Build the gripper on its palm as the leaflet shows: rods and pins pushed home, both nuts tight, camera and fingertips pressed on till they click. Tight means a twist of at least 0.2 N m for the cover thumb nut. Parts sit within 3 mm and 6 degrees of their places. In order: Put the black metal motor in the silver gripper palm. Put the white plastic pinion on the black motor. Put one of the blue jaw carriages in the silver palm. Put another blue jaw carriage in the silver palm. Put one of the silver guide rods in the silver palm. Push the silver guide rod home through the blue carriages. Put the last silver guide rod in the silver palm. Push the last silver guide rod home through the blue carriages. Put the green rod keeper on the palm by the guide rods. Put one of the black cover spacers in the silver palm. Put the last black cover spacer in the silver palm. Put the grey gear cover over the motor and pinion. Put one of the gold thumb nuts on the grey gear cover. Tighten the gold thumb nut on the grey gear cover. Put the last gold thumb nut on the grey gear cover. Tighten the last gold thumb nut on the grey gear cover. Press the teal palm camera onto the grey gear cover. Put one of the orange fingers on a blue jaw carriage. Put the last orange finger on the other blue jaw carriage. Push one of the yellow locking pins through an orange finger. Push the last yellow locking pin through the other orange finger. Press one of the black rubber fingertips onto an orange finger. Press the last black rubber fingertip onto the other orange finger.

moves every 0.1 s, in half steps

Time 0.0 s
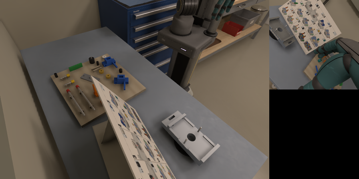C547 R580550393500600500430500429081t513490603i518589604m503590605e582515491

R497500500
E506510
E519532
E533555
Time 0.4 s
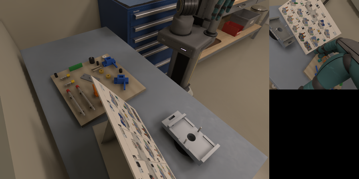C547 R580550393500600500430500429081t513490603i518589604m503590605e582515491

E538563
E529549
hold
hold
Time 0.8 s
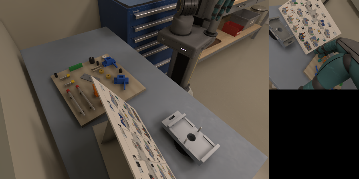C547 R580550393500600500430500429081t513490603i518589604m503590605e582515491

hold
hold
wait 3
B505504497
B515511492
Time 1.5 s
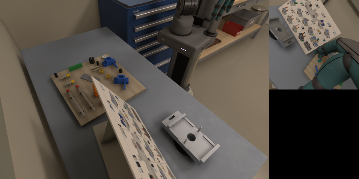C547 R580550393500600500429500429081t513490603i518589604m503590605e582515490

B526519485
B537526479
B544531475
B548533473
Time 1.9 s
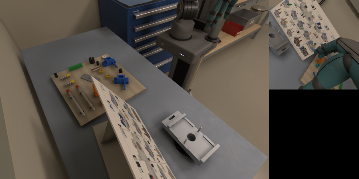C547 R571550379500600500426500433081t513490603i518589604m503590605e578515472

B548533473
B544531475
B537527479
B528520484
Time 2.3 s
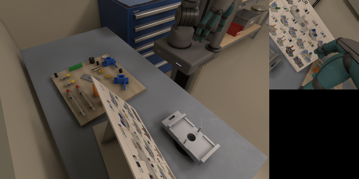C547 R556551354500600500421500439081t513490603i518589604m503590605e571515451

B516511491
hold
hold
hold
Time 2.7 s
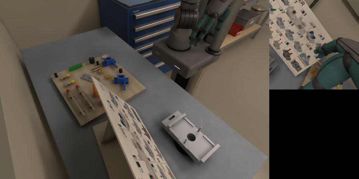C547 R552550351500600500420500440081t513490603i518589604m503590605e569515447

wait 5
Ri501500500m501500500
Ri502500500
Rm502500500
hold
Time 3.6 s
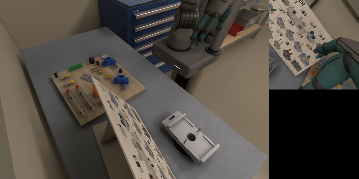C547 R553550351500600500420500440081t513490603i520589604m505590605e569515447

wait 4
R494502501
R490506500504498501500
R482512501509496501500
R469522502515494503500
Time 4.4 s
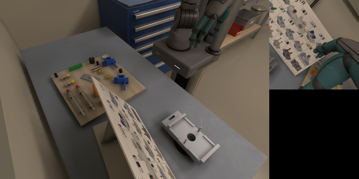C547 R551551351499600502420501439081t513490603i520589604m506590605e569515446

R456530505520492503500
R444540506526488502500
R433548511530486500500
R419556516534482498500e476508468
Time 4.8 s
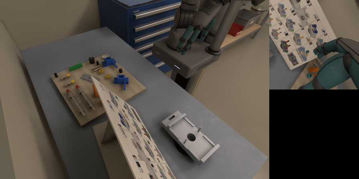C547 R545556352498599513424507436081t513490603i520589604m506590605e568515442

R410564521536480494500e465510467
R399570530539478491500e455512467
R392576540539474484500e448514470
R385578552538472478500e440516474
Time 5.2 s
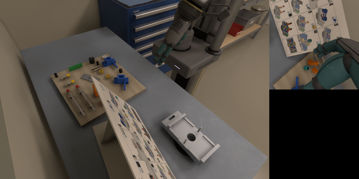C547 R527569357498593537434526430081t513490603i520589604m506590605e562517436

R378580562534470473500e430520481
R378578572530468470500e421522492
R378576582520466465500e415526505
R380574593513464462500e410528521
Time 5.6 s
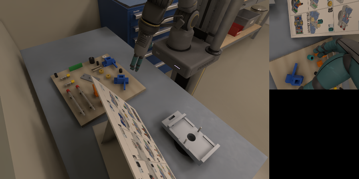C547 R510580367504585553450547427081t513490603i520589604m506590605e549521434

R383570603504464461500e410530536
R388564609494464461500e412532550
R395556614484466464500e417534566
R401548616475466470500e425534579
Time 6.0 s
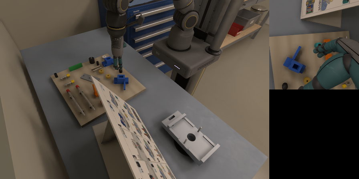C547 R488593386512583555482556419081t513490603i520589604m506590605e534526441

R408540619467470474500e435534589
R416530619461472482500e448534596
R424522618458476489500e463534599
R432516614456478495500e474534600
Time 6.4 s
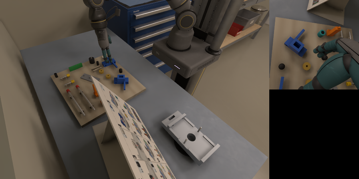C547 R474600405515591539503539408081t513490603i520589604m506590605e524532456

R440510610457482501500e484534597
R447504603458486507500e493530591
R455498596462488512500e503528584
R462494586468492514500e509524573
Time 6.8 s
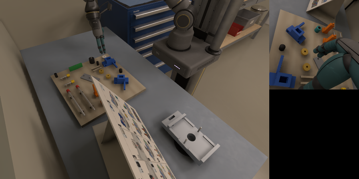C547 R464601422510598517512516402081t513490603i520589604m506590605e522537472

R467494575472494514500
R474494563478496514500
R482494549482496511500
R488496533
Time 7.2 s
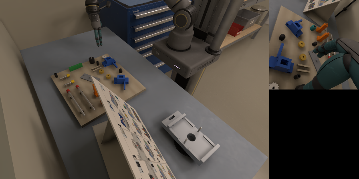C547 R459600433502600503514502401081t513490603i520589604m506590605e524540481

R494496518495498504500
hold
R499500502499500502500
hold
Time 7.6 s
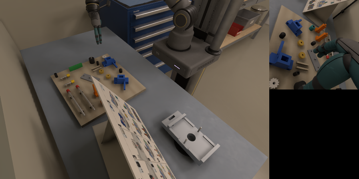C547 R458600435500600500515500401081t513490603i520589604m506590605e525541483

hold
R498500499500502500500i500499501
R492500497500510500500t500506501i500491501m500494500
R482504494500522500500t500511501i500486501m500488500
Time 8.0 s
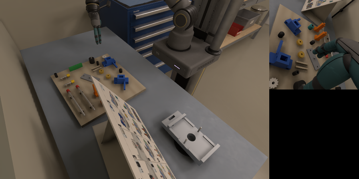C547 R458600435500600500513500401081t513491604i520586605m506588605e525541483

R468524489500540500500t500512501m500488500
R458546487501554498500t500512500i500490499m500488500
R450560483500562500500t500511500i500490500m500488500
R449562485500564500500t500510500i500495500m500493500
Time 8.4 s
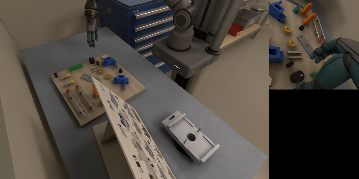C547 R451606433501600500486500401053t513506605i520570605m506572605e524541482

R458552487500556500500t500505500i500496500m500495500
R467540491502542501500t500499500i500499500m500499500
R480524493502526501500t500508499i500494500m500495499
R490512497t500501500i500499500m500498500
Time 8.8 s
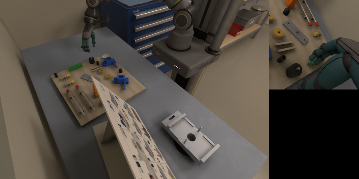C547 R445614431501600500460501409039t513513604i520565605m505566605e522541479

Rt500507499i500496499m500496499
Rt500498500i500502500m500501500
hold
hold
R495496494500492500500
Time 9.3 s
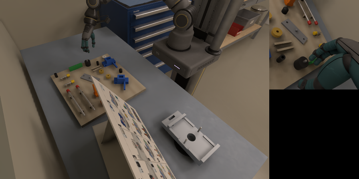C547 R445614431500600501459501409040t513513604i520566605m506566605e522541479

R488494486500484500500
R478494476499472502500
R472496470499464502500
R474500471500464500500
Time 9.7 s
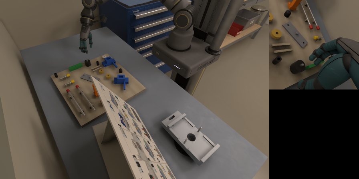C547 R442613428500600500471500404041t513512604i520566605m506566605e518545477

R479506477500472500500
R488506486500482500500
hold
hold
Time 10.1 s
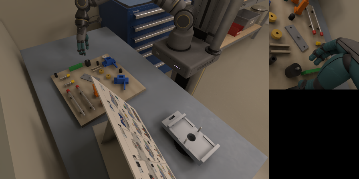C547 R439614425500600500484500401041t513512604i520566605m506566605e513551474

hold
hold
R501514491
R502528484
R504548478
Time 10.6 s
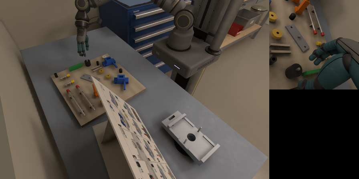C547 R439616424500600500484500401041t513512604i520566605m506566605e513552474

R504560478
R502562484
R501554491
R501534496
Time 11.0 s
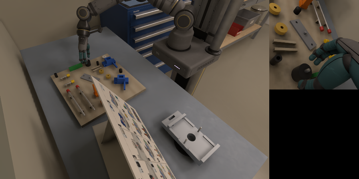C547 R440626421500600500484500401041t513512604i520566605m506566605e511556473

R501516498
hold
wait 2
Rt500503500i500497500m500498500
Rt500505500i500495500m500496500
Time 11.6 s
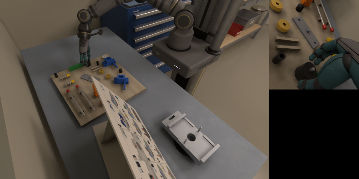C547 R440628421500600500484500401041t513513604i520566605m506566605e511556473

R499500502t500505500m500496500
Rt500504500i500495500m500496500
Rt500504500i500495500m500496500
Rt500504500i500495500m500496500
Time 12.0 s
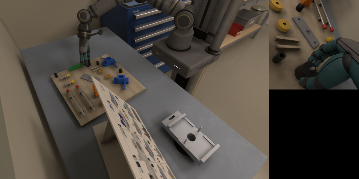C547 R440628421500600500484500401029t513518604i520559605m505561605e511557473

Rt500504500i500495500m500496500
R500498500t500499500i501500500m500496500
Rm500496501
Rt500504499i500497499m500499500
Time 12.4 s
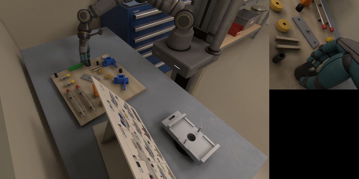C547 R440628421500600500484500401027t513518605i521558606m505557605e511557473

Rt501511498i499494499m500498499
Rt501512498i499494499
R500498500t501512498i499494499m500496498
R500486500i499493498
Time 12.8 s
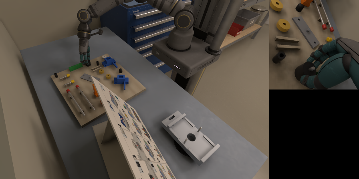C547 R440628421500600500484500401024t513521604i520557606m506557605e511557473

R500470500
R500458500
R500458500t501512497
R500468500t501513496i499493498m500495498
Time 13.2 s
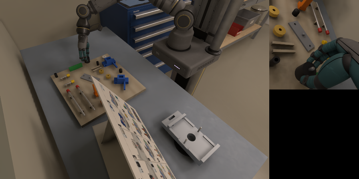C547 R440622421500600500484500401024t513521605i520557605m506557605e512554473

Rt501515496i499492498
Rt501516496i498491498m499494498
hold
hold
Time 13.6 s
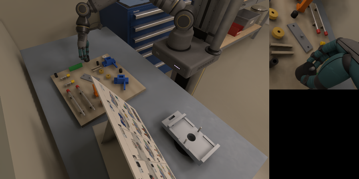C547 R440620421500600500484500401023t513521604i520557606m505557605e512553473

R517494480
R538488461e515472506
R565478431
R585474411
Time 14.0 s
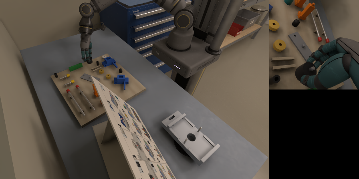C547 R447618414500600500484500401023t513521604i520557606m505557605e514549473

R597472390500500497500
R602472381
R601476378
R601478375
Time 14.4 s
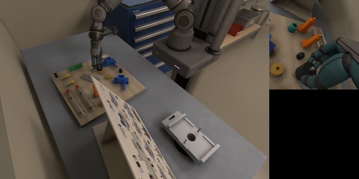C547 R464614394501600500484500401023t513521604i520557606m505557605e520539468

R601478375
R602480377498500499500
R604480378
R609480381
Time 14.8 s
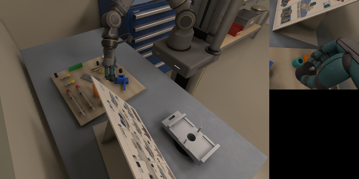C547 R479611376501600500484500401023t513521604i520557606m505557605e524532458

R612480384
R616482389
R618482393500500497500
R621482395
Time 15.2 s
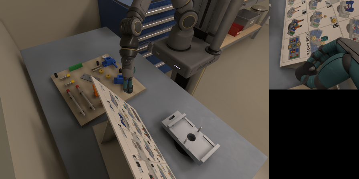C547 R499608357502600500484500401023t513521604i520557606m505557605e532527445

R624482397
R626482401
R628486405
R630494407
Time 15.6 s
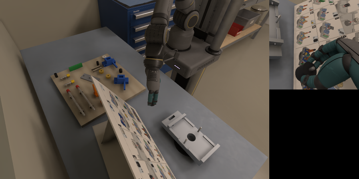C547 R523606338503600500484500401023t513521604i520557606m505557605e541524433

R628508405498500499500
R627520404
R620538407
R611550412
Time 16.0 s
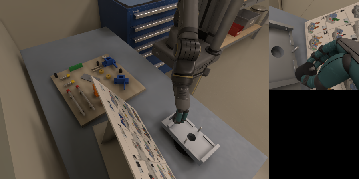C547 R544610322503600500484500401023t513521604i520557606m505557605e550527420

R589554429
R566546447t500515496i499490497
R538532468
R519516484
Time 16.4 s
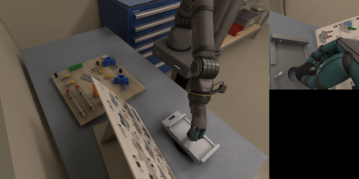C547 R555617313503600500484500401023t511521604i520556605m505557605e556534410

hold
R500500500498500499500
hold
hold
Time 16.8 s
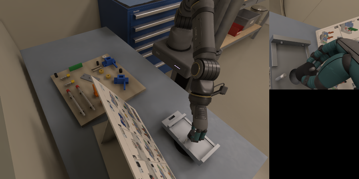C547 R556618312503600499484500401023t511521604i520556605m505557605e557534409

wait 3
R496498502t503515496
hold
hold
R499498502
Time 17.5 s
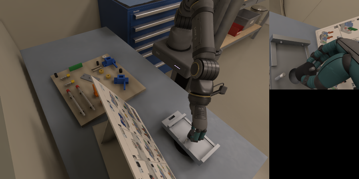C547 R555618313503600499484500401023t512521604i520556605m505557605e556534409

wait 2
R500498503
R504500505
R507502508502500501500
R505504506
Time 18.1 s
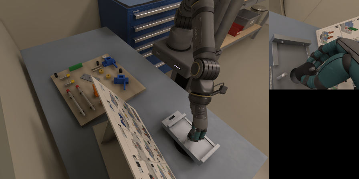C547 R556618313503600499484500401023t512521604i520556605m505557605e557534409

R502504504
R499508502
R499510502
R499512502
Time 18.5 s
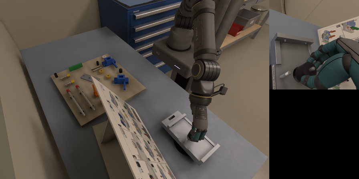C547 R556619313503600500484500401023t512521604i520556605m505557605e558534409

R499510502
R499510502
R499512502
R499512502
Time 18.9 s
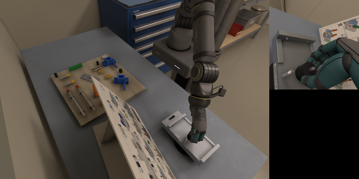C547 R556621313503600500484500401023t512521604i520556605m505557605e558535408

R497512500
R497512500
R499512502
R499512502
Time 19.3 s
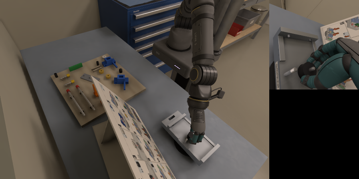C547 R556624313503600500484500401023t512521604i520556605m505557605e558536407

R499510502
hold
hold
Rt502513497i499492498
R499498502t501505499i499497499m500498499
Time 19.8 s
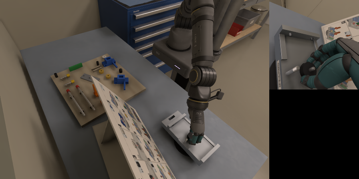C547 R556625313503600500484500401023t512521604i520556605m505557605e558537406

Rt500499500i500501500m500501500
R499496502t500499500i500501500
R499486502t500499500i500502500m500502500
R499472502t500498500i500502500m500502500
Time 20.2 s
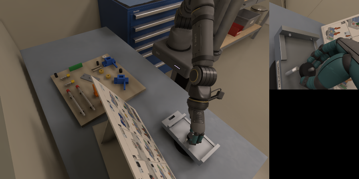C547 R556624313503600500484500401027t512519605i520559605m505559605e558536407

R499462502t500496500i500505500m500504500
R499462502
R498472499
hold
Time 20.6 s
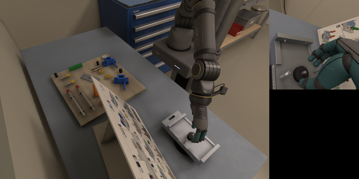C547 R556619313503600500484500401035t512516605i520563605m505562605e558534409

Rt501500500m501501500
hold
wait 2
R488480516
R474460533500498500500
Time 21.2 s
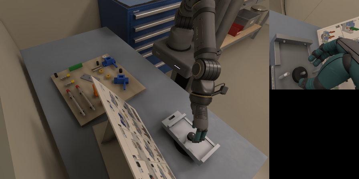C547 R556618313503600500484500401035t513516605i520563605m506563605e557534409

R446440560500492500500
R423436582500486500500
R403446600500482500500
R390462610500478500500
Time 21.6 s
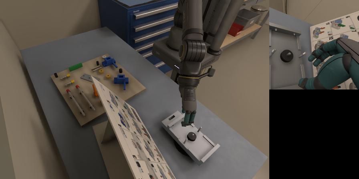C547 R547609323503600499488500401035t513516605i520563605m506563605e550526422

R385478614500476500500
R381490616500476500500e422500604
R381498619500476500500e425510603
R382504622500478500500e431518601
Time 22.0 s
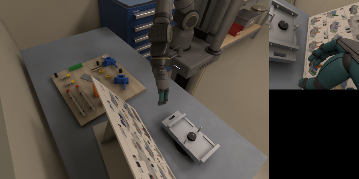C547 R528606342502600500501500400035t513516605i520563605m506563605e537525439

R385508624501480498500e443522599
R388510626501484498500e454524597
R392510632500490500500e467524597
R395510634
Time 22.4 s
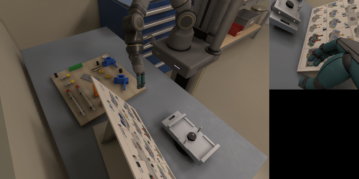C547 R506608365502600500513500401035t513516605i520563605m506563605e528528456

R400512637502502501500
R405512641502506501500
R412514644502512501500
R418512646500516500500
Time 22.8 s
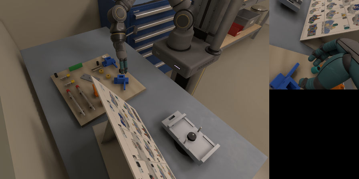C547 R489610389501600500510500401035t513516605i520563605m506563605e528531470

R423514647500522500500
R426514646502524501500
R426516646502524501500
R427518645502524501500
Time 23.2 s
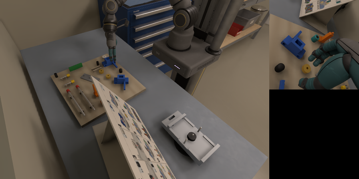C547 R478612410501600500499500400035t513516605i520563605m506563605e531533482

R425522641502522501500
R425526633502520501500
R435526613
R446524587502508501500
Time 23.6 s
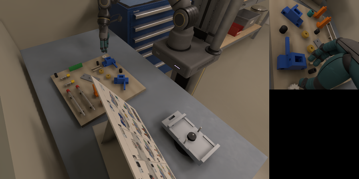C547 R465615433500600500486500401035t513516605i520563605m506563605e531539489

R467516552
hold
hold
hold
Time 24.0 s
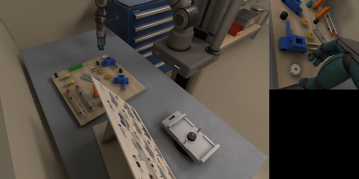C547 R460618442500600500484500401035t513516605i520563605m506563605e530542491

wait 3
R500500497
R501500496
hold
hold
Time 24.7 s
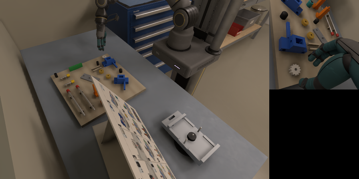C547 R460618442500600500484500401035t513516605i520563605m506563605e530542491

hold
hold
R500512493
R501528486
R503548480498500499500
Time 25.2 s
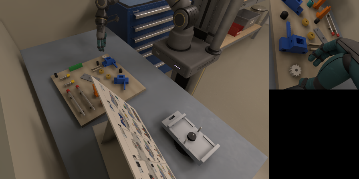C547 R460620441500600500484500401035t513516605i520563605m506563605e529542491

R502562477
R502562484
R501552491
R500532497
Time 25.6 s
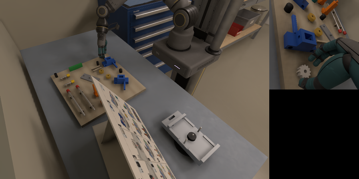C547 R460630438501600500484500401035t513516605i520563605m506563605e525547491

hold
hold
R501502498
hold
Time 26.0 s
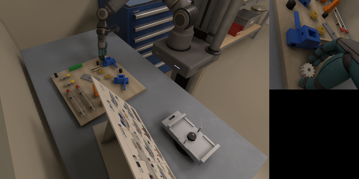C547 R460632438500600500484500401035t513516605i520563605m506563605e525548491

hold
Rt500505500i500494500m500495500
hold
Rt500505500i500494500m500495500
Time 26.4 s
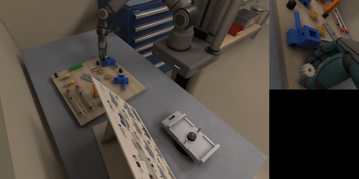C547 R460632438500600500484500401027t513520605i520558606m506559605e525548491

Rt500505500i500494500m500495500
Rt500504500i500494500m500495500
Rt500504500i500494500m500495500
Rt500500499i500498500m499500500
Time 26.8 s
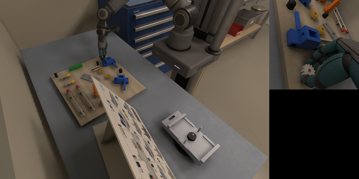C547 R460632438500600500484500401019t513522605i521553606m506554605e525548491

Rt500507498i499497499m500498499
Rt501514496i498494498m500496498
Rt502517495i498492497m500493497
R500492500
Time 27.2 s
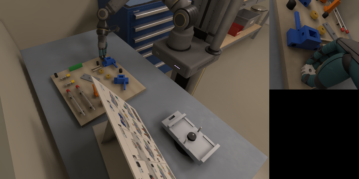C547 R460632438500600500484500401017t513524604i520553606m506554605e525548491

R500478500i499491497m499492497
R500464500
R500458500
R498464499
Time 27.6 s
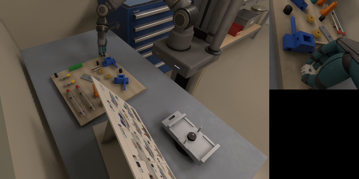C547 R460627438500600500484500401016t513524604i520553605m505554605e526545491

R498476499
hold
hold
hold
R500500500
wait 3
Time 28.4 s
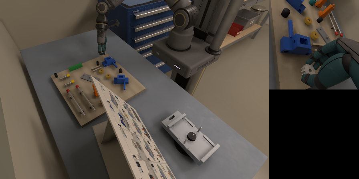C547 R460624438500600500484500401016t513524604i520553605m505554605e527544490

R500500500
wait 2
R511484485
R523464465
R539448432e523458479
R553444403
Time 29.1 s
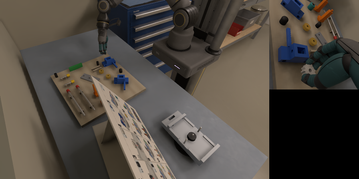C547 R463621435500600500484500401016t513524604i520553605m505554605e529540489

R563454376
R568470362
R570488353
R570500353498500499500
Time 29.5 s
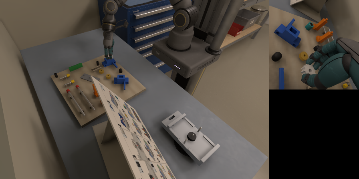C547 R473614415500600500484500401016t513524604i520553605m505554605e532532480

R571508351
R574512354
R579510354
R582506360
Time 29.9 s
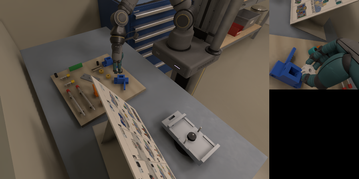C547 R487615387501600500484500401016t513524604i520552605m505554605e530528466

R590500363497498500500
R595494366
R602486374
R608478378498500499500
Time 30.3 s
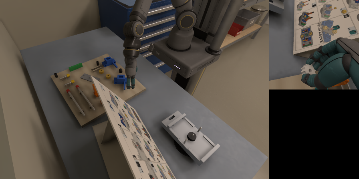C547 R503615364501600499485499401016t513524604i520552605m505554605e532525450

R614472385
R617468390
R622470393497500500500
R624472395
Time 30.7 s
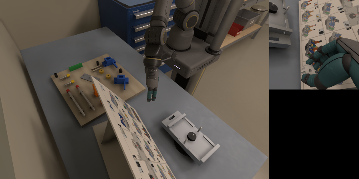C547 R523611345501600499484499401016t513524604i520552605m505554605e543523436

R625486393
R625500393
R618522393
R607538397497500500500
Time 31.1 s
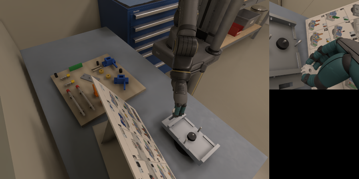C547 R544610327501600498484499401016t513524604i520552605m505554605e553525422

R584546412
R561542433
R537530460
R517516480
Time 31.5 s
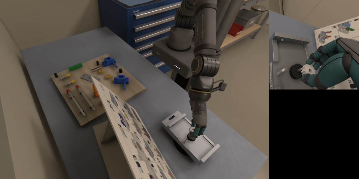C547 R556617314501600498484498401016t513524604i520552605m505554605e560532410

R508506493
R501502498
hold
hold
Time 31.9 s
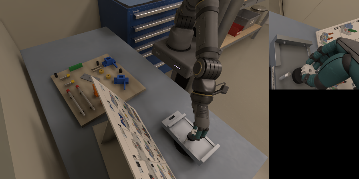C547 R557618313501600497484497401016t513524604i520552605m505554605e561533409

Rt501515496i498490497m500494498
hold
hold
hold
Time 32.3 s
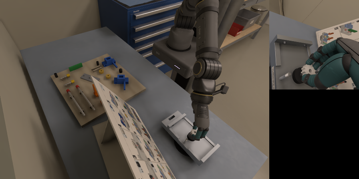C547 R557618313501600497484497401016t512524604i520552605m505554605e561533409

R496498502
hold
hold
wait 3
R499502502501500498500
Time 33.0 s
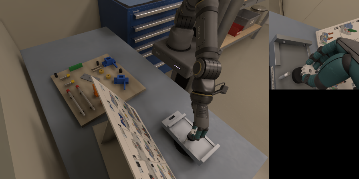C547 R557618313501600497484497401016t512524604i520552605m505554605e561533409

R499506502t503516495
R497508500
R497510500500500500500
R497512500
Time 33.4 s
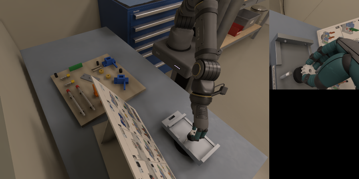C547 R557619313502600498484498401016t512524604i520552605m505554605e560534409

R499512502
R499512502
R499512502
R499512502
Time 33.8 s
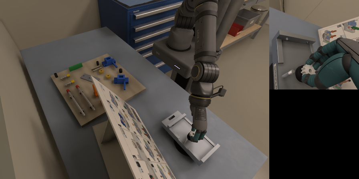C547 R557621313501600498484498401016t512524604i520552606m505554605e560534408

hold
R499504502
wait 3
Rt503512497i499493498m500495499
R499498502t501504499i499498499m500498499
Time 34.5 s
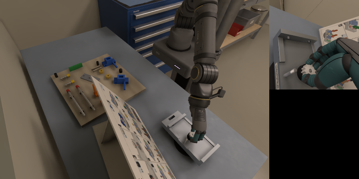C547 R557623313501600498484498401016t512524604i520552606m505554605e561535408

Rt500499500i500501500m500501500
R499496502t500499500i500501500
R497486500t500498500i500502500m500502500
R497472500t500498500i500502500m500502500
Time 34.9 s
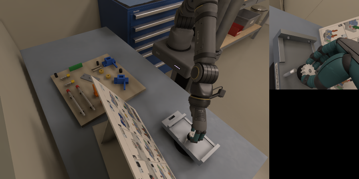C547 R557622314501600498484498401021t512522604i520554606m505556605e560535408

R497462500t500495500i500506500m500505500
R500462500t500496500i500506500
R499472502t500498500
hold
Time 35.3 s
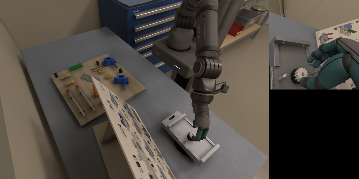C547 R557616313501600498484498401030t512518604i520560606m505560605e560533410

hold
R499498502m501500500
hold
hold
R483492517500498500500t501495500i500505500m500505500
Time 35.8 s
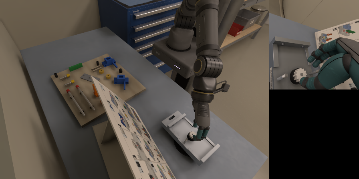C547 R557616313501600498484498401030t512518604i520561606m506561605e560532410

R463486537t501493500i500507500m500507500
R433478565500496500500
R409478585502494501500
R389480598502492501500
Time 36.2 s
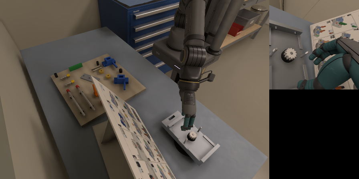C547 R545613324501600498487498401043t513512604i520567606m506567605e554528417

R380486603503492500500
R377490608503492500500
R377492611501492498500
R379492615500490500500
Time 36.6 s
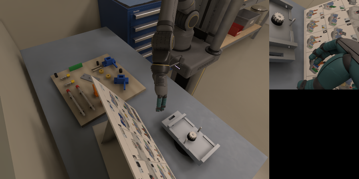C547 R527611339501600499491499400044t513511604i520568606m506567605e542524432

R381494619500490500500
R384494621502490501500
R388494624503492500500
R391496626503492500500e463520599
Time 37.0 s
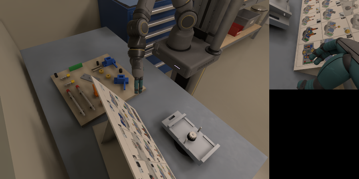C547 R505610362500600499497499400044t513511604i520568606m506567605e533525449

R396498629501492498500
R406506632500492500500
R421512633500492500500
R444516615502494501500
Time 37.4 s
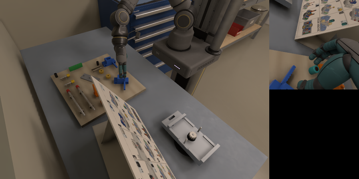C547 R490611384500600499502499400044t513511604i520568606m506567605e528530465

R463514592
R482510556
R493506527501498498500
R497502508
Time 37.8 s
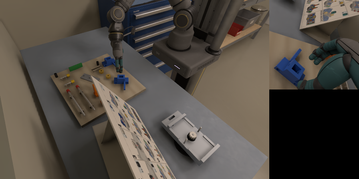C547 R486613393500600500503500400044t513511604i520568606m506567605e528531472

hold
hold
hold
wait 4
R503514492
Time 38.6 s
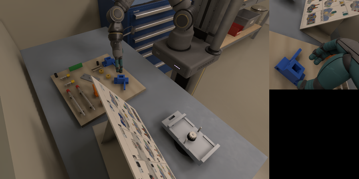C547 R486613393501600500503500400044t513511604i520568606m506567605e528532472

R506530485
R508550479
R508562479500500503500
R506562485
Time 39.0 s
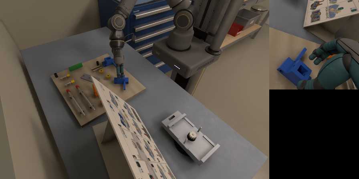C547 R488621390500600500503500400044t513511604i520568606m506567605e524534470

R504554491
R502534497
R500516500500500500500
hold
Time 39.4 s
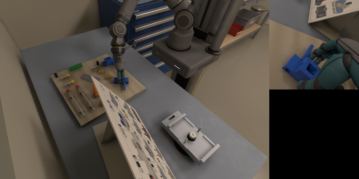C547 R488627389500600500503500400044t513511604i520568606m506567605e521537469

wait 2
Rt500506500i500495500m500495500
hold
Ri500494500m500495500
Rt500504500i500494500m500495500
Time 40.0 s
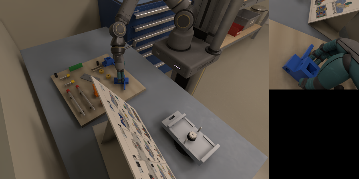C547 R488627389500600500503500400035t513516604i520563606m506563605e521537469

Rt500504500i500494500m500495500
Ri500493500m500495500
R499500502t500499500i500498500m500495500
Rt500503499i499497499m500499499
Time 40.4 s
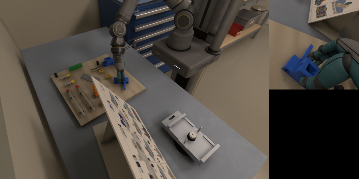C547 R488627389500600500503500400028t513517605i521557606m506558606e521537469

Rt500511498i499495499m500497499
Rt501518496i499493498m499495498
R500492500t501518496i499492498m499494498
R500478500i499490497m499492497
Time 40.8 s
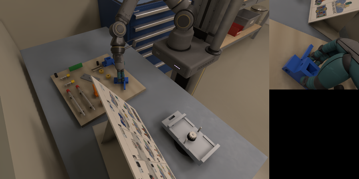C547 R488627389500600500503500400025t513520604i520557606m505558605e521537469

R500464500
R500456500
R498462499
hold
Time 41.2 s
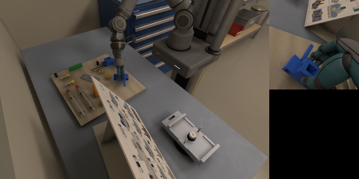C547 R488621389499600500503500400025t512519604i520557605m505557605e524534469

hold
hold
R500498500
hold
R502498497
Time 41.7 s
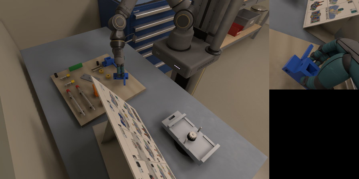C547 R488620389500600500503500400025t512519604i520557605m505557605e525534469

R513490485500496500500
R529478467500492500500
R550466438500486500500
R568458413500480500500
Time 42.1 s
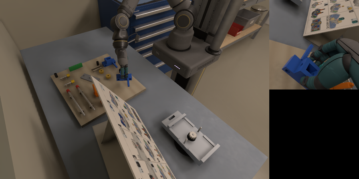C547 R492617385499600500507500400025t512519604i520557605m505557605e526532467

R582454394500476500500
R590450387500474500500
R594446385500474500500t503517496m500493498
R595444386498474499500
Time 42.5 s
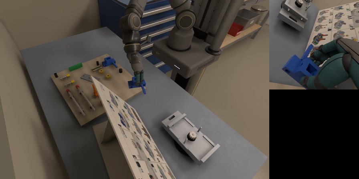C547 R509608364499600501523501403025t513519605i520557605m505557605e527529456

R597444387498472499500
R600448390500472500500
R603458389500472500500
R607472390500472500500
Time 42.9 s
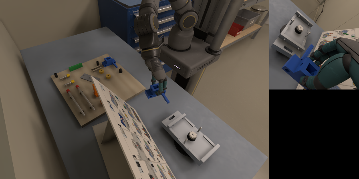C547 R524600347499600501537501407025t513519605i520557605m505557605e529529443

R610490390498474499500
R609512394498474499500
R599544404498476499500
R585570421500478500500
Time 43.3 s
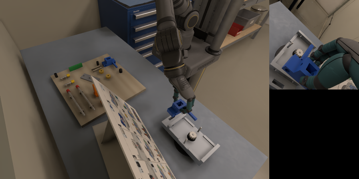C547 R544603328500600501552501415025t513519605i520557605m505557605e530535426

R556580447
R530574472t501518495
R509550491497498500500
R500528500
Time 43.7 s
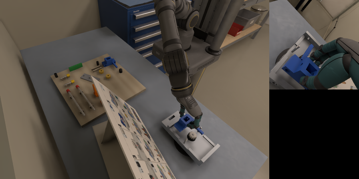C547 R550613322499600502556502417025t513519605i520557605m505557605e531543417

R499510502
hold
hold
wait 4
R498496503
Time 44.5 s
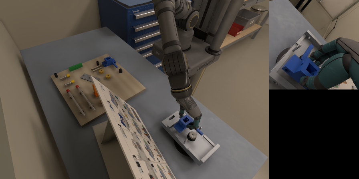C547 R550615322499600501556501417025t513519605i520557605m505557605e530543417

hold
hold
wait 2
R500502503498498503500
R500504503495498506500
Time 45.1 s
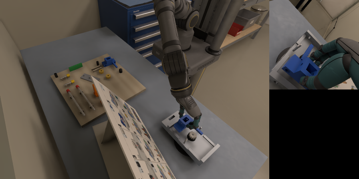C547 R550615323499600500557501418025t513519605i520557605m505557605e530543417

R500508503494498508500
R499510502
R499512502
R500514503499500502500
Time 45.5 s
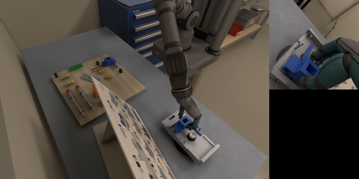C547 R550617323496600498557501418025t513519605i520557605m505557605e530542417

R500514503499500502500
R499512502
R499508502499500502500
hold
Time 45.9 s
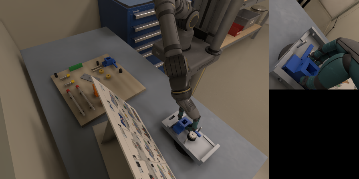C547 R550619323495600497557501418025t513519605i520557605m505557605e530543417

R500502503
R502500504
R500500503501500498500
R499500502504500495500
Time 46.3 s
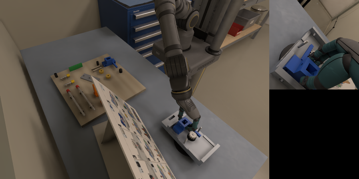C547 R550620323495600498557501418025t513519605i520557605m505557605e530543417

R498502499505500494500
R496504499506500492500
hold
hold
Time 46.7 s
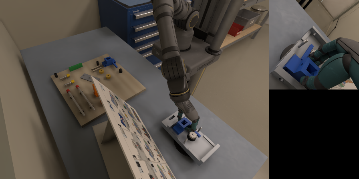C547 R550620323498600500557501418025t513519605i520557605m505557605e529545416

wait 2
Rt501509498i499495499m500496499
Rt500499500i500499500m500499500
Ri500501500m500501500
R499498502t500499500i500502500m500502500
R499486502t500499500i500502500m500503500
R500472500t500498500i500503500m500503500
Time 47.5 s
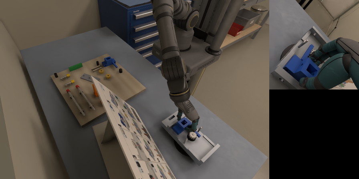C547 R550620323499600501557501418030t512517605i520559606m505559605e529545416

R498462499t500495500i500506500m500505500
R499460502t500496500
R499470502t500499500
hold
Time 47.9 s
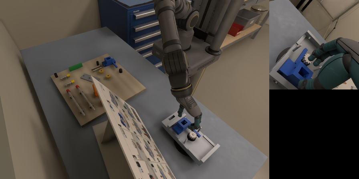C547 R550614323499600500557501418038t512513605i520564606m505564605e530543417

hold
hold
hold
R483494513500514500500t500497500i500503500m500503500
R466490527500528500500
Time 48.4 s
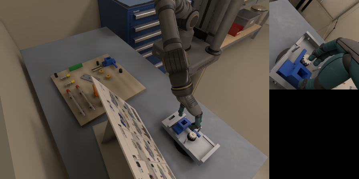C547 R549613323499600501556501417039t512514605i520565606m505565605e531542418

R442484542500548500500
R426480555500562500500
R412480562500572500500
R407482566500576500500
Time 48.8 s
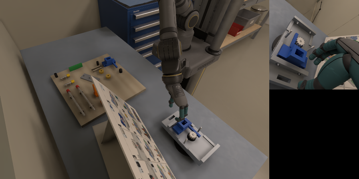C547 R538610331499600501527501404044t512511605i520568606m505567605e534532427

R405486567500578500500
R402490567500578500500
R400492566500578500500
R398494565500578500500
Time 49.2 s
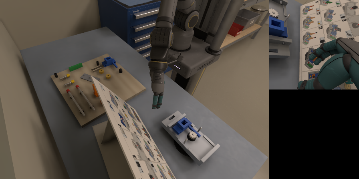C547 R524609341500600501487501401044t512511605i520568606m505567605e544523433

R398496562500578500500
R396496561502578501500
R396498561500578503500
R398498562500578503500
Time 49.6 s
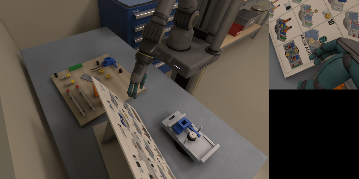C547 R505608352501600501440501420044t512511605i520568606m505567605e551521432

R401498564500580503500
R405498569502580501500
R413498575502580501500
R422500584502582501500
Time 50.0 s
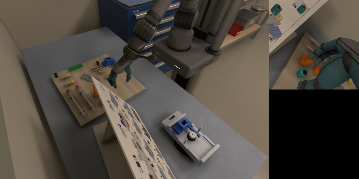C547 R490608362501600500413501451044t512511605i520568606m505567605e554521429

R434498591502582504500e503504490
R445498599502582504500e500502493
R457500607503580502500e501500498
R468502612502578501500
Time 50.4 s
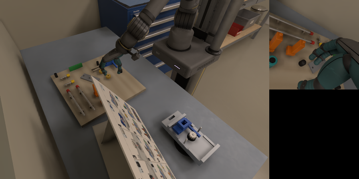C547 R479608379501600500400501502044t512511605i520568606m505567605e554522428

R477502617502578501500
R484502620502578501500
R489504621503576500500
R489508621503576500500
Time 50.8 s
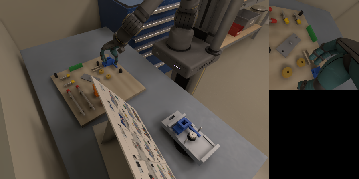C547 R475608397500600499409501541044t512511605i520568606m505567605e555521429

R488514618503574500500
R486518611503570500500
R484520590503560500500
R483520567502546501500
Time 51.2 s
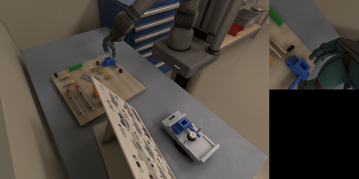C547 R473611418500600500437500578044t512511605i520568606m505567605e551523428

R487516538502528501500
hold
hold
R499500502
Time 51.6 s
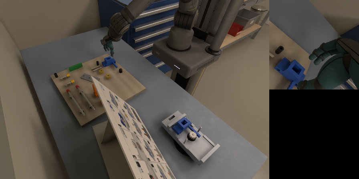C547 R471613423500600500447500585044t512511605i520568606m505567605e549524426

hold
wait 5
R495514504
R490530507498500499500
R485550511
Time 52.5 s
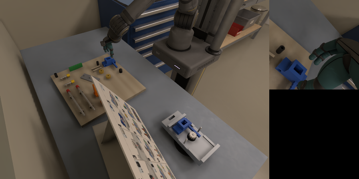C547 R471615423500600500447500585044t512511605i520568606m505567605e548525425

R482562514
R487562511
R492552507
R497532500500500500500
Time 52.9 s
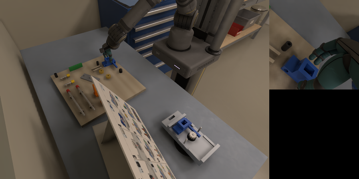C547 R468625425500600500447500585044t512511605i520568606m505567605e544530421

R500516500
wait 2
R499500502
hold
Rt500506500i500494500m500495500
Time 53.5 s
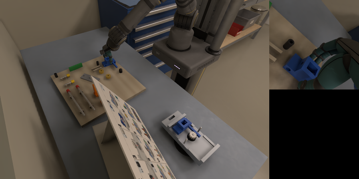C547 R468627425500600500447500585043t512511605i520567606m505567605e543531420

hold
R499498502i500494500m500495500
Rt500505500i500493500m500495500
Rt500505500i500493500m500495500
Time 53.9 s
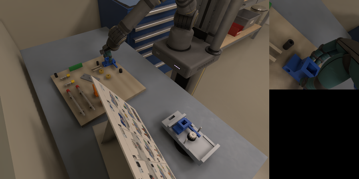C547 R468627425500600500447500585029t512518605i520559606m505560605e543531420

Ri500493500m500495500
Rt501500500i499498500m500494500
Rt501505499i499496499m500498499
Rt501513497i499493498m500497498
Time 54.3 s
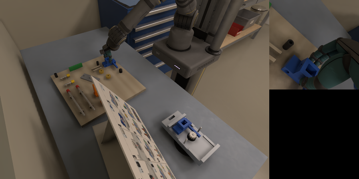C547 R468627425500600500447500585027t513518605i520556606m505557606e543530420

Rt501519495i499491497m500495497
R500492500t501519495i499491497m500494497
R500478500i499490497m499493497
R499464502t502518495
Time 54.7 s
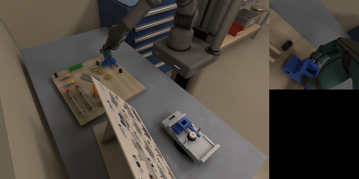C547 R468625425500600500447500585025t512519604i521556606m505558605e544530420

R497458500
R497464500
R498476499
hold
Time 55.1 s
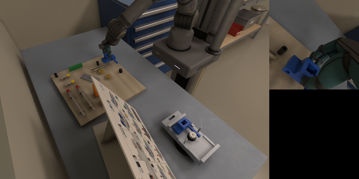C547 R468620425500600500447500585025t512520604i521556606m505558605e545527423

hold
hold
hold
R503488482500490500500
R509478460500478500500
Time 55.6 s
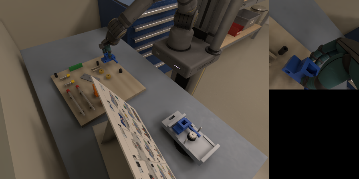C547 R468619423500600500445500583025t512520604i521556606m505558605e546527423

R517468429500460500500
R527464406500448500500
R533466390500438500500t503518495i498490497m500493498
R539470382498434499500
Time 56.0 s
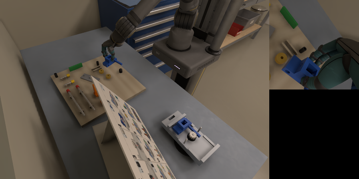C547 R473613407500600500422500563025t512520604i521556606m505558605e551524425

R544478381498432499500
R549484382498430499500
R553490383500430500500
R553492383500430500500
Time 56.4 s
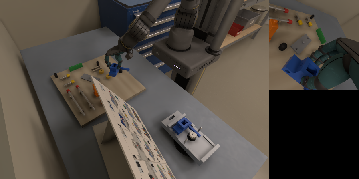C547 R482611387500600500404500527025t512520604i520557606m505558605e556521427

R556492385498430499500
R560492388498430499500
R563488390498428499500
R566486392498428499500
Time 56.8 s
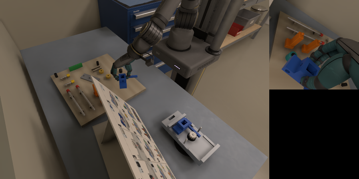C547 R492609368501600501401501486025t512520604i520557606m505558605e558521427

R571482396498428499500
R573480400498428499500
R575476404498428499500
R577474408498428499500
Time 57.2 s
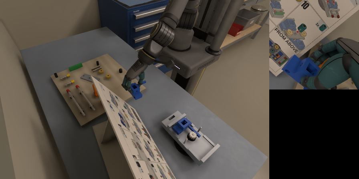C547 R503606353501600501413501451025t512520604i520557606m505558605e559521428

R580472410498426499500
R582470414498426499500
R586468416497426498500
R587466418497428498500
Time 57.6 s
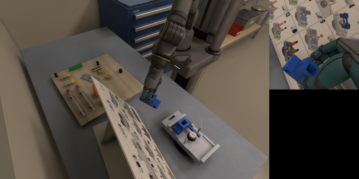C547 R520601336500600501446501416025t512520604i520557606m505558605e556522427

R589466419498428499500
R591468423498428499500
R593470424498426499500
R594472425500426497500
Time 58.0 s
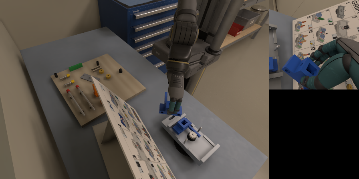C547 R536596323500600501486501401025t512520604i520557606m505558605e551525424

R594478425500426497500
R594488425500426497500
R595504428500426497500
R595526431498428496500
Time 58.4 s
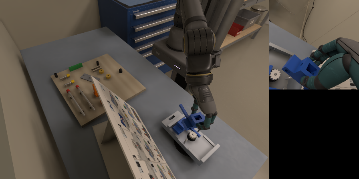C547 R552595310500600502529501404025t512520604i520557606m505558605e545534413

R581560443497438498500
R566590457498452499500
R540600475498470499500
R521590491
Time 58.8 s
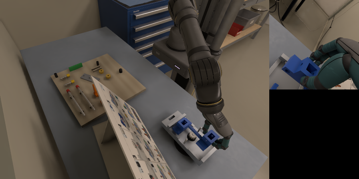C547 R562607304501600501552501415025t512520604i520557606m505558605e545549402

R507560500
R502532501
hold
R499502502
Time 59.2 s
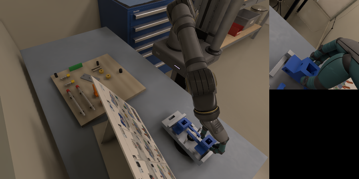C547 R563615303501600501554500416025t512520604i520557606m505558605e544553400

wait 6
R499496502
hold
hold
hold
R499498502499500502500
R499500504496498505500
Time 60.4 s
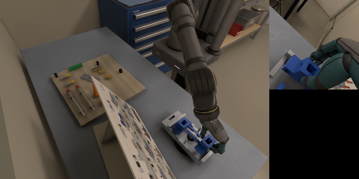C547 R563615303501600501554500416025t512520604i520557606m505558605e544552400

R501504506494496508500
R499508504494496508500
R500512503
R499512502498500503500
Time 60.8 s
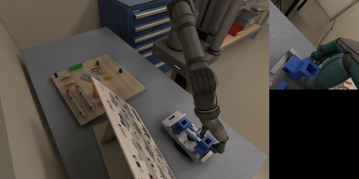C547 R563616304497600498555500417025t512520604i520557606m505558605e544551401

R500514503
R500512503499500502500
R499512502499500502500
R499508502
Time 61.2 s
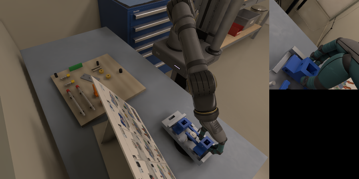C547 R563618304496600497555500417025t512520604i520557606m505558605e544551401

R499506502
R500502503
R502500504
R500500503501500498500
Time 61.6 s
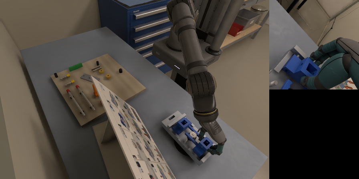C547 R564620304495600497555500417025t512520604i520557606m505558605e544551401

R499500502504500495500
R496502499505500494500
R496502499505500494500
R496502499
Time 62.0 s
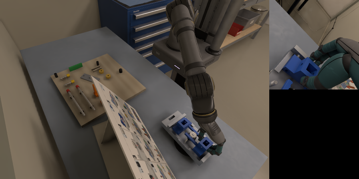C547 R563620304498600499555500417025t512520604i520557606m505558605e544553400

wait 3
Rt501509498i499495499m500496499
R499498502t500501500i500500501m500499500
Rt500499500i500501500m500501500
R499496502500502500500t500499500i500501500m500502500
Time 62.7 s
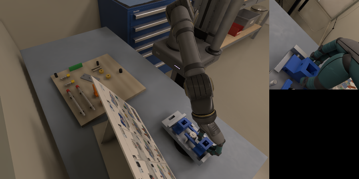C547 R563620304499600500555500417028t512518605i520558606m505558605e544554400

R499486502t500498500i500502499m500502500
R499472502500500500500t500498500i500503500m500503500
R499462502t500495500i500507500m500505500
R499462502t501497500i500505500m500504500
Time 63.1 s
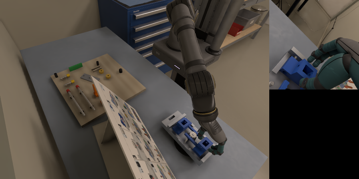C547 R563617304499600500555500416034t512515605i520562606m506562605e544552401

R499472502
hold
hold
hold
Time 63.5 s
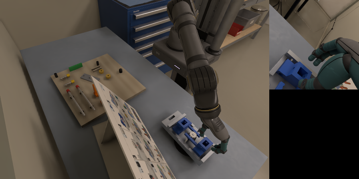C547 R563613304499600500555501417038t513514605i520565606m506564605e544551401

R499498502
hold
R491488506498504499500t500506500i500494500m500495500
R475470514498508499500
R450448528500518500500t500506500i500494500m500495500
R425428542500526500500t500505500i500495500m500495500
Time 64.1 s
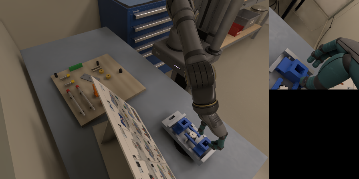C547 R561611305499600499553500415029t513518605i520560606m506560605e543548404

R406420555501536498500t500504500m500495500
R395424567501542498500t500504499i499496499m500498499
R390438576501546498500t500501500i500499500m500499500
R387454584502548501500t500503499i499498499m500498499
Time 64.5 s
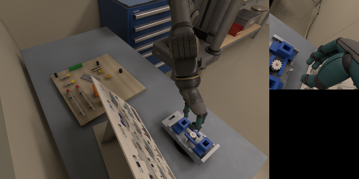C547 R543597315500600499531500405019t513524604i520555605m505556605e540535416

R383464586502550501500t500508498i499496499m500495499
R380470586502550501500t499500500i500501500m500500501
R378470582501550498500t500498501m500501501
R375466577501548498500m500502501
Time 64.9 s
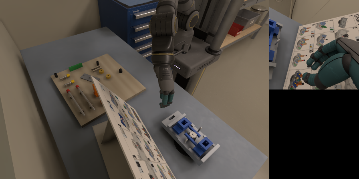C547 R523592329500600500502500400016t513526604i520554605m506554605e542526428

R373464573501548498500
R371462569500548500500t500499500
R370466566500548500500
R367474564502546501500
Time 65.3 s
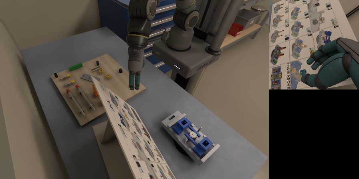C547 R504586339500600500477500403019t513524604i520555605m506555605e542523434

R364490564502546501500
R364508562502546501500
R364528557500546500500
R367550549500544500500
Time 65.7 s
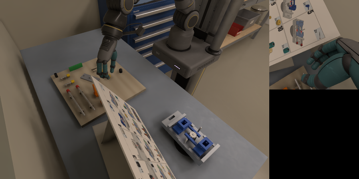C547 R479586351501600500449501414019t513524604i520555605m506555605e538525434

R371572542500540500500
R376588534500536503500
R381600527500532503500
R389606520500530503500
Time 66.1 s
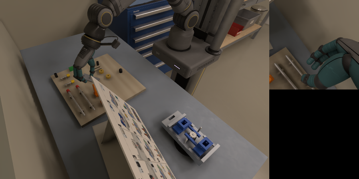C547 R460597356501600500433501426019t513523604i520555605m506555605e529534430

R402604515499526502500
R419592510499520502500
R444568506499514502500
R468538504
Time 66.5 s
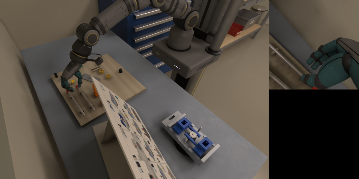C547 R444613359501600500423501436019t513523604i520555605m506555605e520548425

hold
hold
hold
R500500500
R498502499
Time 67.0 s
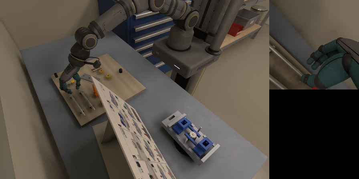C547 R441617359500600500422500438019t513523604i520555605m506555605e520550424

R498512493
R494526488
R491546481
R490560480
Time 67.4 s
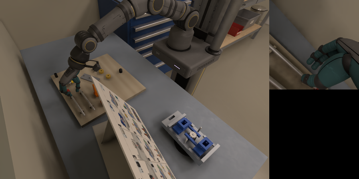C547 R440621357500600500422500438019t513523604i520555605m506555605e518553422

R493562485
R496552492
R498534499
hold
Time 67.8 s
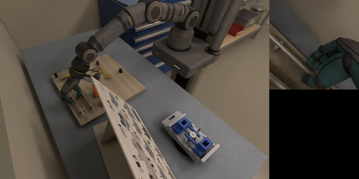C547 R439630355500600500422500438019t513523604i520555605m506555605e517560420

hold
hold
hold
Rt500502500i500497500m500497500
Rt500505500i500495500m500495500
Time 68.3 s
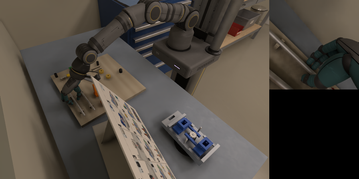C547 R439631355500600500422500438018t513524604i520555605m506554606e517560420

Ri500495500m500494500
Rt500504500i500495500m500494500
Rt500504500i500495500m500494500
Rt500504500i500495500m500494500
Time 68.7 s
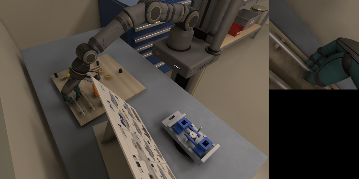C547 R439631355500600500422500438008t513529604i520549605m506548606e517560420

Rt500504500i500494500m500499499
Rt500502499i500498499m500497498
Rt500506498i499497498m499495497
Rt501510496i498495497m499493497
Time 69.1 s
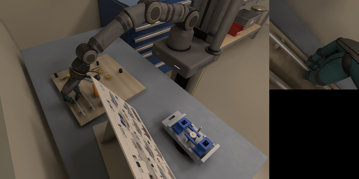C547 R439631355500600500422500438005t513530605i521547606m506547606e517561420

R500496500t501510496m499493497
R500484500
R500470500
R500458500
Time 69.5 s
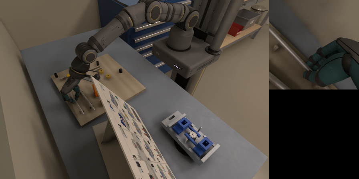C547 R439629355500600500422500438003t513530604i520546605m505546606e517560420

R499456502t501510497
R499466502
hold
hold
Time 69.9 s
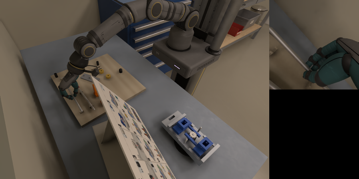C547 R439623355500600500422500438003t513530604i520546605m505546605e518557421

hold
hold
R515480506
R533460512
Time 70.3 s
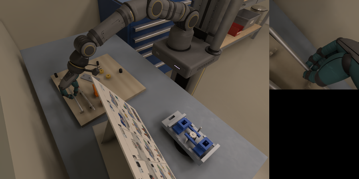C547 R440622355500600500422500438003t513530604i520546605m505546605e518556421

R562438523500498500500
R586426531500494500500e554386544
R610428536501488498500
R626436537503482500500
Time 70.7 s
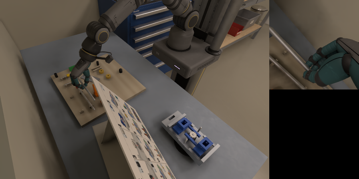C547 R455610360500600500424499435003t513530604i520546605m505546605e526538427

R638454534503478500500
R644472530503474500500
R646492520501472498500
R645506504501472498500
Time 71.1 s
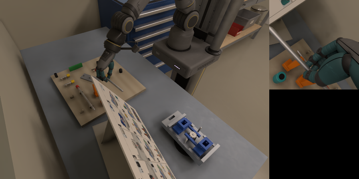C547 R479606365499600500435499424003t513530604i520546605m505545605e540524437

R634518469503476500500
R622528441
R617532432503502500500
R618534443503520500500e565498448
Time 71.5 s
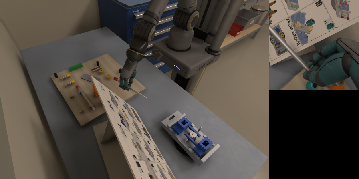C547 R500611357499600502439501421003t513530604i520546605m505545605e549521434

R628534464502530501500
R631536484500534500500
R631542497499530502500
R624550503499526502500
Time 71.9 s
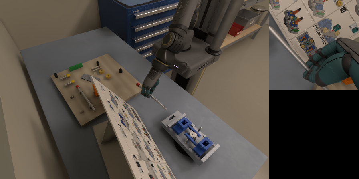C547 R522617354499600503426501433003t513530604i520546605m505545605e562520428

R601550504499518502500
R574546504
R543532502
R522518501
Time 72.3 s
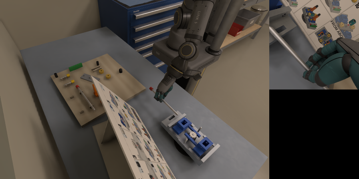C547 R534625354498600502422500437003t513530604i520546605m505545605e570522424

Rt500510497m500495498
hold
hold
hold
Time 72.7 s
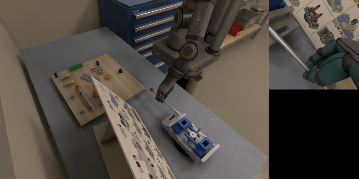C547 R534625354498600502422500438003t513530604i520546605m506546606e571522424

R500500500500502500500
R501500498502502501500
R504500495
R506500492
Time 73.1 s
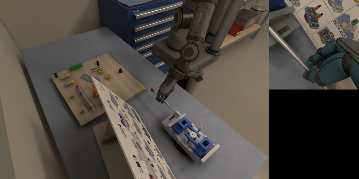C547 R535625354498600503421500438003t513530604i520546605m506546606e571522423

R504498491
R505498489
R505498489
R508500489
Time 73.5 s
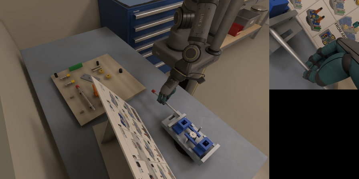C547 R536625352498600503421500438003t513530604i520546605m506546606e571523422

R508500489
R508498489
R507498488
R505498489
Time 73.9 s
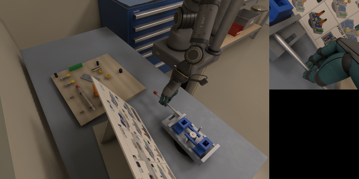C547 R538625350498600503421500438003t513530604i520546605m506546606e572523421

R505498489
R505498489
R508498489
R508500489
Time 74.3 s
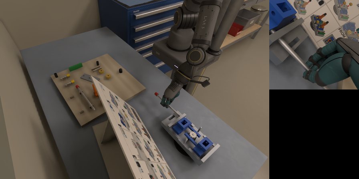C547 R539625348498600503421500438003t513530604i520546605m506546606e572524420

R508500489
R507498488
R505496489
R505496489
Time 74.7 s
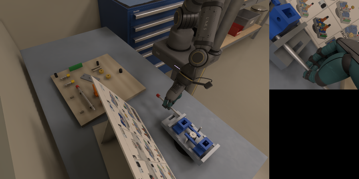C547 R541625346498600503421500438003t513530604i520546605m506546606e572525419

R507498490
R508498489
R507498490
R505498489
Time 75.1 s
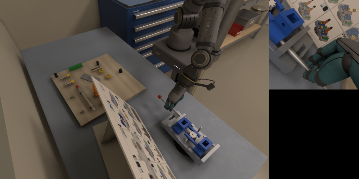C547 R542625344498600503421500438003t513530604i520546605m506546606e573525418

R505498489
R507498488
R508498489
R508498489
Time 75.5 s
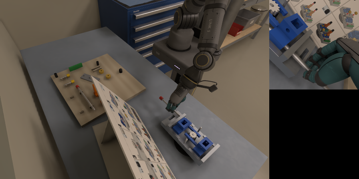C547 R544625342498600503421500438003t513530604i520546605m506546606e573526417

R507498490
R505498489
R505498489
R507498488
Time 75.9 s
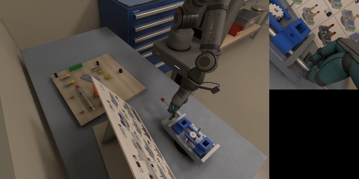C547 R545625340498600503421500438003t513530604i520546605m506546606e573527416

R508498489
R508498489
R507498490
R505498489
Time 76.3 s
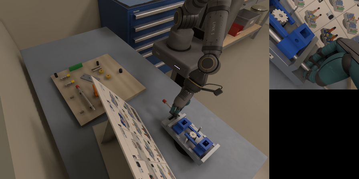C547 R546625338498600503421500438003t513530604i520546605m506546606e574528415

R503498492
hold
hold
R500498500
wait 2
Rt500507498i500498499m499497498
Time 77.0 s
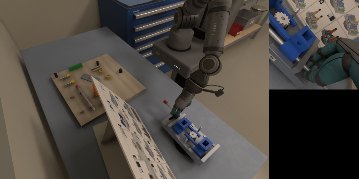C547 R547625337498600503421500438003t513530604i520546605m506546606e574528414

Rt500501500i500499500m500499500
Rt500499500i500501500m500501500
Rt500499500i500501500m500502500
Rt500498500i500502500m500502500
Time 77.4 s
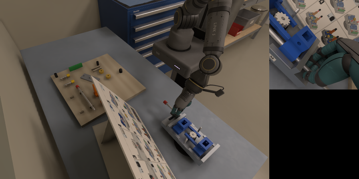C547 R547625337498600503421500438007t513528605i520548605m506547606e574528414

Rt500498500i500503500m500503500
Rt500494500i500507500m500509500
Rt500496500m500507499
hold
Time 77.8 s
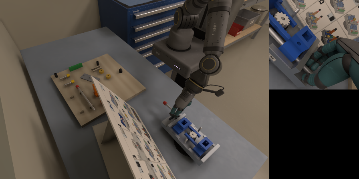C547 R547625337498600503421500438017t512524605i520554605m506554606e574528414

hold
R495500506
R486500519
R475500534
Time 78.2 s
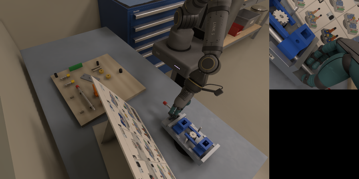C547 R546625338498600503421500438019t513523605i520555605m506556605e574528415

R464498550
R456498560
R453498565
R453500567
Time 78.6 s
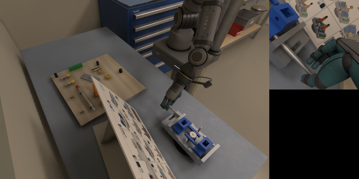C547 R540625346498600503421500438019t513523605i520555605m506556605e572524420

R455500569498502499500
R467500565497504498500
R490502552495506496500
R507502535495506496500
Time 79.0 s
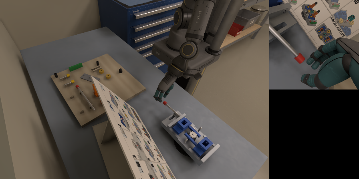C547 R535625357499600501420500440019t513523605i520555605m506556605e571521426

R511502518
R506500509500504497500
hold
hold
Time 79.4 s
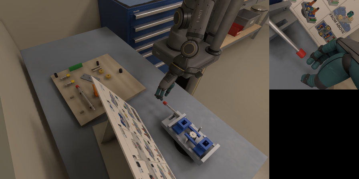C547 R536625359500600500419500441019t513523605i520555605m506556605e572520427

R497500500500500500500
hold
hold
hold
R501498498
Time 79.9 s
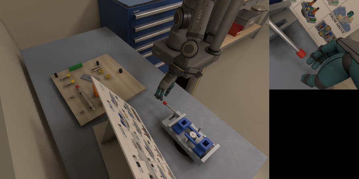C547 R536625359500600500419500441019t513523605i520555605m506556605e572520427

R504498495
R505500494
R505500494
R505500494
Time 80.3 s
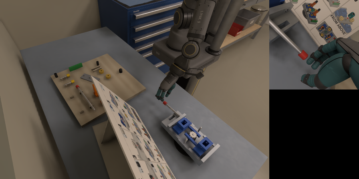C547 R537625358500600500419500441019t513523605i520555605m506556605e572521427

R505498494
R506498492
R504496491
R505496489
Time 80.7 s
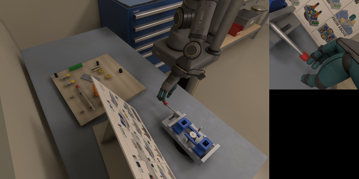C547 R538625356500600500419500441019t513523605i520555605m506556605e572521426

R505496489
R505498489
R505498489
R507498490
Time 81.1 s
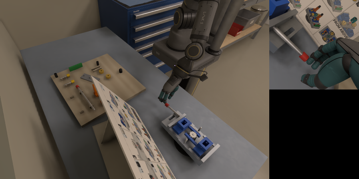C547 R539625354500600500419500441019t513523605i520555605m506556605e573521425

R507498490
R507498490
R507500488
R505500489
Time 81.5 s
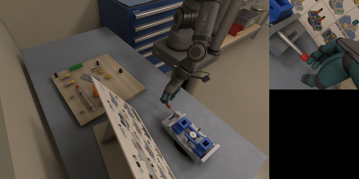C547 R541625352500600500419500441019t513523605i520555605m506556605e573522424

R505500489
R507498490
R508498489
R508500489
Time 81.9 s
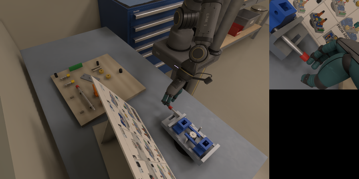C547 R542625351500600500419500441019t513523605i520555605m506556605e573522423

R507500488
R505500489
R505498489
R505498489
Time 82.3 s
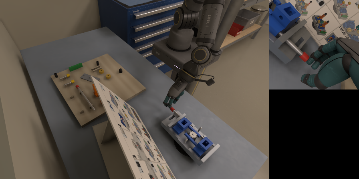C547 R544625349500600500419500441019t513523605i520555605m506556605e574523422

R507498490
R507500490
R508500489
R507500488
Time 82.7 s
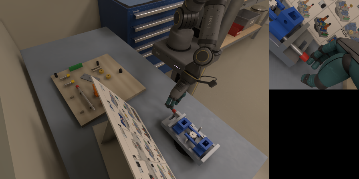C547 R545625347500600500419500441019t513523605i520555605m506556605e574524421

R505500489
R505498489
R505498489
R505498489
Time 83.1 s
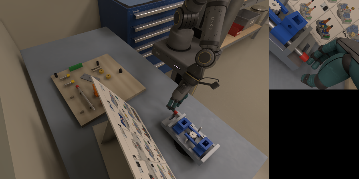C547 R546625345500600500419500441019t513523605i520555605m506556605e574525420

R507500490
R508500489
R508500489
R505498489
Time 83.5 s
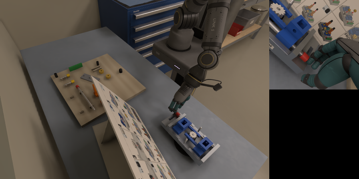C547 R548625343500600500419500441019t513523605i520555605m506556605e575525419

R505498489
R505498489
R507500490
R505500494
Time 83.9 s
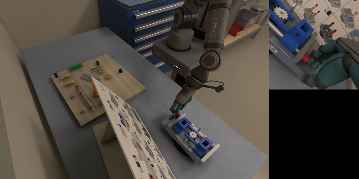C547 R549625341500600500419500442019t513523605i520555605m506556605e575526417

hold
R502498497i500501500
R499498502
hold
Ri501501500
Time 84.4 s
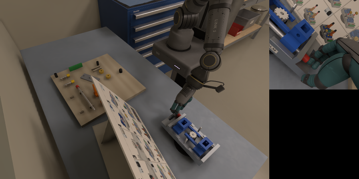C547 R549625341500600500419500442020t513523605i520556605m506556605e575526417

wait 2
R498500499
R496494502i501501501
R492484507
R492470511
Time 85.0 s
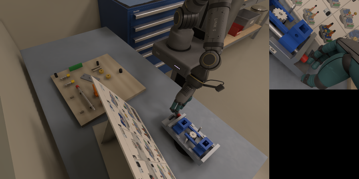C547 R549623341500600500419500441020t513523605i521556606m506556605e575526418

R493460510
R495462506i500499499
R498474503i499499499
hold
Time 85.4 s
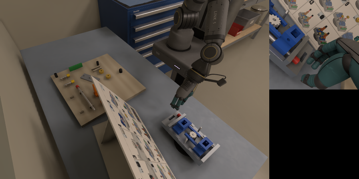C547 R549618342500600500419500441020t513523605i520555605m506556605e573523422

hold
hold
R474492501
R448484504
R411474507
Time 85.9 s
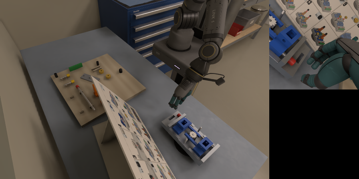C547 R547617342500600500419500441020t513523605i520556605m506556605e572523422

R385464512500498500500
R364456517
R355450523
R352448530
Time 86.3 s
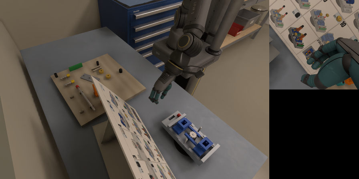C547 R525610344500600500419500441020t513523605i520556605m506556605e565521425

R354446534499498502500
R354446537
R353446539
R353446542500498500500
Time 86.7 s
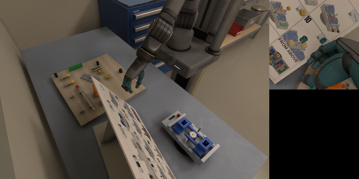C547 R500601350500600500420500440020t513523605i520556605m506556605e556521428

R355446546
R357452550
R358468552500498500500
R364506552
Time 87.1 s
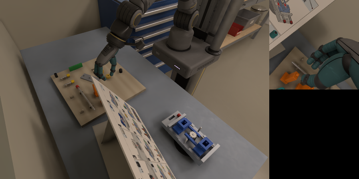C547 R476593357500600500420500440020t513523605i520556605m506556605e546524430

R374550547499498502500
R392588540499498502500
R409606530
R432604522
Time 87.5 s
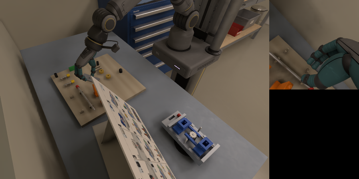C547 R456605364500600500421500439020t513523605i520556605m506556605e533532429

R451588513
R471556509
R486528505
hold
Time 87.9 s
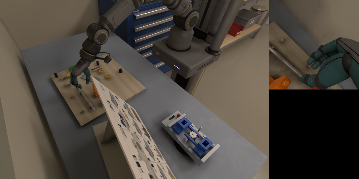C547 R450616366500600500421500439020t513523605i520556605m506556605e526538428

hold
hold
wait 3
R501500498
hold
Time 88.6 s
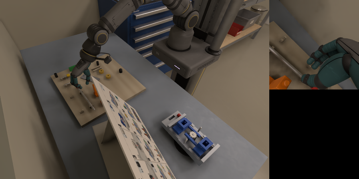C547 R450616366500600500421500439020t513523605i520556605m506556605e526538428

hold
hold
R497512498
R493528490500498500500
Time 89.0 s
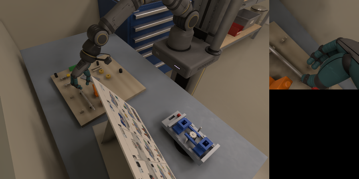C547 R450617365500600500421500439020t513523605i520556605m506556605e526539427

R489548485
R489562482
R491562489
R496554495500500500500
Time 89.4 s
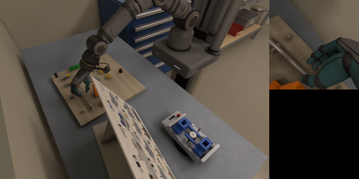C547 R448626363500600500422500438020t513523605i520556605m506556605e523545424

R498534499
R500516500
hold
hold
hold
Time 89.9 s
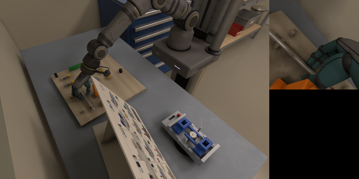C547 R448630362500600500422500438020t513523605i520556605m506556605e522547423

Rt500503500i500498500m500497500
Rt500505500i500496500m500495500
Rt500505500
Rt500505500i500496500m500495500
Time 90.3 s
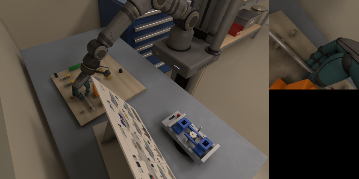C547 R448630362500600500422500438011t513528605i520552605m506551605e522547423

Rt500505500i500496500m500495500
Rt500505500i500496500m500495500
Rt500505500i500496500m500499500
Rt500500499i500495500
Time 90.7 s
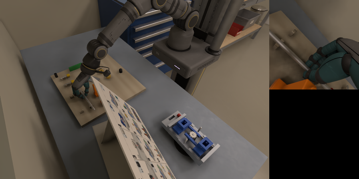C547 R448630362500600500422500438005t513531605i520548606m506549606e522547423

Rt500505498i500499499m499497498
Rt501509497i499498499m499494498
Rt501513496i499496498m499493497
hold
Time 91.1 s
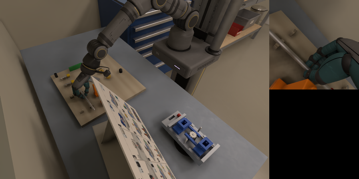C547 R448630362500600500422500438004t513532605i520548605m505548606e522547423

R499498502
R499486502i499495498
R500470500
R500458500
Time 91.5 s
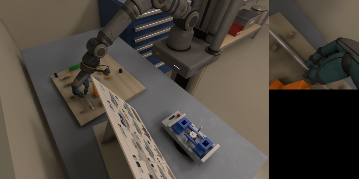C547 R448628362500600500422500438003t513532605i520548605m505548605e522546424

R500456500
R499470502
R499482502
hold
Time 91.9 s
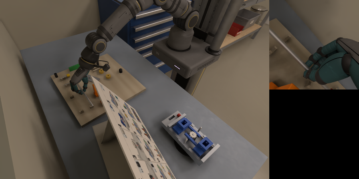C547 R448623362500600500422500438003t513532605i520548605m505548605e523544425

hold
hold
R504470501
R510436500
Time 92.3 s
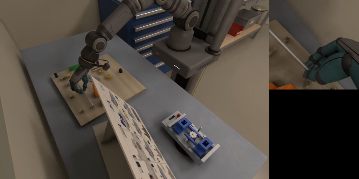C547 R448621362500600500422500438003t513532605i520548605m505548605e524543425

R523394499500502500500
R534370500500504500500
R552358503500510500500
R570360506501514498500
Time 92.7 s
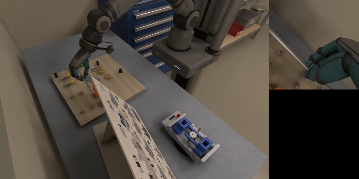C547 R455600362500600500420500441003t513532605i520548605m505548605e531534427

R596378508501520498500
R617404509501526498500
R636448507501530498500
R644492503503532500500
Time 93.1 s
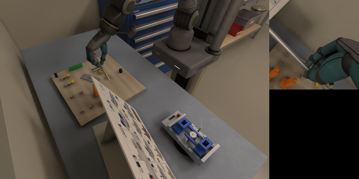C547 R474585364500600500412500453003t513532605i520548605m505548605e548522432

R635540487503528500500
R624576469502522501500
R608598450502506501500
R599602439500488500500
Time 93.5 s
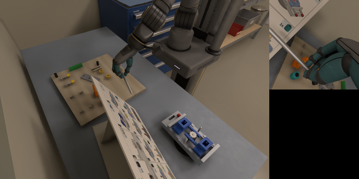C547 R495597358499600501407500462003t513532605i520548605m505548605e558519432

R602590438501470498500
R610578447501460498500
R612580458500462500500
R606590471500470500500
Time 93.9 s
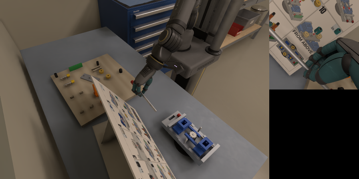C547 R511610350499600502416500446003t513532605i520548605m505548605e560521426

R583588481500482500500
R560576489
R534550495
R514526498
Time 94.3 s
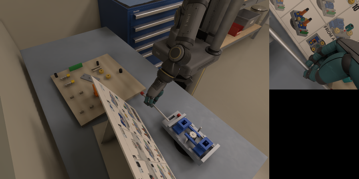C547 R523623347499600502420500439003t513532605i520548605m505548605e565525420

R503508500
Rt500511496
hold
hold
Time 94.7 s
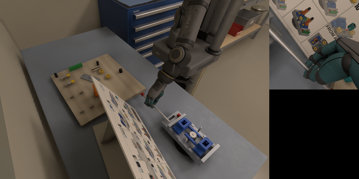C547 R524625347499600502420500440003t512532605i520548605m505548605e565525419

hold
hold
hold
R498500503
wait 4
R498498499
R500498497
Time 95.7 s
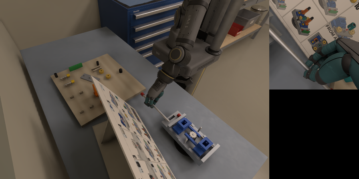C547 R523625347499600502420500439003t512532605i520548605m505548605e565525419

R502498494
R506498492
R507498490i499494498
R507498490
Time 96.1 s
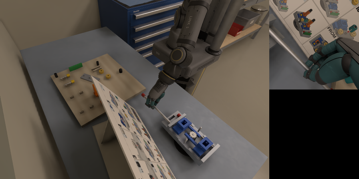C547 R524625346499600502420500440003t512532605i520548605m505548605e566525418

R505498489
R505500489
R507500488
R508500489
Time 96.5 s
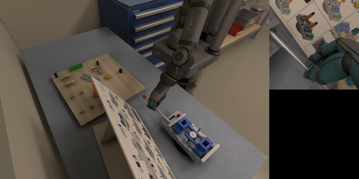C547 R526625344499600502420500440003t512532605i520548605m505548605e566526417

R508498489
R507498490
R507498490
R507498490
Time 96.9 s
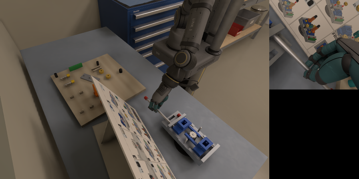C547 R527625342499600502420500440003t512532605i520548605m505548605e566527416

R508498489
R507498488
R505500489
R505500489
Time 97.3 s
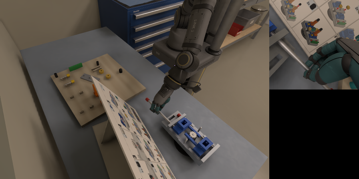C547 R529625340499600502420500440003t512532605i520548605m505548605e566528415

R507498490
R507498490
R507498490
R508498489
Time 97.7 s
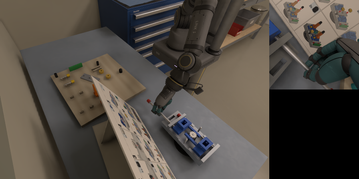C547 R530625338499600502420500440003t512532605i520548605m505548605e567528414

R508498489
R508498489
R505500489
R505500489
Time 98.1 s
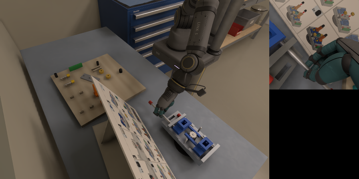C547 R532625336499600502420500440003t512532605i520548605m505548605e567529413

R505498489
R507498490
R507498490
R507498490
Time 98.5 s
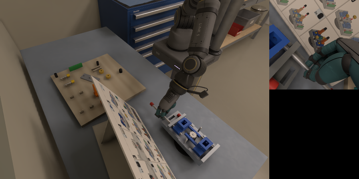C547 R533625334499600502420500440003t512532605i520548605m505548605e567530412

R507498490
R507498490
R507500490
R507498488
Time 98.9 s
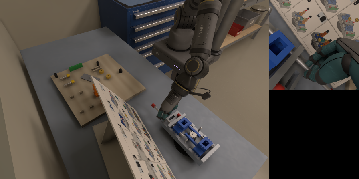C547 R535625332499600502420500440003t512532605i520548605m505548605e567531411

R505498489
R505498489
R507498490
R507500490
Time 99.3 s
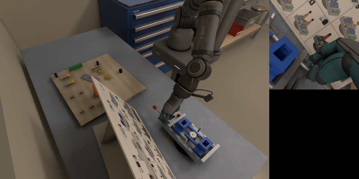C547 R536625330499600502420500440003t512532605i520548605m505548605e568532410

R505500494
hold
hold
hold
Rt500508497i499495498m500496498
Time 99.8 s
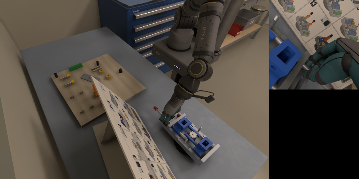C547 R537625329499600502420500440003t512532605i520548605m505548605e568532410

Rt500503499i500498499m500499499
Rt500499500i500501500m500501500
Rt500499500i500502500
Rt500498500i500502500m500502500
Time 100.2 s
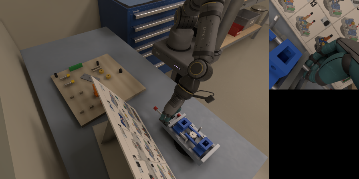C547 R537625329499600502420500440007t512530605i520549605m505549606e568532410

Rt500498500i500503500m500503500
Rt500494500i500506500m500506500
Rt500494500
Rm500504500
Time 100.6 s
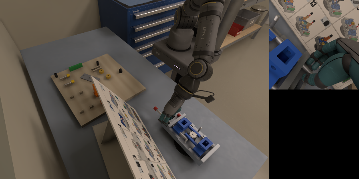C547 R537625329499600502420500440018t512524605i520555605m505555605e568532410

hold
R498498503t501499500
R489498515
R480498527
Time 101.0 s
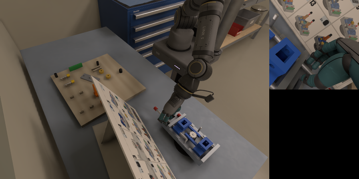C547 R536625330499600501420500439020t513523605i520555605m505556605e568532410

R467498545
R460500555e484476528
R455500561
R455500566
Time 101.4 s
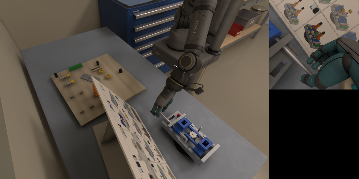C547 R529625339499600501420500439020t513523605i520556605m505556605e566528414

R456500567
R460500565500502500500
R480500555498504499500
R501502540
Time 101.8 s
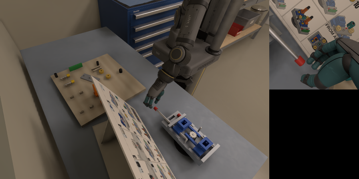C547 R524625348499600501420500440020t513523605i520556605m505556605e565525419

R510502524500504497500
hold
hold
hold
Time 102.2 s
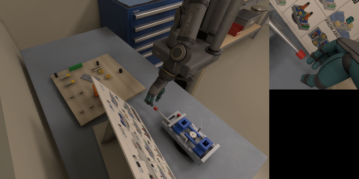C547 R525625351500600501419500442020t513523605i520556605m505556605e566524421

hold
R501500498
R504502495
R506502492
R507504490
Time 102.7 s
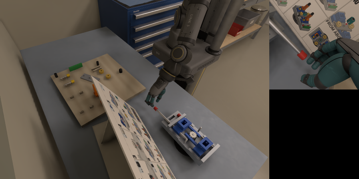C547 R526625350500600501419501442020t513523605i520556605m505556605e566524420

R507500490497500500500
R506496492
R503490492
R504492491500500500500
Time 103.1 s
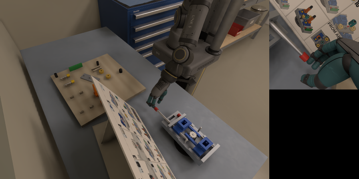C547 R527625349500600500419500442020t513523605i520556605m505556605e567524420

R505494489
R507498490
R507500490
R507500490
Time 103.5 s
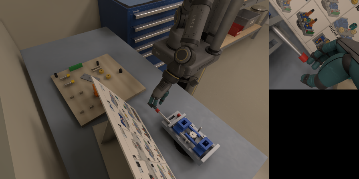C547 R528625347500600500419500442020t513523605i520555605m505556605e567525419

R507500488
R507498488
R507500490
R507500490
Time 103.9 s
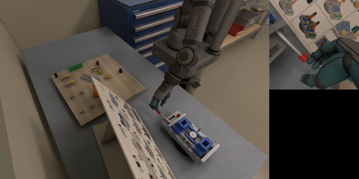C547 R530625345500600500419500442020t513523605i520555605m505556605e567525418

R508500489
R507498488
R507498488
R505498489
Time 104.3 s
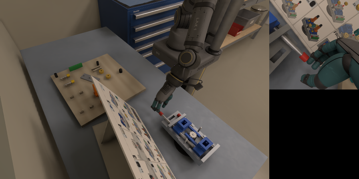C547 R531625343500600500419500442020t513523605i520555605m505556605e567526417

R507498490
R507500490
R508500489
R508500489
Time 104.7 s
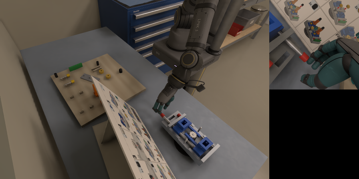C547 R533625341500600500419500442020t513523605i520555605m505556605e568527416

R508498489
R507498490
R505498489
R505500489
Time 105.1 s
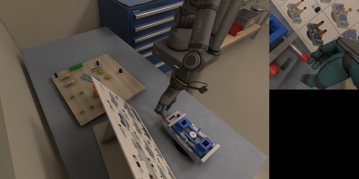C547 R534625339500600500419500442020t513523605i520555605m505556605e568527415

R505500489
R507500490
R507498490
R508498489
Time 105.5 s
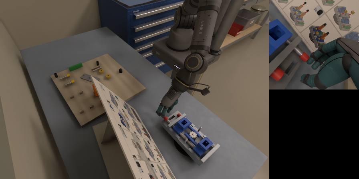C547 R536625337500600500419500442020t513523605i520555605m505556605e568528414

R507498488
R507500488
R505500489
R507498490
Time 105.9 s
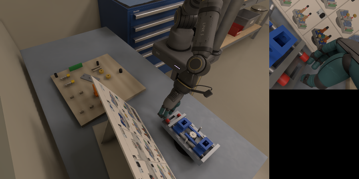C547 R537625335500600500419500441020t513523605i520555605m505556605e568529413

R507498490
R507498490
R505500489
hold
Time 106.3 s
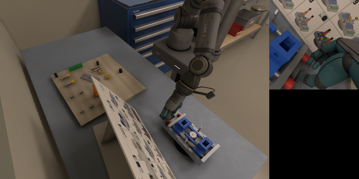C547 R538625333500600500419500442020t513523605i520555605m505556605e569530412

hold
R499498502i500501501
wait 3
Ri501501500
hold
R498496503
R494486508
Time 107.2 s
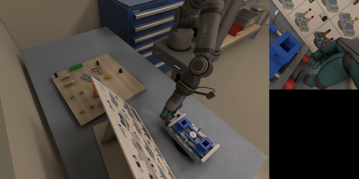C547 R538624333500600500419500442020t513523605i520555605m505556605e569530412

R492474511
R493462510
R495460506
R498472503
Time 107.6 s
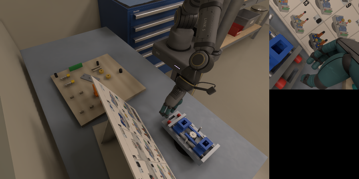C547 R538619334500600500419500441020t513523605i520556606m505556605e568527415

Ri500499500
R497494500
hold
hold
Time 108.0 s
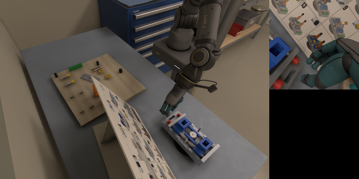C547 R538618334500600500419500441020t513523605i520555606m505556605e568527416

R481494513500506500500i500501500
R460488528500516500500t500499500m500501500
R431484551500528500500
R410482566500536500500
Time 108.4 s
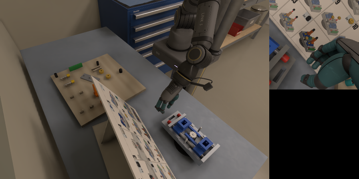C547 R532616338500600500415500448021t513522605i520556606m505557605e567525418

R393482576500542500500
R386486582500546500500
R380488586500548500500
R380492586500548500500
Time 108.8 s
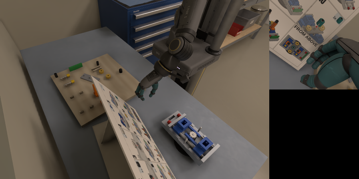C547 R514614351500600500404500471022t513522605i520556606m505557606e563523422

R380494586500548500500
R380494586500550500500
R380496586500550500500
R380496586502548501500
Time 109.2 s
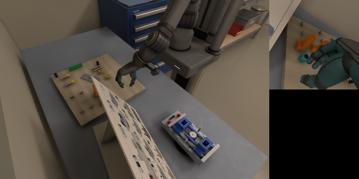C547 R493613365500600499400500500022t513522605i520556606m505557606e558524422

R380496586502548501500
R380496586500548500500
R380496586500548500500
R382496587500548500500
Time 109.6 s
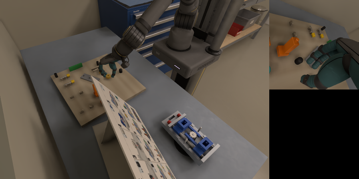C547 R473612379500600500404500528022t513522605i520556606m505557606e551527420

R380496586500548500500
R382498587500548500500
R380502586502548501500
R382504584502548501500
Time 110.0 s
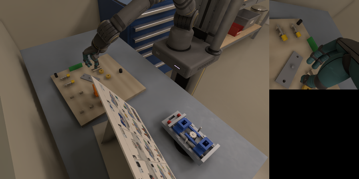C547 R455612392501600500414501550022t513522605i520556606m505557606e539535418

R384508584502546501500
R390512580499544502500
R408516569499538502500
R430516553499528502500
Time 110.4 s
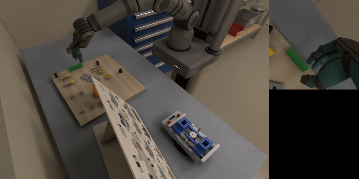C547 R436613405501600500430500572022t513522605i520556606m505557606e524549419

R458510531499516502500
hold
hold
hold
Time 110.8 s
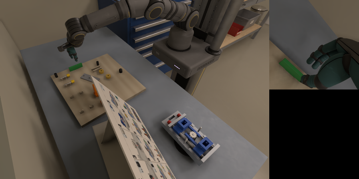C547 R429615410500600500438500578022t513522605i520556606m505557606e519555420

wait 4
R501500498
hold
hold
hold
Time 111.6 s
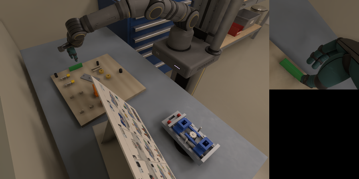C547 R429615410500600500438500578022t513522605i520556606m505557606e519555420

R496512505
R490526510502502501500
R483548513
R483560513
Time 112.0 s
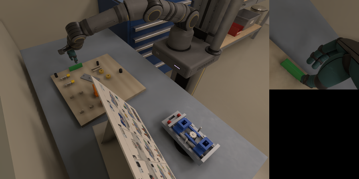C547 R427620412500600500438499579022t513522605i520556606m505557606e518558420

R489562509
R494552505500500500500
R496532502
R499516502
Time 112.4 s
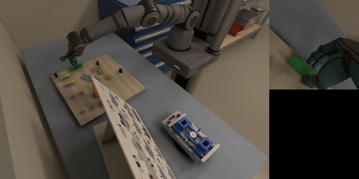C547 R426628412500600501439499579022t513522605i520556606m505557606e516563420

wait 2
R500498500
hold
Rt500506500i500494500m500494500
hold
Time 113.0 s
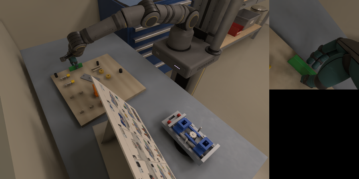C547 R426629412500600501438499579020t513523605i521555606m505556606e516563420

R498500499t500506500i499494500m500494500
Rt500505500i499493500m500494500
Rt500505500i500494500m500494500
Rt500505500i500493500m500494500
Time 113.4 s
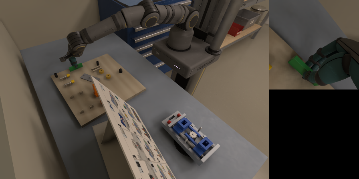C547 R426629412500600501438499579006t513529605i520547606m505548606e516564420

Rt500503499i500497499m500498499
Rt501509497i499495498m500497498
Rt501514495i498494497m500495497
Rt501516494i498493497m499494497
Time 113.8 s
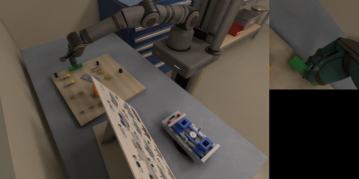C547 R426629412500600501439499579004t513530605i521546606m506547606e516564420

R502490501i498492497
R500474500t502514495
R500458500
R500448500
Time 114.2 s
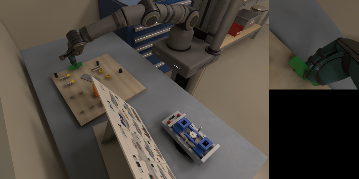C547 R426626412500600501438499579003t513531605i520546606m505547606e516562420

R500456503
R499472502
hold
R500496500
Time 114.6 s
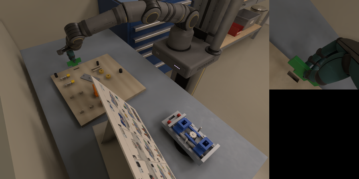C547 R426620412500600501438499579003t513531605i521546606m505547606e516560421

hold
hold
R517494490500488500500
R536488477500474500500
R564480460500458500500
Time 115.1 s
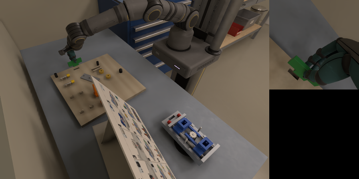C547 R427620411500600501436499577003t513531605i521546606m505547606e519555420

R588476448500446500500
R605480441500438497500
R618484437500436497500
R623492436500438497500
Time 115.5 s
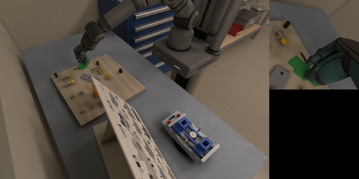C547 R441616403499600501415499553003t513531605i521546606m505547606e534537419

R626496436500440497500e580428529
R624498432500440497500
R619500428500440497500
R609498421501436498500
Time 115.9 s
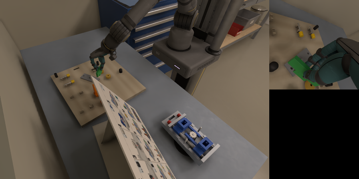C547 R465615390500600500401500516003t513531605i521546606m505547606e547526424

R600496417501434498500
R591492413501430498500
R584490412500426497500
R578488413500424497500
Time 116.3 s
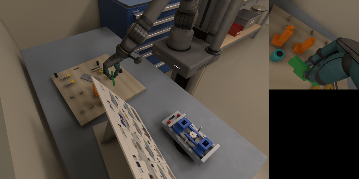C547 R481614375500600501403500475003t513531605i521546606m505547606e553522428

R574486415498420499500
R576488419498418499500
R575488424498416499500
R578488430500416497500
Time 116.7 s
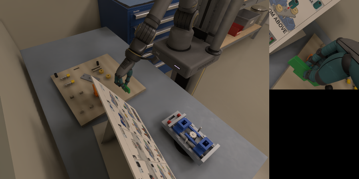C547 R495613362500600501425501434003t513531605i521546606m505547606e551521432

R582488436500416497500i498491496m500494496
R585490441498414499500
R589492446498414499500
R590496447497414498500
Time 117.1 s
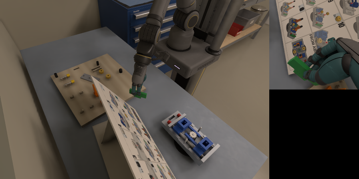C547 R508611353499600502460502408003t513531605i521546605m505547605e543522437

R592498448498416496500
R593502447498416496500
R595506448498418496500
R593512447498420496500e430570467
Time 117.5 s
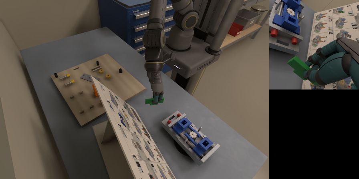C547 R524612344499600502508502400003t513531605i521546605m505547605e531529437

R590518447500424497500e441574455
R576520454498436499500
R560518462498452499500
R536512477498470499500
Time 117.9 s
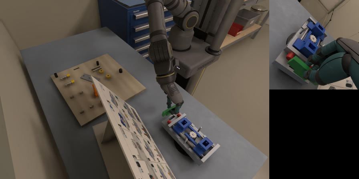C547 R539615335499600501551501414003t513531605i521546605m505547605e523540429

R518506489
R507500498
hold
hold
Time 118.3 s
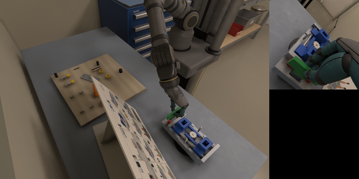C547 R542616333499600501557501418003t513531605i521546605m505547605e523543427

R499498502500500500500
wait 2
R497500500500502500500
R496502502503506500500
R496504502504508501500
R498504503
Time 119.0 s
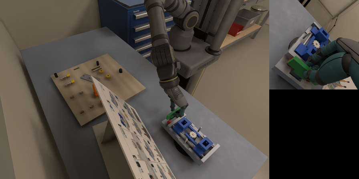C547 R542616333499600502555502416003t513531605i521546605m505547605e523542426

R499506502
R499508502
R499510502t503514495m500494498
R499512502
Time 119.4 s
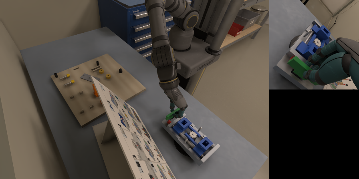C547 R542618333499600503554503416003t513531605i521546605m505547605e524542426

R499512502
R499512502
R499512502
R499512502
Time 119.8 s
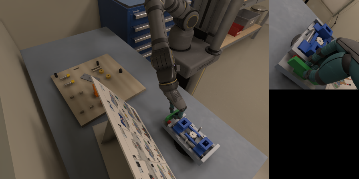C547 R542620333499600503554503416003t513531605i521546605m506547606e523543425

R499512502
R499510502
R500508500
hold
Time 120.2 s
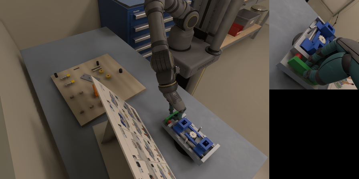C547 R542622333499600503554503416003t513531605i521546605m506547606e523544425

hold
hold
R499500502t501507498i498495499m500497499
Rt500501500i500500501m500499500
Rt500499500i500501500m500501500
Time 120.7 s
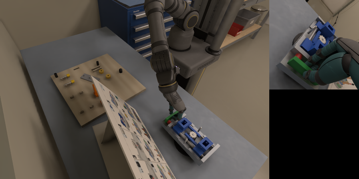C547 R542622333499600503554503416005t513530605i521547607m506548606e523544425

R499498502t500499500i500501499m500502500
R499486502t500498499i500503499m500503499
R499472502t500498500m500503500
R499462502t500496500i500504500m500504500
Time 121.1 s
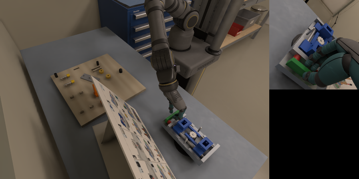C547 R542620333499600503554503416009t513528605i521549605m506550605e523543425

R499462502t500498500i500504500
R497472500m500501500
Ri499501500
R500494500
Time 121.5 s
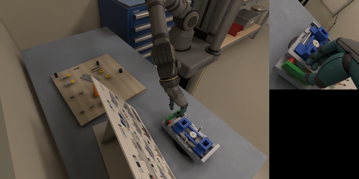C547 R541615333499600503554503416014t513526605i520553605m506553606e524541426

hold
hold
R484494518500506500500t500496500i500504500m500504500
R464488536500514500500
R435482562498524499500t500497500i500503500
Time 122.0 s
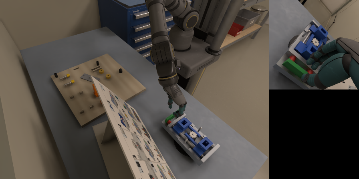C547 R539615335499600503551503414019t513523605i520555605m506555606e524540429

R412482580498532499500
R393484593500538500500
R387488598500542500500
R383494600501542498500
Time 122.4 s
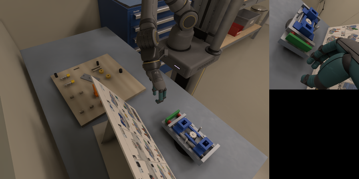C547 R523612349500600502532502405021t513522605i520556605m506556606e524533443

R381498602500542500500
R383500603500542500500
R386500605500542500500
R389500608500544500500
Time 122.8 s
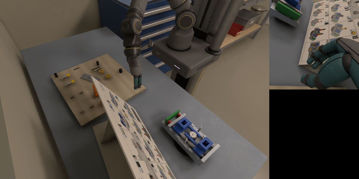C547 R503612366500600501508501400021t513522605i520556605m506556606e526531457

R392500612500544500500
R396500615500544500500
R401500619500544500500
R404500621502544501500
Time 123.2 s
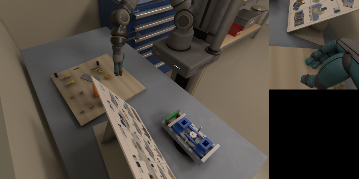C547 R487612383501600500485501401021t513522605i520556605m506556606e529529467

R408502623502544501500
R411504626500544500500
R411506626500544500500e511508543
R412510624500542500500
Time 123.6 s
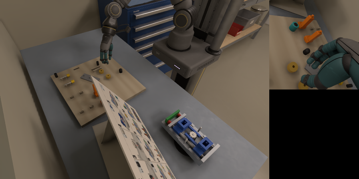C547 R472612404501600500460501408021t513522605i520556605m506556606e532529474

R415514616502540501500
R428518596502534501500
R443518572502526501500
R464512543502516501500
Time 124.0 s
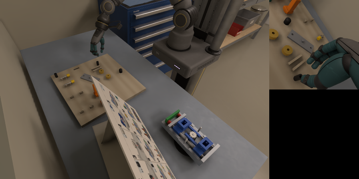C547 R457615423501600500440501420021t513522605i520556605m506556606e531532478

hold
hold
hold
hold
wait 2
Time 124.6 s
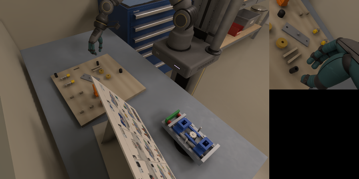C547 R455616426500600501437501422021t513522605i520556605m506556606e531532479

hold
R500500497
hold
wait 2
R498512493
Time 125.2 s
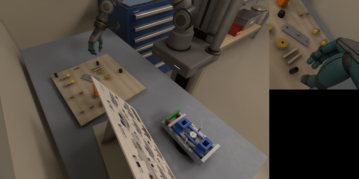C547 R455616426500600501437501422021t513522605i520556605m506556606e531532478

R495528486497500500500
R491548481
R493560480
R493562485
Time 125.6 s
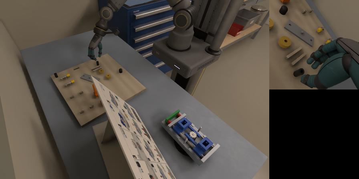C547 R454624422500600499437500422021t513522605i520556605m506556606e527536478

R497552490
R498532496
R500516500
hold
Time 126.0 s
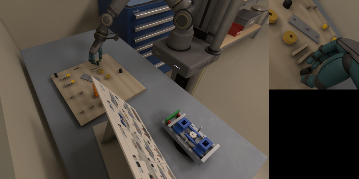C547 R453629422500600499437500422021t513522605i520556605m506556606e523539478

hold
R500500500500502500500
hold
hold
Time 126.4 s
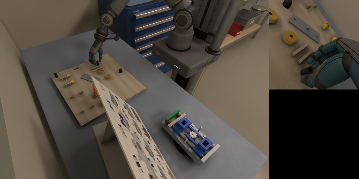C547 R453629422500600499436500423021t513522605i520556605m506556606e523539477

hold
Rt500506500i500495500m500494500
hold
Rt500506500i500494500m500494500
Rt500505500i500494500m500494500
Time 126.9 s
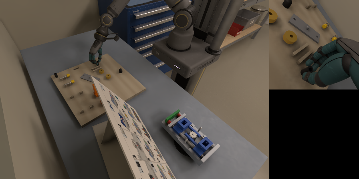C547 R453629422500600499436500423011t513528605i520551606m506551606e523539477

Rt500505500i500494500m500494500
Rt500500499i500494500m500499500
Rt500505498i499498499m499498498
Rm499497498
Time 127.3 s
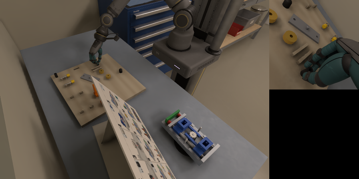C547 R453629422500600499436500423007t512528604i520547606m505548606e523539477

R500492500t501507499i499499499m500496499
R500478500i500498499
R500464500i500497499
R500458500
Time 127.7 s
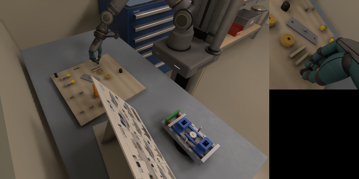C547 R453626422500600500437500423006t513529605i520548606m506548606e525537477

R500462500
hold
hold
hold
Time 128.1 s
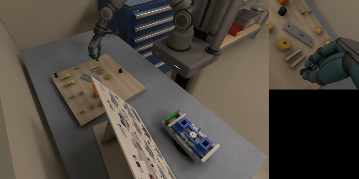C547 R454622422500600499436500423006t513529605i520548606m506548606e527535477

hold
R513494482500494500500
R530488462500490500500
R554482433502482501500
R572480411502476501500
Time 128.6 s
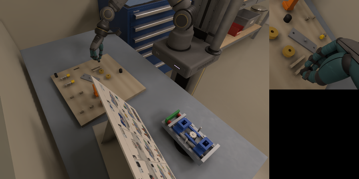C547 R458620417500600500440500420006t513529605i520548606m506548606e528533475

R585484394502472501500
R591490388500470500500
R595496383500470500500
R595500383500470500500
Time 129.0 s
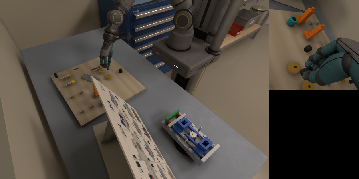C547 R473618399499600500455500411006t513529605i520548606m506548606e530529469

R595502383500470500500
R595498383500470503500
R595492383499470502500
R595484383499468502500
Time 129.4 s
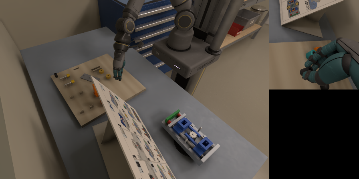C547 R487618381498600501469500405006t513529605i520548606m506548606e530527459

R594478385499468502500
R592474387499470502500
R592470387500470500500
R592468387500470500500
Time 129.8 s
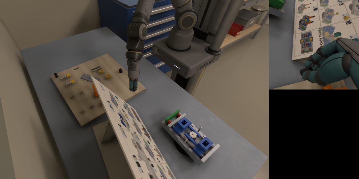C547 R505614360497600500489500401006t513529605i520548606m506548606e532526448

R594470385499470502500
R594472385499470502500
R594476385499470502500
R595480386499470502500
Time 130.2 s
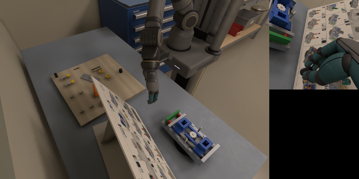C547 R521609340496600500506500400006t513529605i520548606m506548606e533528435

R595488386499470502500
R594496385499470502500
R591508388499470502500
R587516395499472502500
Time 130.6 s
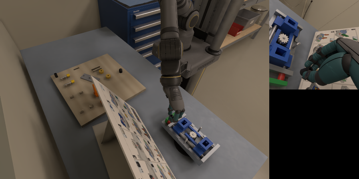C547 R535608323496600499522500402006t513529605i520548606m506548606e535536420

R570522415497478500500
R552522436497482500500
R530516462
R516506482
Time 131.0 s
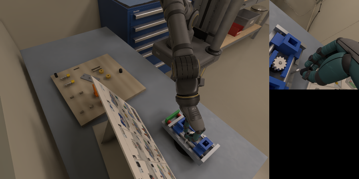C547 R548612308495600498535500406006t513529605i520548606m506548606e538545409

R505500494
hold
hold
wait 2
R498498503
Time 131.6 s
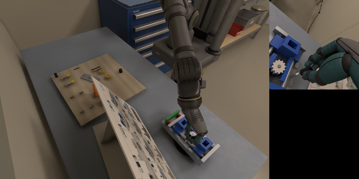C547 R549612307495600498536499407006t513529605i520548606m506548606e538546408

R496498505
hold
hold
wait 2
R502500501499500502500
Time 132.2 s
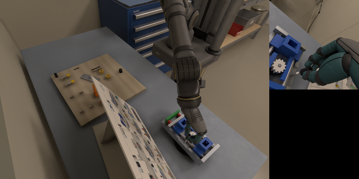C547 R548612308495600498535499407006t513529605i520548606m506548606e538546408

R502502501500500503500
R502504501t499506498i499498500m499496498
R499508502
R499510502
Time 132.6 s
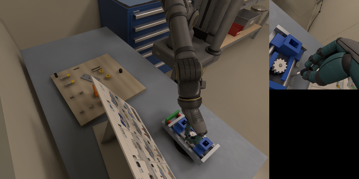C547 R548613308494600498535500406006t513529605i520548606m505548606e538545408

R499512502
R499512502
R499512502
R499498502
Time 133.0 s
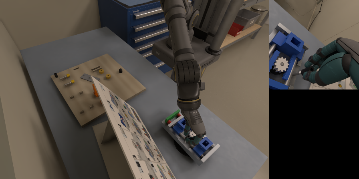C547 R548615308494600498535500406006t512529605i520547606m505548606e538546408

hold
hold
hold
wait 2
R500492500
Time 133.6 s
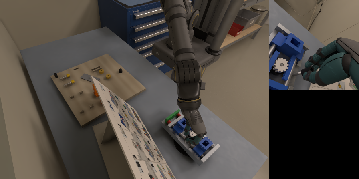C547 R548614308494600498535500407006t512529605i520547606m505548606e538546408

R500486500
R500486500498498499500
hold
hold
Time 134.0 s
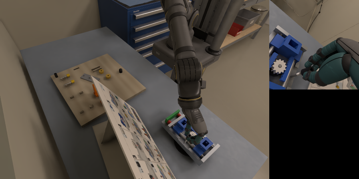C547 R549613307494600497536500407006t512529605i520547606m505548606e538546408

R499498502500500500500
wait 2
R499500502499500502500
R499500504496500505500
R501504506
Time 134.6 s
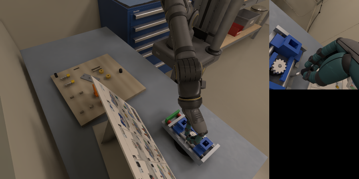C547 R549613307494600497536499407006t512529605i520547606m505548606e538545408

R499506504495500504500
R499510502
R499512502
R499514502500500500500
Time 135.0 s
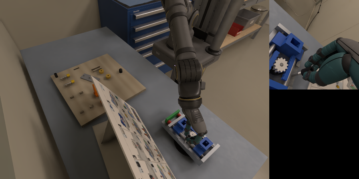C547 R549614308492600495536498407006t512529605i520547606m505548606e538545409

R499514502
R499514502
R499514502
R499514502
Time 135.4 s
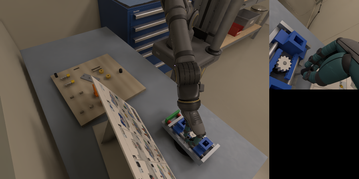C547 R549617308492600495536498407006t512529605i520547606m505548606e538546408

R499514502
R499514502
R499514502
R499514502
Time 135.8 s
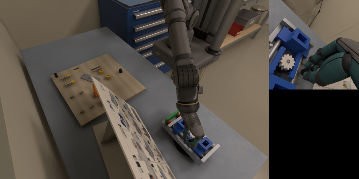C547 R549620308492600495536498407006t512529605i520547606m505548606e538547407

R499512502
R499512502
R499512502
R499512502
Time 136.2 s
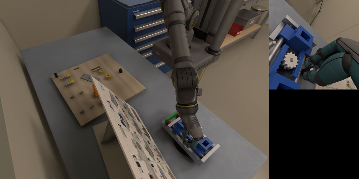C547 R549622308492600495536498407006t512529605i520547606m505548606e538547407

hold
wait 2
Rt501504499i500498499m500498499
R499498502t500501500i500499500m500499500
R499498502500502500500t500499500i500501500m500501500
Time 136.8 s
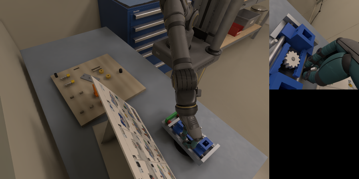C547 R549623308492600495536498407007t513529605i520548606m505548606e538548407

R499494502t500499500m500501500
R499478502t500498500i500502500m500502500
R499458502t500497500i500503500m500503500
R499442502500498500500t500495500i499507500m500506500
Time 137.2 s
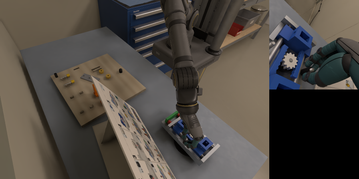C547 R549621308492600495535498406010t512527605i520549606m505550606e538546407

R499440502t500497499i500505499m500504499
R499456502t500499499
hold
hold
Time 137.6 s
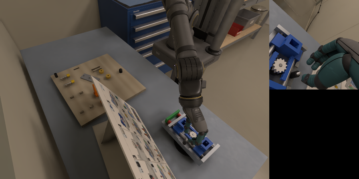C547 R549613308491600495536498407018t512524604i520554605m505554605e539544409

hold
hold
B500496500
B501483499
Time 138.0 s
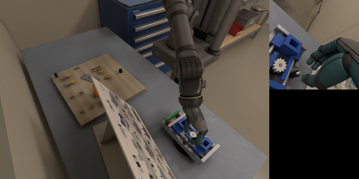C547 R548613309491600495536499407018t512524604i520555605m505554605e539544409

B502468498
B503459497
B502460497
B502470498
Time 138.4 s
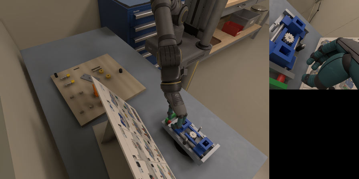C547 R536612322492600495535498406018t512524604i520555605m505554605e528544422

B501486499
hold
hold
hold
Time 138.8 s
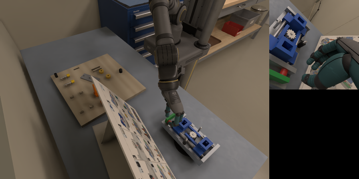C547 R535612323491600495535499406018t512524604i520555605m505554605e526544424

hold
hold
hold
R482480512500506500500t500498500i500502500m500502500
R461460524498514499500
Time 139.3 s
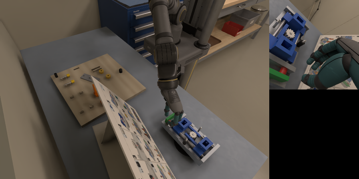C547 R533611324491600495534499406020t512523604i520556605m505555605e526543425

R433438543500524497500i500501500
R413426556500530497500
R395426565500536497500
R384436572500540497500
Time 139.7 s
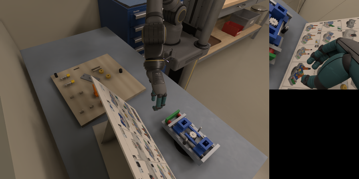C547 R519599333492600496517497401021t512522604i520556605m505556605e525535434

R377456577500544497500
R373474579500546497500
R371494580500546497500
R371510580497546498500
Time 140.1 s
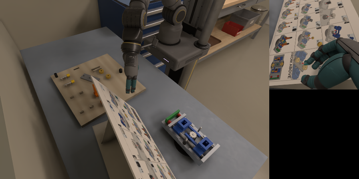C547 R497595345493600497490496401021t512522604i520556605m505556605e525529444

R370520582497546498500
R370526582497546498500
R371528580498546499500
R371528580498546499500
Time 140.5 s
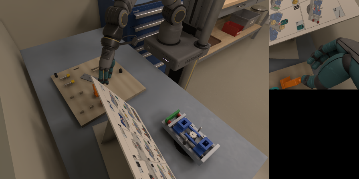C547 R478599357494600497467495406021t512522604i520556605m505556605e523528449

R371526580498546499500
R370522579498546499500
R371514580498546499500
R371506580497548500500
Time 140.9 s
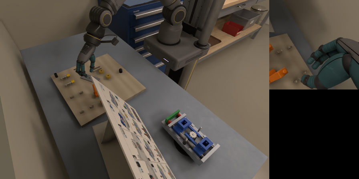C547 R456603370494600497443495418021t512522604i520556605m505556605e519530450

R370502582496548499500
R369504581496548502500
R370512582496546502500
R373524579496546502500
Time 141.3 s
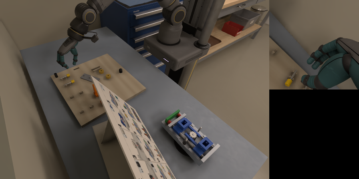C547 R434604383494600497423493437021t512522604i520556605m505556605e514534450

R378540575497544500500
R386554571497542500500
R407556559499534502500
R429550545498526503500
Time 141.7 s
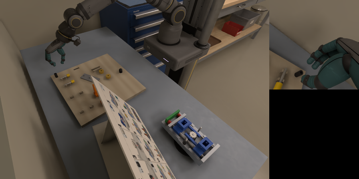C547 R415612395493600497410493458021t512522604i520556605m505556605e506545447

R457534526
R479518512499508502500
hold
hold
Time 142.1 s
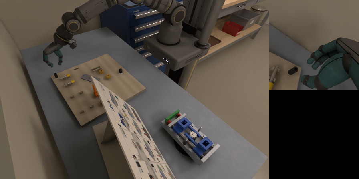C547 R409616399492600497407492464021t512522604i520556605m505556605e503550446

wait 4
R501500498
hold
hold
hold
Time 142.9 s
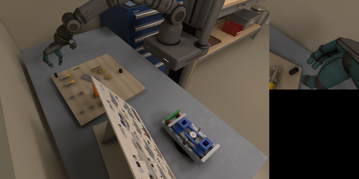C547 R409616398492600497407491464021t512522604i520556605m505556605e503550446

R493510495
R487524491
R480544486502500501500
R478558487
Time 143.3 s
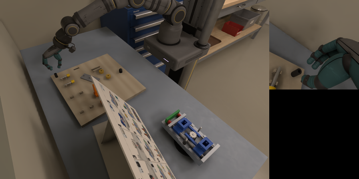C547 R407620397492600497407492464021t512522604i520556605m505556605e502554445

R483560490
R491552496
R498534499
R500516500
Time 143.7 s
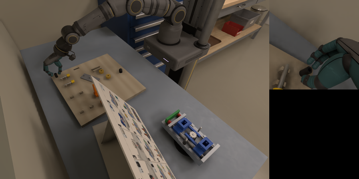C547 R405629396492600498407491464021t512522604i520556605m505556605e499562443

hold
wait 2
Rt500504500i500496500m500495500
hold
Rt500504500i500496500m500495500
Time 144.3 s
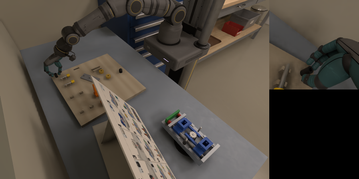C547 R405629395492600497407491464016t512525604i520553605m505553605e499562443

Rt500503500i500496500m500495500
R499500502t500503500i500496500m500495500
Rt500503500i500495500m500495500
Rt500503500i500495500m500495500
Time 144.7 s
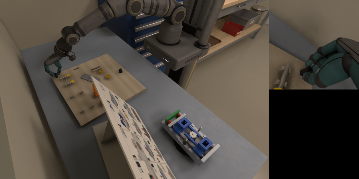C547 R405629396492600497407491464008t512528604i520549605m505547606e499562443

Rt500499500i500499500m500498500
Rt501504499i499499499m500499499
hold
R500492500t501506499i500498499m500498499
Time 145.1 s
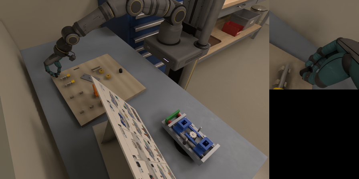C547 R405629396492600497407491464007t513528604i520548605m505546606e499562443

R500478500t500505499
R500464500t500504499i500497499
R500456500
R502462501
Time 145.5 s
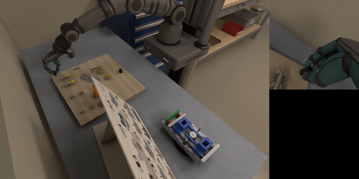C547 R405626395492600497407491464006t513529604i521548605m505546606e500560443

hold
hold
hold
hold
R519486491500492500500
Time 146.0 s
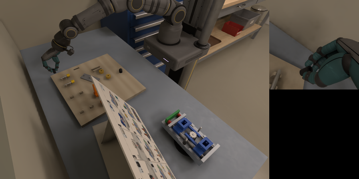C547 R405622396492600497407491464006t513528604i521548605m505546606e500558443

R541472480500484500500
R569454466500472500500
R591446455500464500500
R609444447501458498500
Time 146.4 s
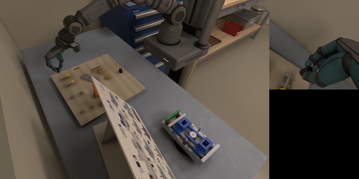C547 R415616391492600496412491452006t513528604i521548605m505546606e505548446

R618448442501456498500
R623454441501454498500e535438537
R625460439501452498500e530448537
R627468439501450498500e526460533
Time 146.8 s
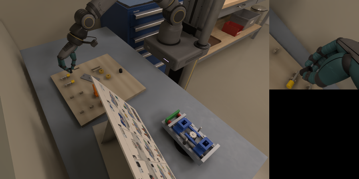C547 R432609382493600495425491434006t513528604i521548605m505546606e511536451

R629476437501450498500e524468525
R629484437500450497500e520476520
R629488437500450497500e514484515
R629492437500450497500
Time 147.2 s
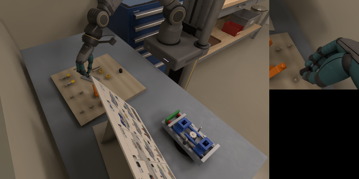C547 R457605371495600494450492414006t513528604i521548605m505546606e515531455

R627494436501450498500
R627494436501450498500
R629496437500450500500
R627494439500450500500
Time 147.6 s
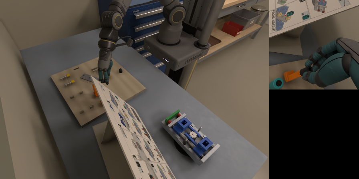C547 R479604360497600493477493403006t513528604i521548605m505546606e516530454

R627494439500450500500
R626492437501452498500
R626490437500452497500
R626488437500452497500
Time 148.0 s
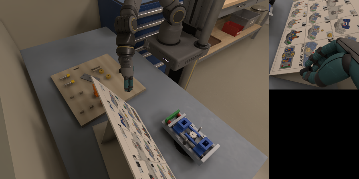C547 R500603350499600493505493400006t513528604i521548605m505546606e516532450

R626486437500450500500
R626484437500450500500
R626486437500452500500
R625492439500452500500
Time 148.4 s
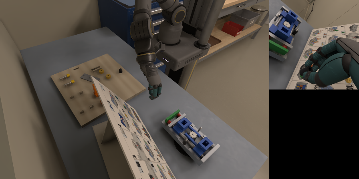C547 R519601340500600493530493405006t513528604i521548605m505546606e517536441

R627500439498452499500
R627512439498452499500
R625524439500452500500
R619536443500454500500
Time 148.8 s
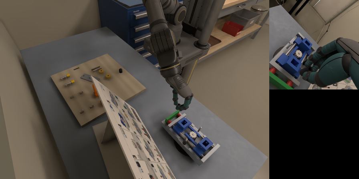C547 R544602329503600494559494419006t513528604i521548605m505546606e520544428

R613544445499456502500
R594544454498464499500
R572538465498472499500
R544526480498484499500
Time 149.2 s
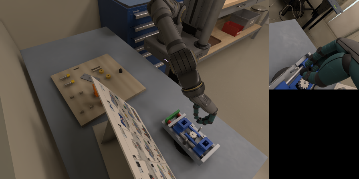C547 R561610320504600495575494435006t513528604i521548605m505546606e528556415

hold
R507504497
hold
hold
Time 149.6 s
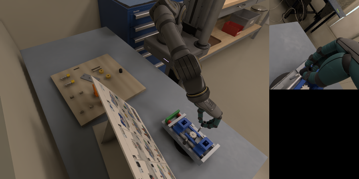C547 R564611319504600494577493437006t513528604i521548605m505546606e530559413

hold
R499498502500498500500
hold
R499500502499500502500
hold
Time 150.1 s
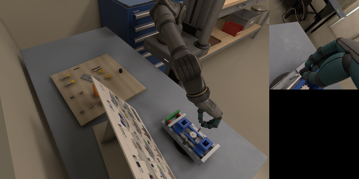C547 R564612319504600494578494437006t513528604i521548605m505546606e531559413

R497504500499500502500
R497506500
R497510500
R499512502
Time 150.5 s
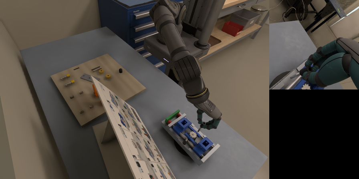C547 R564613319503600494578494438006t513528604i521548605m505546606e531559413

R499514502
R499514502
R499512502
R499512502
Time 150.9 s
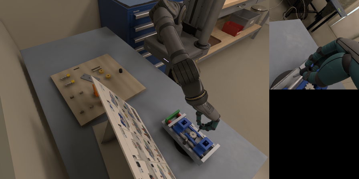C547 R564615319503600494578494438006t513528604i521548605m505546606e530560413

R499512502
R499512502
R499512502
R499512502
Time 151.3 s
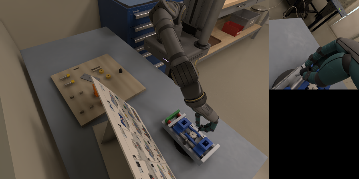C547 R564618319503600494578494438006t513528604i521548605m505546606e530561413

R499514502
R499514502
R499512502
R499512502
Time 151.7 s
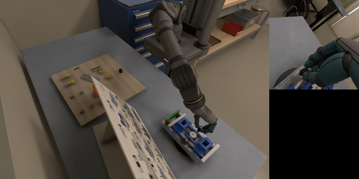C547 R564620319503600494578494438006t513528604i521548605m505546606e530562412

R499512502
R499512502
R499510502
hold
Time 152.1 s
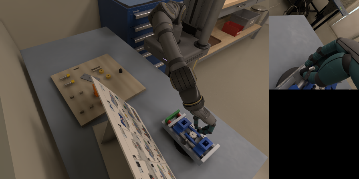C547 R564622319503600494578494438006t513528604i521548605m505546606e530563412

hold
hold
hold
Ri499498500
R499498502t500501500i500499500m500499500
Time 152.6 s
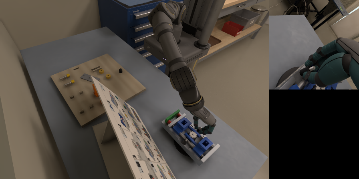C547 R564622319503600494578494438006t513528604i520548605m505546606e530563412

R499498502500502500500t500499500i500501500m500501500
R499494502t500498500m500502500
R499476502t500498500i500502500m500502500
R499454502500498500500t500497500i500503500m500503500
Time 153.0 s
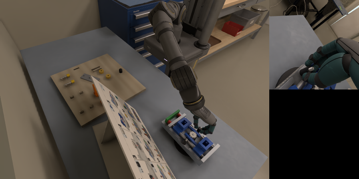C547 R564622319503600494577494437010t512527604i521550605m505548606e530562412

R500436500t500497500i500504500m500504500
R500434500t500499500m500506500
R500452500500500500500
R499472502
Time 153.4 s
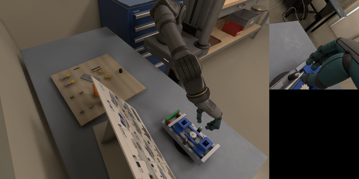C547 R564611319503600494578494438016t512525604i521553605m505554606e531559413

hold
hold
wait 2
Rt500499500i499502500m500499499
Rt500492502i499511502m499492494
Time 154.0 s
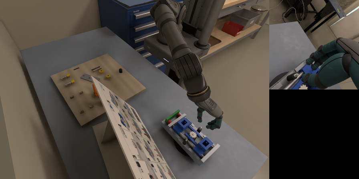C547 R564611319503600494578494437017t512525604i520554605m505554605e531558413

Rt500479502i498523502m499484480
Rt500471499i496529499m500485469
Rt501473497i496524496m501493468
Ri495513497m501498478
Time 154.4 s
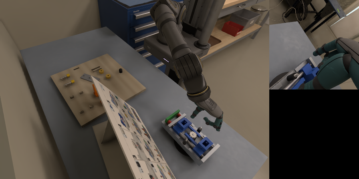C547 R564611319503600494578494437055t513494605i516586605m505537570e531558413

Rt500492498i496505498
Rm500499495
Rm500500498
Ri500502499
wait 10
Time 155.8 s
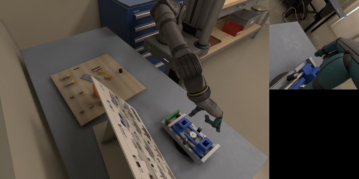C547 R564611319503600494578494437059t513490603i513585605m505537562e531558413

R483494513500510500500t500508501i499496500
R463488528500522500500t500512497i499490493e460460538
R438480549500538500500t500515490i500490490
R421476566500550500500t500512487i501493488
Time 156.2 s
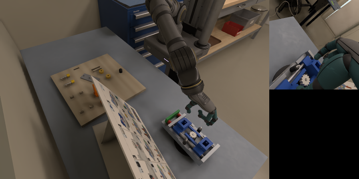C547 R557608323502600493568494427037t513505598i513573599m505537562e526552418

R407480581500556500500t500510490i501493490
R401484591501558498500t501511495i501490495
R397490596501556498500t501510498i501490498
R394494596503556500500t501510499i501490499
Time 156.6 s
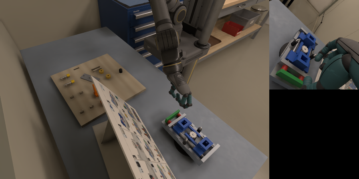C547 R540606338500600493540493409020t514517591i514562592m505537562e521536436

R390496589503556500500t500503499i500499499
R386498581503556500500t500499499i500499499m500500498
R382498573501556498500t500497500i500496500m500499500
R377500565501558498500t500501500i500496500m500500501
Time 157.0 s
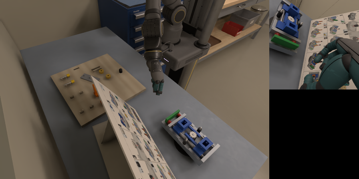C547 R521606351499600494508494401017t514518590i514558591m505536562e525526449

R377500559501560498500t500503500i500496500m500500501
R376500554503562500500t500504500i500498500
R378498550503564500500t500504500
R382498551502566501500t500499500
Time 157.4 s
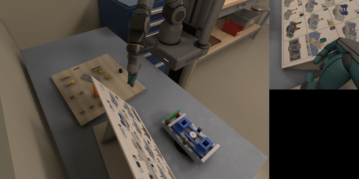C547 R500606360498600495472495404011t514522590i514555591m505537562e530522452

R387498555500570500500t500501499i500498499m500500498
R395498558500574500500t500501500i500500501m499500500
R403500563500576500500t500502500i500498500m500500499
R408500567500578503500i500500501m500500501
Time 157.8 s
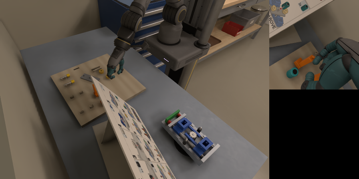C547 R483606370497600497435495424010t514523590i515554592m505536561e536521449

R412506572500578503500t501501500
R416512573500578503500i500501500
R416524573500578503500
R418536574502576501500e497526453
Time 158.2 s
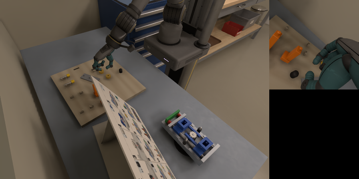C547 R468609382496600498408495461009t515524590i515555592m505536562e541521443

R417546571502572501500
R420554568502566501500
R430554556500554503500
R444546544500542503500
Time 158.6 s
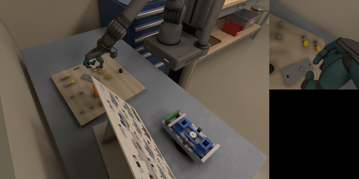C547 R456618393495600500400495497009t515524590i515555592m505536562e538527435

R464530526
R482516512500512500500
R494506505
hold
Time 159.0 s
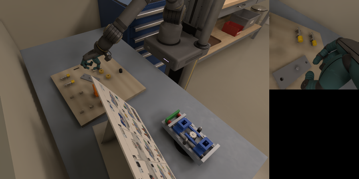C547 R452621395495600500400495505009t515524590i515555592m505536562e535531432

hold
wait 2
R491512499
R483528496
R476548495
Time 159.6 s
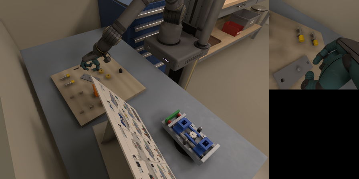C547 R451623394495600500400495505009t515524590i515555592m505536562e534532430

R476560495
R482560497
R491552499
R494532501500502500500
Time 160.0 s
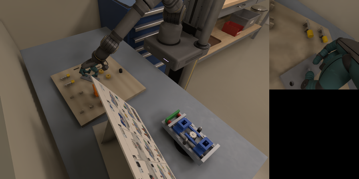C547 R448632394495600500400495505009t515524590i515555592m505536562e531539426

R499516502
hold
hold
hold
Rt500504500i501495500
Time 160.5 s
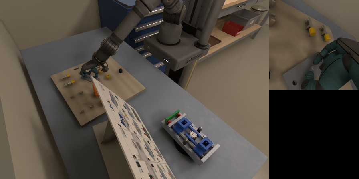C547 R448634394495600501400495505009t515524590i515555592m505536562e531540424

hold
Rt500504500i501495500
Ri500495500
Ri500495500
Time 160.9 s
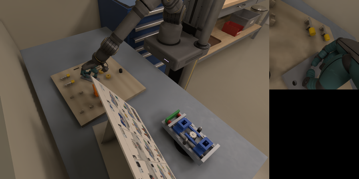C547 R448634394495600501400495505001t515528590i515548592m505536562e531540424

Rt500501500i500495500
Rt500503500i501495499
Rt500500499i500498498
Rt500503498i500497497m500500498
Rm500500497
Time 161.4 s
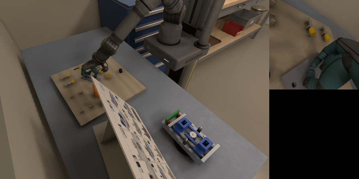C547 R448634394495600501400495505000t515528590i516546592m505536562e531540424

R499492502t501504499i501496499
R499478502m500500497
R499466502
R499458502m500500497
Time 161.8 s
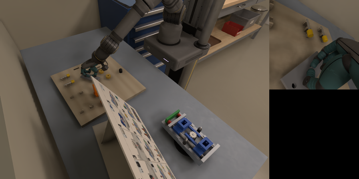C547 R448631394495600500400495505000t515529590i516545592m505537558e531538426

R499464502
R499476502
Rt500504498m500501498
R500496500
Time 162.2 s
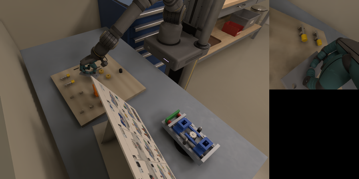C547 R448627394495600501400495505000t515529590i516545592m505537556e532536428

hold
hold
R511480491500496500500
R528460478500492500500
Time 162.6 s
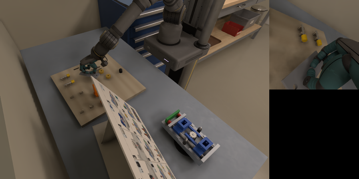C547 R448626394495600501400495505000t515529590i516545592m505538555e532535428

R553440460500486500500
R576430441502480501500
R597432427503476500500
R608442417503472500500
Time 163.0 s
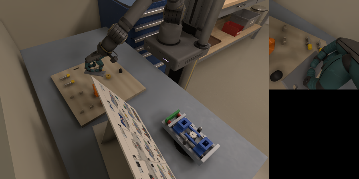C547 R460616385495600501400495495000t515529590i516545592m505538555e539529432

R616456410501470498500
R620468408501470498500
R622478408501470498500
R622484408501470498500
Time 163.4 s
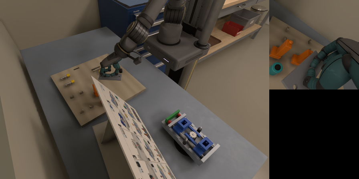C547 R480609370495600501403495478000t515529590i516545592m505538555e547526434

R621484407500470500500
R621484407500468500500
R621484407500468500500
R622484408503468500500
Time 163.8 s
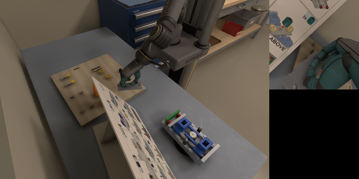C547 R501607354495600500408495460000t515529590i516545592m505538555e553526432

R622484408503470500500
R622486408501470498500
R622488408500468500500
R621494407500468500500
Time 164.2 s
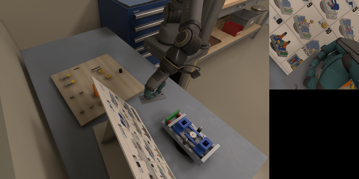C547 R522605338494600501417496444000t515529590i516545592m505538555e557530427

R620506408500468500500
R620520408500470500500
R613540414500472500500
R606554421500474500500
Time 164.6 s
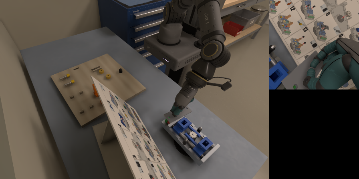C547 R540606325494600501427496432000t515529590i516545592m505538555e562539418

R583558436500478500500
R560550454498482499500
R534534473
R517518487
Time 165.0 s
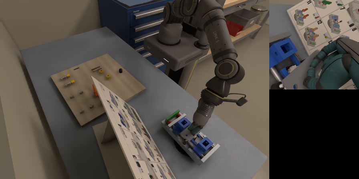C547 R555616314494600500436496423000t515529590i516545592m505538555e565550412

hold
Rt502504499
hold
hold
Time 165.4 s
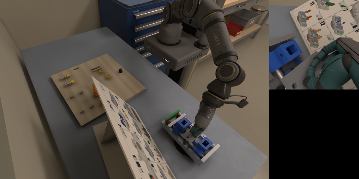C547 R556617313494600500437496423000t515529590i516545592m505538555e565551411

hold
hold
R498498503
hold
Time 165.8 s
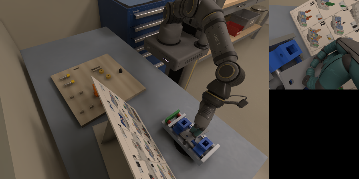C547 R556617313494600500437496423000t516529591i516545592m505538555e565551411

hold
hold
R497498500500498500500
R497498500502490497500
R497500500505480496500
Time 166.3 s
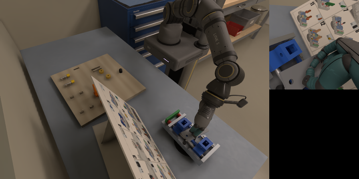C547 R556617313494600500437496422000t516529591i516545592m505538555e565551412

R496500499506474495500
R496502499506474495500
R496504499505482496500
R497508500502490497500
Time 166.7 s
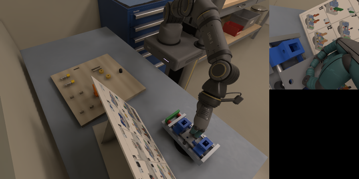C547 R555617313497600503449501414000t516529591i516545592m505538555e561550412

R499510502
R499512502
R499512502
R499512502
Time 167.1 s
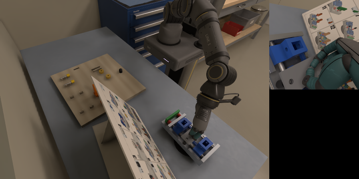C547 R555620313497600503451502413000t516529591i516545592m505538555e560550411

R499510502
R499510502
hold
hold
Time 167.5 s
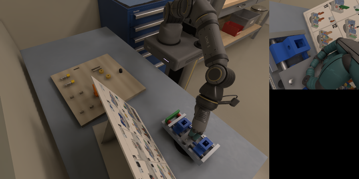C547 R555621313497600503451502413000t516529591i516545592m505538555e561551411

hold
Rt500503498i500497498
Rt500501499i500499499
Rt500499500i500501500
R499496502t500499500i500501500
R499482502t500498500i500502500
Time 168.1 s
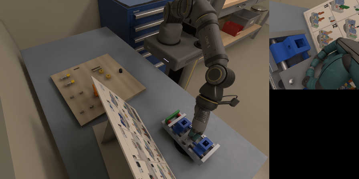C547 R555621313497600503451502413001t516528590i516547592m505538555e561551411

R499468502t500497500i500503500
R497456500t500496500i500506500m500500501
R498454499t499498500i499505500m500499504
R497466500t499500500m500499506
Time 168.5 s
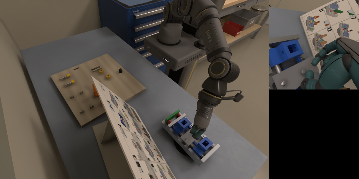C547 R555615313497600503451501413007t516525590i515552592m505537557e560549412

Rm500500505
R499492502i500500499m500500504
hold
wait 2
Rt500500501i499501502m500500501
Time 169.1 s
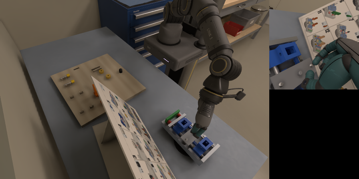C547 R555613313497600503451502413006t515526590i515553591m505536562e560548412

Rt500494507i499509509m499501510
Rt499481514i499521514m499511529
Rt499470512i502529510m498537540
Rt500472505i505523503m500549531
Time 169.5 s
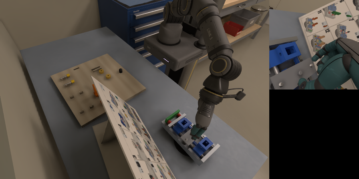C547 R555613313497600503451502413040t514508604i514575605m504547592e560548412

Rt498483500i504514499m501537513
Rt498491498i504507499m502522501
hold
hold
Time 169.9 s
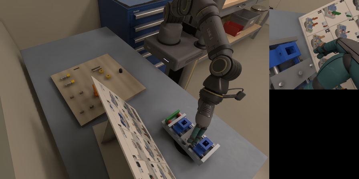C547 R555613313497600503451502413081t513490603i519589604m505588605e560548412

Rm500502500
hold
hold
R483494517500492500500t500511502i500495501m500494500
R464488533500484500500t500517502i500489501m500488500
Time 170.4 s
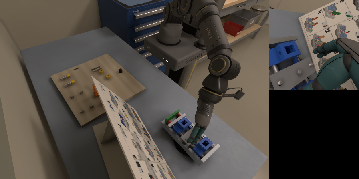C547 R554613314497600503453502412079t512495604i520586605m505586605e560547413

R438484559500472500500t500516501i500488501m500488500
R419482580500464497500t500511500i500489500m500488500
R404486596500456497500t500510500i500489500m500488500
R398490602500452497500t500506500i500489500m500488500
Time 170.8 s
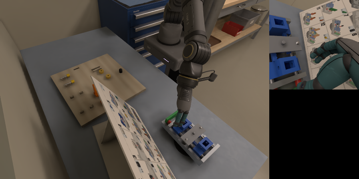C547 R543611325497600502469501405051t512509605i520572606m505572605e550534423

R396496605498452499500i500501500m500499500
R393500605500450500500t501507499i500500499m500500499
R391504604501450498500t500501500i500497500m500497500e374494594
R391504604501450498500t500502500
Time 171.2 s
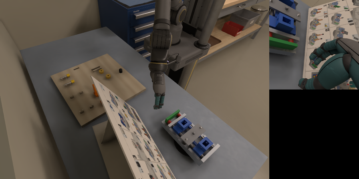C547 R523612344497600502501502400039t513515604i520567605m505566605e532528437

R391502604500450497500i500495500
R391498604498450496500t500505500i500499500m500499500
R391500604498450496500t500501500i500498500m500499500
R390500603498450496500t500499500i500499500
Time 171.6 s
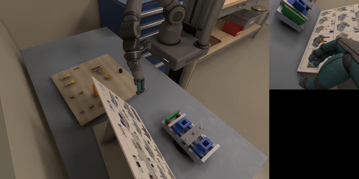C547 R505612362497600501529501404035t513517605i520564605m505564605e513533454

R390502603501450496500
R388504605501450496500
R390508606501450496500
R390510606500452497500
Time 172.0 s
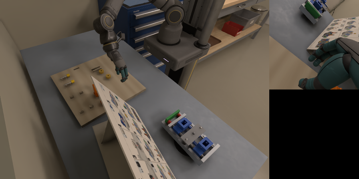C547 R489613376499600500552501415036t513515605i520564605m505564605e502543466

R394514604501452498500
R400518598501454498500
R416520583502462497500
R435520564502470497500
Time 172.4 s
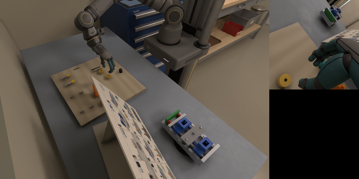C547 R471616394500600499574500433036t513515605i520564605m505564605e497553470

R459514540
hold
hold
hold
hold
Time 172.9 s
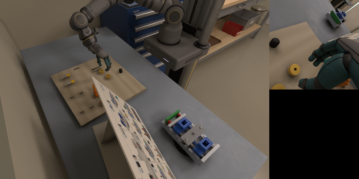C547 R467617397500600500578500437036t513515605i520564605m505564605e495556469

hold
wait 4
R507514497
R513528495499498502500
R521548495
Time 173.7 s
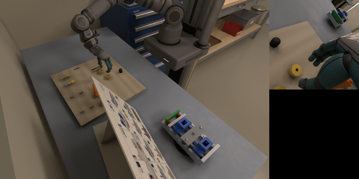C547 R468619397500600500578500437036t513515605i520564605m505564605e495557469

R521560495
R517562497e491526506
R508554499
R503534500
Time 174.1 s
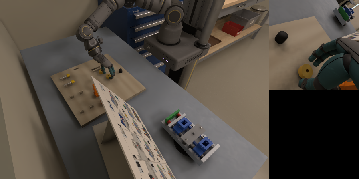C547 R471630396500600500578500438036t513515605i520564605m505564605e494560470

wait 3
R500500500
hold
Rt500505500i500495500m500495500
hold
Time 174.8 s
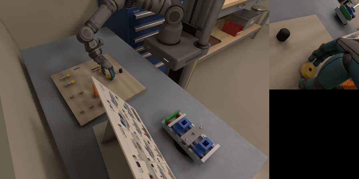C547 R471631396500600500578500438036t513515605i520563605m505563605e493562470

Rt500505500i500495500m500495500
Rt500505500i500495500m500495500
Rt500504500i500495500m500495500
Rt500505500i500495500m500495500
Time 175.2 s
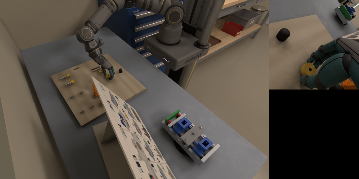C547 R471631396500600500578500438023t513521605i520557606m505557605e493562470

Rt500500499i500499500m500495500
Rt500505499i500497499m500498499
Rt501511497i499495498m500497498
hold
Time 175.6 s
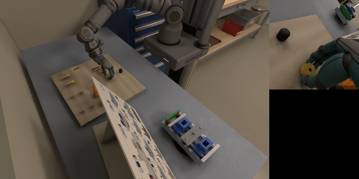C547 R471631396500600500578500438020t513522604i520555605m505554605e493562470

R500492503
R500476503i499495499m500495499
R500464500t501510498m500495498
R500456500i499494499
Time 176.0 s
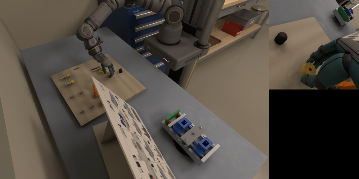C547 R471628396500600500578500438019t513523604i520555605m506554605e494560470

R500464500
R500476500t501511497
hold
hold
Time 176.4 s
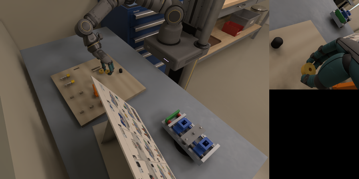C547 R471624396500600500578500438019t513523604i520555606m506554605e495558470

hold
B500501500
B500508500
B500522500
B500537500
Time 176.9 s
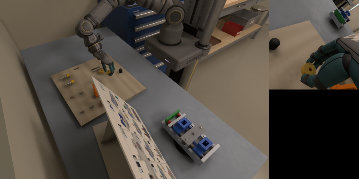C547 R472624395500600500578500438019t513523604i520555606m506554605e497558467

Rt501512497i499493498m500495498 B500548500
B501555499
B501556499
Rm499494498 B500553500
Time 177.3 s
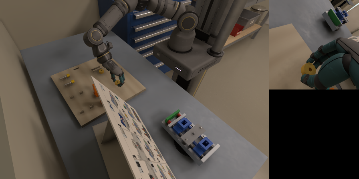C547 R486624375500600500578500437019t513523604i520555606m506554605e510558449

B500545500
Rt501513497 B500533500
Rt501513496 B500517500
Ri499493498
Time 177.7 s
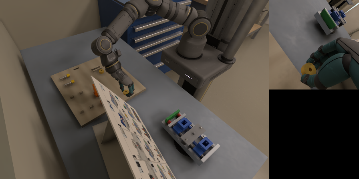C547 R495624362499600500578501438019t513523604i520555606m505554605e519558437

Rt501514496
hold
hold
hold
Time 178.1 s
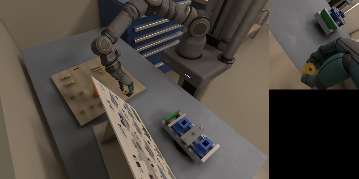C547 R495624363500600500578500437019t513523604i520555606m505554605e519558437

hold
R516490484500496500500
R533480464500492500500
R561470435501484498500
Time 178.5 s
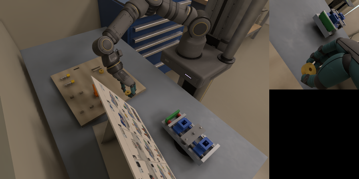C547 R498622360500600500580500440019t513523604i520555606m505554605e519557436

R581466413501480498500
R597468395501476498500
R606472386501474498500
R611476382501472498500
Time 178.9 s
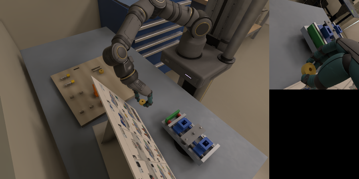C547 R514617342500600501587500452019t513523604i520555606m505554605e521555424

R612478381501472498500
R611472382501472498500
R610466384501472498500
R608468386501474498500
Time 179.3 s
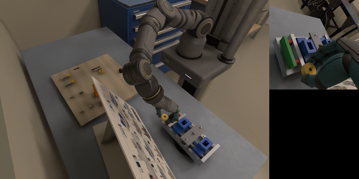C547 R533612323501600503594500467019t513523604i520555606m505554605e528558404

R604476392501474498500
R585492411501480498500
R564506435500484500500
R537510462
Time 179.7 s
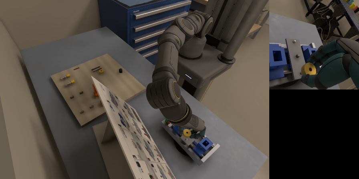C547 R547611308502600504598499478019t513523604i520555606m505554605e543566385

R518506481
hold
hold
hold
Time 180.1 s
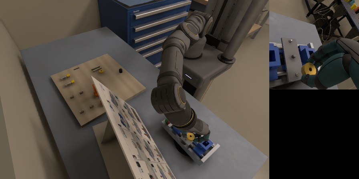C547 R549612307501600504598499479019t513523604i520555606m505554605e547569381

Rt500513497i499492498
hold
hold
hold
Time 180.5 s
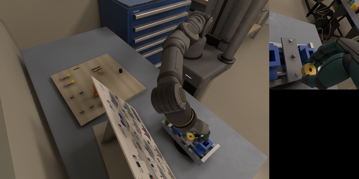C547 R549612306501600504598499479019t512523605i520554606m505554605e547569381

hold
R499498504
hold
hold
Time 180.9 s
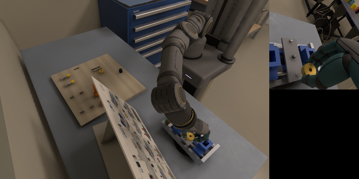C547 R549612307501600504598500479019t511523605i520554606m505554605e546568382

hold
Rt502514496
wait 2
R498498503
R497500508500500503500
R497502508
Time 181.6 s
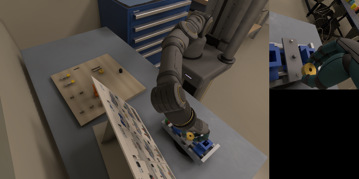C547 R549612307501600504598500479018t512523605i520554606m505554605e545568382

R498504506
R498506503
R498508503
R499510502
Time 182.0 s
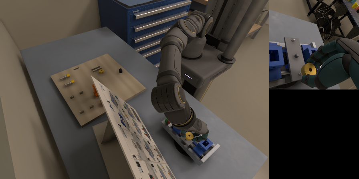C547 R548613308500600504598501479018t512523605i520554606m505554605e544567383

R499512502t503513496i499492497
R499512502
R499512502
R499512502
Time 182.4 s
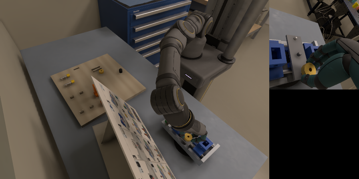C547 R548615308500600504598501479018t513523604i520554605m505554605e544568383

R500512503
R500508503
R499504502
R499498502
hold
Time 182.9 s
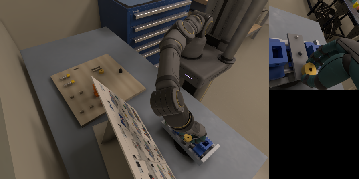C547 R549617308500600504598501479018t513523604i520554605m505554605e543568384

hold
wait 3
R499498502500526500500t502514496i498492498
R499498502500556500500t502515496
R499498502500592500500
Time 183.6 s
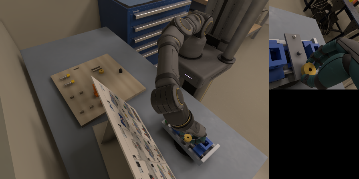C547 R549617307500600504594501467018t513523604i520554605m505553605e540565388

R499498502500618500500t501515496
R498500503498632499500
R499500504498638499500
R499504504498638499500
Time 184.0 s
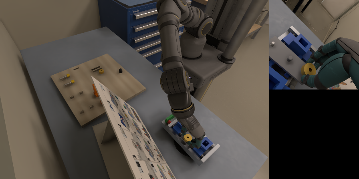C547 R549617307502600504558502419018t513522604i520554605m505553605e536546402

R499504504500636500500
R498502503499628502500
R496500502497620500500e664442467
R496496502497618500500
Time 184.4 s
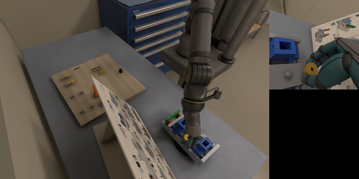C547 R549618308504600502476502403018t511524604i520554605m505555605e560529399

R496496502499620502500
R497496500499626504500e623520455
R497496500500632507500
R497496500500636507500
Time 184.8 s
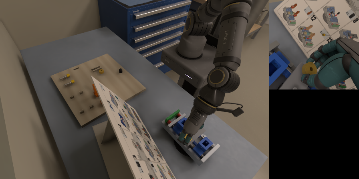C547 R548617308505600498418503443018t513523604i520555605m505554605e581531393

R497496500501640506500
R499496502499634504500
R500498503500618503500
R500498503500592503500
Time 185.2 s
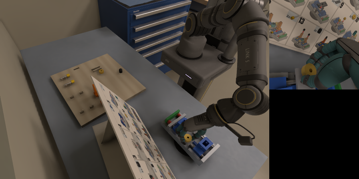C547 R548617308501600496400501508019t512522605i520553605m505553605e587544382

R500498503502558501500
hold
hold
Rt503517495m501495498
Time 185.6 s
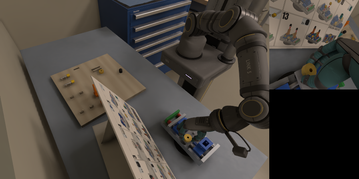C547 R548617308499600496409501540019t512522605i520553605m505553605e586552377

hold
Rt503515496i499494498m500496499
R497498500503498500500t501507498i499497499m500498499
R497496500507498497500t500499500i500499500m499500500
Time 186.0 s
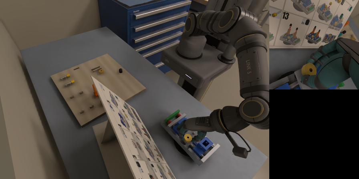C547 R548617308499600497408500540020t512522605i520554605m505554605e586552377

R497496500507498497500t500499500i500501500m500501500
R497498500506498499500t500499500i500502500m500502500
R499498502503480500500t500499500i500503500m500503500
R499500502500456500500t500497500i500504500m500504500
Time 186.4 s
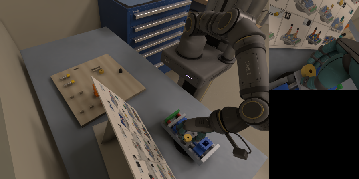C547 R548617308500600500406500535025t512519605i520556605m505556605e585553377

R499498502500420500500t501496500i500505500m500505500
R499498502500392500500i500504500
R502498501501372498500t501500500
R502500501501364498500m500501500
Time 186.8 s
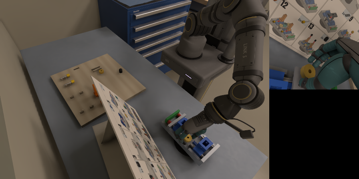C547 R548617308500600501404500474032t513516605i520561605m505561605e587539386

R503500502500360497500
R503500502500360497500
R500500503498366499500
R499496502498378499500
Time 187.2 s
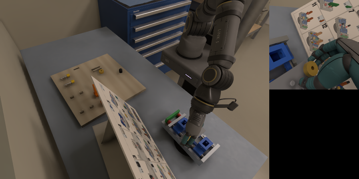C547 R549618308500600502452502412031t513517605i520561605m505561605e575529395

R497496498497386498500
R497494498497386498500
R495490497495382497500
R494486498496376495500
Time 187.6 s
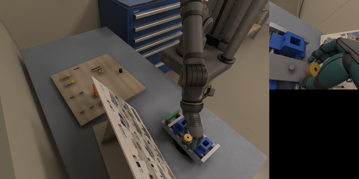C547 R550619308498600503517503402031t513517605i520561605m505561605e549534402

R491484496495370494500
R491486499497364493500
R490492500497362493500
R493498503499376494500
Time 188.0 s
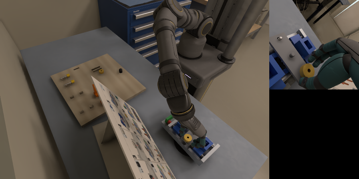C547 R549616307498600500582501443031t513517605i520561605m505561605e533555399

R497502505501394496500
R498504506502430497500
R500502507502462497500
hold
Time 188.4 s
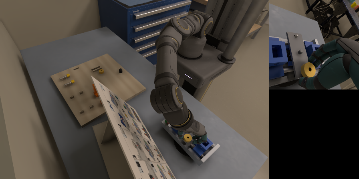C547 R549617308500600500598500479031t513517605i520561605m505561605e540567387

hold
hold
hold
R499500502502502501500t500506500i500495500m500495500
hold
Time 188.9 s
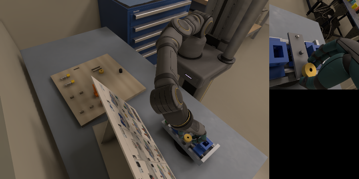C547 R549617308500600500598500479026t513520605i520559606m505559605e540567386

Rt500506500i500494500m500495500
R499498502500506500500t500505500i500494500m500495500
R499498502500528500500t499500500i500496500m500499500
R497498500499556502500t500506498i500498499m500498499
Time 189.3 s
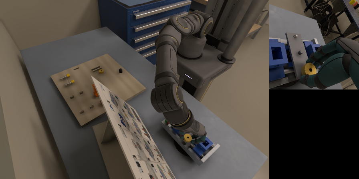C547 R549617308500600501597500474021t513521605i520555606m505556606e539566388

R497498500499590502500t501513496i499496498m500495498
R499498502499616502500t502517495i499493498m500493497
R500498503498632499500t501513496i499493498m500495498
R500500503498636499500t501514496
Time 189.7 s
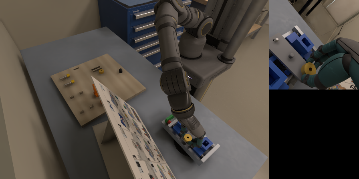C547 R548617308498600501565502424019t513523604i521555605m505554605e533551401

R500502503498632499500t502515496i498493498m500495498
R499504502497628500500
R498500503497622500500t504515496
R496498502497616500500e669442463
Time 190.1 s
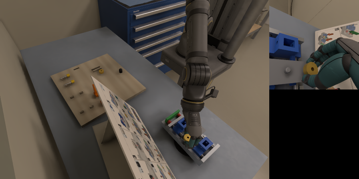C547 R549618308500600502496502400018t511524604i520555605m505555605e553532401

R497496500497614500500
R497496500498620503500
R496494499499630504500
R496494499500638507500e597546444
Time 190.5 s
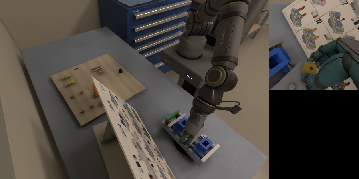C547 R548617308502600501426502433018t514524604i520555606m505554605e578529394

R496494499500640507500
R496496499500640507500
R497496500501636506500
R499496502500620503500
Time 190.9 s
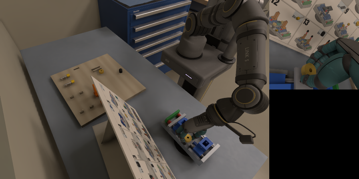C547 R548617308500600500400500507019t513522605i520553605m505553604e587541383

R499498502500596503500m500498499
R499498502502560501500
R499498502502530501500
hold
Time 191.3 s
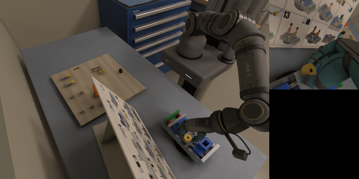C547 R548617308500600500409500541019t512522605i520553605m505554605e585554376

Rt504517495m500496499
hold
R499498502500500500500
hold
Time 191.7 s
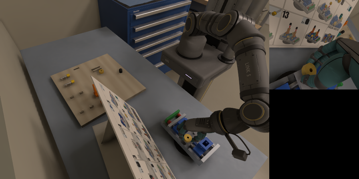C547 R548617308499600500409500541019t512522605i520553605m505554605e585555376

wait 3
Rt502509498i500497499m500498499
R497498500503498500500t500501500i500499500m500499500
R497498500503496500500t500499500i500501500m500501500
R497498500503492500500t500499500i500502500m500502500
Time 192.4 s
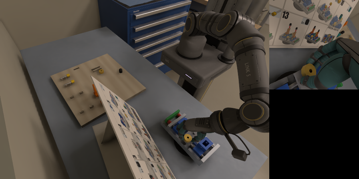C547 R548617308499600500409499541022t512520605i520554605m505554605e584555376

R499498502501472498500t501499500i500503500m500503500
R499498502500444500500t501499500i500503500m500503500
R499498502500410500500t501497499i500505500m500505500
R502498501500384500500
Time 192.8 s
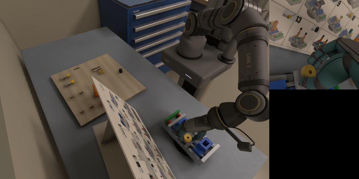C547 R548617308499600500401499515028t513517605i520558605m505558605e587546380

R502500501501368498500i500503500m500503500
R503500502501362498500t500500499
R503500502501360498500t500501500
R503500502500360497500
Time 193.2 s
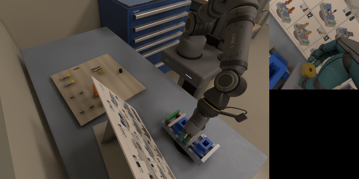C547 R548617308500600501419501441032t513516604i520561605m505561605e583532392

R502500501500370497500
R497496500498380499500
R498494499498386499500
R497492498497384498500
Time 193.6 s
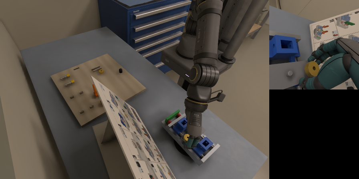C547 R549619308498600503487503401031t513517604i520561605m505561605e562529399

R497490498496380495500
R493486495495372494500t499501500
R491484496496366492500
R493488500497362493500
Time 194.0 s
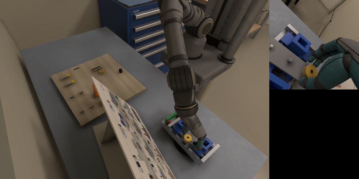C547 R549617307498600501558502419031t512518604i520561605m505561605e536546402

R490494503499366494500
R495500504501380496500
R497502505501404496500
R498502506502440497500
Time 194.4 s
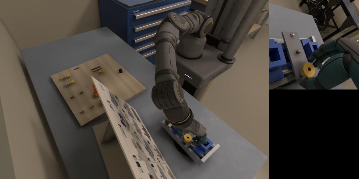C547 R548617307499600500596501471031t512518604i520561605m505561605e537564390

hold
R499500504
hold
hold
R499500502500500500500t500503500i500497500m500497500
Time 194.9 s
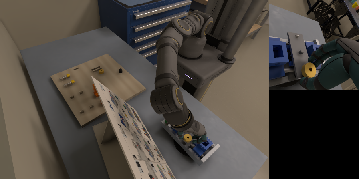C547 R548617308500600501598500479031t512518604i520561605m505561605e540567386

Rt500504500i500495500m500495500
Rt500504500i500495500
R499498502500506500500t500504500i500495500m500495500
R499498502500528500500t500504500i500495500m500495500
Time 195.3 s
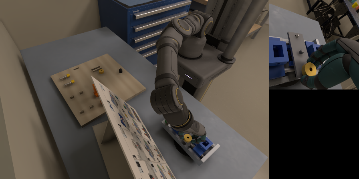C547 R549617308500600501598501478022t512521604i520556605m505556605e540567386

R499498502500556500500t500501500i500499500m500499500
R499498502498588499500t501506499i499497499m500498499
R499498502498616499500t502512497i499495498m500496498
R499498504498632499500t502515496i499493498m500495498
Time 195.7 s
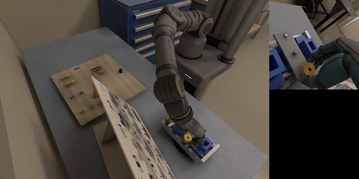C547 R548617307499600501579501439020t512522604i520555605m505554605e533557397

R501500506500638500500i499493498
R501502506500634500500t504516496i499492498m500494498
R501504506499630502500
R499502504497622500500t506515496
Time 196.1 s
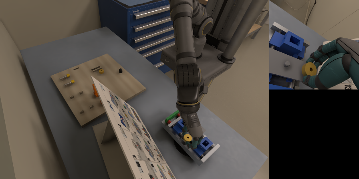C547 R548618308499600502523502403018t509523604i520554605m506554605e546536402

R498498503497616500500e668440465
R499494502497614500500
R499494502496622502500t507514496i498491497m499493498e642498459
R500492500497632505500
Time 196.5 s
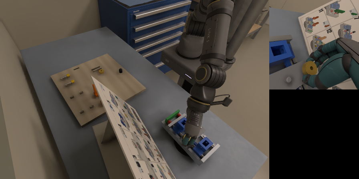C547 R548618308502600502449503414018t511524604i521555606m506554605e572528396

R498492499498638506500
R498492499498640506500
R498494499498642506500
R498494499499638504500m500497499
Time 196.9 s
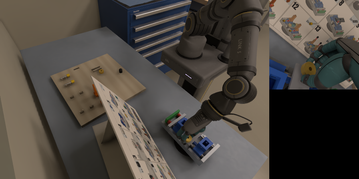C547 R548618308501600501403501477018t513522604i520554605m505552605e585537387

R500494500499622504500
R500496500500598503500
R498496499500560503500
R498496499500530500500
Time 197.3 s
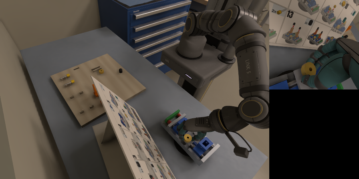C547 R549618308500600501407500537018t512522604i520554605m505552605e585553377

hold
hold
hold
R499500502
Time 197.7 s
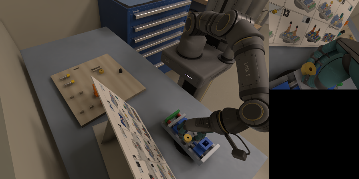C547 R549618308500600501409500541018t512523604i520554605m505552605e584554376

hold
hold
R497498500
hold
R499500502
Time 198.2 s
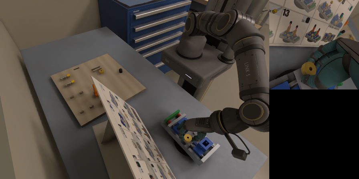C547 R549618308500600500409500541018t512523604i520554605m505552605e584554376

hold
hold
hold
R496496499t503510498i499494499m500498499
R494494498t501502500i500499500m500499500
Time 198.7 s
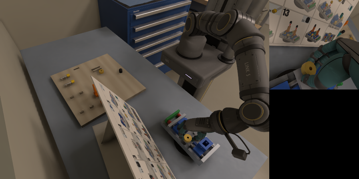C547 R549618308500600500409500541018t513523604i521555605m505552605e584554376

R494494498500498500500t500499500i500501500m500501500
R496496499499494502500t500499500m500501500
R497496498499472502500t501499500i500502500m500502500
R498498499500446500500t501499500i500503500m500503500
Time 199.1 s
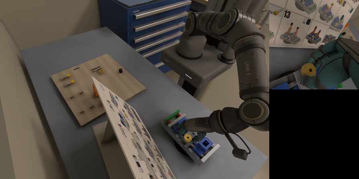C547 R548617308500600500407500536023t512520605i521556605m505554605e585553377

R497498500500410500500t501496500i500505500m500507500
R499498502500384500500t501497499
R500498503501368498500m501504500
R503498502501362498500
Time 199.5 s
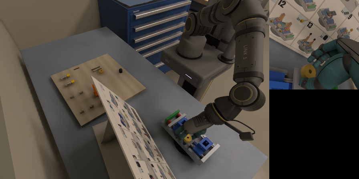C547 R548617308500600501403500478032t513517604i521561605m505561605e586538386

R503500502500360497500t500501500
R503500502500362497500i499500500
R500500503498370499500
R499496502498380499500
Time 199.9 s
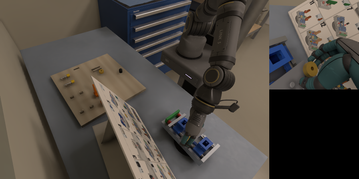C547 R549618308500600502448502415031t513517604i520561605m506561605e573529396

R498496499497386498500
R497492498497384498500
R497490498496380495500
R492488497496374495500i501500500
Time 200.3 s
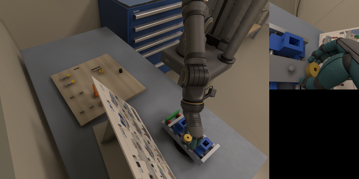C547 R550619308498600503504503400031t513517604i520561605m506561605e547535402

R491484496495366494500
R493488500496362495500
R492494501497364493500
R495500504501380496500
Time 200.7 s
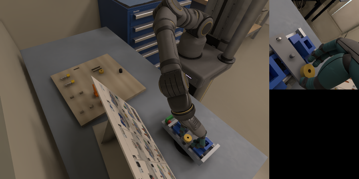C547 R549617307498600500573502432031t513517604i520561605m506561605e533557398

R497502505501404496500
R500502507502440497500
hold
R499500504
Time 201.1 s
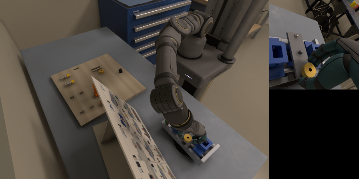C547 R549617308500600500597500477031t513517604i520561605m506561605e540567387

hold
hold
R499500502i500499500m500499500
Rt500504500i500495500m500495500
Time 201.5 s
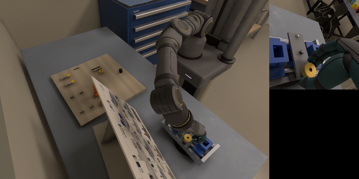C547 R549617308500600501598500479031t513517604i520561605m506561605e540568386

Rm500495500
Rt500504500i500495500m500495500
R499498502499506502500t500504500i500495500m500495500
R499498502499528502500i499495500m500495500
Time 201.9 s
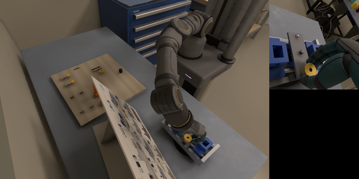C547 R549617308500600500597500477021t513521604i521555606m506555606e540567386

R499498502500556500500t500502499i499499499m500499499
R497498500500590500500t500508498i499497498m500497498
R497498500498616499500t501513496i499494498m499494497
R499498502498632499500t501514496i499493498
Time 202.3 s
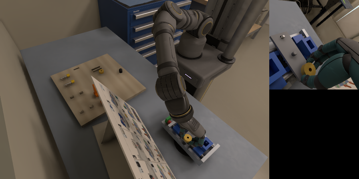C547 R549617307499600501579502439020t513522604i520555605m506554605e533557397

R500500503498636499500i499492498
R499502504498634499500t501514496
R499504504499628502500
R498502503499622502500t503514496m500494498
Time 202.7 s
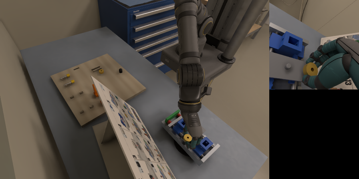C547 R549618308500600502505502400018t511524603i521553605m505555605e546536402

R496498502497616500500e666440463
R494494501497614500500
R494492501496620502500t504512497i498492498m500492497
R494492501499630504500
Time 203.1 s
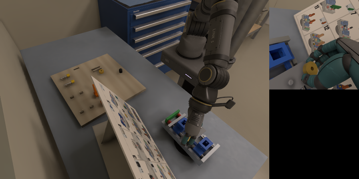C547 R549618308502600501441502419018t514524603i521555605m505554605e571528396

R496492499498638506500e593542446
R497492500500640507500
R497494500500640507500
R499494502499636504500t499514497i498493498m500496499
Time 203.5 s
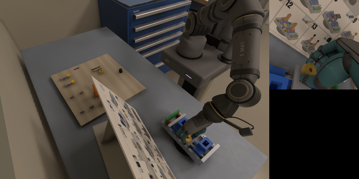C547 R548618308501600500401501487019t514521604i521553605m505552604e584537387

R500496503500620503500
R500498503502596501500t500516495i499495498
R502498504502560501500
hold
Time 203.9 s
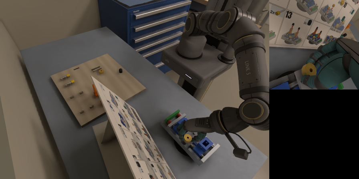C547 R548617308499600500408499538018t512522604i521553605m505553605e584552377

R499498504500510500500
hold
hold
R499498502500500500500
hold
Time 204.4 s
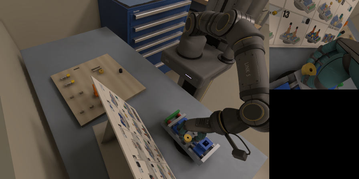C547 R548618308499600500409499541019t512522604i521553605m505553605e584554376

hold
hold
hold
R499498502500500500500
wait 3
R499498502501498498500t502510498i499496499m500497499
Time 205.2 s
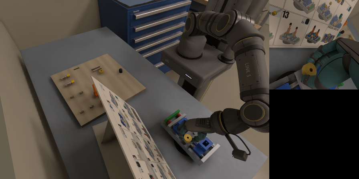C547 R548618308498600500409499541018t512522604i521553605m505553605e584554376

R496496502t500502500i500499500m500499500
R496496502501498498500t500499500i500501500m500501500
R499496502500494497500t500499500i500502500m500502500
R499498502500472497500t500499500i500503500m500503500
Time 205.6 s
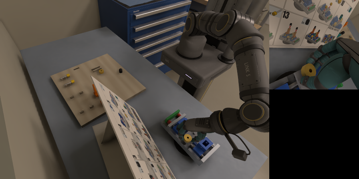C547 R548617308499600500408499540022t512519605i521554605m505554605e584554376

R499500502501444498500t500499500i500503500m500503500
R499498502500410500500t500497500i500505500m500506500
R499498502500384500500t500497500
R502498501500368500500t500497499
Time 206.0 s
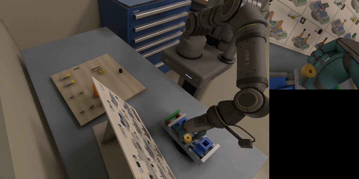C547 R548617308500600500400500507029t512517605i521559605m505559605e585541383

R502500501501362498500t500499500i499502500
R503500502501360498500t500501500m501500500
R503500502500362497500
R500500503500370497500
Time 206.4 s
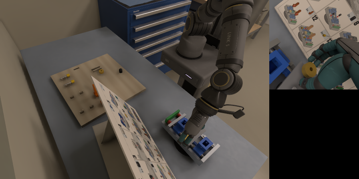C547 R549618308500600502433502426032t512517604i520561605m505561605e578530394

R497498500498380499500
R498496499497386498500
R498494499497384498500
R497490498496380495500
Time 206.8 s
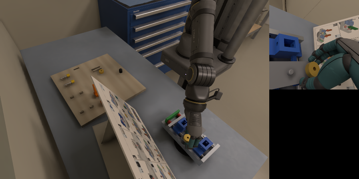C547 R550619308498600503496503400032t513517604i520562605m506561605e554532401

R492486497496372495500i500499500
R492484497495366494500
R493488500496362495500
R492494501497366493500
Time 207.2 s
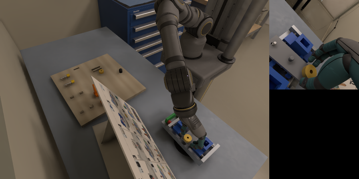C547 R549617307498600501566502425031t512517604i520561605m506561605e533552401

R493500503501380496500
R497504505501404496500
R499502504502440497500
hold
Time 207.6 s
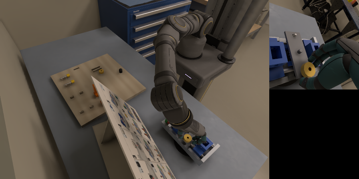C547 R548617307500600499597500475031t512517604i520561605m506561605e538567388

R499500504
hold
hold
R499498502500500500500m500499500
Rt500505500i500496500m500495500
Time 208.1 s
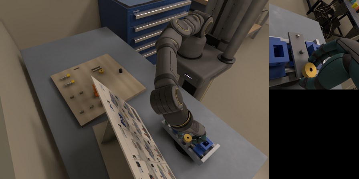C547 R548617308500600500598500479031t512517604i520561605m506561605e540568386

hold
Ri500496500m500495500
R499498502500506500500t500504500i500496500m500495500
R499498502500528500500t500499500i500496500m500499500
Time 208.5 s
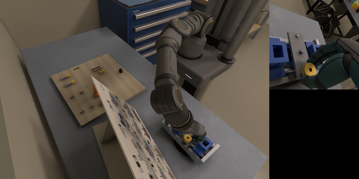C547 R549617308500600500597500477022t512521605i520556605m506555606e540568386

R499498502500556500500i500495500e450464560
R499498502500590500500t500504499i500499500m500497499
R499498502499616502500t501510498i499497499m499494498
R498500503499632502500t502515496i499494498m499492497
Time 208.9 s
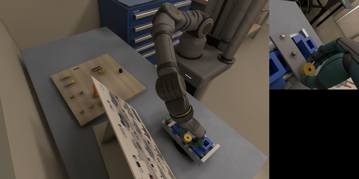C547 R548617307499600501579502439020t512522604i520555606m506554605e532559398

R499502504498636499500t503515496i499493497
R501504506498634499500t503516496i499493498m500494498
R501504506498628499500
R499502504497622500500
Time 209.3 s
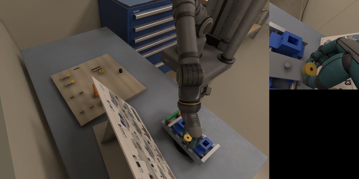C547 R548618308500600502505502400018t509524604i520555605m505554605e544537403

R499498504497616500500t506514496i499493498
R499494502496614502500e663464461
R499492502496622502500i498491498m500492497
R498492499498632503500
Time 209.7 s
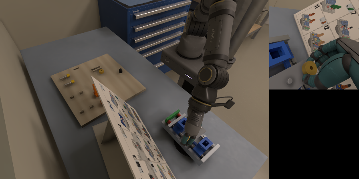C547 R548618308502600502441502419018t512524604i520556605m505553605e570529397

R498492499497638505500
R498492499498640506500
R498494499498642506500
R500494500499638504500
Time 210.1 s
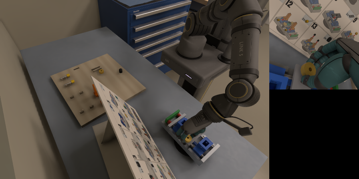C547 R548618308501600500403501477018t512522604i520554605m505551605e583537387

R500494500500622503500t503516496i499494498m500496499
R500496500500596503500
R500496500502560501500
R500496500500530500500
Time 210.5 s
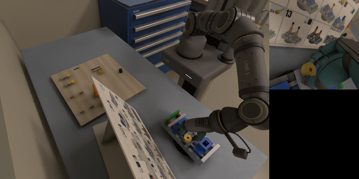C547 R549618308500600500408500538018t511522604i520554605m505552606e583552377

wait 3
Rt504511497i499495498m500496498
R496496499t501503500i500498500m500499500
R496496499499498502500t500499500i500501500m500501500
R496496499499494502500t500499500i500501500m500501500
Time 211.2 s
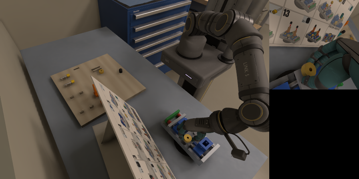C547 R548618308500600500409500540020t510521605i520555606m505553606e583554376

R498496499500472500500t500499500i500502500m500502500
R498496499500444500500t501499500i500503500m500503500
R499498502500410500500t501496500i500505500m500508500
R499498502500384500500t502496500m500506500
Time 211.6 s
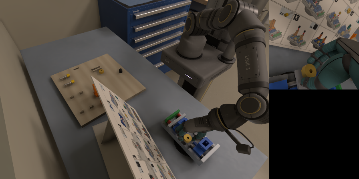C547 R548617308500600500401500515027t511518605i520558605m505557606e585546381

R500498503500370500500i500503500
R503498502501362498500t501500500
R503500502501360498500t501502500m500500499
R502500501500362497500
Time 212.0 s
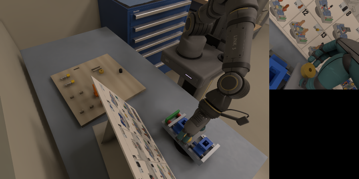C547 R548618308500600501419501441032t512516605i520561605m505561606e580531392

R502500501498370499500
R500498500498380499500
R498496499498386499500
R497494498498386496500
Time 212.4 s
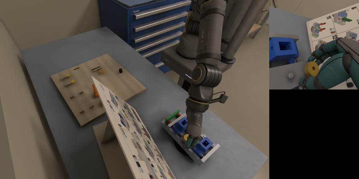C547 R549619308499600503472502404031t513518605i520562605m505561605e560529399

R495492497496382495500e317600544
R492488497495374494500
R490486497495366494500
R490488500496362495500
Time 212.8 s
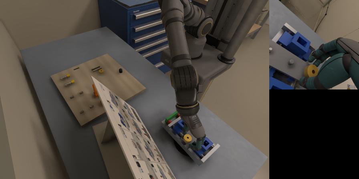C547 R550618308498600502540503409031t513518605i520561605m505561605e534547403

R490494503499366494500
R492500504499380494500
R497502505502404494500
R498502506502438497500
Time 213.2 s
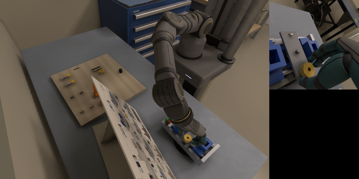C547 R548617307499600499594501467031t513518605i520561605m505561605e536565391

hold
hold
hold
hold
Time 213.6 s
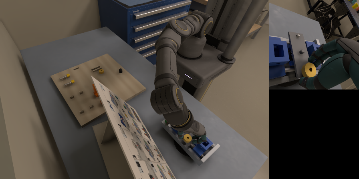C547 R548617308499600500598501479031t513518605i520561605m505561605e540568387

Rt500504500i500496500m500497500
R499498502501502498500t500505500i500495500m500496500
Rt500505500i500495500m500496500
R499498502500506500500t500505500i500494500m500496500
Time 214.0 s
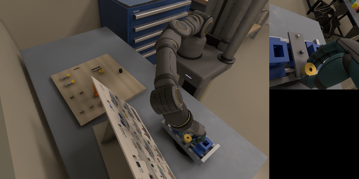C547 R548617308500600501598500479023t513522605i520557606m505557605e540569386

R499500502500528500500t500500499i500494500m500496500
R499498502500556500500i500500499m500496500
R499498502500590500500t500505499i499497499m500499500
R499498502498616499500t501512498i499495499m500498499
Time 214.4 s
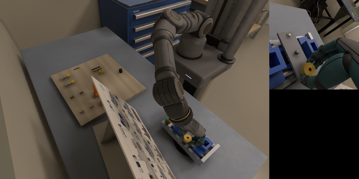C547 R548617307499600501584501446021t512522604i520555605m505555605e534563394

R499500504498632499500t502517496i499492498m500495498
R500502503498636499500t503517495i499491497
R500504503500632500500t503517495m500495498
R499504504500628500500
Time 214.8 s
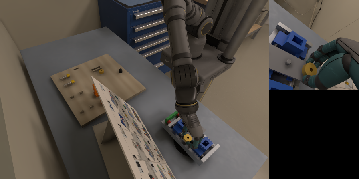C547 R549618308500600502523502403018t510523604i521554605m505554605e538542404

R498502503497622500500t505516496
R496498502497616500500i498492498m500494498
R496494502496614502500e661466460
R496494502498620503500
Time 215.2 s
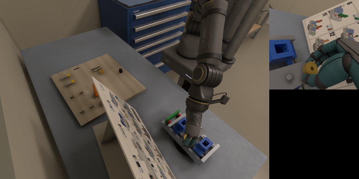C547 R549618308502600501457502410018t512525604i521555606m505555605e565529398

R496494499499630504500
R496494499499638504500
R496494499501642506500
R497494500501642506500
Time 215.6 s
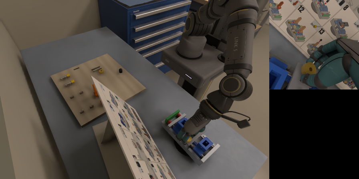C547 R548618308502600500405502468019t514522605i520554605m505553604e581534390

R499496502501636506500
R500496503502620504500
R500498503500596503500
R499498504502560501500
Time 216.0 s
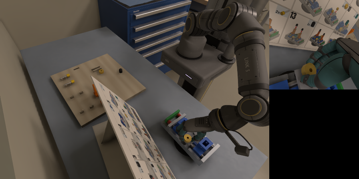C547 R548618308500600500404500528019t513522605i520553605m505553604e584549378

R499498504502530501500
hold
hold
hold
R499496502i499493498m500497499
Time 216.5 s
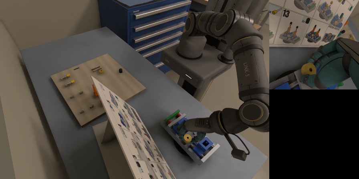C547 R548618308500600500409500541019t513522605i520553605m505553604e583554376

Rt501508498i499497499m500498499
R497496500t500499500i499500500m500500499
R497496500500498500500i500501500m500501500
R497498500500492500500t500499500i500502500m500502500
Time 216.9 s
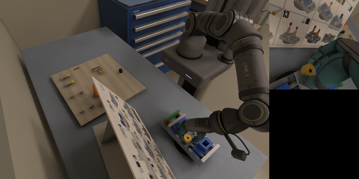C547 R548617308500600500409500541022t513519605i520554605m505554604e583554376

R499498502500472500500t500499500i500503500m500503500
R499500502501444498500t501498500i500504500m500503500
R499498502501410498500t501496499i500505500m500505500
R502498501501384498500t500497499m500504501
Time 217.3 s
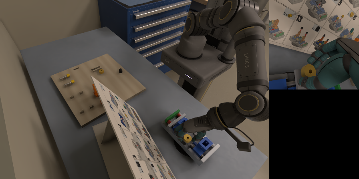C547 R548618308500600500400500506030t513516605i520559605m506559604e584546380

R502498501500368500500t499499499
R503500502498362499500t499501500
R502500504498360499500m500501500
R503500502500362497500
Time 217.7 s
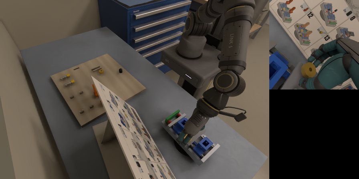C547 R548618308500600501419501441032t513517605i520561605m506561605e580531392

R502500501500370497500t500501500
R498498499498380499500
R497496500498386499500
R497496498497386498500
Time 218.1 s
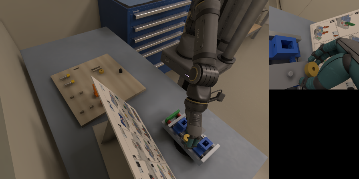C547 R549619308499600503479502402031t513517604i520561606m506561605e560530399

R497494498496382495500
R492488497495374494500
R490486497495366494500
R490488500496362495500
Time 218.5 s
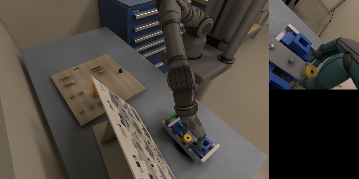C547 R549618308498600502549502413031t513517604i520561606m505561605e535547403

R492496501499366494500
R495500504501380496500
R497502505501404496500
R498502506502438497500
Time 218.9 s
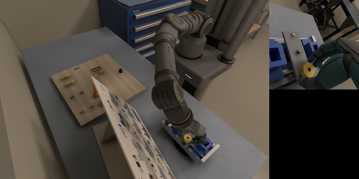C547 R548617307499600499596501471031t513517604i520561606m506561605e536565391

hold
hold
hold
hold
Ri500499500
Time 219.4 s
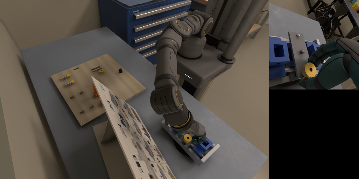C547 R549618308500600500598500479031t513517604i520561606m506561605e540568386

Rt500505500i500494500m500495500
R499498502500502500500
Rt500505500i500494500m500495500
R499498502498506499500t500504500i500494500m500495500
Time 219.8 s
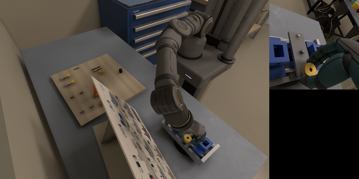C547 R549618308500600501598500479022t513521605i520555606m506556605e540568386

R499498502498528499500t500499500i500499500m500495500
R499498502500556500500t500504499i500497499m500499499e450464560
R496498502500590500500t501510497i499495498m500497498
R499498502500616500500t501516495i499492497m499495497
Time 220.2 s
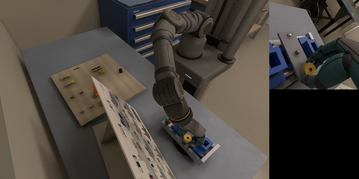C547 R548618308499600501589501454020t512522604i521555606m506555605e533563394

R499498502498632499500t502515496m499494498
R500500503498638499500i498491497
R500502503498634499500
R499502504498628499500i498492498
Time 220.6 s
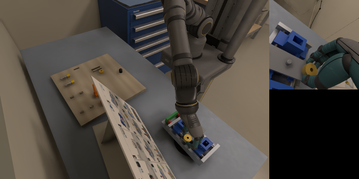C547 R549618308500600502522502402018t511523604i520553605m505554605e538542404

R498502503497620500500t503515496
R495498504497614500500
R495496504499614502500
R494494501499622502500e643496457
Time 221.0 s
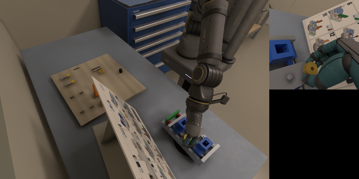C547 R549618308501600501464502407018t512525604i521555606m505555605e565529398

R494494501499632504500
R494494501499638504500
R494496501500640507500
R496496502501640506500
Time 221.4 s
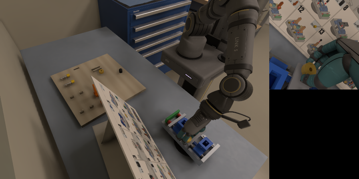C547 R548618308501600500405501468018t513523605i520554605m505553605e582534390

R498496503502636504500
R500498503500620503500
R499498504502598501500
R499498504502560501500
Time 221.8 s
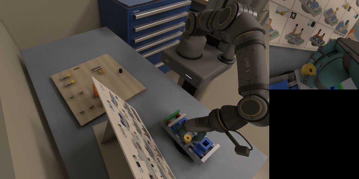C547 R548618308500600500406500534018t513522605i520553605m505553605e584549378

hold
R499498504500510500500
hold
hold
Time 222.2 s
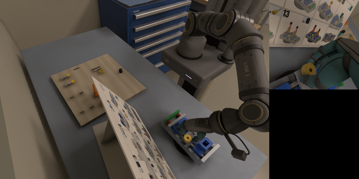C547 R548618308500600500409500541018t513522605i520553605m505553605e583554376

R499498502500500500500
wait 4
R499498502500500500500
hold
hold
hold
R498498503501498498500t501511497i499495498m501498499
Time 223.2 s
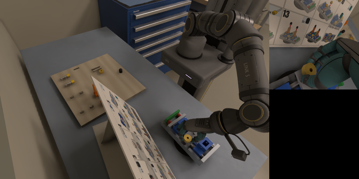C547 R548618308500600499409500541018t513522605i520553605m505553605e583554376

Rt500502500i500499500m500499500
R496496502501498498500t500499500i500501500m500501500
R497496500500494500500t500499500i500501500
R497498500500472500500t500499500i500502500m500502500
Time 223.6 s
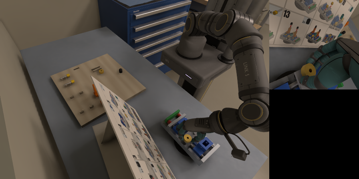C547 R548618308500600500408500539022t513520605i520555605m505554605e583554376

R499498502500446500500t500498500i500503500m500503500
R499498502500412500500t500496499i500506500m500505500
R499498502500388500500m500505500
R500500503500372500500t500498500
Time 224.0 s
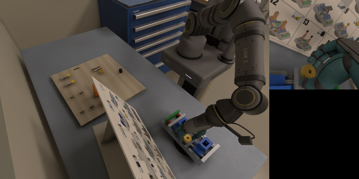C547 R548618308500600500401500489031t512516604i520560605m505560605e585542383

R503500502501366498500t500501500
R503500502500364497500
R502500501500366497500m501501500
R502498501498374499500
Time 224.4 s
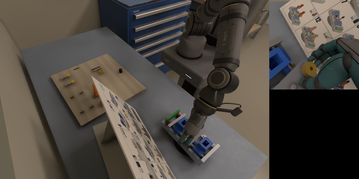C547 R549618308500600502438502422031t513517604i520561605m505561605e578530394

R500498500498384499500
R498498499498388499500
R496496499498388496500
R496494499496384495500
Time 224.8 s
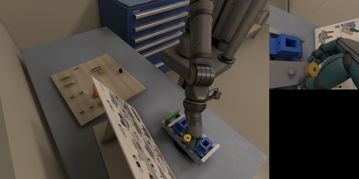C547 R550619308498600503499503400030t514518604i520561606m506561605e555531400

R492490497496376495500
R490488497495374494500
R493488500495386494500m500499500
R490494503496408495500
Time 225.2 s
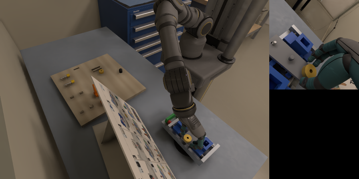C547 R549617308499600501564501423031t513518604i520561606m505562605e533550403

R493498503498442496500
R498500503500470497500
hold
hold
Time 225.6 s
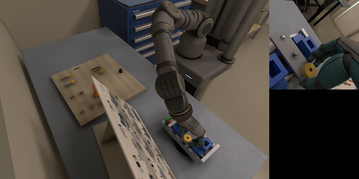C547 R549618308500600500577500436031t513518604i520561606m505561605e531558399

hold
Ri500499500
Rt500504500i500494500m500495500
hold
Rt500504500i500494500m500495500
Rt500504500i500494500m500495500
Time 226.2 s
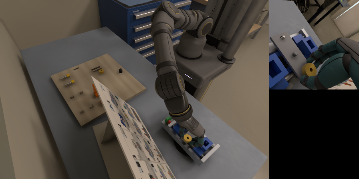C547 R549618308500600500577500436023t513521604i521556606m505557605e531558399

Ri499499499m500498500
Rt500505499i499496499m500498499
Rt501514496i498492497m500494497
Rt502522492i498487496m500490495
R498498499500516500500t502522492m499489496e495496511
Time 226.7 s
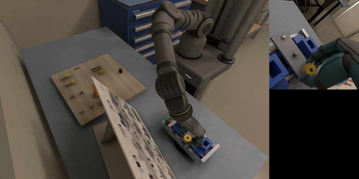C547 R549618308500600500577500436018t513524604i520554605m506555604e531558399

R498498499500542500500t502522492i498487496m499489496
R498498499500574500500
R498500499500602500500t501522492
R500502500500616500500
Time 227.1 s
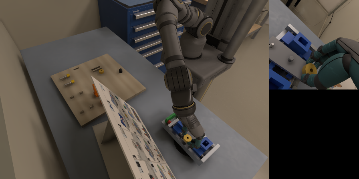C547 R549618308500600501550501414018t514523604i520553605m505554605e533549404

R499504502500622500500
R496502502499618502500
R493500503499614502500
R492496501499612502500
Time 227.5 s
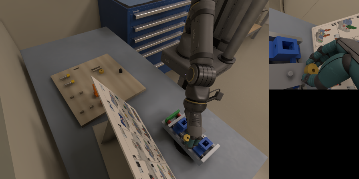C547 R549618308501600502477502403017t513524604i520552605m505555605e556531400

R492496501499616502500
R492494501498624503500
R492494501499628504500
R492494504501630506500
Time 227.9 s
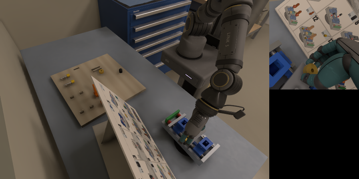C547 R549618307502600500419502441017t514524604i520552605m505555605e579531393

R494496505501618506500
R495496507501598506500
R497496505500564503500
R497496505502534501500t498522492
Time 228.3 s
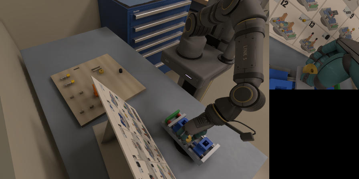C547 R549618307500600499401500490017t515524604i520552605m505554605e585539385

hold
hold
hold
hold
R498496506502514501500
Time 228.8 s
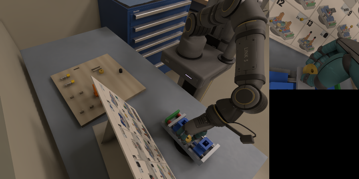C547 R549618307500600500400500493017t514524604i520552605m505554605e586541384

R497496508502530501500
R495496507502550501500
R495498507503562500500
R497498508503564500500
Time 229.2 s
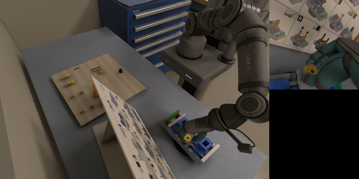C547 R548618307500600500402500522017t513523604i520551605m505554605e586547380

R498496506503554500500t498523492i498491497
R498496506500536500500
hold
hold
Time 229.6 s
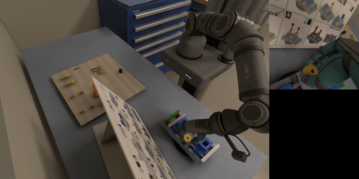C547 R548618307500600499409500541017t512523604i520551605m505555605e584555376

hold
R500498507503500500500
hold
hold
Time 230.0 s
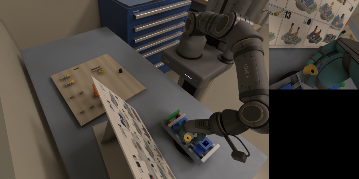C547 R548618307500600499409500541017t511523604i520551605m505555605e583555376

hold
R500498503500500500500
hold
Rt501523491
R499498504
R499498502500500500500
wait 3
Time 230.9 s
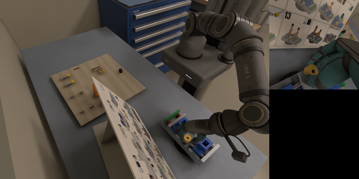C547 R548618307499600498409500542017t511524604i520551605m505555605e584556376

R499498502500500500500
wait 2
Rt503522492i499492497m500488495
Rt502518494i499494498m500490496
R498498506501498498500t501507498i500498499m500496498
R500496510504496498500t500499500i500501500m500501500
R500496510i500501500
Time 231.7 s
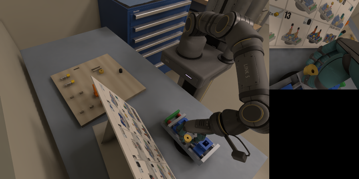C547 R548618307499600499409500541019t512522604i520552605m505556605e584555376

Rt499499500i499502500m500502500
R501498506501498498500t499499500i499502500m500503500
R499500504501494498500t499497499i499505500m500505500
R499500502501476498500t500497500i500507500
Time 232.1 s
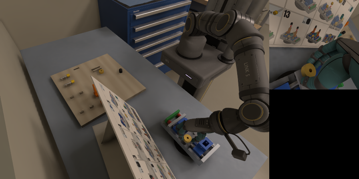C547 R548618308500600500408500540026t511519604i519556605m505559605e584554376

R497498500500452500500
R497498500500420500500t501499500m501501500
R499498502500394500500t501500500i500501500m501500500
R502498501500376500500
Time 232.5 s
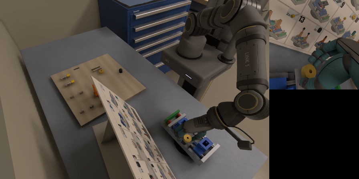C547 R548618308500600501400500501032t512517604i520561605m505561605e586543382

R502498501498370499500
R503500502500366497500
R502500504500368497500
R500500503500374497500
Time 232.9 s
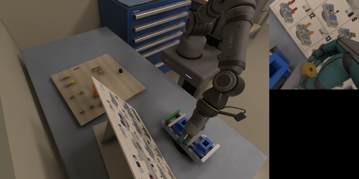C547 R549618308500600502427501431032t512517604i520561605m506561605e579530393

R499498502498384499500
R497498500498390499500
R496498499497390498500
R494496498498388496500
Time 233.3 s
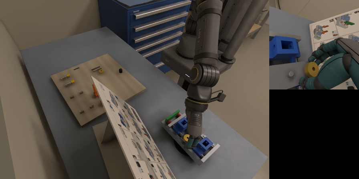C547 R549619308499600503478502403031t514518604i519562605m506561605e558530400

R492494497496382495500
R491492496495376494500t498499501
R492488497495372494500
R492490501496372495500
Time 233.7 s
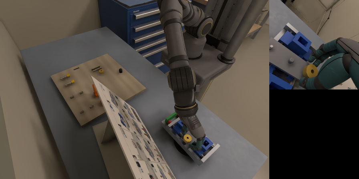C547 R549618307498600501554502416032t513517605i520561605m506561605e534548402

R492496504499384494500
R495502504501404496500
R499502504501438496500
R499502504
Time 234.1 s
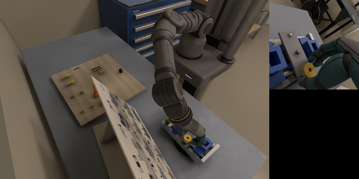C547 R549618307499600500590500456032t512517605i520561605m506561605e535564393

hold
hold
hold
Rt500505499i500497500m500498500
Rt500507499i500495500m500495500
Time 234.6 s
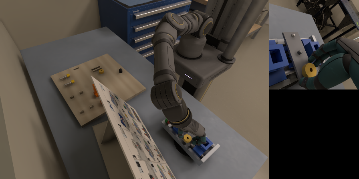C547 R549618308500600500593500464032t512517605i520561605m506561605e535565391

hold
Rt500499500i500495500m500495500
Ri500495500m500495500
Rt500499500i500495500m499500500
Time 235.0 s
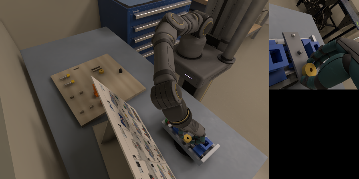C547 R549618308500600500593500464023t512520604i520555606m506556605e535565391

Rt501505499i500498499m500498499
Rt501515497i499495498m500494498
Rt502518495i499493497m500492497
Ri499492497
R499498502500502500500i499491498m499491497
R499498502500520500500t501516496
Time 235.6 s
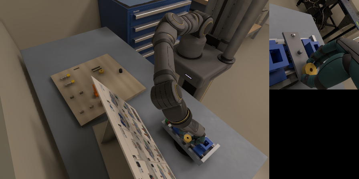C547 R549618308500600500593500463019t513523604i520554605m505555605e535565391

R499496502500540500500e476474537
R499498502499564502500
R499498502499582502500t501517495i498491497
R499498502500594500500t502519493i498490496m500491496
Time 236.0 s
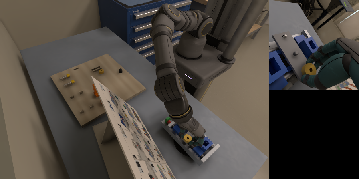C547 R549618308500600500581501442018t512523604i520554605m505554605e531558399

R499498502498596499500t502521493i498489496m500490496
R499498502498586499500t503523491i498488496m500489495
R499498502498570499500i498489496
R499498502500544500500t504523492
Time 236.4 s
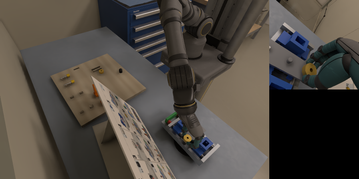C547 R549618308500600500536500407018t511523604i520553605m505554605e536543404

R497498500500522500500
R497498500500508500500
hold
hold
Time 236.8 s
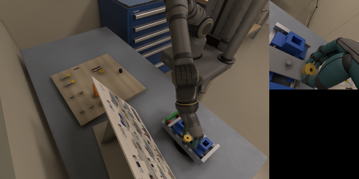C547 R549618308500600500527500404018t511523604i520553605m505554605e539540404

hold
R499498502500516500500
R499498502500534500500
R499500502502556501500
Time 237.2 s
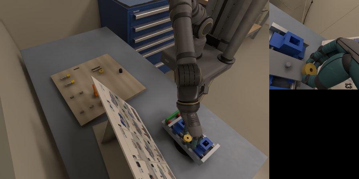C547 R549618308500600500520500402018t511523604i520553605m505554605e542538404

R499500502502570501500
R499500502500578500500
R496498502499580502500
R496498502499574502500t506523492
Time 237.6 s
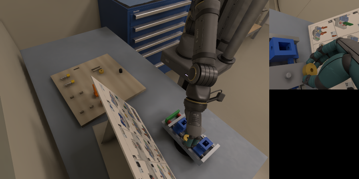C547 R549618308500600501473501404017t510523604i520553605m505554605e560530399

R496496502499562502500
R496496502499540502500
hold
R496498502
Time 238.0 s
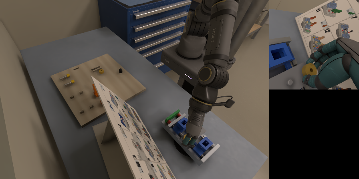C547 R549618308500600500452500412018t510523604i520553605m505554605e572528397

Rt507523492
hold
hold
R496498502500520500500
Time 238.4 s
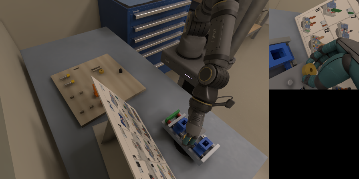C547 R549618308500600500451500413018t511523604i520553605m505554605e573528397

R496498502500540500500
R497498500500554500500e543510481
R497498500500556500500t507523491
R496498502500540500500
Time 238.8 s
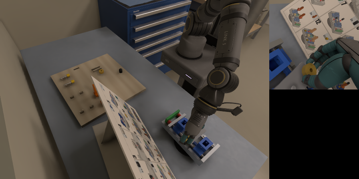C547 R549618308501600500429501430018t511523604i520553605m505554605e578530394

R496498502499522502500
hold
hold
hold
hold
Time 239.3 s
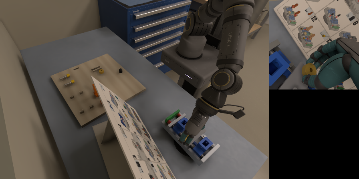C547 R549618308500600500425500434018t511523604i520553605m505554605e580531393

Rt504512497i499494499m500494498
Rt500500501i500499500m500499500
R496498502501500498500t500499500i500501500m500501500
Rt500499500i500502500m500502500
R499500502501498498500t501499499i500502500m500503500
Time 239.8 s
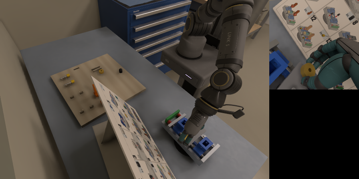C547 R548618308500600500425500434023t511520605i521555605m505555605e580531393

R500500503500494500500t500498500i500502500m500503500
R500500500500472500500t501496500i499505500m500505500
R499500502500448500500t501497500
R499500502501422498500t501499500
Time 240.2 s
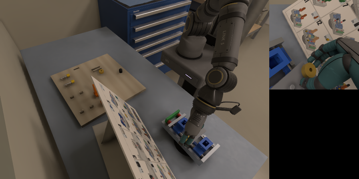C547 R548618308500600501438501421031t512517604i520560605m505560605e578530394

R500502503501408498500t501500500
R500498500498402499500i500501500
R498496499497406498500
R496494499496422499500
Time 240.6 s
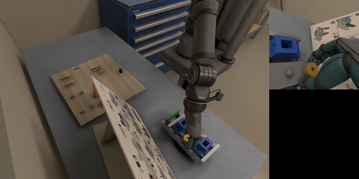C547 R549619308499600502488502401031t513518604i520561605m505561605e559530400

R496492499497452498500
hold
hold
R499500502498498499500
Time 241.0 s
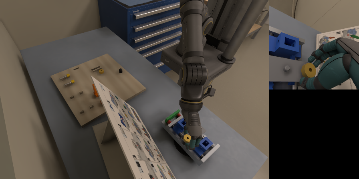C547 R549618308500600501503501400031t513517604i520561605m505561605e549533402

R499500502
hold
Rt500502500i500498500m500498500
Rt500505500i500495500m500495500
Ri500495500
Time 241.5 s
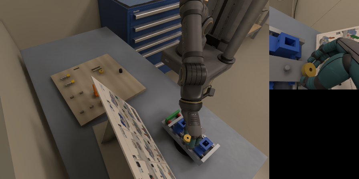C547 R548618308500600500503500400025t513520604i520558605m505558605e549533403

Rt500504500i500495500m500495500
Rt500501500i500495500m500495500
Ri500499500m500499500
Rt501509498i499496498m500497498
Rt502519494i499492497m499493496
Rt502524491i499488496m499489495
R499498502500506500500t502523492
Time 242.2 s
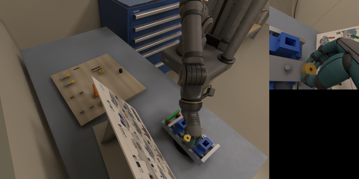C547 R548618308500600500503500400018t514524604i520555605m505554604e549533403

R500498500500514500500m500489496
R500498500500524500500
R500498500500532500500
R499500502500536500500
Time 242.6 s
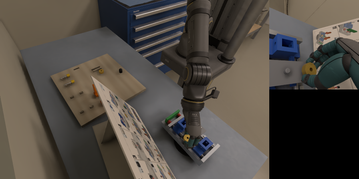C547 R549618308500600500489500401018t512524604i521554605m505554605e554531401

R499498502500538500500
R497498500500538500500
R497498500500538500500
R497498500500538500500
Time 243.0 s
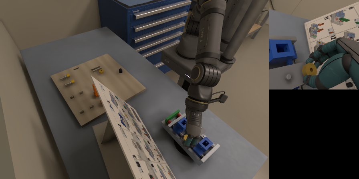C547 R549618308501600500467501405017t509524604i521553605m505554605e564529399

R497498500500538500500t507522492i497490497
R497498500499540502500
R497498500499538502500t510522492
R496498502500534503500
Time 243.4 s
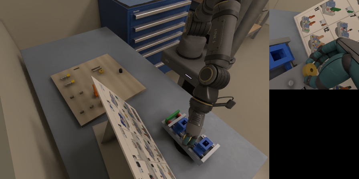C547 R549618308500600500448500415017t508524604i521553605m505555605e574528396

R496498502502530501500
R496498502500520500500t511522492
hold
Rt512523492i497489496
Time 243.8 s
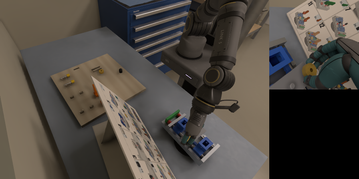C547 R549618308500600500439500421017t508524604i521553605m505555605e577529395

hold
hold
R496498502502508501500
R496498502500516500500t512523491
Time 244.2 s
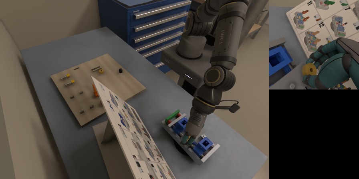C547 R549618308500600500438500422018t510524604i520553605m505555605e578529395

R496500502500522500500
R496498502500524500500
hold
hold
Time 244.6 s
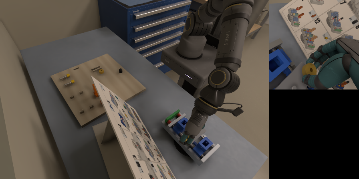C547 R549618308500600500430500429018t511523604i520553605m505555605e581530394

hold
hold
R498500503500500500500
Rt502521492m499488494
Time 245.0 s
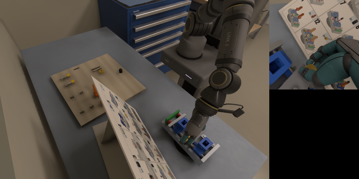C547 R549618307500600500429500429010t524530602i519552605m505554605e581530393

R497498505t495514495m499487494
Rt493513495m500487494
Rt494511496i499492497m500489495
R495498507t498505499i500497499m500495499
Rt501501500i500501500m499500500
Rt501500500i500502500m500501500
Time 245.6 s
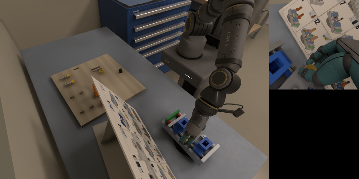C547 R549618307500600500429500429013t524528603i520552605m504555605e581530394

Rt500499499i499502500m500502499
Ri499501500m500502500
Rt498496500i499504500m500504500
Rt493492501i500506500m501504500
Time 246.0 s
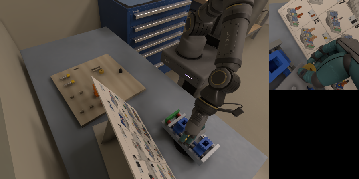C547 R549618308500600500429500430017t525527602i519556605m504557605e581530394

Rt491490502m501503500
Rt489491502i501503500
Rt493496501
Rt497500500
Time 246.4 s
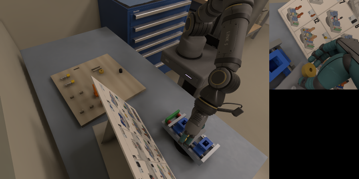C547 R549618308500600500429500429032t513516604i520561605m505561605e581530394

hold
hold
R499486502500502500500
R497472500
R497460500
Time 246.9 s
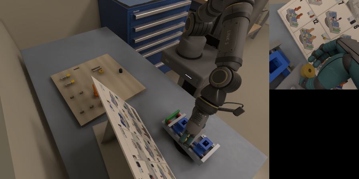C547 R549616308500600500429500430031t513517604i520561605m505561605e581530394

R496460502
R499470502
hold
hold
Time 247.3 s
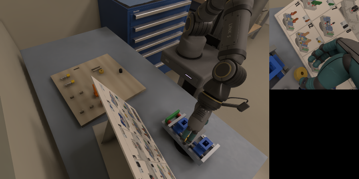C547 R549611308500600500429500430031t513517604i520561605m505561605e580528396

hold
hold
R479492512500498500500t500498500i500502500m500503500
R459486527500494500500
R431484552500484500500i500502500
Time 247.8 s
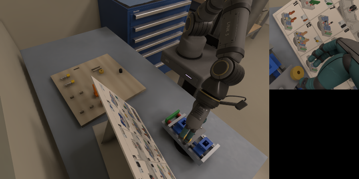C547 R547610308500600500429500430033t513516604i520562605m505562605e579527398

R413488571500474500500
R406498588501464498500
R406510595501456498500
R411518601500454500500
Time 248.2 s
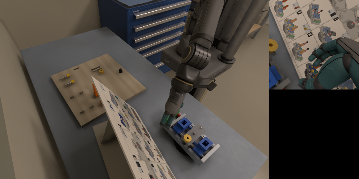C547 R533609320500600501441501419036t513515604i520564605m505563605e569522407

R415522602500452500500e415492577
R418524608500454500500e414502583
R418524611498454499500e413510591
R416520617497460500500e419516600
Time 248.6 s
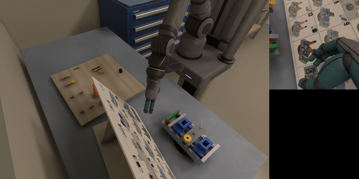C547 R517614340500600501468501405036t513515604i520564605m505564605e555522421

R417514623498466499500
R414508628498476499500
R413504629498484499500
R408498629498496499500
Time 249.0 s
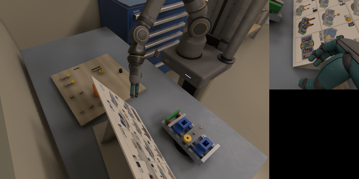C547 R503616360500600500483500401036t513515604i520564605m505564605e545525437

R407496628500508500500
R403494622502518501500
R404494618502524501500
R399494615500528500500
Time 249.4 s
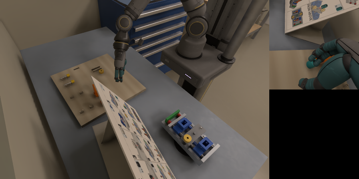C547 R487615381500600500476500403036t513515604i520564605m505564605e543527447

R398498612500530500500
R398504609501526498500
R403510605502522501500
R419514590502514501500
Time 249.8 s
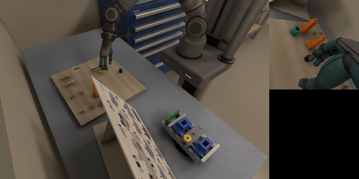C547 R470615399500600500462500408036t513515604i520564605m505564605e540531452

R437514571
R461510544
hold
hold
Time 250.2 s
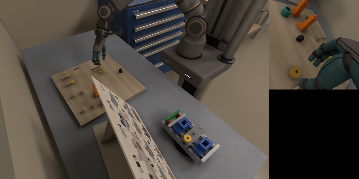C547 R462617408500600500459500409036t513515604i520564605m505564605e536535455

R499500502500500500500
hold
hold
R499512492
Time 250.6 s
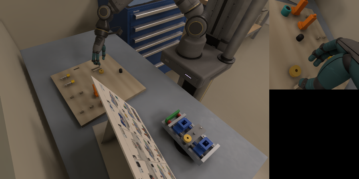C547 R461617409500600500459500409036t513515604i520564605m505564605e536535455

R498528486
R496548482
R496562482
R496562488
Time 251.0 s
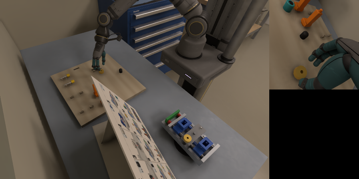C547 R461624406500600500459500409036t513515604i520564605m505564605e533539455

R499554492
R500534497
hold
hold
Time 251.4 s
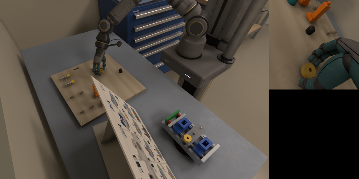C547 R461631405500600500459500409036t513515604i520564605m505564605e530542455

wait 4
R501500498
hold
hold
hold
Rt500503500i500498500m500498500
Rt500505500i500495500m500495500
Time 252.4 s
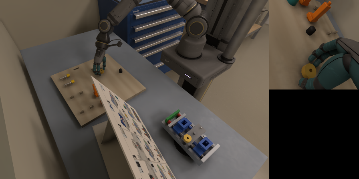C547 R461631405500600500459500409035t513516604i520563605m505563605e530542455

hold
R499498502t500504500i500496500m500495500
Rt500503500i500496500m500495500
Rt500503500i500496500m500496500
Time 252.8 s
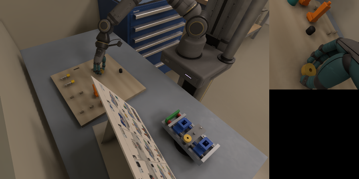C547 R461631405500600500459500409023t513521604i520557605m505556605e530542455

R500500500t500503500i500496500m500495500
Rt500499500i500496500m501500500
Rt500501500i499500500m500499500
Rt500507499i499499500m500498499
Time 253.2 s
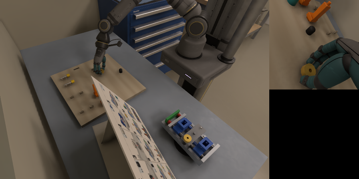C547 R461631405500600500459500409022t513520605i520555605m506555605e530542455

Rt501512497i499497499m500495498
Rt501510498
R498498499t500509498i500495499m500494499
R498486499m500494498
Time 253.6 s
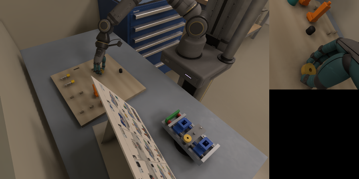C547 R461631405500600500459500409020t513523604i520555605m506555605e530542455

R500470500t500509498
R500460500
R500458500
R500470500
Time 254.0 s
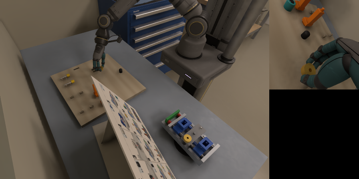C547 R461625405500600500459500409019t513522604i520554605m506554605e532539454

hold
Rt501511497m499495498
hold
Ri499495498
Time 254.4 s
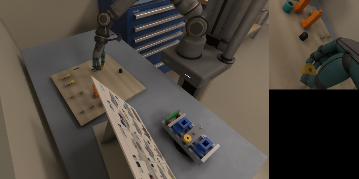C547 R461624405500600500459500409019t513523604i520554605m505554605e533539454

hold
B500496500
B500483500
Rt500509498i499496499 B500469500
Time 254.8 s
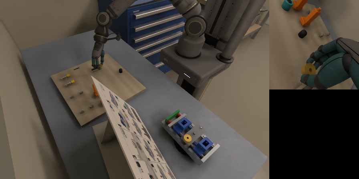C547 R460624407500600500459500409019t513523604i520554605m505554605e531538456

B501463500
B501467500
B500481500
hold
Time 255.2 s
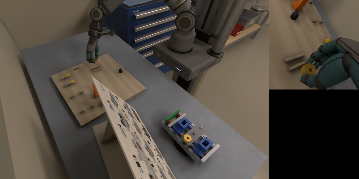C547 R451624419500600500459500409019t513522604i520554605m505554605e523539467

hold
hold
hold
hold
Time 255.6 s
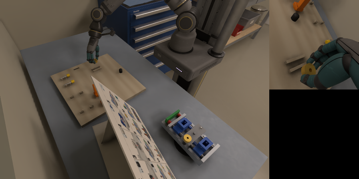C547 R452624418500600500459500409019t513522604i520554605m505554605e523539467

hold
R516496484500492500500
R535490468500482500500
R561484445500468500500
R578480428500460500500
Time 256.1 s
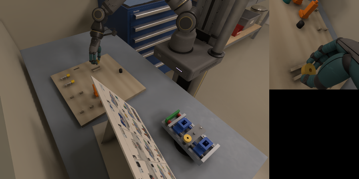C547 R455623415500600500464500407019t513522604i520554605m505554605e524537466

R592480416500452500500
R600478411500450500500
R601478410498448499500
R602480408498448499500t500512497i499495499
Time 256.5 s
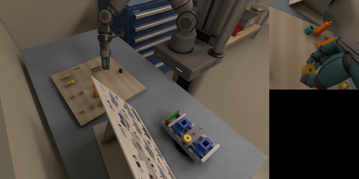C547 R473619399499600500495500400019t513523604i520554605m505554605e527533463

R602480408498446499500t500513497i499494499m500494498
R602480408500446500500t500514496
R602482408501446498500t500513496
R602482408501448498500m500493497
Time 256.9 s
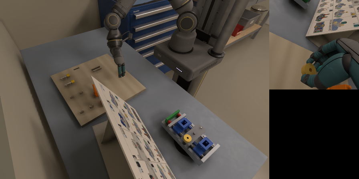C547 R488616386499600500522500402019t513523604i520554606m505554605e528531458

R602482408498448499500
R601480410498448499500
R602480408498448499500
R602480408498448499500
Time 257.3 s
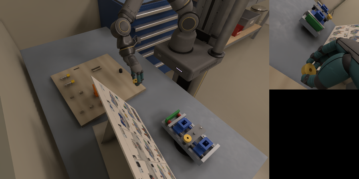C547 R508613368500600500554500416019t513523604i520554606m505554605e526532450

R602482408500448500500
R602482408500448500500
R602482408500448500500
R602482408498446499500
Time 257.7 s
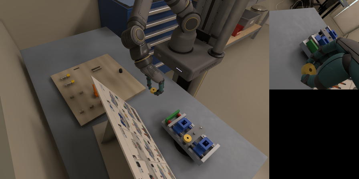C547 R523610355500600500574500433019t513523604i520554606m505554605e525535437

R601486410498446499500
R601490410498448499500
R602496408500448500500
R604502409500448500500
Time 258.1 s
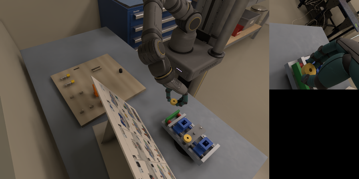C547 R543608337501600500593499463019t513523604i520554606m505554605e526543419

R601510410500448500500
R595516415498452499500
R580520429498460499500
R562518448498470499500
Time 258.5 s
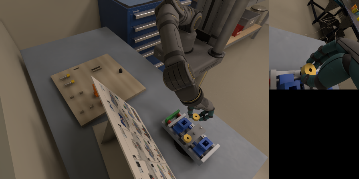C547 R559610323501600501600499491019t513523604i520554606m505554605e536555399

R536512469499482502500
R519504484499490502500
R506500495
hold
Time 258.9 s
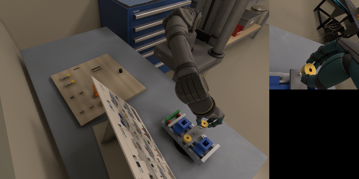C547 R564612319501600501600499500019t513523604i520554606m505554605e542561393

hold
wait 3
R498498503
hold
hold
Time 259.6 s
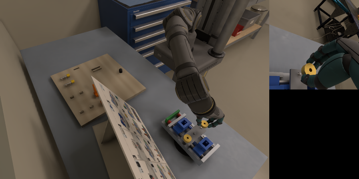C547 R564612319500600500600500500019t513523604i520554606m505554605e542561393

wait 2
R499498502501500498500
R498500503505500496500
R498502503
R498508503t501513497i499493498
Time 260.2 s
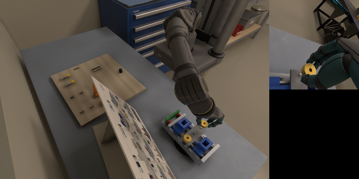C547 R564612319502600502600498500019t513523604i520554606m505554605e543562393

R498510503
R499510502
R499512502
R499512502
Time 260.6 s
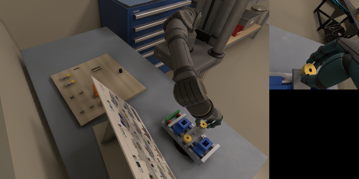C547 R564614319502600503600498500019t513523604i520554605m505554605e542563393

R499512502
R499512502
R499510502
hold
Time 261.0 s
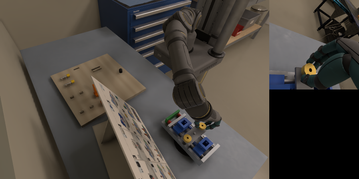C547 R564617319502600503600498500019t513523605i520554605m505554605e542564392

R499498502
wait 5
R499498502500504500500
R499498502500528500500t502514496m500494498
R499498502500560500500t502515496
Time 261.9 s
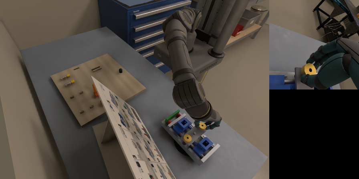C547 R564617319502600503600498496019t513523605i520554605m505554605e541562394

R499498502500598500500t501512496m500495498
R499498502500624500500t501510497i500495498
R500500503500640500500t501512497
R500502503500644500500t501514496i499494498
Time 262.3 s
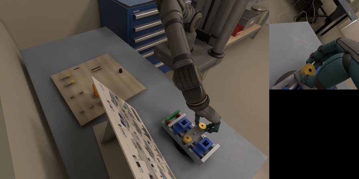C547 R564617319502600502584499445019t513522604i520553605m505554605e535545406

R499502504498636499500t501516495m500494498
R498502503498624499500
R496502502497614500500t503515496
R497500500497606500500e659460498
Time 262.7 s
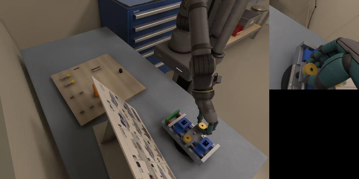C547 R564617319503600500513500401018t512524604i520554605m505555605e555529411

R499498502499600502500e651482495
R499498502499602502500
R497498500500612503500
R498496499499624504500t502512497i498491498m499491498
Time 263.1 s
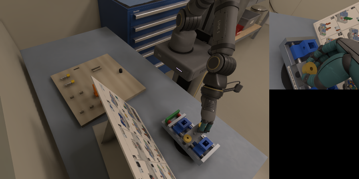C547 R564617319504600499462500408018t513524604i521555605m505555605e579528410

R497496498501636506500e610564463
R498496499500644507500
R497496500501648506500t501515496i499493498m500495498
R500498500501646506500
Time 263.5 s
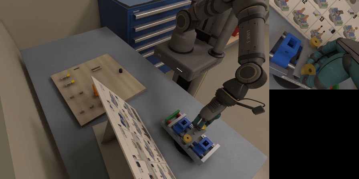C547 R564617319502600497408500462018t514521605i520553605m504552605e594540402

R502498501502628504500
R500498503503604502500
R500500503502566501500
R500500503502534501500
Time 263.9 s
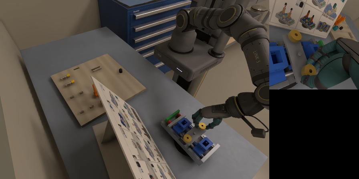C547 R564617319498600498407499536019t512522605i520552605m505553606e591557391

hold
R499498502
hold
hold
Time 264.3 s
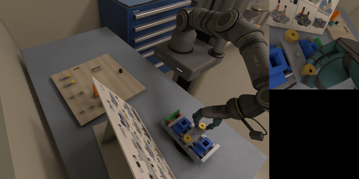C547 R564617319498600498409499541018t512522605i520553605m505553606e590559389

R499498502502498497500t502508498i499497499m500497499
R496498502505498493500t500501500i500500501m500499500
Rt500499500i500501500m500501500
R499500502502494497500t500499500i500502500m500502500
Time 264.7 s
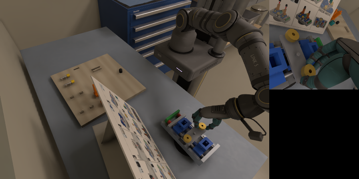C547 R563617319500600500409500541022t512519605i520553605m505554606e589560389

R499500502501470498500t500499500m500503500
R500500500500440500500t500498500i500503500m500503500
R499498502500404500500t500496500i500506500m500506500
R499498502500378500500
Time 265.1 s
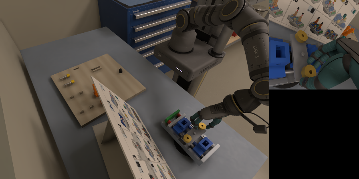C547 R563617318501600500400501505030t512517605i520558605m505559606e593551394

R500498503500360500500t501499500
R502500504500352500500t501501500
R503500502498350499500i500501500m501500499
R505502503500352497500
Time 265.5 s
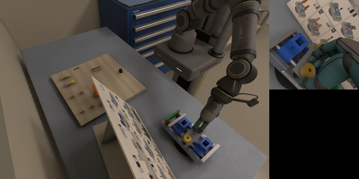C547 R563617319501600502430502428032t513517605i520561605m505561605e589533406

R503500502498364499500
R500496500496376499500e360472521
R498492499496386499500e354492516
R497490498497390498500e348514510
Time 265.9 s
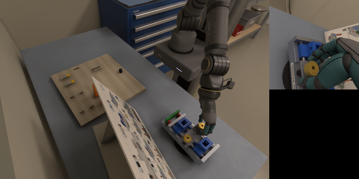C547 R564618319500600502487502401031t513517605i520561605m506561605e568527410

R498490496497390498500e349536505
R498488496496382495500e350560497
R498488496495370494500
R495488497496360492500
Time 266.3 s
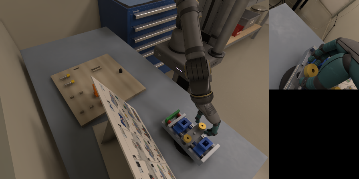C547 R565617319498600502561502421031t513517605i520561605m506561605e545535409

R494490498497354493500
R492494501499362494500
R493498503500380497500
R492502504500412497500
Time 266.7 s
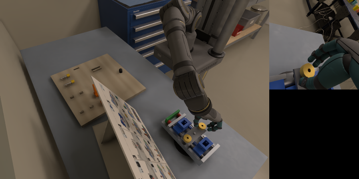C547 R564616318500600500599500485031t513517605i520561605m506561605e538554398

R495502504501450498500
hold
R498498503
hold
hold
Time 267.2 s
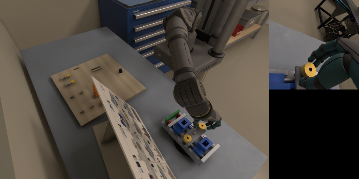C547 R564617319500600500600500500031t513517605i520561605m506561605e542561393

Rt500504499i500497500m500498500
Rt500507499i500495500m500496500
Rt500506500i500495500m500496500
R499498502500506500500i500495500m500496500
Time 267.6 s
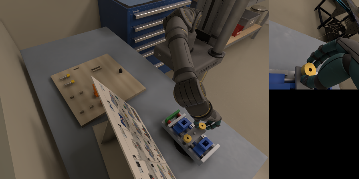C547 R564617319500600500600500499023t513522605i520557605m506557605e542561393

R499498502500530500500t500498500i500495500m500496500
R499498502500558500500i500499500m500495501
R499498502500594500500m500495500
R499498502500622500500t500505499i499497499m500499499
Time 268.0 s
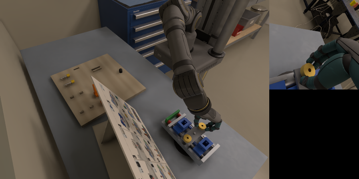C547 R564617319500600501596500472023t513519605i520555606m506554606e538553399

R498500503500640500500t501511498i499494499m500497498
R497502505500646500500t501516496i499491498m499495497
R497502505500638500500t503517496
R497500505497626500500t504516496m499494497
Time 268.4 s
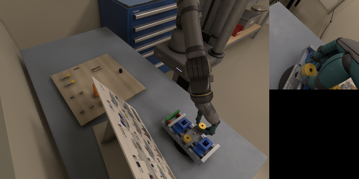C547 R564617319500600502538502407018t510523604i521553606m505554605e545534409

R497500505497616500500t505515496i498492497
R496498502497612500500i498491497m500493498e655466500
R497496500497608500500e648490495
R497498500499616502500
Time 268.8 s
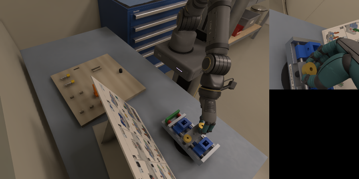C547 R564617319502600502475502403018t513524604i521555606m505554605e569527410

R497496500499628504500e642534480
R497494500499640504500
R497494500498648506500
R497496500498650506500
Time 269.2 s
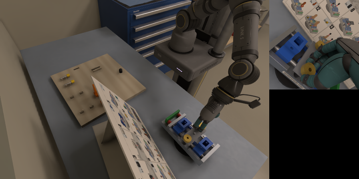C547 R564617319502600501413502451018t514522604i521554605m505552604e590534406

R497496500501650506500
R499496502499640504500t501516496m500496499
R499498502500620503500
R499498502502588501500
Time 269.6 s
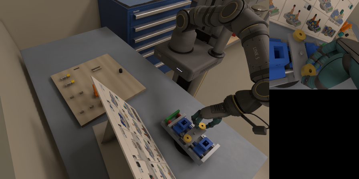C547 R564617319501600499404501527018t511522604i520552605m505553605e592552393

R499498502502550501500
hold
hold
hold
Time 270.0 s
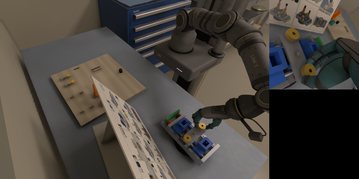C547 R564617319500600500409500541018t511522604i520553605m505553605e588560389

Rt505516495
Rt504512497i499494498m500496498
Rt501504499i499498499m500499499
Rt499499500i500501500m500501500
R497498500500498500500t499499500i500501500m500501500
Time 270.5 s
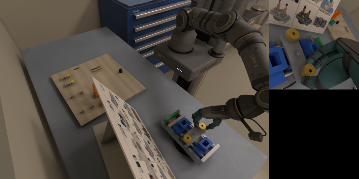C547 R564617319500600500409500541021t511521604i520554605m505554605e588560389

R499498502500494500500t500498500i500502500m500502500
R499498502500470500500t500498500i500502500m500503500
R499498502500442500500t501495500i500507500m500506500
R499498502500406500500t501497500
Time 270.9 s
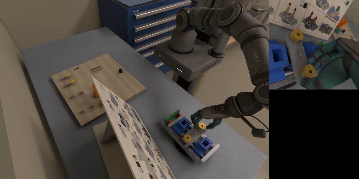C547 R563617319500600500402500521029t511517605i521559605m505559605e591555392

R499500502498378499500t501499500
R500500503501360498500t501501500m501502500
R502500504501352498500
R502500504500350500500
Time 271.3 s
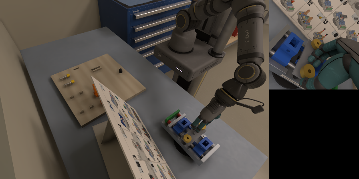C547 R563617319501600501416501445032t512517605i521561605m506561605e592537404

R502502504498352499500
R502500504497364498500
R500496500497378498500e360470521
R498492499497386498500e352492515
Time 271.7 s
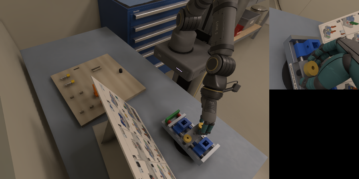C547 R564618319500600502479502402032t512517605i521561605m506562605e574527410

R497492498497390498500e348514510
R497490498497390498500e347536504
R498490496496382495500e352560498
R498488496496370495500e365586483
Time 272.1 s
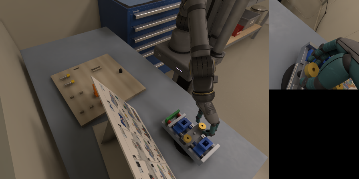C547 R565618319498600502544503410032t512517605i521561605m506561605e550531410

R495488497496360492500e393608463
R492490497497354493500
R492494501499362494500
R493498503501380496500
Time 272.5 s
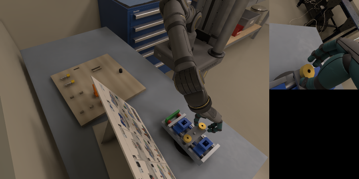C547 R564616318499600500596501470032t512517605i521561605m506561605e538550401

R494500505501414496500
R495502504501450498500
R497500505
hold
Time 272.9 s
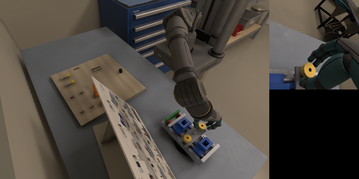C547 R564617319500600500600500500032t512517605i521561605m506561605e542561393

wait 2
Rt500503500i499497500m500497500
R497500500501502498500t500506500i499495500m500495500
Ri500495500m500495500
R499500502500506500500t500505500i500495500m500495500
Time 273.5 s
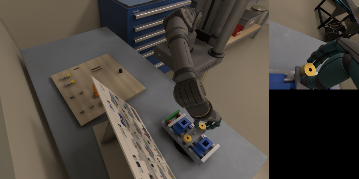C547 R564617319500600501600500499023t512521605i520557605m506557605e542561393

R499498502500530500500t501500500i500495500m500495500
R499498502500558500500t500501500i500499500m500499500
R499498502500594500500t501507498i500498499m500498499
R499498502500622500500t502514496i499495498m499496497
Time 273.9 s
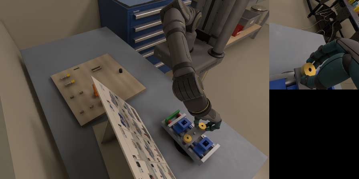C547 R564617318500600501596500472021t512521605i520555606m506555605e538553399

R499498504500640500500t502517495i499493498m499494497
R499500504500646500500
R499500504500638500500i499493498
R498500503499626502500t504515496m500495499
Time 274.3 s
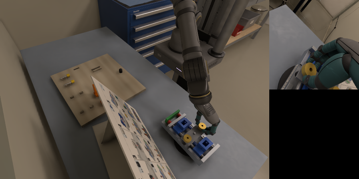C547 R564617319500600502554502416018t510523604i520554605m505554604e545534409

R498500503497616500500t505515496
R498498503497610500500e652468500
R497496500497608500500e646490496
R497498500499616502500
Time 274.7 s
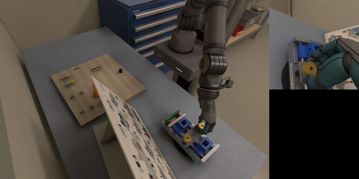C547 R564617319501600502490502401018t511525604i521556605m505555605e569527410

R498496499499628504500t504513497i498491498
R497494498499640504500e626556467
R497494498498648506500
R497496498500650507500t502515495
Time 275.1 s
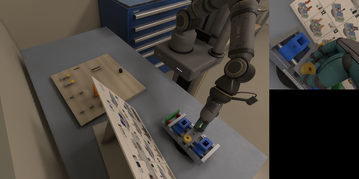C547 R564617319503600501418503442019t513522605i520554605m505553605e590534406

R498496499501650506500
R499498502501638506500
R499498502500620503500i499495498m500498499
R499498502502588501500
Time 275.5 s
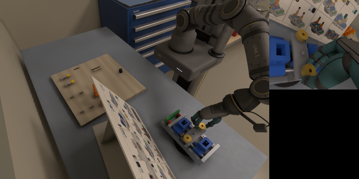C547 R564617319501600500402501520019t511522604i520553605m505553605e593552393

R499498502502550501500
R498498503502522501500m500495498
hold
hold
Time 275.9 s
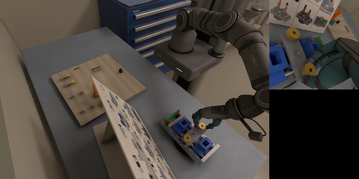C547 R564617319500600500409501541018t511523604i520554605m505553605e589560389

hold
Rt504512497i499495499m500497499
Rt501504500i500498500m500499500
R496496499500498500500t500499500i500501500m500501500
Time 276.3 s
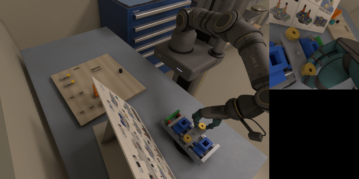C547 R564617319500600500409500541019t511522604i520554605m505553605e589560389

R496498499500492500500t500499500i500501500m500502500
R497498500500470500500t500499500i500502500m500502500
R499498502500442500500t500499500i500503500m500503500
R499498502500406500500t501497499i500505500m500504500
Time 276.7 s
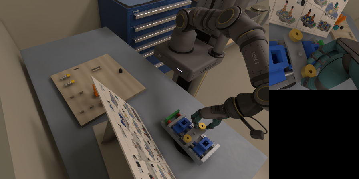C547 R563617319501600500404501527025t511519605i520556605m505556605e591555392

R499498502500376500500
R500500503500360500500t500498499
R502500504500352500500
R505500503498350499500
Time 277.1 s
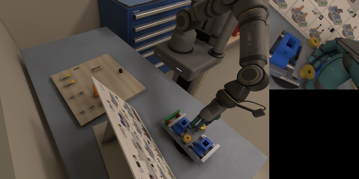C547 R563617319501600500406501465031t511516604i520560605m505559605e593537404

R503500502500352497500t500501501m500501500
R503500502498364499500t501501501m500502500
R500496500496376499500i500501500e357470521
R498492499496386499500t501501500m501501500e351492517
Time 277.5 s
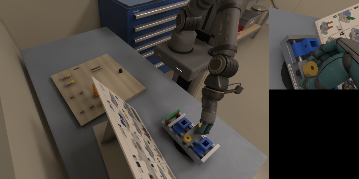C547 R564618319500600502471502404031t512517604i520560605m505561605e574527409

R498492499497390498500e348514510
R500492497497390498500e347536504
R500490497496382495500e350560497
R498488496496370495500
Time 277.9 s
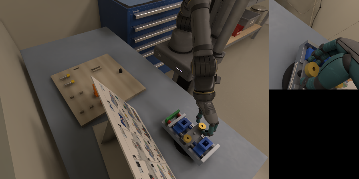C547 R564618320498600502526503404031t512517604i520561605m506561605e550531410

R495488497497360493500
R492490497497354493500
R493494500499362494500
R493498503499380494500
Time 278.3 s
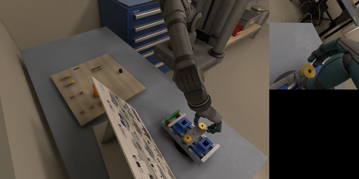C547 R565617319499600500588501452031t512517604i520561605m506561605e537550402

R494500505501412496500
R495500504501450498500
R497500505501478498500
hold
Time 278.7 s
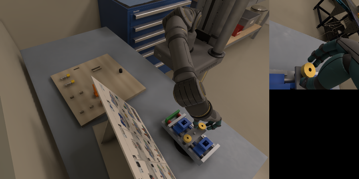C547 R564617319500600500600500499031t512517604i520561605m506561605e542561394

hold
hold
Rt501503500i500497500m500498500
Rt501505500i500495500m500496500
R497498500500502500500i500495500m500496500
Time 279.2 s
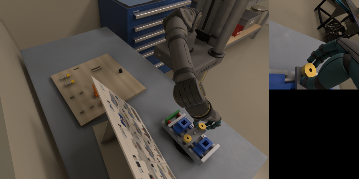C547 R564617319501600500600499500027t513520604i520559605m506559605e542561393

R497498500500506500500t500504500i500495500m500496500
R499498502500530500500t500499500i500495500m500496500
R499498502500558500500i499500500m500495500
R499498502500596500500t500504499i499498499m500499499
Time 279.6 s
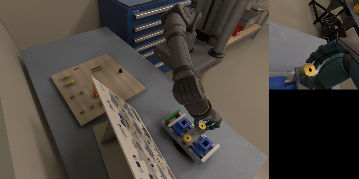C547 R564617319500600500599500486023t513520605i521555606m506555605e539557397

R497498500500624500500t501512498i499496499m499498499
R498500503500640500500t501516496i499493498m499495498
R498500503500646500500t502515496i499492498m500495498
R498502503500636500500t503515496i499491498m500494498
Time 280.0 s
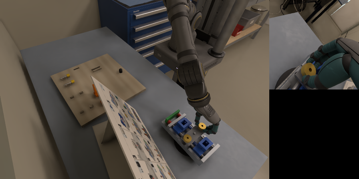C547 R564617319500600501570501429019t511523604i520554605m505554605e540539408

R498502503499626502500
R498500503499616502500t504515496
R498498503499610502500e655468500
R496496502497608500500e646490496
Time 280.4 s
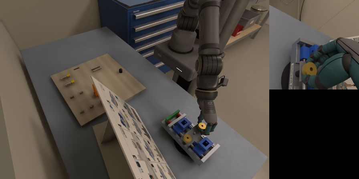C547 R564618319500600502497502400018t511524604i521554606m505554605e564527410

R497498500499614502500
R497496500498628503500
R497496500499640504500
R497494500498648506500
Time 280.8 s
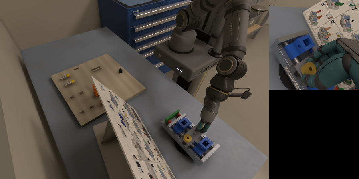C547 R564617319503600501433503426018t513523604i521555606m505554604e587531408

R497496500500650507500
R497496500501650506500
R499498502502640504500t503516495i498492497m500497499
R499498502500620503500
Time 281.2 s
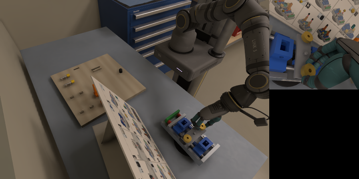C547 R564617319501600500400501503018t511522604i520552605m505553605e594548397

R499498502502588501500
R499498502502550501500
hold
Rt506516495m500495498
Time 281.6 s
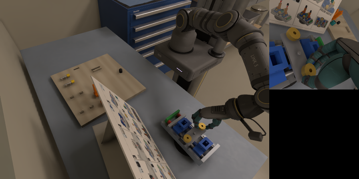C547 R564617319500600500408501540018t511522604i520553605m505553605e589560389

hold
hold
R497500500500500500500
hold
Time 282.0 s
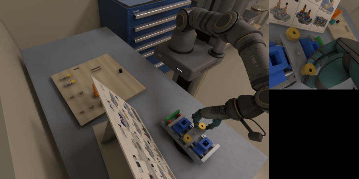C547 R564617319501600500409501541018t512522604i520553605m505553605e589561389

hold
R497498500
Rt504514497i498493498m500497499
Rt502506499i499497499m500499499
R497496500502498501500t500499500i500501500m500501500
hold
R497498500502496501500t501499500i500502500m500502500
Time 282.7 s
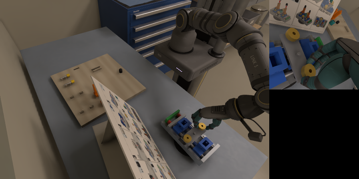C547 R564617319500600500409500541022t511520604i520554605m505555605e589561389

R499498502500476500500t501499500i500503500m500502500
R499498502500448500500t501496500i500505500m500505500
R499498502500412500500i500505500
R499498502500382500500i500504500m500504501
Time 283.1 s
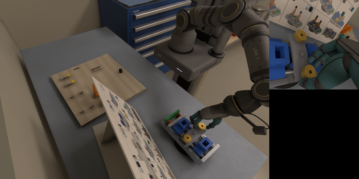C547 R563617319500600500400500509030t512516604i520560605m505559605e593553394

R500500503501362498500t501500500
R502500504501352498500
R502500504500350497500t500501500m500501500
R502502504500350497500t500501500
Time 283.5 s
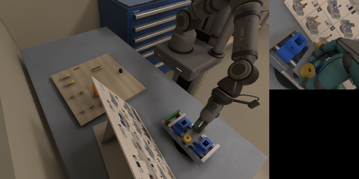C547 R563618319501600502427502431032t513517604i520561605m505561606e591535406

R503500502497360498500
R502496501496374499500
R498494499496386499500e352486515
R497492498496390499500e350510511
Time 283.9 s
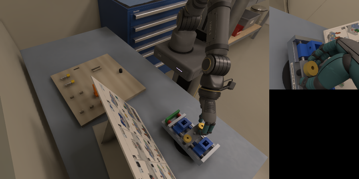C547 R564618319499600502492502400031t513517604i520561605m505561605e569527410

R498492496497388498500e347532504
R500492497498380496500e347558497
R498490496497368493500e360584483
R495488497497360493500
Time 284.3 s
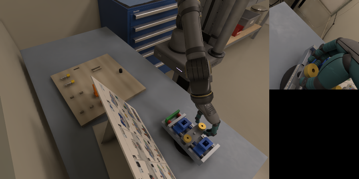C547 R565618319498600502559503419031t513517604i520561605m505561605e546534409

R494490498497354493500
R493494500497360493500
R493498503499378494500
R492500504501408496500
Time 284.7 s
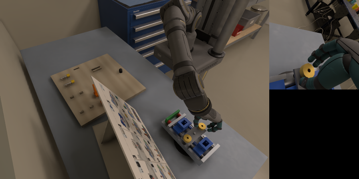C547 R564617318500600499599500483031t513517604i520561605m505561605e539554398

R494500505501446498500
hold
hold
hold
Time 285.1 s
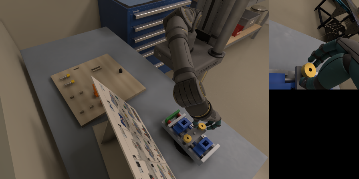C547 R564617319500600500600500500031t513517604i520561605m505561605e542561393

hold
Rt500505500i500495500m500495500
hold
R499498502500502500500t500505500i500495500m500495500
R499498502500506500500t500504500i500495500m500495500
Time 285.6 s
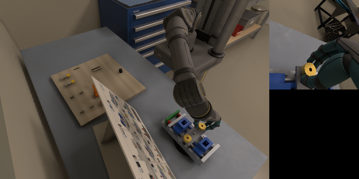C547 R564617319500600500600500500023t513521604i520557605m505557605e542561393

R499498502500530500500t500499500i500499500m500495500
R499498502500558500500t500502499i500498499m500499499
R499498502500596500500t501509498i499496499m500497498
R499500502500622500500t502515496i499494498m500495497
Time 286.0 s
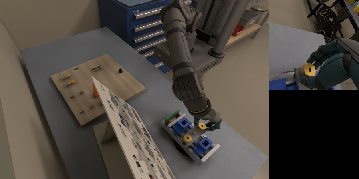C547 R564617319500600500598500479022t512521604i520555605m505555606e538553399

R498500503500640500500t502516496i499494499m500494498
R498502503500646500500i499493498
R498502503500638500500
R498502503499628502500t504515496
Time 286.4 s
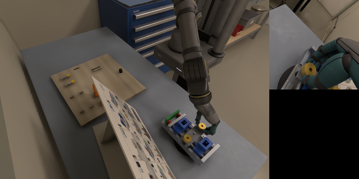C547 R564617319500600502554501416018t511523604i520554605m505554605e546534409

R498500503499618502500e653446506
R498498503497612500500
R497498500497610500500e648492495
R497498500499616502500
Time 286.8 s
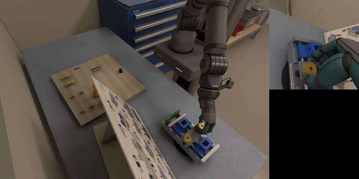C547 R564618319501600501480502402018t512524604i521555605m505554605e571527410

R497498500499630504500
R497496500499640504500
R497494500500648507500
R497496500500650507500
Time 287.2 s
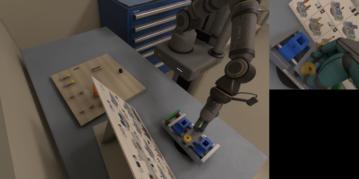C547 R564617319503600501417503444019t513523604i521555605m505553605e591535406

R497496500501650506500
R499498502501636506500
R499498502502618504500
R499498502503584502500
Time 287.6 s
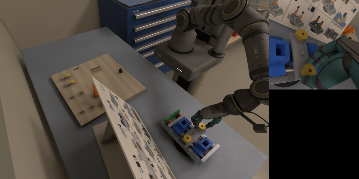C547 R564617319501600499402501521019t511522604i520553605m505553605e593553393

hold
Rt505516495
R498498503500506500500
hold
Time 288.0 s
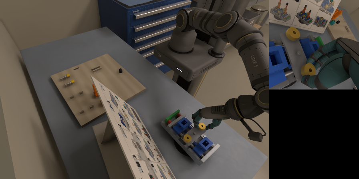C547 R564617319500600500408500540018t511522604i520553605m505553605e589560389

hold
hold
R497500500500500500500
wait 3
R497498500502498501500t504513497i499495499m500496499
Rt502505499i500498499m500499499
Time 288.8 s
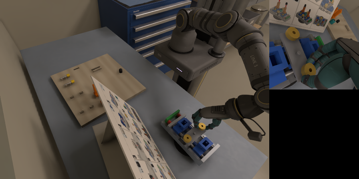C547 R564617319500600499409501541019t512522604i520554605m505553605e589560389

R497498500503496500500t500499500i500501500m500501500
R497498500503492500500t500499500m500501500
R497498500502470501500t500499500i500502500m500502500
R499498502500442500500t501499500i500503500m500503500
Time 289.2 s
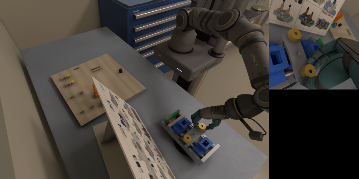C547 R563617319500600500407500536023t511519605i520555605m505555605e590559390

R499498502500404500500t501497500i500505500m500506500
R499498502500376500500i500505500
R500498503500360500500
R502500504500352500500
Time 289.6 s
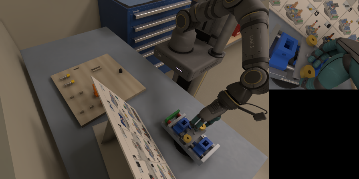C547 R563617319501600500407501465032t512516605i521560605m505561605e595542401

R502502504501350498500
R502502504500352497500t500501500
R503498502498364499500
R502494501496376499500e357468521
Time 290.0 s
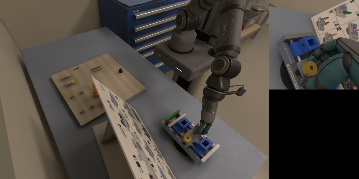C547 R564618319501600502463503407031t512517605i520561605m505561605e580529409

R501494498496386499500e350492514
R498494496497388498500i499501501e345514507
R498492496497386498500
R500492497498378496500m500501501
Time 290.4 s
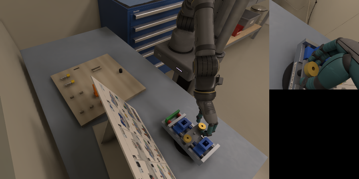C547 R564618319498600502519503402031t512517605i520562606m505560605e556529410

R498490496497366493500
R495488497497358493500
R491490499497354493500
R492494501497364493500
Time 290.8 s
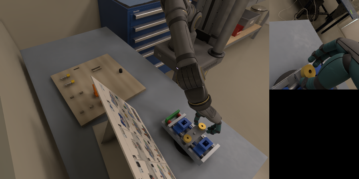C547 R565617319499600500589501454032t512517605i519562606m505561606e538545404

R493498503499382494500
R492502504501416496500
R495502504501452498500
R497500505
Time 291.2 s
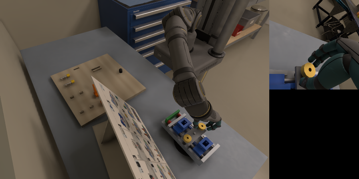C547 R564617319501600500600499499032t512517605i519562606m505561606e541560394

hold
hold
hold
Rt500504500i501495500m500496500
R499498502500502500500t500506500i501493500m500494500
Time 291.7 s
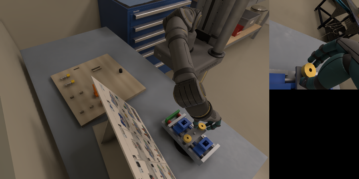C547 R564617319500600500600500500028t513519605i520559606m505559606e542561393

Ri500493500m500494500
R499498502500506500500t500505500i500493499m500494499
R497498500500528500500t500499500i500497500m500494500
R497498500500558500500t501504499i500497499m500498499
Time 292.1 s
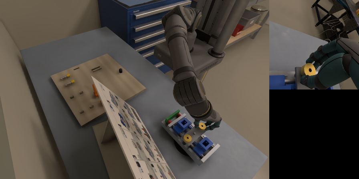C547 R564617319500600500600500491021t512520605i521555606m505554606e541560394

R497498500500596500500t501510497i499494498m500496498
R496500502500624500500t502516495i498492497m500494496
R498500503500640500500t502516495i498491497m500493497
R498500503500646500500
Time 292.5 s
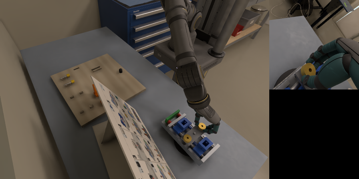C547 R564617319500600501570501429019t512522604i520554605m505553605e538543406

R497502505500638500500
R497500505499628502500
R495500504499618502500
R495498504499612502500e660470499
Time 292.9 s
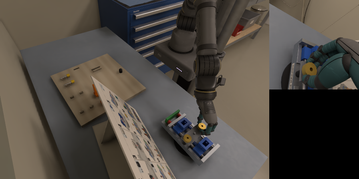C547 R564618319500600502504502400018t512523604i521554605m506554605e558528410

R496498502499608502500e650492496
R496498502499616502500
R496498502499630504500
R496496502500642507500
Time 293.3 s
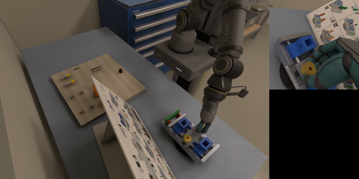C547 R563618319503600502439503421018t512523604i521555605m506553605e582529409

R497494500500648507500
R498494499500648507500
R500496500501648506500
R502498501501636506500t504517496m500497499
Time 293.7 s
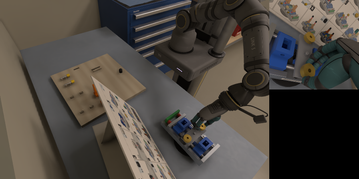C547 R563617319501600500400501495018t510521604i520552605m505552605e595544400

R502498501502618504500
R500498503502584501500t507517496
R499498502502546501500
hold
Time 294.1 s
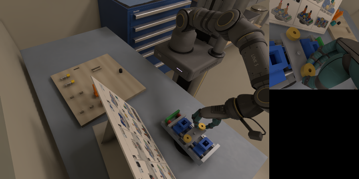C547 R564617319500600499408501539018t510522604i520553605m505553605e590559390

hold
hold
Rt508517496m499495498
R497500500500500500500
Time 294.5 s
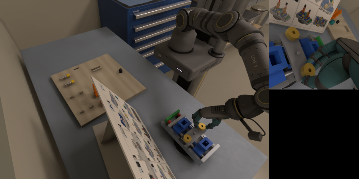C547 R564617319500600500409500541018t511522604i520553605m505552605e590560389

hold
hold
hold
Rt505513496i499493498m500497498
R496498499503498500500t502505499i500497499m500499499
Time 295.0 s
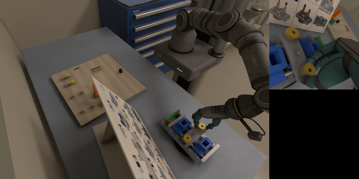C547 R564617319500600499409501541018t512522605i520553605m504552605e590560389

Rt500499500i500501500m500501500
R497498498503492500500t500499500m500501500
R498498499502470501500t501499500i500502500m500502500
R500498500500440500500t501499500i500503500m500502500
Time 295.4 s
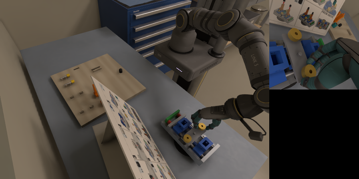C547 R563617319500600500405500532024t511518605i520555605m504554605e590559390

R499498502500406500500t501497500i500506500m500506500
R499498504500378500500t502497499m500506500
R500500503500360500500i500504500m501505500
R502500504500352500500t501500500
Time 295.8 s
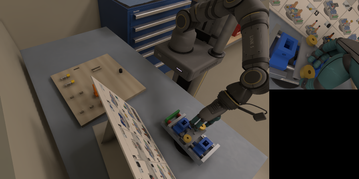C547 R563617319501600500403501475032t513516604i520560605m505560605e595542401

R502502504500350500500t500501500
R505502503501352498500t500502500
R503500502498362499500
R500494500498376499500e353466520
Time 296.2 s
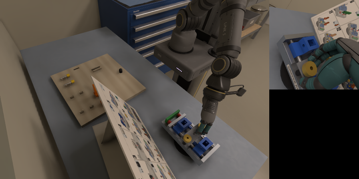C547 R564618319501600502463502407031t513517604i520561605m505561605e581529409

R500494500496386499500e348490514
R500494497497388498500e347514509
R500494497497386498500
R500492497498378496500
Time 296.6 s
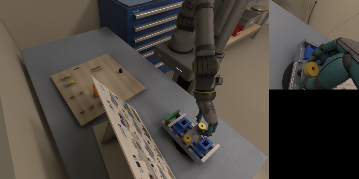C547 R564619319498600502527503404031t513517604i520561605m505560604e557529410

R498490496496366495500m500501501
R495490497497358493500
R492490497497352493500
R492494501499364494500
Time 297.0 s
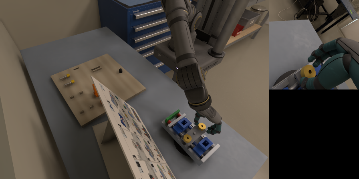C547 R565617318499600500589501454031t513517604i520561605m505562605e538545404

R490498503501382496500
R494500505502416497500
R494502505501452498500
hold
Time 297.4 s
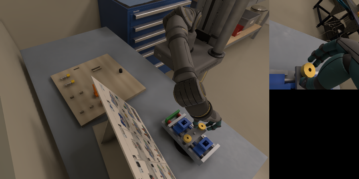C547 R564617319500600500600500499031t513517604i520561605m505562605e542560394

hold
hold
R499498502m500499500
Rt500504500i500495500m500495500
Rm500495500
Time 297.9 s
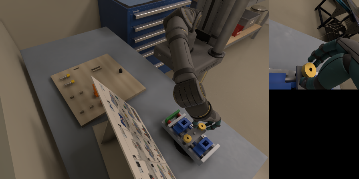C547 R564617319500600500600500500029t513518604i520560605m505560605e542561393

R499498502500502500500t500504500i500495500m500495500
R499498502500506500500t500503500i500495500m500495500
R499498502500530500500t500503500i500495500m500495500
R497498500500558500500t500499500i499500500m500499499
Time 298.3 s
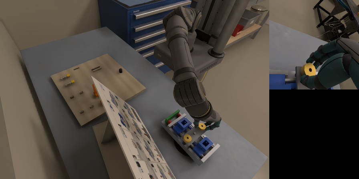C547 R564617319500600500600500495021t513521604i521555606m505555606e541559394

R497498500500596500500t500505499i499498499m500497498
R497498500500624500500t501511497i499495498m500495497
R498500503500640500500t502515496i499492498m500494498
R499502504500646500500
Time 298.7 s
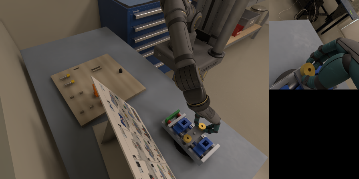C547 R564617318499600501578501437019t511522604i520554605m505553604e538543406

R498502506500638500500t503514496
R497502505499628502500t504514496m500495498
R497500505497620500500
R498498503497614500500t505513497i498492498m500494498e659468500
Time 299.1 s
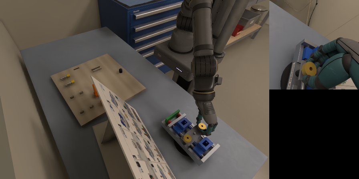C547 R564618319500600502521502402018t511524603i521555605m505554604e558529410

R499496502497610500500e650490496
R499496502499616502500
R499496502499630504500
R497494500498642506500i499490497
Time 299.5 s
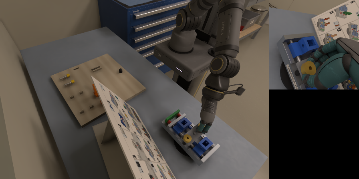C547 R563618319502600502456503410018t513524604i520556606m506553604e582529408

R498494499497648508500
R500494500498650506500
R500496500499650504500m499497499
R502498501499638504500
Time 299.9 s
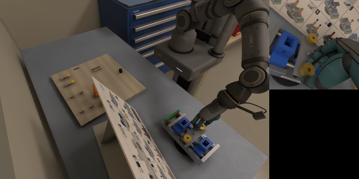C547 R563617319502600500401502485018t511521604i521553605m505551604e596544400

R500498500500618503500
R499498502500584503500t506515496i498494498m500498500
R499498502502546501500t507516495
hold
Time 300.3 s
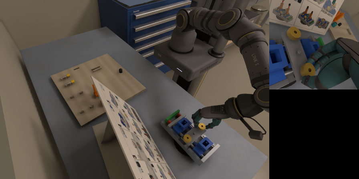C547 R564618319500600500407500536018t511522604i520553605m505552605e591559390

hold
R497498500500502500500t505514496i499492497
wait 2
R496498499t503510498i499494499
R494498498t501503500i500498500m500499500
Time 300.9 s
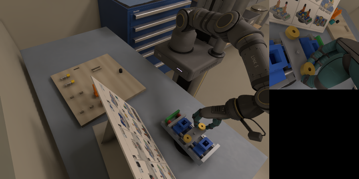C547 R564618319500600500409500541018t513522604i520555605m505552605e590561389

R494498498500498500500t500499500i500501500m500501500
R494498498500494500500i500502500m500502500
R497498498500470500500t501499500i500503500m500503500
R498498499500442500500t501499500i500503500m500503500
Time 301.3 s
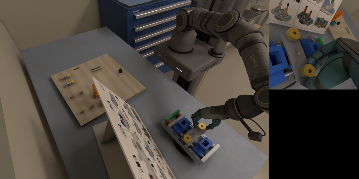C547 R563617319500600500407500536024t511519604i520556605m505554605e590559390

R499498502500406500500t502497500i500504500m500506500
R499498502500378500500m500506500
R500500503500360500500m501504500
R502500504498352499500i500501500
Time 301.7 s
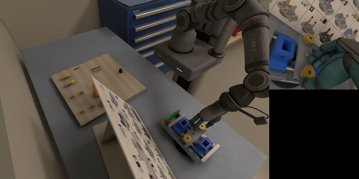C547 R563617318500600501401500485031t513516605i520560605m505560605e596543401

R502502504500350497500i500501500
R502502504500352497500t499501500
R503500502498364499500
R502496501497378498500e356466520
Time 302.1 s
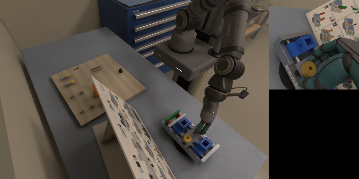C547 R563618319501600502455502411032t513517604i520561605m505561605e581529409

R501496498497388498500t500501500
R500496497498390499500m500501500e344512509
R498494499497388498500
R500494497498378496500e350562497
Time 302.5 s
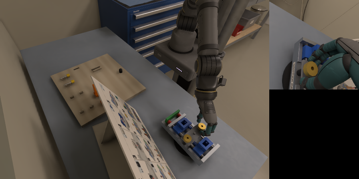C547 R564618319498600502518503402031t512517604i520561605m505560605e556529410

R498490496497366493500m500502501
R495490497497370493500
R493492500497384493500
R492496501499418494500
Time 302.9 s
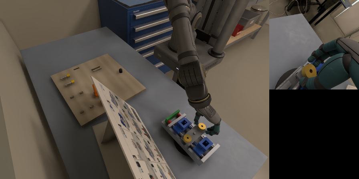C547 R564618319499600501579501439031t513518604i520561605m505562605e538543406

R493498503500454497500m500499500
R496498502500480497500
hold
hold
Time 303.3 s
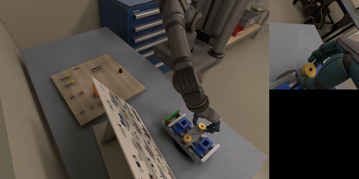C547 R564617319500600500590500457031t513518604i520561605m505561605e537549403

hold
Rt500503500i500497500m500496500
Rt500505500i500495500m500495500
Rt500505500i500495500m500494500
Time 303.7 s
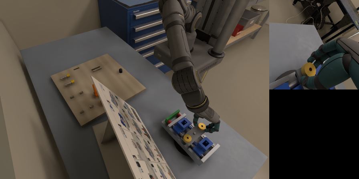C547 R564617319500600500590500457026t513520604i520559605m505558606e537549403

Rt500505500i500495500m500494500
Rt500502500i500495500m500499500
Rt500505498i500497499m500497498
Rt501514496i499494498m500493497
Rt502521493i498491497m500489496
R499498502500506500500t501516496i499492498m500491497
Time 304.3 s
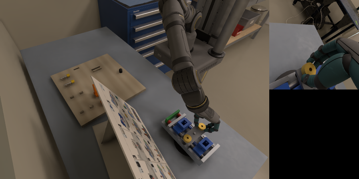C547 R564617319500600500590500457019t513523604i520555605m506555605e537549403

R499498502500530500500t501516495
R500498500500560500500
R502500501502596501500
R500500503500616503500
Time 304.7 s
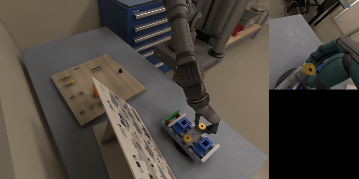C547 R564618319500600501568501427019t512523604i521554605m506555605e538542407

R499500502499614502500t503518494m499491496
R499498502497596500500t504520493i498492497m499490496
R497498500498562499500t505523492i498491497m499489495
Ri498490496m499488495
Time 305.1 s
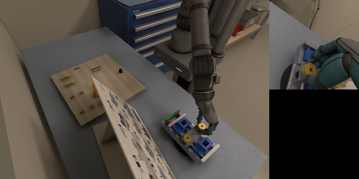C547 R564618319500600500526500403018t511524604i520554605m505555605e552530410

hold
Ri498490497
hold
Rt504517495i499493498m500493497
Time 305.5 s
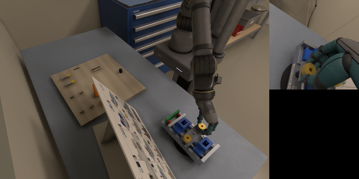C547 R564618319501600501521500402018t512523604i520554605m504554605e554529410

R499498502500510500500
R499500502500526500500t503517495
R499500502502546501500
R499502502502564501500
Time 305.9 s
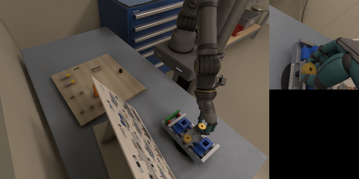C547 R564618319501600501505501400018t513524604i521554605m504554605e559528410

R499500502500576503500t502519494i498491497m500492497
R497500500499582502500t503521493i498490497m500490497
R497498500499578502500t503523491i498489496m500489496
R497498500499568502500
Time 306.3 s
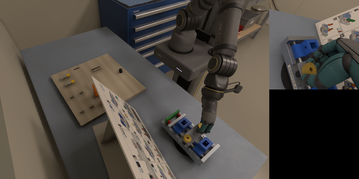C547 R564618319501600501461502408017t513524604i521554605m504554605e580528409

R497498500498548503500
R497498500499528502500
hold
hold
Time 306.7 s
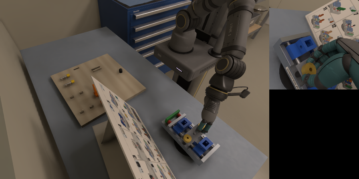C547 R564618319501600500446501416017t513524604i521554605m505554605e589531409

Rt503521493i498490497m500491496
Rt504523492i498489497m500489496
R497498500500504500500
R497498500500518500500t503521493i498490497m500491496
R497498500500536500500t502516495i498492498m501493497e546526494
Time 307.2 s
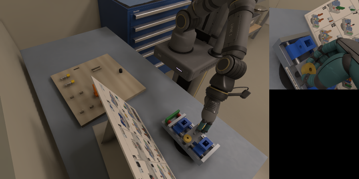C547 R564618319501600500445501417018t513524604i521554605m505554605e590531409

R497498500500556500500
R496498502500570503500
R496498502500580503500
R496498502500580503500
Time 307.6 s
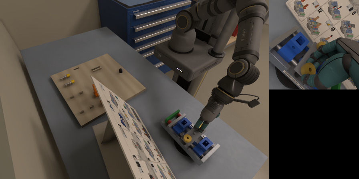C547 R564617319500600501418501443019t513523604i520554605m506554605e600539406

R496500502499572502500t502518494i498492497
R496500502500558500500t502521493i498491497m499491497
R496500502500536500500t503523491i498490496m499490496
R496498502t503524491i498489496
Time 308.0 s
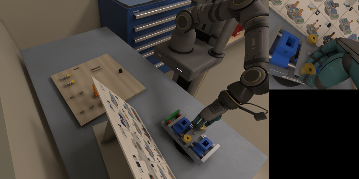C547 R564618319500600500403500474018t513523604i520554605m506554605e603547402

R496498502500506500500
hold
hold
R494498501500502500500
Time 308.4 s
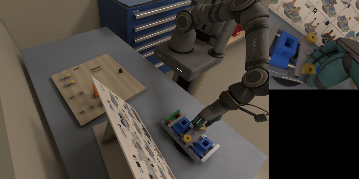C547 R564618319500600500402500479018t513524604i520554605m505554605e603548401

R494498501500518500500
R496498502500538500500
R494498501500564500500
R496498502500580500500
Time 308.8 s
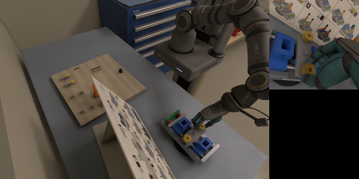C547 R564618319500600500400500498018t513524604i520554605m505554605e602552398

R496498502501580498500
R496498502501568498500
R495498504501546498500
hold
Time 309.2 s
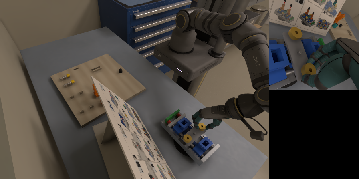C547 R564618319500600500406500535018t512524604i520554605m505554605e594563390

R495498504
hold
hold
R499498502500500500500
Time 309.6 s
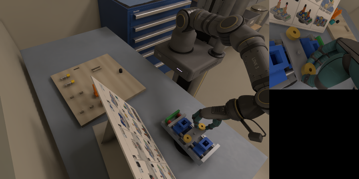C547 R564618319500600500409500541018t512524604i520554605m505554605e593564389

hold
hold
hold
R499498502500500500500
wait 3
Rt504522492
R496498502t502511497i499495499m500495498
R495498504501498498500t500499500i500501500m500500501
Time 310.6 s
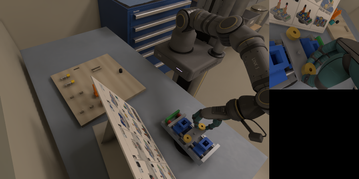C547 R564618319499600500409499541018t512524604i520554605m505554605e592564389

Rm500501500
Rt500499500i500502500m500502500
R497500500500498500500t500499500i500502500m500503500
R497500500500494500500t500498500i500503500m500504500
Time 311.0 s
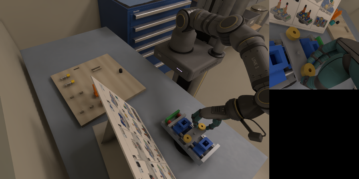C547 R564618319500600501408500540024t512520605i520557605m505557606e593564389

R497498500498474499500t501496500i500504500m500505500
R497498500498446499500
R499498502498412499500t501498500
R499498502500386500500i500501500
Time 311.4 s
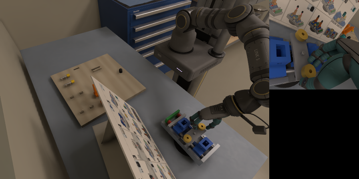C547 R564618319501600500401501515031t513517605i520560605m505561606e599556394

R499498502500370500500t500501500m500500499
R500500503500364500500
R500502503500362500500
R502502504498362499500
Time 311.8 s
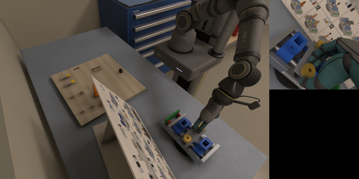C547 R563618319501600501418501443031t513518605i520561605m505561605e599539406

R500500503498370499500
R502496501497380498500
R503496500498390499500e348464514
R501496498498394499500i500501501e351488509
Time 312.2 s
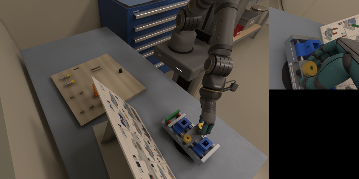C547 R564618319500600502483502401030t513518605i520560605m505561605e576528409

R500496497497396498500
R498496499498388496500e356530498
R498494499498376496500
R500492497497368493500m500501501
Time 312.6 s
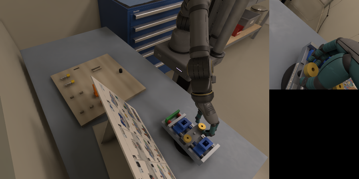C547 R564618319498600502548503412031t513518605i520562606m505561605e554531409

R497490498497364493500
R493492500497374493500
R492496501499392494500
R493498503500426497500
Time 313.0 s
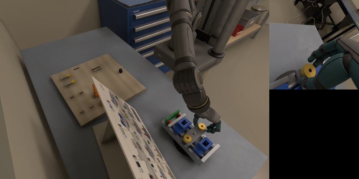C547 R564617319500600500593500464031t513518605i520561606m505561605e542545401

hold
hold
R498498503501496498500
R499500502
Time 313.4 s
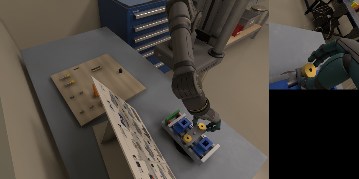C547 R564618319500600501597500474031t513518605i520561606m505561605e542550398

hold
hold
R499498502t500504500i500494499m500496500
Rt500505500i500493499m500495500
Rt500505500i500494500m500495500
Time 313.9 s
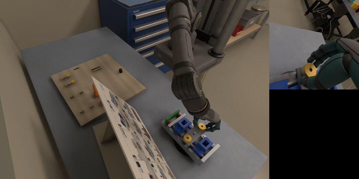C547 R564618319500600501597500475025t513521605i520557605m505558605e542551398

Rt500505500i500496500m500495500
Rt500499500i500501500m500495500
Rt500506499i499497499m500497499
Rt501516495i499492498m500494497
Rt502521493i499490497m499492496
R499498502500506500500t501517495i499492498
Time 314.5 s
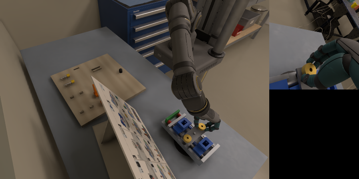C547 R564618319500600501597500474019t513524604i520554605m505555605e542551398

R499498502499522502500t501517495i499491498m500491497
R500498500499542502500
R499498502500562500500m500492497
R499498502500578500500
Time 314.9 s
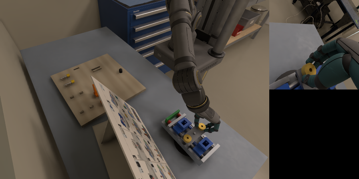C547 R564618319500600500590500456018t512523604i521553605m506555605e542545401

R499498502500588500500
R499498502500588500500
R497498500500576500500t506517495
R497498500499560502500t507518494
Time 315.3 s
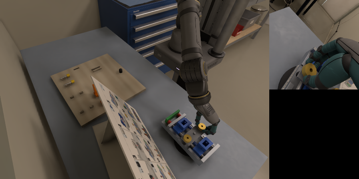C547 R564618319500600501558500419018t509524604i521553605m505555605e547535408

R497498500499538502500t508520493i497491497m500490496
Rt508523492i497490496m500489496
Rt509524491i497489496m499488495
hold
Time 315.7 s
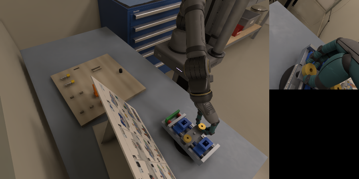C547 R564618319500600500544500410017t510524604i521553605m505555605e550532409

hold
Rt506516495i498493497m500493497
R497498500500498500500t501504499i500498499m501498499
Rt500499500i500501500m501501500
Rt500499500i500501500m500501500
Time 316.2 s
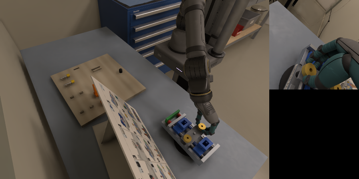C547 R564618319500600500545500410020t510522604i521554605m505556605e550532409

R497498500500498500500t500498500i500502500m500502500
R497498500500496500500t500498500i500502500m500503500
R499498502500488500500t501495500i499506500m500505500
R499500502500478500500t502496500i499506500
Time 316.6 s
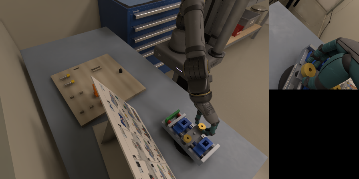C547 R564617319500600500547500412026t510520604i521558605m505559605e550532409

R499500502498472499500i499504500m500502500
R499498502498468499500t502499500i500501500
R499498502
R499498502500486500500t501500500
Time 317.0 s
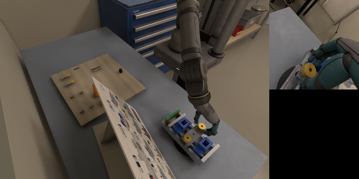C547 R564617319500600500560500420032t512517604i520562605m505561605e546535408

hold
hold
hold
R499498502500486500500
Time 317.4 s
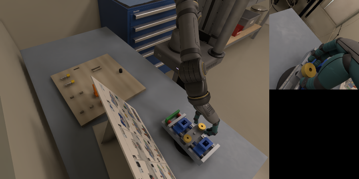C547 R564618319500600500562500422032t512517604i520561605m505561605e546536408

R499498502501472498500
R499500502501472498500
R499500502
hold
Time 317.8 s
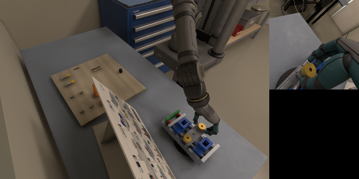C547 R564618319500600501572500431032t512517604i520561605m505561605e544538406

hold
hold
Rt500505500i500495500m500495500
hold
Ri500495500m500495500
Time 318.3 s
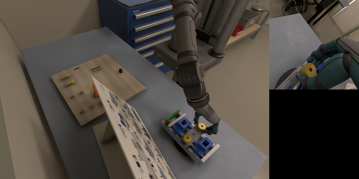C547 R564618319500600501573500431025t513520604i520558605m505558605e543539406

Rt500504500i500495500m500495500
Rt500499500i500495500m500499500
Rt500501500i499499500m500499499
Rt501510498i499496499m500495498
Rt502519494i498492497m500490496
Rt502517495m500491497
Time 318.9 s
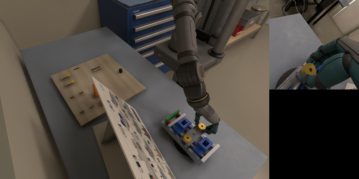C547 R564618319500600501573500431019t513523604i520555605m506555605e544539406

Rt501517495i499491497m499490497
R497498500500504500500t501516495
R497498500500510500500
R499498502500520500500
R499498502500528500500
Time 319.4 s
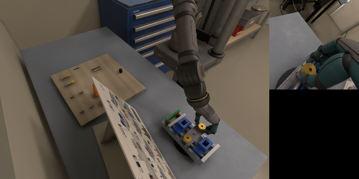C547 R564618319500600501569500428018t513523604i521554605m504554605e544538407

R499498502500534500500t501517494
R499498502499536502500
R499498502499538502500t503518494i498491497m500491496
R497498500500538500500t504519494m500490496
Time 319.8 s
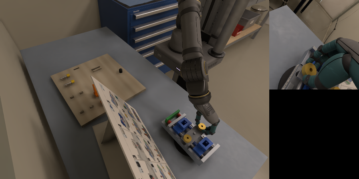C547 R564618319500600500555500417018t511524604i521554605m504554606e548534409

R497498500500538500500t505522493i498490497m500489495
R497498500500538500500t506523492i498489497m500488495
R497498500500538500500t507523492
R497498500500538500500t508523492
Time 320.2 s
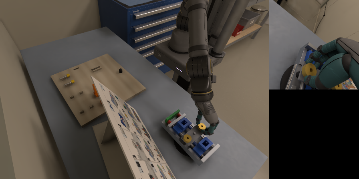C547 R564618319500600500533500406017t508524604i521552605m505554606e553530410

R497498500500538500500m500487494
R497498500500538500500t510523491i497490496
R497498500500536500500
R496498502499532502500
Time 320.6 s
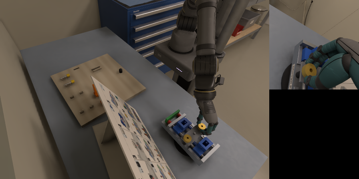C547 R564618319501600500512500401017t507524604i521552605m506554605e561528410

R496498502499524502500t512523491
hold
hold
Rt513523491
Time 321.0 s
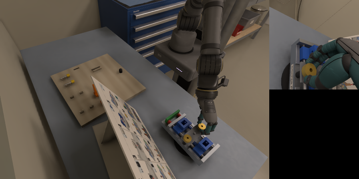C547 R564618319500600500503500400017t508524603i521552605m506555605e565527410

hold
hold
Rt506512497i498494498m499493497
Rt499500500i500499500m500499500
Rt499499500i500501500m500501500
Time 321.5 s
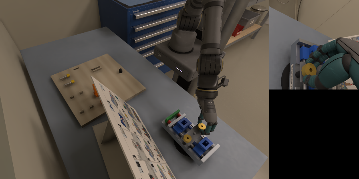C547 R564618319500600500503500400018t510523604i522553605m506555606e565527410

Rt500499500i500502500m500501500
Rt500499500i500502500m500502500
Rt500498500i500502500m500503500
Rt502495500i499506500m500505500
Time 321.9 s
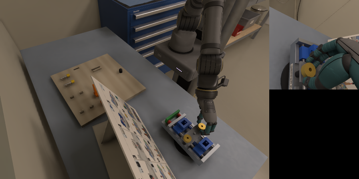C547 R564618319500600500502500400023t509521604i522556605m506558606e566527410

Rt503496500
Ri498503500m499502499
Rt502499500i499501500
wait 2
R499486502
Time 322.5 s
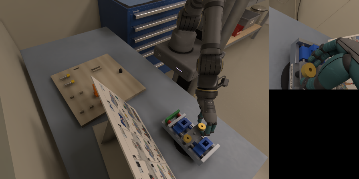C547 R564618319500600500502500400031t512517604i520561605m505561605e566527410

R499472502
R499460502
R497460500
R497470500
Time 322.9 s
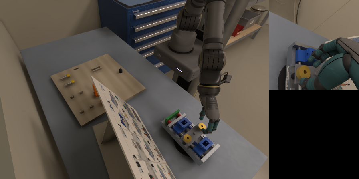C547 R564613319500600500502500400031t512517604i520561605m505561605e566526412

hold
hold
hold
hold
R480492510500498500500t501498500i500502500m500502500
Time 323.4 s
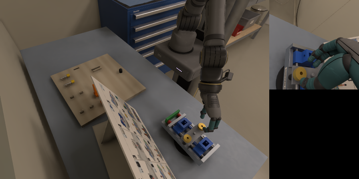C547 R564611319500600500502500400031t512517604i520561605m505561605e567525413

R459488523500496500500
R425484543500492500500
R399484556500488500500e449484540
R378490568501486498500e443488543
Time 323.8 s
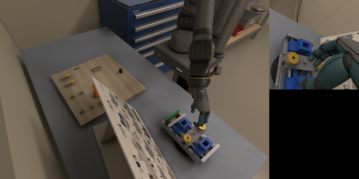C547 R554609324500600500506500400035t513516604i520563605m505563605e561523418

R369496571501484498500
R363502575500484500500
R362504576500484500500
R362506576500484500500
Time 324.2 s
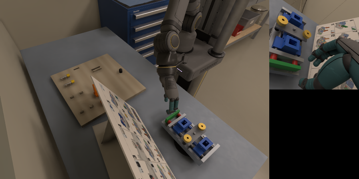C547 R531608336500600500515500401035t513515604i520563605m505563605e551522424

R362508576500484500500
R362510576500486500500
R362510576500486500500
R362510576500486500500
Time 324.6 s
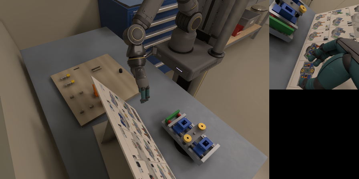C547 R508610349500600500523500403035t513515604i520563605m505563605e541526428

R362512576500484500500
R366516574500484500500
R374522570500486500500
R398522557500490500500
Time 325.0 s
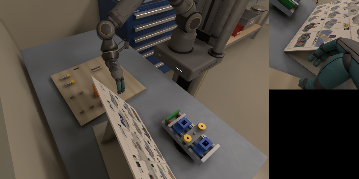C547 R485612361500600500532500405035t513515604i520563605m505563605e529533430

R424520544500492500500
R454514526
hold
hold
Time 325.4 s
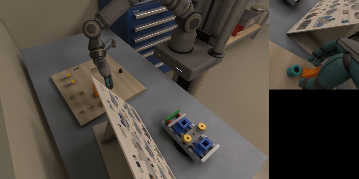C547 R475615366501600500536500407035t513515604i520563605m505563605e523539430

hold
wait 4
R501500498
hold
hold
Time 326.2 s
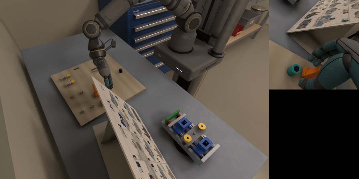C547 R475615366500600500536500407035t513515604i520563605m505563605e523539430

hold
hold
R505512496
R509526491
R513546485
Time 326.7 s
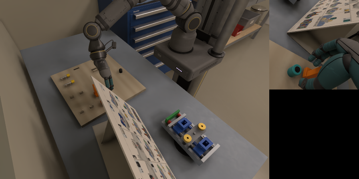C547 R476617365500600500536500407035t513515604i520563605m505563605e523540430

R514560483
R511562488
R506552495
R501532498
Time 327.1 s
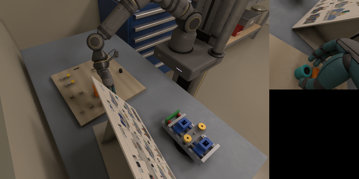C547 R478627363500600500536500407035t513515604i520563605m505563605e520544428

R502516501
hold
hold
hold
Rt500502500i500497500m500498500
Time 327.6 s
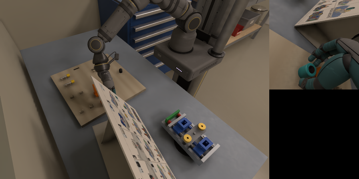C547 R478629363500600500536500407035t513515604i520563605m505563605e520544428

R498498499t500505500i500495500m500495500
Ri500495500
Ri500495500m500495500
Rt500503500i500495500m500496500
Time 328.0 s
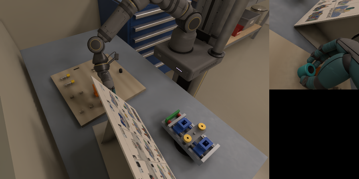C547 R478629363500600500536500407025t513520604i520558605m505558605e520544428

Ri500495500m500496500
Rt500503500i500494500m500496500
Rt500503500i500494500m500496500
Rt500498500i499500499m500495500
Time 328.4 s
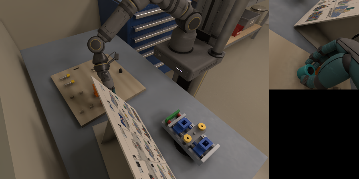C547 R478629363500600500536500407019t513521604i521553606m505554605e520544428

Rt500501500i499497499m501500500
Rt500508499i499495499m500499499
Rt501514497i499493498m500497498
R500498500
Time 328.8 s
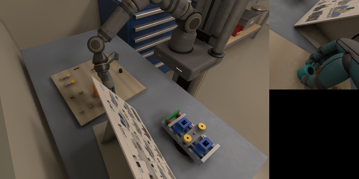C547 R478629363500600500536500407018t512522604i520551606m505553605e520544428

R500486500i499492498m500495498
R500470500
R499460502
R499458502t502512497
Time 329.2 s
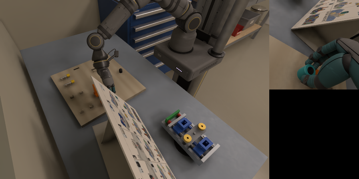C547 R478624363500600500535500407017t512522604i521551606m506553605e521543429

R499470502
hold
R500494500
hold
hold
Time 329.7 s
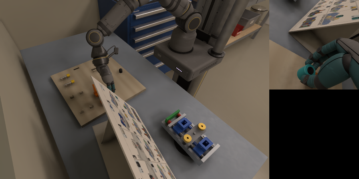C547 R478622363500600500535500407017t513522604i521551606m506553605e522541429

hold
R512480494
R526460484
R550434467
R574424452501502498500e555448488
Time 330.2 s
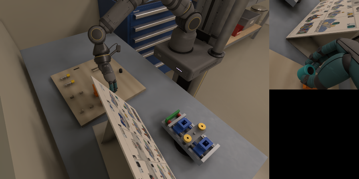C547 R482616361500600500535500407017t513522604i521551606m506553605e525538429

R596428438501504498500t502513496m499494498e565448485
R611442427502504497500t503515496i498492497e564454482
R622466422501504496500t503516496i498491497m499493498e558466480
R628484417501504496500t502517495i498490496m500493497
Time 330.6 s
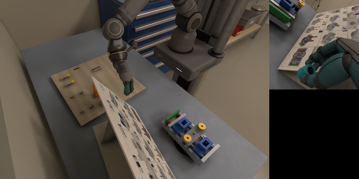C547 R499606349501600501533500406017t513522604i521551606m505552605e536530426

R631498416
R631500416500504497500
R628494417500504497500
R628482417500504497500
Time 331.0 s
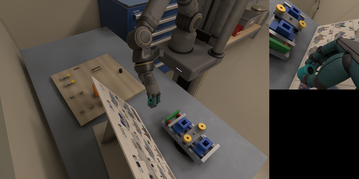C547 R522606335503600501531500405016t513522604i521551605m505552605e543527421

R628476417500504497500
R627478418500504497500
R622502422500504497500
R611528430500504497500
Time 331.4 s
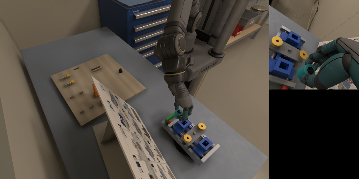C547 R543603321505600502529500404016t513522604i521551605m505552605e551528415

R587544444
R562546461
R535534478
R517518490498500499500
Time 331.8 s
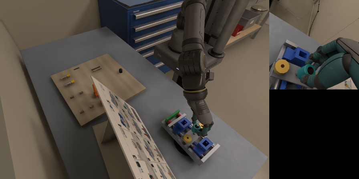C547 R556610313506600502528500404016t513522604i521551605m505552605e554532408

hold
hold
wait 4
R496498502
hold
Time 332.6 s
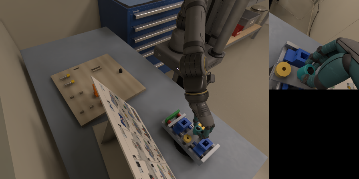C547 R557611313506600501528499404016t513522604i521551605m505552605e554532407

R498498503
hold
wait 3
R497500500502500504500
R497502500503500507500
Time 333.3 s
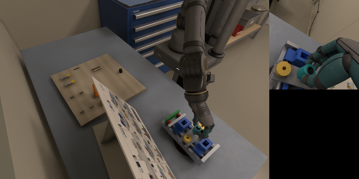C547 R557611313506600501528500404016t513522604i521551605m505552605e554532407

R498506499
R498508499
R497510500
R499512502
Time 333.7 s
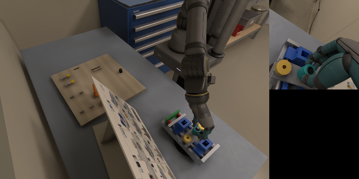C547 R556612313503600502528501404016t513522604i521551605m505552605e555533406

R499514502
R499512502
R499512502
R499510502
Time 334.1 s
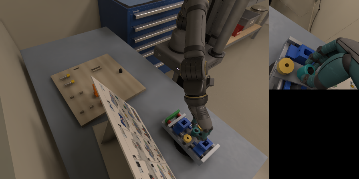C547 R556615313503600502528502404016t513522604i521551605m505552605e554533406

R499508502
hold
R497498500
hold
hold
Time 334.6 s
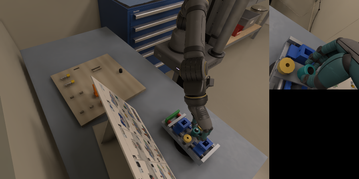C547 R557615313503600502528501404016t513522604i521550605m505552605e554534406

hold
R499500502
hold
Rt503521493i497490497m499493497
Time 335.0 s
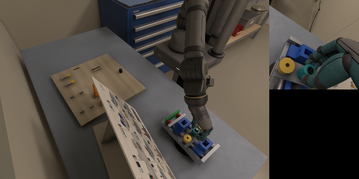C547 R557615313503600502528501404016t513522604i521550605m505552605e554533406

R497504500t504529488i496486495m499489495
R497508500t504530488m499488495
R497514500i497483494m500487495
R497518500t503529488
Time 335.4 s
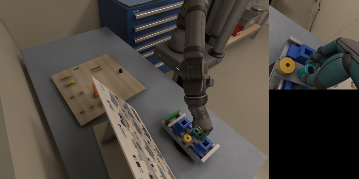C547 R557615313503600502528501404015t514523604i521551606m505551605e554534406

R497522500
R499524502
R499524502
R499522502
R499518502
R499514502
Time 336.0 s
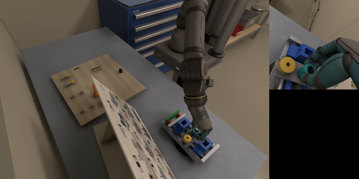C547 R556616313503600501528501404015t515523604i522550606m506551605e554534405

R499512502
R499508502
R499504502
R499500502
R499496502t502529488i495484493m499487493
R499494502
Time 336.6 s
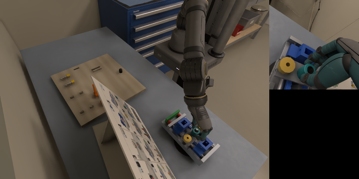C547 R556615313503600502528501404015t514523604i522550606m505551605e554534406

hold
Rt501523492i496487495m499490495
Rm499489495
Rt502527490i496485494m500488494
Rt503529488i497484493m500487493
hold
hold
R499498502
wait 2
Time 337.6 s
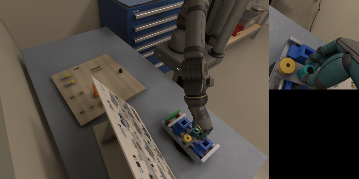C547 R557615313503600502528501404015t514522604i521550606m505551605e554533406

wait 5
Rt502522493i497489496m500491496
R497496500500502500500t500506499i499497499m500497499
Rt500499500i500501500m500501500
R497494500t500499500i500501500m500502500
R497482500t500499500i500501500m500502500
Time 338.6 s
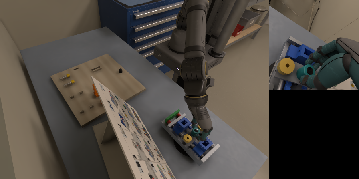C547 R557615313503600502527501404020t514520605i521552606m505553605e554533406

R497470500t500498500i500502500m500502500
R499462502t500495499i500507499m500506500
R499462502i499510499m500508500
R499472502t499498500
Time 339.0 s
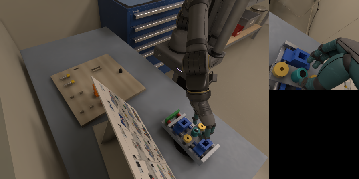C547 R556609313503600502527501404031t513516604i521560605m505560605e555532407

Ri499504500
hold
R499498502t500501500
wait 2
R482482512500496500500t500502500i500499500m500499500
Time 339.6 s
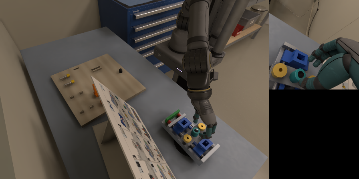C547 R556608313503600502527501404033t513517604i520562605m505562605e556531408

R459464523500494503500t500509498i499496499m500496499
R428448539499490504500t500502500i500498500m500498500
R402446555498488506500t500506499i500496499m500497499
R379462566498484506500t501515497i499492499m500493498
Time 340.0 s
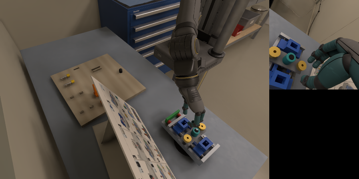C547 R544600319500600502532501405023t513523604i520558605m505558605e552528413

R366482574498482506500t500501500i500499500m500499500
R361494578497482505500t500494501i500502501m500502501
R358496578495482507500
R358488578495482507500
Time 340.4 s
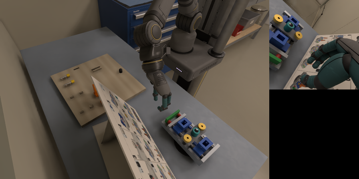C547 R521599332496600499542501409025t513521604i520558605m505558605e544528420

R358478578497482508500
R360472579497482508500
R360474579495482507500
R358484578495482507500
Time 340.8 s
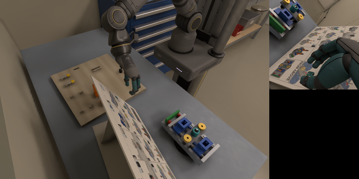C547 R497594344492600496552500414026t513520604i520558605m505559605e536531424

R361502578497482505500
R369532574497482505500
R382558566497484505500
R408570553497488505500
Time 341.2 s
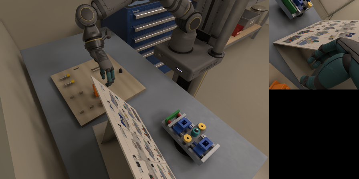C547 R475600356490599493560500420026t513520604i520558605m505559605e524541426

R436564538
R465542522
R483522510499498502500
hold
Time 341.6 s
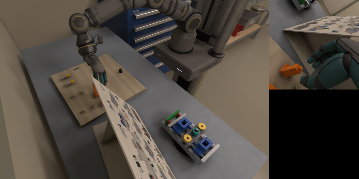C547 R468607359489599492562500422026t513520604i520558605m505559605e518548426

hold
R500498500
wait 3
R503500500
hold
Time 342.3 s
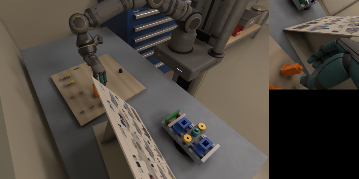C547 R468607359489599491562500422026t513520604i520558605m505559605e518549426

hold
R500498500
hold
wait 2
R505512493500502500500
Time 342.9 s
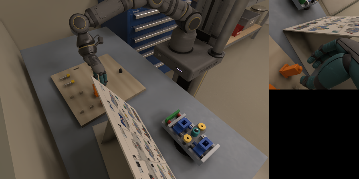C547 R469607359489599491562500422026t513520604i520558605m505559605e518548426

R509528487
R512548484
R509562484500502500500
R507564490
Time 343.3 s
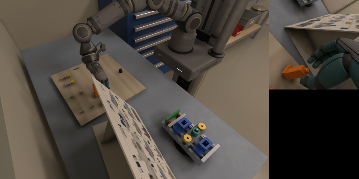C547 R470615357489599492561500421026t513520604i520558605m505559605e518550425

R503554495
R501534498
R500518500
hold
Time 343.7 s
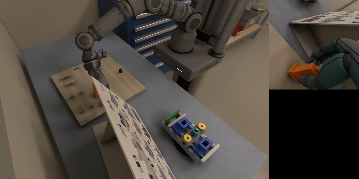C547 R471621356489599492561500421026t513520604i520558605m505559605e517552424

hold
hold
R499498502
hold
hold
R499498502
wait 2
Rt500504500i500495500m500496500
hold
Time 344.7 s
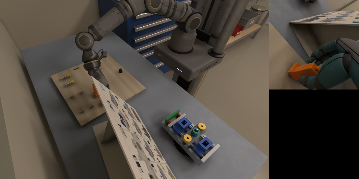C547 R471621356489599492561500421026t513520604i520558605m505559605e517552424

Rt500504500i500494500m500495500
Rt500504500i500494500m500495500
Ri500494500m500495500
Rt500503500i500494500m500495500
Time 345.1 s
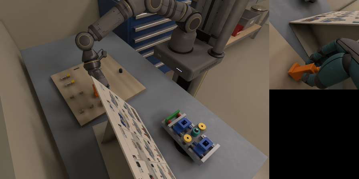C547 R471621356489599492561500421013t513525604i520550606m505551605e517552424

Rt500499500i500498499m500495500
Ri500500499m500497500
R499500502t500507499i499496499m500499499
Rt501515496i499493498m500497498
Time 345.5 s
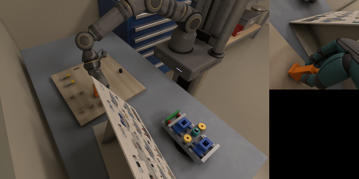C547 R471621356489599492561500421012t513524605i520548605m505548605e517552424

Rt501519494i498491497m500495497
Rt501516495i498491497m500494497
R500488500t502516495i498490497m500493497
R500470500
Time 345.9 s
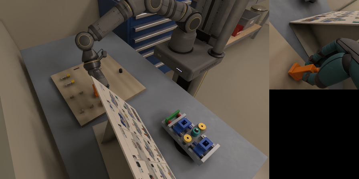C547 R471621356489599492561500421009t513526604i520548606m506549605e517552424

R499452502i498490496
R499442502
R499450502
hold
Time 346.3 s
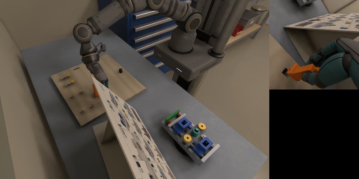C547 R470614356489599492561500421009t513526604i520547606m506549605e518549425

R500486500
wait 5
R500500500
hold
hold
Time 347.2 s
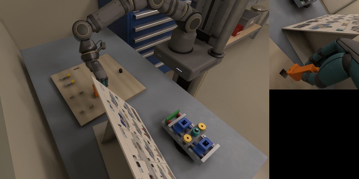C547 R471611356489599492561500421009t513526604i519547606m506549605e519549425

R517476500e517474497
R537450497e532450503
R563416491500502500500e549426510
R582396485
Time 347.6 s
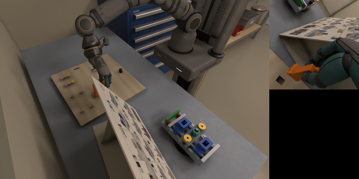C547 R475605355489599492561500421009t513526604i519547606m506549605e523542425

R599390472503502500500
R609396457503502500500
R615424435
R618456414501502498500
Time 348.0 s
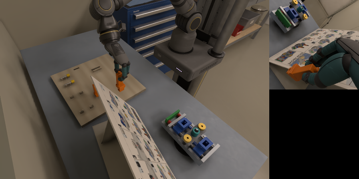C547 R491589350488599493560501420009t513526604i519547606m506549605e535530427

R621488402501504498500
R624508399501504498500
R630512404501504498500
R635508410
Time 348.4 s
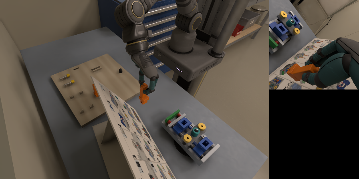C547 R514587332489599494558502419009t513526604i519547606m506549605e541529421

R638496417500504500500
R638486419500504500500
R639488422500504500500
R637502421
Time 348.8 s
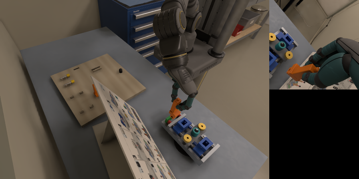C547 R538586318489599495556502417009t513526604i519547606m506549605e549529415

R630534428498504499500
R614560436498504499500
R587572454
R559566469
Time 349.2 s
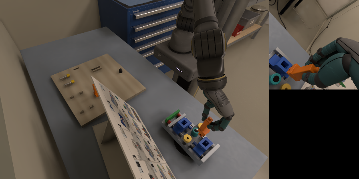C547 R558594307489599496555502416009t513526604i519547606m506549605e555533406

R532544483
R516522492
R504508498
hold
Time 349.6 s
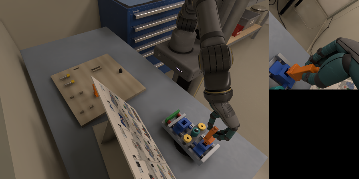C547 R563600305490599495554502416009t513526604i519547606m506549605e556535404

hold
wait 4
R496496502
Rt503517494i499490496m499494497
hold
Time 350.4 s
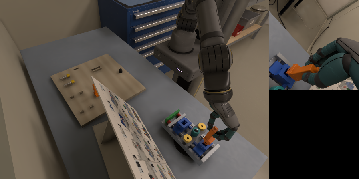C547 R562600305490599495554502416009t513526604i520547606m506549605e556535404

R499498502
hold
hold
R499500502500502500500
R499500502498504499500
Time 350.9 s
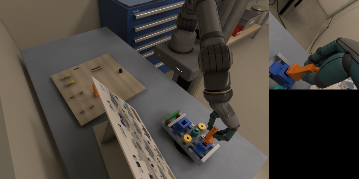C547 R562600305490599495554502416009t513527604i521547606m505549605e556535404

R498504503497506500500
R498508503
R499512504
R499512502
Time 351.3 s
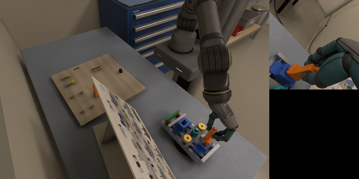C547 R562601305489599494552501415009t513527604i521547606m505549605e556534404

R499514502
R499512502
R499512502
R499512502
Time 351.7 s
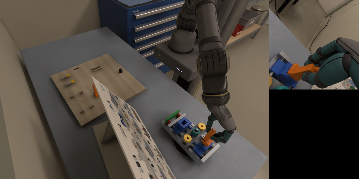C547 R562604305489599494552501415009t513527604i521547606m505549605e556535404

R499514502
R499514502
R499510502
hold
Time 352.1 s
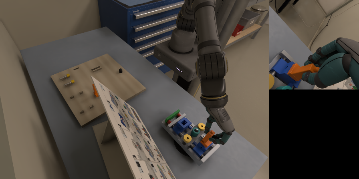C547 R562606305489599494552501415009t513527604i521547606m505549605e556536403

Rt504516494
R499500502
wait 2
Rt502508498i498495498m500497499
Rt500500501i500500501m500500501
Rt500499500i500501500m500501500
R499496502500502500500t500499500i500501500m500502500
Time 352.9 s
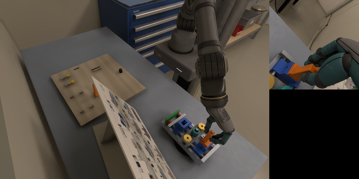C547 R563606305489599494552501415012t513525605i521548606m506550606e556536403

R499482502t500499499i500502499m500502499
R499464502500500500500t500498500i500503500m500503500
R497452500t500494500i500509500m500507500
R497450500t500495500i499508500
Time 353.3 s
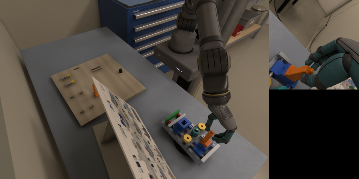C547 R563603305489599495552501414016t513523604i521551606m506552605e556534404

R499464502t500498500
R499478502t500501500
hold
hold
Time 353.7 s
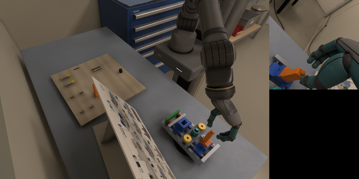C547 R563597305489599495552501415025t513520605i520558606m506558605e557534405

hold
R486490510501512498500t499500500m500501500
R472482519501524496500
R450478533502544494500
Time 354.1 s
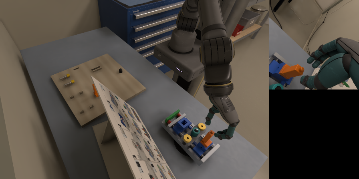C547 R560596307490599496545501411025t513520605i520558606m506559605e557532406

R431478545503558492500
R420484554503572492500
R412490558501578491500
R411498559500580490500
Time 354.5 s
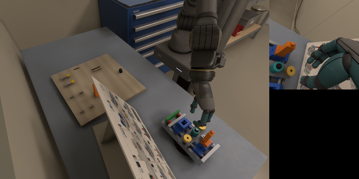C547 R547594315494600500505501400025t512520605i520558606m506559605e560526414

R410502561500580490500
R410506561499580492500
R410510561499580492500
R410512561496580492500
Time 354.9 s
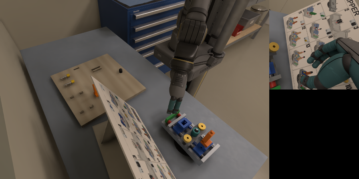C547 R532595325501600501460501409025t512520605i520558606m506559605e564522419

R410514561496582492500
R410512561493582493500
R410514561493582495500e526502491
R410514561493580495500e524506483
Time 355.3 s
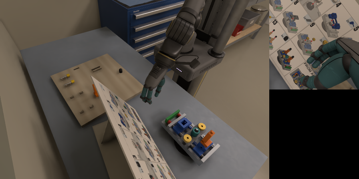C547 R519597334505600496426501433025t512520605i520558606m506559605e567521420

R412516562492580497500
R412516562492580497500
R412516562491582499500
R413516561490582500500
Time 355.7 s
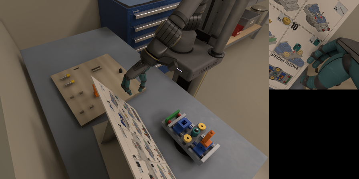C547 R502600345503599489402501480025t512520605i520558606m506559605e570523416

R413516561490580500500
R413516561490580503500
R413518561490580503500
R415520560492580504500
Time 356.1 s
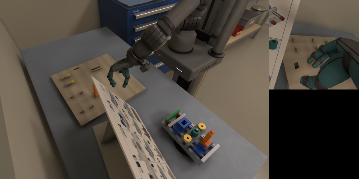C547 R489603354497599483402501520025t512520605i520558606m506559605e570528408

R415520560491580506500
R417520558491578506500
R421520556493576507500
R431518549494564505500
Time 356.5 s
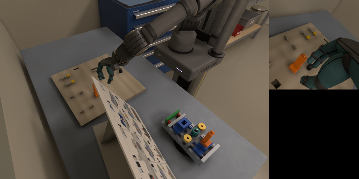C547 R473607364485597482425500566025t512520605i520558606m506559605e565537400

R448516539497550505500
R468510524498530503500
hold
hold
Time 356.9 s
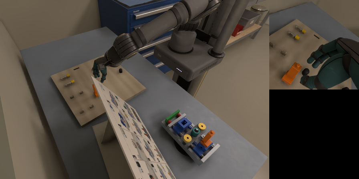C547 R468608368480597484437500578025t512520605i520558606m506559605e560543396

hold
hold
R484508501
R471520499500502500500
R464540499
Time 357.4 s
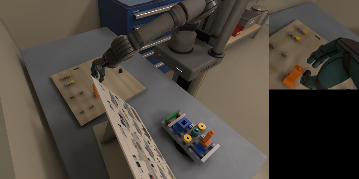C547 R466609368480597484438500578025t512520605i520558606m506559605e558544395

R467556498
R477560501
R489554502
R496536502
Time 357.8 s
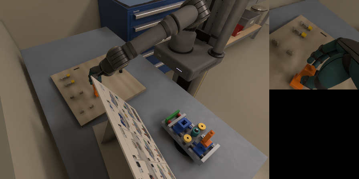C547 R461620368480597485439500579025t512520605i520558606m506559605e554550393

hold
hold
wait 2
Rt500505500i500494500m500495500
R500498500
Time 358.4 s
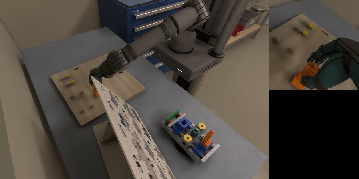C547 R461621368480597484438500579023t512521605i520557606m506558605e554551393

Rt500505500i500493500m500495500
Rt500505500i500493500m500495500
Rt500504500i500493500m500495500
Rt500501500i500497499m500495500
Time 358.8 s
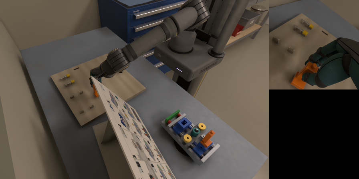C547 R462621368480597484438500579012t512526605i521550606m506551606e554551393

Rt500502500i499497499m500499500
Rt501509497i499494498m499498498
Rt502515495i498492497m499495497
Rt502519493i498489496m499493496
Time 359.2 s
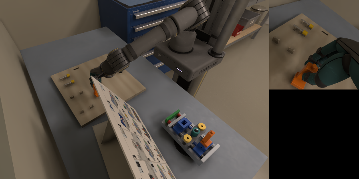C547 R462621368480597484438500579010t513527605i521548606m505550605e554551393

R499488502m500493497
R499470502t502517494
R499452502
R500444500
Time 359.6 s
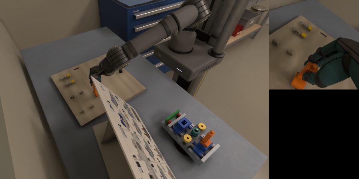C547 R461617368480597484438500579009t512527604i521548606m506550605e554549393

R500450500
hold
R499486502
hold
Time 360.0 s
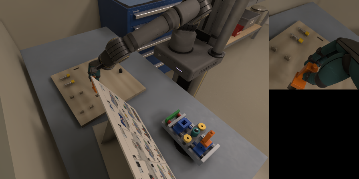C547 R462611367480597484438500579009t512527604i521548606m506550605e555547395

hold
hold
R511486495499486502500
R525470489500472500500
R545454478500450500500
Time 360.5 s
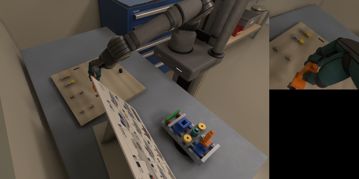C547 R463609367481597483433500575009t512527604i521548606m506550605e557544396

R557448472500434500500
R565450468498420499500
R568458467498412499500
R567470464501406498500
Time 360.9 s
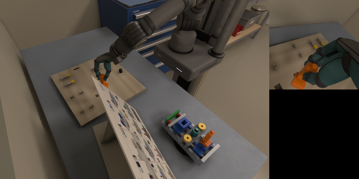C547 R474601361490597476409500540009t512527604i521548606m506550605e565531406

R567480464501404498500
R564490465500402497500
R564496465498402499500
R564498465498402499500
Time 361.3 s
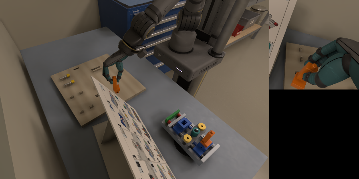C547 R486599355505597475401501485009t512527604i521548606m506550605e562521421

R566496463498402499500t504517494
R568496460498404499500
R570492457498404499500
R575490453497406498500
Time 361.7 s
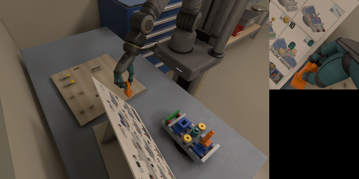C547 R498599349517597483425501434009t513527604i521548606m506550605e554519429

R582488450497408498500
R590488446498412496500
R597486444498418496500
R606486441498424496500
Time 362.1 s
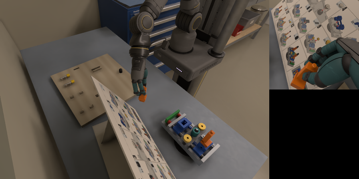C547 R511598342523597492461501408009t513527604i521548606m506550605e549521429

R614486436500430497500
R618492434500432497500
R618500434500434497500
R612508440500432497500
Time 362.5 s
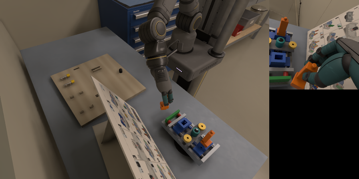C547 R530596332525597502502501400009t513527604i521548606m506550605e546525422

R604516444501432498500
R583518456501440498500
R560516467501452498500
R536510481498470499500
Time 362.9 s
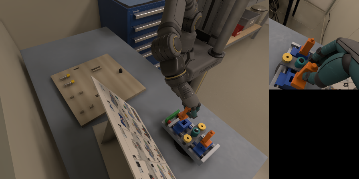C547 R547599323523597512539502408009t513527604i521548606m506550605e544533412

R516504492498484499500
R506502499
hold
hold
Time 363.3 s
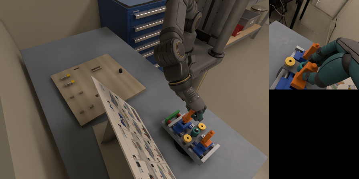C547 R550600321522597514548502412009t513527604i521548606m506550605e543535410

hold
hold
R497498500500498500500
R494500501497496500500
R494504501497494500500
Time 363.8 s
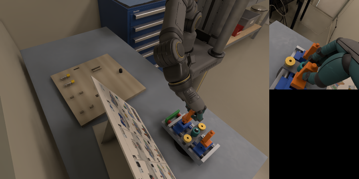C547 R550600321522597514549501413009t513527604i521548606m506550605e543535410

R496508502
R498510503
R499512502
R499512502
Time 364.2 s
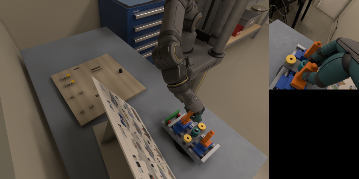C547 R550602321521597513551501414009t513527604i521548606m506550605e542536409

R499512502
R499514502
R499514502
R499514502
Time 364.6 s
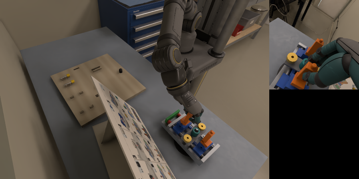C547 R550605321521597513551501414009t513527604i521548606m506550605e542537409

R499512502
R499510502
hold
hold
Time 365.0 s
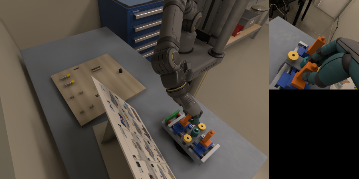C547 R550606321521597513551501414009t513527604i521548606m506550605e541537409

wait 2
Rt502509497i498494498m500497498
Rt501500500i500499500m500499500
Rt500499500i500501500m500501500
R499496502t500499500i500502500m500502500
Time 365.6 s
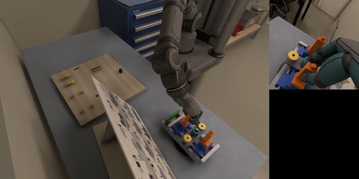C547 R550606321521597513551501414012t513525605i521549606m506551605e541537409

R499486502t500499500i500502500m500503500
R499472502t500498500i500503500m500503500
R499452502t500494500i500509499m500506500
R499440502t500496500i499507499m500504500
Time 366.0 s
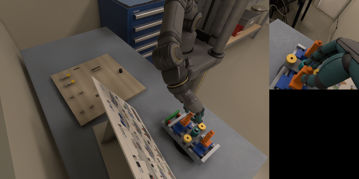C547 R550601321521597513551501414021t513522605i521555606m506556605e542536409

R499442502m499503500
R499452502
R499470502
R497484500
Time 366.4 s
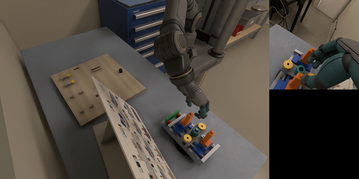C547 R550594321521597513551501414024t512521605i520558605m505558605e543534411

hold
hold
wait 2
Rt500497500i499504501m500497498
Rt500487501i498515502m499486489
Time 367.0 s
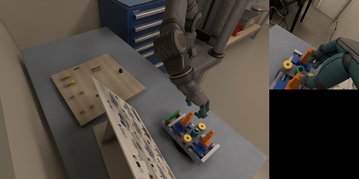C547 R550594321521597513551501414025t512520605i520559605m505557605e544534411

Rt500477501i497524501m499480474
Rt500474499i494525498m500483467
Rt501481497i495516496m501494473
Rt500490497i496507497m501499486
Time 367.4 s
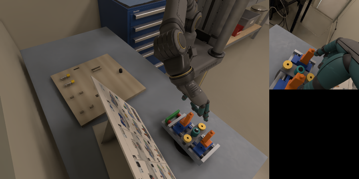C547 R550594321521597513551501414056t513493604i514585605m505537568e544534411

Rm501499495
Rm500500496
Rt500499500
hold
hold
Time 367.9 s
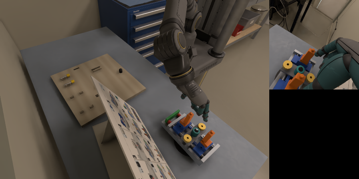C547 R550594321521597513551501414059t513489603i513585605m505537563e544534411

hold
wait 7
R481494513498500503500t500506501i500499500
R459492527496498509500t500512501i500493500
R426492545491498516500t500516501i500489500
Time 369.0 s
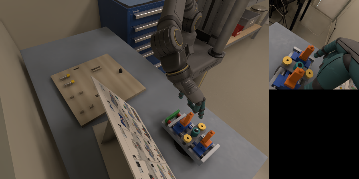C547 R547593323519597512551501414051t513495604i513582606m505537563e543533412

R401500560488496521500t500513500
R383510571484496526500t500512500i500491499
R374520577483496527500t500513500i500489500e490476552
R373528579485496528500t500513500i500488500
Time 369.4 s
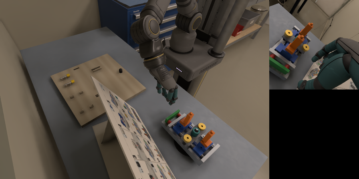C547 R526595334504600502553500415025t513514605i513566605m505537563e541529421

R371532578485496528500t500510500i500488500
R371536578483496527500t500500499i500497500m500500499
R371534578483494527500t500506499i500492499m500500498
R373532579483494527500t500502500i500497500m500499500
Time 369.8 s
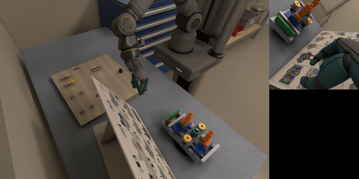C547 R504601347488599492555500417013t513521604i513557605m505537561e537528428

R373528579483496527500t500503500i500495499m500499500
R371526578482496529500t500499500i500501500m500500501
R370526579482496529500t500502500i500497500
R370524579482496529500t501508498i501492498m500500498
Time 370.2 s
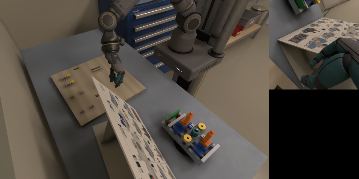C547 R481605359473594481557500418010t513523604i513555605m505536562e531530435

R370526579481496526500t500501500i500499500m500501500
R371526578480496528500t499498501i499504501m500500501
R371528578480496528500t499496501
R371530578480496528500
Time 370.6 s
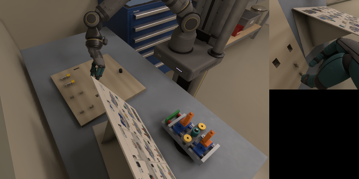C547 R459610372459586470559500420011t513523604i513556606m505536563e522537443

R371532578480496528500
R372534576481496526500
R379534573483498524500
R400530561485498521500
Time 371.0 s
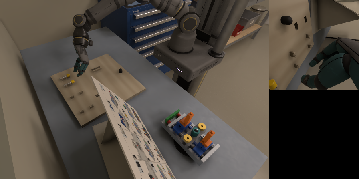C547 R439614382450577461561500421011t512522604i513556606m505536563e513550449

R423524546488498516500
R453514528492500511500
hold
hold
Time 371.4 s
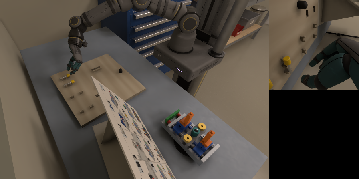C547 R429617388445571456562500421011t512522604i513556606m505536563e509560450

hold
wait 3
R503500500
hold
R501500498
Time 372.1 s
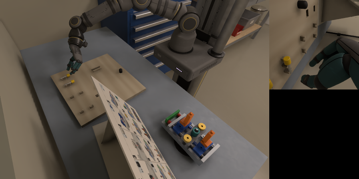C547 R429617388444571456562500421011t512522604i513556606m505536563e509560451

R501500498
hold
hold
hold
R500512497
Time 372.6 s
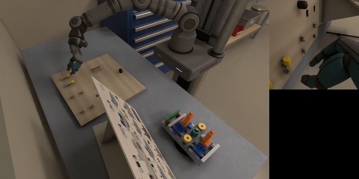C547 R429617388444571456562500421011t512522604i513556606m505536563e509560451

R502528494
R503548490
R504560488
R503560490
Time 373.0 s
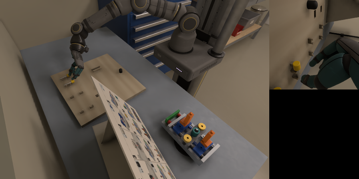C547 R430625386444571456562500421011t512522604i513556606m505536563e508563450

R502550494
R502530497
hold
hold
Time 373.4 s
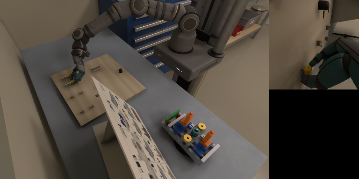C547 R430631386444571456562500421011t512522604i513556606m505536563e507567450

hold
R499500502
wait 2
Rt500504500i500494500
hold
Rt500504500i500493499
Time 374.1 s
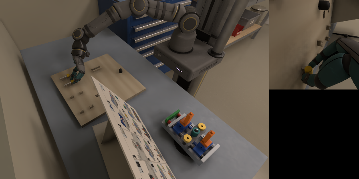C547 R430631386444571456562500421007t513525604i513552606m505536563e507567450

Rt500504500i501493499
Ri500499499
Rt500501500i500498500
Rt501504499i501494498m500500498
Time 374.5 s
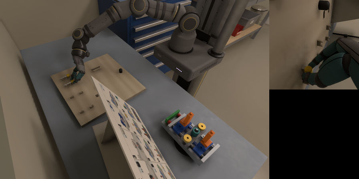C547 R430631386444571456562500421004t513527605i513551606m505536563e507567450

Rt501507498i502490497m500500497
R500492500
R499478502t500508498i501490497m500500497
R499464502
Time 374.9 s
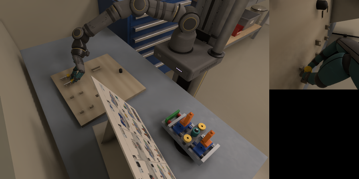C547 R430629386444571456562500421003t513527604i513549605m505537559e507566450

R500456500m500500497
R501464498i501492497
hold
R500490500t501508497m500500497
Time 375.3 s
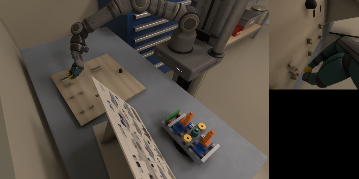C547 R430624386444571456562500421003t512527605i513549605m505537557e508563450

hold
hold
Rm500501498
R504496501
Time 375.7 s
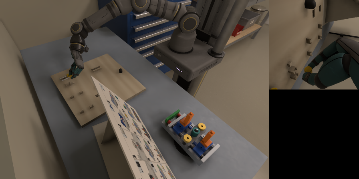C547 R430623386444571456562500421003t513527604i513549605m505537554e508563450

R525484496500498500500
R550466492e524432517
R586448483500494500500
R612438474500490500500
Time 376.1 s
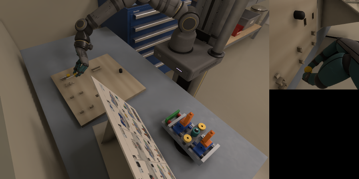C547 R439617384445570455563500422004t513527604i513549605m505538553e511553453

R632438464501482498500
R640446455501474498500
R639462447500464497500
R635476441500458497500
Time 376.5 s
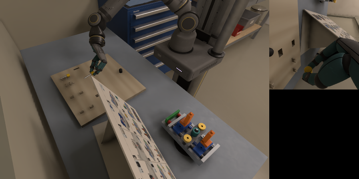C547 R462609376452571448574500433004t513527604i513549605m505538553e521538455

R631488436498452499500
R631496436500452500500
R634496436500454500500e503496500
R639492439501460498500e498504516
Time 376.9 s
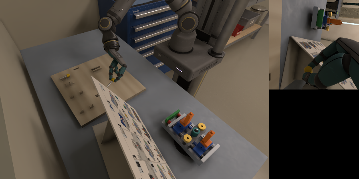C547 R485608365467571437589501455004t513527604i513549605m505538553e524535454

R643484444500468497500e498508530
R648476451498476499500e502504536
R651466453e514492529
R653462454500496500500
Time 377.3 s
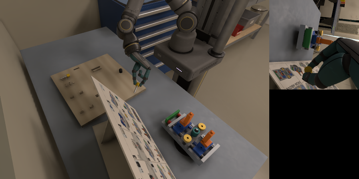C547 R511604357476571433594500466004t513527604i513549605m505538553e524535459

R654460453500506500500
R652462451500514500500
R650464447498522499500
R645466444498528499500
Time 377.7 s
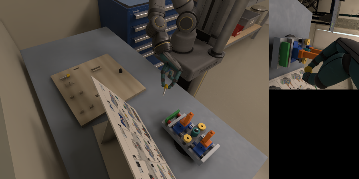C547 R537598348470571436591500458004t513527604i513549605m505538553e532528458

R640472438498534499500
R636478433500540500500
R624490429500542500500e574462410
R613502428498540499500e575474401
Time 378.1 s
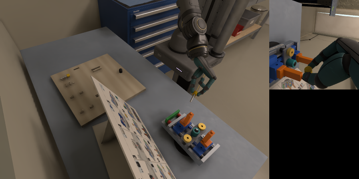C547 R559595337456571445579501438004t513527604i513549605m505538553e543520446

R596514431498538499500e547496396
R581526430497534500500e517520387
R573542432497532500500e490544375
R561572431500528500500e478570362
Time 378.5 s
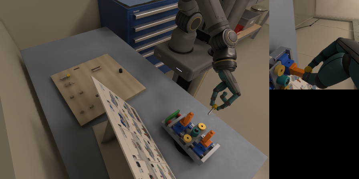C547 R573599326446570454565499424004t513527604i513549605m505538553e548522428

R551600431500524500500e481592354
R536610439502518501500t502508498i501492498e490596370
R521604453e496586402
R509574470e500560438
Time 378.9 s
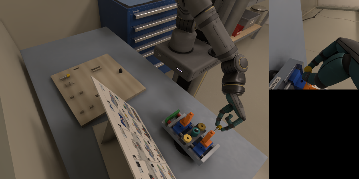C547 R579616317442571460557500418004t514527604i513549606m505538553e546536407

R502544484
hold
hold
hold
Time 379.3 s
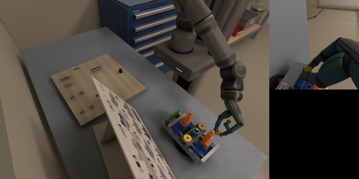C547 R579620315441570460557500418004t514527604i513549606m505538553e546541403

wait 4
R498498503
hold
hold
hold
R496500502
R494500501499494502500
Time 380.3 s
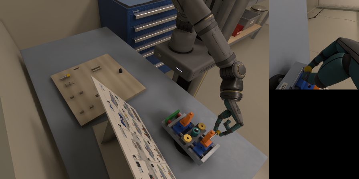C547 R579620315442570460557500418004t514527604i513549606m505538553e546541403

R493500500498488503500t500508498i502491497
R492500497
R489500495
R487500494
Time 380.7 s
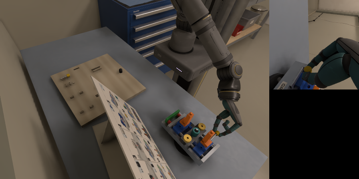C547 R578620315443569456561500421004t513527604i514549606m505538553e545541403

R487498494
R487498494
R487498494
R487498494
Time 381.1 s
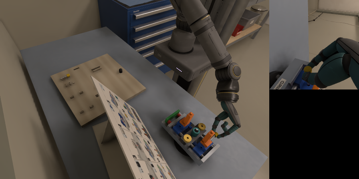C547 R576620313443569456561500421004t513527604i514549606m505538553e545541404

R486498492
R486500492
R486500492
R487498494
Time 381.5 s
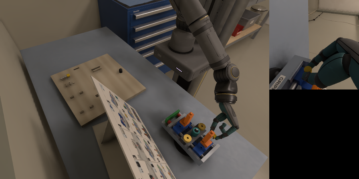C547 R574620312443569456561500421004t513527604i514549606m505538553e544541403

R487498494
R487498494
R487498494
R487498494
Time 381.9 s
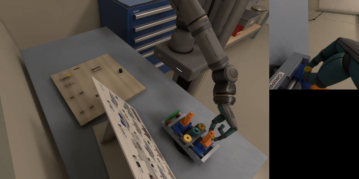C547 R572620311443569456561500421004t513527604i514549606m505538553e544541404

R487498494
R486500492e490508500
R486500492
R486500492
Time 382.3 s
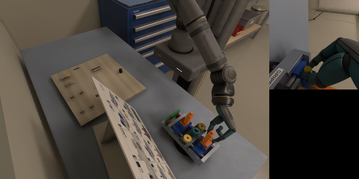C547 R570620309443569456561500421004t513527604i514549606m505538553e543542403

R487498494
R487498494
R487498494
hold
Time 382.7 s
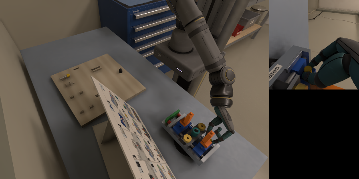C547 R569620308443569456561500421003t514527604i514549606m505538553e542543403

R499500502
hold
hold
hold
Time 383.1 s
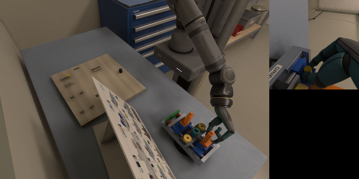C547 R569620308443569456561500421003t514527604i514549606m505538553e542543403

hold
hold
Rt500505499i500494498
Rt500501500i500498500
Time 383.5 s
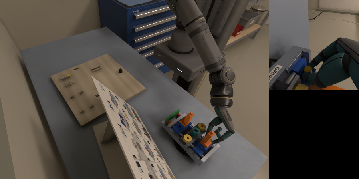C547 R569620308443569456561500421004t514527604i514549606m505538553e542543403

Rt500499500i500501500
Rt500499500i500501500
Rt500498500i500502500
Rt500497500i500502500
Rt500495500i500506500m500500502
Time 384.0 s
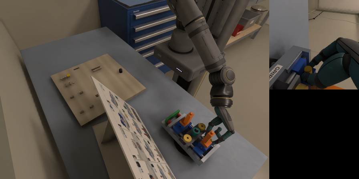C547 R569620308443569456561500421007t514525604i514552606m505538553e542543403

Rt499496500i499505499m500498503
R499498502t499499500m500498504
Rm500500503
Rm500499503
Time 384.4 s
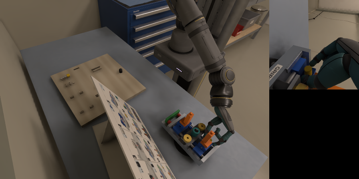C547 R569620308443569456561500421012t513522604i513556605m505536557e542543403

Rm500500505
R500496503
R512490511m500501503
R520480517
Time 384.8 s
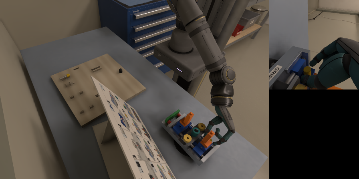C547 R570620309443569456561500421012t513522604i513557605m505536562e543542404

R518464516
R510456510
R502464504
hold
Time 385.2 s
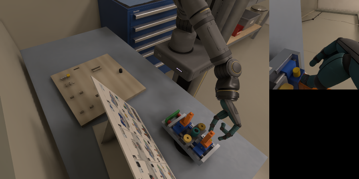C547 R572614310443569456561500421012t513522604i513557605m505536562e545538406

hold
hold
hold
R499470502
R495438504500498500500e508468530
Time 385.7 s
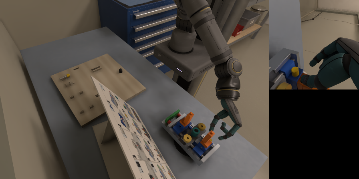C547 R572613310443569456561500421012t513522604i513557605m505536562e546536407

R477404515500492500500
R454390526501486498500
R435408540502480501500
R423438546502478501500
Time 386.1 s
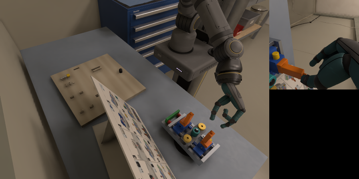C547 R566596314446569453566501425012t513522604i513557605m505536562e548526420

R418466550503478502500e525458575
R424482542502482501500e552464552
R434490537502486501500
R447496533502488501500
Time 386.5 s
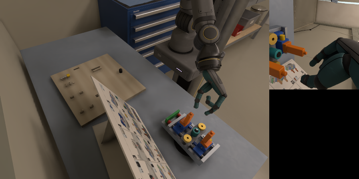C547 R555592320450569448574502433012t513522604i513557605m505536562e555519430

R450500533503490500500
R451504531503490500500
R447506533502488501500
R422514548503482502500
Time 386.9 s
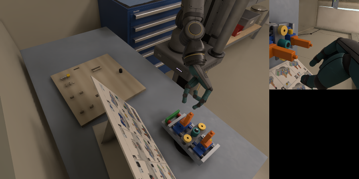C547 R547592325453570445578503438012t513522604i513557605m505536562e557518433

R392520563503478502500
R369528576503474502500
R363532582503476502500
R359532584504478505500
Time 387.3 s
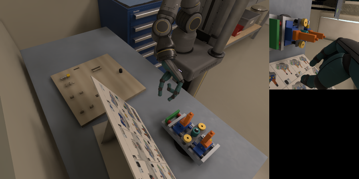C547 R526596336461570440586506450012t513522604i513557605m505536562e551519435

R359532584504480505500
R359530584504486505500e428530518
R358528586504490505500e425536525
R358524586504498505500e429536531
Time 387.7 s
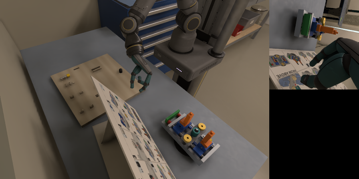C547 R503601350464570438591509458012t513522604i513557605m505536562e539524438

R358520586504504505500
R359516584504514505500
R360510582504522505500
R364506580504530505500
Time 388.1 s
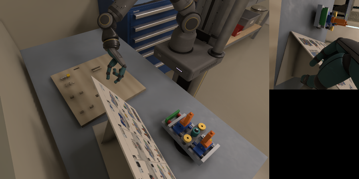C547 R479604364459570441588512454012t513522604i513557605m505536562e530529442

R367504580504536505500
R368504578504540505500
R368508578504540505500
R368518575504538505500
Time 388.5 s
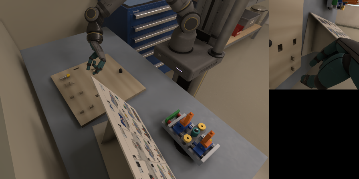C547 R456605377446570453576516437012t513522604i513557605m505536562e524534445

R368530575505534503500
R371544575505528503500
R377552572505522503500
R394554562
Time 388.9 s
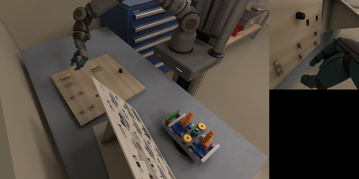C547 R433612390438570465564519425012t513522604i513557605m505536562e515546445

R418548550502508504500
R452532530
R478516514
hold
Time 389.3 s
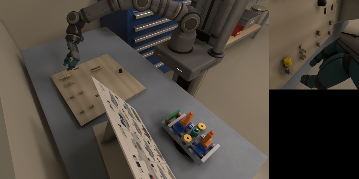C547 R423618397436570467561520423012t513522604i513557605m505536562e509558445

hold
hold
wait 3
R500498497
hold
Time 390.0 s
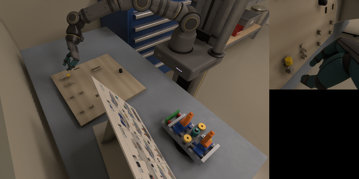C547 R422618397436569468561520423012t513522604i513557605m505536562e509559445

hold
hold
R500512500
R498526499
R498546499
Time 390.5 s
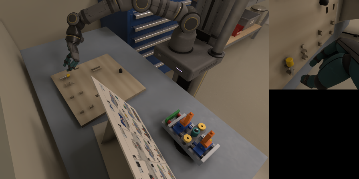C547 R422620396436569468561520423012t513522604i513557605m505536562e509560445

R497556498
R498558499
R498548499
R498530499
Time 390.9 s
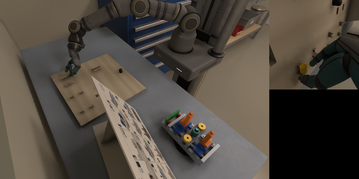C547 R422629396436569468561520423012t513522604i513557605m505536562e507565445

hold
hold
hold
hold
Rt500505500i500496500
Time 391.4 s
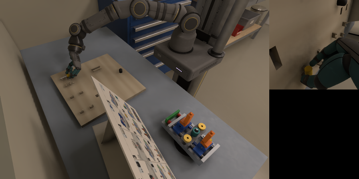C547 R422631396436569468561520423012t513522604i513557605m505536562e507566445

R500498503
Rt500505500i500496500
Rt500504500i500496500
R500500500t500504500i501496500
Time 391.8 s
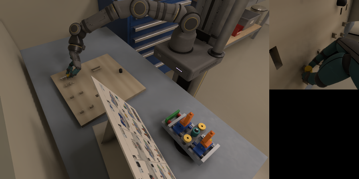C547 R422631396436569468561520423004t513528605i513552605m505536562e507566445

Rt500503500i500499500
Rt500503499i500496499
Rt501507497i501492497m500500498
R500492500t501508497m500500497
R500478500t501509498i501492498
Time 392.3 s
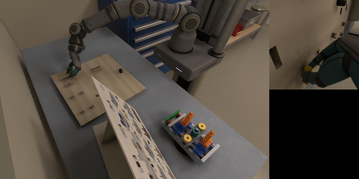C547 R422630396436569468561520423002t513529604i513551605m506537560e507566445

R500464500m500500497
R500456500
R500462500m500500497
hold
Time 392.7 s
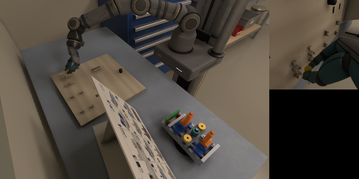C547 R422624396436569468561520423002t513529605i513551606m506537557e508563445

hold
Rm500500498
hold
hold
R523494489500498500500m500501498
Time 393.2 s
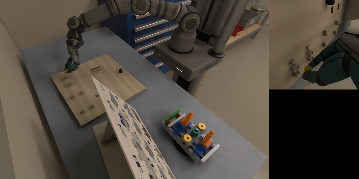C547 R422623396436569468561520423002t513529605i513551606m506537555e508562445

R550488474498496499500
R582482453497488498500
R605484435495480497500e535422496
R614490419496466495500
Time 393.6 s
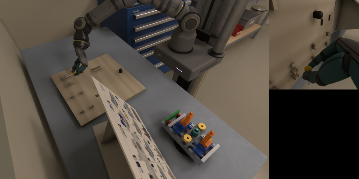C547 R436621388439569462567518428003t513529605i513551606m506538553e512551446

R617496411496456495500
R613502414497448493500
R615508418497446493500e500500493
R624510429497448493500e498502513
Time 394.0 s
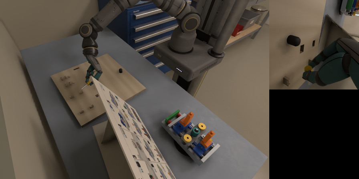C547 R453621375452570447583516446003t513529605i513551606m506538553e515547443

R635508441496454495500e502494528
R645502456496464495500e511480537
R655498465496474495500e520468541
R662496473497486493500e524466549
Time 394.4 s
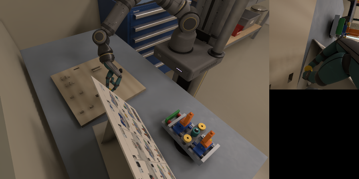C547 R481623365469570436594512467003t513529605i513551606m506538553e516544448

R664492477e524472556
R664488477499502494500e520484561
R663484474499506494500e514494559
R662480468497512493500e511498547
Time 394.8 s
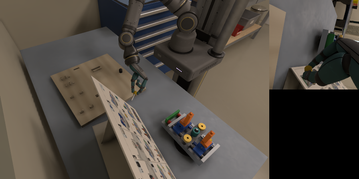C547 R509621361470571436594509466003t513529605i513551606m506538553e520540458

R660476462496518495500e511492523
R655472455496524495500
R652470449496526495500
R647470442497530493500
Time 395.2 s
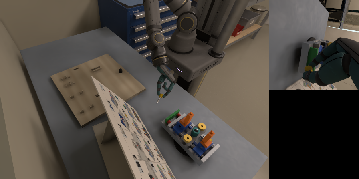C547 R535616353463571440588506453003t513529605i513551606m506538553e522537458

R641472436495534494500
R636474430495538494500e524472390
R632480425495542494500e536478371
R619494423495546497500e541496353
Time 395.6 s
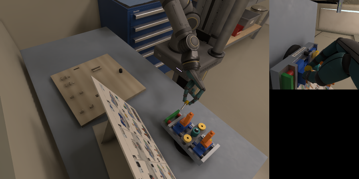C547 R555613343454571446577502437003t513529605i513551606m506538553e527532441

R597514426495546497500
R552534451498536499500
R509546480500522500500
R487540498
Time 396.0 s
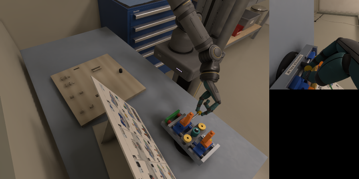C547 R566618334444571457561500421003t513529605i513551606m506538553e532536421

R486524502500504500500
hold
hold
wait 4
R498500503
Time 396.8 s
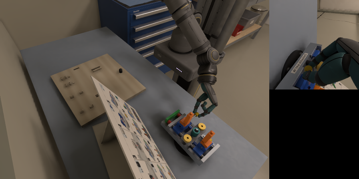C547 R565620335444571458560500420003t513529605i513551606m506538553e531538420

hold
hold
hold
R497498500500502500500
R497498500499504502500
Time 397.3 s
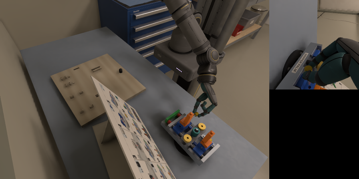C547 R565620335443571458560500420003t513529605i513551606m506538553e531538420

R494498501499508502500
R492498497
R489498495499504502500
R487500494
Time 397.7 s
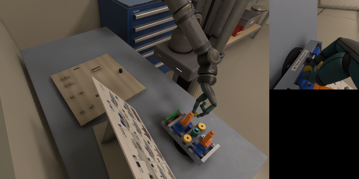C547 R564620334441570459557501418003t513529605i513551606m506538553e531537419

R487500494
R487498494
R487498494e492506501
R487498494
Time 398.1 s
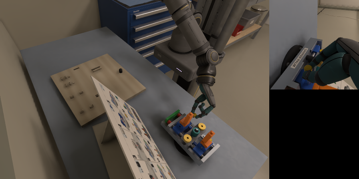C547 R562620333441570459557501418002t514529605i513551606m506538553e531538419

R497500500
hold
Rt500504499i501496499
Ri501496499
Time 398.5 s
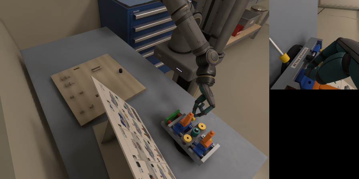C547 R562620333441570459557501418000t514535603i514545604m506538553e530538419

hold
Rt500504499
Ri500496498
R499498502i500496499m500500499
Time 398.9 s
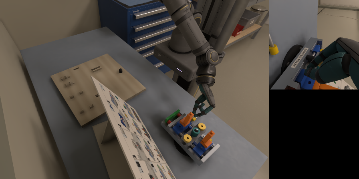C547 R562620333441570459557501418000t514535604i514544604m506538553e530538419

Rt499500501i499501501m499499509
Rt499502501i500499501
R505498503i500498501m500500508
R513498509t500501500
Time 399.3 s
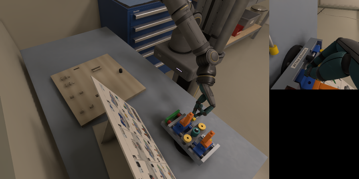C547 R563620334441570459557501418000t513535605i514546606m505537562e530538419

R515498510500502497500t500506498i501494498m501500500
Rt501509497i502491497m500500497
Rt501506498i501495498
R500500503500500500500m500500497
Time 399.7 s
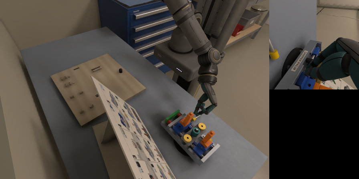C547 R564620335442570460557500418000t513536605i514544606m505537560e531538419

Ri500495498m500500498
Rt500505498m500500498
R497500500500498500500
R498500499501490498500t500504498
R497502498501484498500i501496499
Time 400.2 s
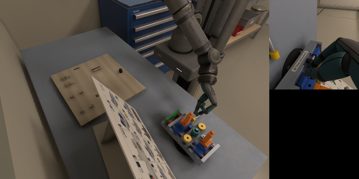C547 R565620335442570459558500419000t512536604i514544605m505537557e531538419

R495502497501486498500
R492500497
R491500496
R487498494
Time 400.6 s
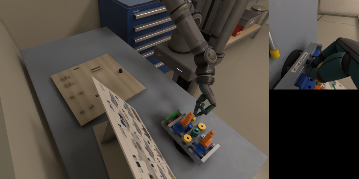C547 R564620334445571456563500422000t512536604i514545606m505537557e530538421

R487500494
R487498491
R487498491
R486498492
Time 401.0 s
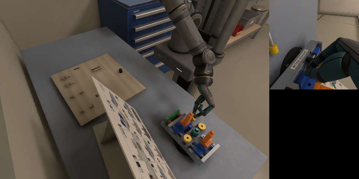C547 R562620332445571456563500422000t512536604i514545606m505537557e529538421

R487500494
R486500492
R486500492t501503499
R486498492i501497499
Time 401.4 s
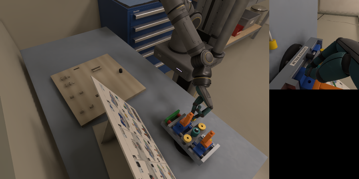C547 R560621331445571456563500422000t512536604i514545606m505537557e529538421

R487498494
R489498492
R487498491
R487500491
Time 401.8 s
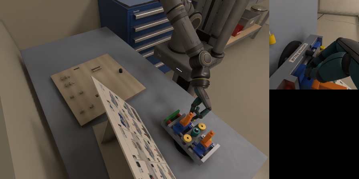C547 R558620330445571456563500422000t513535604i515545606m505537557e529538421

R487500494
R487500494
R487498494
R486498492e493508503
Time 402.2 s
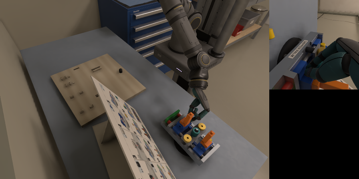C547 R556621328445571456563500422000t513535604i515545606m505537557e529539421

Re493508503
hold
Rt500503498
hold
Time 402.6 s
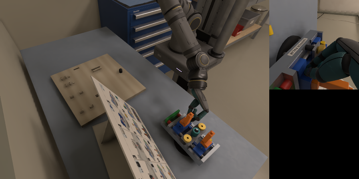C547 R555620327445571456563500422000t514535604i515545606m505537557e528540421

hold
hold
R497500500e506494499
Re521480495
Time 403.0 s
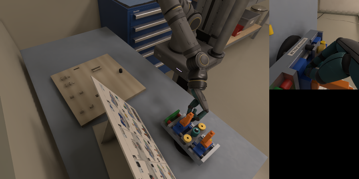C547 R555621327445571456563500422000t514536603i515545606m505537557e528539421

Re537468492
Re549462490
R507498507t499501500i500499500e549462493
R520498517t499493501i499506501m500500502e541470497
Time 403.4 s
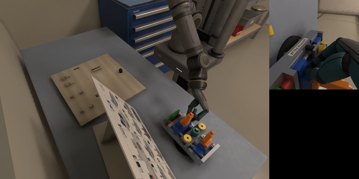C547 R555620328445571456563500422000t513535604i515545606m505537557e535534420

R535498527505500493500t499486500i498513500m500500505e534474504
R543498533512500484500t500486500i498513499
R537500531521502471500i499509499
R524500525527504463500
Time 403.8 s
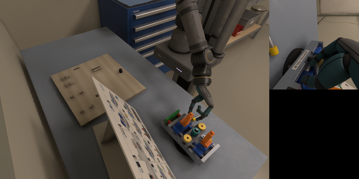C547 R561621332451577460563499422013t513522604i513557605m505537562e540529421

R513500519531504456500
R507500515532504454500t500500501
R506498512534504453500
R507496510532506452500i500499500
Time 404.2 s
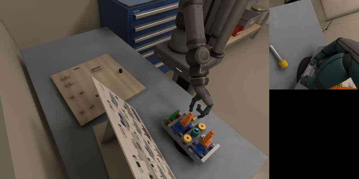C547 R564622336472593478561499420015t513520604i513559605m505537562e548525422

R507492510531506453500t500501500
R505496513532506454500
R502500514535504454500
R502504514535504454500
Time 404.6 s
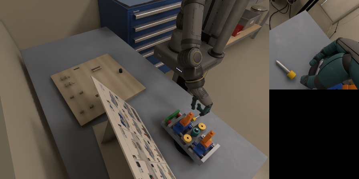C547 R567622338498600496557498418014t513521604i513558605m505537562e554524419

R502508514535504454500
R504512512532506454500
R500522507526504464500
R493534500516502477500
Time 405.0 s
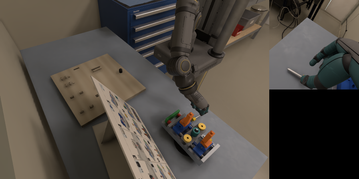C547 R568624340525595516555500416014t513521604i513558605m505537562e550529413

R491534499508500489500
hold
hold
hold
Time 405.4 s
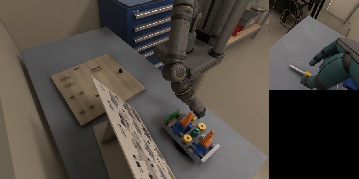C547 R567628340528594519555500416014t513521604i513558605m505537562e547533410

hold
R496508495500502500500
R495518489e500512486
R495526487498504499500
R495530487
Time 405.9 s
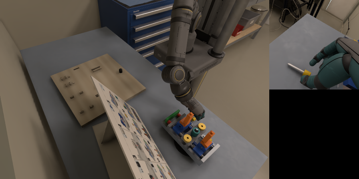C547 R567630339528594518554500416014t513521604i513558605m505537562e547535408

R497532490
R498530496500502500500
R498520499
hold
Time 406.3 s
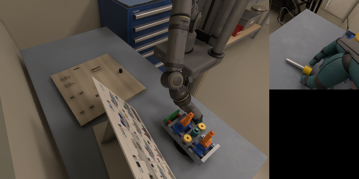C547 R567635337529594518553500415014t513521604i513558605m505537562e545538406

hold
hold
Rt500503500i500497500
Rt500505500i500495500
Ri500495500
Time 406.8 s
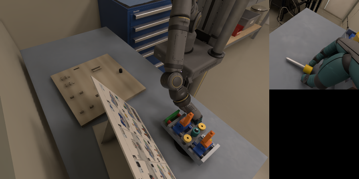C547 R566636337529594518553500415010t513523604i513555606m505537562e545538406

Rt500504500i500495500
Rt500504500i500495500
Rt500504500i500494500
Rt500501499i500498499
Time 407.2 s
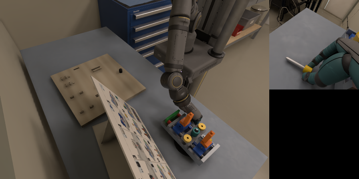C547 R566636337529594518553500415004t513527605i513550606m505537562e545538406

Rt500505499i501494498m500500499
R499496502t501508497i502492496m500500497
R500482503i501492497
R503466502t501509498m500500497
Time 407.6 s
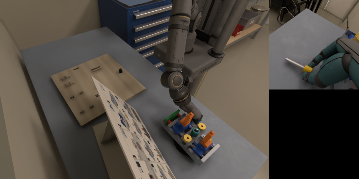C547 R567635337529594518553500415003t513527604i514549605m506537560e545538406

R503452502m500500497
R502452504
R502464504m500500497
hold
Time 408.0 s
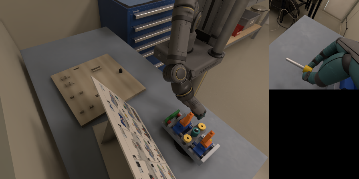C547 R567628338528594517553500415003t513528605i513550605m506537556e548534409

hold
Rm500500498
R497498500
hold
Rm500501498
Re480504508
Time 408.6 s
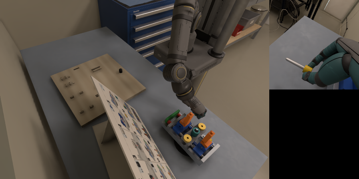C547 R567627338529594518553500415003t513528605i513550605m506537554e548533409

Re464508513
Re454512516
Re456514518
R496484499500508500500
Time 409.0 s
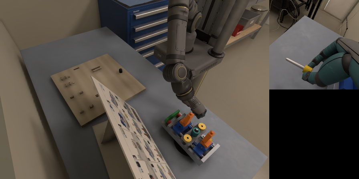C547 R567627338528594518553500415004t513528605i513550605m506538552e542535411

R492466497500520500500
R489444495498536499500
R483430493500550497500
R480424491500562497500
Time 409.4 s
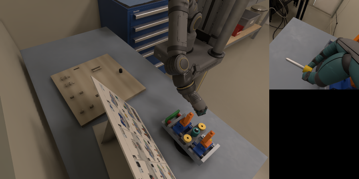C547 R566620337531594512537500407004t513528605i513550605m506538552e543530417

R477426491501570498500
R480434491501576498500
R483444493500580497500
R485458494500578497500
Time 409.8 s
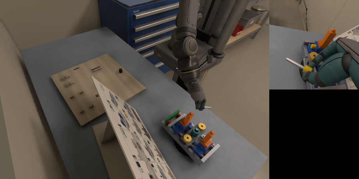C547 R563608335535594498495500400004t513528605i513550605m506538552e554521426

R487470498500576500500
R490478497500570500500
R494484498498560499500
R496490499498550499500
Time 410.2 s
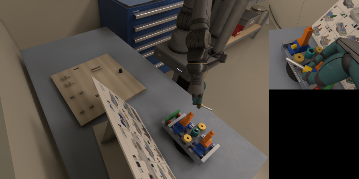C547 R561604334532593485455501411004t513528605i513550605m506538552e565517430

R496494499498544499500
R497498500498544499500e552500500
R499498502498546499500
R500500503497550500500
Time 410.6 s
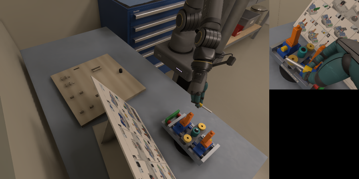C547 R561604333528593476434501425004t513528605i513550605m506538552e574517430

R503500502497554500500e563508494
R507500505497564500500
R511502508497574500500
R520506514497582500500
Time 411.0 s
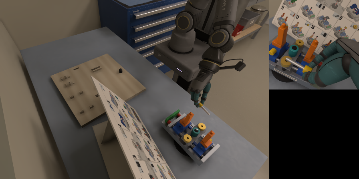C547 R562605334519593468412501452004t513528605i513550605m506538552e585519429

R529508518496584502500
R535510523496584502500
R537512524497584500500e556536469
R532510520497584500500e537538458
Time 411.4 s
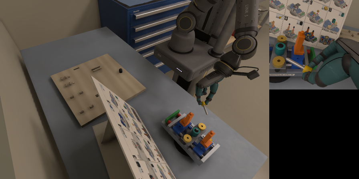C547 R566606336502592461400500493004t513528605i513550605m506538552e597524426

R522510513496586499500e530544448
R503516500494584501500e529558432
R485528487496582502500
R477546481496578502500
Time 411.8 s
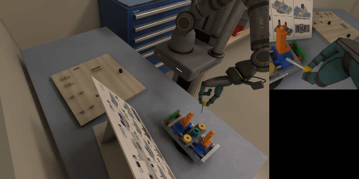C547 R568608337480591463411500546004t513528605i513550605m506538552e603533416

R477560481497572500500
R485560487497558500500
R490550493500544500500t500509497i501493498
R497534498500528500500
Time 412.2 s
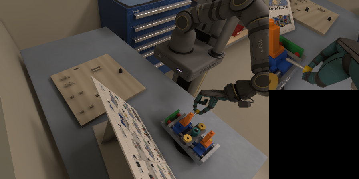C547 R565617335468590470432500574004t513528605i513550605m506538552e603547403

R497518500500516500500
hold
R497500500498502499500
hold
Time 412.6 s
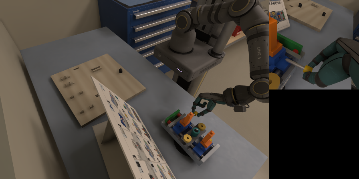C547 R564620335465590474440500580003t512529604i513550605m506538552e603550400

hold
hold
R498500496499504502500
R497502493498508503500
R494502491498508503500
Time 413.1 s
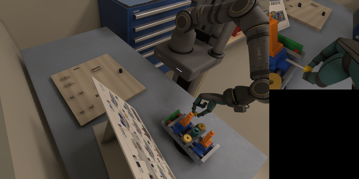C547 R564620334464589474441500581003t512529604i513550605m506538552e603551400

R491500491
hold
R492498497
R492498497
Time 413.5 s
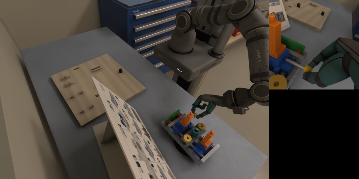C547 R563620333462589474443500582003t512529604i513550605m506538552e602552398

R492500497
R494500498
R494500498
R496498499t502508498i501492498
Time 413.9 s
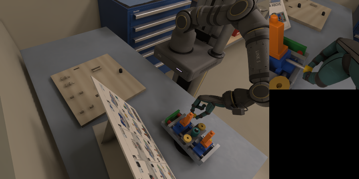C547 R563620333462589474443500582003t512529604i513550605m506538552e602552398

hold
hold
hold
R497498500
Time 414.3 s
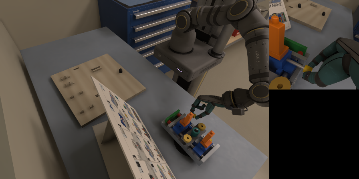C547 R562620332462589474443500582003t513529604i513551606m506538552e601552398

R494500498
R491500496
R489500495
R489498495
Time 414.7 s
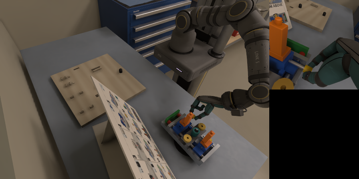C547 R561620332462589474443500582003t513529604i513551606m506538552e601553397

R489498495
R487498494
R487500494
R487500494
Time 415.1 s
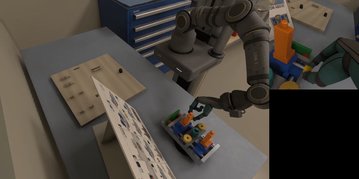C547 R560620330462589474443500582003t513529604i513551606m506538552e600554396

R487500494
R487498494
R487498494
R487498494
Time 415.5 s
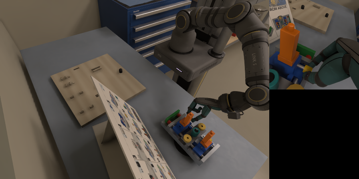C547 R558620329462589474443500582003t513529604i513551606m506538552e599555395

R487498494
R487500494
R487500494
R489500495
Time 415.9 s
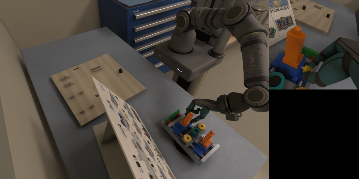C547 R556620328462589474443500582003t513529604i513551606m506538552e598555394

R489498495
R491498496
R491498496
hold
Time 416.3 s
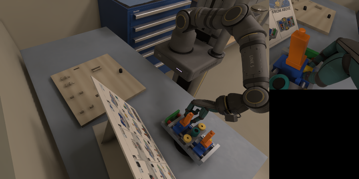C547 R555620327463589474443500582003t512529604i513551606m506538552e597556394

R497500500
R499500502
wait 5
Rt501503499i501496499
Rt500499500i500501500
hold
Rt500499500i499502500
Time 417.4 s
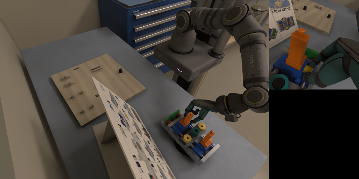C547 R555620327462589474443500582005t512527604i513552606m506538552e597556394

Rt500498500
Rt500496500i499503500
Rt500496500i500504500m500500502
Rm500498504
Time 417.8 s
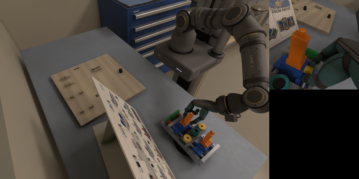C547 R555620327462589474443500582010t512524604i512555606m506538553e597556394

Ri500501499m500497506
Rm500500504
Rm500500503
hold
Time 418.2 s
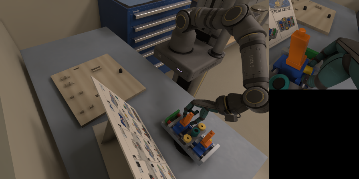C547 R555620327462589474443500582011t512523604i513556605m506536559e597556394

Rm500500502
R499498502500502500500
R507498507m499500502
R522498518
R530478524m500500502
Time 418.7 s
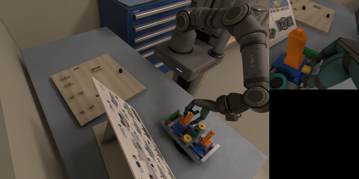C547 R556620328462589474444500583011t512523604i513556605m505536561e598556394

R528446523
R518414516
R509396509
R502400504
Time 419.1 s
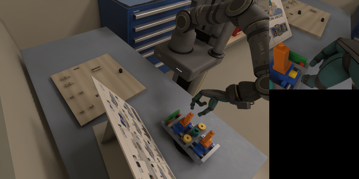C547 R560608331462589474444500583011t512523604i513556605m506536562e599549399

R499416502
R497444500
R497470500
hold
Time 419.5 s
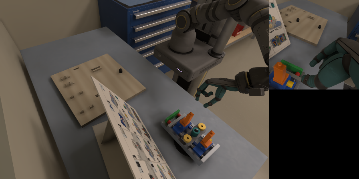C547 R561597331462589474444500583011t512523604i513556605m506536562e598545400

hold
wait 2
Rt501498500i500502501m500500501
Rt500491502i500511502m499501511
Rt500479502i502519502m498514531
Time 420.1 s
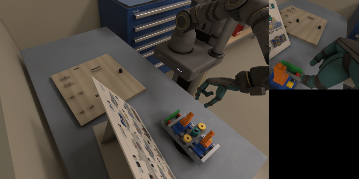C547 R561597331462589474444500583015t512520605i512560606m505536565e598545400

Rt500472499i505525499m497534539
Rt501476496i505521497m500551529
Rt501486497i506514497m502539513
Rm502523501
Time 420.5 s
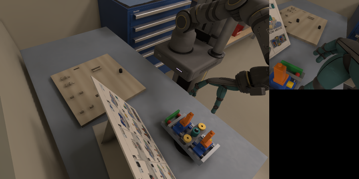C547 R561597331462589474444500583080t513492604i518587605m504582606e598545400

Rm501508499
hold
Ri500499500m500499500
R485496507501496498500t500505501i500494501m500493500
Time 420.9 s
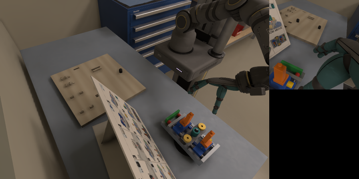C547 R561597331462589474444500583081t513490603i520589604m505589605e598545400

R468490517502490497500t500511501i500489501m500488500
R437490534505480493500t500513501i500486501m500488500
R408496550507472490500t499512500i500488500m500488500
R387510562511464488500t499511500i500489500m500488500
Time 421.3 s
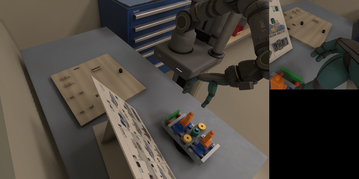C547 R552596335467591473436500577059t513503605i520574606m505575605e596538405

R376524567512460486500t500511500i500489500m500488500
R372536569514458488500t500512500i500489500m500489500
R371542570514458488500t500510500i500495500m500495500
R372544569515460489500t500503500i500496500m500496500
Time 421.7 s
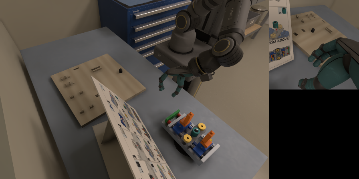C547 R534600345479594473422500562035t513515605i520563606m505562605e588528413

R372542569515460489500i500499500m501500500
R372538569516460492500t500503499i500496499m500497499
R371534570516458492500t500502500i500499500m500499500
R369528571516458494500t500503500i500498500m500498500
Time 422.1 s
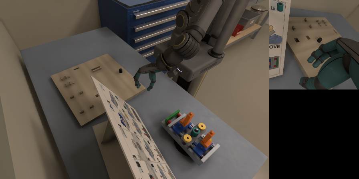C547 R510609357492598480408500539028t513519604i520559605m505560605e578525415

R367520570516458494500t501507499i499497500m500497500
R367514570518458496500t500500499i500501500m500500501
R367512570518458496500t500498500i500501500m500501500
R370514569518458498500
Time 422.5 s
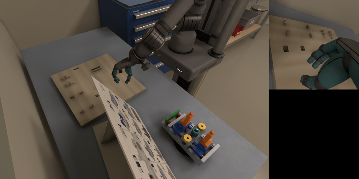C547 R488612369499599489401501515026t513521604i520559605m505559605e566524415

R374520567517460500500
R389524559514464500500
R409524548512472501500
R440518533506480502500
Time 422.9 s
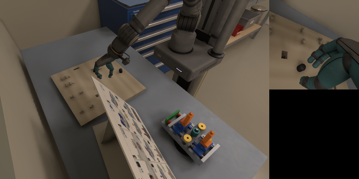C547 R469616379501600499400501494028t513519604i520559605m505559605e553526417

R468510517
R488504506
hold
hold
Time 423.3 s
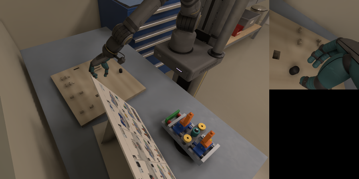C547 R465617381500600500401500489028t513519604i520559605m505559605e549527417

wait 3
R500500500
hold
hold
R500502500501500498500
R494514498
R486528495
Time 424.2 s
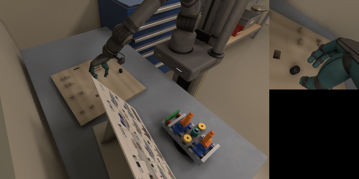C547 R465618381500600500401500489028t513519604i520559605m505559605e549528417

R480546493
R479558492
R483560496500502500500
R492552497
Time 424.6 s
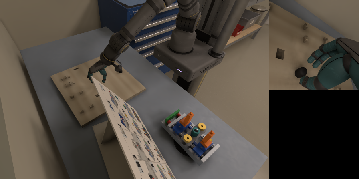C547 R462626380501600501401501489028t513519604i520559605m505559605e545533412

R498534499
R500516500
hold
hold
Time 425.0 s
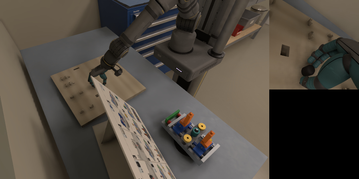C547 R462631380501600501401501490028t513519604i520559605m505559605e544535410

R499500502
hold
Rt500505500i500495500m500496500
hold
Ri500495500m500496500
Rt500504500i500495500m500495500
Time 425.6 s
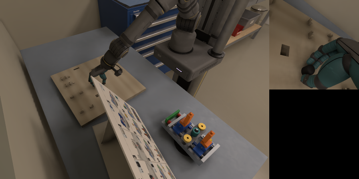C547 R462631380501600501401501490019t513523604i520554605m505556605e544535410

Ri500495500
Rt500504500i500495500m500495500
Rt500499500i500499500m500495500
Rt500501500i500498500m500499500
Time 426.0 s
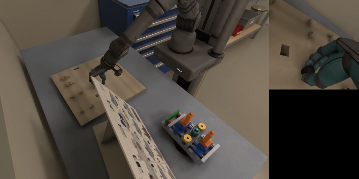C547 R462631380501600501401501490013t513525605i520551606m505551605e544535410

Rt500506499i499496499m500499499
Rt501511497i499495498m500498498
R499492502t501511497i499495498m500497498
R497478500t501511497i499494498m500495498
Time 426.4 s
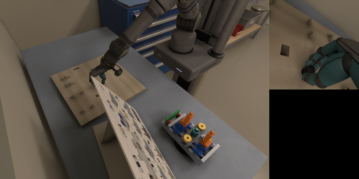C547 R462631380501600501401501490011t513527604i520550605m505551605e544535410

R499464502
R499456502
R499464502
R500476500t501511497i499494498
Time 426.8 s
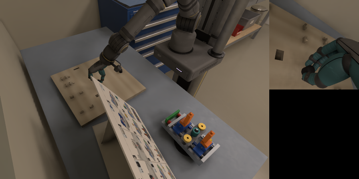C547 R462625380500600500401500490011t513527604i520549605m506550605e545532413

hold
hold
Rt501512496i498493498m499495498
R499500502
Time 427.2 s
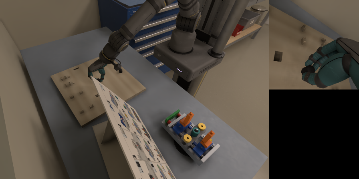C547 R462623380500600501401501490010t513527604i520549605m505550605e545532413

Rm500494498
Rm500494498
Rt501512496
R499500502t501513496
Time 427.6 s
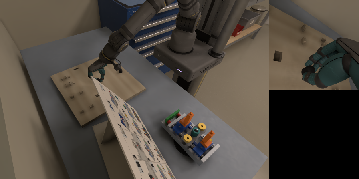C547 R462623380501600501401501490010t513527604i520549606m505550605e545532413

Ri499492497
hold
hold
R513484489500494500500
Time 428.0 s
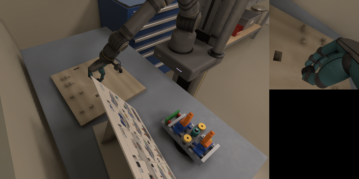C547 R462623380501600501401501490010t513527604i520549605m505550605e545532413

R530466475500488500500
R557446457500482500500
R578436442500478500500
R597438426500474500500
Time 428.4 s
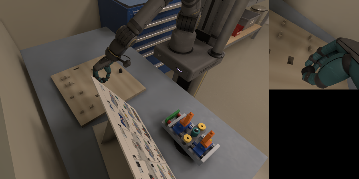C547 R472615372500600501402500479010t512527604i520549605m505550605e551527416

R610448418500474500500
R617462411498476499500
R621472409498478499500
R621478409498476499500
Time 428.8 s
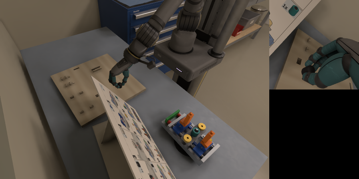C547 R489609359500600500406500467010t512527604i520549605m505550605e561523419

R620476411498474499500
R616468413498470499500
R613460414498464499500
R611456417500460500500
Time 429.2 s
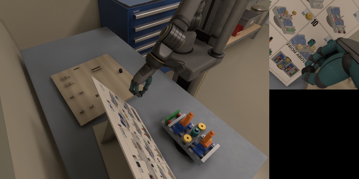C547 R509604345500600499412500452010t512527604i520549605m505550605e566521420

R607454419500456500500
R606456421498452499500
R602458423498448499500
R602462423498444499500
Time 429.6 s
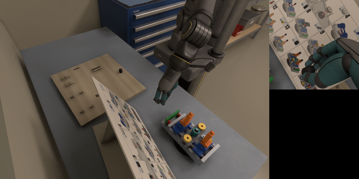C547 R530596329500600499432499427010t512527604i520549605m505550605e568521421

R601468424498442499500t503513496m500494497
R602478423498442499500
R602486423498442499500
R601498424498444499500
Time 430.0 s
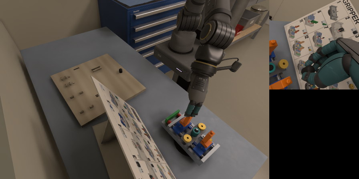C547 R548592316500600499460499408010t514527604i520549605m505550605e568523417

R595508428497448498500
R579516441497458498500
R559518456498470499500
R536514474
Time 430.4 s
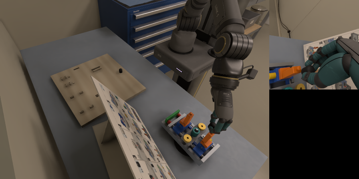C547 R561594306501600499482499402010t514527604i520549605m505550605e566528410

R516508487498492499500
hold
hold
hold
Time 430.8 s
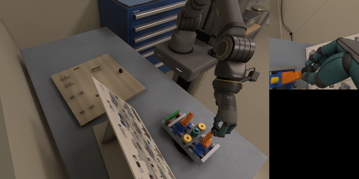C547 R562595305501600498484498401010t514527604i520549605m505550605e566529408

Rt500514496
R496500499501500498500
R494502498501500496500
R496506499
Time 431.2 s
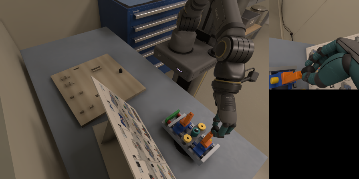C547 R562596305502600499484499401010t513527605i520549605m506550605e566529408

R497510500
R499510502501500498500
R499510502
R499510502
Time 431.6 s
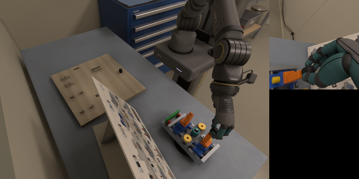C547 R562597305503600499484500401010t513527605i520549605m506550605e565530407

R499510502
R499510502
R499498502
hold
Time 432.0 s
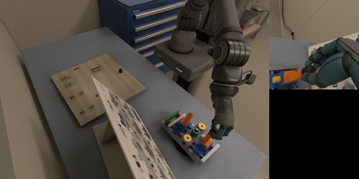C547 R562598305503600499484500401010t513527605i520549605m506550605e565530407

hold
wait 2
R497500500t502514495i498493498
Rt502515495
R497502500t503519493i498491497m499492497
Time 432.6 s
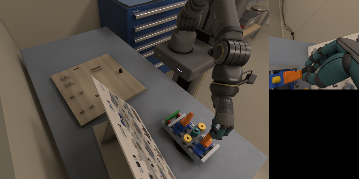C547 R562598305503600499484500401010t513527604i520549606m506550605e565530407

R499506502i498490496
R499510502
R499512502
R497516500
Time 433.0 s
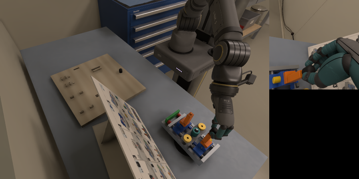C547 R562598305503600499484499401009t513527604i520549605m505550605e565530407

R497518500
R497520500
R497522500
R497522500
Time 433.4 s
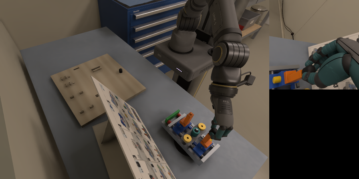C547 R562599305503600499484499401009t513527604i520549605m505550605e565530407

hold
R499512502
R499508502
R497504500
R497500500
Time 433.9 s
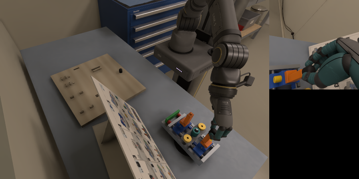C547 R562600305503600499484499401009t513527604i520548605m505550605e565530407

R497496500
R499494502
R499492502
hold
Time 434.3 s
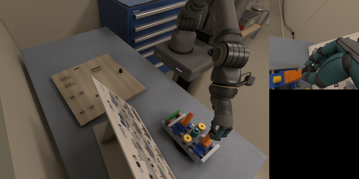C547 R562599305503600499484500401010t513527604i520549605m505550605e565530407

Rt501519493
hold
hold
Rt501513496i499494498m500495498
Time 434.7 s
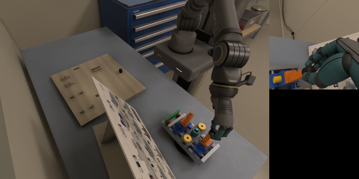C547 R562599305503600499484500401010t513527604i520549606m505550605e565530407

Rt500503499i500499499m500499499
Rt500499500i500501500m500501500
R497496500t500498500i500501500m500501500
R499484502t500498500i499502500m500502500
R499472502t500498500i500502500m500502500
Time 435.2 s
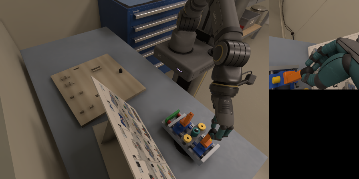C547 R562598305503600499484500401015t513524604i520551606m505552605e565530407

R499462502t500494500i500508500m500506500
R499462502t500496500
R497472500
Rm501502500
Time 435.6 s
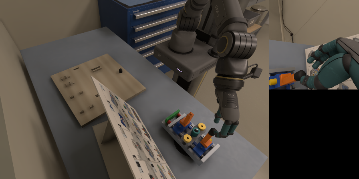C547 R562592305503600499484500401025t513520604i520558606m505558605e565529408

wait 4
R499498502
hold
R499496502
hold
hold
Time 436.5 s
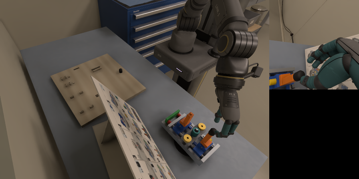C547 R562592305503600499484500401026t513520604i520559606m506559605e565529409

hold
R482494519500498500500t500499500i500501500m500501500
R463492538
R433494560500496500500
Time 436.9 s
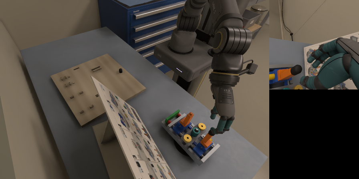C547 R559591308503600499485500401027t512520604i520560606m506560605e564527411

R408502574502494501500
R384514580502492501500
R373524582502492501500
R368534578500492500500
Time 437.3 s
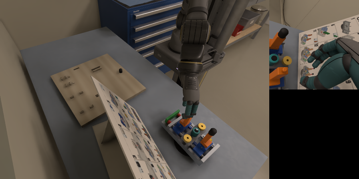C547 R540593321503600500489500401028t512519604i520560606m506560605e558523419

R367540577500492500500
R369544581500492500500
R375546586502492501500
R383546596500490503500
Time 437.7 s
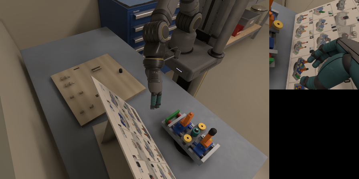C547 R518601335502600500494500400028t512519604i520560606m506560605e548524425

R391546604500490503500
R402542617499490502500
R414538628500492500500
R427532637500492500500
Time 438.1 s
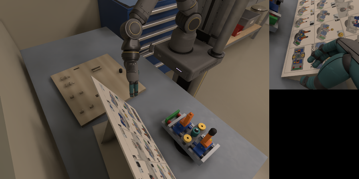C547 R501608354501600499499499400028t512519604i520560606m506560605e540524434

R438526642502492501500
R449520648502490501500
R457516651502490501500
R463514653502492501500
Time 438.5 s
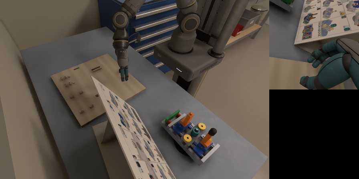C547 R492612379500600500504500400028t512519604i520560606m506560605e539523444

R464512654502492501500
R467514650500492500500
R469516640500492500500
R475520615
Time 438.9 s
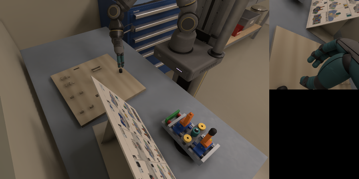C547 R486614403500600499509499400028t512519604i520560606m506560605e540522452

R480520584503494500500
R485514548
hold
hold
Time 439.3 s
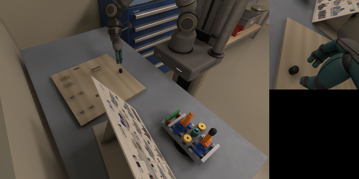C547 R484617412500600500511500401028t512519604i520560606m506560605e539524456

hold
R500500500
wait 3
R500502497
hold
hold
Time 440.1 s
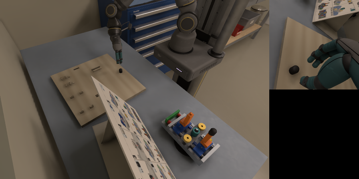C547 R484617412500600500511500401028t512519604i520560606m506560605e538524456

hold
R502512494
R506528487
R508548481498502499500
R509560480
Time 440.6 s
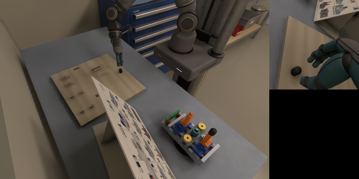C547 R485621410500600500511500401028t512519604i520560606m506560605e536525456

R506562485
R504554491
R502534497
R500516500
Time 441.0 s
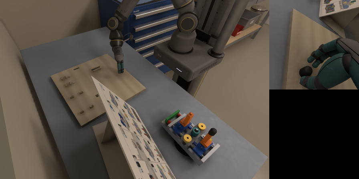C547 R486630408501600500510500400028t512519604i520560606m506560605e531529457

hold
hold
hold
Rt500503500i500496500m500497500
Rt500505500i500494500m500495500
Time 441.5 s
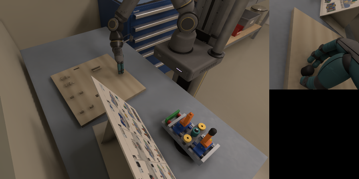C547 R486631408500600500510500400027t513520604i520559606m506559605e531529457

Rt500505500i500494500m500495500
Rt500504500i500493500m500495500
Rt500504500i500493500m500495500
Rt500504500i500493500m500495500
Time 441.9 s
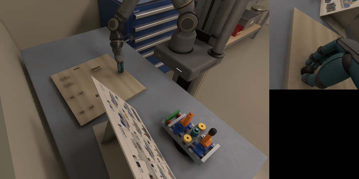C547 R486631408500600500510500400014t513525605i521551606m506553605e531529457

Rt500499500i499498499m500495500
Rt500502500i499496499m500499500
Rt501508498i499495498m500498498
Rt502514496i499493498m499496498
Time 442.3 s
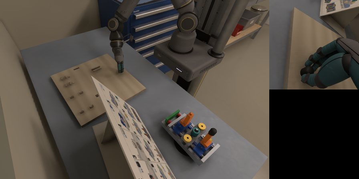C547 R486631408500600500510500400012t512525605i520549606m506550605e531529457

R500498500t502516495i498492497m499495497
R500486500
R500472500i498491497m500494498
R500460500
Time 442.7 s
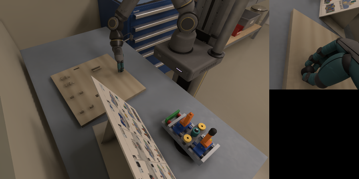C547 R486629408500600500510500401010t512527604i520549606m505550605e532528457

R498458499
R500470500
hold
hold
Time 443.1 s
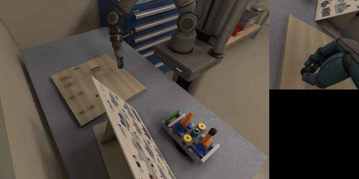C547 R486623408500600500510500400010t512526604i521548606m505549605e535526456

hold
hold
R504492481500502500500
R511484457500504500500
R521476422500508500500
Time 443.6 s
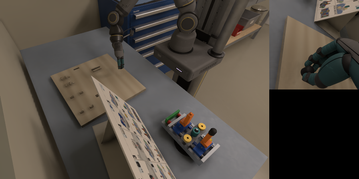C547 R487622405500600500509500400010t512526604i521548606m505549605e536525455

R528470395499510502500
R533466374497510500500
R534462362497510500500
R533458357497512500500
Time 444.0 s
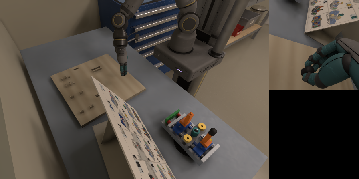C547 R492617386500600499503499400010t512526604i521548606m505549605e539523448

R533456357497512500500
R533448357497514500500
R535442361497514500500
R542438365497516500500
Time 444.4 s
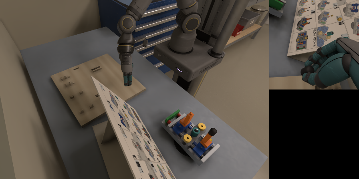C547 R497610365500600499497499400010t512526604i521548606m505549605e541523439

R552436372497518500500
R567436381497520500500
R582438389497522500500
R600446401497524500500
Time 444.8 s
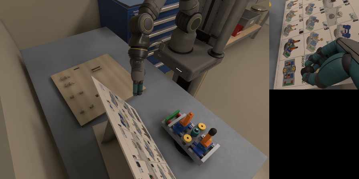C547 R509598341499600498485498401010t512526604i521548606m505549605e548522430

R613456414497526500500
R624466426497526500500
R631476434497526500500
R633488445497524500500
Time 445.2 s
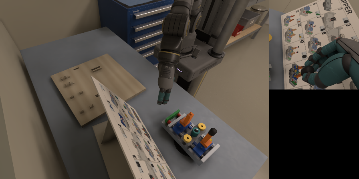C547 R526593329499600497472497404010t512526604i521548606m505549605e559520425

R628500454497522500500
R605512469498516499500
R578520484500512500500
R543518494
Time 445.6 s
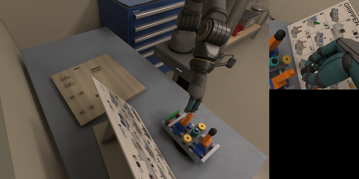C547 R548594322498600497461496408010t512526604i521548606m505549605e567521421

R521512498
R507504500
hold
hold
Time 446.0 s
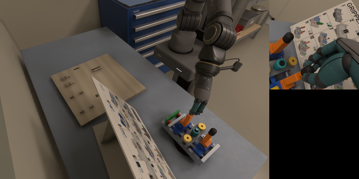C547 R551595321498600497459496409010t512526604i521549606m505549605e568521421

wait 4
R496498502
hold
hold
hold
R499500502498500499500
R498500503497500498500
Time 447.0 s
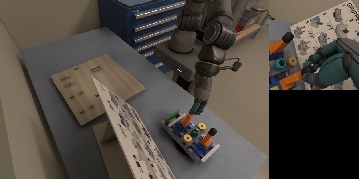C547 R551595321498600497460496409010t512526604i521549606m505549605e568521421

R498502506495500497500
R499506504
R498508503
R497512500
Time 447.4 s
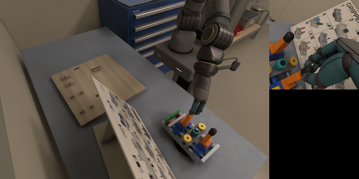C547 R551596322500600495460495409010t512526604i521549606m505549605e568521421

R497512500
R497512500
R499512502
hold
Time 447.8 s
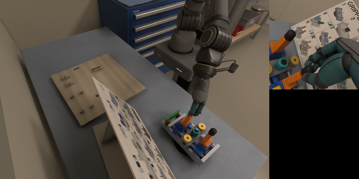C547 R550598322500600494460495409010t512526604i521549606m505549605e568521421

R499498502
hold
hold
hold
hold
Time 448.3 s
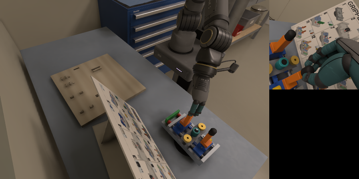C547 R551598322500600495460495409010t512526604i521549606m505549605e568521421

hold
Rt503517494i497490496m500494496
R499504502t503519493i497488496m500492496
R499508502t503520493
R499510502
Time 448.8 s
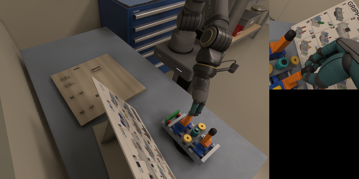C547 R551598322500600494460495409010t512527604i521549606m506550605e568521421

R499514502i497488495
R499516502
R498518503
R498520503
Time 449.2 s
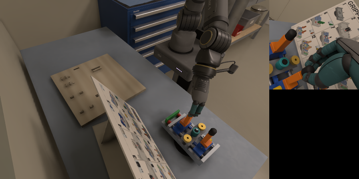C547 R551598322500600494459494409010t512527604i520549606m506550605e568521420

R498522503
hold
hold
R499510502
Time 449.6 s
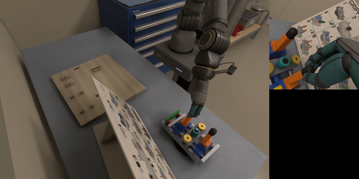C547 R550600322500600494460494409010t512527604i520549606m506550605e568521420

R499506502
R499502502
R499498502
R499496502t505519493
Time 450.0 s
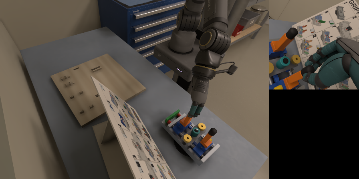C547 R551599322500600495459495409010t512527604i520549606m506550605e568521420

R499494502
R497494500
R497494500
hold
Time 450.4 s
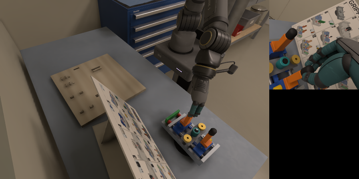C547 R550599322500600495460495409010t513527604i520549606m506549605e568521420

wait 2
Rt502515495i498491496m499494497
Rt501505499i500497499m500498499
R499498502500502500500t500499500i500501500m500501500
R499494502t500499500m500501500
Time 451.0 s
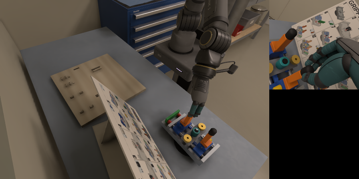C547 R550599322500600495459495409012t513525605i521550606m506550605e568521420

R499480502t500498500i499502500m500502500
R499462502t500498500i499502500m500502500
R506438502500498500500t500495500i500507500m500506500
R516422499t500490500i500512499m500510500
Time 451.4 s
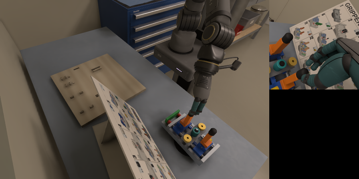C547 R551595322499600495459495409017t513523605i520552606m506553605e568520422

R533414494t500489500i500513499m500512500
R547418492t500493500
R549432493t500497500i500504500
R541448495
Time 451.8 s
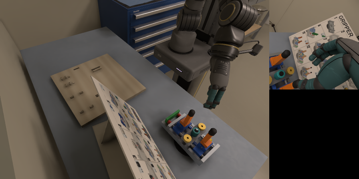C547 R557581321499600495460495409040t512513605i520566605m506565605e570519425

R524468497
Rm499500500
hold
hold
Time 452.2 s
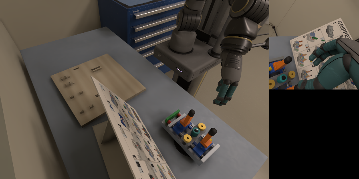C547 R561576320499600495460495409041t512513605i520566605m505566605e570519425

hold
hold
hold
hold
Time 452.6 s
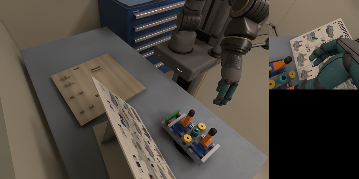C547 R561576320499600495460495409041t512513605i520566605m505566605e570519425

hold
hold
hold
hold
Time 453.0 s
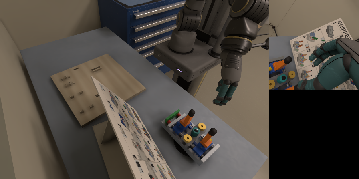C547 R561576320499600495460495409041t512513605i520566605m505566605e570519425

done
